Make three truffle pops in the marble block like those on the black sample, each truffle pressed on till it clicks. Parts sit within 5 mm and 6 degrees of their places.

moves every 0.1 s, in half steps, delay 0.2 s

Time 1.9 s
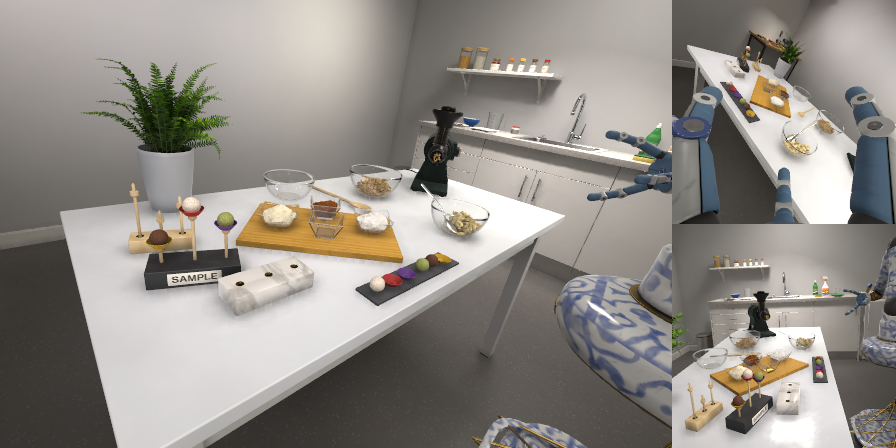C524 R656525421402512516517501599142t500418647i571541647m429541647e688450375

hold
B501503499
B503512498
B507524497
B510535495
B513545493
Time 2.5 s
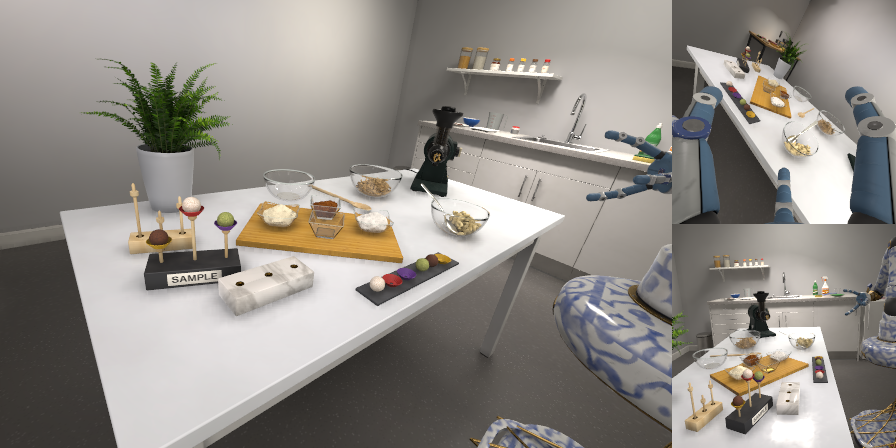C524 R653525419402512517517501599142t500418647i571541647m429541647e686450374

B516553491
B518558491
B518561490
B518562490
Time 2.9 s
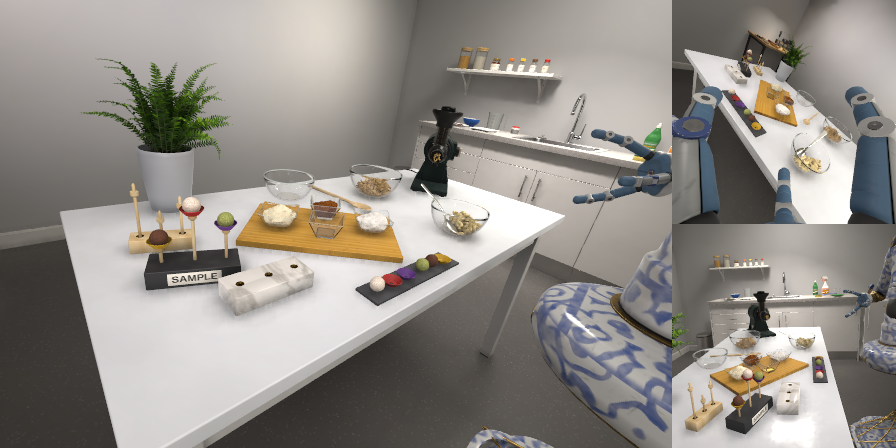C524 R636525409403512519519501598142t500418647i571541647m429541647e670450364

B518561490
B517557491
B515551492
B512542494
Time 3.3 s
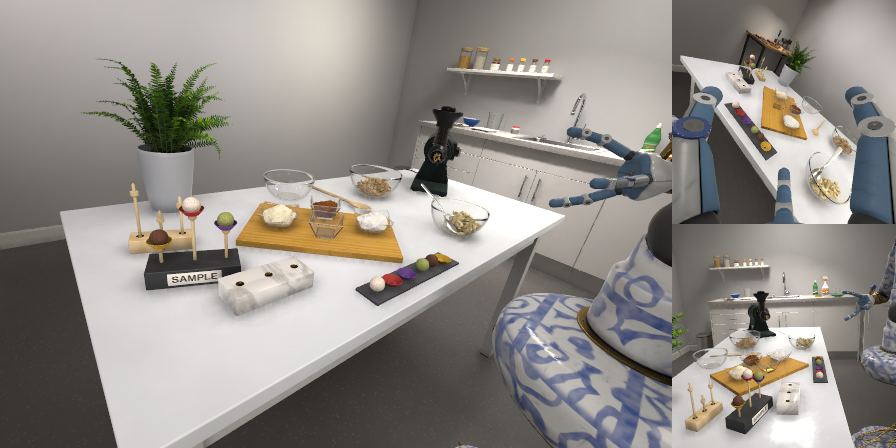C524 R614525397403512522522501598142t500418647i571541647m429541647e647450351

B509532495
B506521497
B503509499
hold
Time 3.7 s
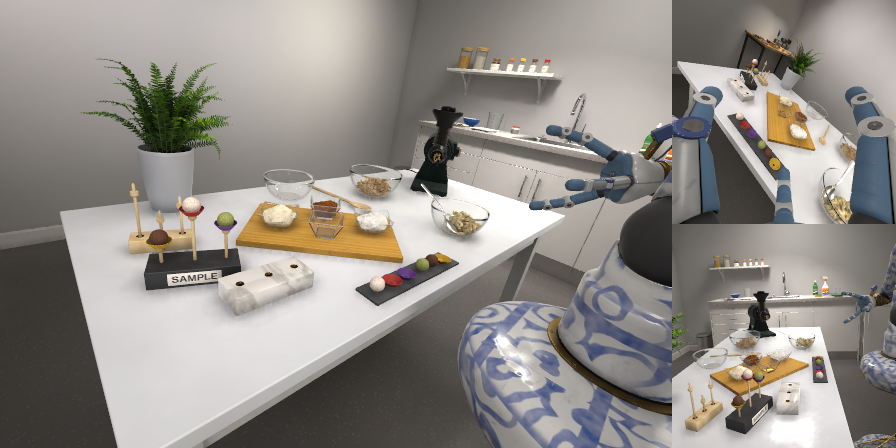C524 R600525389404512524524501597142t500418647i571541647m429541647e630450341

hold
hold
hold
hold
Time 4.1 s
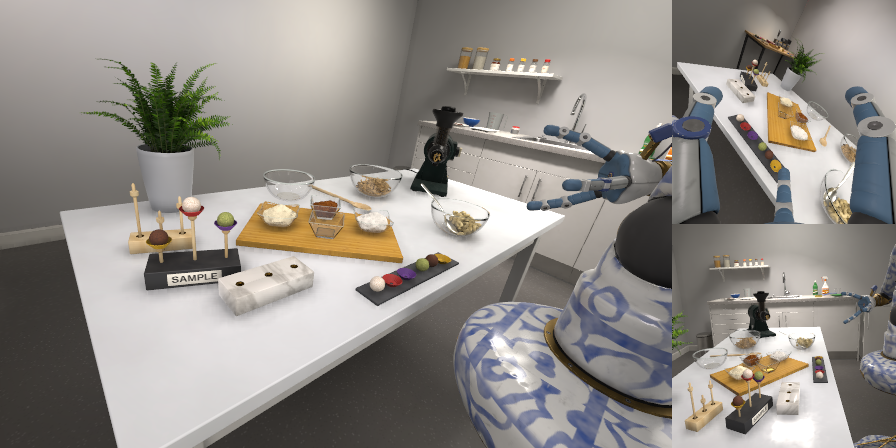C524 R599525388404512523524501597142t500418647i571541647m429541647e628450340

R494500501494496501500t500502500i498499500m502499500
R483502503487494501500t500508500i493496500m507496500
R475504505478490501500t500512500i490494500m510494500
R469504506472486500500t500511500i491495500m509495500
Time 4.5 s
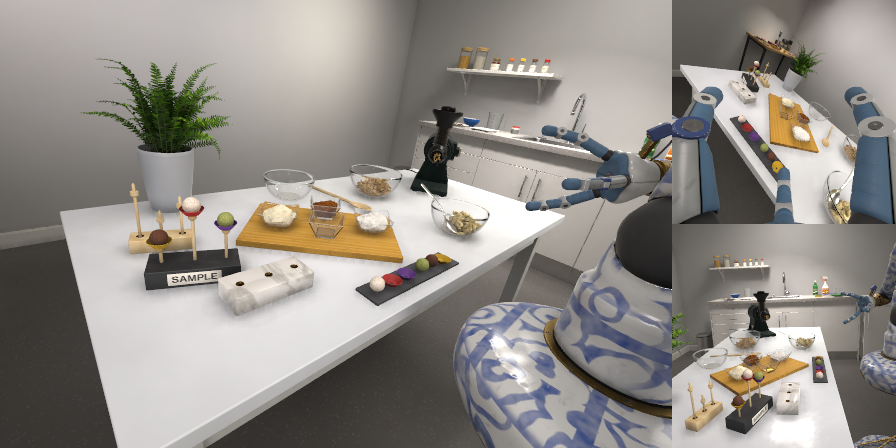C524 R598525389403513521522504597142t500420647i569540647m431540647e628450341

R464506506468486500500t500508500i491495500m509495500
R460506506467486498500t500506500i491495500m509495500
R458508507465486495500t500505500i491495500m509495500
R459508509464486493500t500505500i491495500m509495500
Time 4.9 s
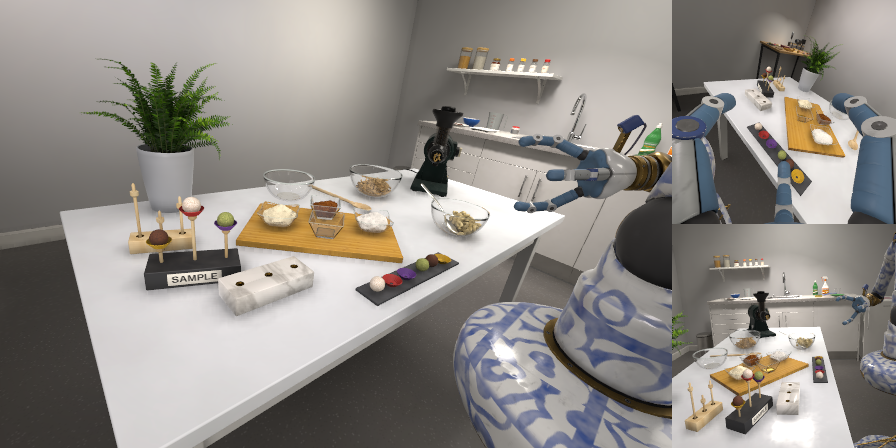C524 R591526389402516509513525596116t500433647i557533647m443533647e626450344

R458508507466486492500t500507500i491495500m509495500
R457508508466488489500t500508500i491494500m509494500
R455508509465488487500t500508500i490494500m510494500
R455510509466490485500t500508500i490494500m510494500
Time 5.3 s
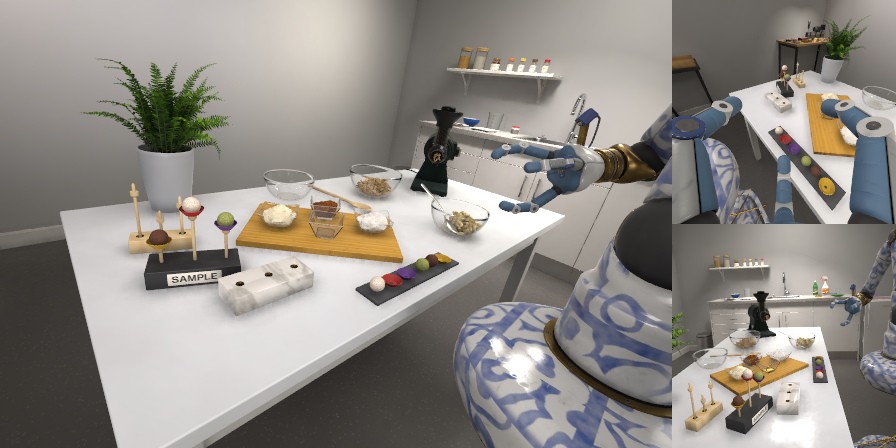C524 R582528390403522493505549587094t500441647i546527647m454527647e624451348

R453510510467490482500t500508500i490494500m510494500
R450510510469490481500t500508500i489494500m511494500
R450512510469492478500t500510499i489494499m511494499
R450514510471494477500t500512499i489494499m511494499
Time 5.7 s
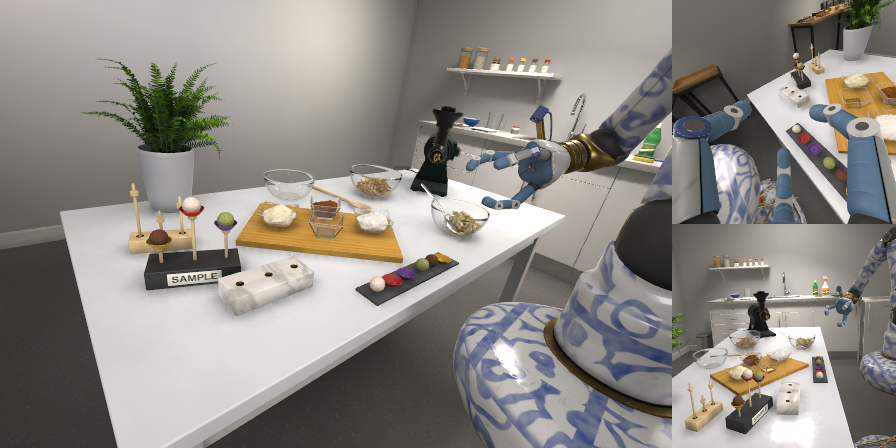C524 R572531392407530478505569572069t500451647i534520647m466520647e621451353

R446514510472494475500t500512500i493496500m507496500
R444512511473496472500t500512500
R441514513476498470500t500512500i496498500m504498500e482504521
R439516514478498469500t500502500i496497499m504498499
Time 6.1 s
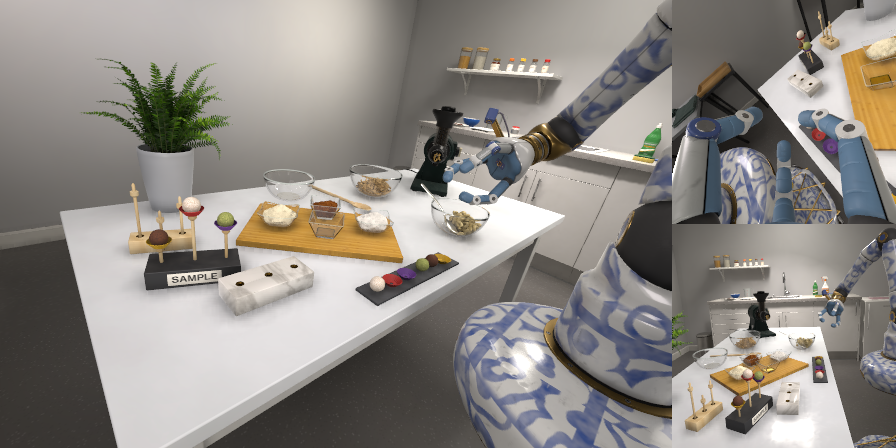C524 R561534394415540465516581556043t500466647i523513647m477513647e617451358

R436516513480500468500t500508497i485491494m515491494
R432516513483502466500t500504500i499500500m501499500
R425518514488504463500t500507499i494497498m505497498
R420518517493506463500t500498502i506504503m494504503
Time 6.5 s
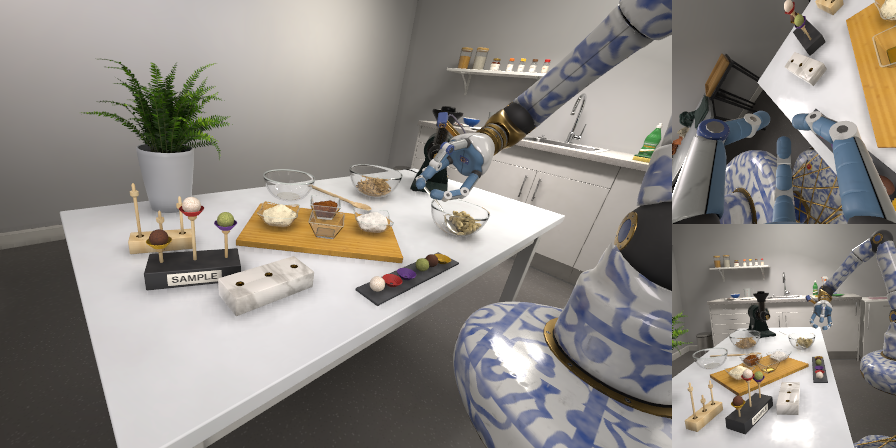C524 R548538396427553456535583543022t500475645i514508644m486508644e612453363

R413520517497510463500t500499501
R407520518500512463500t500499501m495503502
R400520518506514467500
R393520519516516471500
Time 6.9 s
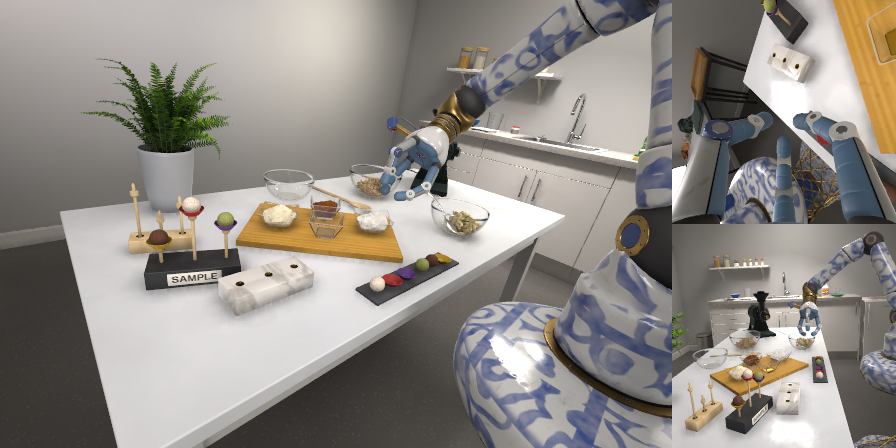C524 R530543400442569456559572537028t500476647i518511647m482511647e603454369

R391516518521516477500i501500500
R390514516525516484500
R391512513527514491500
R390508509530510497500
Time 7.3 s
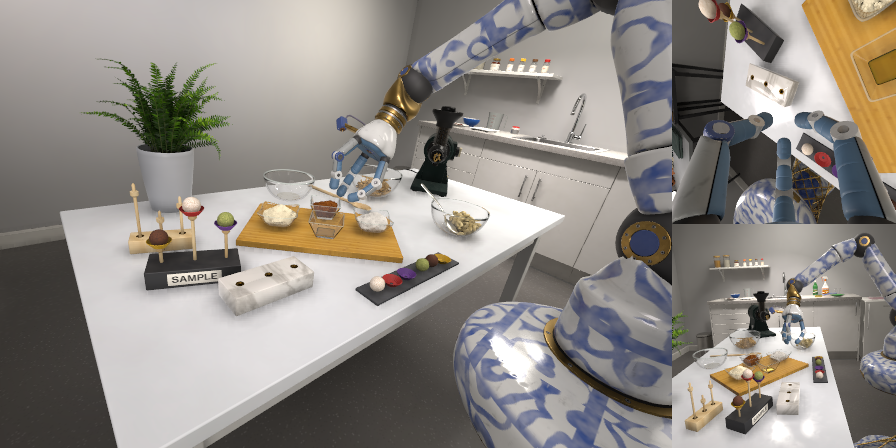C524 R508547404454583469575555536030t500477647i520511647m480512647e589457372

R397504508534504504500
R400502506537496509500e456510491
R404498501537492513500
R408496499537490516500
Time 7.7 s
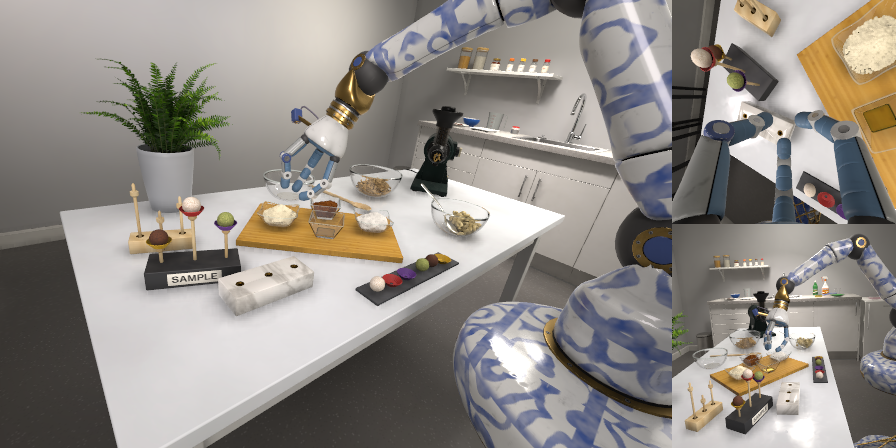C524 R484549406454588491578545544030t500477647i520511647m480512647e575459371

R410494495536490519500
R415492495534492520500
R420492492532492521500
R428490490530494520500
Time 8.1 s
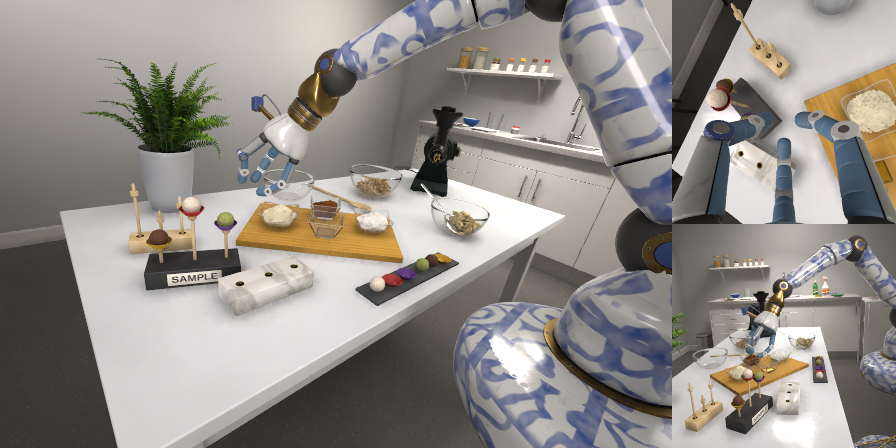C524 R464548406444582509569540560030t500477647i520511647m480512647e566462368

R445490492523496517500
R462494494517496513500
R480496497509498508500
hold
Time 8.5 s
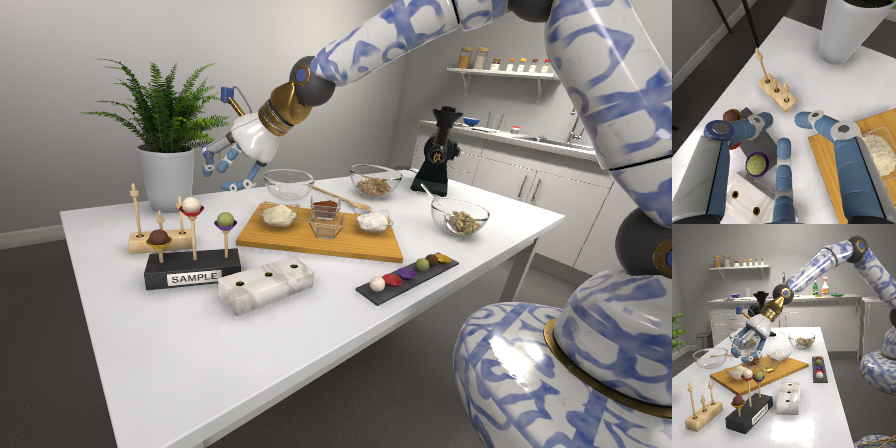C524 R449545404433572520561537570030t500477647i520511647m480512647e558464364

hold
hold
hold
hold
R480520509
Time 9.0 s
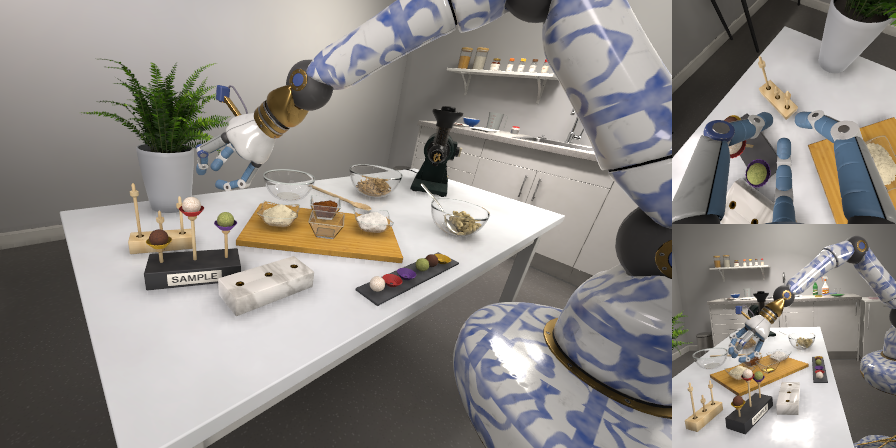C524 R447545404431569522560536572030t500477647i520511647m480512647e557464363

R458540519
R444554527
R442554528
R446556526
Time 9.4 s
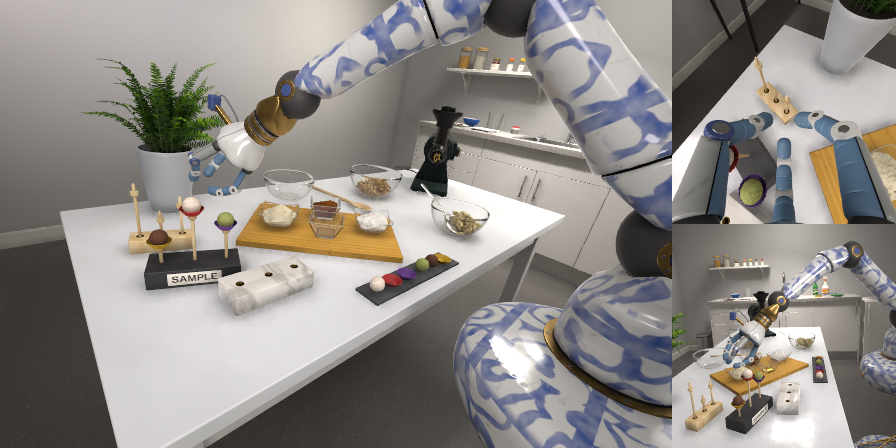C524 R441551407432570522560536572030t500477647i520511647m480512647e552468365

R451556523
R465548515
R480540509501502502500
R491530505
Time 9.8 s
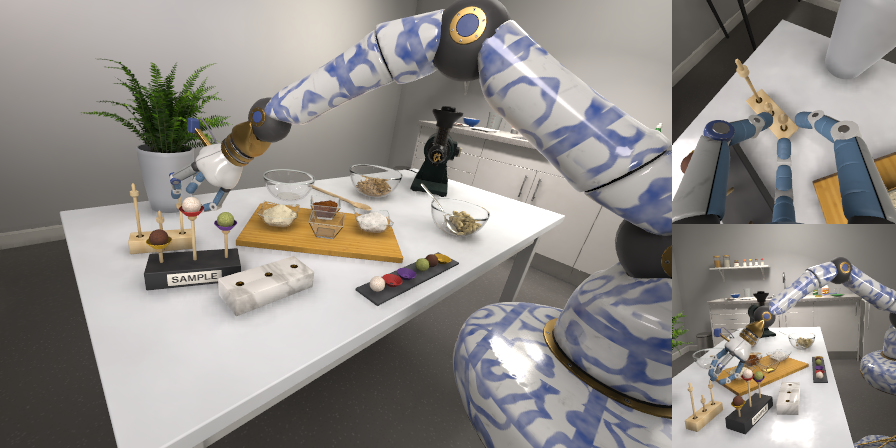C524 R430562412432570521560536572030t500477647i520511647m480512647e541482369

R497524502
R498512501
hold
hold
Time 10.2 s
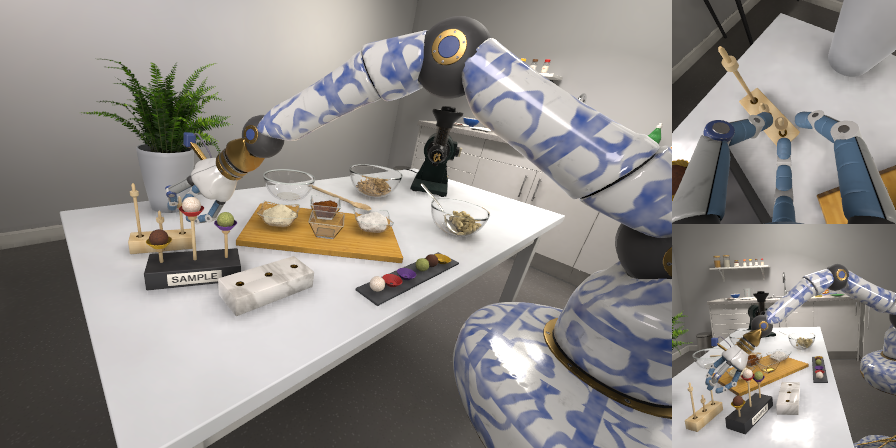C524 R428569412432569522560536571030t500477647i520511647m480512647e538488370

R501498497
R500500496
R498500497
R499500498
hold
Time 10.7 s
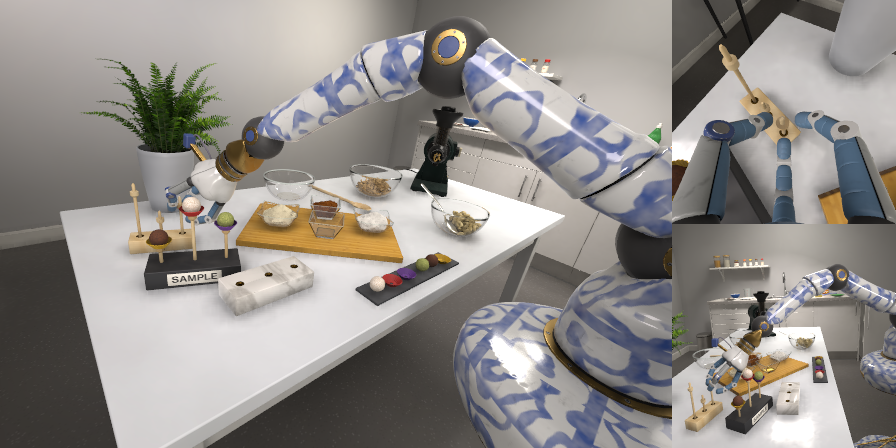C524 R428569412431569522560536571030t500477647i520511647m480512647e537488370

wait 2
Rt500503500i497498500m503498500
Rt500505500i495497500m505497500
Rt500505500i495497500
Rt500505500i495497500m505497500
Rt500501499i498499499m502499499
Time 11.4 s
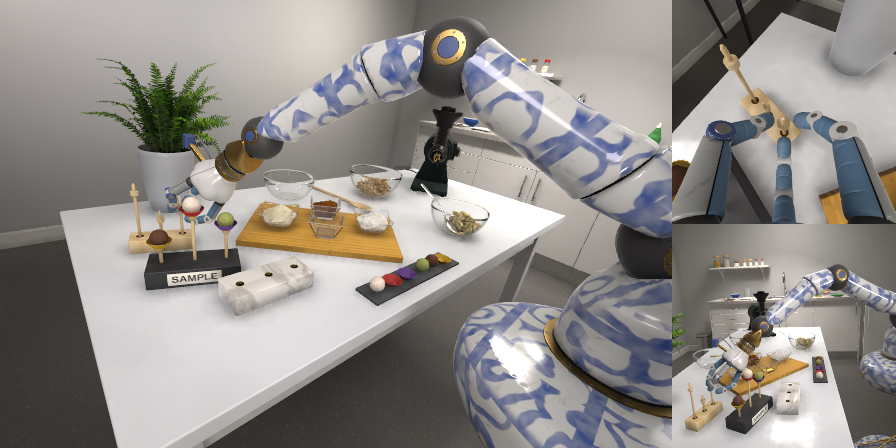C524 R428569412431569522560536571025t500480647i518510647m482510647e537488370

Rt500504498i494497497m506496497
R500496500
R500482500t500504499i496497498
R500462500i498497499
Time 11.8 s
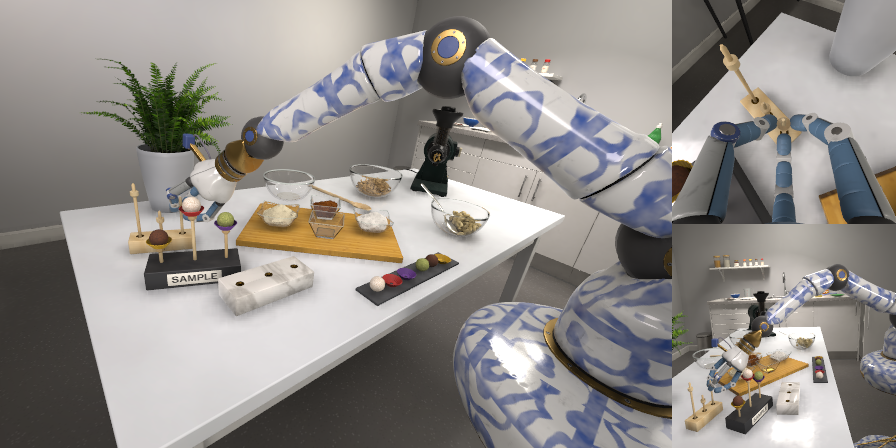C524 R428569412431569522560536571016t500483646i514508646m487508646e537488370

R502440499
R503420498i498496499
R515410494500502500500
R531406490e539440480
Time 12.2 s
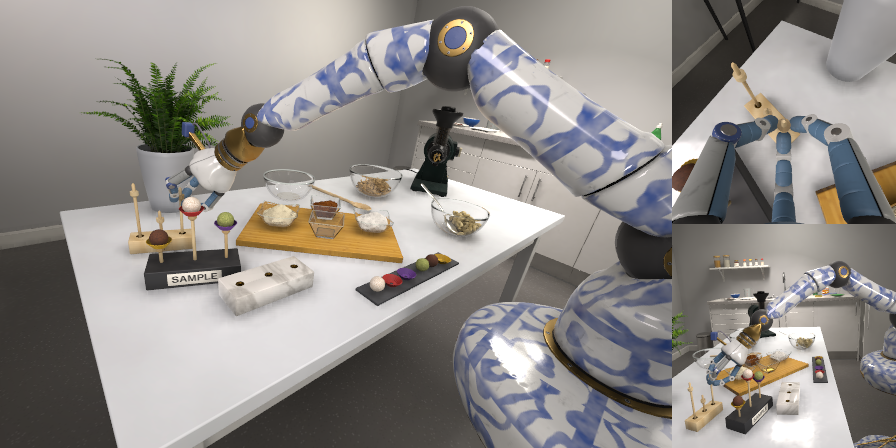C524 R428561412431569522560536571012t500484646i513508646m490505644e539484368

R554416481e556430478
R570432474501502497500e568426473
R584454466e575428469
R594474463
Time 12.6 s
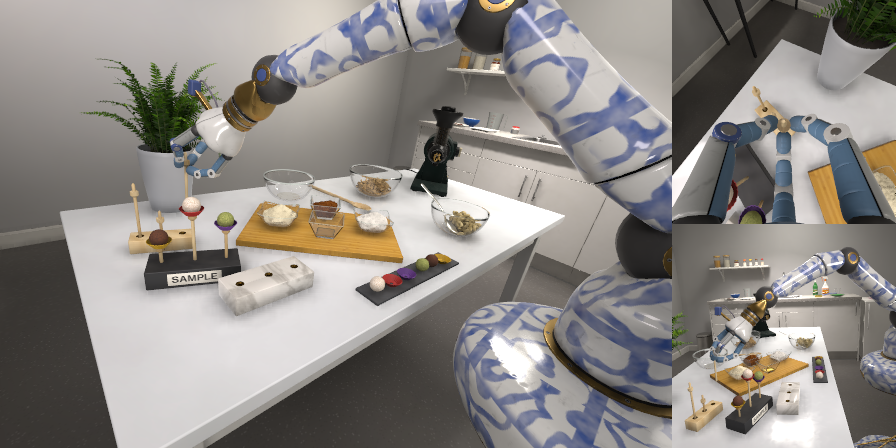C524 R435543410431569523561537571012t500484646i513508646m491505644e547472364

R598494463
R601506464500502500500
R598516463
R598524463
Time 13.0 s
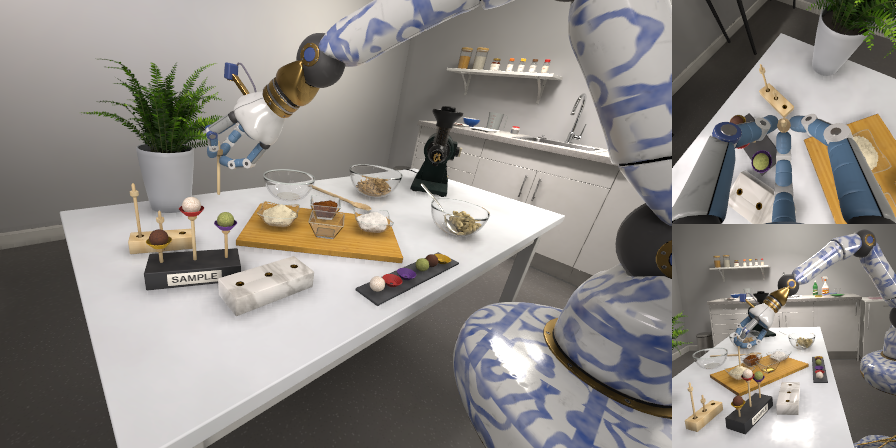C524 R457536401432569524562536570012t500484646i513508646m491505644e568455356

R597532464
R595536465499502498500
R593542466
R589546466t500504498i498495498
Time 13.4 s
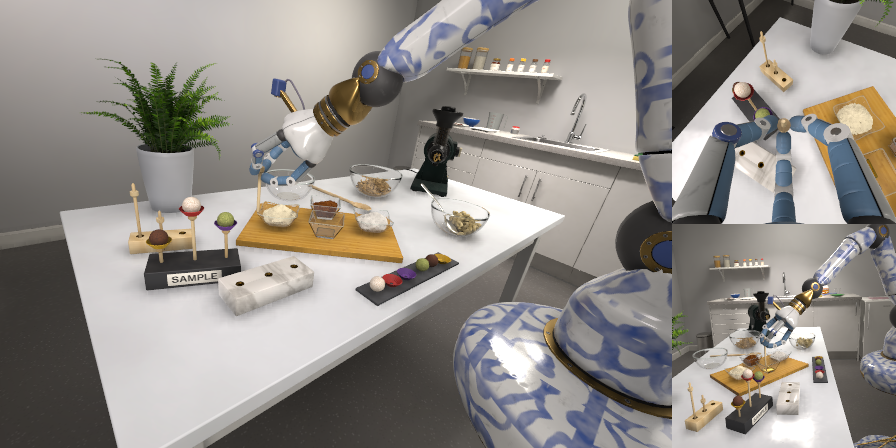C524 R475540394432569525562536570012t500484646i513508646m491505644e579450353

R580546471
R568546473
R547542482497502499500
R531536490
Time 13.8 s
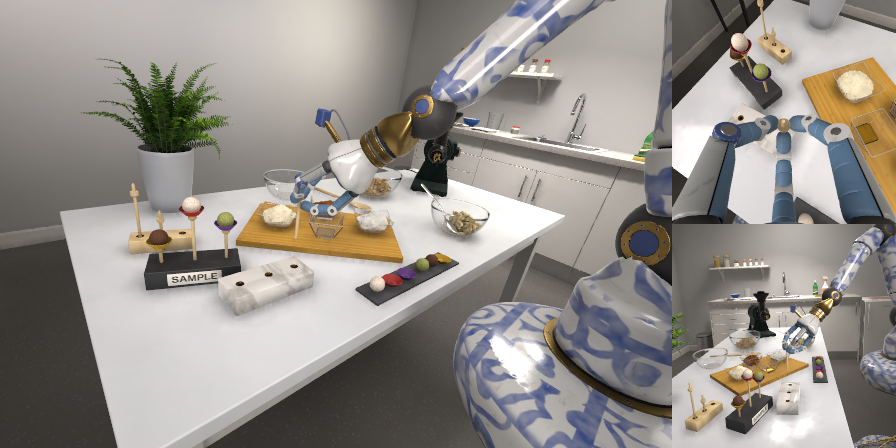C524 R494550388432569526563536569011t500485646i513508646m491505644e590448353

R515522494
hold
hold
hold
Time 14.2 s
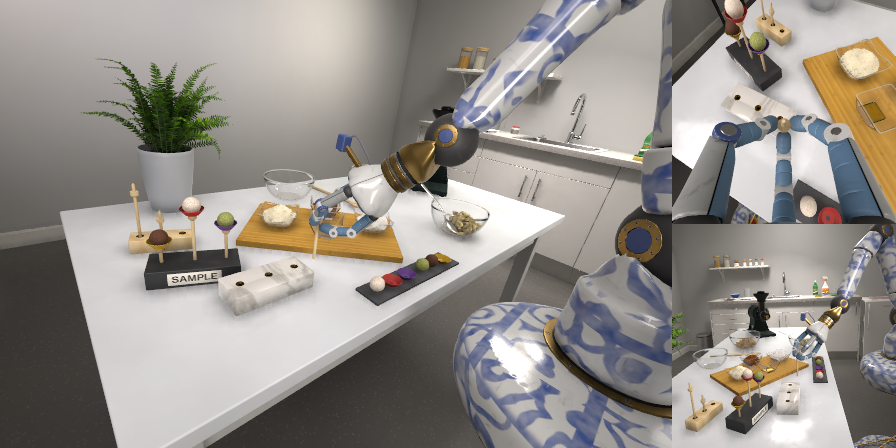C524 R501557385433569526564536568011t500485646i513508646m491505644e591449355

R475506505
R451512507
R451518507
R471518505
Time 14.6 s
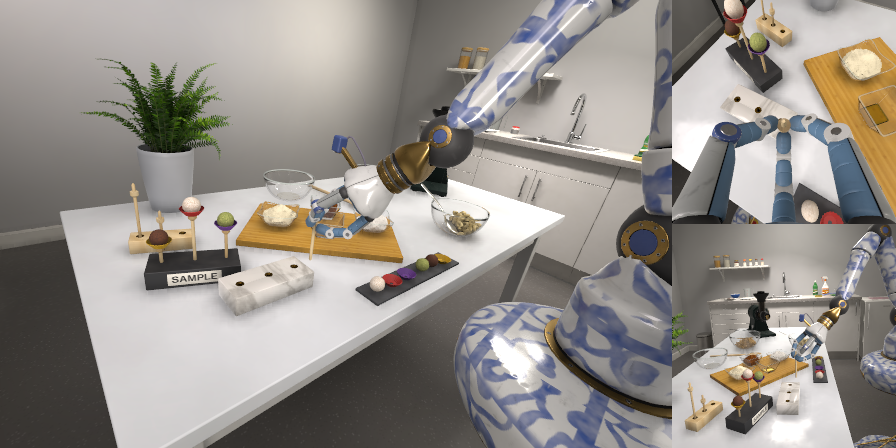C524 R496559385433570526564536568011t500485646i513508646m491505644e587451358

R488514502
R497512502
R500510500
R500510500
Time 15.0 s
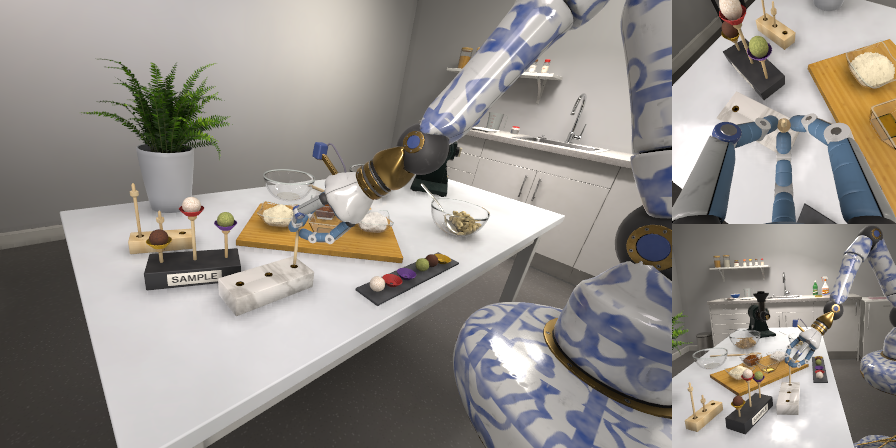C524 R492562386433569526564536568011t500485646i513508646m491505644e582453361

R500508500
hold
hold
hold
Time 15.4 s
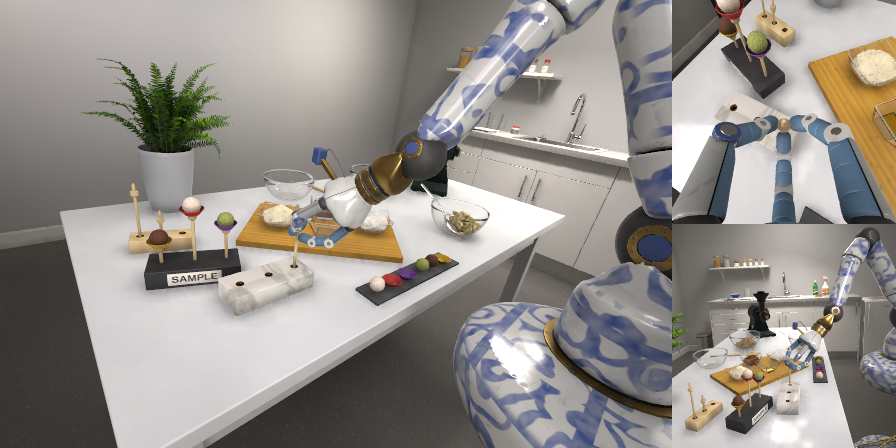C524 R492564386433569526564536568011t500485646i513508646m491505644e581454363

R500508500
R500518500
R498526501
R499528503
R501518502
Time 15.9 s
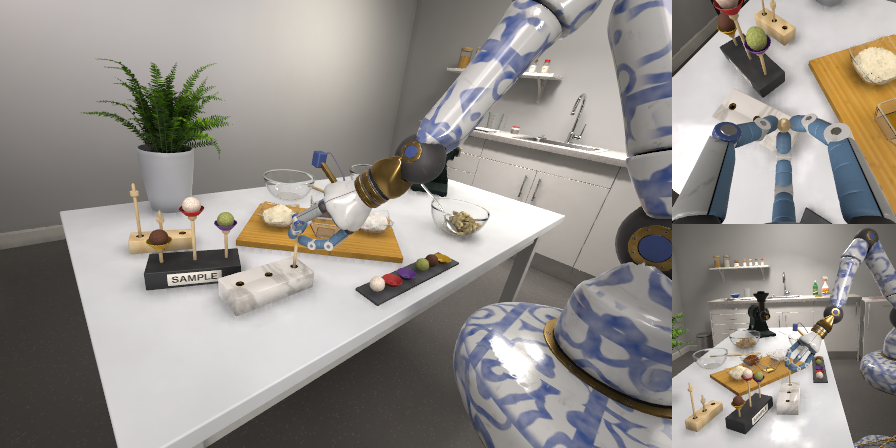C524 R492566386433569526564536568011t500485646i513508646m491505644e580455365

hold
hold
R500502500
hold
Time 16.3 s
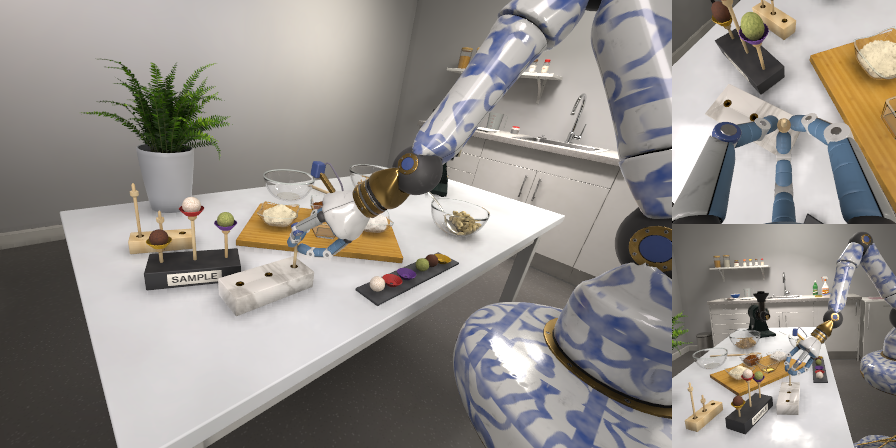C524 R492569386433569526564536568012t500485646i513508646m491505644e578457369

hold
Rt500502499i498497499
Rt500501500i499499500
Rt500499500i501500500
Rt500499500i501501500m499501500
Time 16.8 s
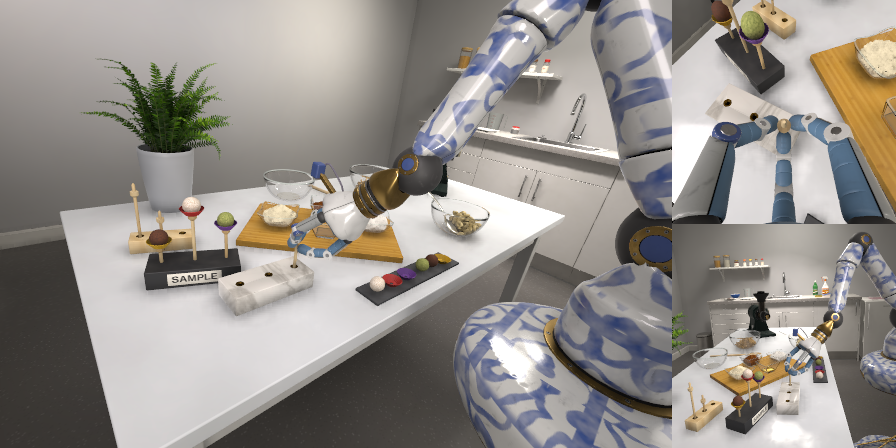C524 R492570386433569526564536568012t500484646i514507646m491505644e578457369

Rt500498499i502501499m498501500
R500498500t500498500i502501500m497502501
Rt500495500i504503500m494504501
Ri504503500m493504501
Ri503502500m494504501
Rm495503501
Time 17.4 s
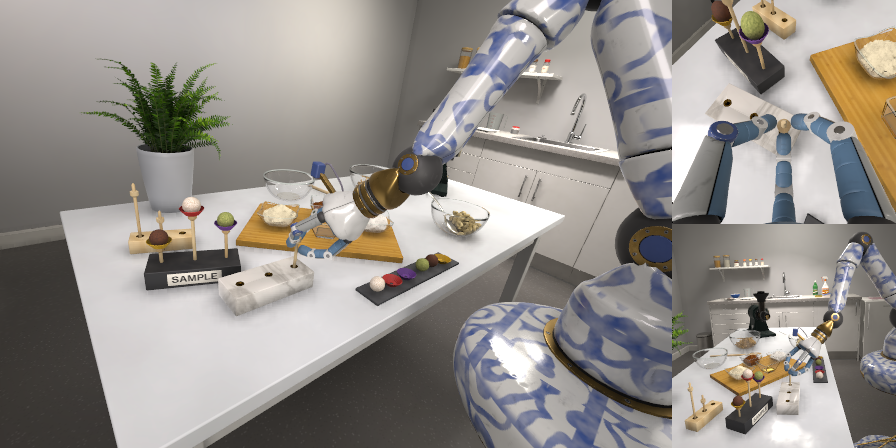C524 R492569386433569526564536568021t500480646i517510646m486508645e578457369

R500496500m497502501
R508484498500498500500t500499501
R515468494500496500500
R513446495500494500500
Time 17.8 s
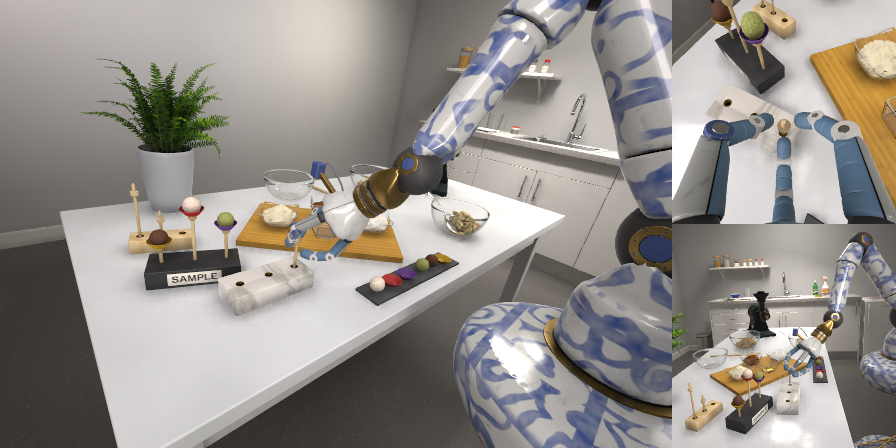C524 R492569386433569526564536568028t500478646i519511646m481511646e578457368

R502430499501492497500
R472428511501490497500
R437436522499490498500
R415454532499492498500
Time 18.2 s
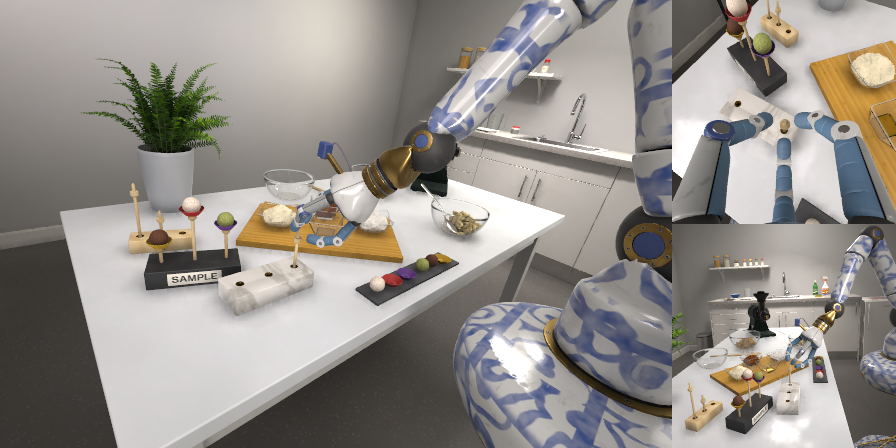C524 R494559385432570523561536571029t500477647i519511646m480511646e586451360

R406468532499492498500
R402482534500492500500
R402490537500492500500
R402500537500492500500
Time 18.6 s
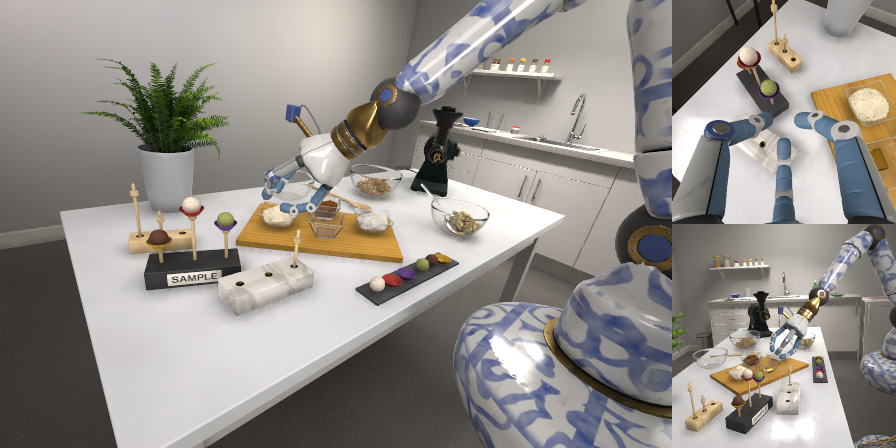C524 R478548391432571518557535575029t500477647i520511646m480511646e580452360

R401506535500492500500e432552543
R402514537500492500500e432560545
R404520538500492500500e429568540
R405530535501492502500
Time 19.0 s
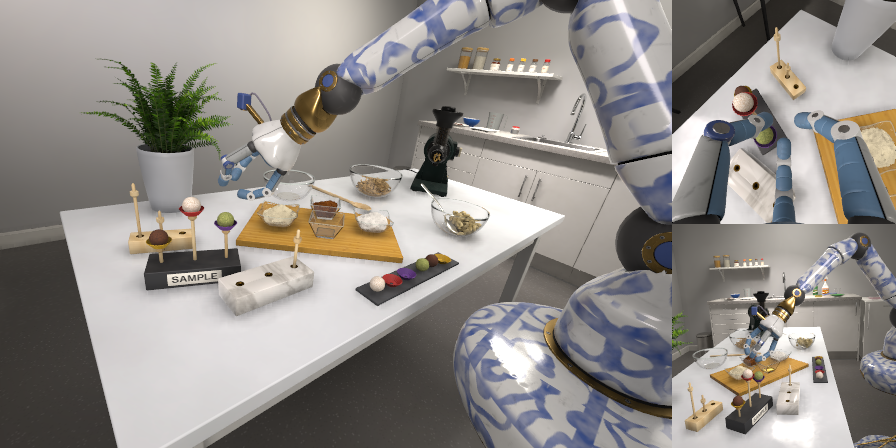C524 R456547398432572513552535578029t500477647i520511646m480511646e565461367

R409542535501492502500
R425552531500492500500
R442556523500492500500
R464552513501494502500
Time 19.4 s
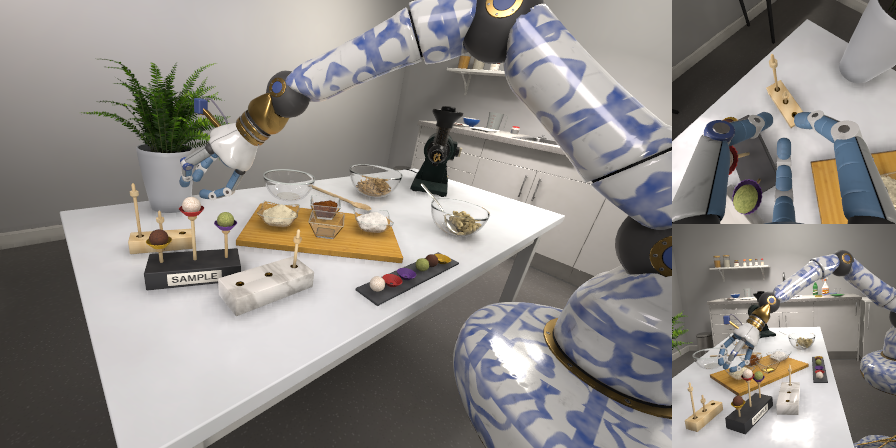C524 R436553406432573509547534581029t500477647i520511646m480511646e550478375

R482544508501494502500
R495524503
hold
R502502499
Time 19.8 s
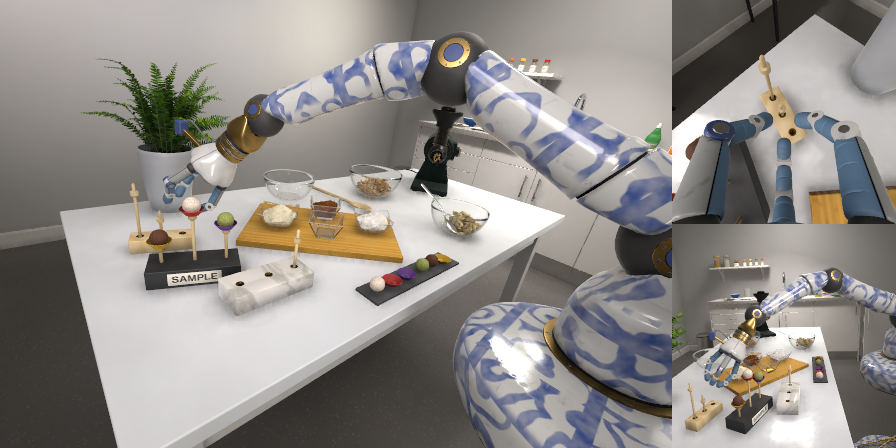C524 R427564409432573505543534584029t500477647i520511646m480511646e542492379

hold
hold
hold
R475516500500498500500
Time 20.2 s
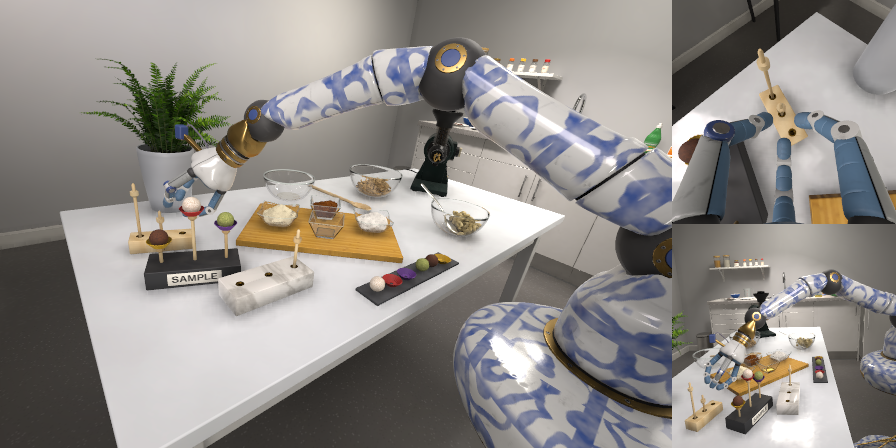C524 R427565409432573505542534584029t500477647i520511646m480511646e542492379

R452534500500496500500
R456544499500494500500
R478538501501494502500
R492530502501494502500
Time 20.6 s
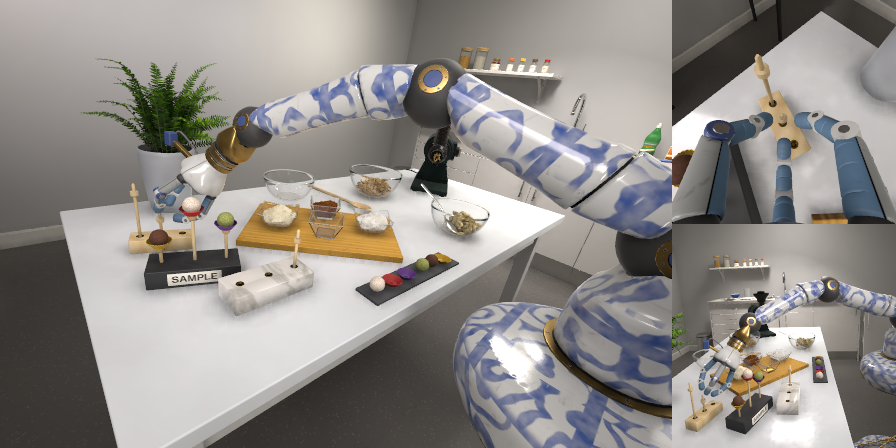C524 R421570408432574503541534585029t500477647i520511646m480511646e537499378

R497524499500494500500
R500512500500496500500
R500502500
hold
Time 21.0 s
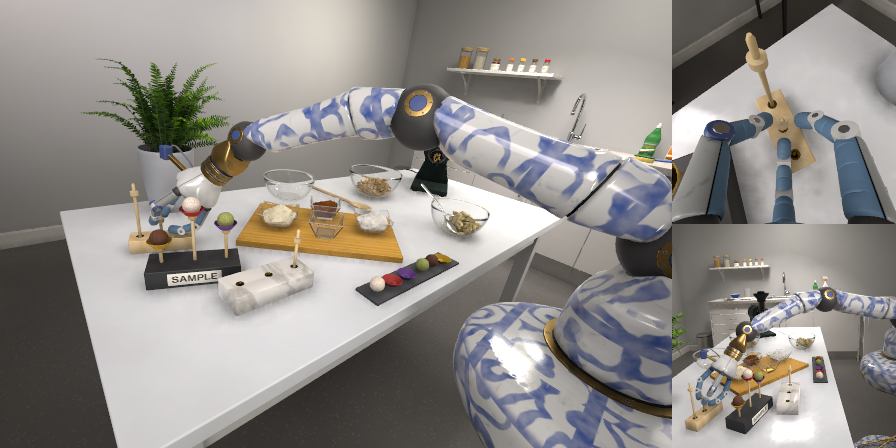C524 R419576409432573500537534587029t500477647i520511646m480511646e534508379

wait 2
Rt500506500i496498501m503498501
hold
Rt500506500i496498500m504498500
Rt500505500i495497500m505497500
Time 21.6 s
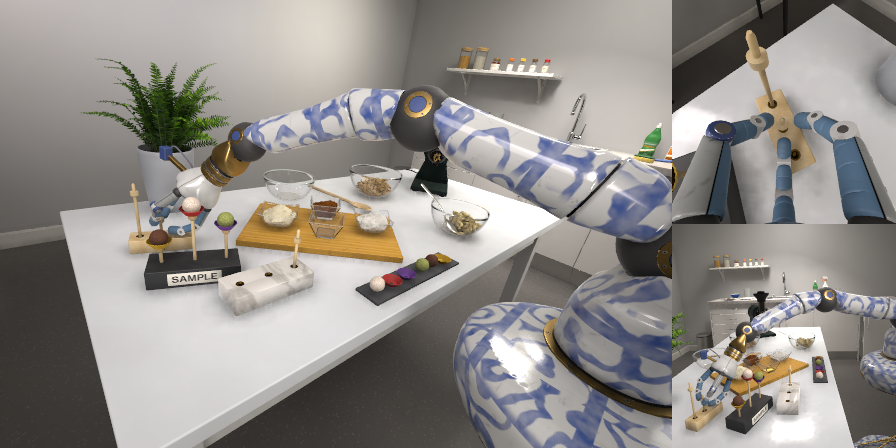C524 R419576409432573500536534587025t500480647i518510647m481511647e534508379

Rt500502499i496498498m503498498
Rt500504498i494497497m505497497
R500490500i495497497
R500472500t500505498i496496498m504498499
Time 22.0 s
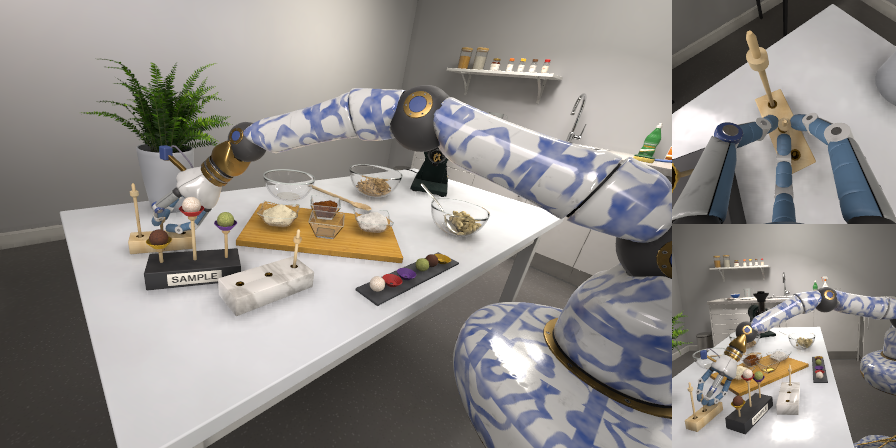C524 R419576409432573500536534587015t500484647i513509646m487507645e534508379

R502446499
R503426498500502500500t500504499i498496499m501500501
R509410492t500503499
R521402484500504500500i497495499
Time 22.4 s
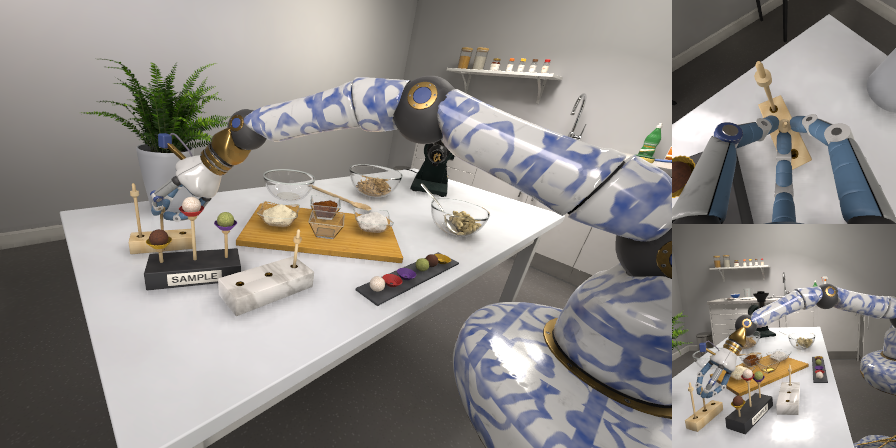C524 R419568409432573500537534587011t500485646i513509646m490506644e535505378

R536400478500504500500
R553408468500504500500
R568422457499504498500
R579438449499504498500e577404473
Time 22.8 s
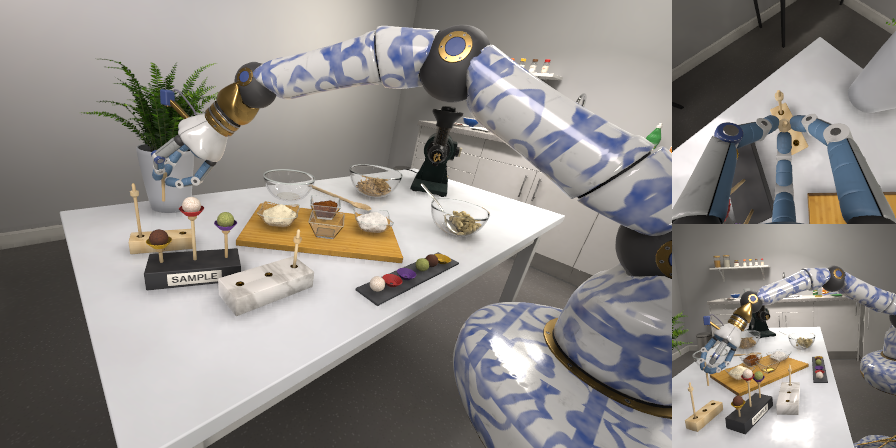C524 R425548405431573503539534586012t500485647i513509647m490506645e541489375

R586456445
R592470443499502498500t500504498i497494497m501499499
R595484440499504498500
R595496440499504498500
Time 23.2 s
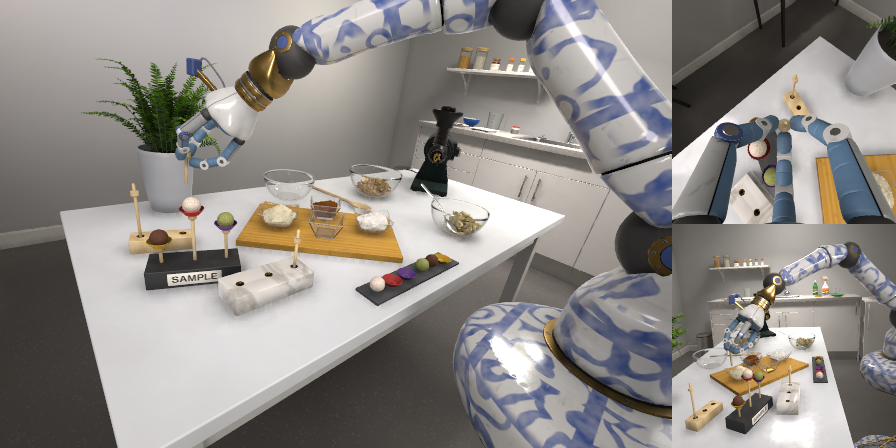C524 R442535395431573505542534584012t500485647i513509647m490506645e557468369

R595508440499504498500
R593520441
R593532441499502498500
R589544445499504498500
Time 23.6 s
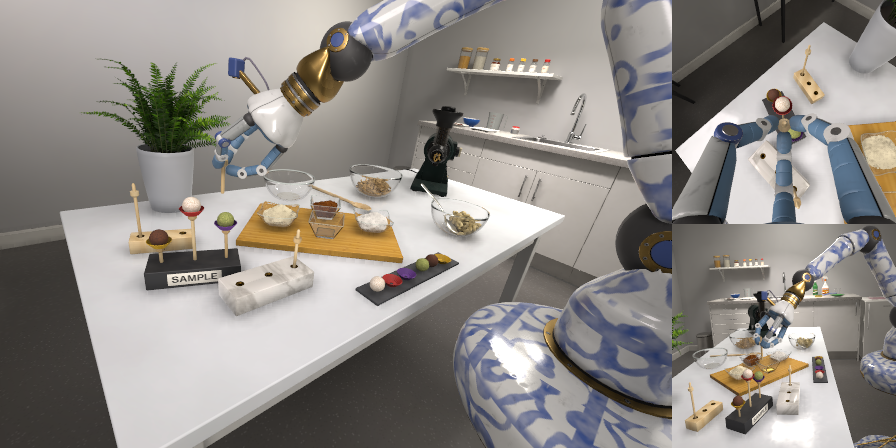C524 R462535382431572507545534583011t500485646i513508646m491506644e573454359

R582556449
R575568453499502498500
R560576464499504498500
R543580474499504498500
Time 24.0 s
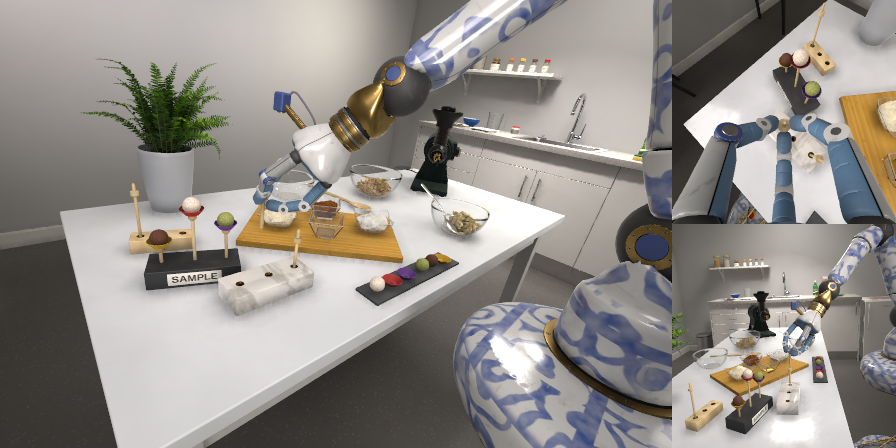C524 R481546371432573509547534582011t500485646i513508646m491505644e585449353

R527574483499502498500
R516558491499502498500
R507538496
R502518499500502500500
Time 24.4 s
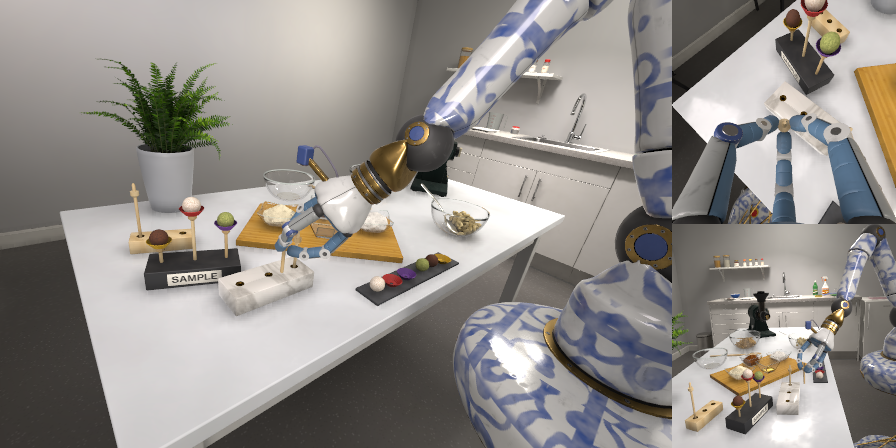C524 R489562366432573510549534580011t500485646i513508646m491505644e583452359

hold
R500498500
hold
hold
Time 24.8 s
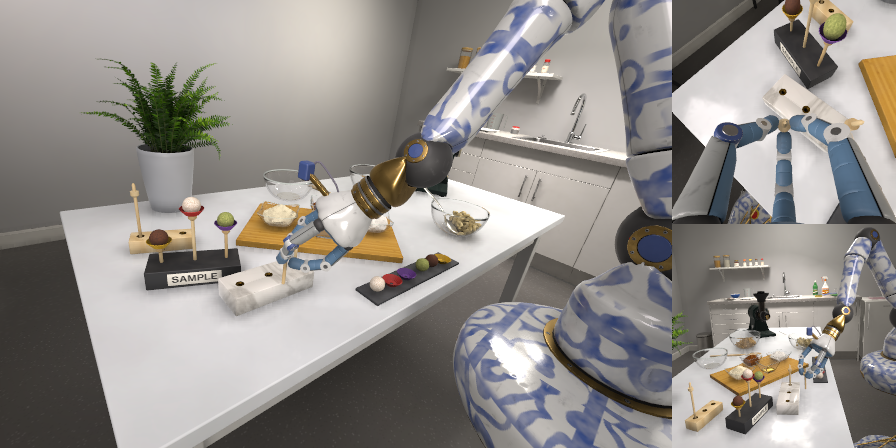C524 R490565366433573511550534580011t500485646i513508646m491505644e580454363

hold
hold
R498498501
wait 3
R466500505
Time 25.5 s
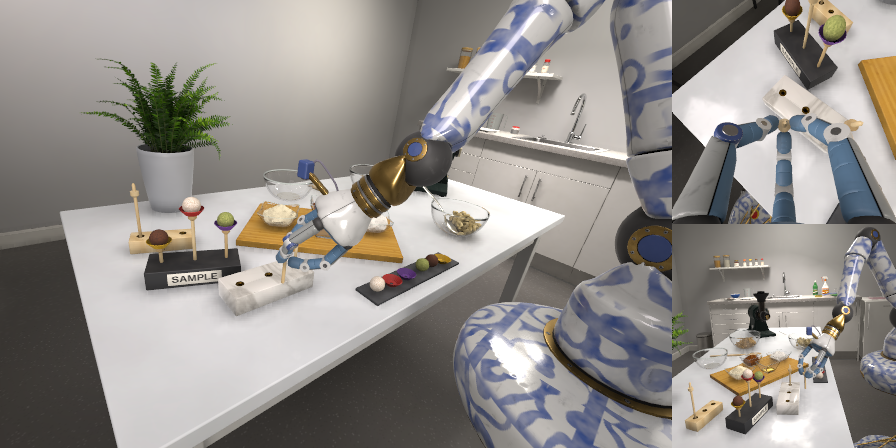C524 R489565366433573511550534580011t500485646i513508646m491505644e580454363

R432502511501500497500
R424506511
R434506510501500497500
R452508509501500497500
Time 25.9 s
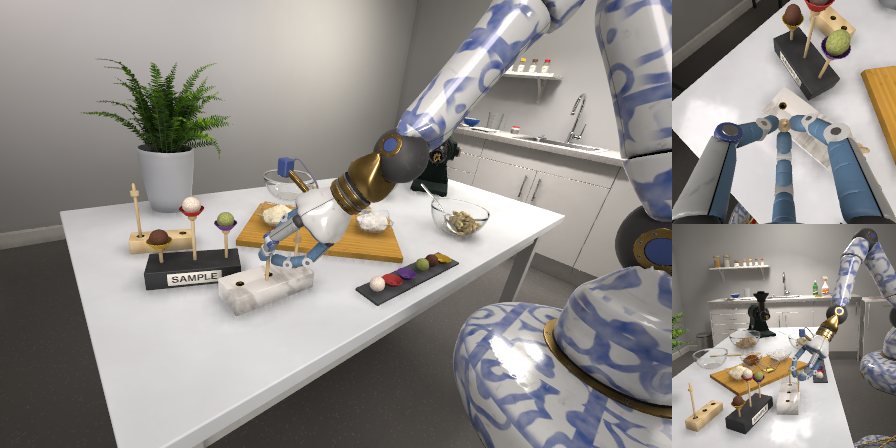C524 R480566367433574511550533580011t500485646i513508646m491505644e575455363

R466510505503500496500
R483512503
R495512498
R500510500
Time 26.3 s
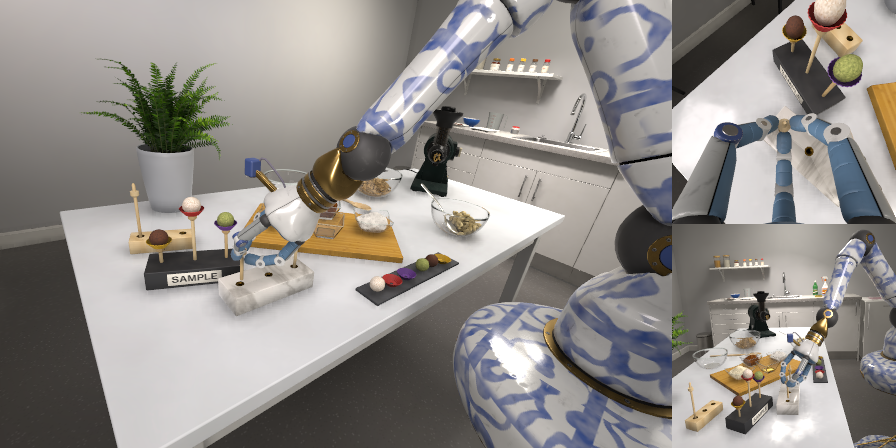C524 R471567368435575511551532580011t500485646i513508646m491505644e565458360

R502510499
hold
R500502500
hold
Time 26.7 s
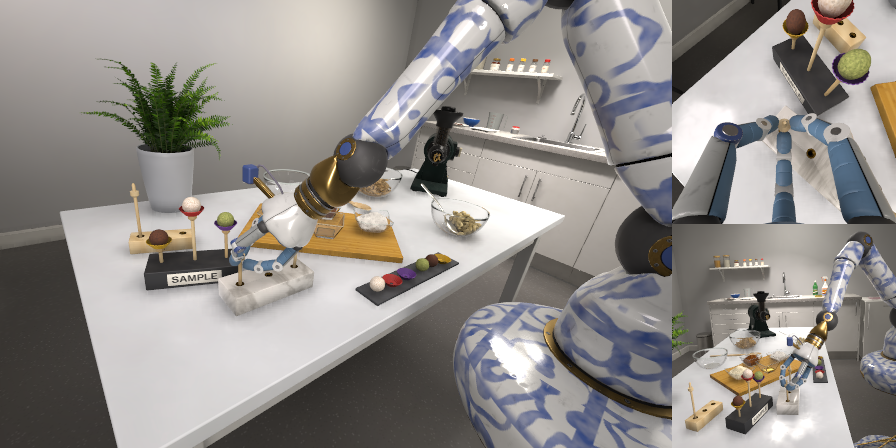C524 R471570368435575512551531580011t500485646i513508646m491505644e563460362

hold
R500508500
R500518500
R500528500e484516516
R501530502e485518518
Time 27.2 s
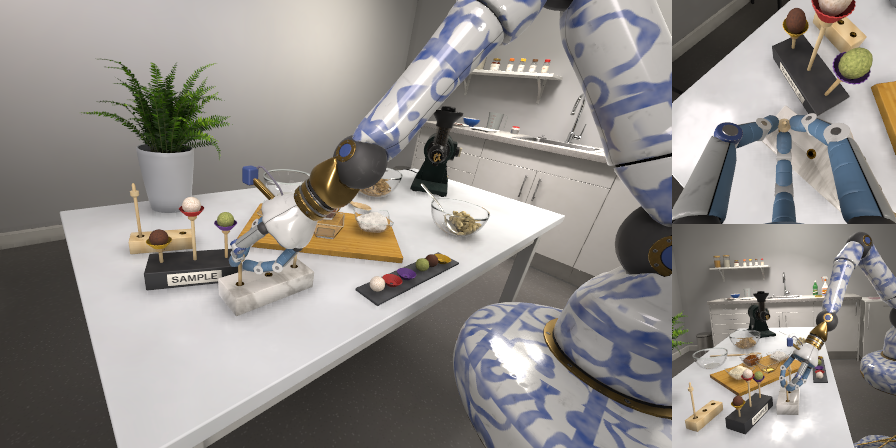C524 R470571368435575512551531580011t500485646i513508646m491505644e562461362

R500518500e491512512
R500506500e496504505
Re498500501
hold
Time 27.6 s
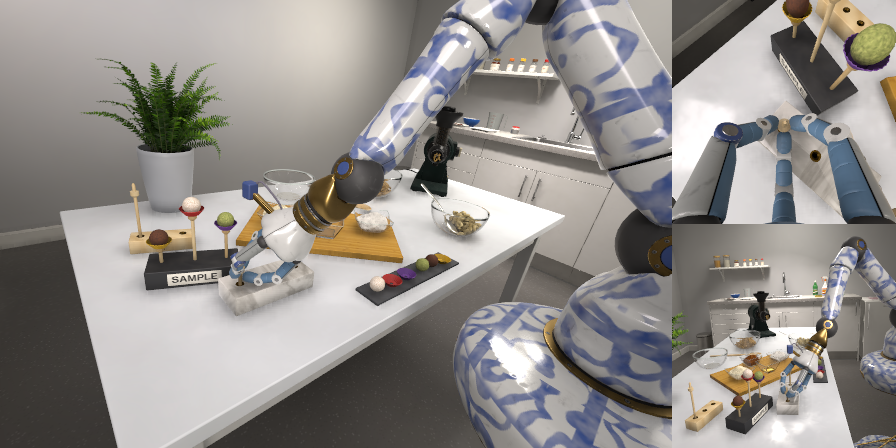C524 R470576368435575512551531580011t500485646i513508646m491505644e560464365

hold
Rt500502499i499498499
Rt500501500i499500500
Rt500499500i501500500m499501500
Rt500498500i501501500m498501500
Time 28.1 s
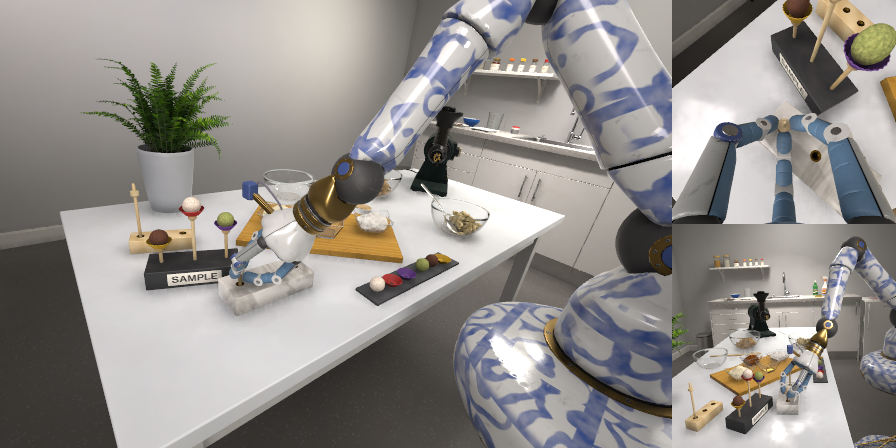C524 R470576368435575512551531580012t500485646i514508646m491505644e559464366

Rt500498500i502501500m497502500
Rt500497500i503501500m497502501
Rt500495500i505502500m493504501
Ri504502500m493504502
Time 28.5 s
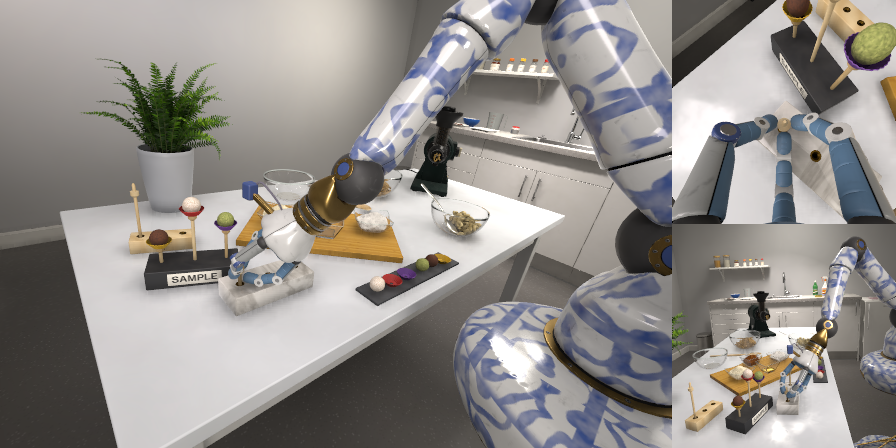C524 R470576368435575512551531580015t500483647i515509647m489506644e559464366

Rt500497500
Rm496502501
R504490500
R512474500499502503500
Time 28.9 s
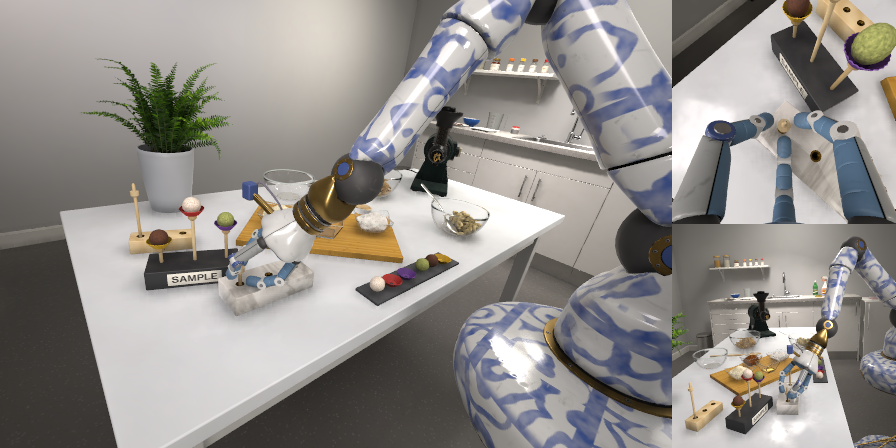C524 R470576368435575512551531580027t500478647i519511647m482510646e559464366

R514454504
R504436511
R486424520501502502500
R467418530
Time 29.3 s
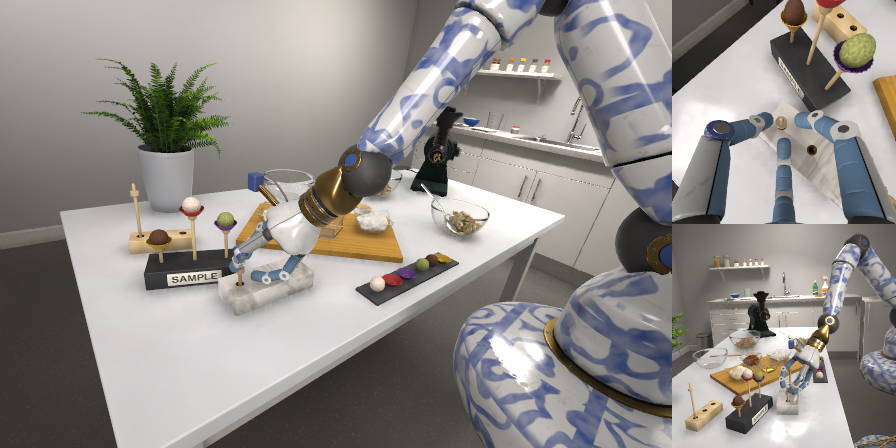C524 R472571369434574512551532580029t500477647i520511647m480512646e564460363

R450420537499502503500
R438424542499502503500
R431434544
R424440545501502502500
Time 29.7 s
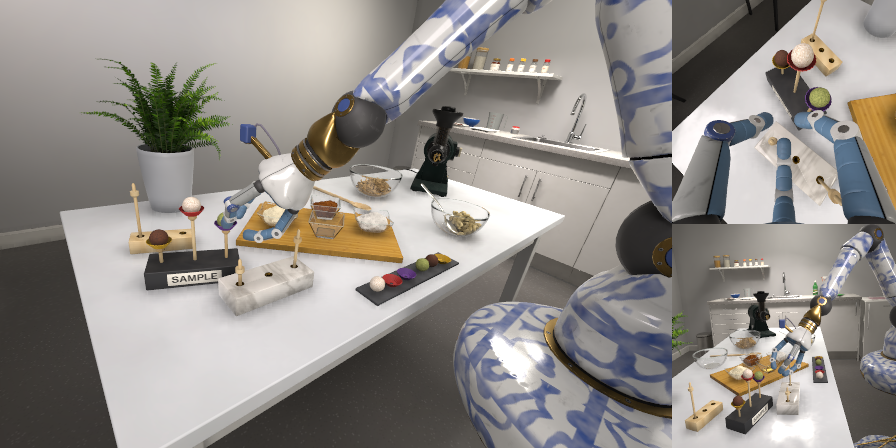C524 R466554375433573513552533579029t500477647i520511647m480512646e567454353

R421450547502504503500
R417456549
R416464550500504504500
R412474552
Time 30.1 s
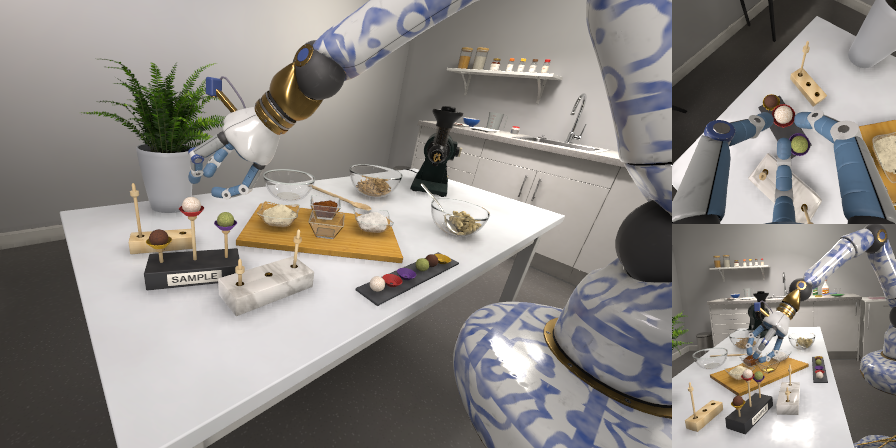C524 R450541384433573514553534578029t500477647i520511647m480512646e558457347

R410492553500504504500
R410514553
R424536545500504504500
R443556534501504506500
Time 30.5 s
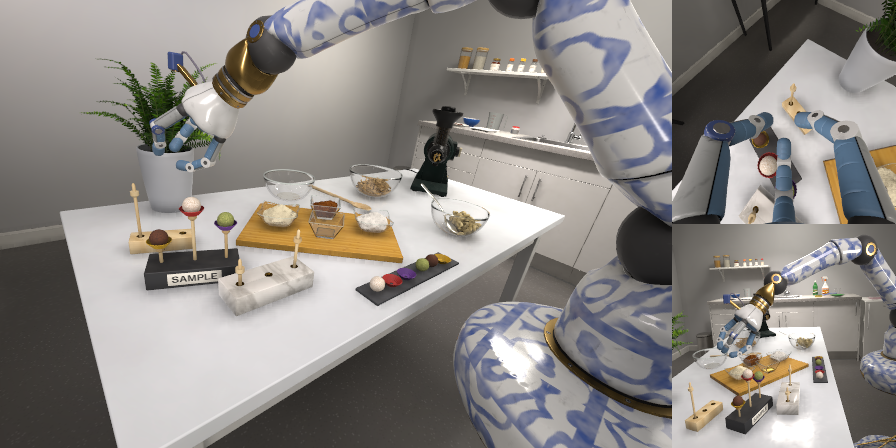C524 R429535396432572515554535577029t500477647i520511647m480512646e539473352

R466562521
R485556513500502504500
R497538506
R501518502
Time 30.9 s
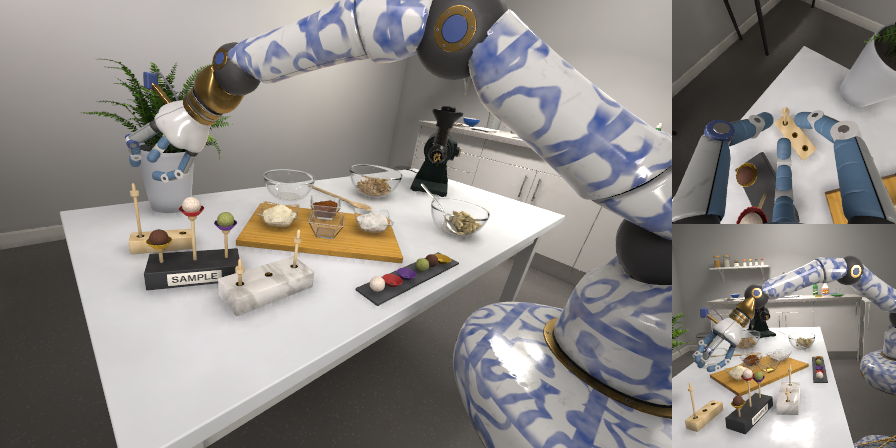C524 R418545401431571517554535576029t500477647i520511647m480512646e532484355

hold
hold
hold
hold
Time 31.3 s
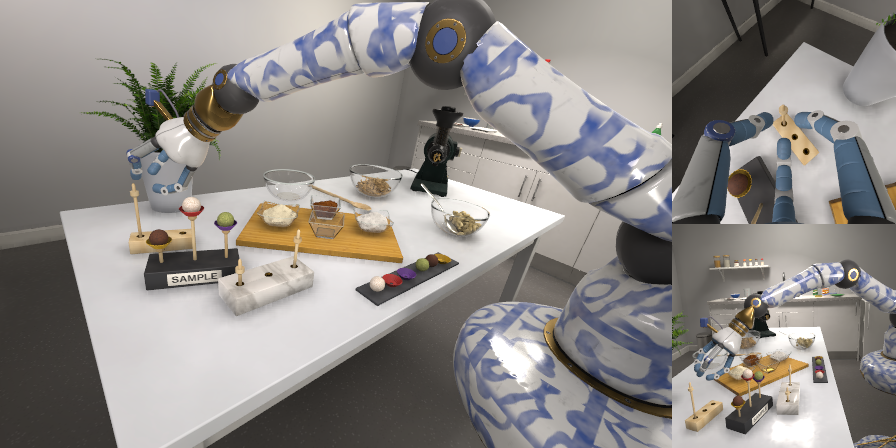C524 R418550402430570517554536576029t500477647i520511647m480512646e532486356

R476516507
R456532511
R459540509
R479536503
R492528502
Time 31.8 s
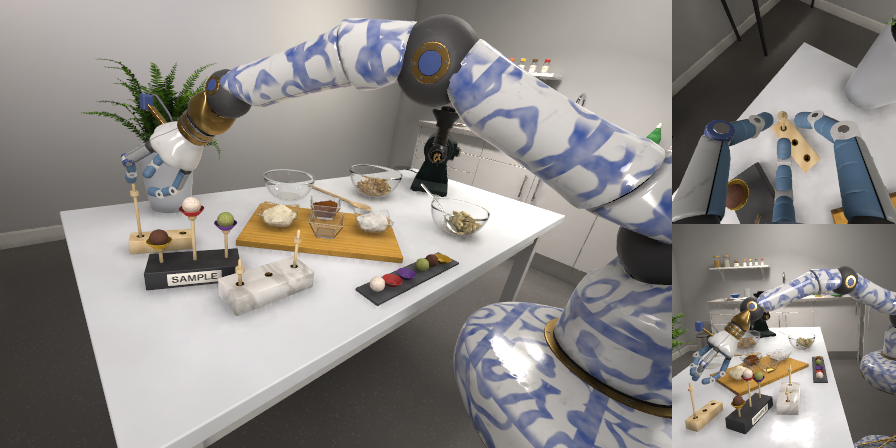C524 R413553404431570517554536576029t500477647i520511647m480512646e528493357

R497524502
hold
hold
hold
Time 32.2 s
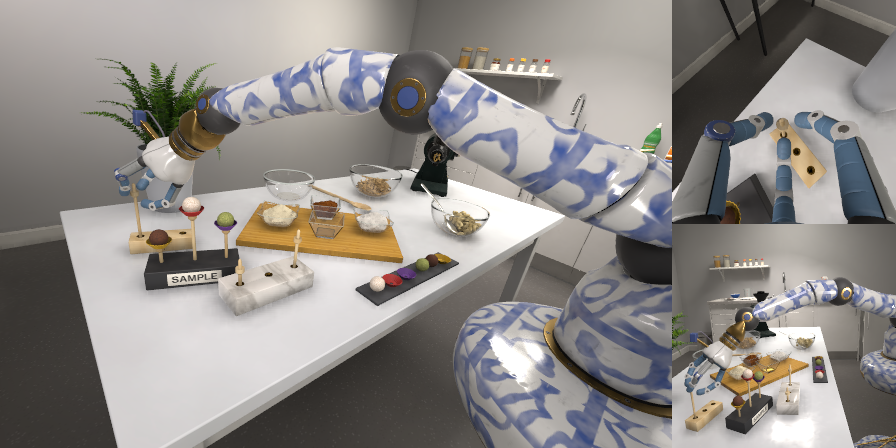C524 R410560404430570517554536576029t500477647i520511647m480512646e525500358

R500500500t500506500i495498500m504498500
hold
Rt500506500i495497500m504498500
Rt500504500i495497500m504497500
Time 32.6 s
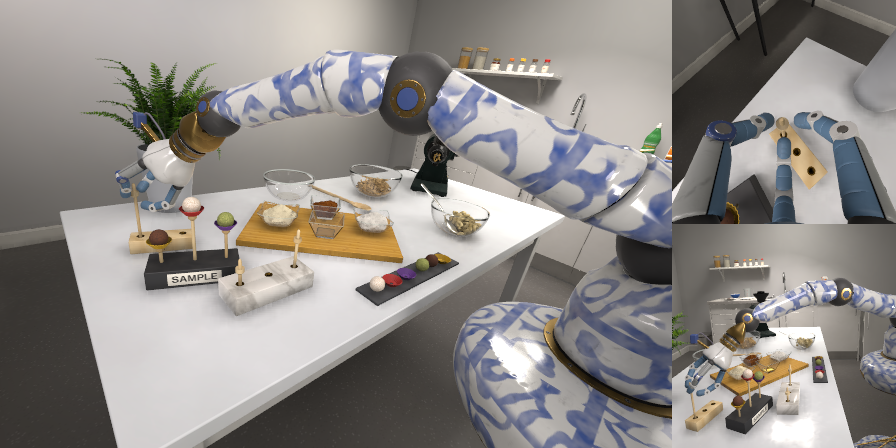C524 R410560404430570517554536576025t500480647i518510647m482511647e525500358

Rt500503500m504497500
Rt500502499i497498498m502499499
Rt500504498i495497497m503498498
Ri496497497
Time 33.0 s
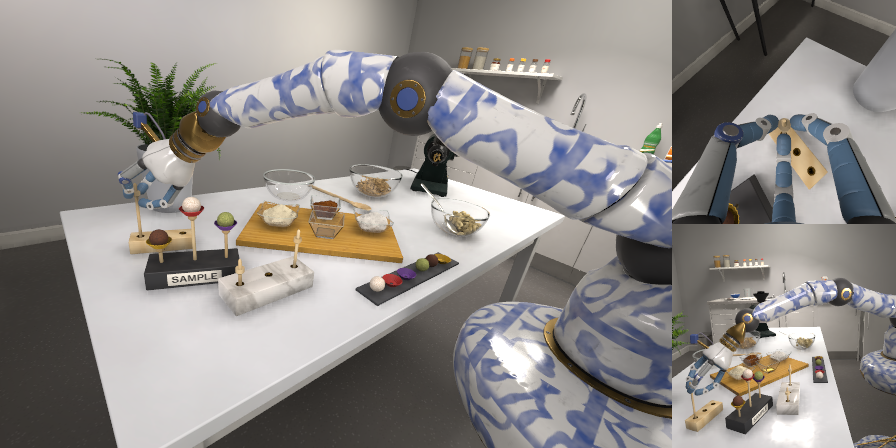C524 R410560404430570517554536576016t500484647i514509647m486508647e525500358

R500490500t500505498i495496498m503498499
R500472500t500505498i496495498
R502450499
R502432499
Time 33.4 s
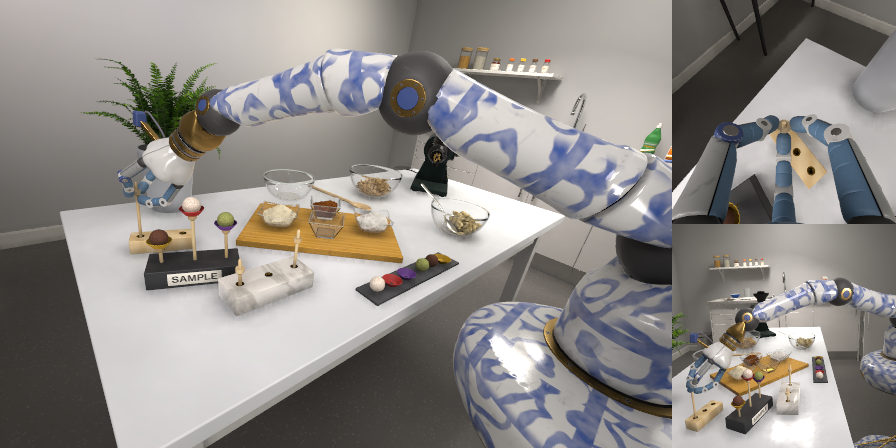C524 R410559404430570517554536576012t500485646i512509646m489506645e525500358

R510416497
R519408494
R534404488
R549412481500502500500
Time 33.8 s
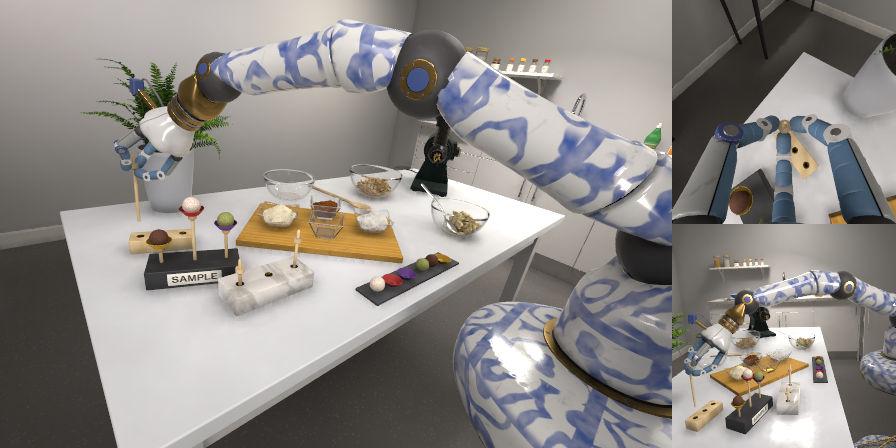C524 R411544404430570517554536576011t500486646i512509646m490506645e527495357

R566424474
R577438470
R585452468
R591464465
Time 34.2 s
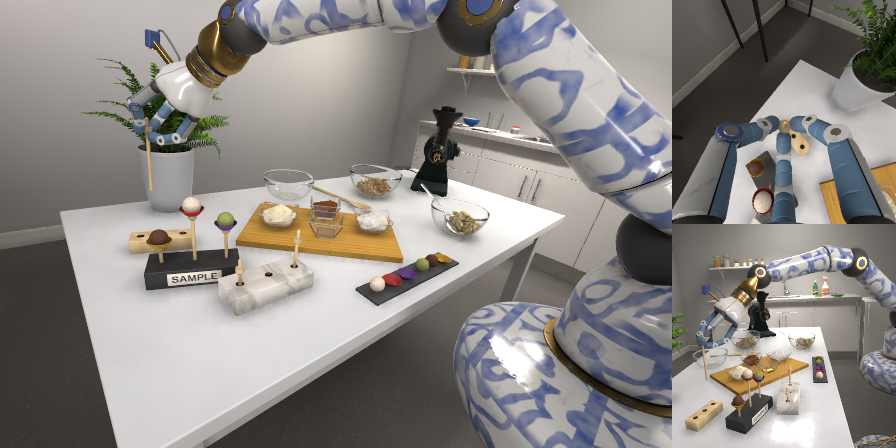C524 R423526399430569518555536575011t500486646i512509646m490506645e537476352

R595476465i497494498
R598486463
R599498465
R599506465
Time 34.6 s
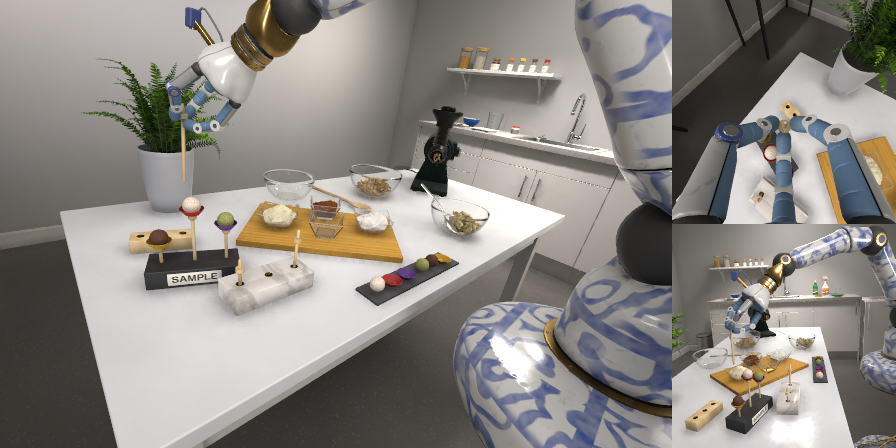C524 R443519392430569518555537575011t500486646i513509647m490505645e554459345

R595516465
R595526465
R591536467
R589544471501500497500
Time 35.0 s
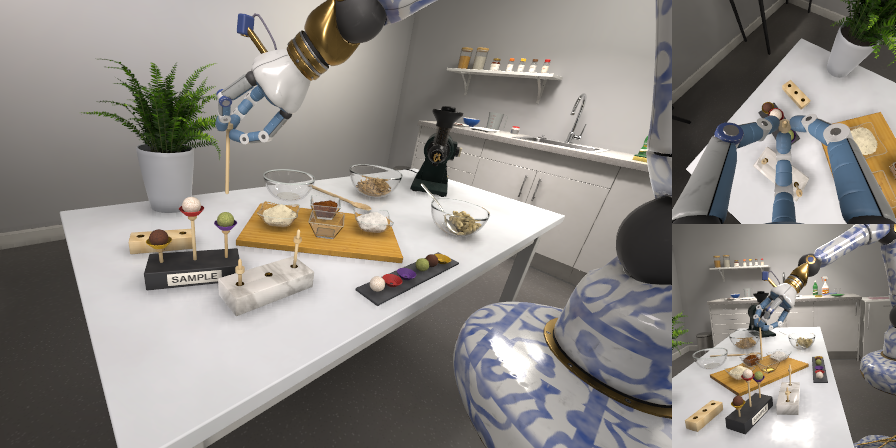C524 R464521385429569518555537575011t500486646i513509647m490505645e573449340

R581554473
R569562475
R556566482
R543568487
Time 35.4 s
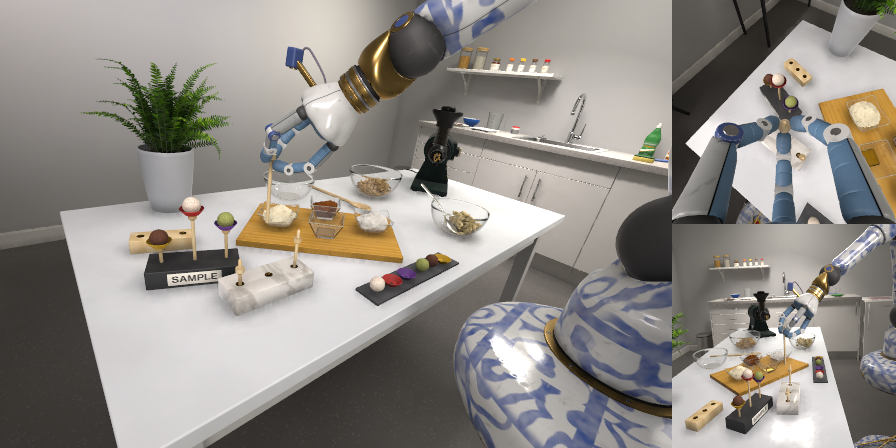C524 R482530378430569518555536576011t500486646i513509647m490505645e587445335

R531566490499500498500
R519562494
R510552497
R504532500
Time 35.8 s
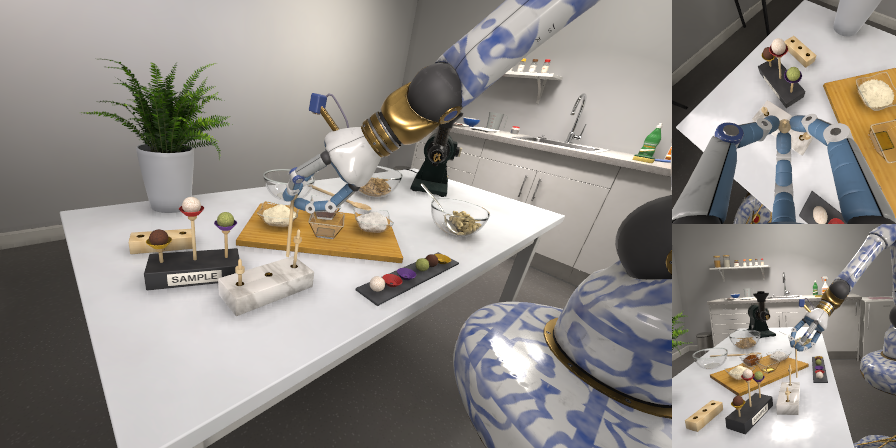C524 R490544375430569518555536575011t500486646i513509647m490505645e587445335

R502512499
hold
hold
R472502507
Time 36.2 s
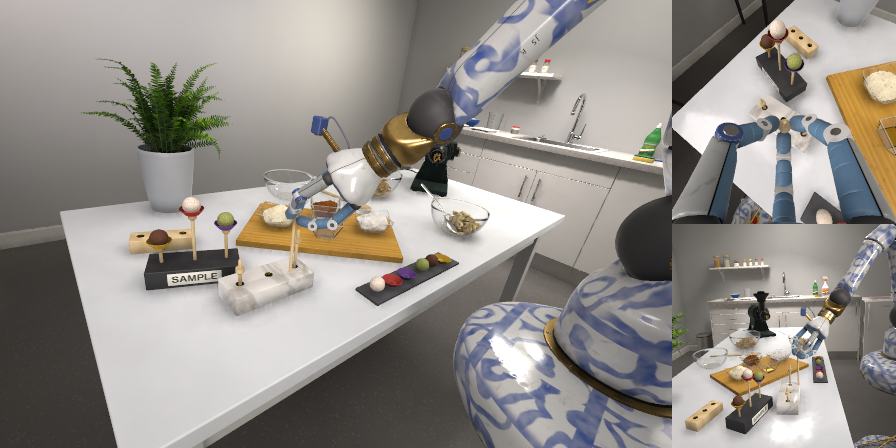C524 R491550375430569518555536575011t500486646i513509647m490505645e583446338

R448506513
R448514513
R466514510
R485510506
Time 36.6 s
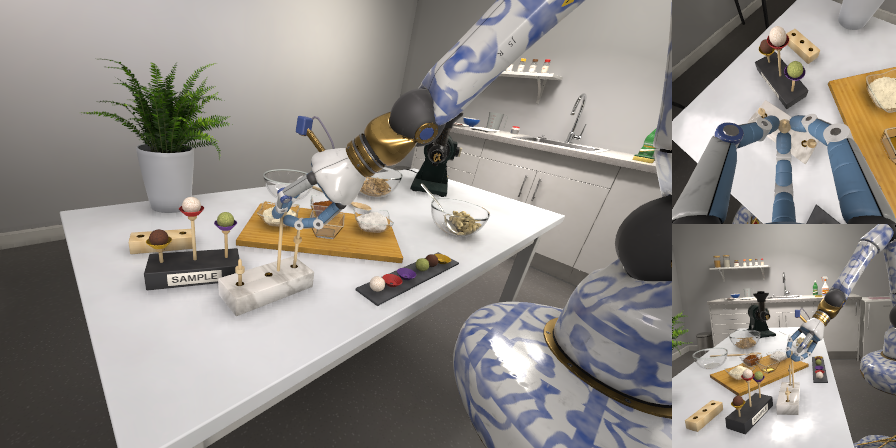C524 R484551377430569518555536575011t500486646i513509647m490505645e578448340

R495510503
R501510502
R500512500
hold
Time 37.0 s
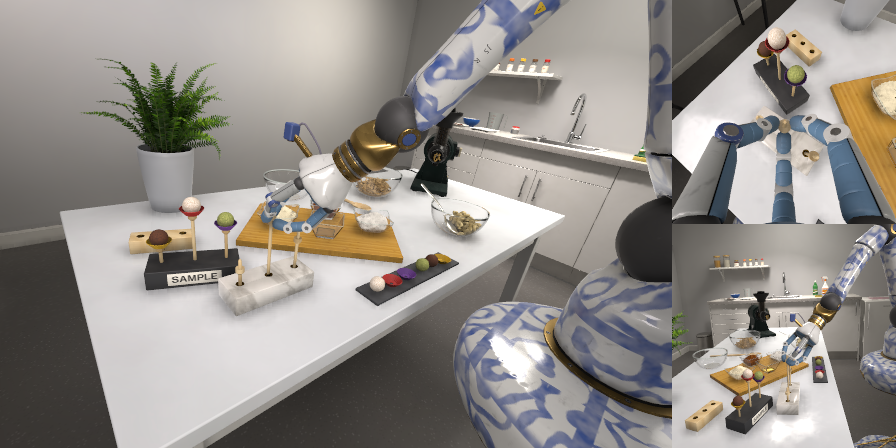C524 R481554378430569518555536575011t500486646i513509647m490505645e573449342

hold
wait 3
R502500499
hold
hold
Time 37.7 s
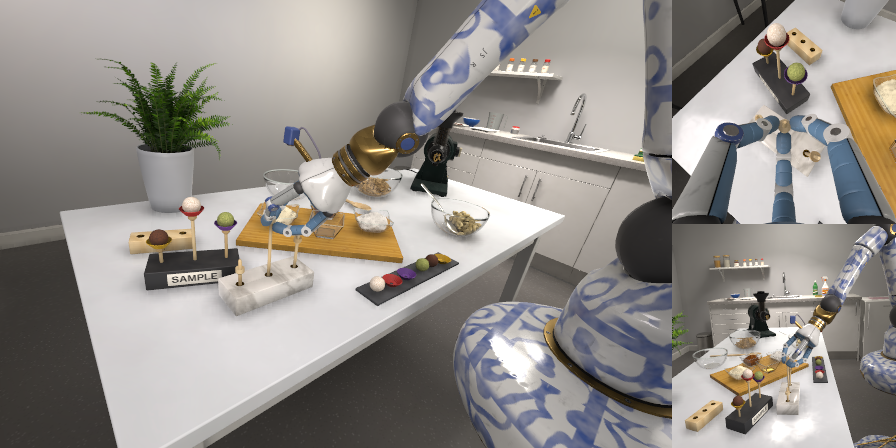C524 R481555378430569518555536575011t500486646i513509647m490505645e571450342

hold
R500510500
R500520500
R498528501
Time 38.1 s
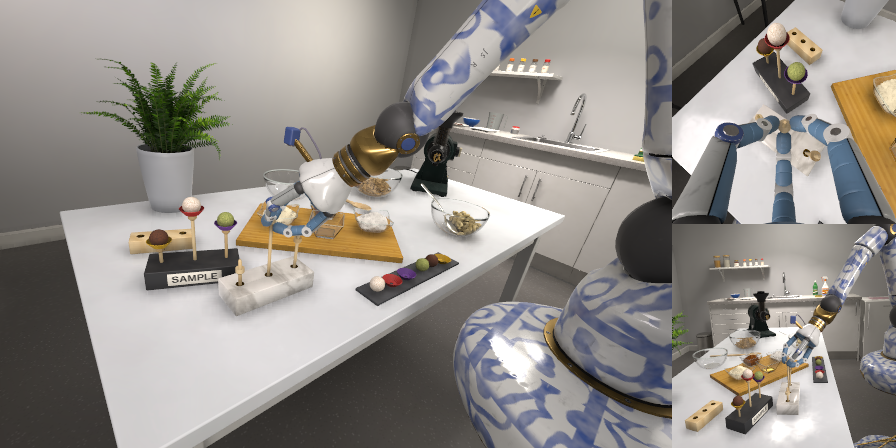C524 R481555378430569518555536575011t500486646i513509647m490505645e571450342

R498528501
R500520500
hold
hold
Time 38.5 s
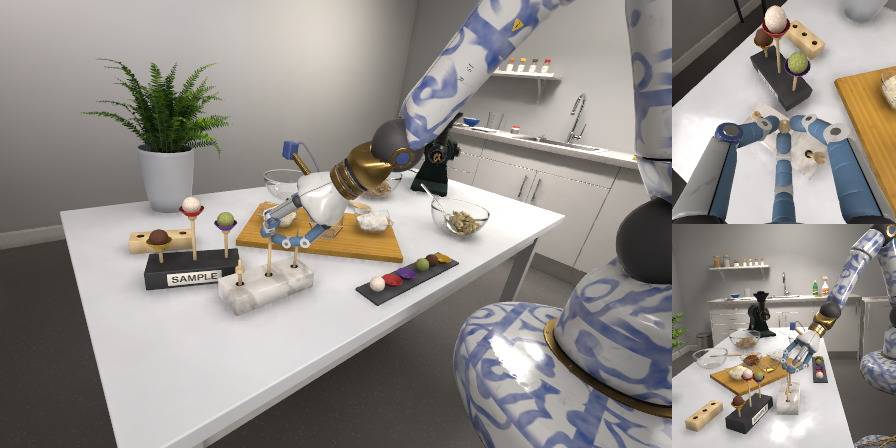C524 R480561378430569518555536575011t500486646i513508647m490505645e567452342

hold
Rt500503499i496496498
Rt500501500i499499500
Rt500499500i501500500
Rt500499500i501501500m499501500
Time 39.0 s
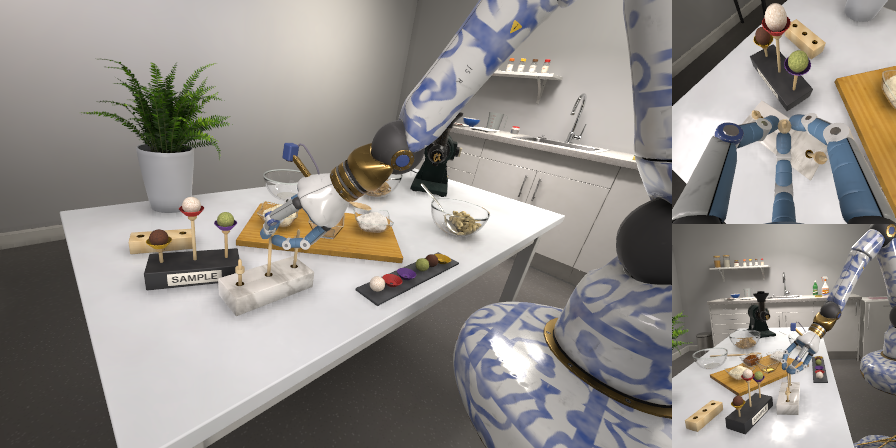C524 R481561378430569518555536575012t500485647i514508647m490505645e566452342

Rt500498499i502501499m498501500
Rt500498499m497502500
Rt500494500i505503500m494504501
Rt500489500i509505500m489507501
Rt500487500i511506500m487508501
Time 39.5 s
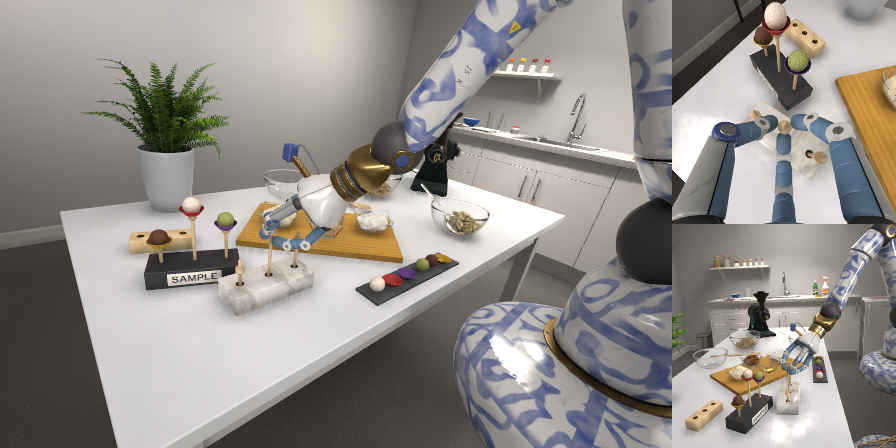C524 R481561378430569518555536575016t500483646i516509646m489506645e566452342

Rt500491500i508505500m489506501
hold
hold
R502496499499502498500
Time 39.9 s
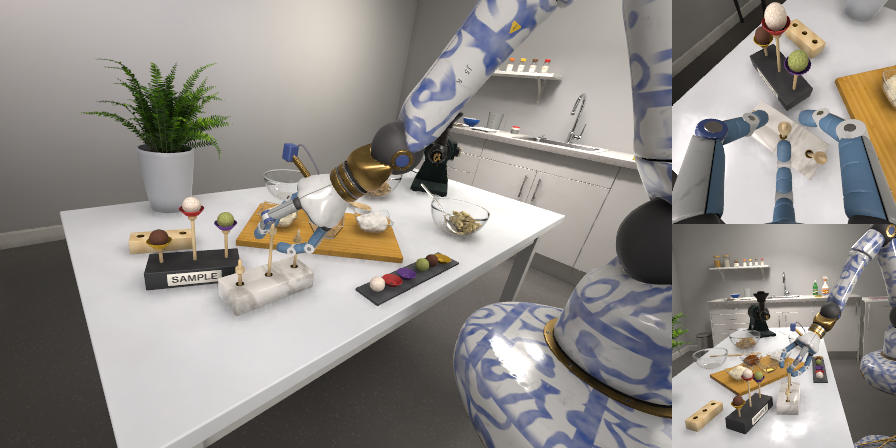C524 R481561378430569518555536575042t500470646i526514647m476514646e566452342

R513486499494506494500
R527476499492512491500
R536474503492514491500
R541478507492512491500
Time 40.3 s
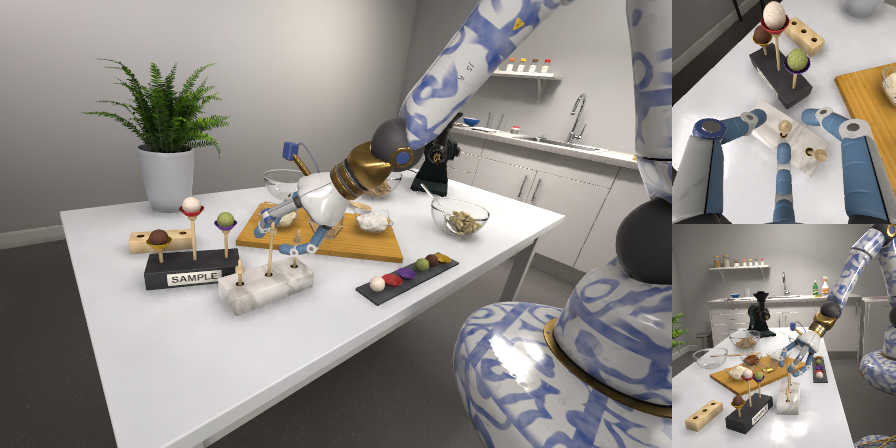C524 R482560377432571518557536574046t500469646i527516647m473515646e568451342

R544480509492510491500
R542488509493510492500e554494527
R533496509494508494500e548500540
R525496511495506496500e543502544
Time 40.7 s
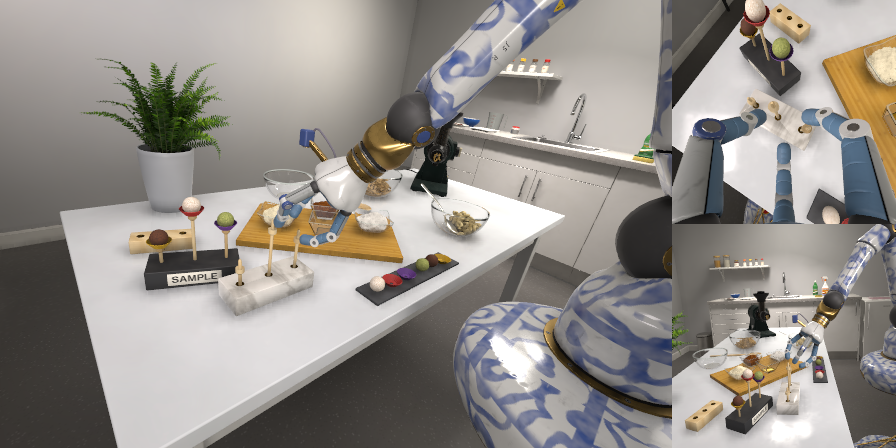C524 R491555379439576520566536566046t500469646i527516647m473515646e579448343

R523494512496506497500e540504542
R523494512496506497500e538504536
R524496510495504496500e536506530
R525498509495504496500e533506525
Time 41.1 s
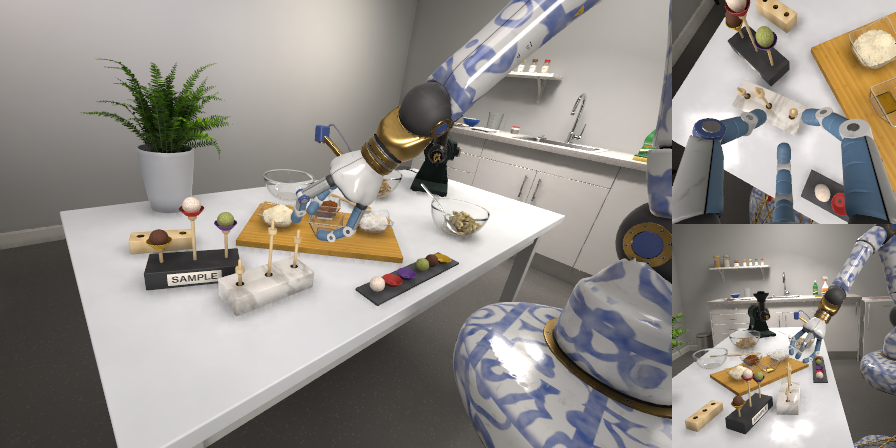C524 R497554381443579521571535561046t500469646i527516647m473515646e588448351

R525498509496506497500e530506520
R539500517494508494500e542508525
R568502531490514487500e566514536
R591506543487520485500e582522543
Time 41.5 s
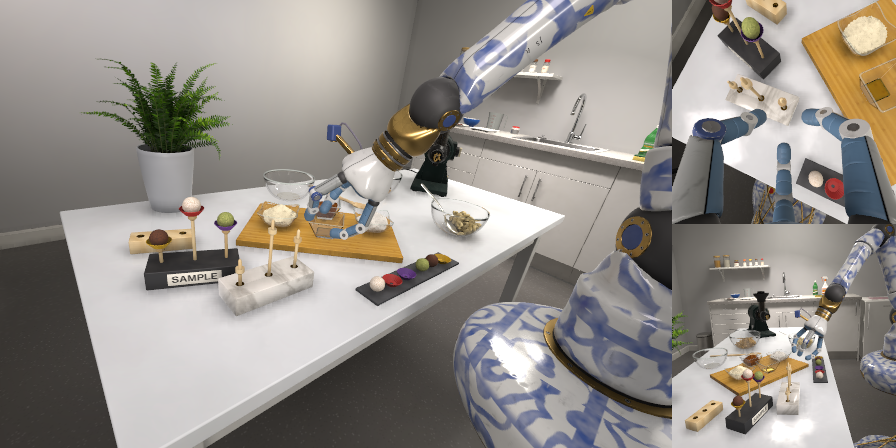C524 R503554383446581521574535557046t500469646i527516647m473515646e596449356

R598512548487522485500
R596518549486522483500
R596520552486522483500
R597524553486524483500
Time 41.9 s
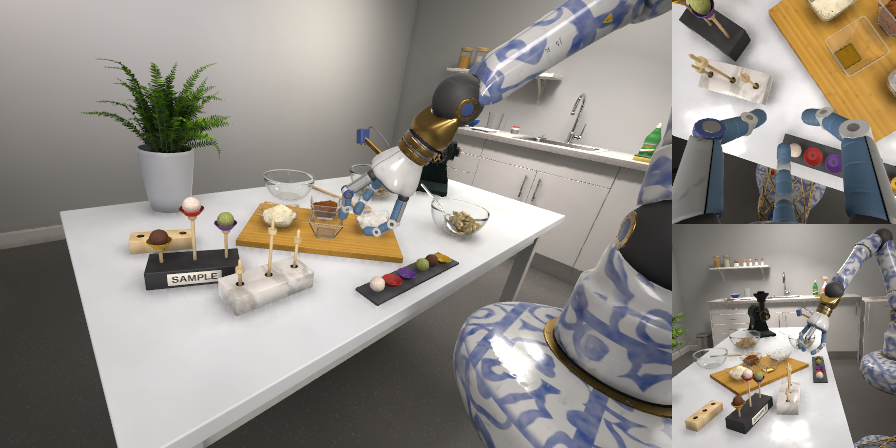C524 R520556391457588520584531544046t500469646i527516647m473515646e611453363

R594526553485524481500e540522514
R592528554485522481500e531520515
R593530555485522481500
R593532555487522482500
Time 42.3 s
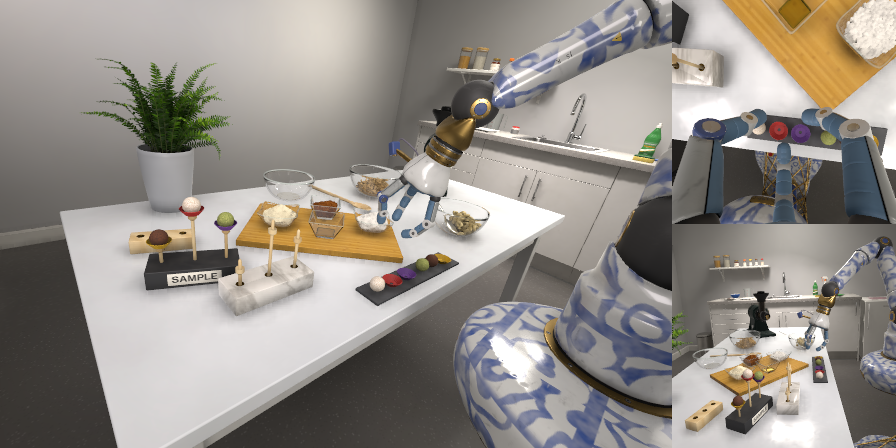C524 R541560402471594516593524526046t500469646i527516647m473515646e624458368

R591536556487522482500
R586536555487522482500
R579534550487522482500
R565530542487520482500
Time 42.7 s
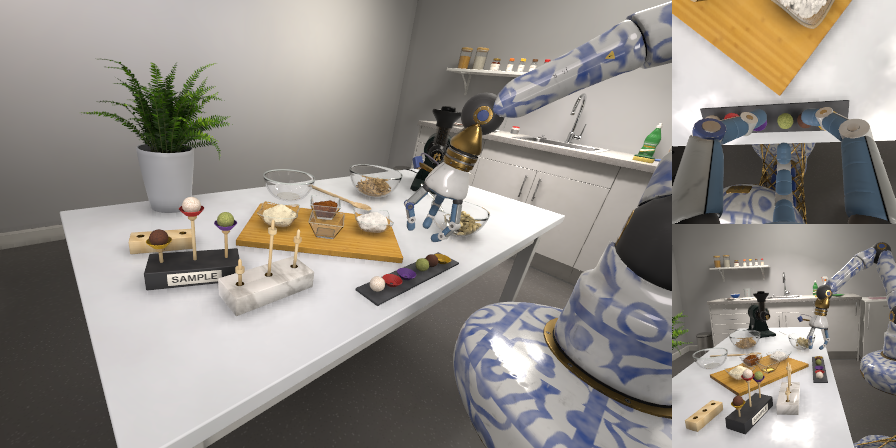C524 R561567414485598509599515509046t500469646i527516647m473515646e630464372

R548526533490518483500
R531520522493514488500
R515510510
hold
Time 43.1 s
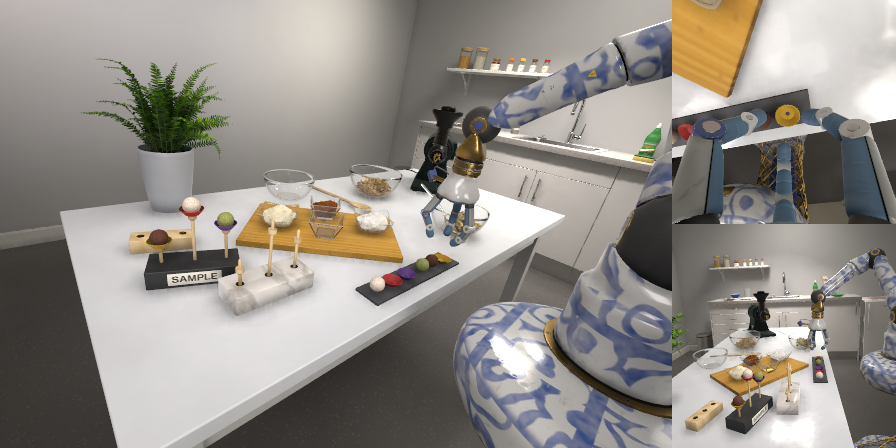C524 R575574422497600501600503494046t500469646i527516647m473515646e631469379

hold
hold
R497482490502510499500
R495464482502522499500
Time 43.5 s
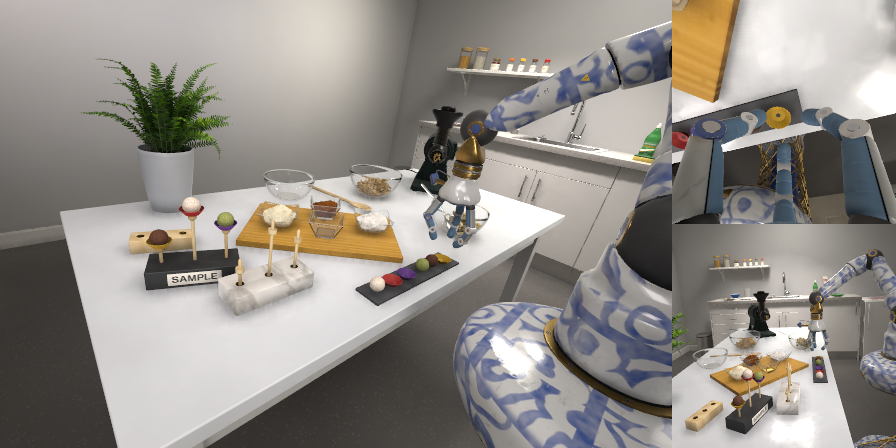C524 R577575424500600500600500491046t500469646i527516647m473515646e630469380

R496468481499526498500
R497490486499526498500
R498532492500524500500
R500566496500524500500
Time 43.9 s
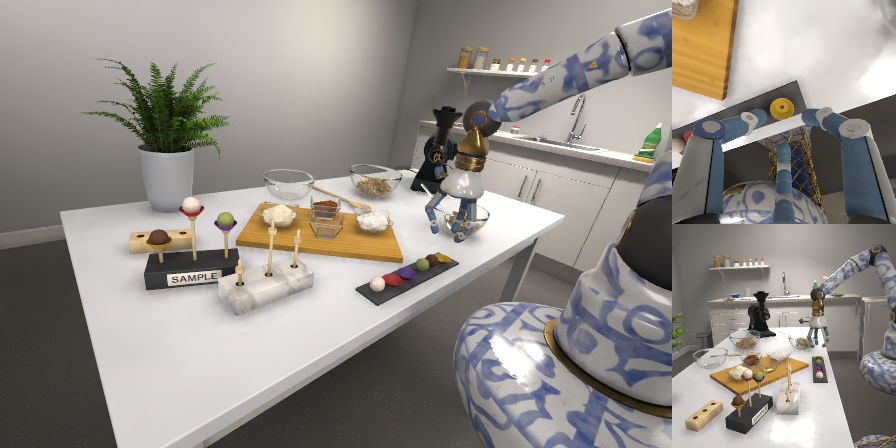C524 R576570421500600500597500476046t500469646i527516647m473515646e628464375

R500570500500526500500
R500554500502526499500
R500538500502524499500
R500528500502522499500
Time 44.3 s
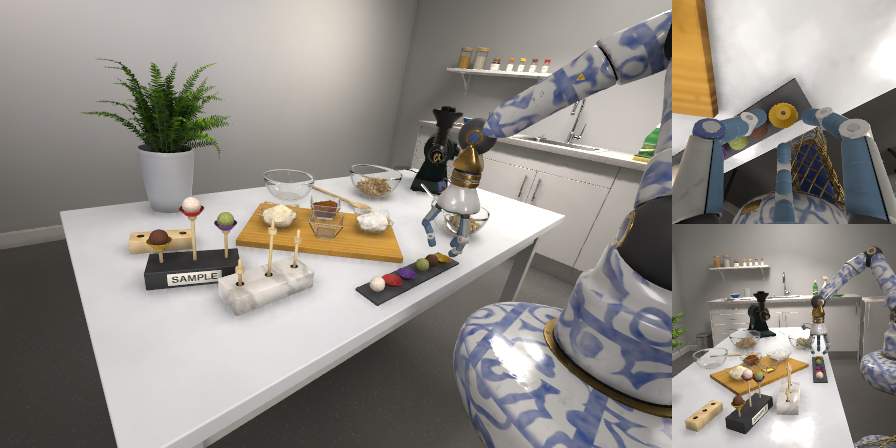C524 R576580420501600500592500460046t500469646i527516647m473515646e625467380

R500514500502514499500
R500504500500506500500
hold
hold
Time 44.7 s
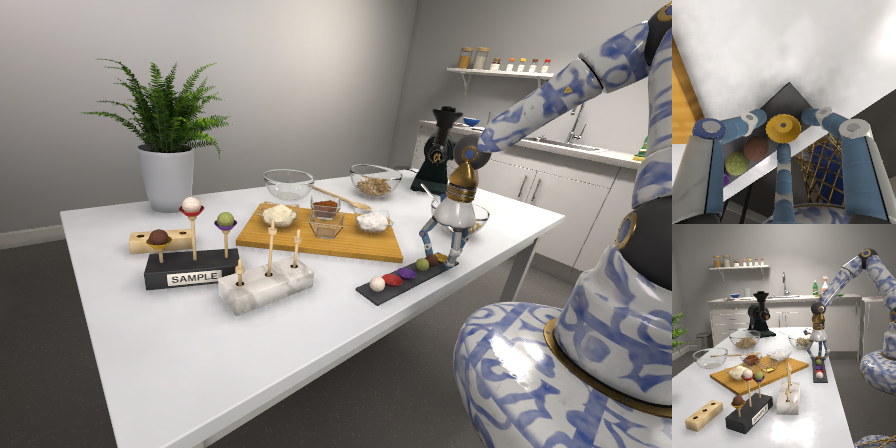C524 R576587420501600501585499447046t500469646i527516647m473515646e622468383

hold
R499498498
R497498499
hold
hold
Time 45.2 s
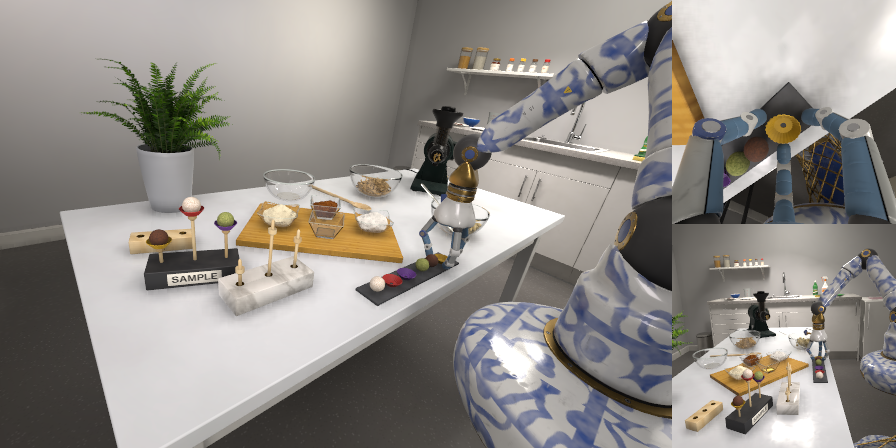C524 R576587420501600501584499446046t500469646i527516647m473515646e622468383

hold
Rt500504500i496498500m503498500
Rt500502499i497498499m502499499
Rt500501500i498499500m501500500
Rt500501500i498499500m501500500
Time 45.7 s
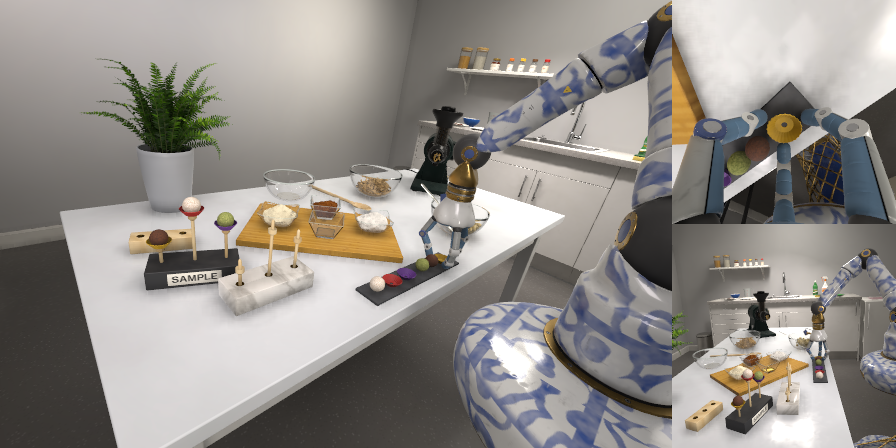C524 R576587420501600501584499446043t500471646i526515647m474515646e622468383

Rt500502500i498499499m502499500
Rt500499500i499500500m500500501
Rt500501500i498499500m502499500
Ri498499500
hold
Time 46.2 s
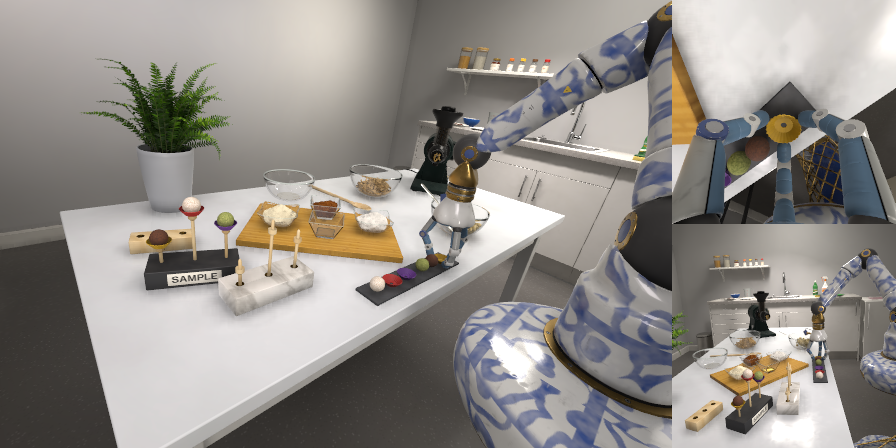C524 R576587420501600501584499446040t500472646i523514646m476514646e622468383

Rt500502499i498499499
Rm502499499
Rt500502500
hold
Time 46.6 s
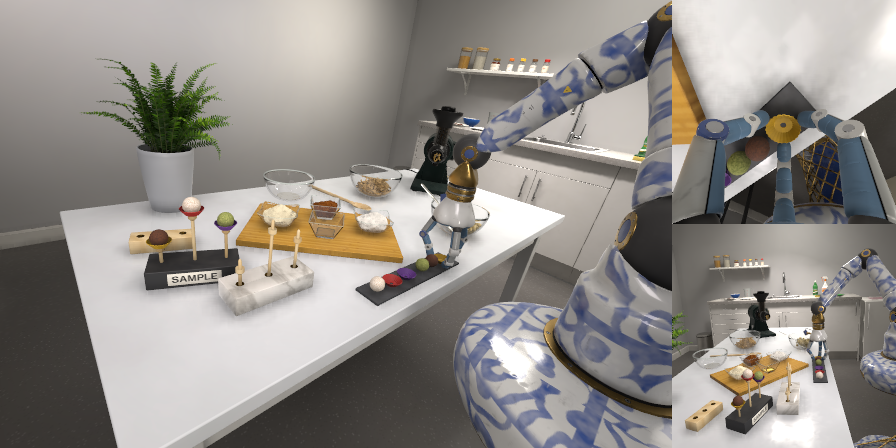C524 R576587420501600501584499446038t500472646i523513646m476514646e622468383

R500488500
R500470500
R495452496500496500500
R486436492500488500500
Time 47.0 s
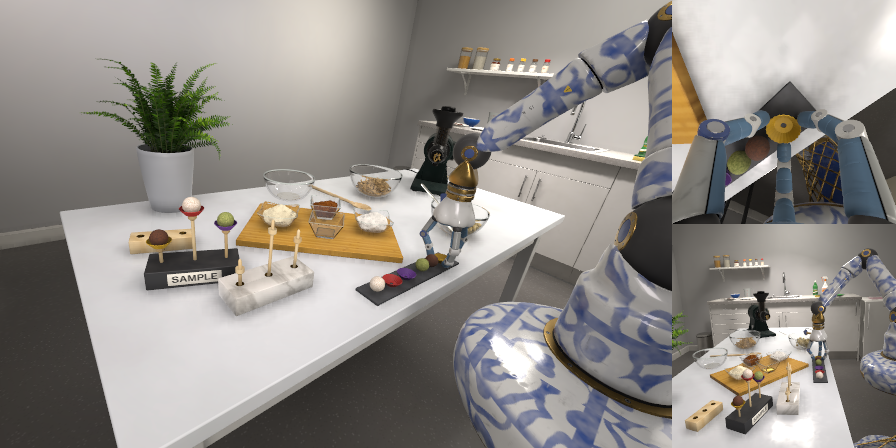C524 R576586420501600501584499446038t500473646i522513646m476514646e622468383

R462430482500482500500
R437436469500480500500
R417446459500480500500
R413452455497480499500
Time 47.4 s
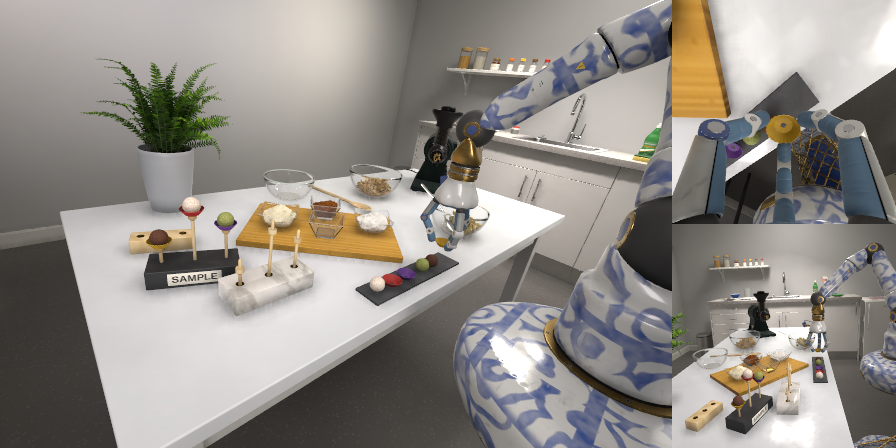C524 R572573418501600502588500453037t500473646i522513646m477514646e622462375

R410454454497480499500
R408458455498480501500
R407460454498480501500
R407462454498480501500i498499500
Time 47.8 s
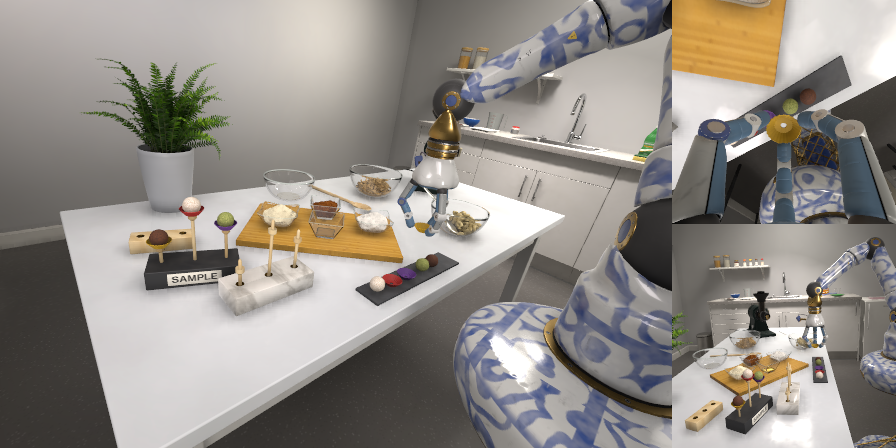C524 R554562409502600501594499466037t500473646i522513646m477514646e613458373

R408464455500480500500
R406466455500480500500
R405468453498480501500
R405472453498480501500
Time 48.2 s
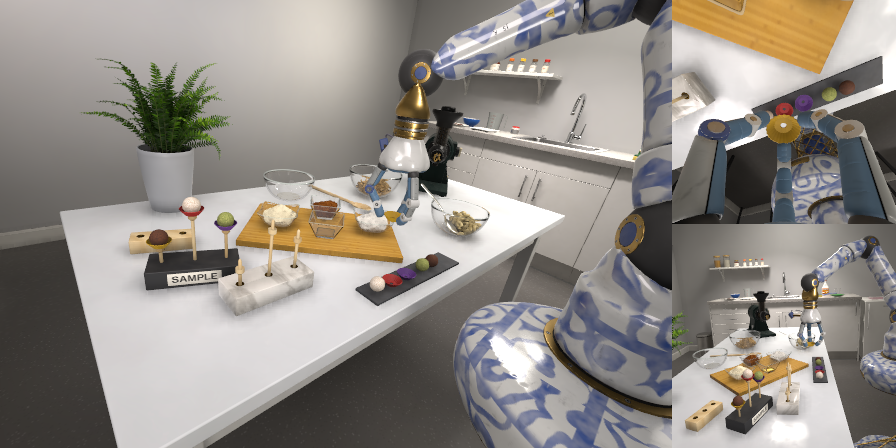C524 R534554399502600502598499481037t500473646i522513646m477514646e603458374

R406474455498480501500
R405476453499480503500m501500500
R404478451501480502500
R404482451500480500500
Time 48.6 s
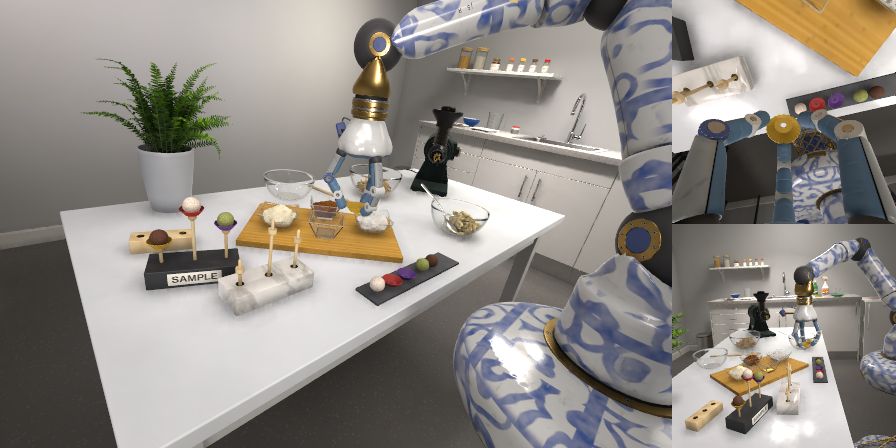C524 R513548388502600501600498496037t500473646i522513646m477514646e589461378

R402488452500480500500i499499500m501499500
R402494452499480503500
R403506454499480503500
R406524455501480502500t500500499i499500500
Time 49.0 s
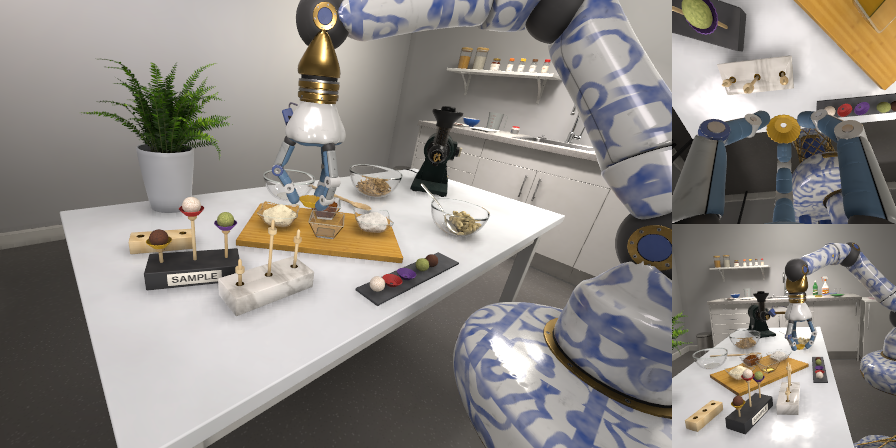C524 R493544378502600501599498511038t500473646i522513646m476514646e571467379

R424546463500480500500m500499500
R454564475501480502500
R479568491499486503500t500501500i498499499m502499499
R495558498499494503500
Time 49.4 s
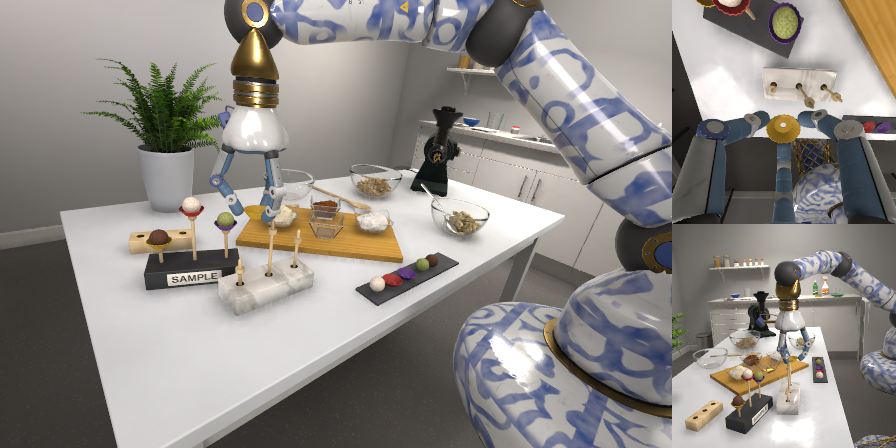C524 R473548368503600501597497526038t500473646i523514647m476514646e552477377

R500538500
R501516502t500502500
Rm502500500
hold
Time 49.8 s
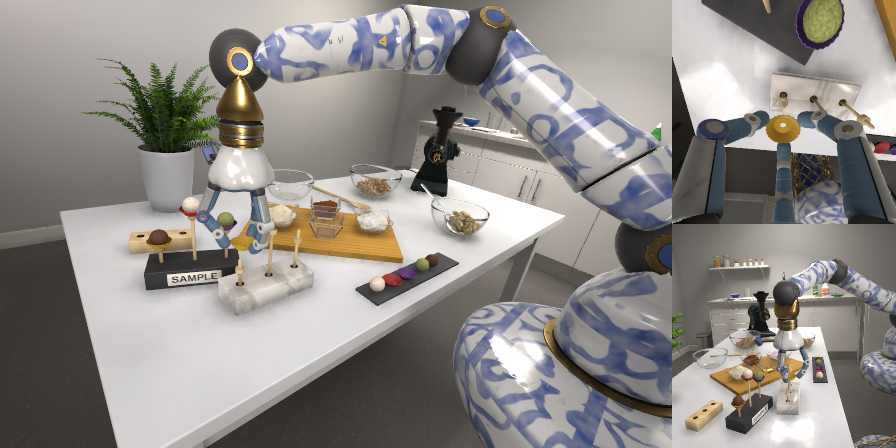C524 R470561366502600501595498532038t500472646i522513646m476514646e548483378

hold
R496508505
R490518510t500501500m501499500
R490520510t500500499i499499500m500499500
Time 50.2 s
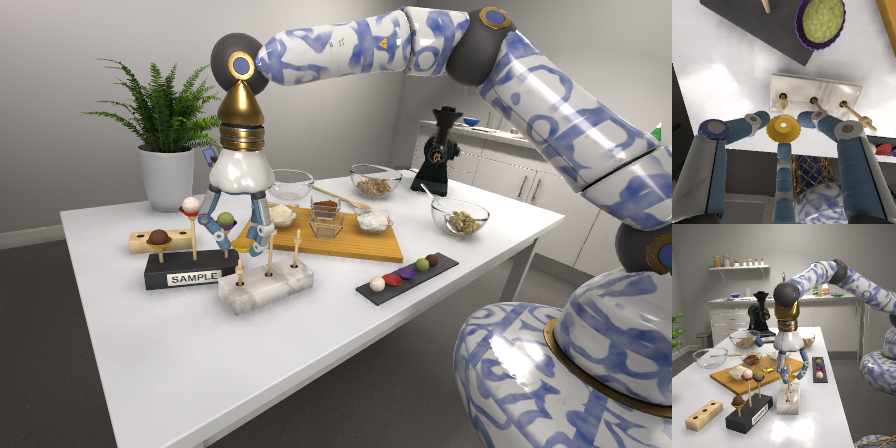C524 R470561367501600501595499532037t500473646i522514646m477514646e548483378

R494518506
R497514502t500499500
R498514501t500501500m502499499
R500514500i498499499
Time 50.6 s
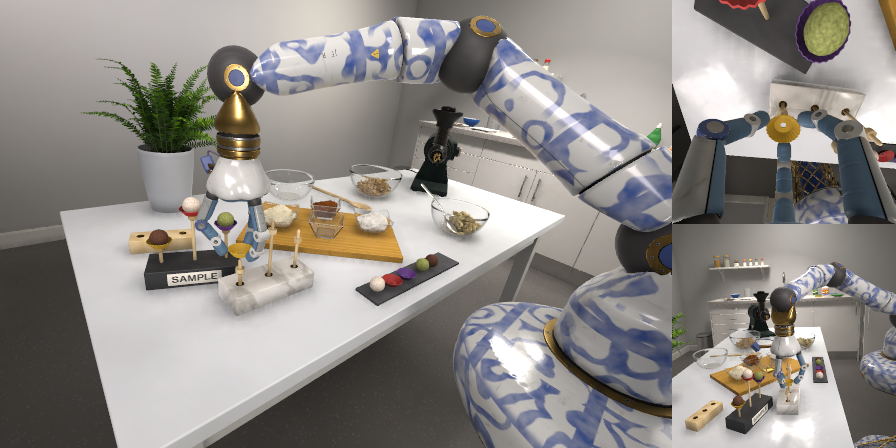C524 R469565368501600501595499532038t500473646i522513647m476514647e546486379

R500514500t500502500
R500518500i498498499
R500518500
R500512500i498499499
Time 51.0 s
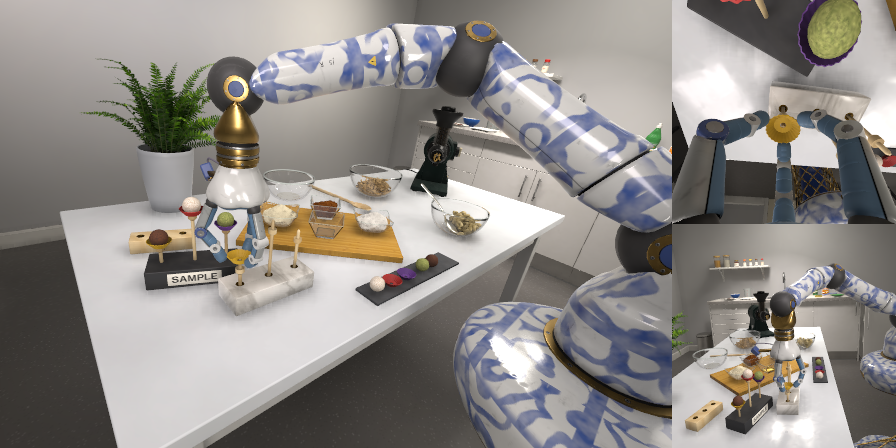C524 R468568369501600501595499532037t500472646i522513646m477514646e546487379

hold
Ri499500500
hold
hold
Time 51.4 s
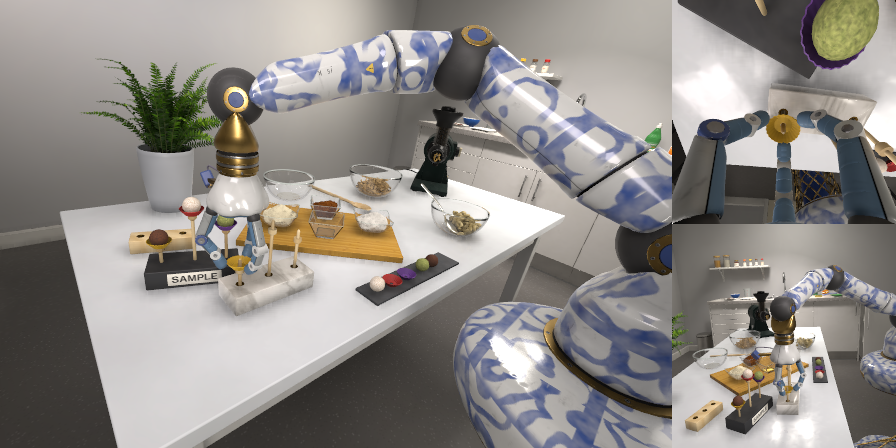C524 R468571369501600501595499532037t500473646i522513646m476514646e545488380

Rt500501500m501500500
Rt500499500i499500500m500499500
Ri501500500m499500500
Rt500498500i501501500m498501500
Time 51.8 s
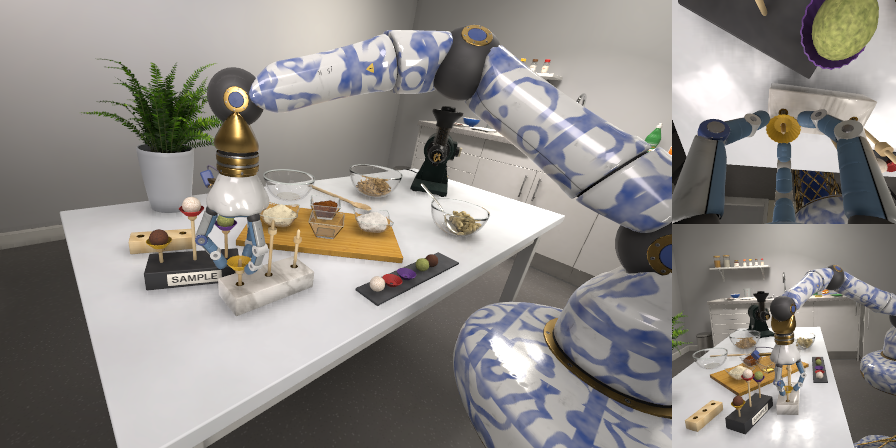C524 R468571369501600501595499532038t500473647i522513647m476514646e545488380

Rt500498500i502501500m498502500
Rt500497500i503502500m498502500
Rt500498500i503502500
Ri503501500
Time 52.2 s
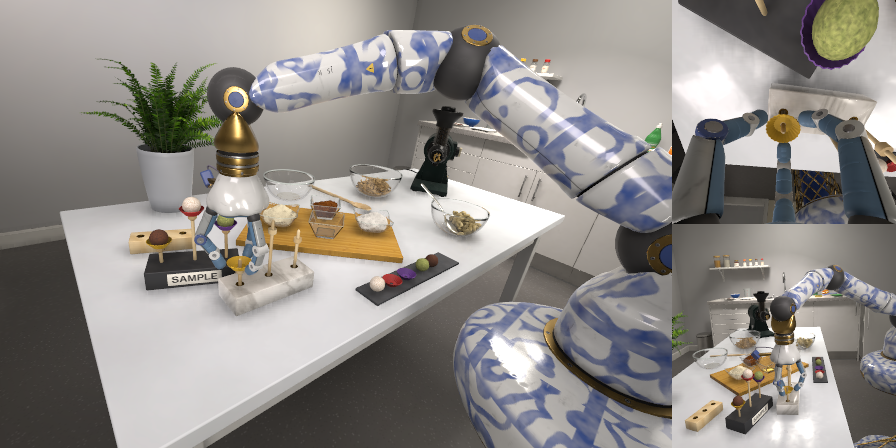C524 R468571369501600501595499532042t500470647i524514647m475515646e545488380

R502490499m499500500
R502472499
R500448500
R501430502
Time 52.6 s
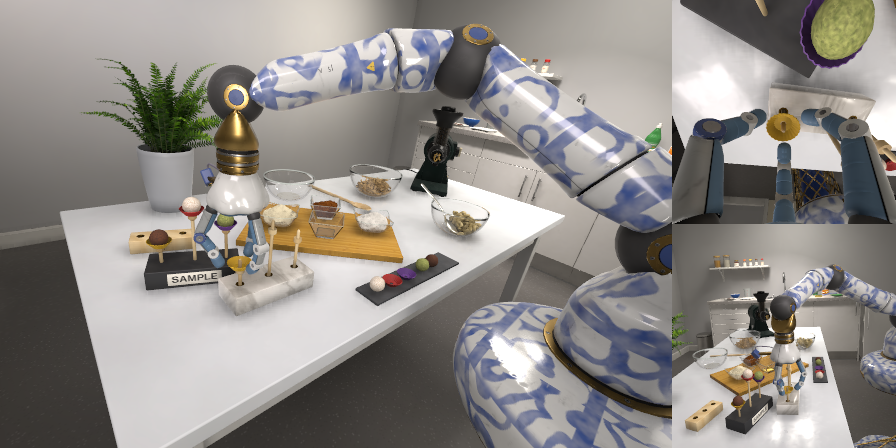C524 R468569369501600501595499532046t500469647i527516647m473516646e545488380

R501412502
R500400500
R518412508
R549444523500506500500
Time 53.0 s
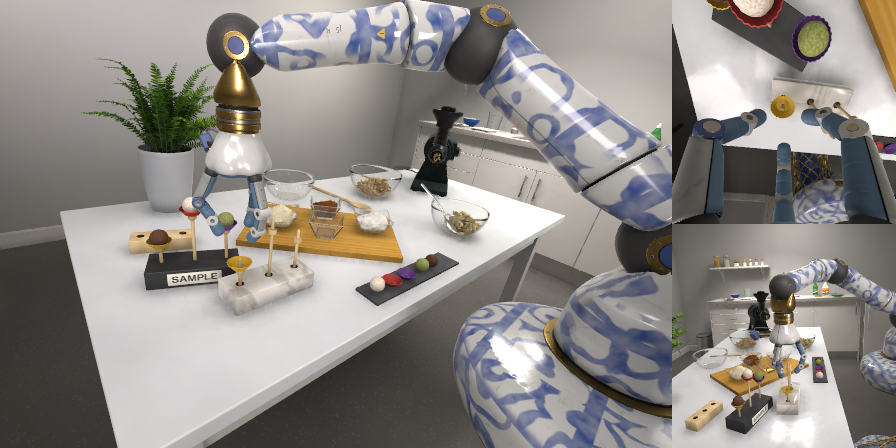C524 R468553369501600501595499532046t500469647i527516647m473516646e548482377

R577476539500510500500e574462525
R592500545501510497500e585466528
R596514544499510498500
R597522546499510498500
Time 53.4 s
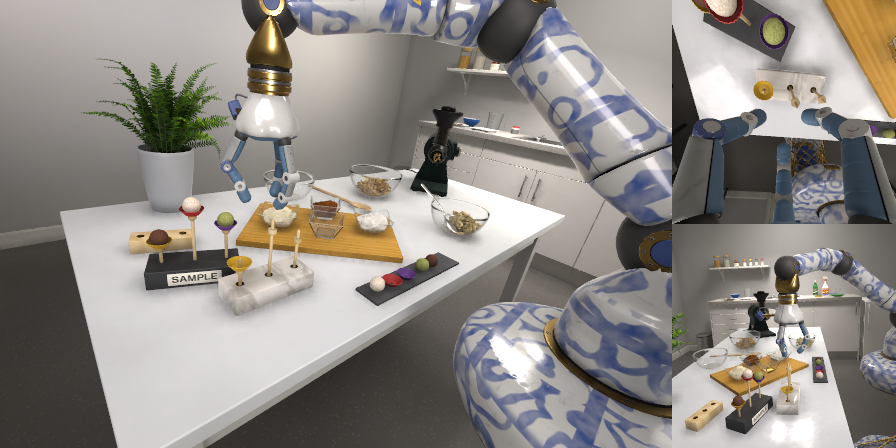C524 R480543374500600501596499527046t500469647i527516647m473516646e558474378

R595524547499508498500
R594526545499508498500
R596526544500510500500
R596528544500510500500
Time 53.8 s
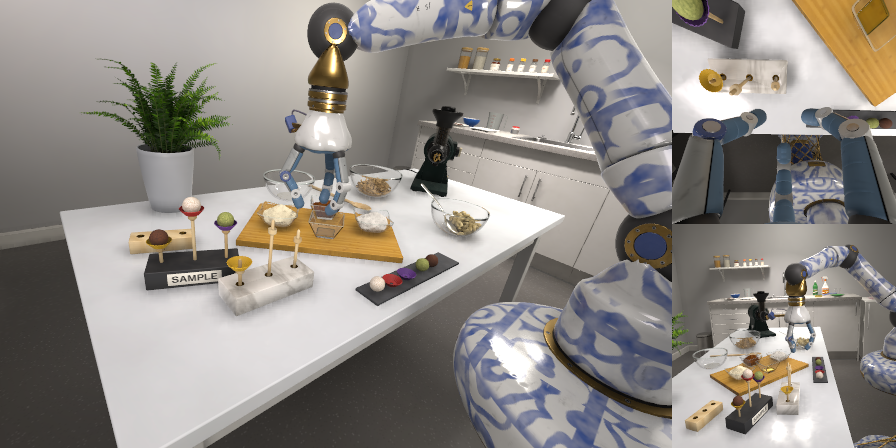C524 R503548386501600501598499520046t500469647i527516647m473516646e581466383

R594530545499510498500
R593532546501510497500
R593532546502510499500
R594532544500510500500
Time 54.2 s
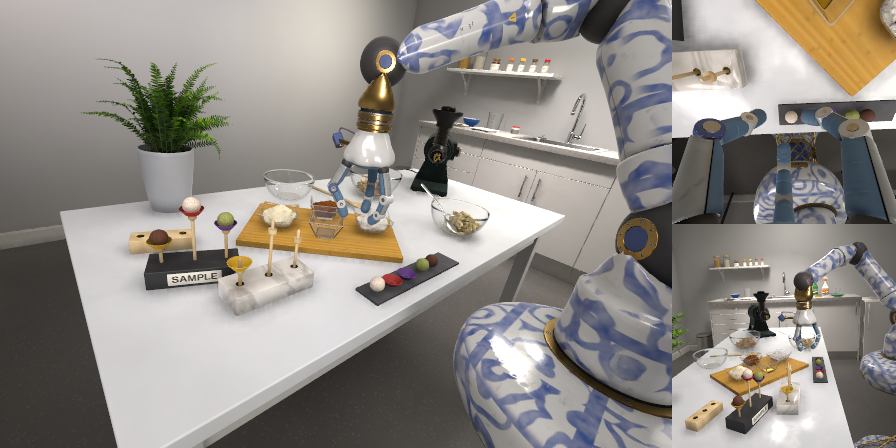C524 R521554394501600501599499514046t500469647i527516647m473516646e594464382

R592534545500510500500
R592536545500510500500
R592536545501510497500
R591538543501510497500
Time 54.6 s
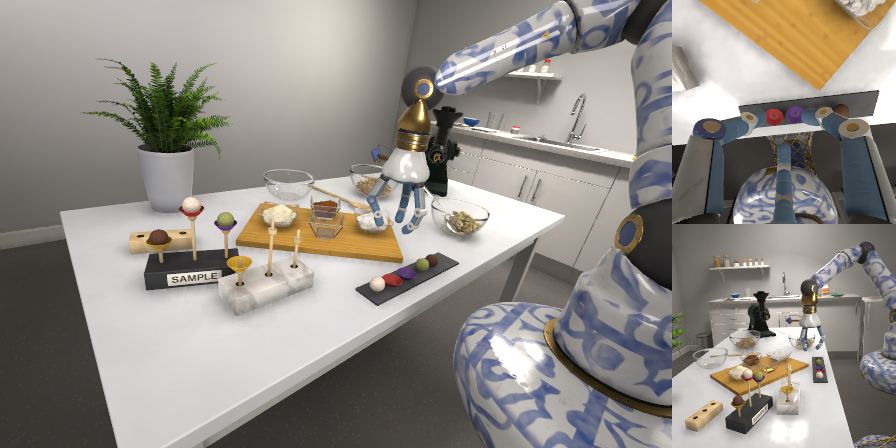C524 R541561404500600501600500506046t500469647i527516647m473516646e608463380

R584540540500508500500
R575540536500508500500
R560536528502508499500
R542534522502508499500
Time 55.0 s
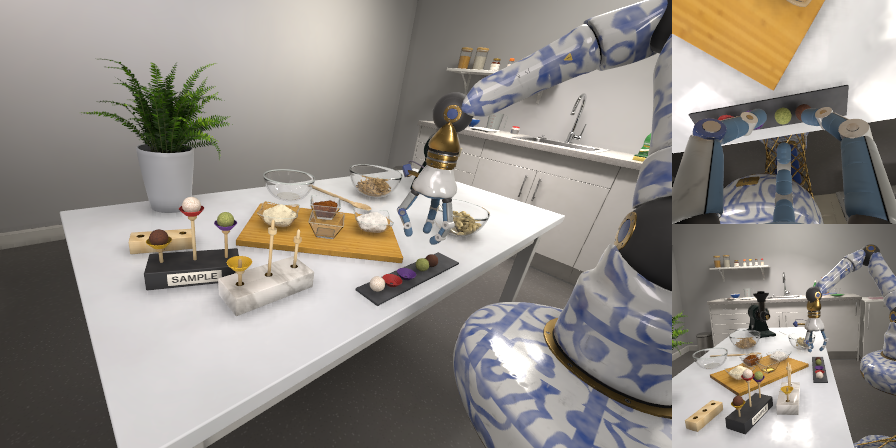C524 R560570413500600501600500499046t500469647i527516647m473516646e620465380

R525524511
R509512504
hold
R500498500500502500500
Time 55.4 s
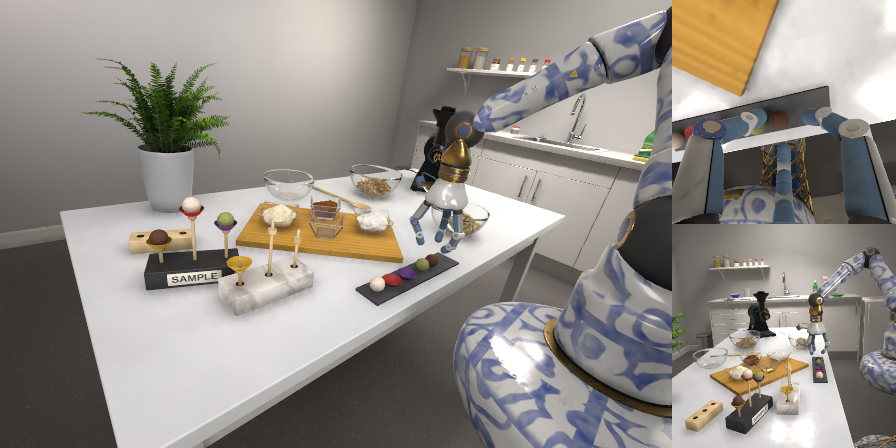C524 R568576417501600501600499495046t500469647i527516647m473516646e624467381

hold
hold
hold
R499514489500506500500t500505500i495497500m504498500
R495528480500514500500
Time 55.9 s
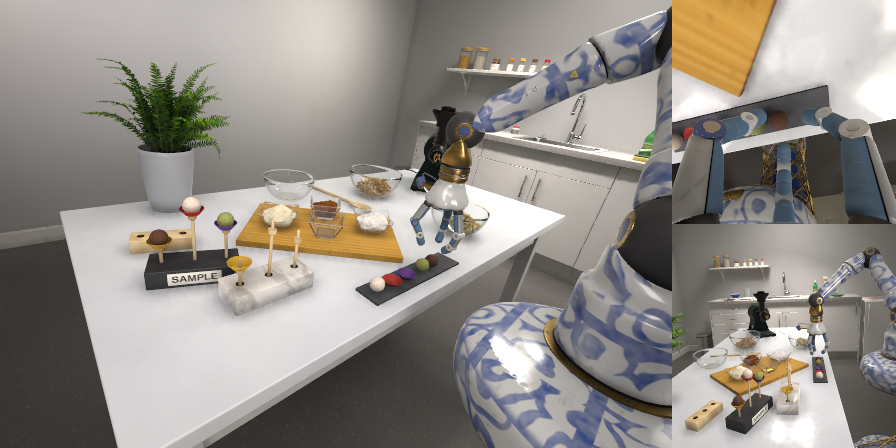C524 R568576417501600501600499494046t500469647i527516647m473516646e624467381

R496530484500518500500i496498500m504498500
R500526491500518500500t500502499i497498499m503498499
R501520497500516500500t500501500i499500500m501499500
R499514498500516500500
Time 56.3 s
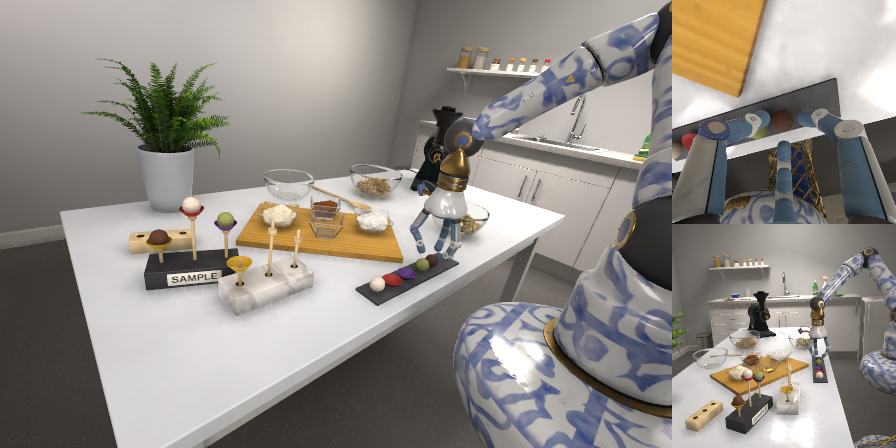C524 R567581414501600501599499486037t500473647i523513647m476514646e622468382

hold
hold
hold
Rt500505500i495497500m504498500
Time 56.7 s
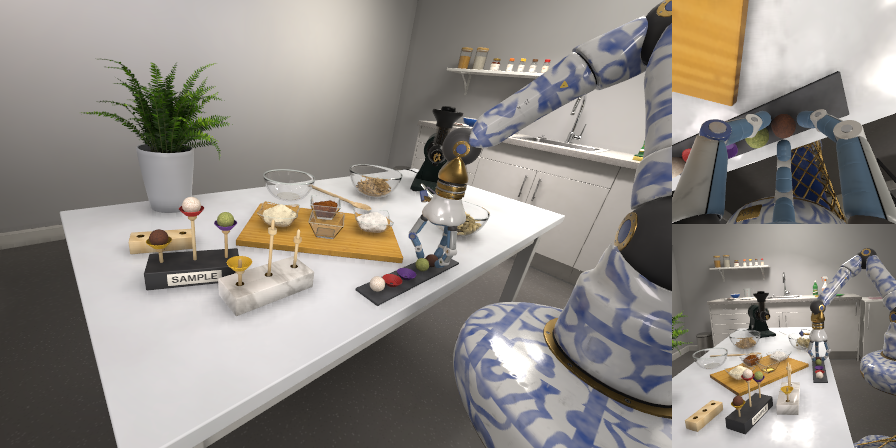C524 R567584414501600501597499476036t500474647i522513647m477513646e620468383

Rt500511500i490494500m509495500
Rt500507500i495497500m506497500
Rt500504498i494496497m506497498
Rt500505497i492495495m508495496
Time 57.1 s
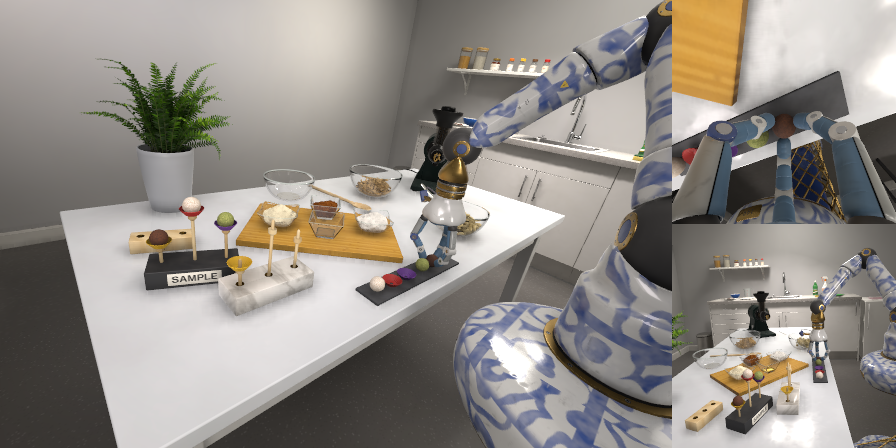C524 R567584414501600501597499476024t500481647i517510647m482510647e620468383

hold
R500490500
R500474500500496500500
R496452497500492500500e512484477
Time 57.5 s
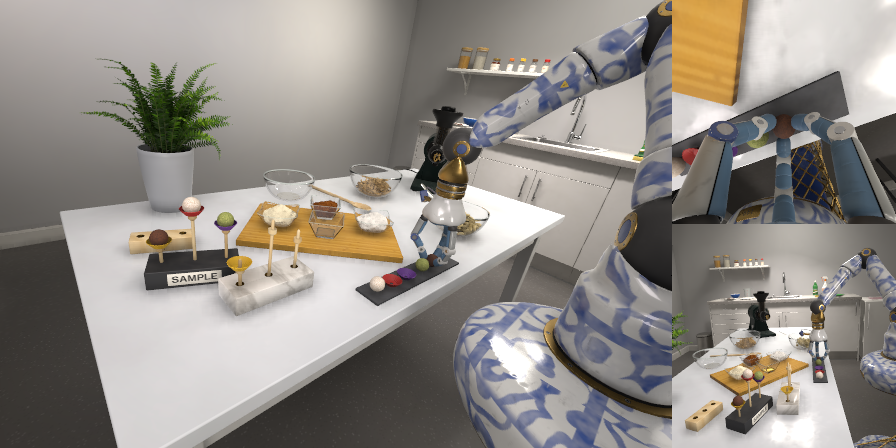C524 R567584414501600501597499476022t500481646i516509646m483509646e620468383

R488434495500490500500i494496497e509478467
R475422489500488500500e500474463
R460416481500488500500e490472466
R444418474499488498500e481476474
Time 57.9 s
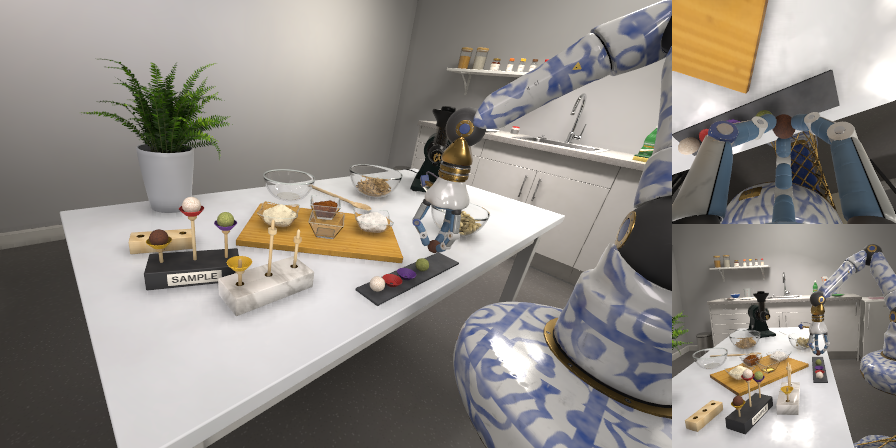C524 R566572413501600501598499481022t500481646i516509646m483509646e622464378

R432426469499488498500
R425434464500488500500
R419442463498488501500
R416452460498488501500
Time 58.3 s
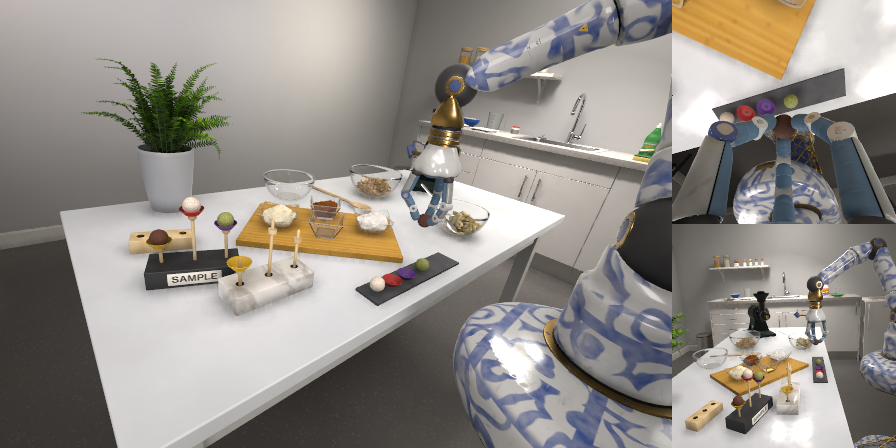C524 R553556407502600502600499490022t500481646i516509646m483509646e618459372

R413458460498488501500
R412464458500488500500
R410470459500490500500
R407476458498490501500
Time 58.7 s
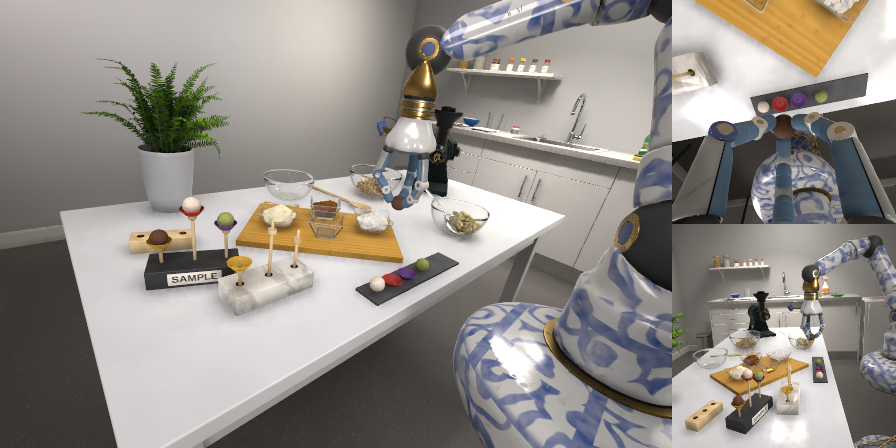C524 R535545399501600502600499499022t500481646i516509646m483509646e609457372

R406480456498488501500
R406484456500488500500
R406490456500488500500
R406496455498488501500
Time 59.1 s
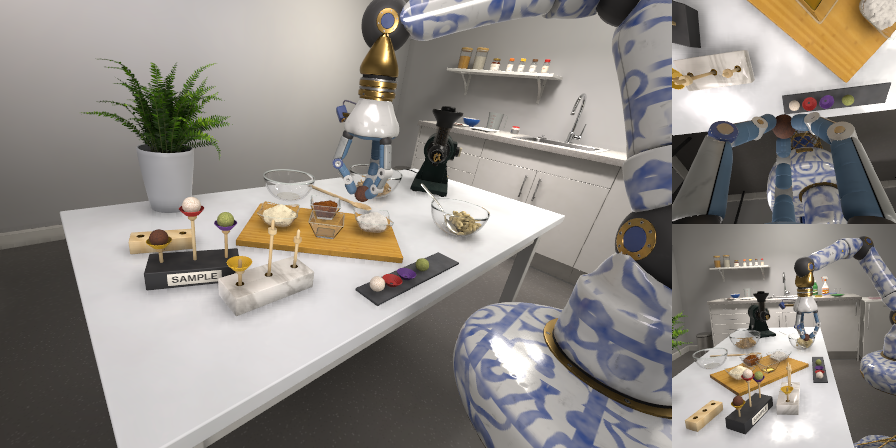C524 R515540389502600501600498508022t500481646i516509646m483509646e594459376

R406502455499488503500
R406510456501488502500
R407518458501488502500
R410530459501488502500
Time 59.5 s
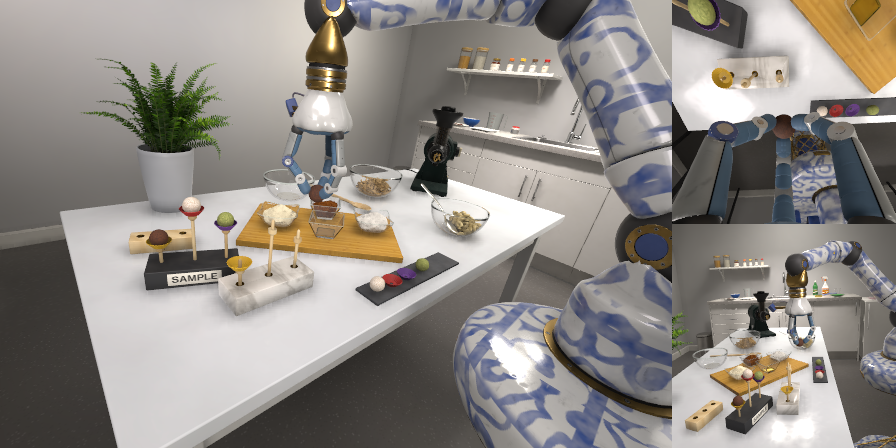C524 R495540379502600501599498516022t500481646i516509646m483509646e576465379

R415542459501488502500i495496498m507496496
R429554467499488503500
R446564478499490503500
R467562486501490502500
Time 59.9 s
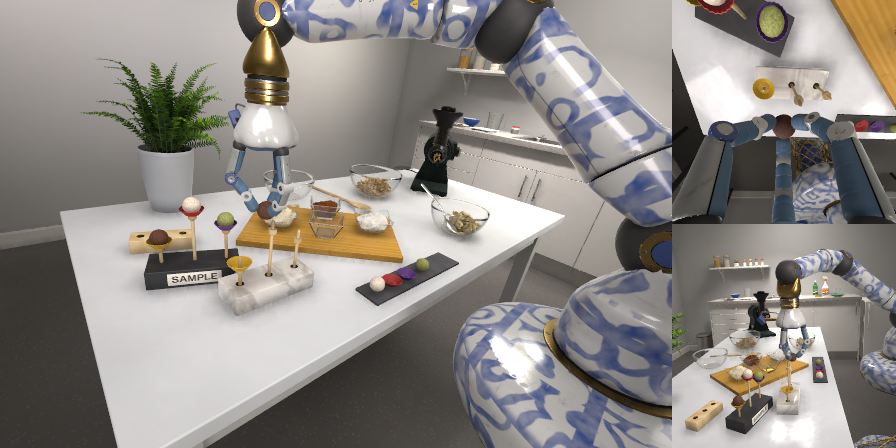C524 R476547370502600501597498525022t500481646i516509646m483509646e557474378

R483552494501490502500
R495534498
R500516500
hold
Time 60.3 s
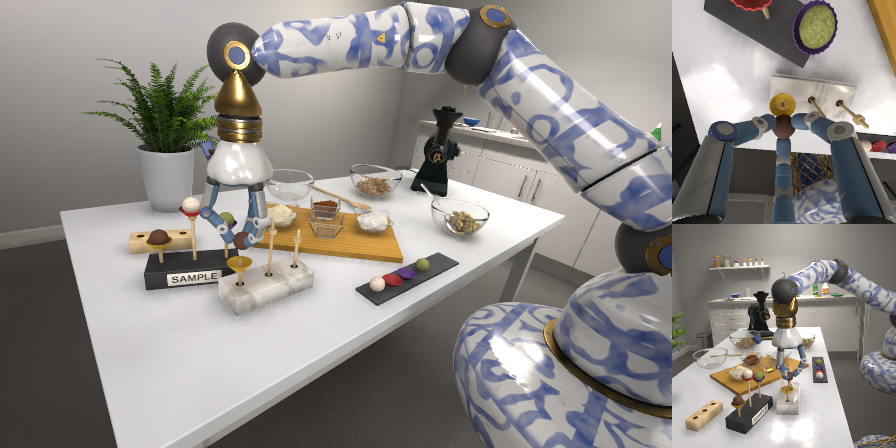C524 R470560367502600501595498532022t500481646i517509646m483509646e548482377

R500498500
hold
hold
hold
R497506504
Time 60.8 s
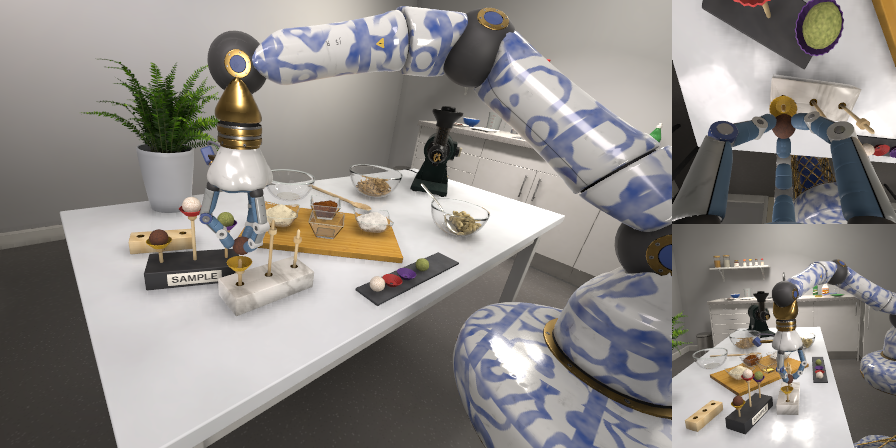C524 R469561367501600501595498532022t500481646i517509646m483509646e548483378

R494514506
R494516506
R497514502
R500514500
R502516499
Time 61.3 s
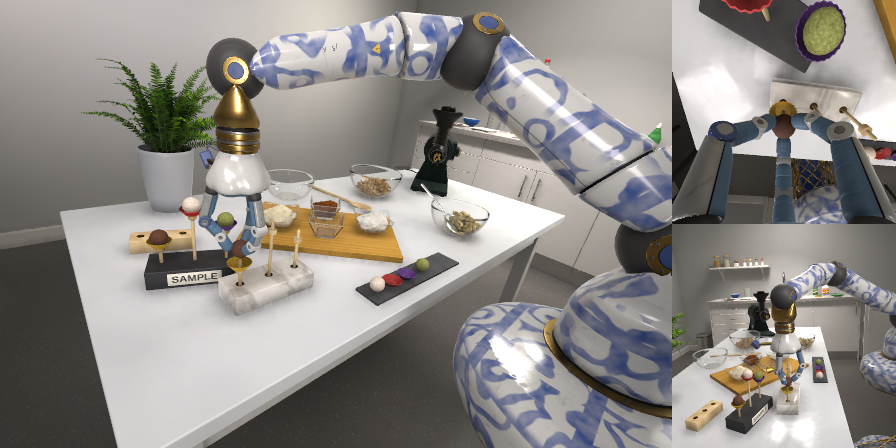C524 R469563368501600501595498532022t500481646i517509646m483509646e547485378

R501518502
R501520502t500506497i493497497m506496497
R500518500
R500516500
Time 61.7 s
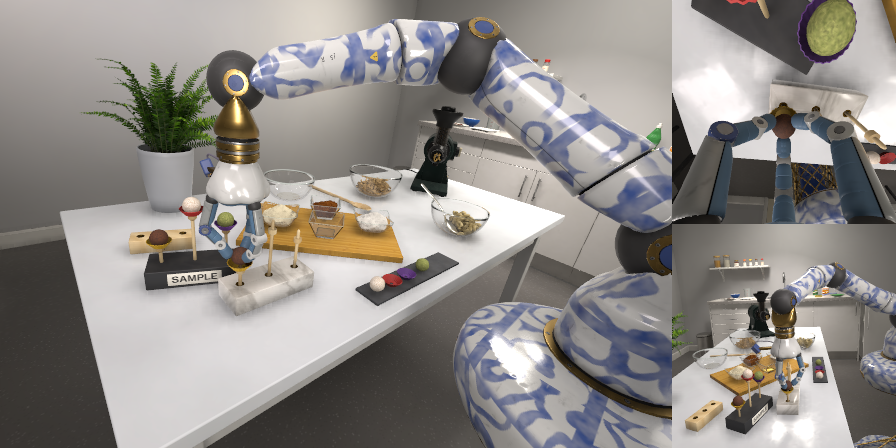C524 R469566368501600501595498532022t500481646i517509646m483509646e546486379

R501520502
R501520502
Rt500504499i493495497m507496498
hold
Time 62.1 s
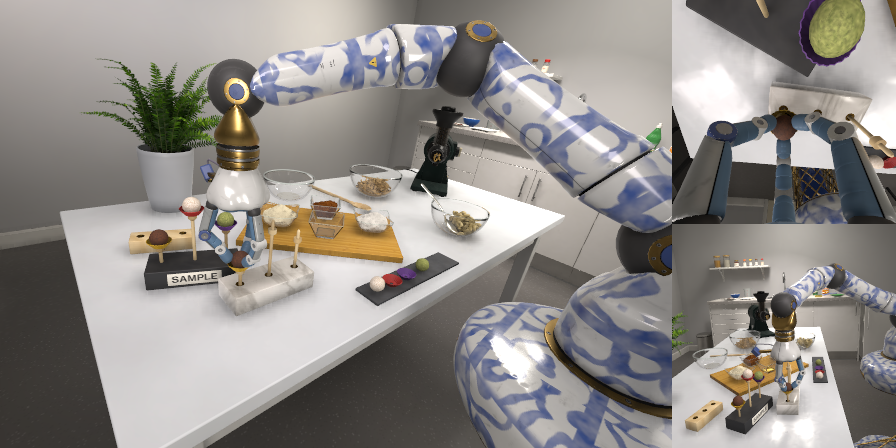C524 R468568369501600502595499532022t500482645i516510646m483510645e546487379

R502508499
R502500499
R500498500
R500498500
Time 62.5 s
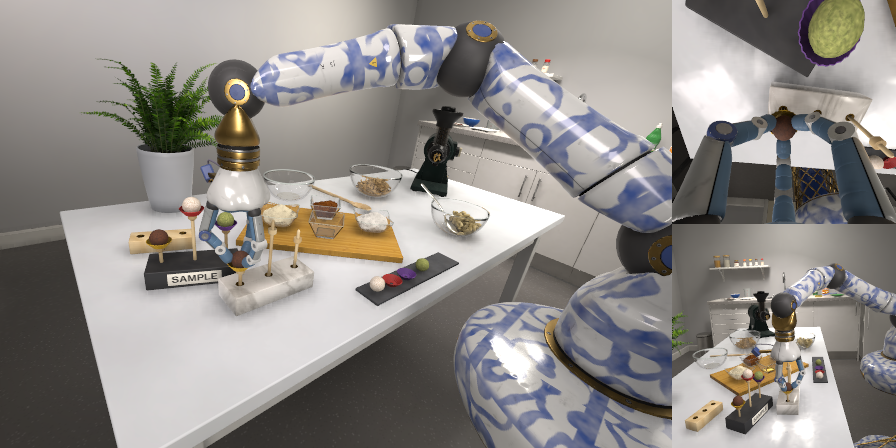C524 R469568369501600502595499532022t500481645i516509646m482509645e546487379

R500498500
hold
hold
Ri494497498m506497498
Rt500501499i498499499m502499499
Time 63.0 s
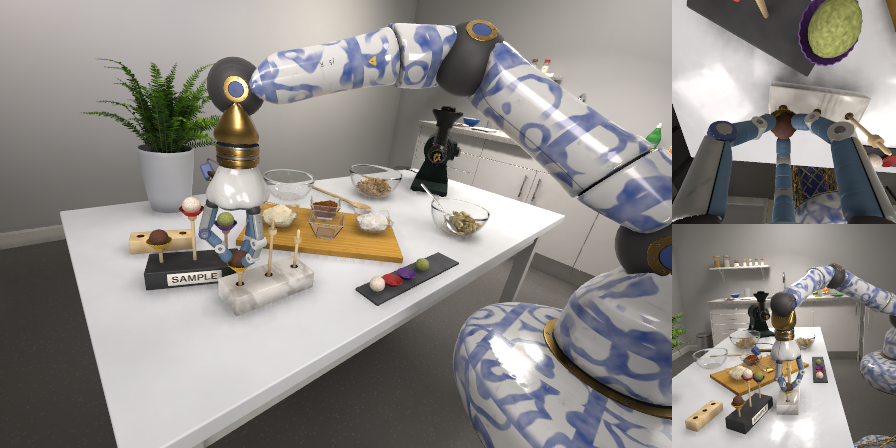C524 R468568369501600501595498532023t500481646i516509646m482509646e546487379

Rt500499500i501500500m499500500
Rt500498500i501501500m499501500
Rt500498500i502501500m498501500
Rt500498500i502501500m498501500
Rt500495500i505503500m495503500
Rt500491500i508505500m493505500
hold
Ri505503500m496503500
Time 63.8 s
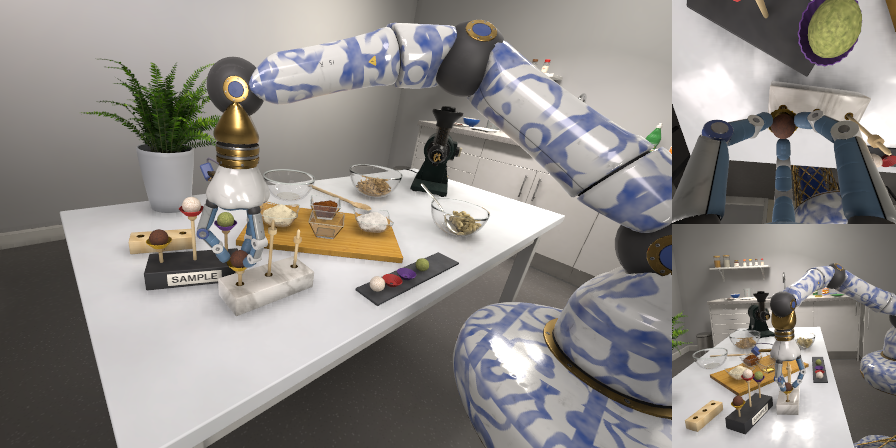C524 R468568369501600501595498532033t500475646i521512646m478512646e546487379

hold
hold
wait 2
R500496500
R500480500
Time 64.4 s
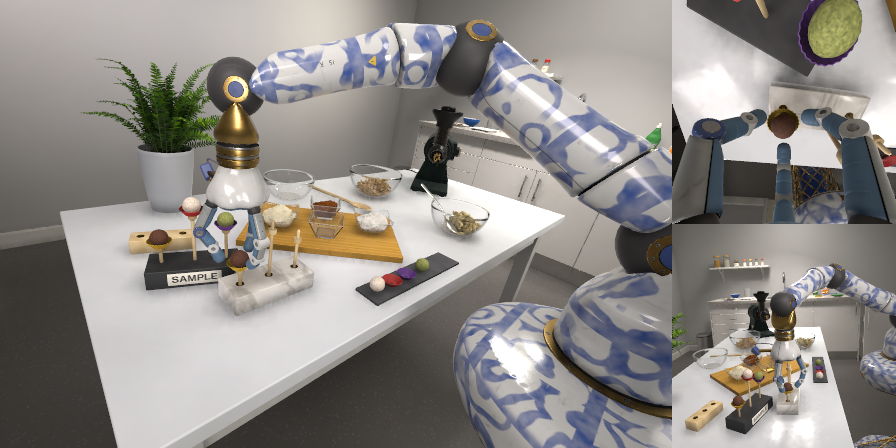C524 R468568369501600501595498532046t500469646i527515646m473515646e546487379

R502462499
R503440501
R503424501
R512412505500502500500
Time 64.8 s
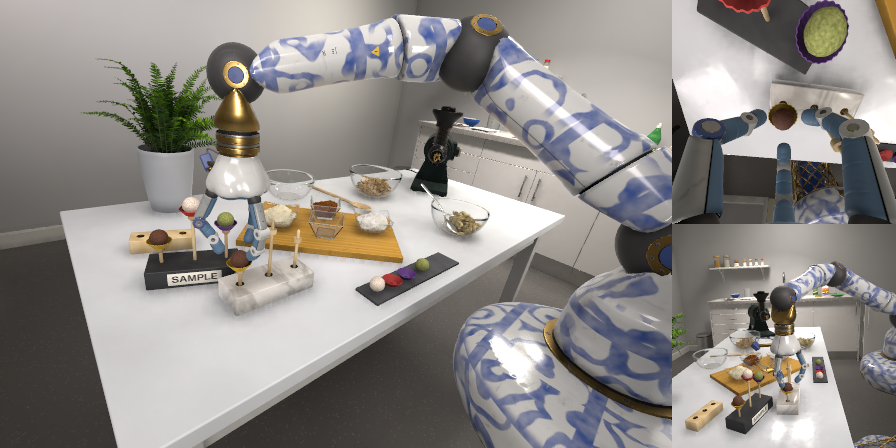C524 R469562369501600501595498532046t500469646i527515646m473515646e547485378

R529410511500506500500
R559434524500510500500
R583468533499510498500
R595496538499510498500
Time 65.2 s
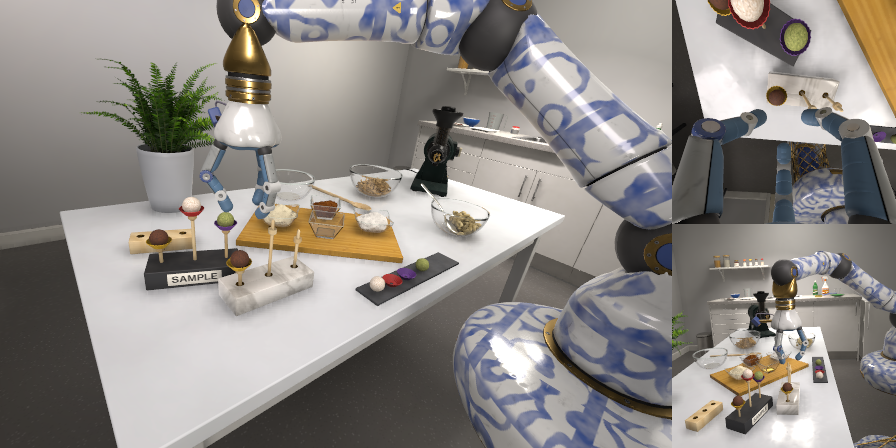C524 R473544370500600501596499529046t500469646i527515646m473515646e552477376

R598512539499510498500
R599524538499510498500
R598532539499510498500e584476510
R595536538500508500500e579482506
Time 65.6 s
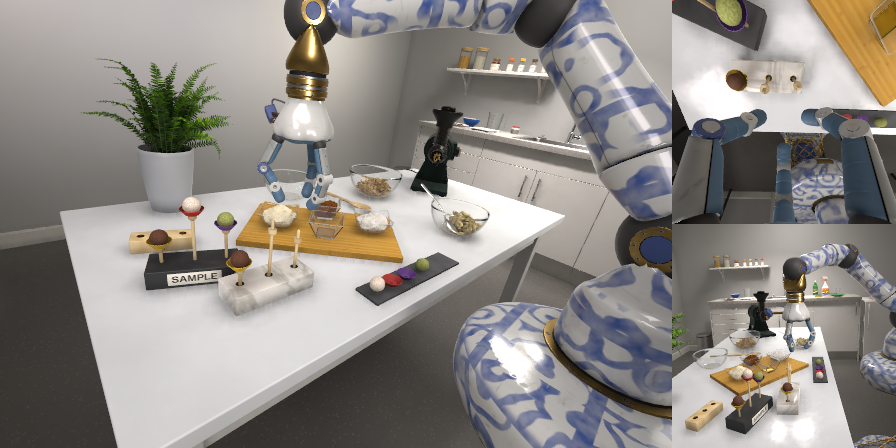C524 R493544379501600501598499522046t500469646i527515646m473516646e570468379

R592540538500508500500
R591542536499510498500
R590544534499510498500
R589546535501510497500
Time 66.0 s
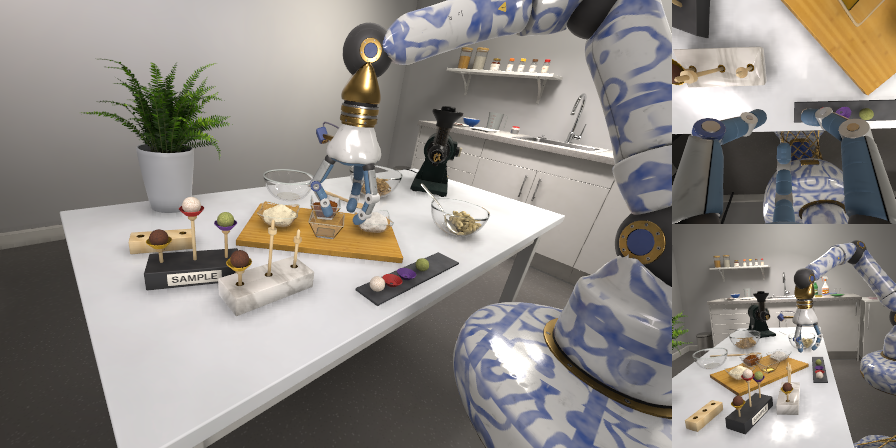C524 R513552387500600501599500515046t500469646i527515646m473516646e588463380

R589550535502510499500
R586552534500510500500
R583554533500510500500
R574554529500508500500
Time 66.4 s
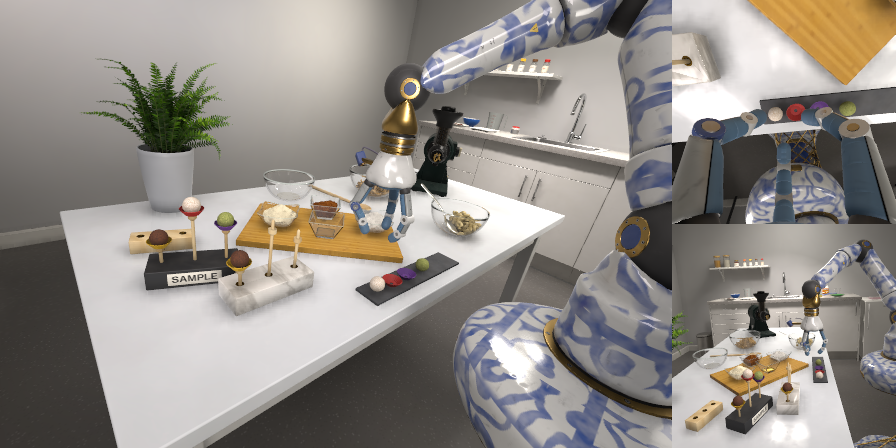C524 R533563394501600501600499508046t500469646i527515646m473516646e601461379

R562552525500508500500
R545544518502508499500
R529534511502506499500
R514520504
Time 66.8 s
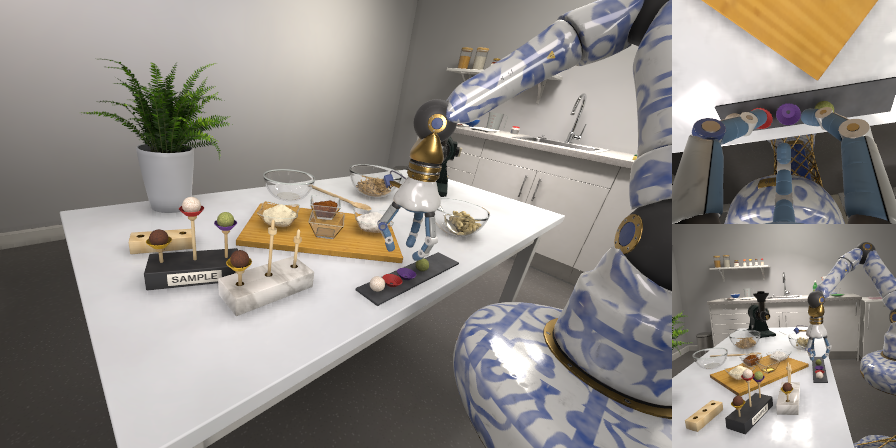C524 R547574400500600501600500501046t500469646i527515646m473516646e609463380

R505506502499502498500
hold
hold
hold
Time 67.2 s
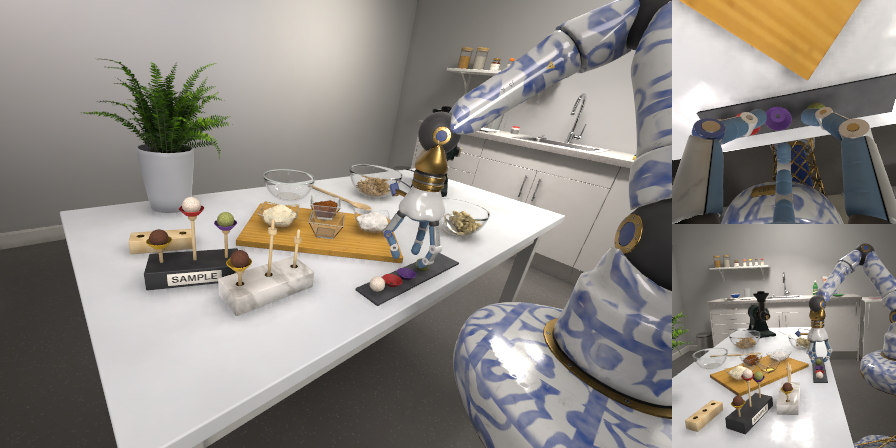C524 R550578401501600501600499499046t500469646i527515646m473516646e610464382

R498500497500516500500
R499500494501532502500
R499500494501538502500
R499500494500538500500
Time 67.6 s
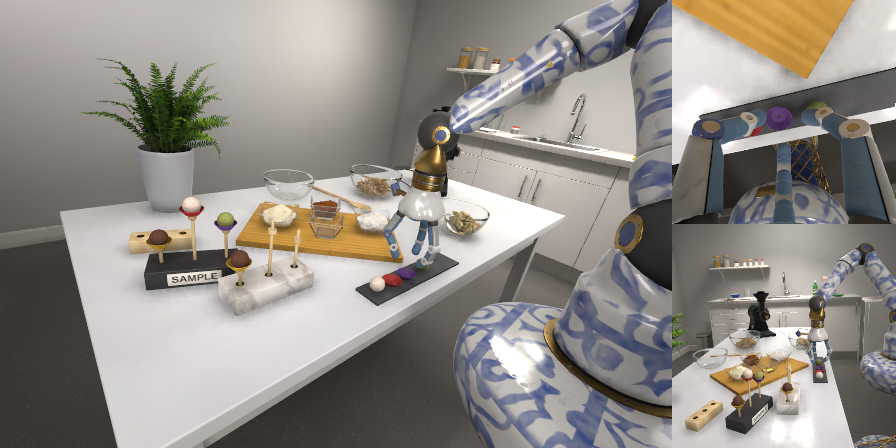C524 R550578401501600501600499491046t500469646i527515646m473516646e609464381

R497502495500538500500
R497504495500540500500
R499504494502538499500
R499506494500538500500
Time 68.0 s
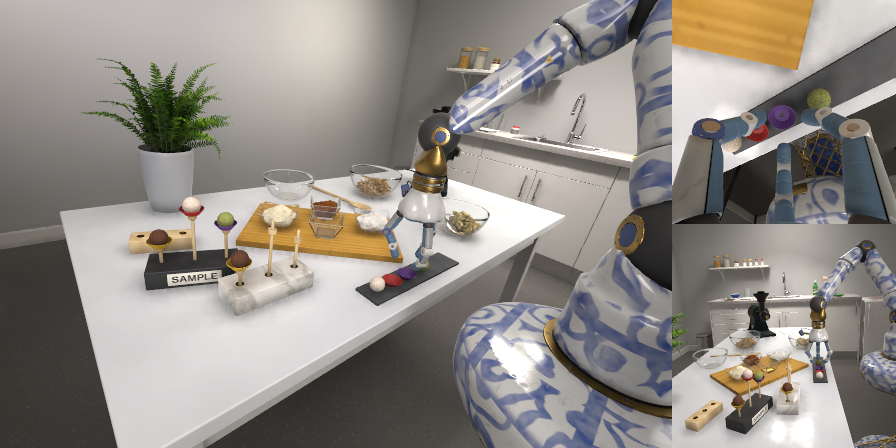C524 R550578400501600501593500463046t500469646i527515646m473516646e606461379

R500506496500538500500
R499510498500536500500
R499518498500522500500
R500526500500508500500
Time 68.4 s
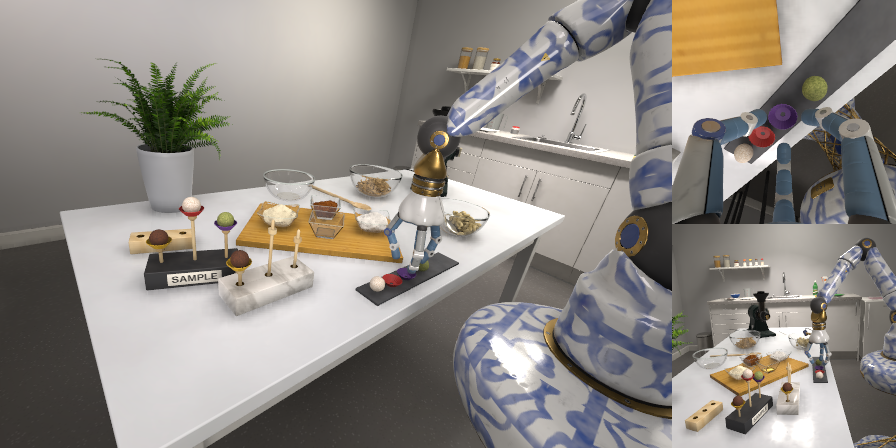C524 R550579399501600501579500438046t500469646i527515646m473516646e603460377

R500526500
R500522500
R502516499
R500512500
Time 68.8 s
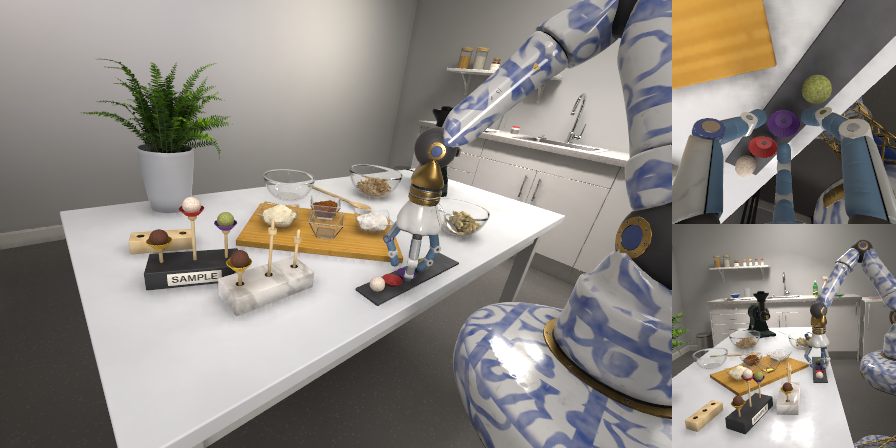C524 R549584399501600501574500433046t500469646i527515646m473516646e600461379

R500506500
hold
hold
hold
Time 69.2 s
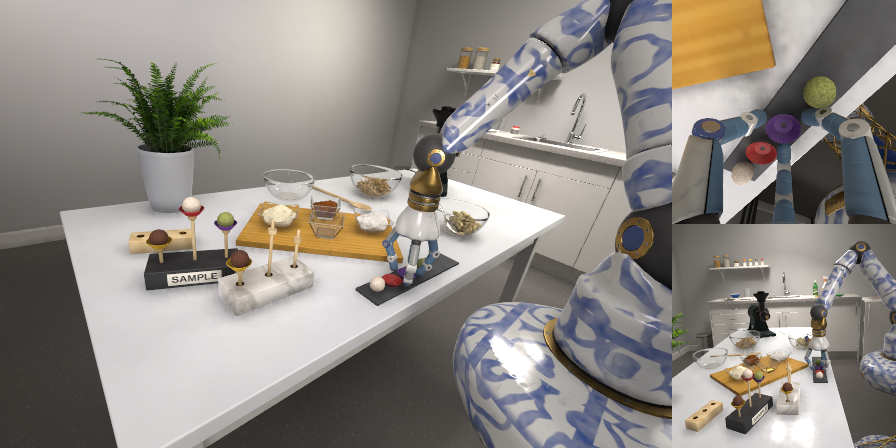C524 R549587399501600501574500433046t500469646i527515646m473516646e599463381

R498498501
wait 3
Rt500504500i497498500m503498500
Rt500501500i497498499m503499499
Ri499499500m501500500
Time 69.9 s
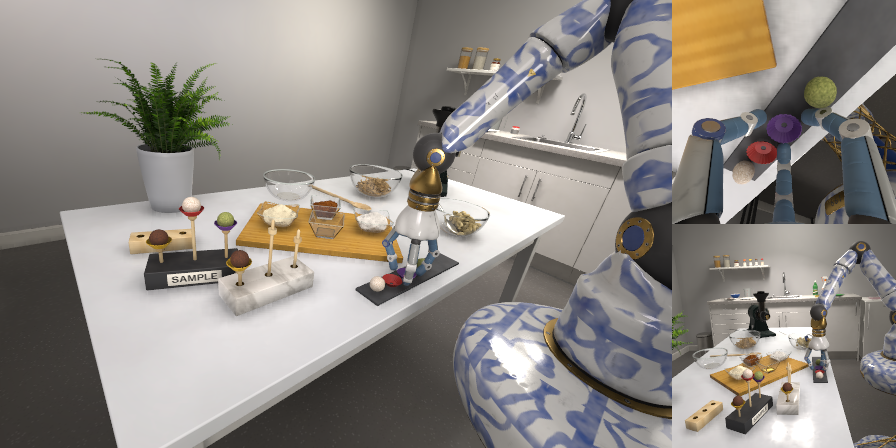C524 R549586399501600501574500433046t500469646i527515646m473515646e599463381

Rt500501500i499500500m501500500
Ri498499500m502499500
Rt500500501i500501500m499500500
Rt500501500i498499500m502499500
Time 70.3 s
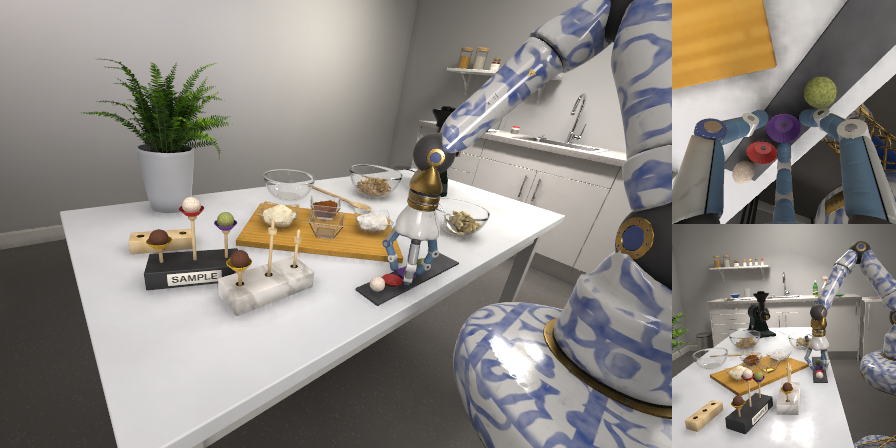C524 R549586399501600501574500433041t500471646i525514646m475515646e599463381

hold
Rt500502499i497498499
Rm502498499
hold
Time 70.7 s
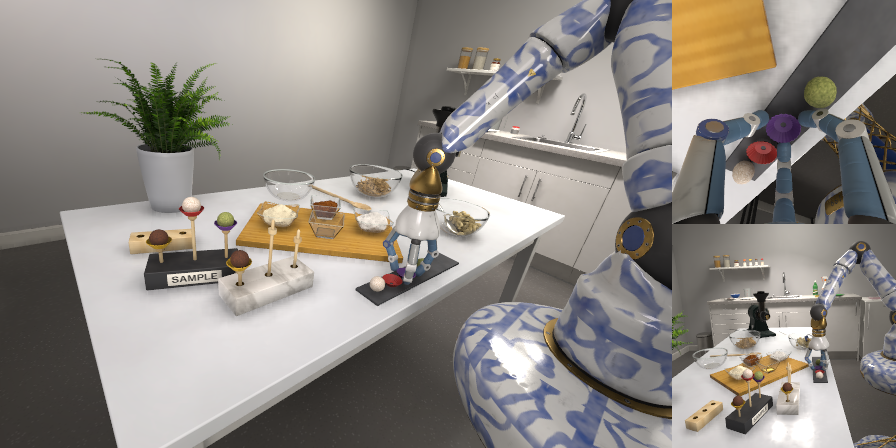C524 R549586399501600501574500433039t500472646i524514646m476514646e599463381

Ri498499500
Rm502499500
R500490500500496500500m502500500
R499472498500488500500
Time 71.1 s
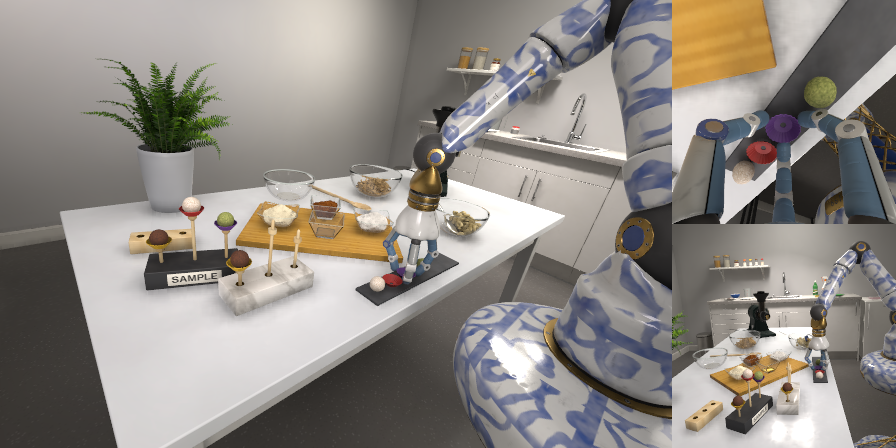C524 R549586399501600501574500433038t500472646i523513646m476513646e599463381

R491454496500480500500
R474440494500476500500
R453434490500472500500m502499499
R431436484499470498500
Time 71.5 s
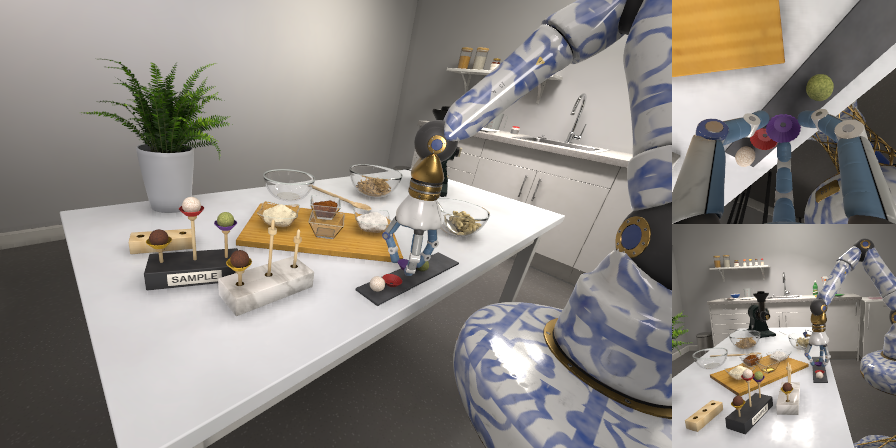C524 R548579398501600501581500441038t500472646i523514646m477514646e601460378

R415442479497470499500
R408450479498472501500
R405456478498470501500
R404462476500470500500
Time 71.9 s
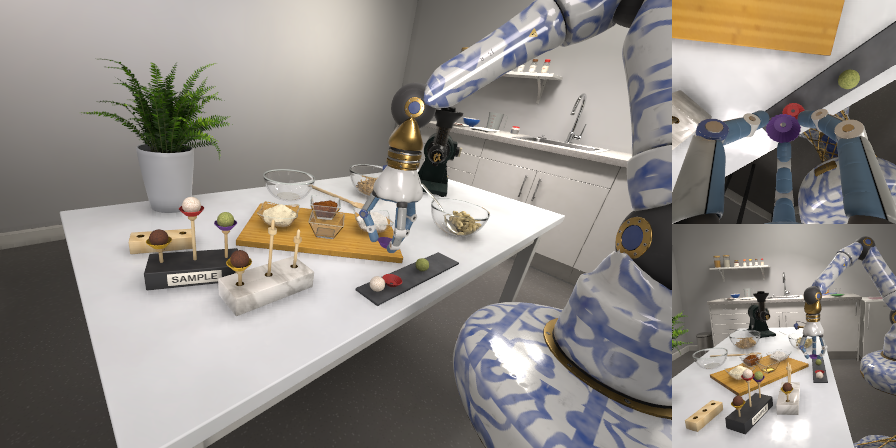C524 R532566395501600501592499460038t500472646i523514646m477514646e598459376

R401468475500470500500i498498499
R401472475500472500500m501499500
R405476478498472501500
R415480479498472501500i498499499
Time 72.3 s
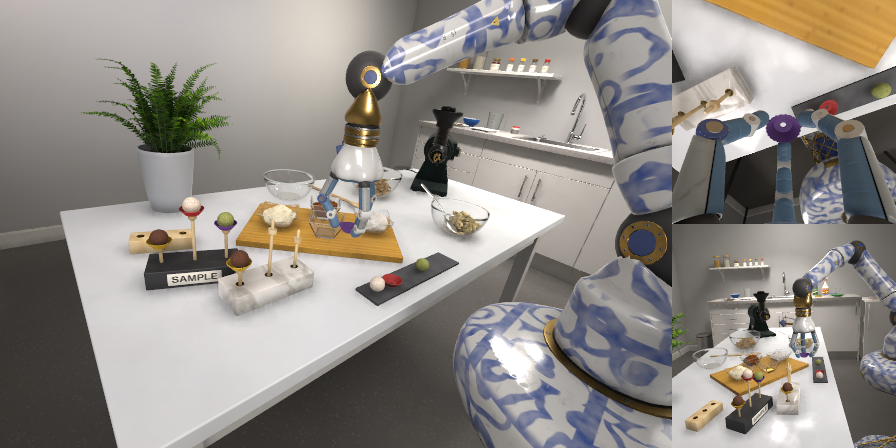C524 R512558389502600501598498481038t500472646i523513646m477514646e587463380

R428486483501474502500
R446494487501478502500
R466500492500484500500m502499499
R485500497
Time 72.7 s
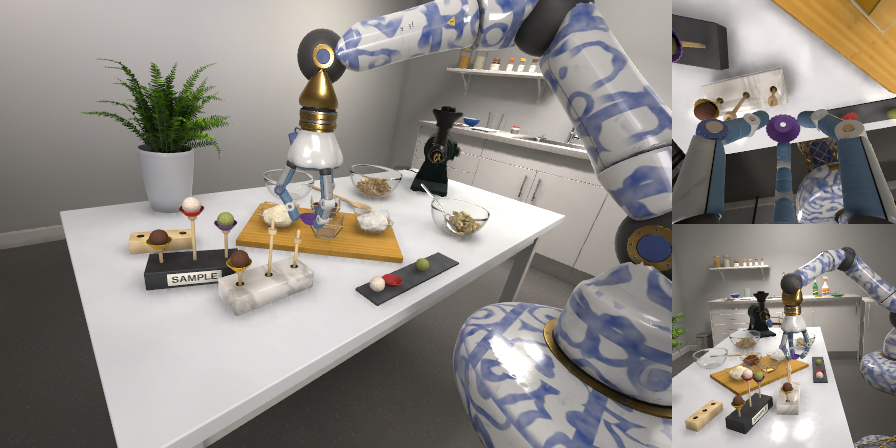C524 R494554385502600501600498501038t500472646i523513646m476513646e573470383

R497500499499498503500
hold
hold
hold
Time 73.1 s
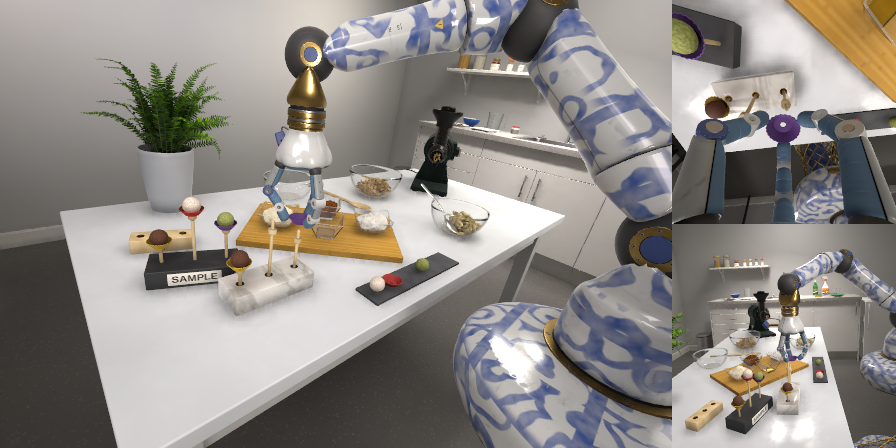C524 R491555384501600501600499507038t500472646i523513646m477513646e569472384

R498504508
R497510515
R497516515
R498516508
R500514504
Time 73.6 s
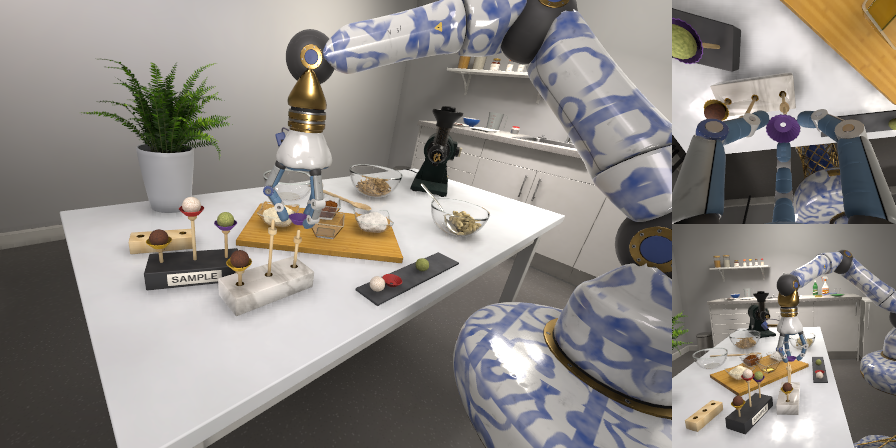C524 R491556386501600501600499507038t500472646i523513646m477513646e569473384

R501512502
R501512502
R500514500
R499518498
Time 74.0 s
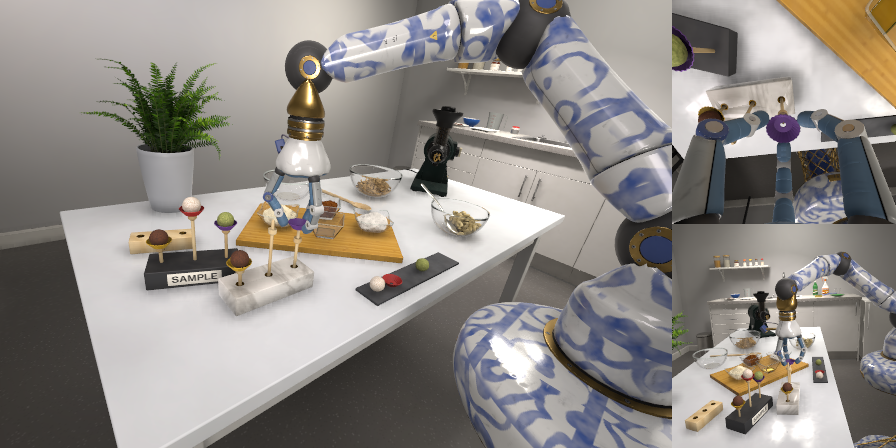C524 R491559387501600501600499507038t500472646i523513646m477513646e568474385

R497520499
R497512499
hold
hold
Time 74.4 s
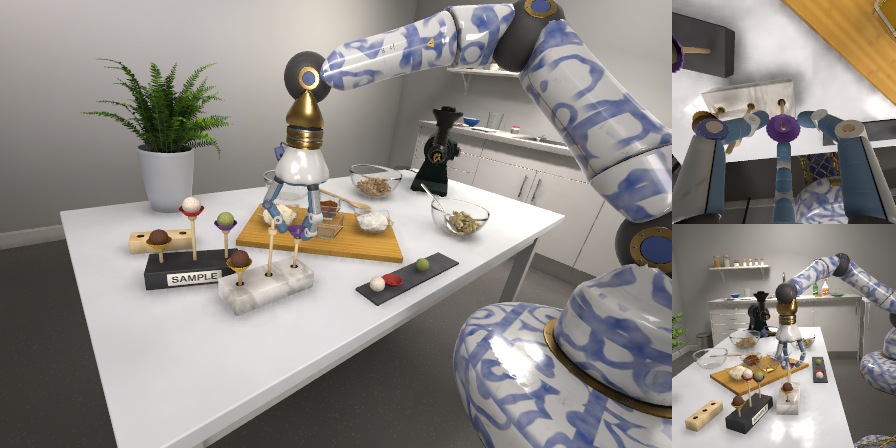C524 R490563387501600501600499507038t500472646i523513646m477513646e567476386

Rt500501500i499499500
R500500500m501500500
Rt500499500i501500500m499500500
Ri501501500m499501500
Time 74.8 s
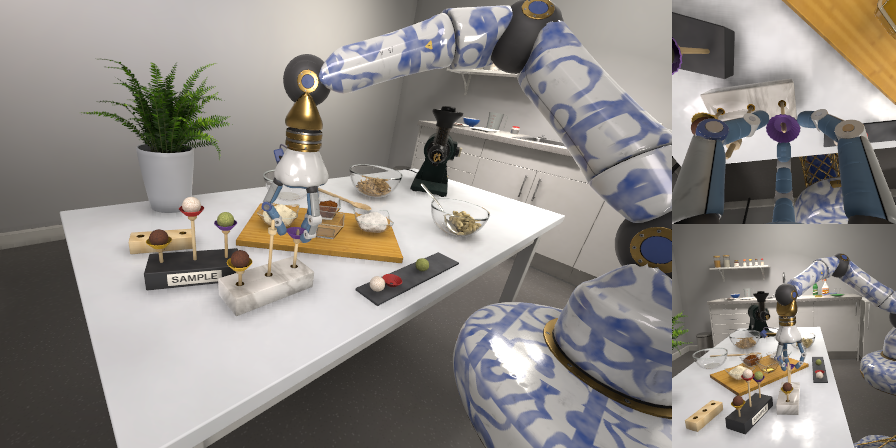C524 R490563387501600501600499507038t500472646i523513646m477513646e567476386

Rt500498500i502501500m498501500
Rt500498500
Rt500499500i502502500m498501500
Rt500499500i502502500
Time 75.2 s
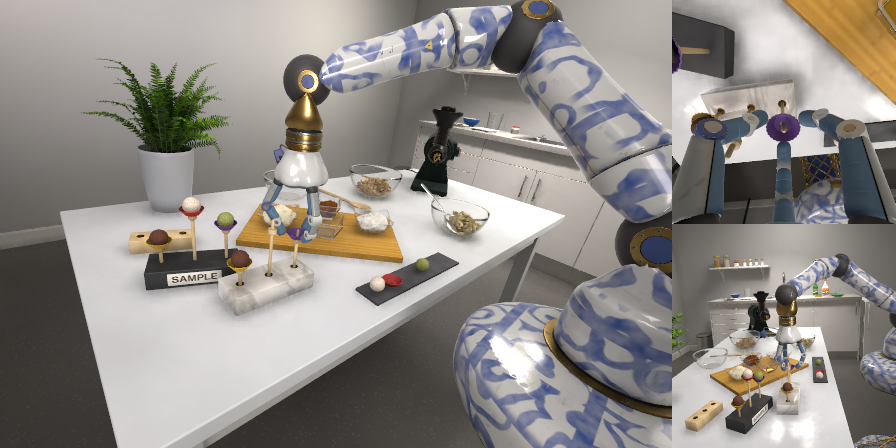C524 R490563387501600501600499507041t500470646i524514646m475514646e567476386

R500496500i502501500m498501500
R500482500
R505464502
R525456507
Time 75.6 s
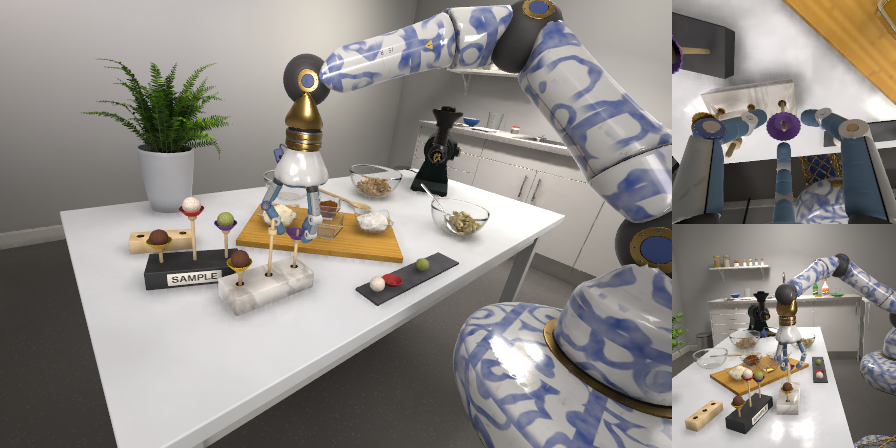C524 R490562387501600501600499507045t500469646i526515646m473515646e567476386

R549458514e549472498
R575478522e569470500
R594500528e580472499
R600514531
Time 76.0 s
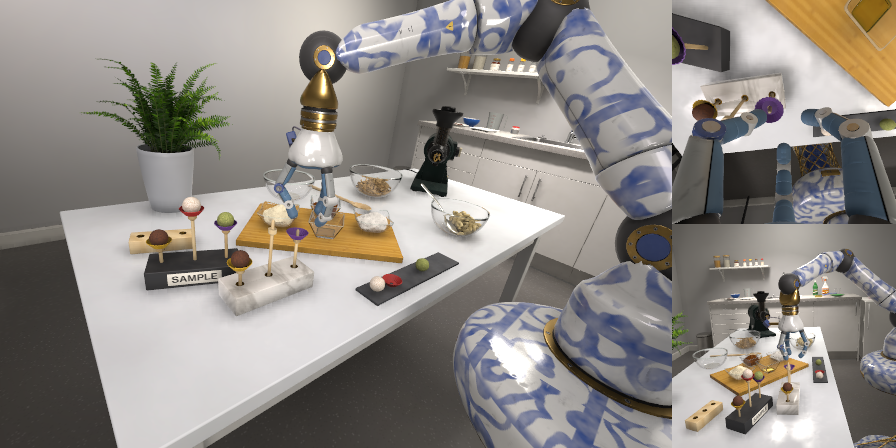C524 R497554389501600501600499507046t500469646i527515646m473515646e573471385

R599522529
R596528528
R596532528
R596534528
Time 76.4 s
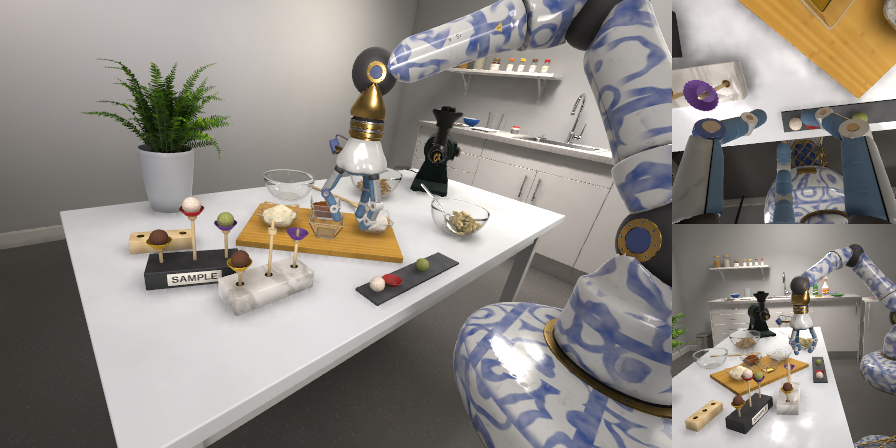C524 R519558396501600501600499506046t500469646i527515646m473515646e591466384

R596536528
R594538528502500499500
R591540527
R584540524
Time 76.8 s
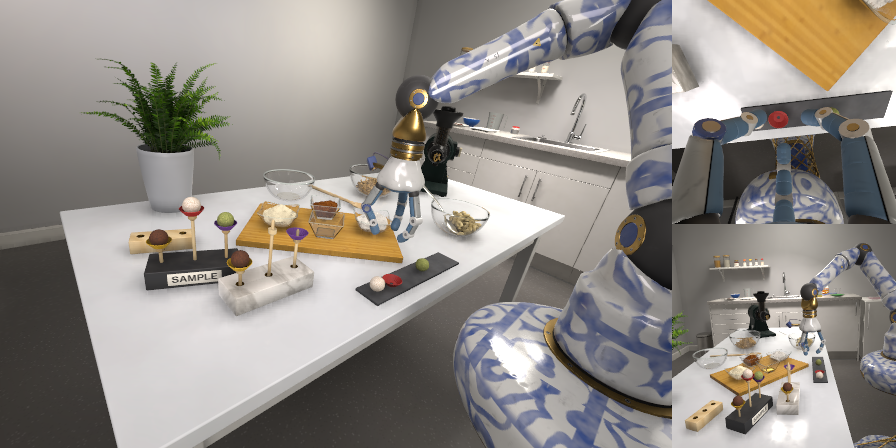C524 R539565402501600501600499507046t500469646i527515646m473515646e606464382

R575536522
R557530516
R539524512
R520514507
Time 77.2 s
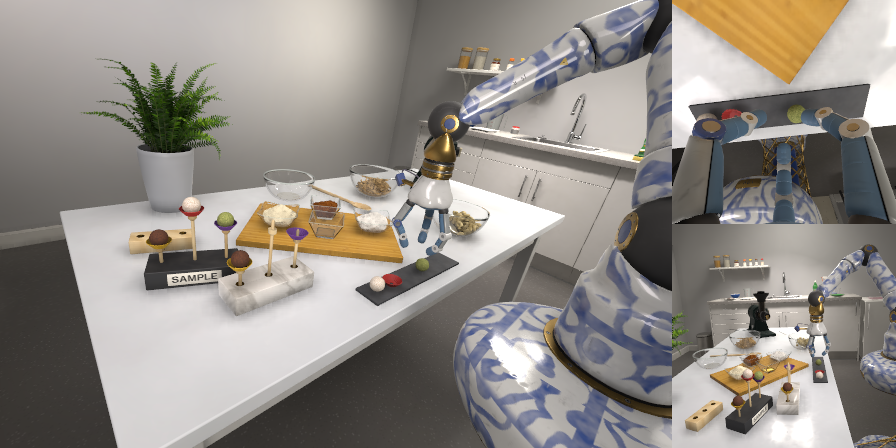C524 R556574407501600501600499506046t500469646i527515646m473515646e617465381

hold
hold
hold
R499520498t500504500i496498500m503498500
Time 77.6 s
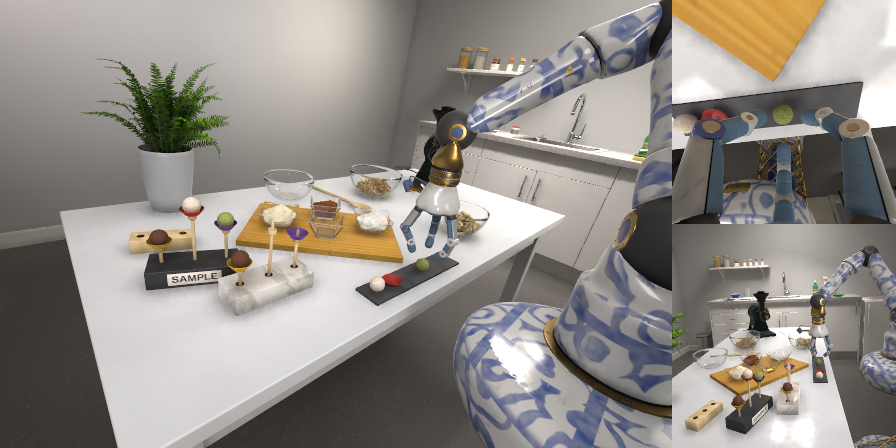C524 R560576408501600501600499507046t500469646i527515646m473515646e620466381

R499538498
R499538498t500504500m503498500
R499526498t500501500m501500500
R502514499t500501500i498499500m502499500
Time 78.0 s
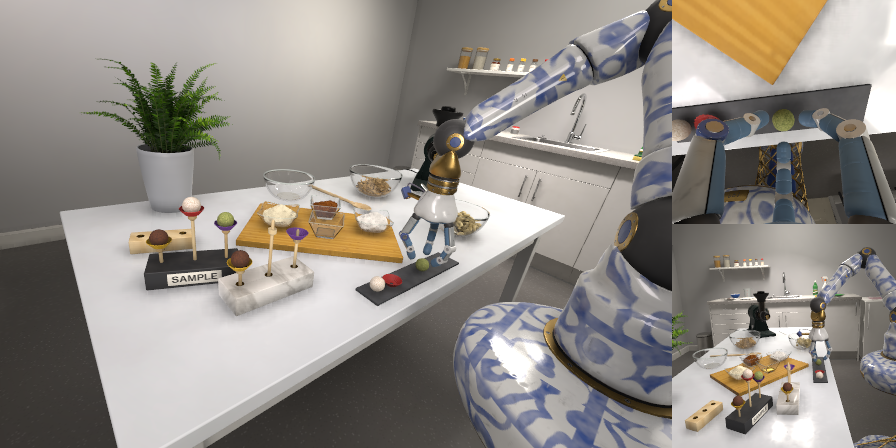C524 R560581408501600501600499507040t500472646i524514646m475514646e618467383

R500504500t500499500i499500500m500501500
Rt500502500i498499500m502499500
Rt500501500i500500501m501500500
Ri498498500m502499500
Ri501500500m500500501
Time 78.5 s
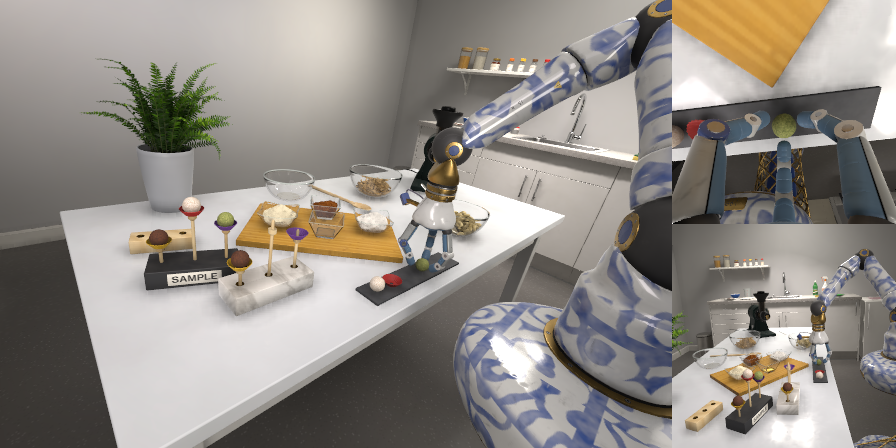C524 R560584408501600501600499507036t500474646i522513646m477513646e617469385

Rt500502501i497498500m501499501
Rt500507500i493496500m506497500
Rt500511500i491495500m510494500
Rt500503499i496498498m505497498
Rt500505497i492496496m508495496
Rt500505497i492495495m508495495
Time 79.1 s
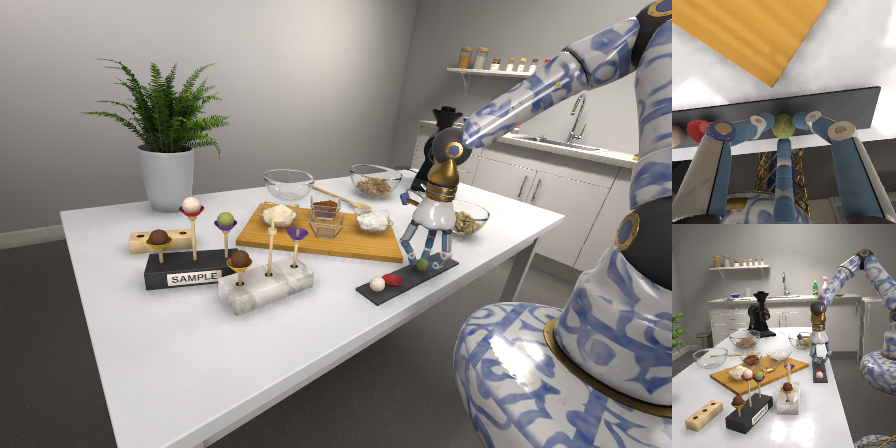C524 R560584408501600501600499507024t500480647i517509647m482511647e617469385

R500496500
R500482500i493496497m507496497
R495466498i493497497
R475452491m506496497
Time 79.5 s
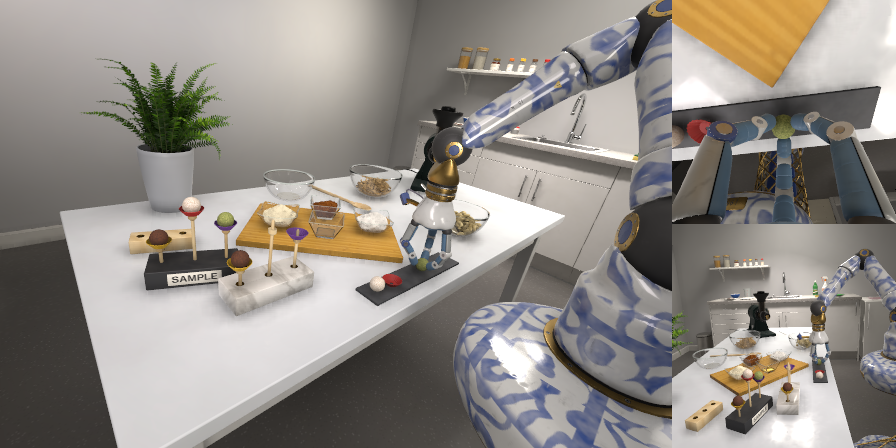C524 R560584408501600501600499507022t500481646i516508646m483510646e617469385

R453448485
R430448477
R416454474
R408458471
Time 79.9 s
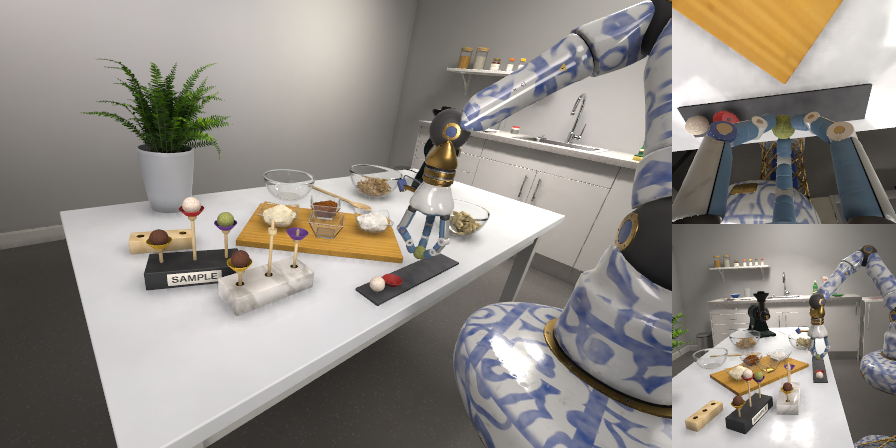C524 R555574406501600502600499507022t500481646i516508646m483510646e616465381

R405462471
R407464470
R407466470
R405468471
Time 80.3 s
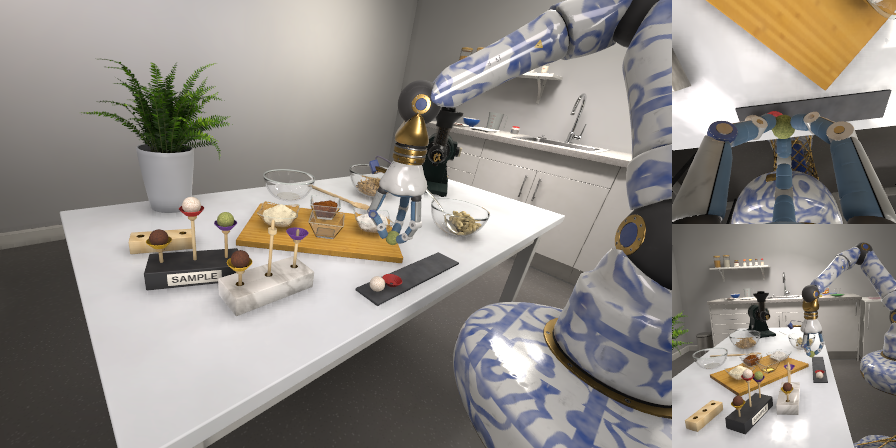C524 R536565400501600502600498507022t500481646i516509646m483510646e604463382

R403472470
R404474469
R407474470
R414478473
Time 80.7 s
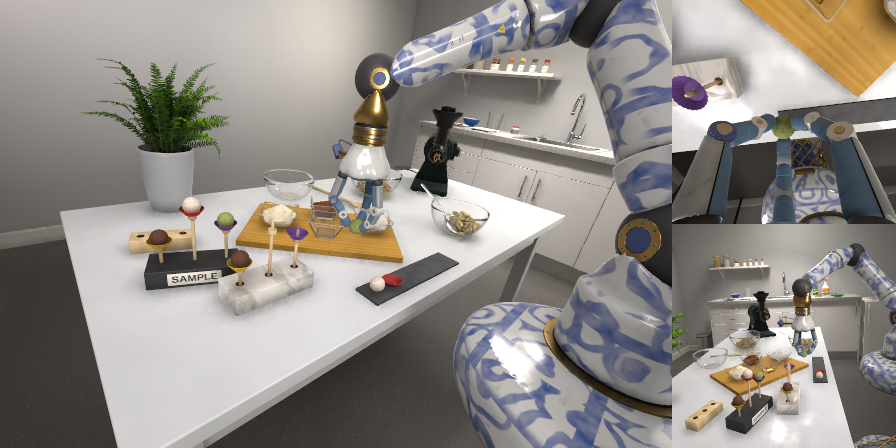C524 R515558394502600501600498506022t500481646i516509646m483510646e589465384

R422484475
R439490482500500500500
R455496486
R475500493
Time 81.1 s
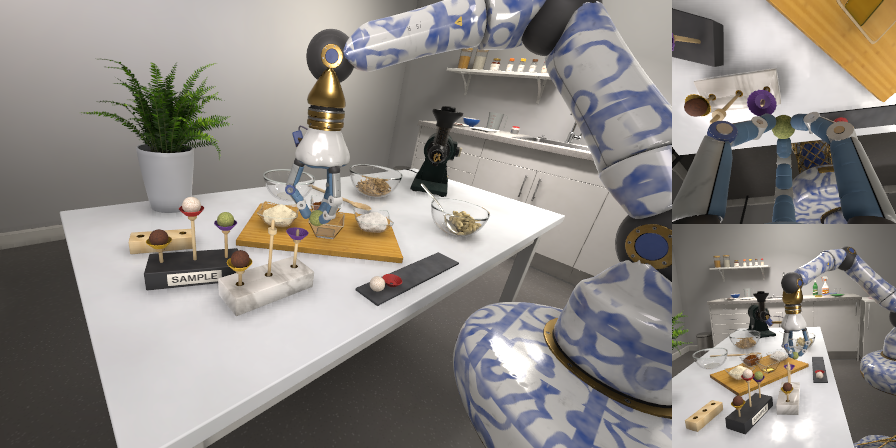C524 R497554387502600501600498507022t500481646i516509646m483510646e574470384

hold
hold
R502498499
hold
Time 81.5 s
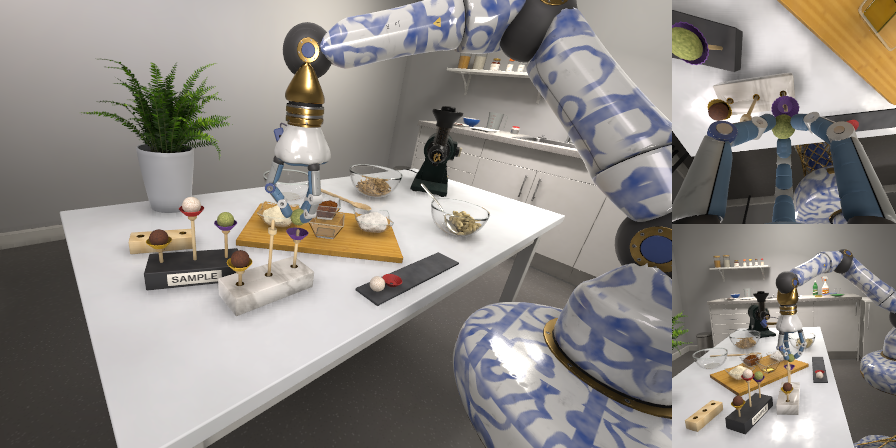C524 R490553385502600501600498506022t500481646i516509646m483510646e568472383

hold
R499506507
R499512514
R500516512
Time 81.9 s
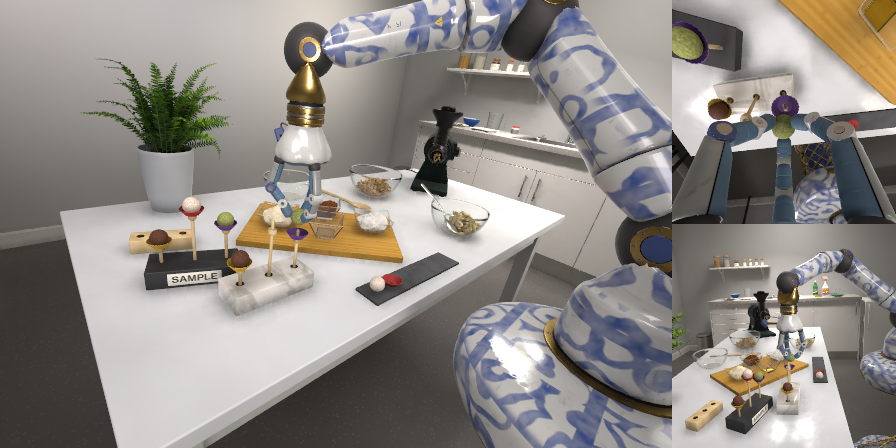C524 R491553385501600501600498507022t500481646i516509646m483510646e569472383

R500516504
R500516500
R500516500
R499518498
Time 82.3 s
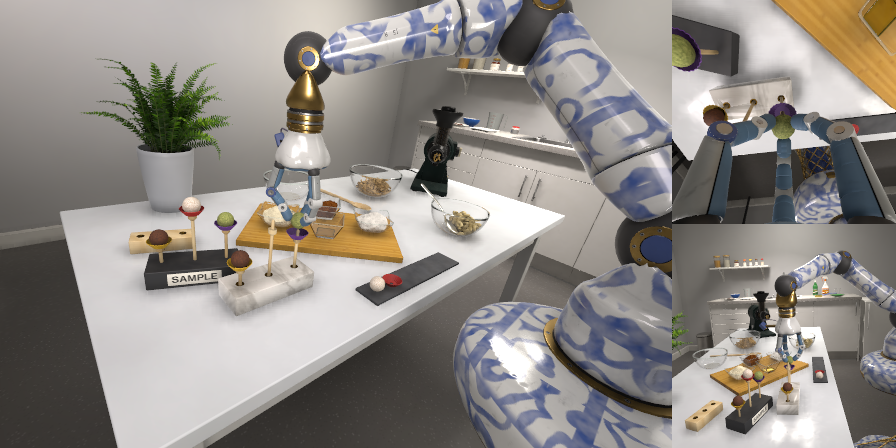C524 R490556387502600501600498507022t500481646i516509646m483510646e568474385

R496518497
R496518497
R499516498
R502518499i494496497m506495497
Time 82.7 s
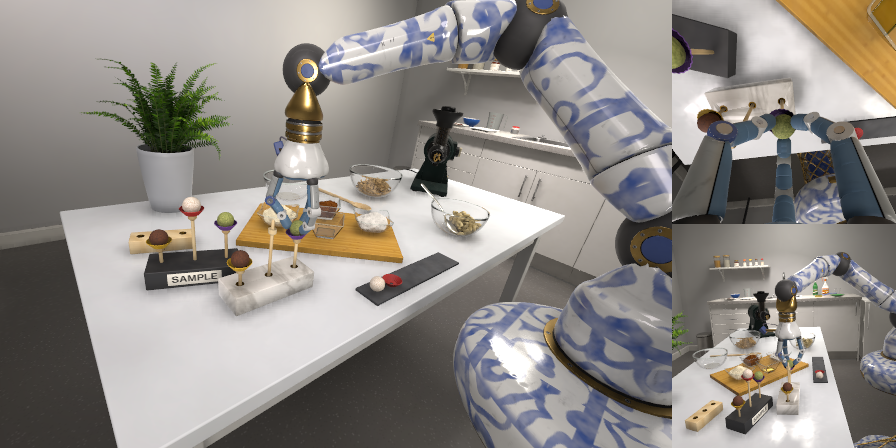C524 R490560387502600501600498507022t500481646i516509646m483510646e567475385

R500520500
Ri493496497m507496497
R501516502
R503508501
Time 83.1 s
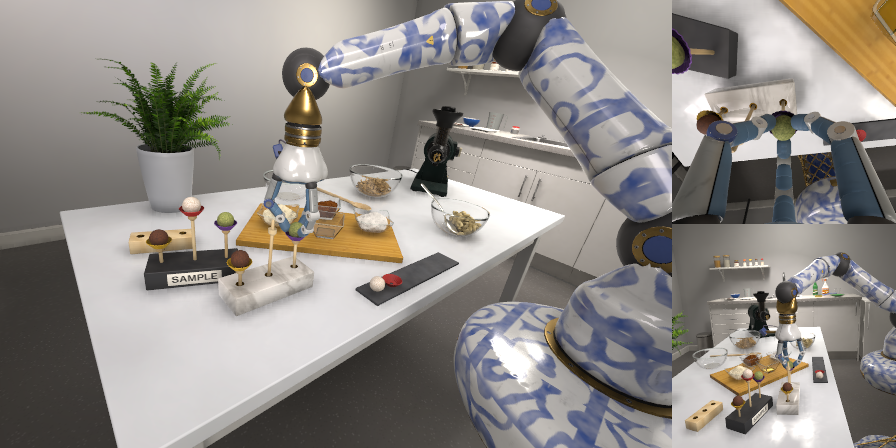C524 R490561387501600502600499507022t500481646i516509645m483510645e566475386

R503498501
R503496501
R500496500
hold
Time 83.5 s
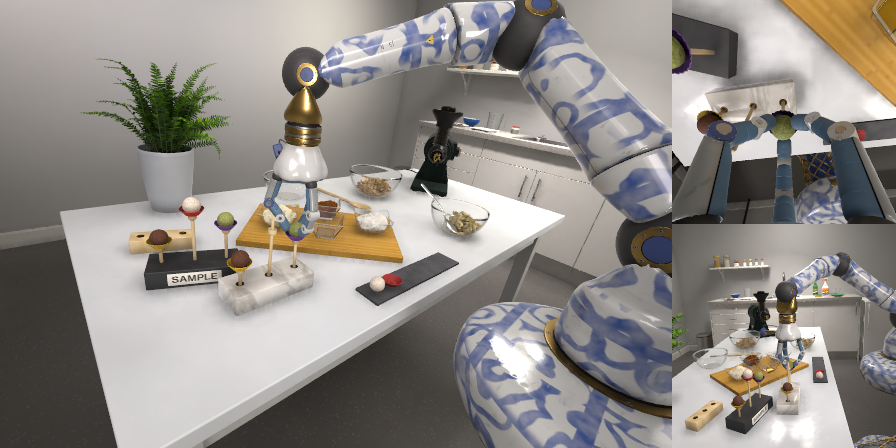C524 R490561387501600501600499507022t500481646i516509645m483510645e567475385

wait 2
Rt500504499i494497498m506497498
Rt500501499i498499499m502499499
Rt500499500i501500500m499500500
Rt500499500i501501500m499501500
Rt500498500i502501500m498501500
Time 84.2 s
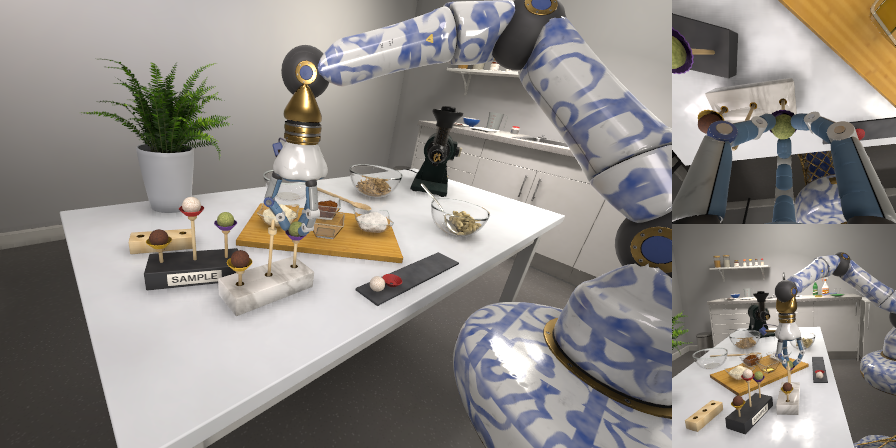C524 R490560387501600501600498507024t500479646i517509646m482511646e567475385

Rt500498500i502501500m498501500
Rt500494500i506503500m495503500
Rt500491500i508505500m493504500
Ri507505500
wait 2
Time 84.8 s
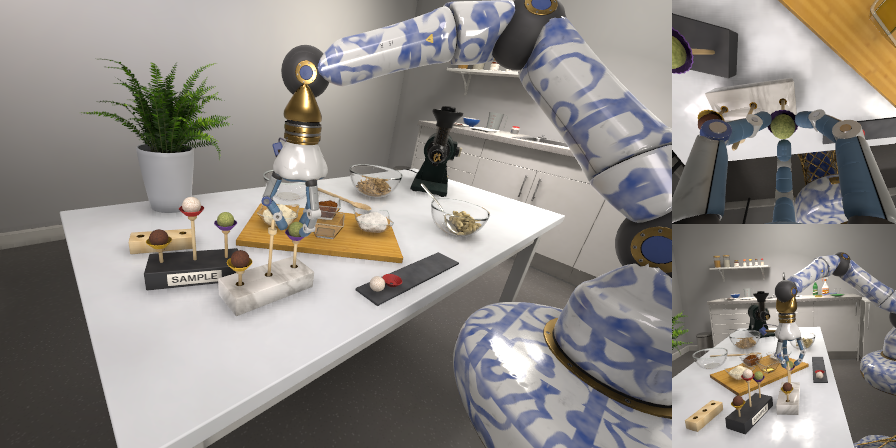C524 R490560387501600501600498507037t500473646i522512646m477514646e567475385

Rm499500501
Rm499500501
hold
R500496500e504504507
R502482499e506500503
R504466500e510490494
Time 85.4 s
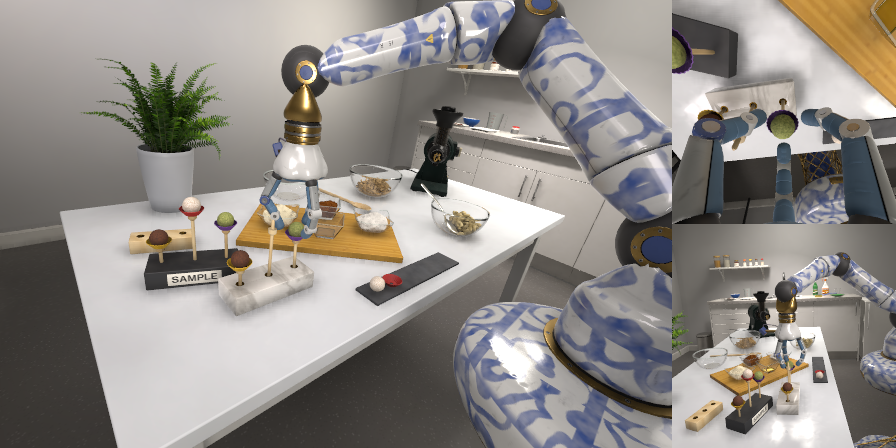C524 R490560387501600501600498507046t500469646i527515646m473516647e567475385

R517450502500502500500e523476487
R532446505500504500500
R561470507500504500500
R584500506500504500500
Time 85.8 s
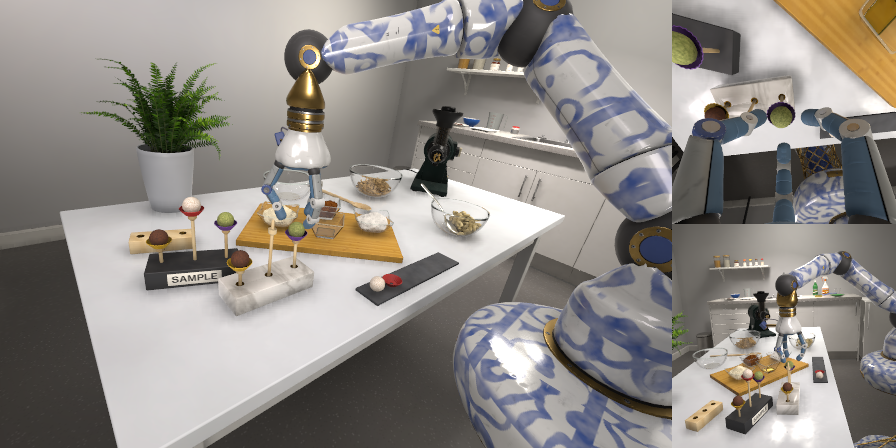C524 R491554387501600501600499506046t500469646i527515646m473516647e570473385

R593526507499506498500
R590542509499506498500
R585550507
R583554508500504500500
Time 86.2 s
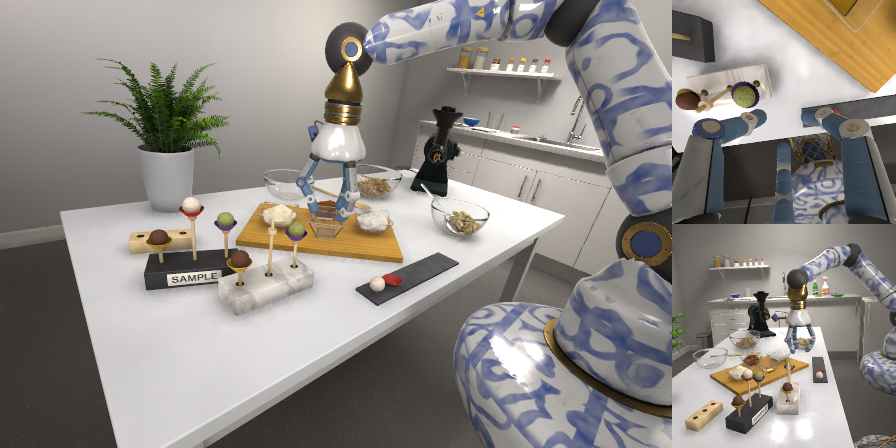C524 R507552388501600502600499502046t500469646i527515646m473516647e584465382

R580558508500506500500
R577560507499506498500
R570556506499506498500
R562552504
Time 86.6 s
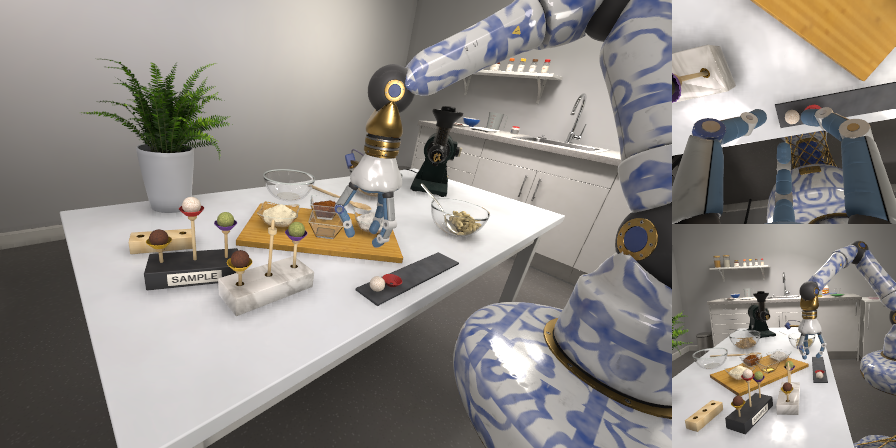C524 R525564390501600501600499499046t500469646i527515646m473516647e595463381

R546542504500504500500
R531532503500504500500
R515516503
R504504500
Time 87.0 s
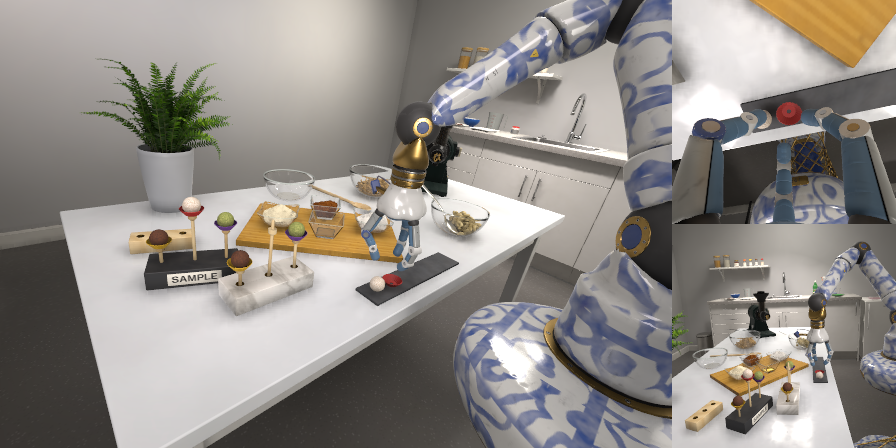C524 R538575391501600501600499495046t500469646i527515646m473516647e601463381

hold
hold
hold
R499518498500502500500
R500536496500506500500
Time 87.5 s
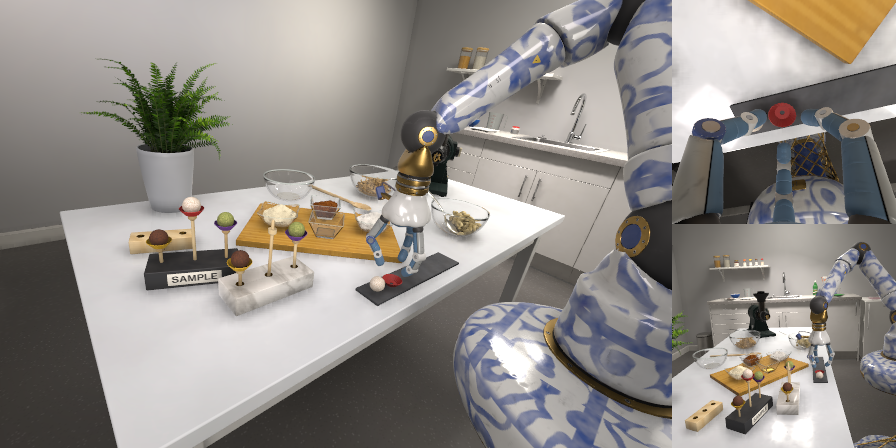C524 R540577392501600501600499494046t500469646i527515646m473516647e602463382

R500538496500506500500
R501528497500506500500
R502520499500506500500
R500514500501506502500
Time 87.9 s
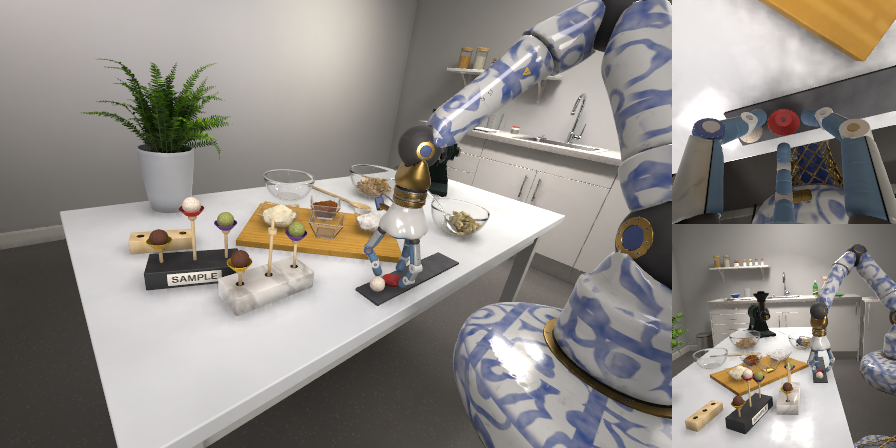C524 R540584391501600501600499491046t500469646i527515646m473516647e599465384

R500508500
R500502500
hold
hold
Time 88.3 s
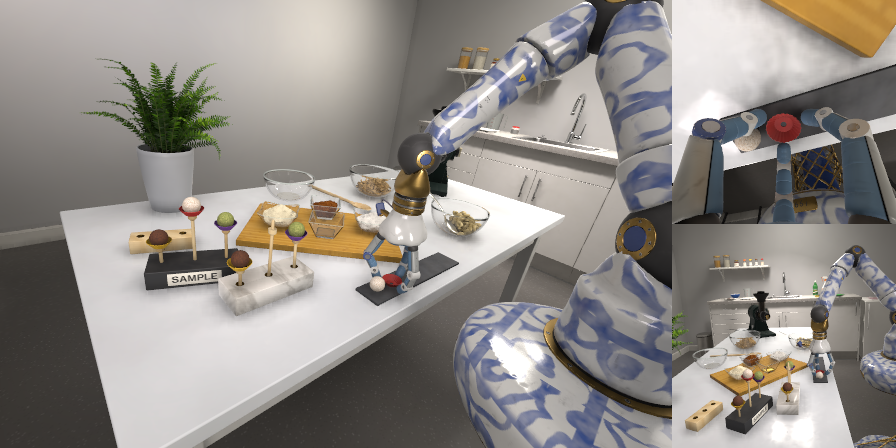C524 R540587391501600501599499487046t500469646i527515646m473516647e597466385

Rt500504501i497498501m504498500
Rt500502500i498499500m504498499
Rt500501500m502499500
Rt500502499i498499499m502499499
Rt500503499i497498499m503498499
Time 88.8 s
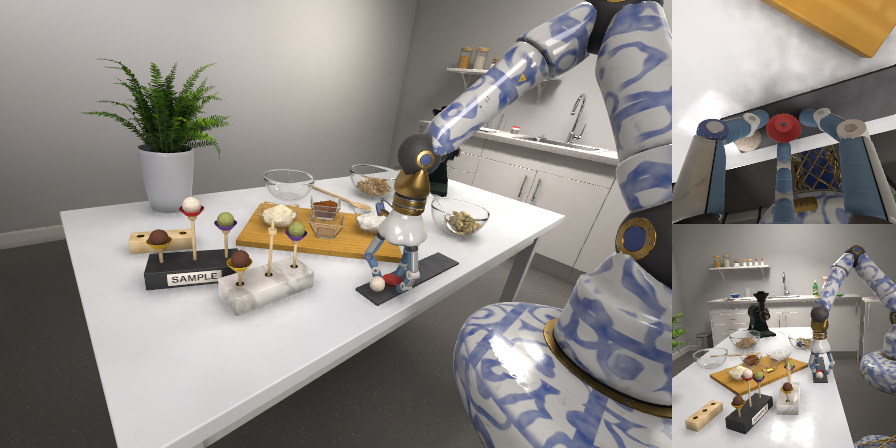C524 R540586391501600501599499488041t500471647i525514647m476514646e597466385

Rt500501500i499499500m501499500
Rt500501500i498499500m502499500
hold
Rm503499499
R500490500500498500500
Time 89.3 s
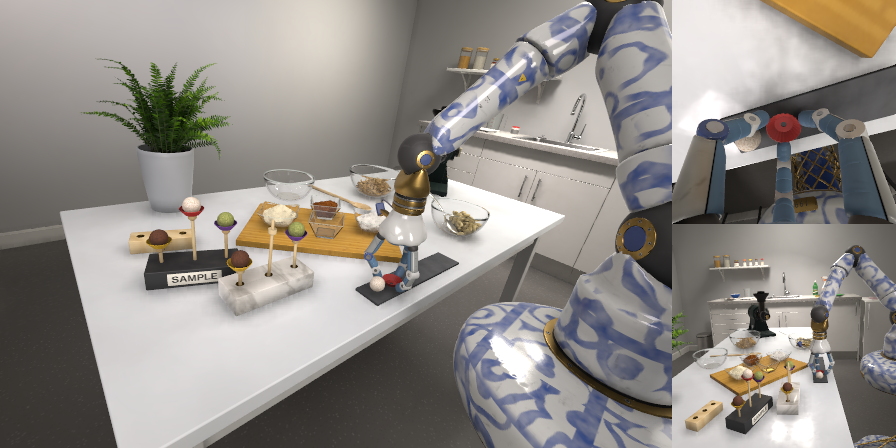C524 R540586391501600501599499488039t500472646i524514646m477513646e597466385

R500474500499494498500
R489458497499492498500t500502499i498499499
R473446492500490500500
R455440489500490500500t500502500m501499500
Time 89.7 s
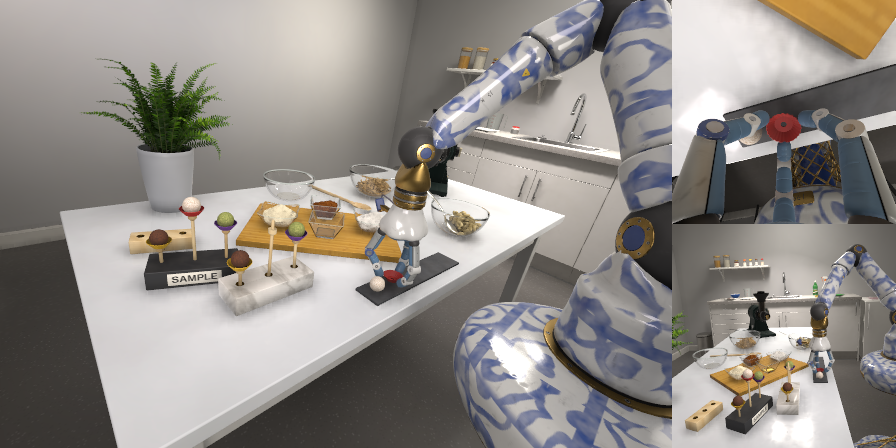C524 R540583391501600501600499490038t500472646i524514646m477513646e598465384

R440438483500488500500t500501500
R429440480500488500500
R425442480500488500500m502498499
R422446480500488500500
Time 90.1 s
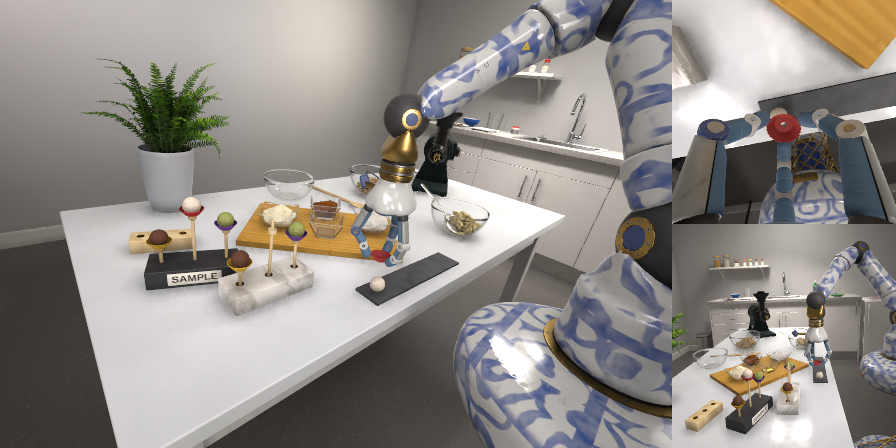C524 R529570388501600501600499498038t500473646i523514646m477513646e597463381

R419450479500488500500
R419452479500488500500
R418454480498488501500
R418456480498488501500
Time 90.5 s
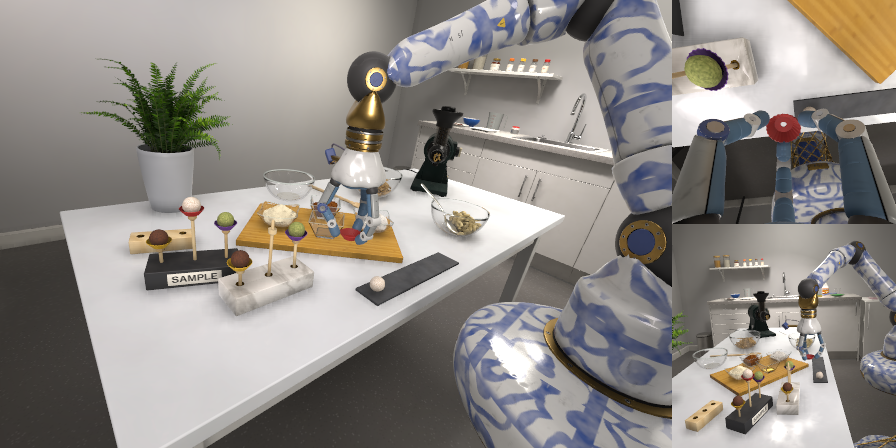C524 R512558383501600502600498507038t500472646i523513646m477513646e587463381

R417460478500490500500
R418466477500490500500
R424474479500488500500
R436486483501490502500
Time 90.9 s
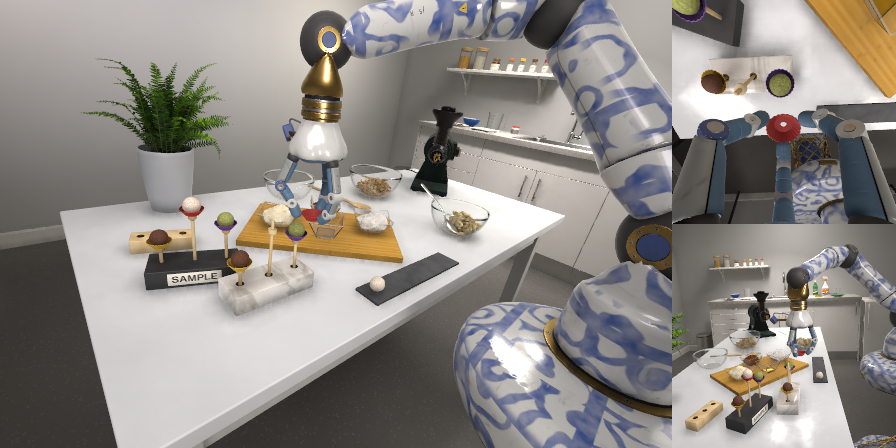C524 R494549378502600501599498516038t500472646i523513646m477513646e574467381

R454500487501492502500
R473508492501494502500
hold
R498500501
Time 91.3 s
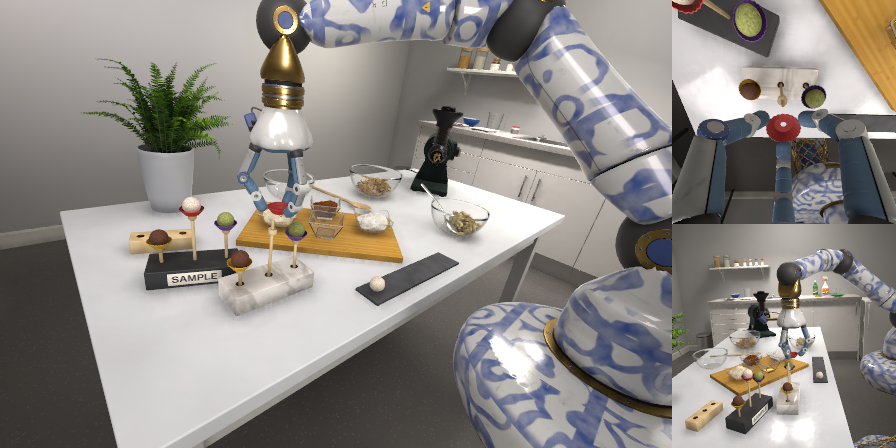C524 R482547375502600501597498523038t500472646i523513646m477513646e562473380

hold
hold
Ri499498500m502500500
hold
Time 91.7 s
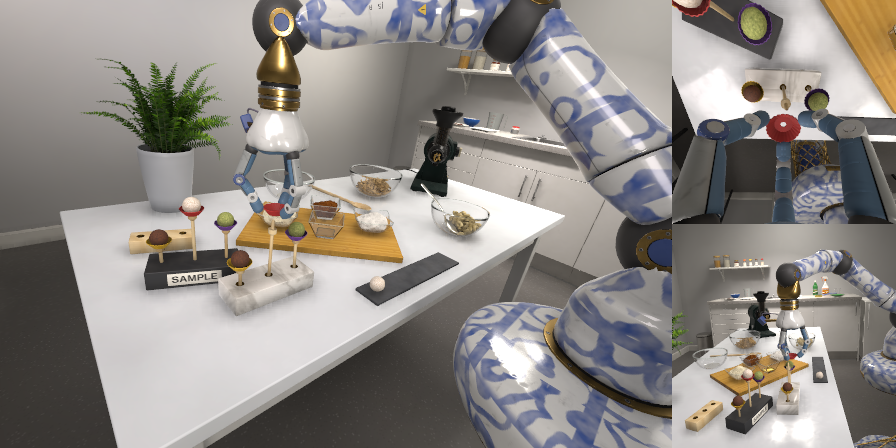C524 R481548375501600501597498523038t500473646i523513646m477513646e561474380

R499502503
R495506512
R494510517i498499499
R496514514
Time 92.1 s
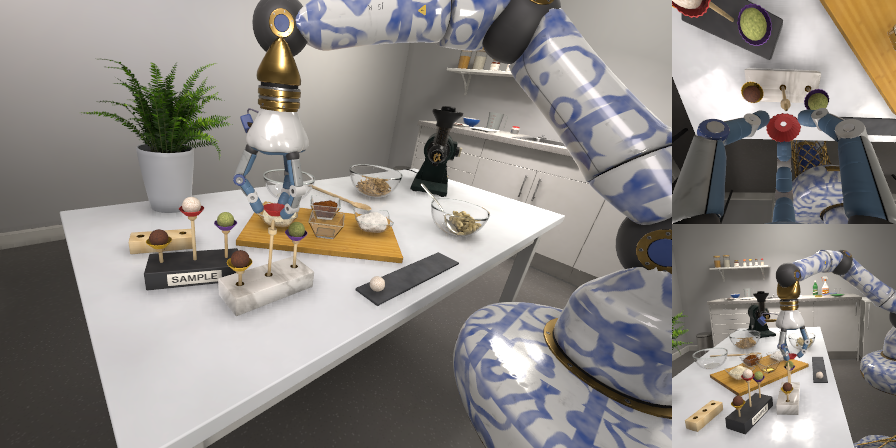C524 R481548376501600501597499523038t500473646i524513646m478513646e561474380

R499514507
R499514503
R498512501
R500514500
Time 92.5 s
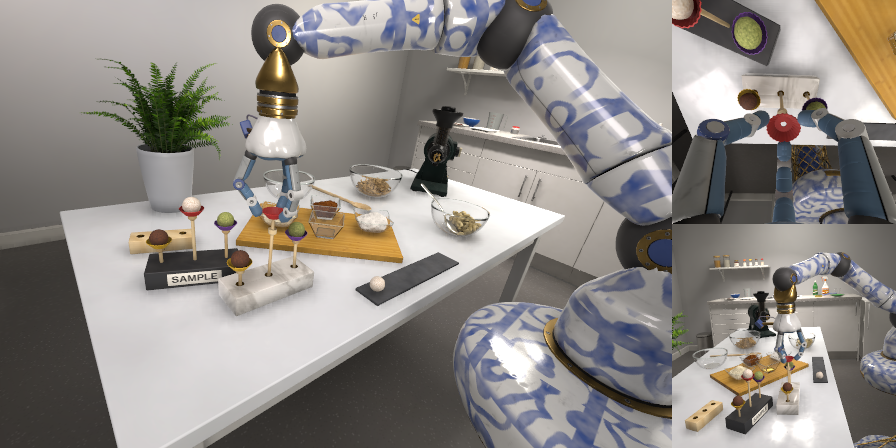C524 R480551378501600501597498523038t500472646i524513646m477513646e560476381

R499516498
R497518499
R497516499m501498499
hold
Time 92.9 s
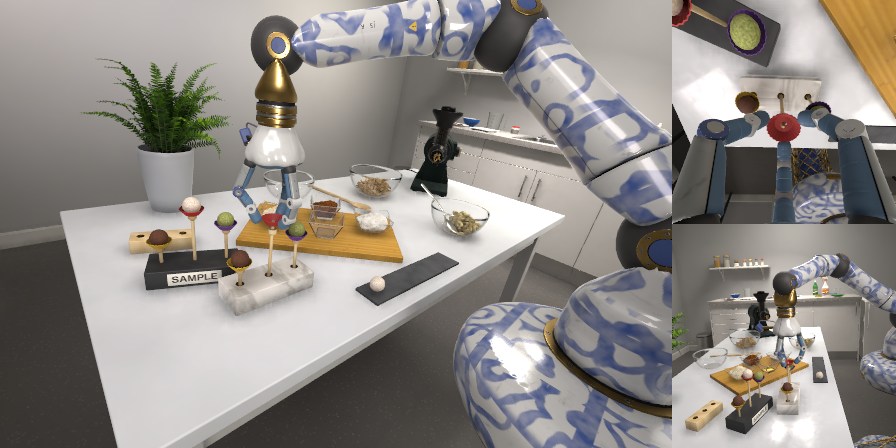C524 R480554378501600501597498523038t500472646i524513646m477513646e559477382

hold
hold
hold
Ri499500500m501500500
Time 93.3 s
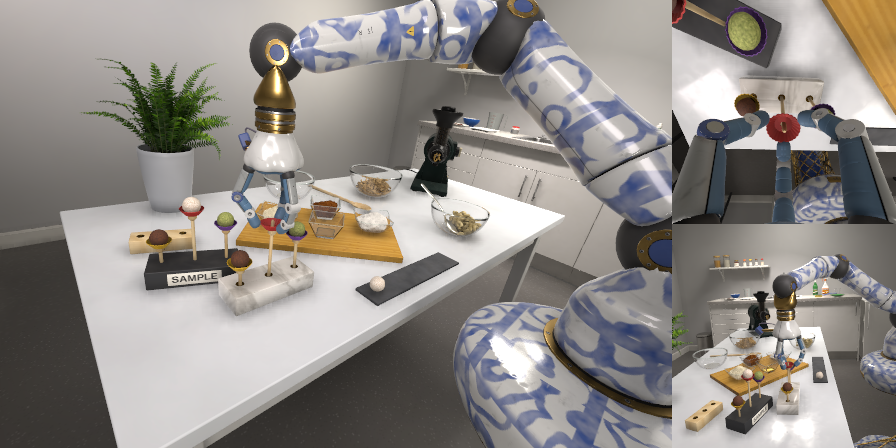C524 R480556378501600501597499523037t500472646i524513646m477513646e558478382

Rt500501500i500499500m500501500
Rt500499500i501500500m499501500
Rt500498500i502501500m498501500
Rt500497500i502501500m498501500
Ri502501500m497501500
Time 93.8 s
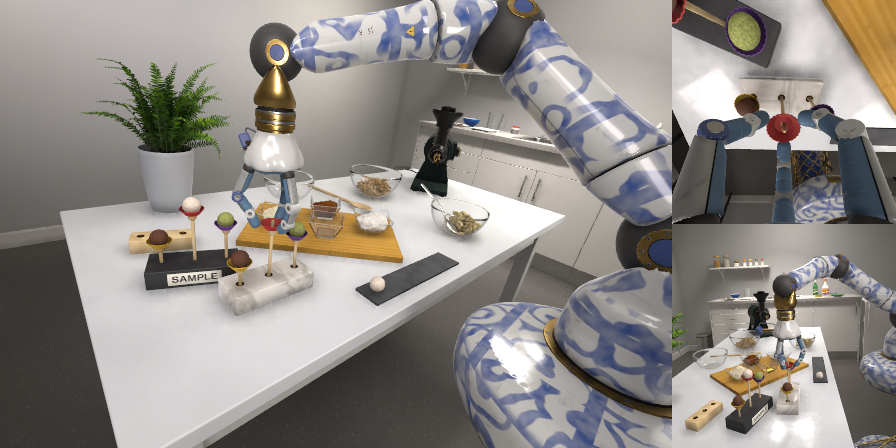C524 R480556378501600501597499523039t500472646i524513646m477514646e559477382

Ri502502500
Rt500499500m498501500
R500490500
R500474500
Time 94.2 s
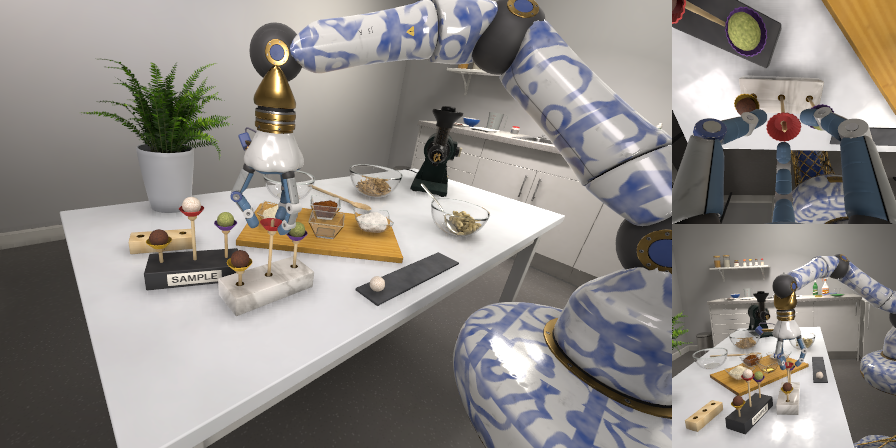C524 R480556378501600501597499523045t500469646i527515646m474515646e559477382

R514464501
R539466503
R566480507
R584500510
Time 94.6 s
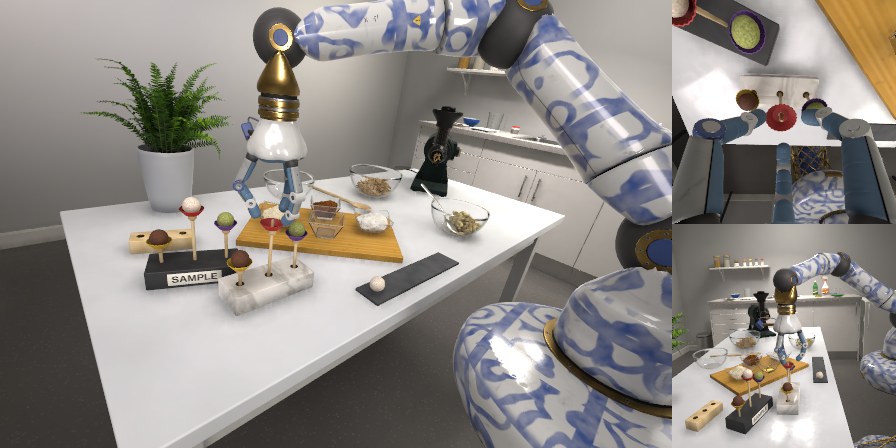C524 R482550378501600501597499523046t500469646i527515646m473515646e560475382

R594518511e581472509
R595530510e580478508
R594536511e574480502
R591542511e567482497
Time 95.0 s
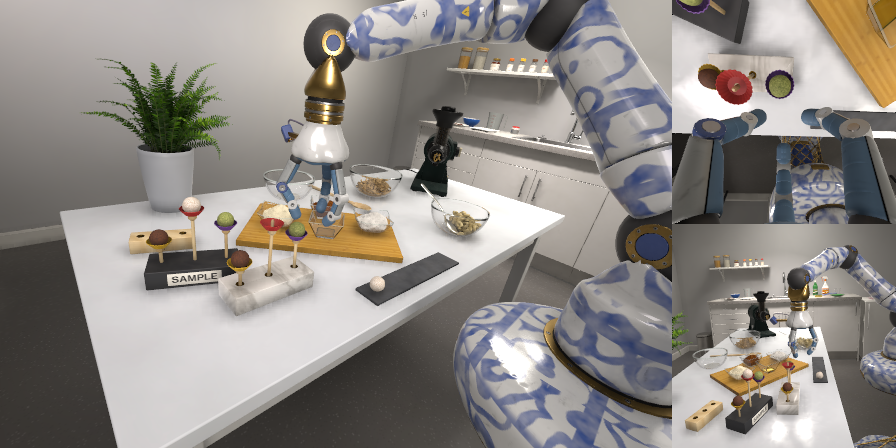C524 R500552380501600502597499523046t500469646i527515646m473515646e575468382

R587546511
R584552510
R576556508
R561558507
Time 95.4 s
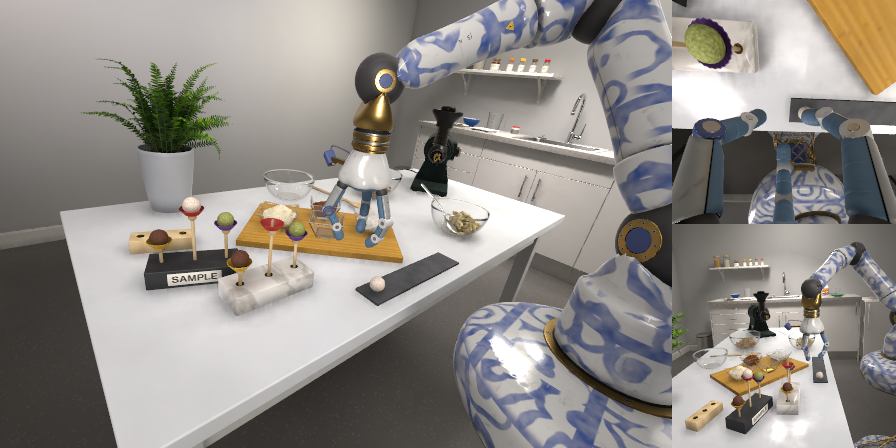C524 R519561383501600501597499523046t500469646i527515646m473515646e591464382

R544554505
R527546503
R513532502
R503514501500498500500
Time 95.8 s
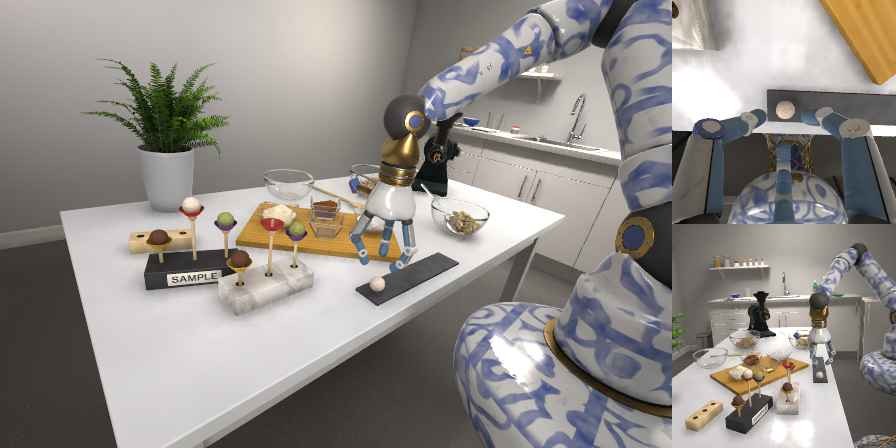C524 R531573384501600501597499523046t500469646i527515646m473515646e597464383

R500502500
R500498500
hold
hold
R497518499t500502500i498499500m502499500
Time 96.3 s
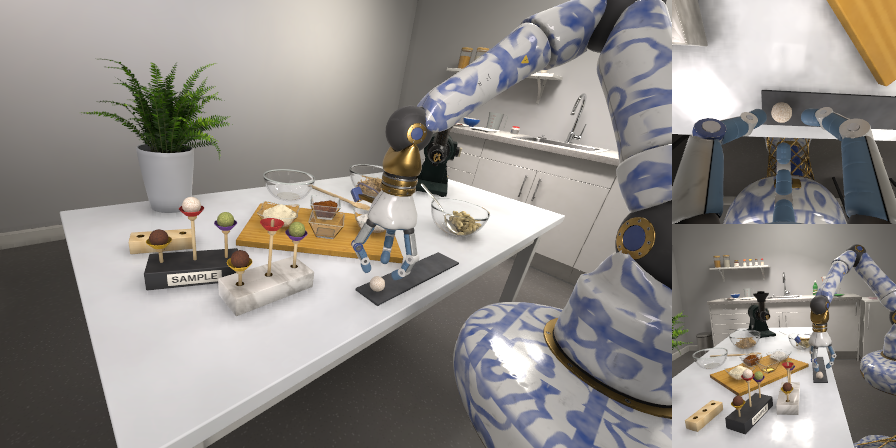C524 R532576384501600501597499524046t500469646i527515646m473515646e597466385

R494538501t500505500i496498500m504498500
R496538500
R499526498t500501500i499499500m502500500
R502514499t500502499i497499499m503499499
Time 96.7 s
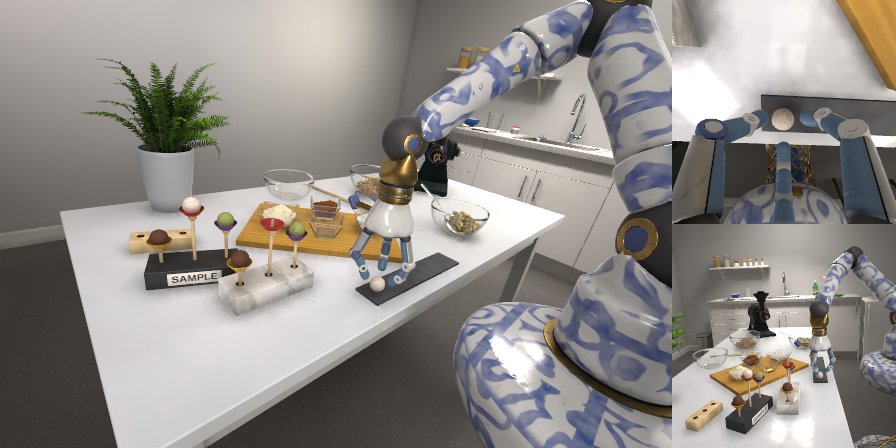C524 R531581385501600501597498524041t500472646i525514646m475514646e595467387

Rt500501500i499500500m501500500
Rt500502500i498499500m502498500
Ri499499500m501499500
Rt500500501m500500501
Rt500499500
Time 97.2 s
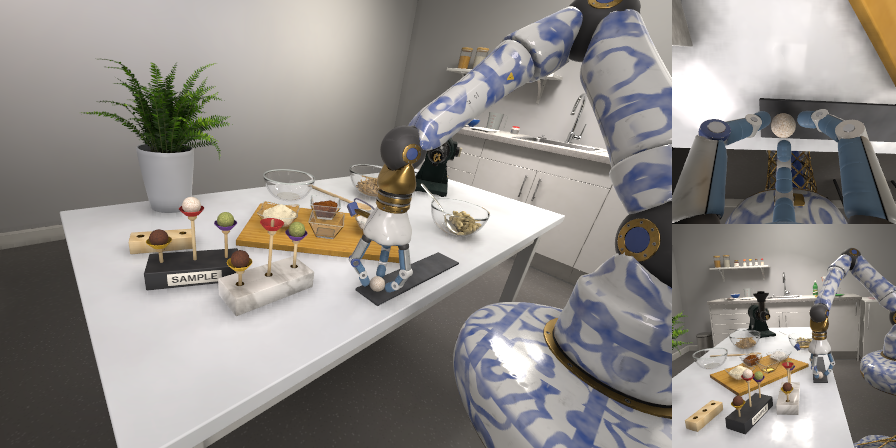C524 R531584384501600501597499524035t500474646i522513646m478513646e593469388

Rt500502500i499499500m502499500
Rt500508500i494497501m507496500
Rt500511500i491495501m510494500
Rt500501499i499499499m502499499
Rt500503498i495497497m506496497
Rt500506497i492495495m509495495
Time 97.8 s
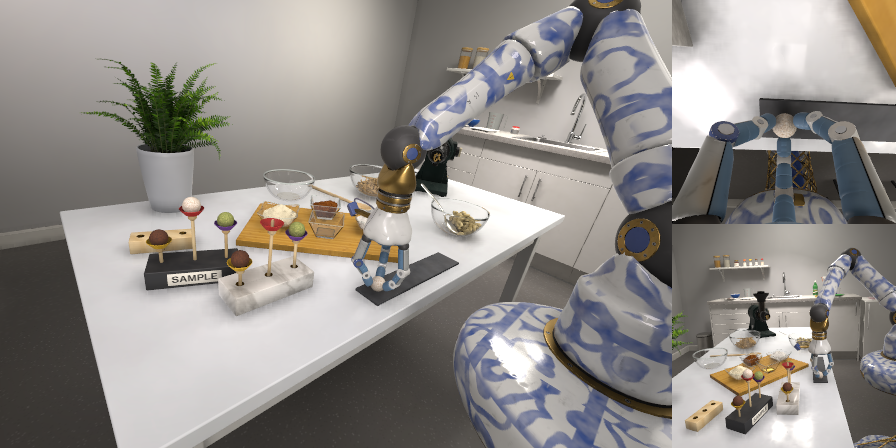C524 R531584384501600501597499524024t500481647i518510648m483510648e593469388

R498498501i492496497
R498482501m507496497
R495464498
R482448496
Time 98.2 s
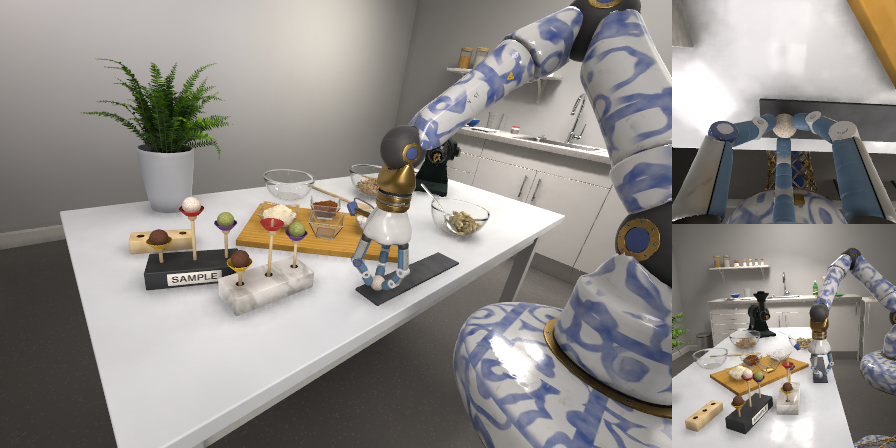C524 R531583385501600501597499524022t500481646i517510646m484509646e593469388

R465438495i494496497
R448432493
R432432490
R424436488
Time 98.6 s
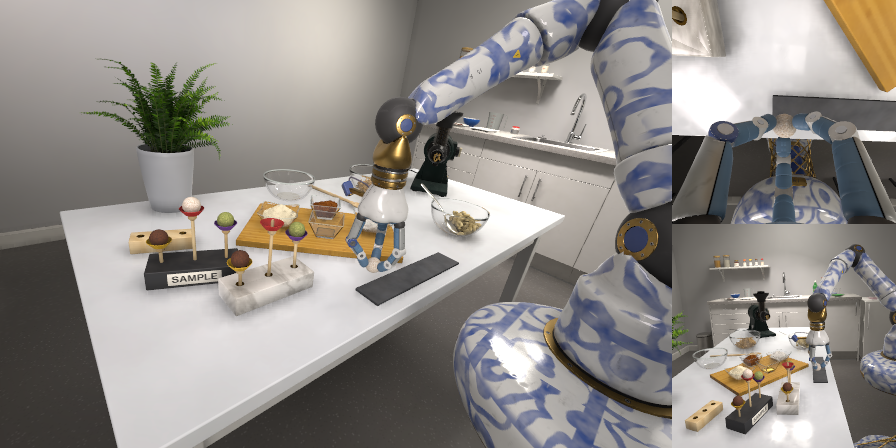C524 R526572384501600501597499524022t500481646i517510646m483509646e594466385

R420438488
R417442487
R415446488
R415450488
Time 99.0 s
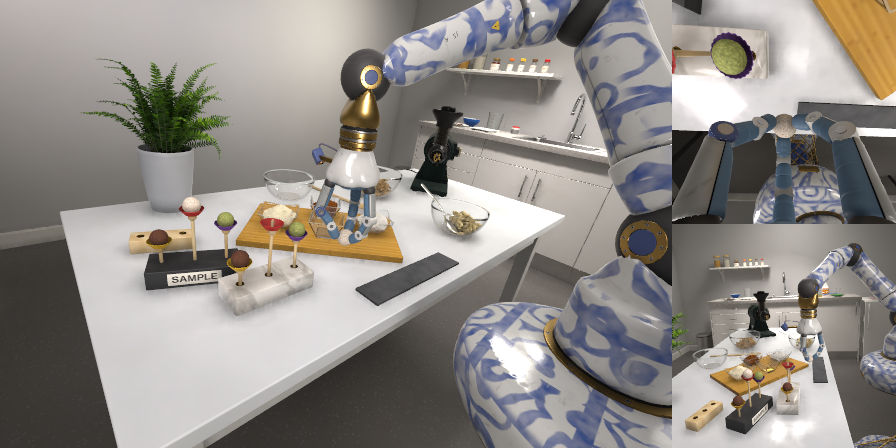C524 R510558381501600501597499524022t500481646i517510646m483509646e586465383

R414454486
R420462488
R427472488
R445490492
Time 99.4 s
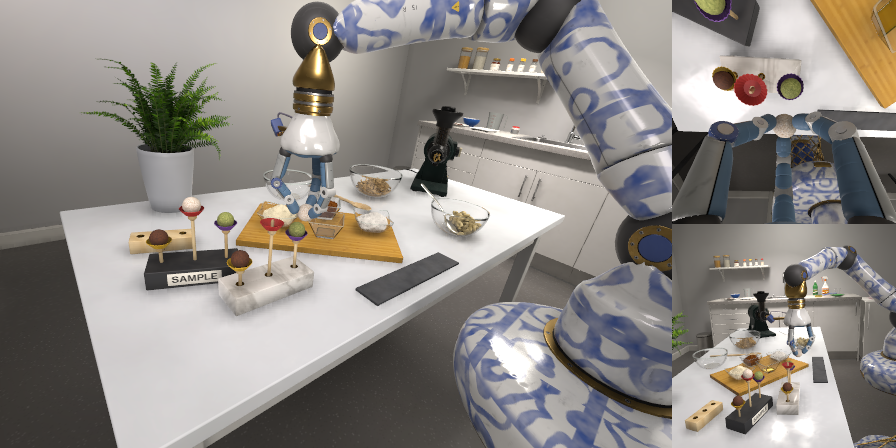C524 R491547378501600501597498524022t500481646i517510646m483509646e572469382

R462506494
R480506497
R493502499
hold
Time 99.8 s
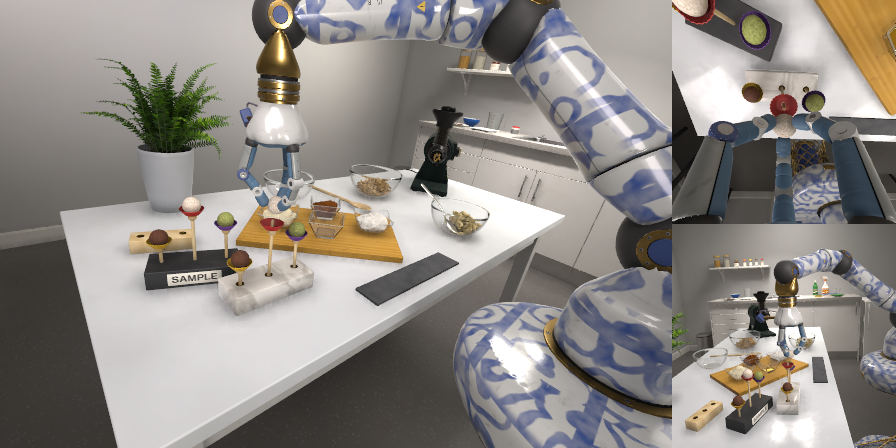C524 R480546376502600501597498524022t500481646i517510646m483509646e561474380

hold
R500506504m508497496
R499512510
R499514510
R498514505
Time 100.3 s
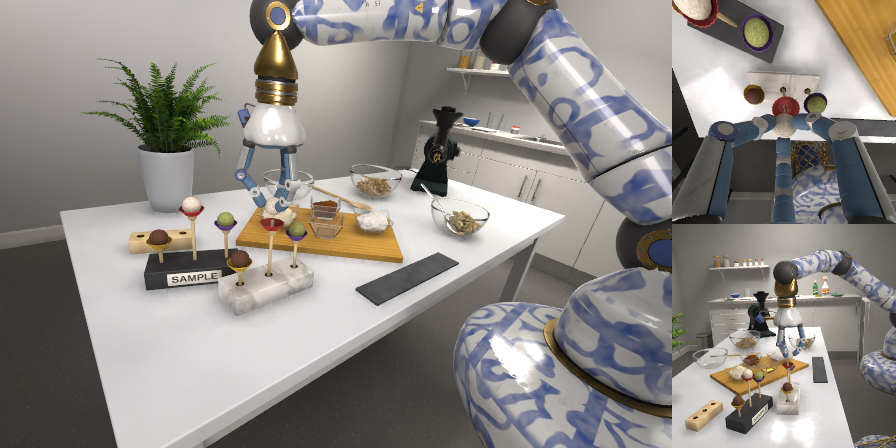C524 R480546377501600501597499524022t500481646i517510646m483509646e560474380

R501516502
R500516500
R498518497
R494518494
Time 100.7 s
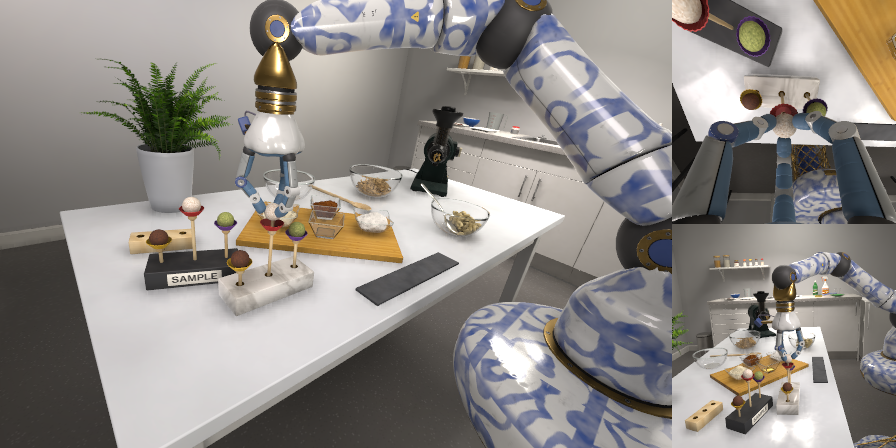C524 R480550378501600501597499524022t500481646i518510646m484510646e559476381

R495518496
R499518498
R501518502
R501518502
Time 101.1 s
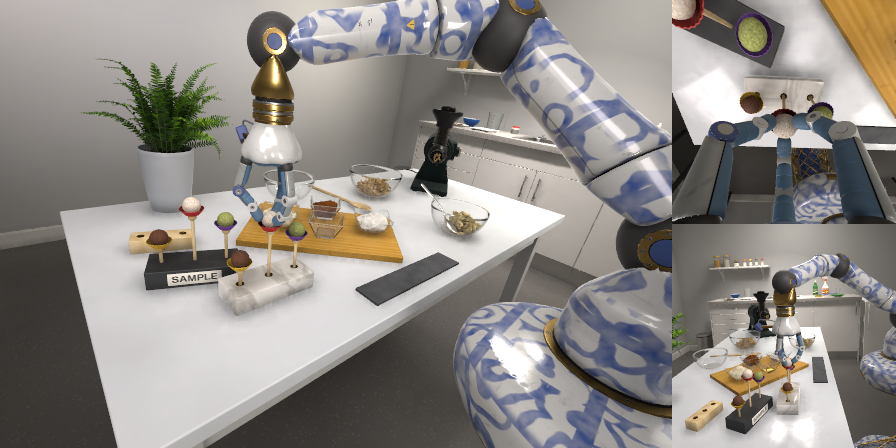C524 R479553377501600501597499524022t500482646i518510646m484510646e558477381

R501518502m506496498
hold
R499508503
R500498500
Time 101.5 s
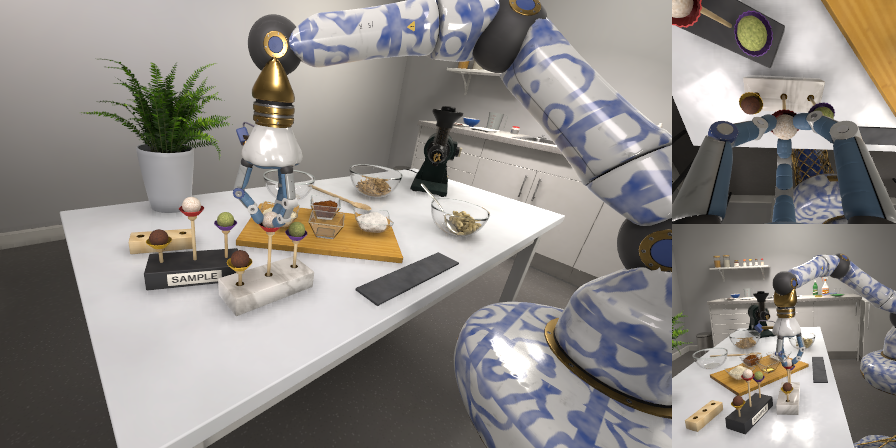C524 R479554377500600501597499524022t500482646i518510645m484510645e558477382

R500496500m507496497
hold
R500498500
hold
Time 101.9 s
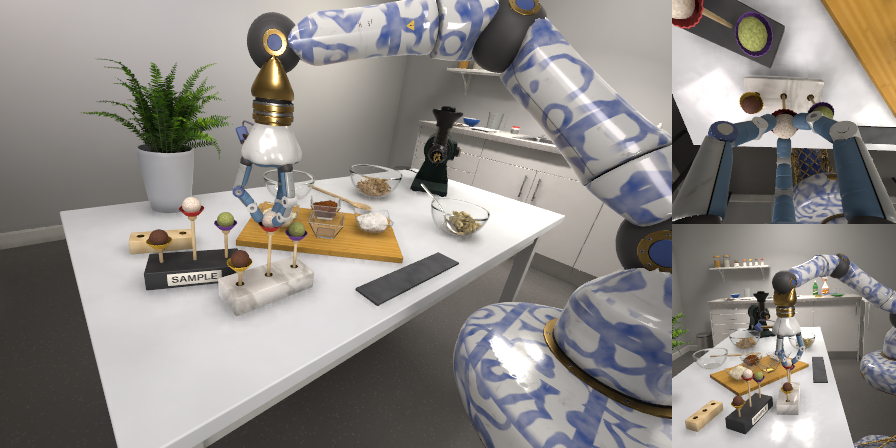C524 R479553377501600501597499524023t500481646i518510646m484510646e558477381

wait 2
Rt500503499i496498499m504498499
Rt500499500i499500500m501500500
Ri501500500m499500500
Rt500498500i501501500m499501500
Rt500498500i502501500m498501500
Rt500497500i503502500m497502500
Rt500491500i507504500m492505500
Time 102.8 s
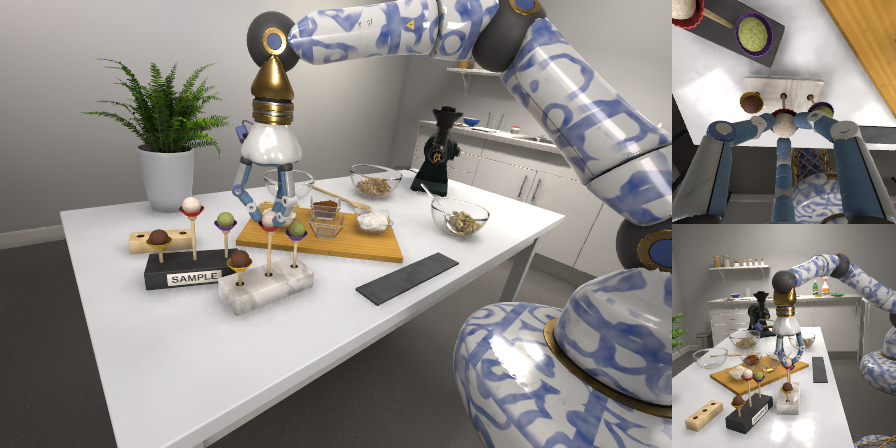C524 R479553377501600501597499524026t500479646i519511646m482510646e558477381

Rt500486500i512507500m488507500
Rt500487500m488507500
hold
Ri503502500
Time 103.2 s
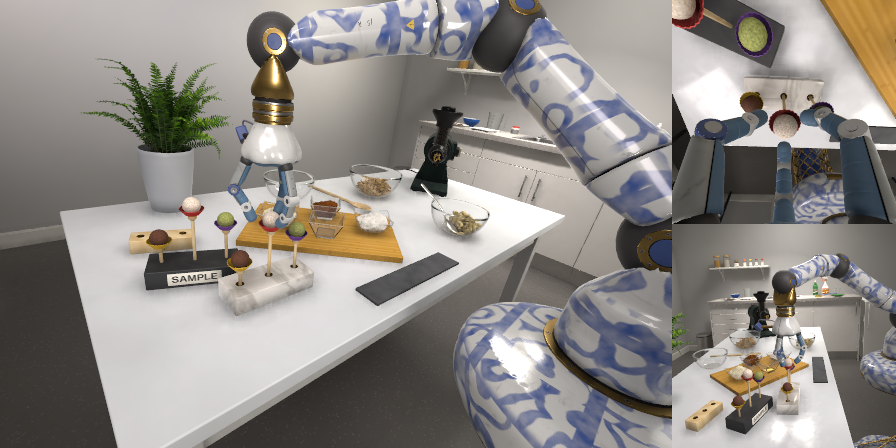C524 R479553377501600501597499524048t500467647i528516646m473516646e558477381

hold
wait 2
R500494500
R500484500
R503474498505500504500
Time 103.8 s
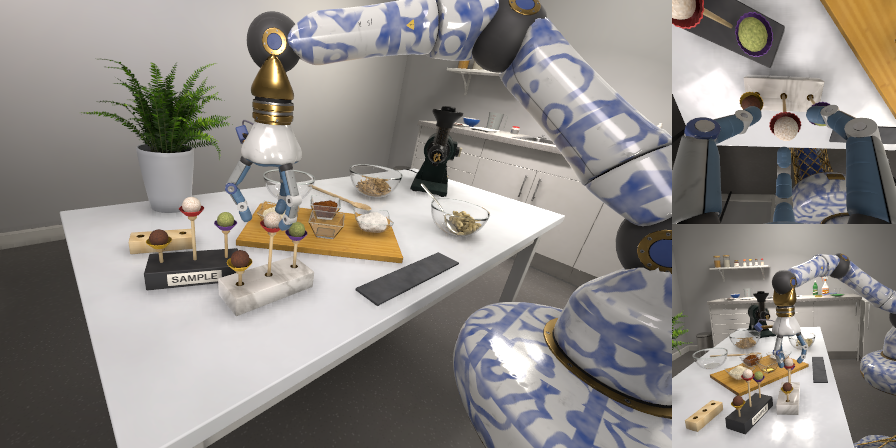C524 R479553377501600501597499524059t500462647i533519646m467519646e558477381

R509466492514500513500
R519462480521500520500
R527462471523500524500
R533466465523500524500
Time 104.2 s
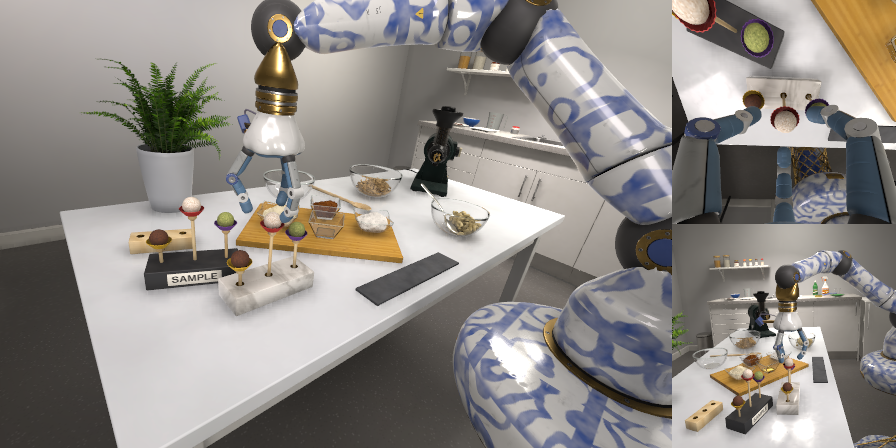C524 R479548377497600506597502524059t500462647i533519646m467519646e561472379

R536470462524500523500e566436438
R537472461524500523500
R539476460523500524500
R537478461523500524500
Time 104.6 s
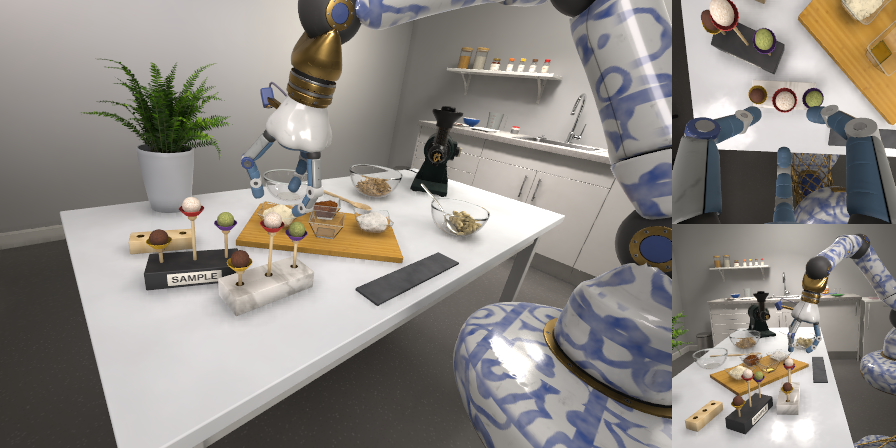C524 R486540370479595523595515526059t500462647i533519646m467519646e576458368

R534480462522500522500e553458378
R529490470520500519500e541476406
R523502480518500515500e528492459
R514502488513500511500e516500496
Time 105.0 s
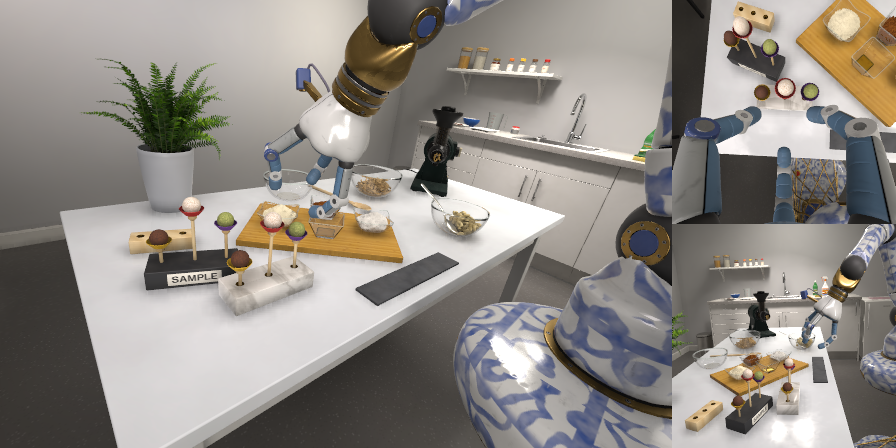C524 R494535362461583540591528530059t500462647i533519646m467519646e591445340

R506498494506500506500
hold
hold
hold
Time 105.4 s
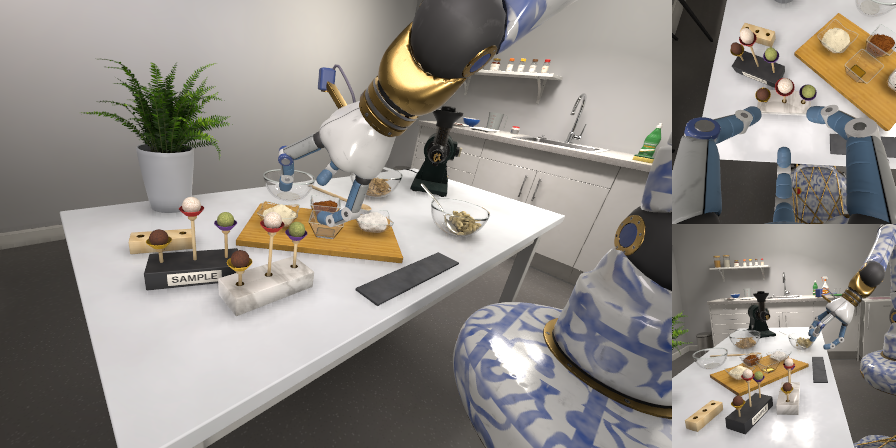C524 R496535359456577546589532532059t500462647i533519646m467519646e593445340

hold
R500500500
hold
hold
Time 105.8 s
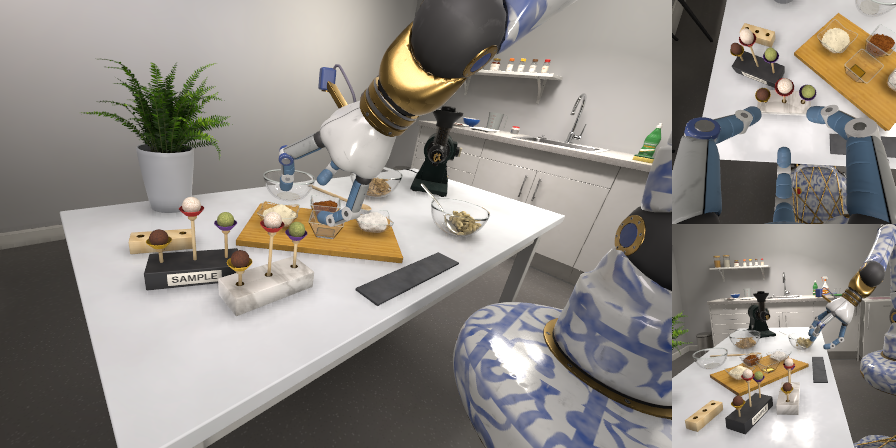C524 R496535359456577546589532532059t500462647i533519646m467519646e593445340

hold
hold
hold
hold
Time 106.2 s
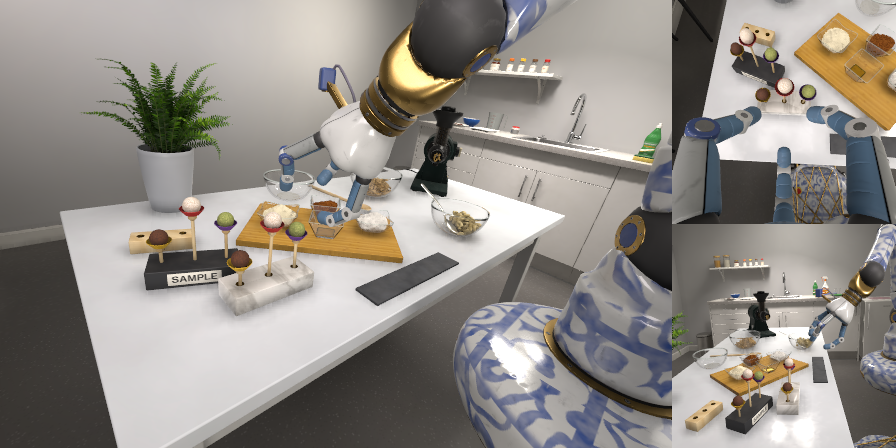C524 R496535359456577546589532532059t500462647i533519646m467519646e593445340

done
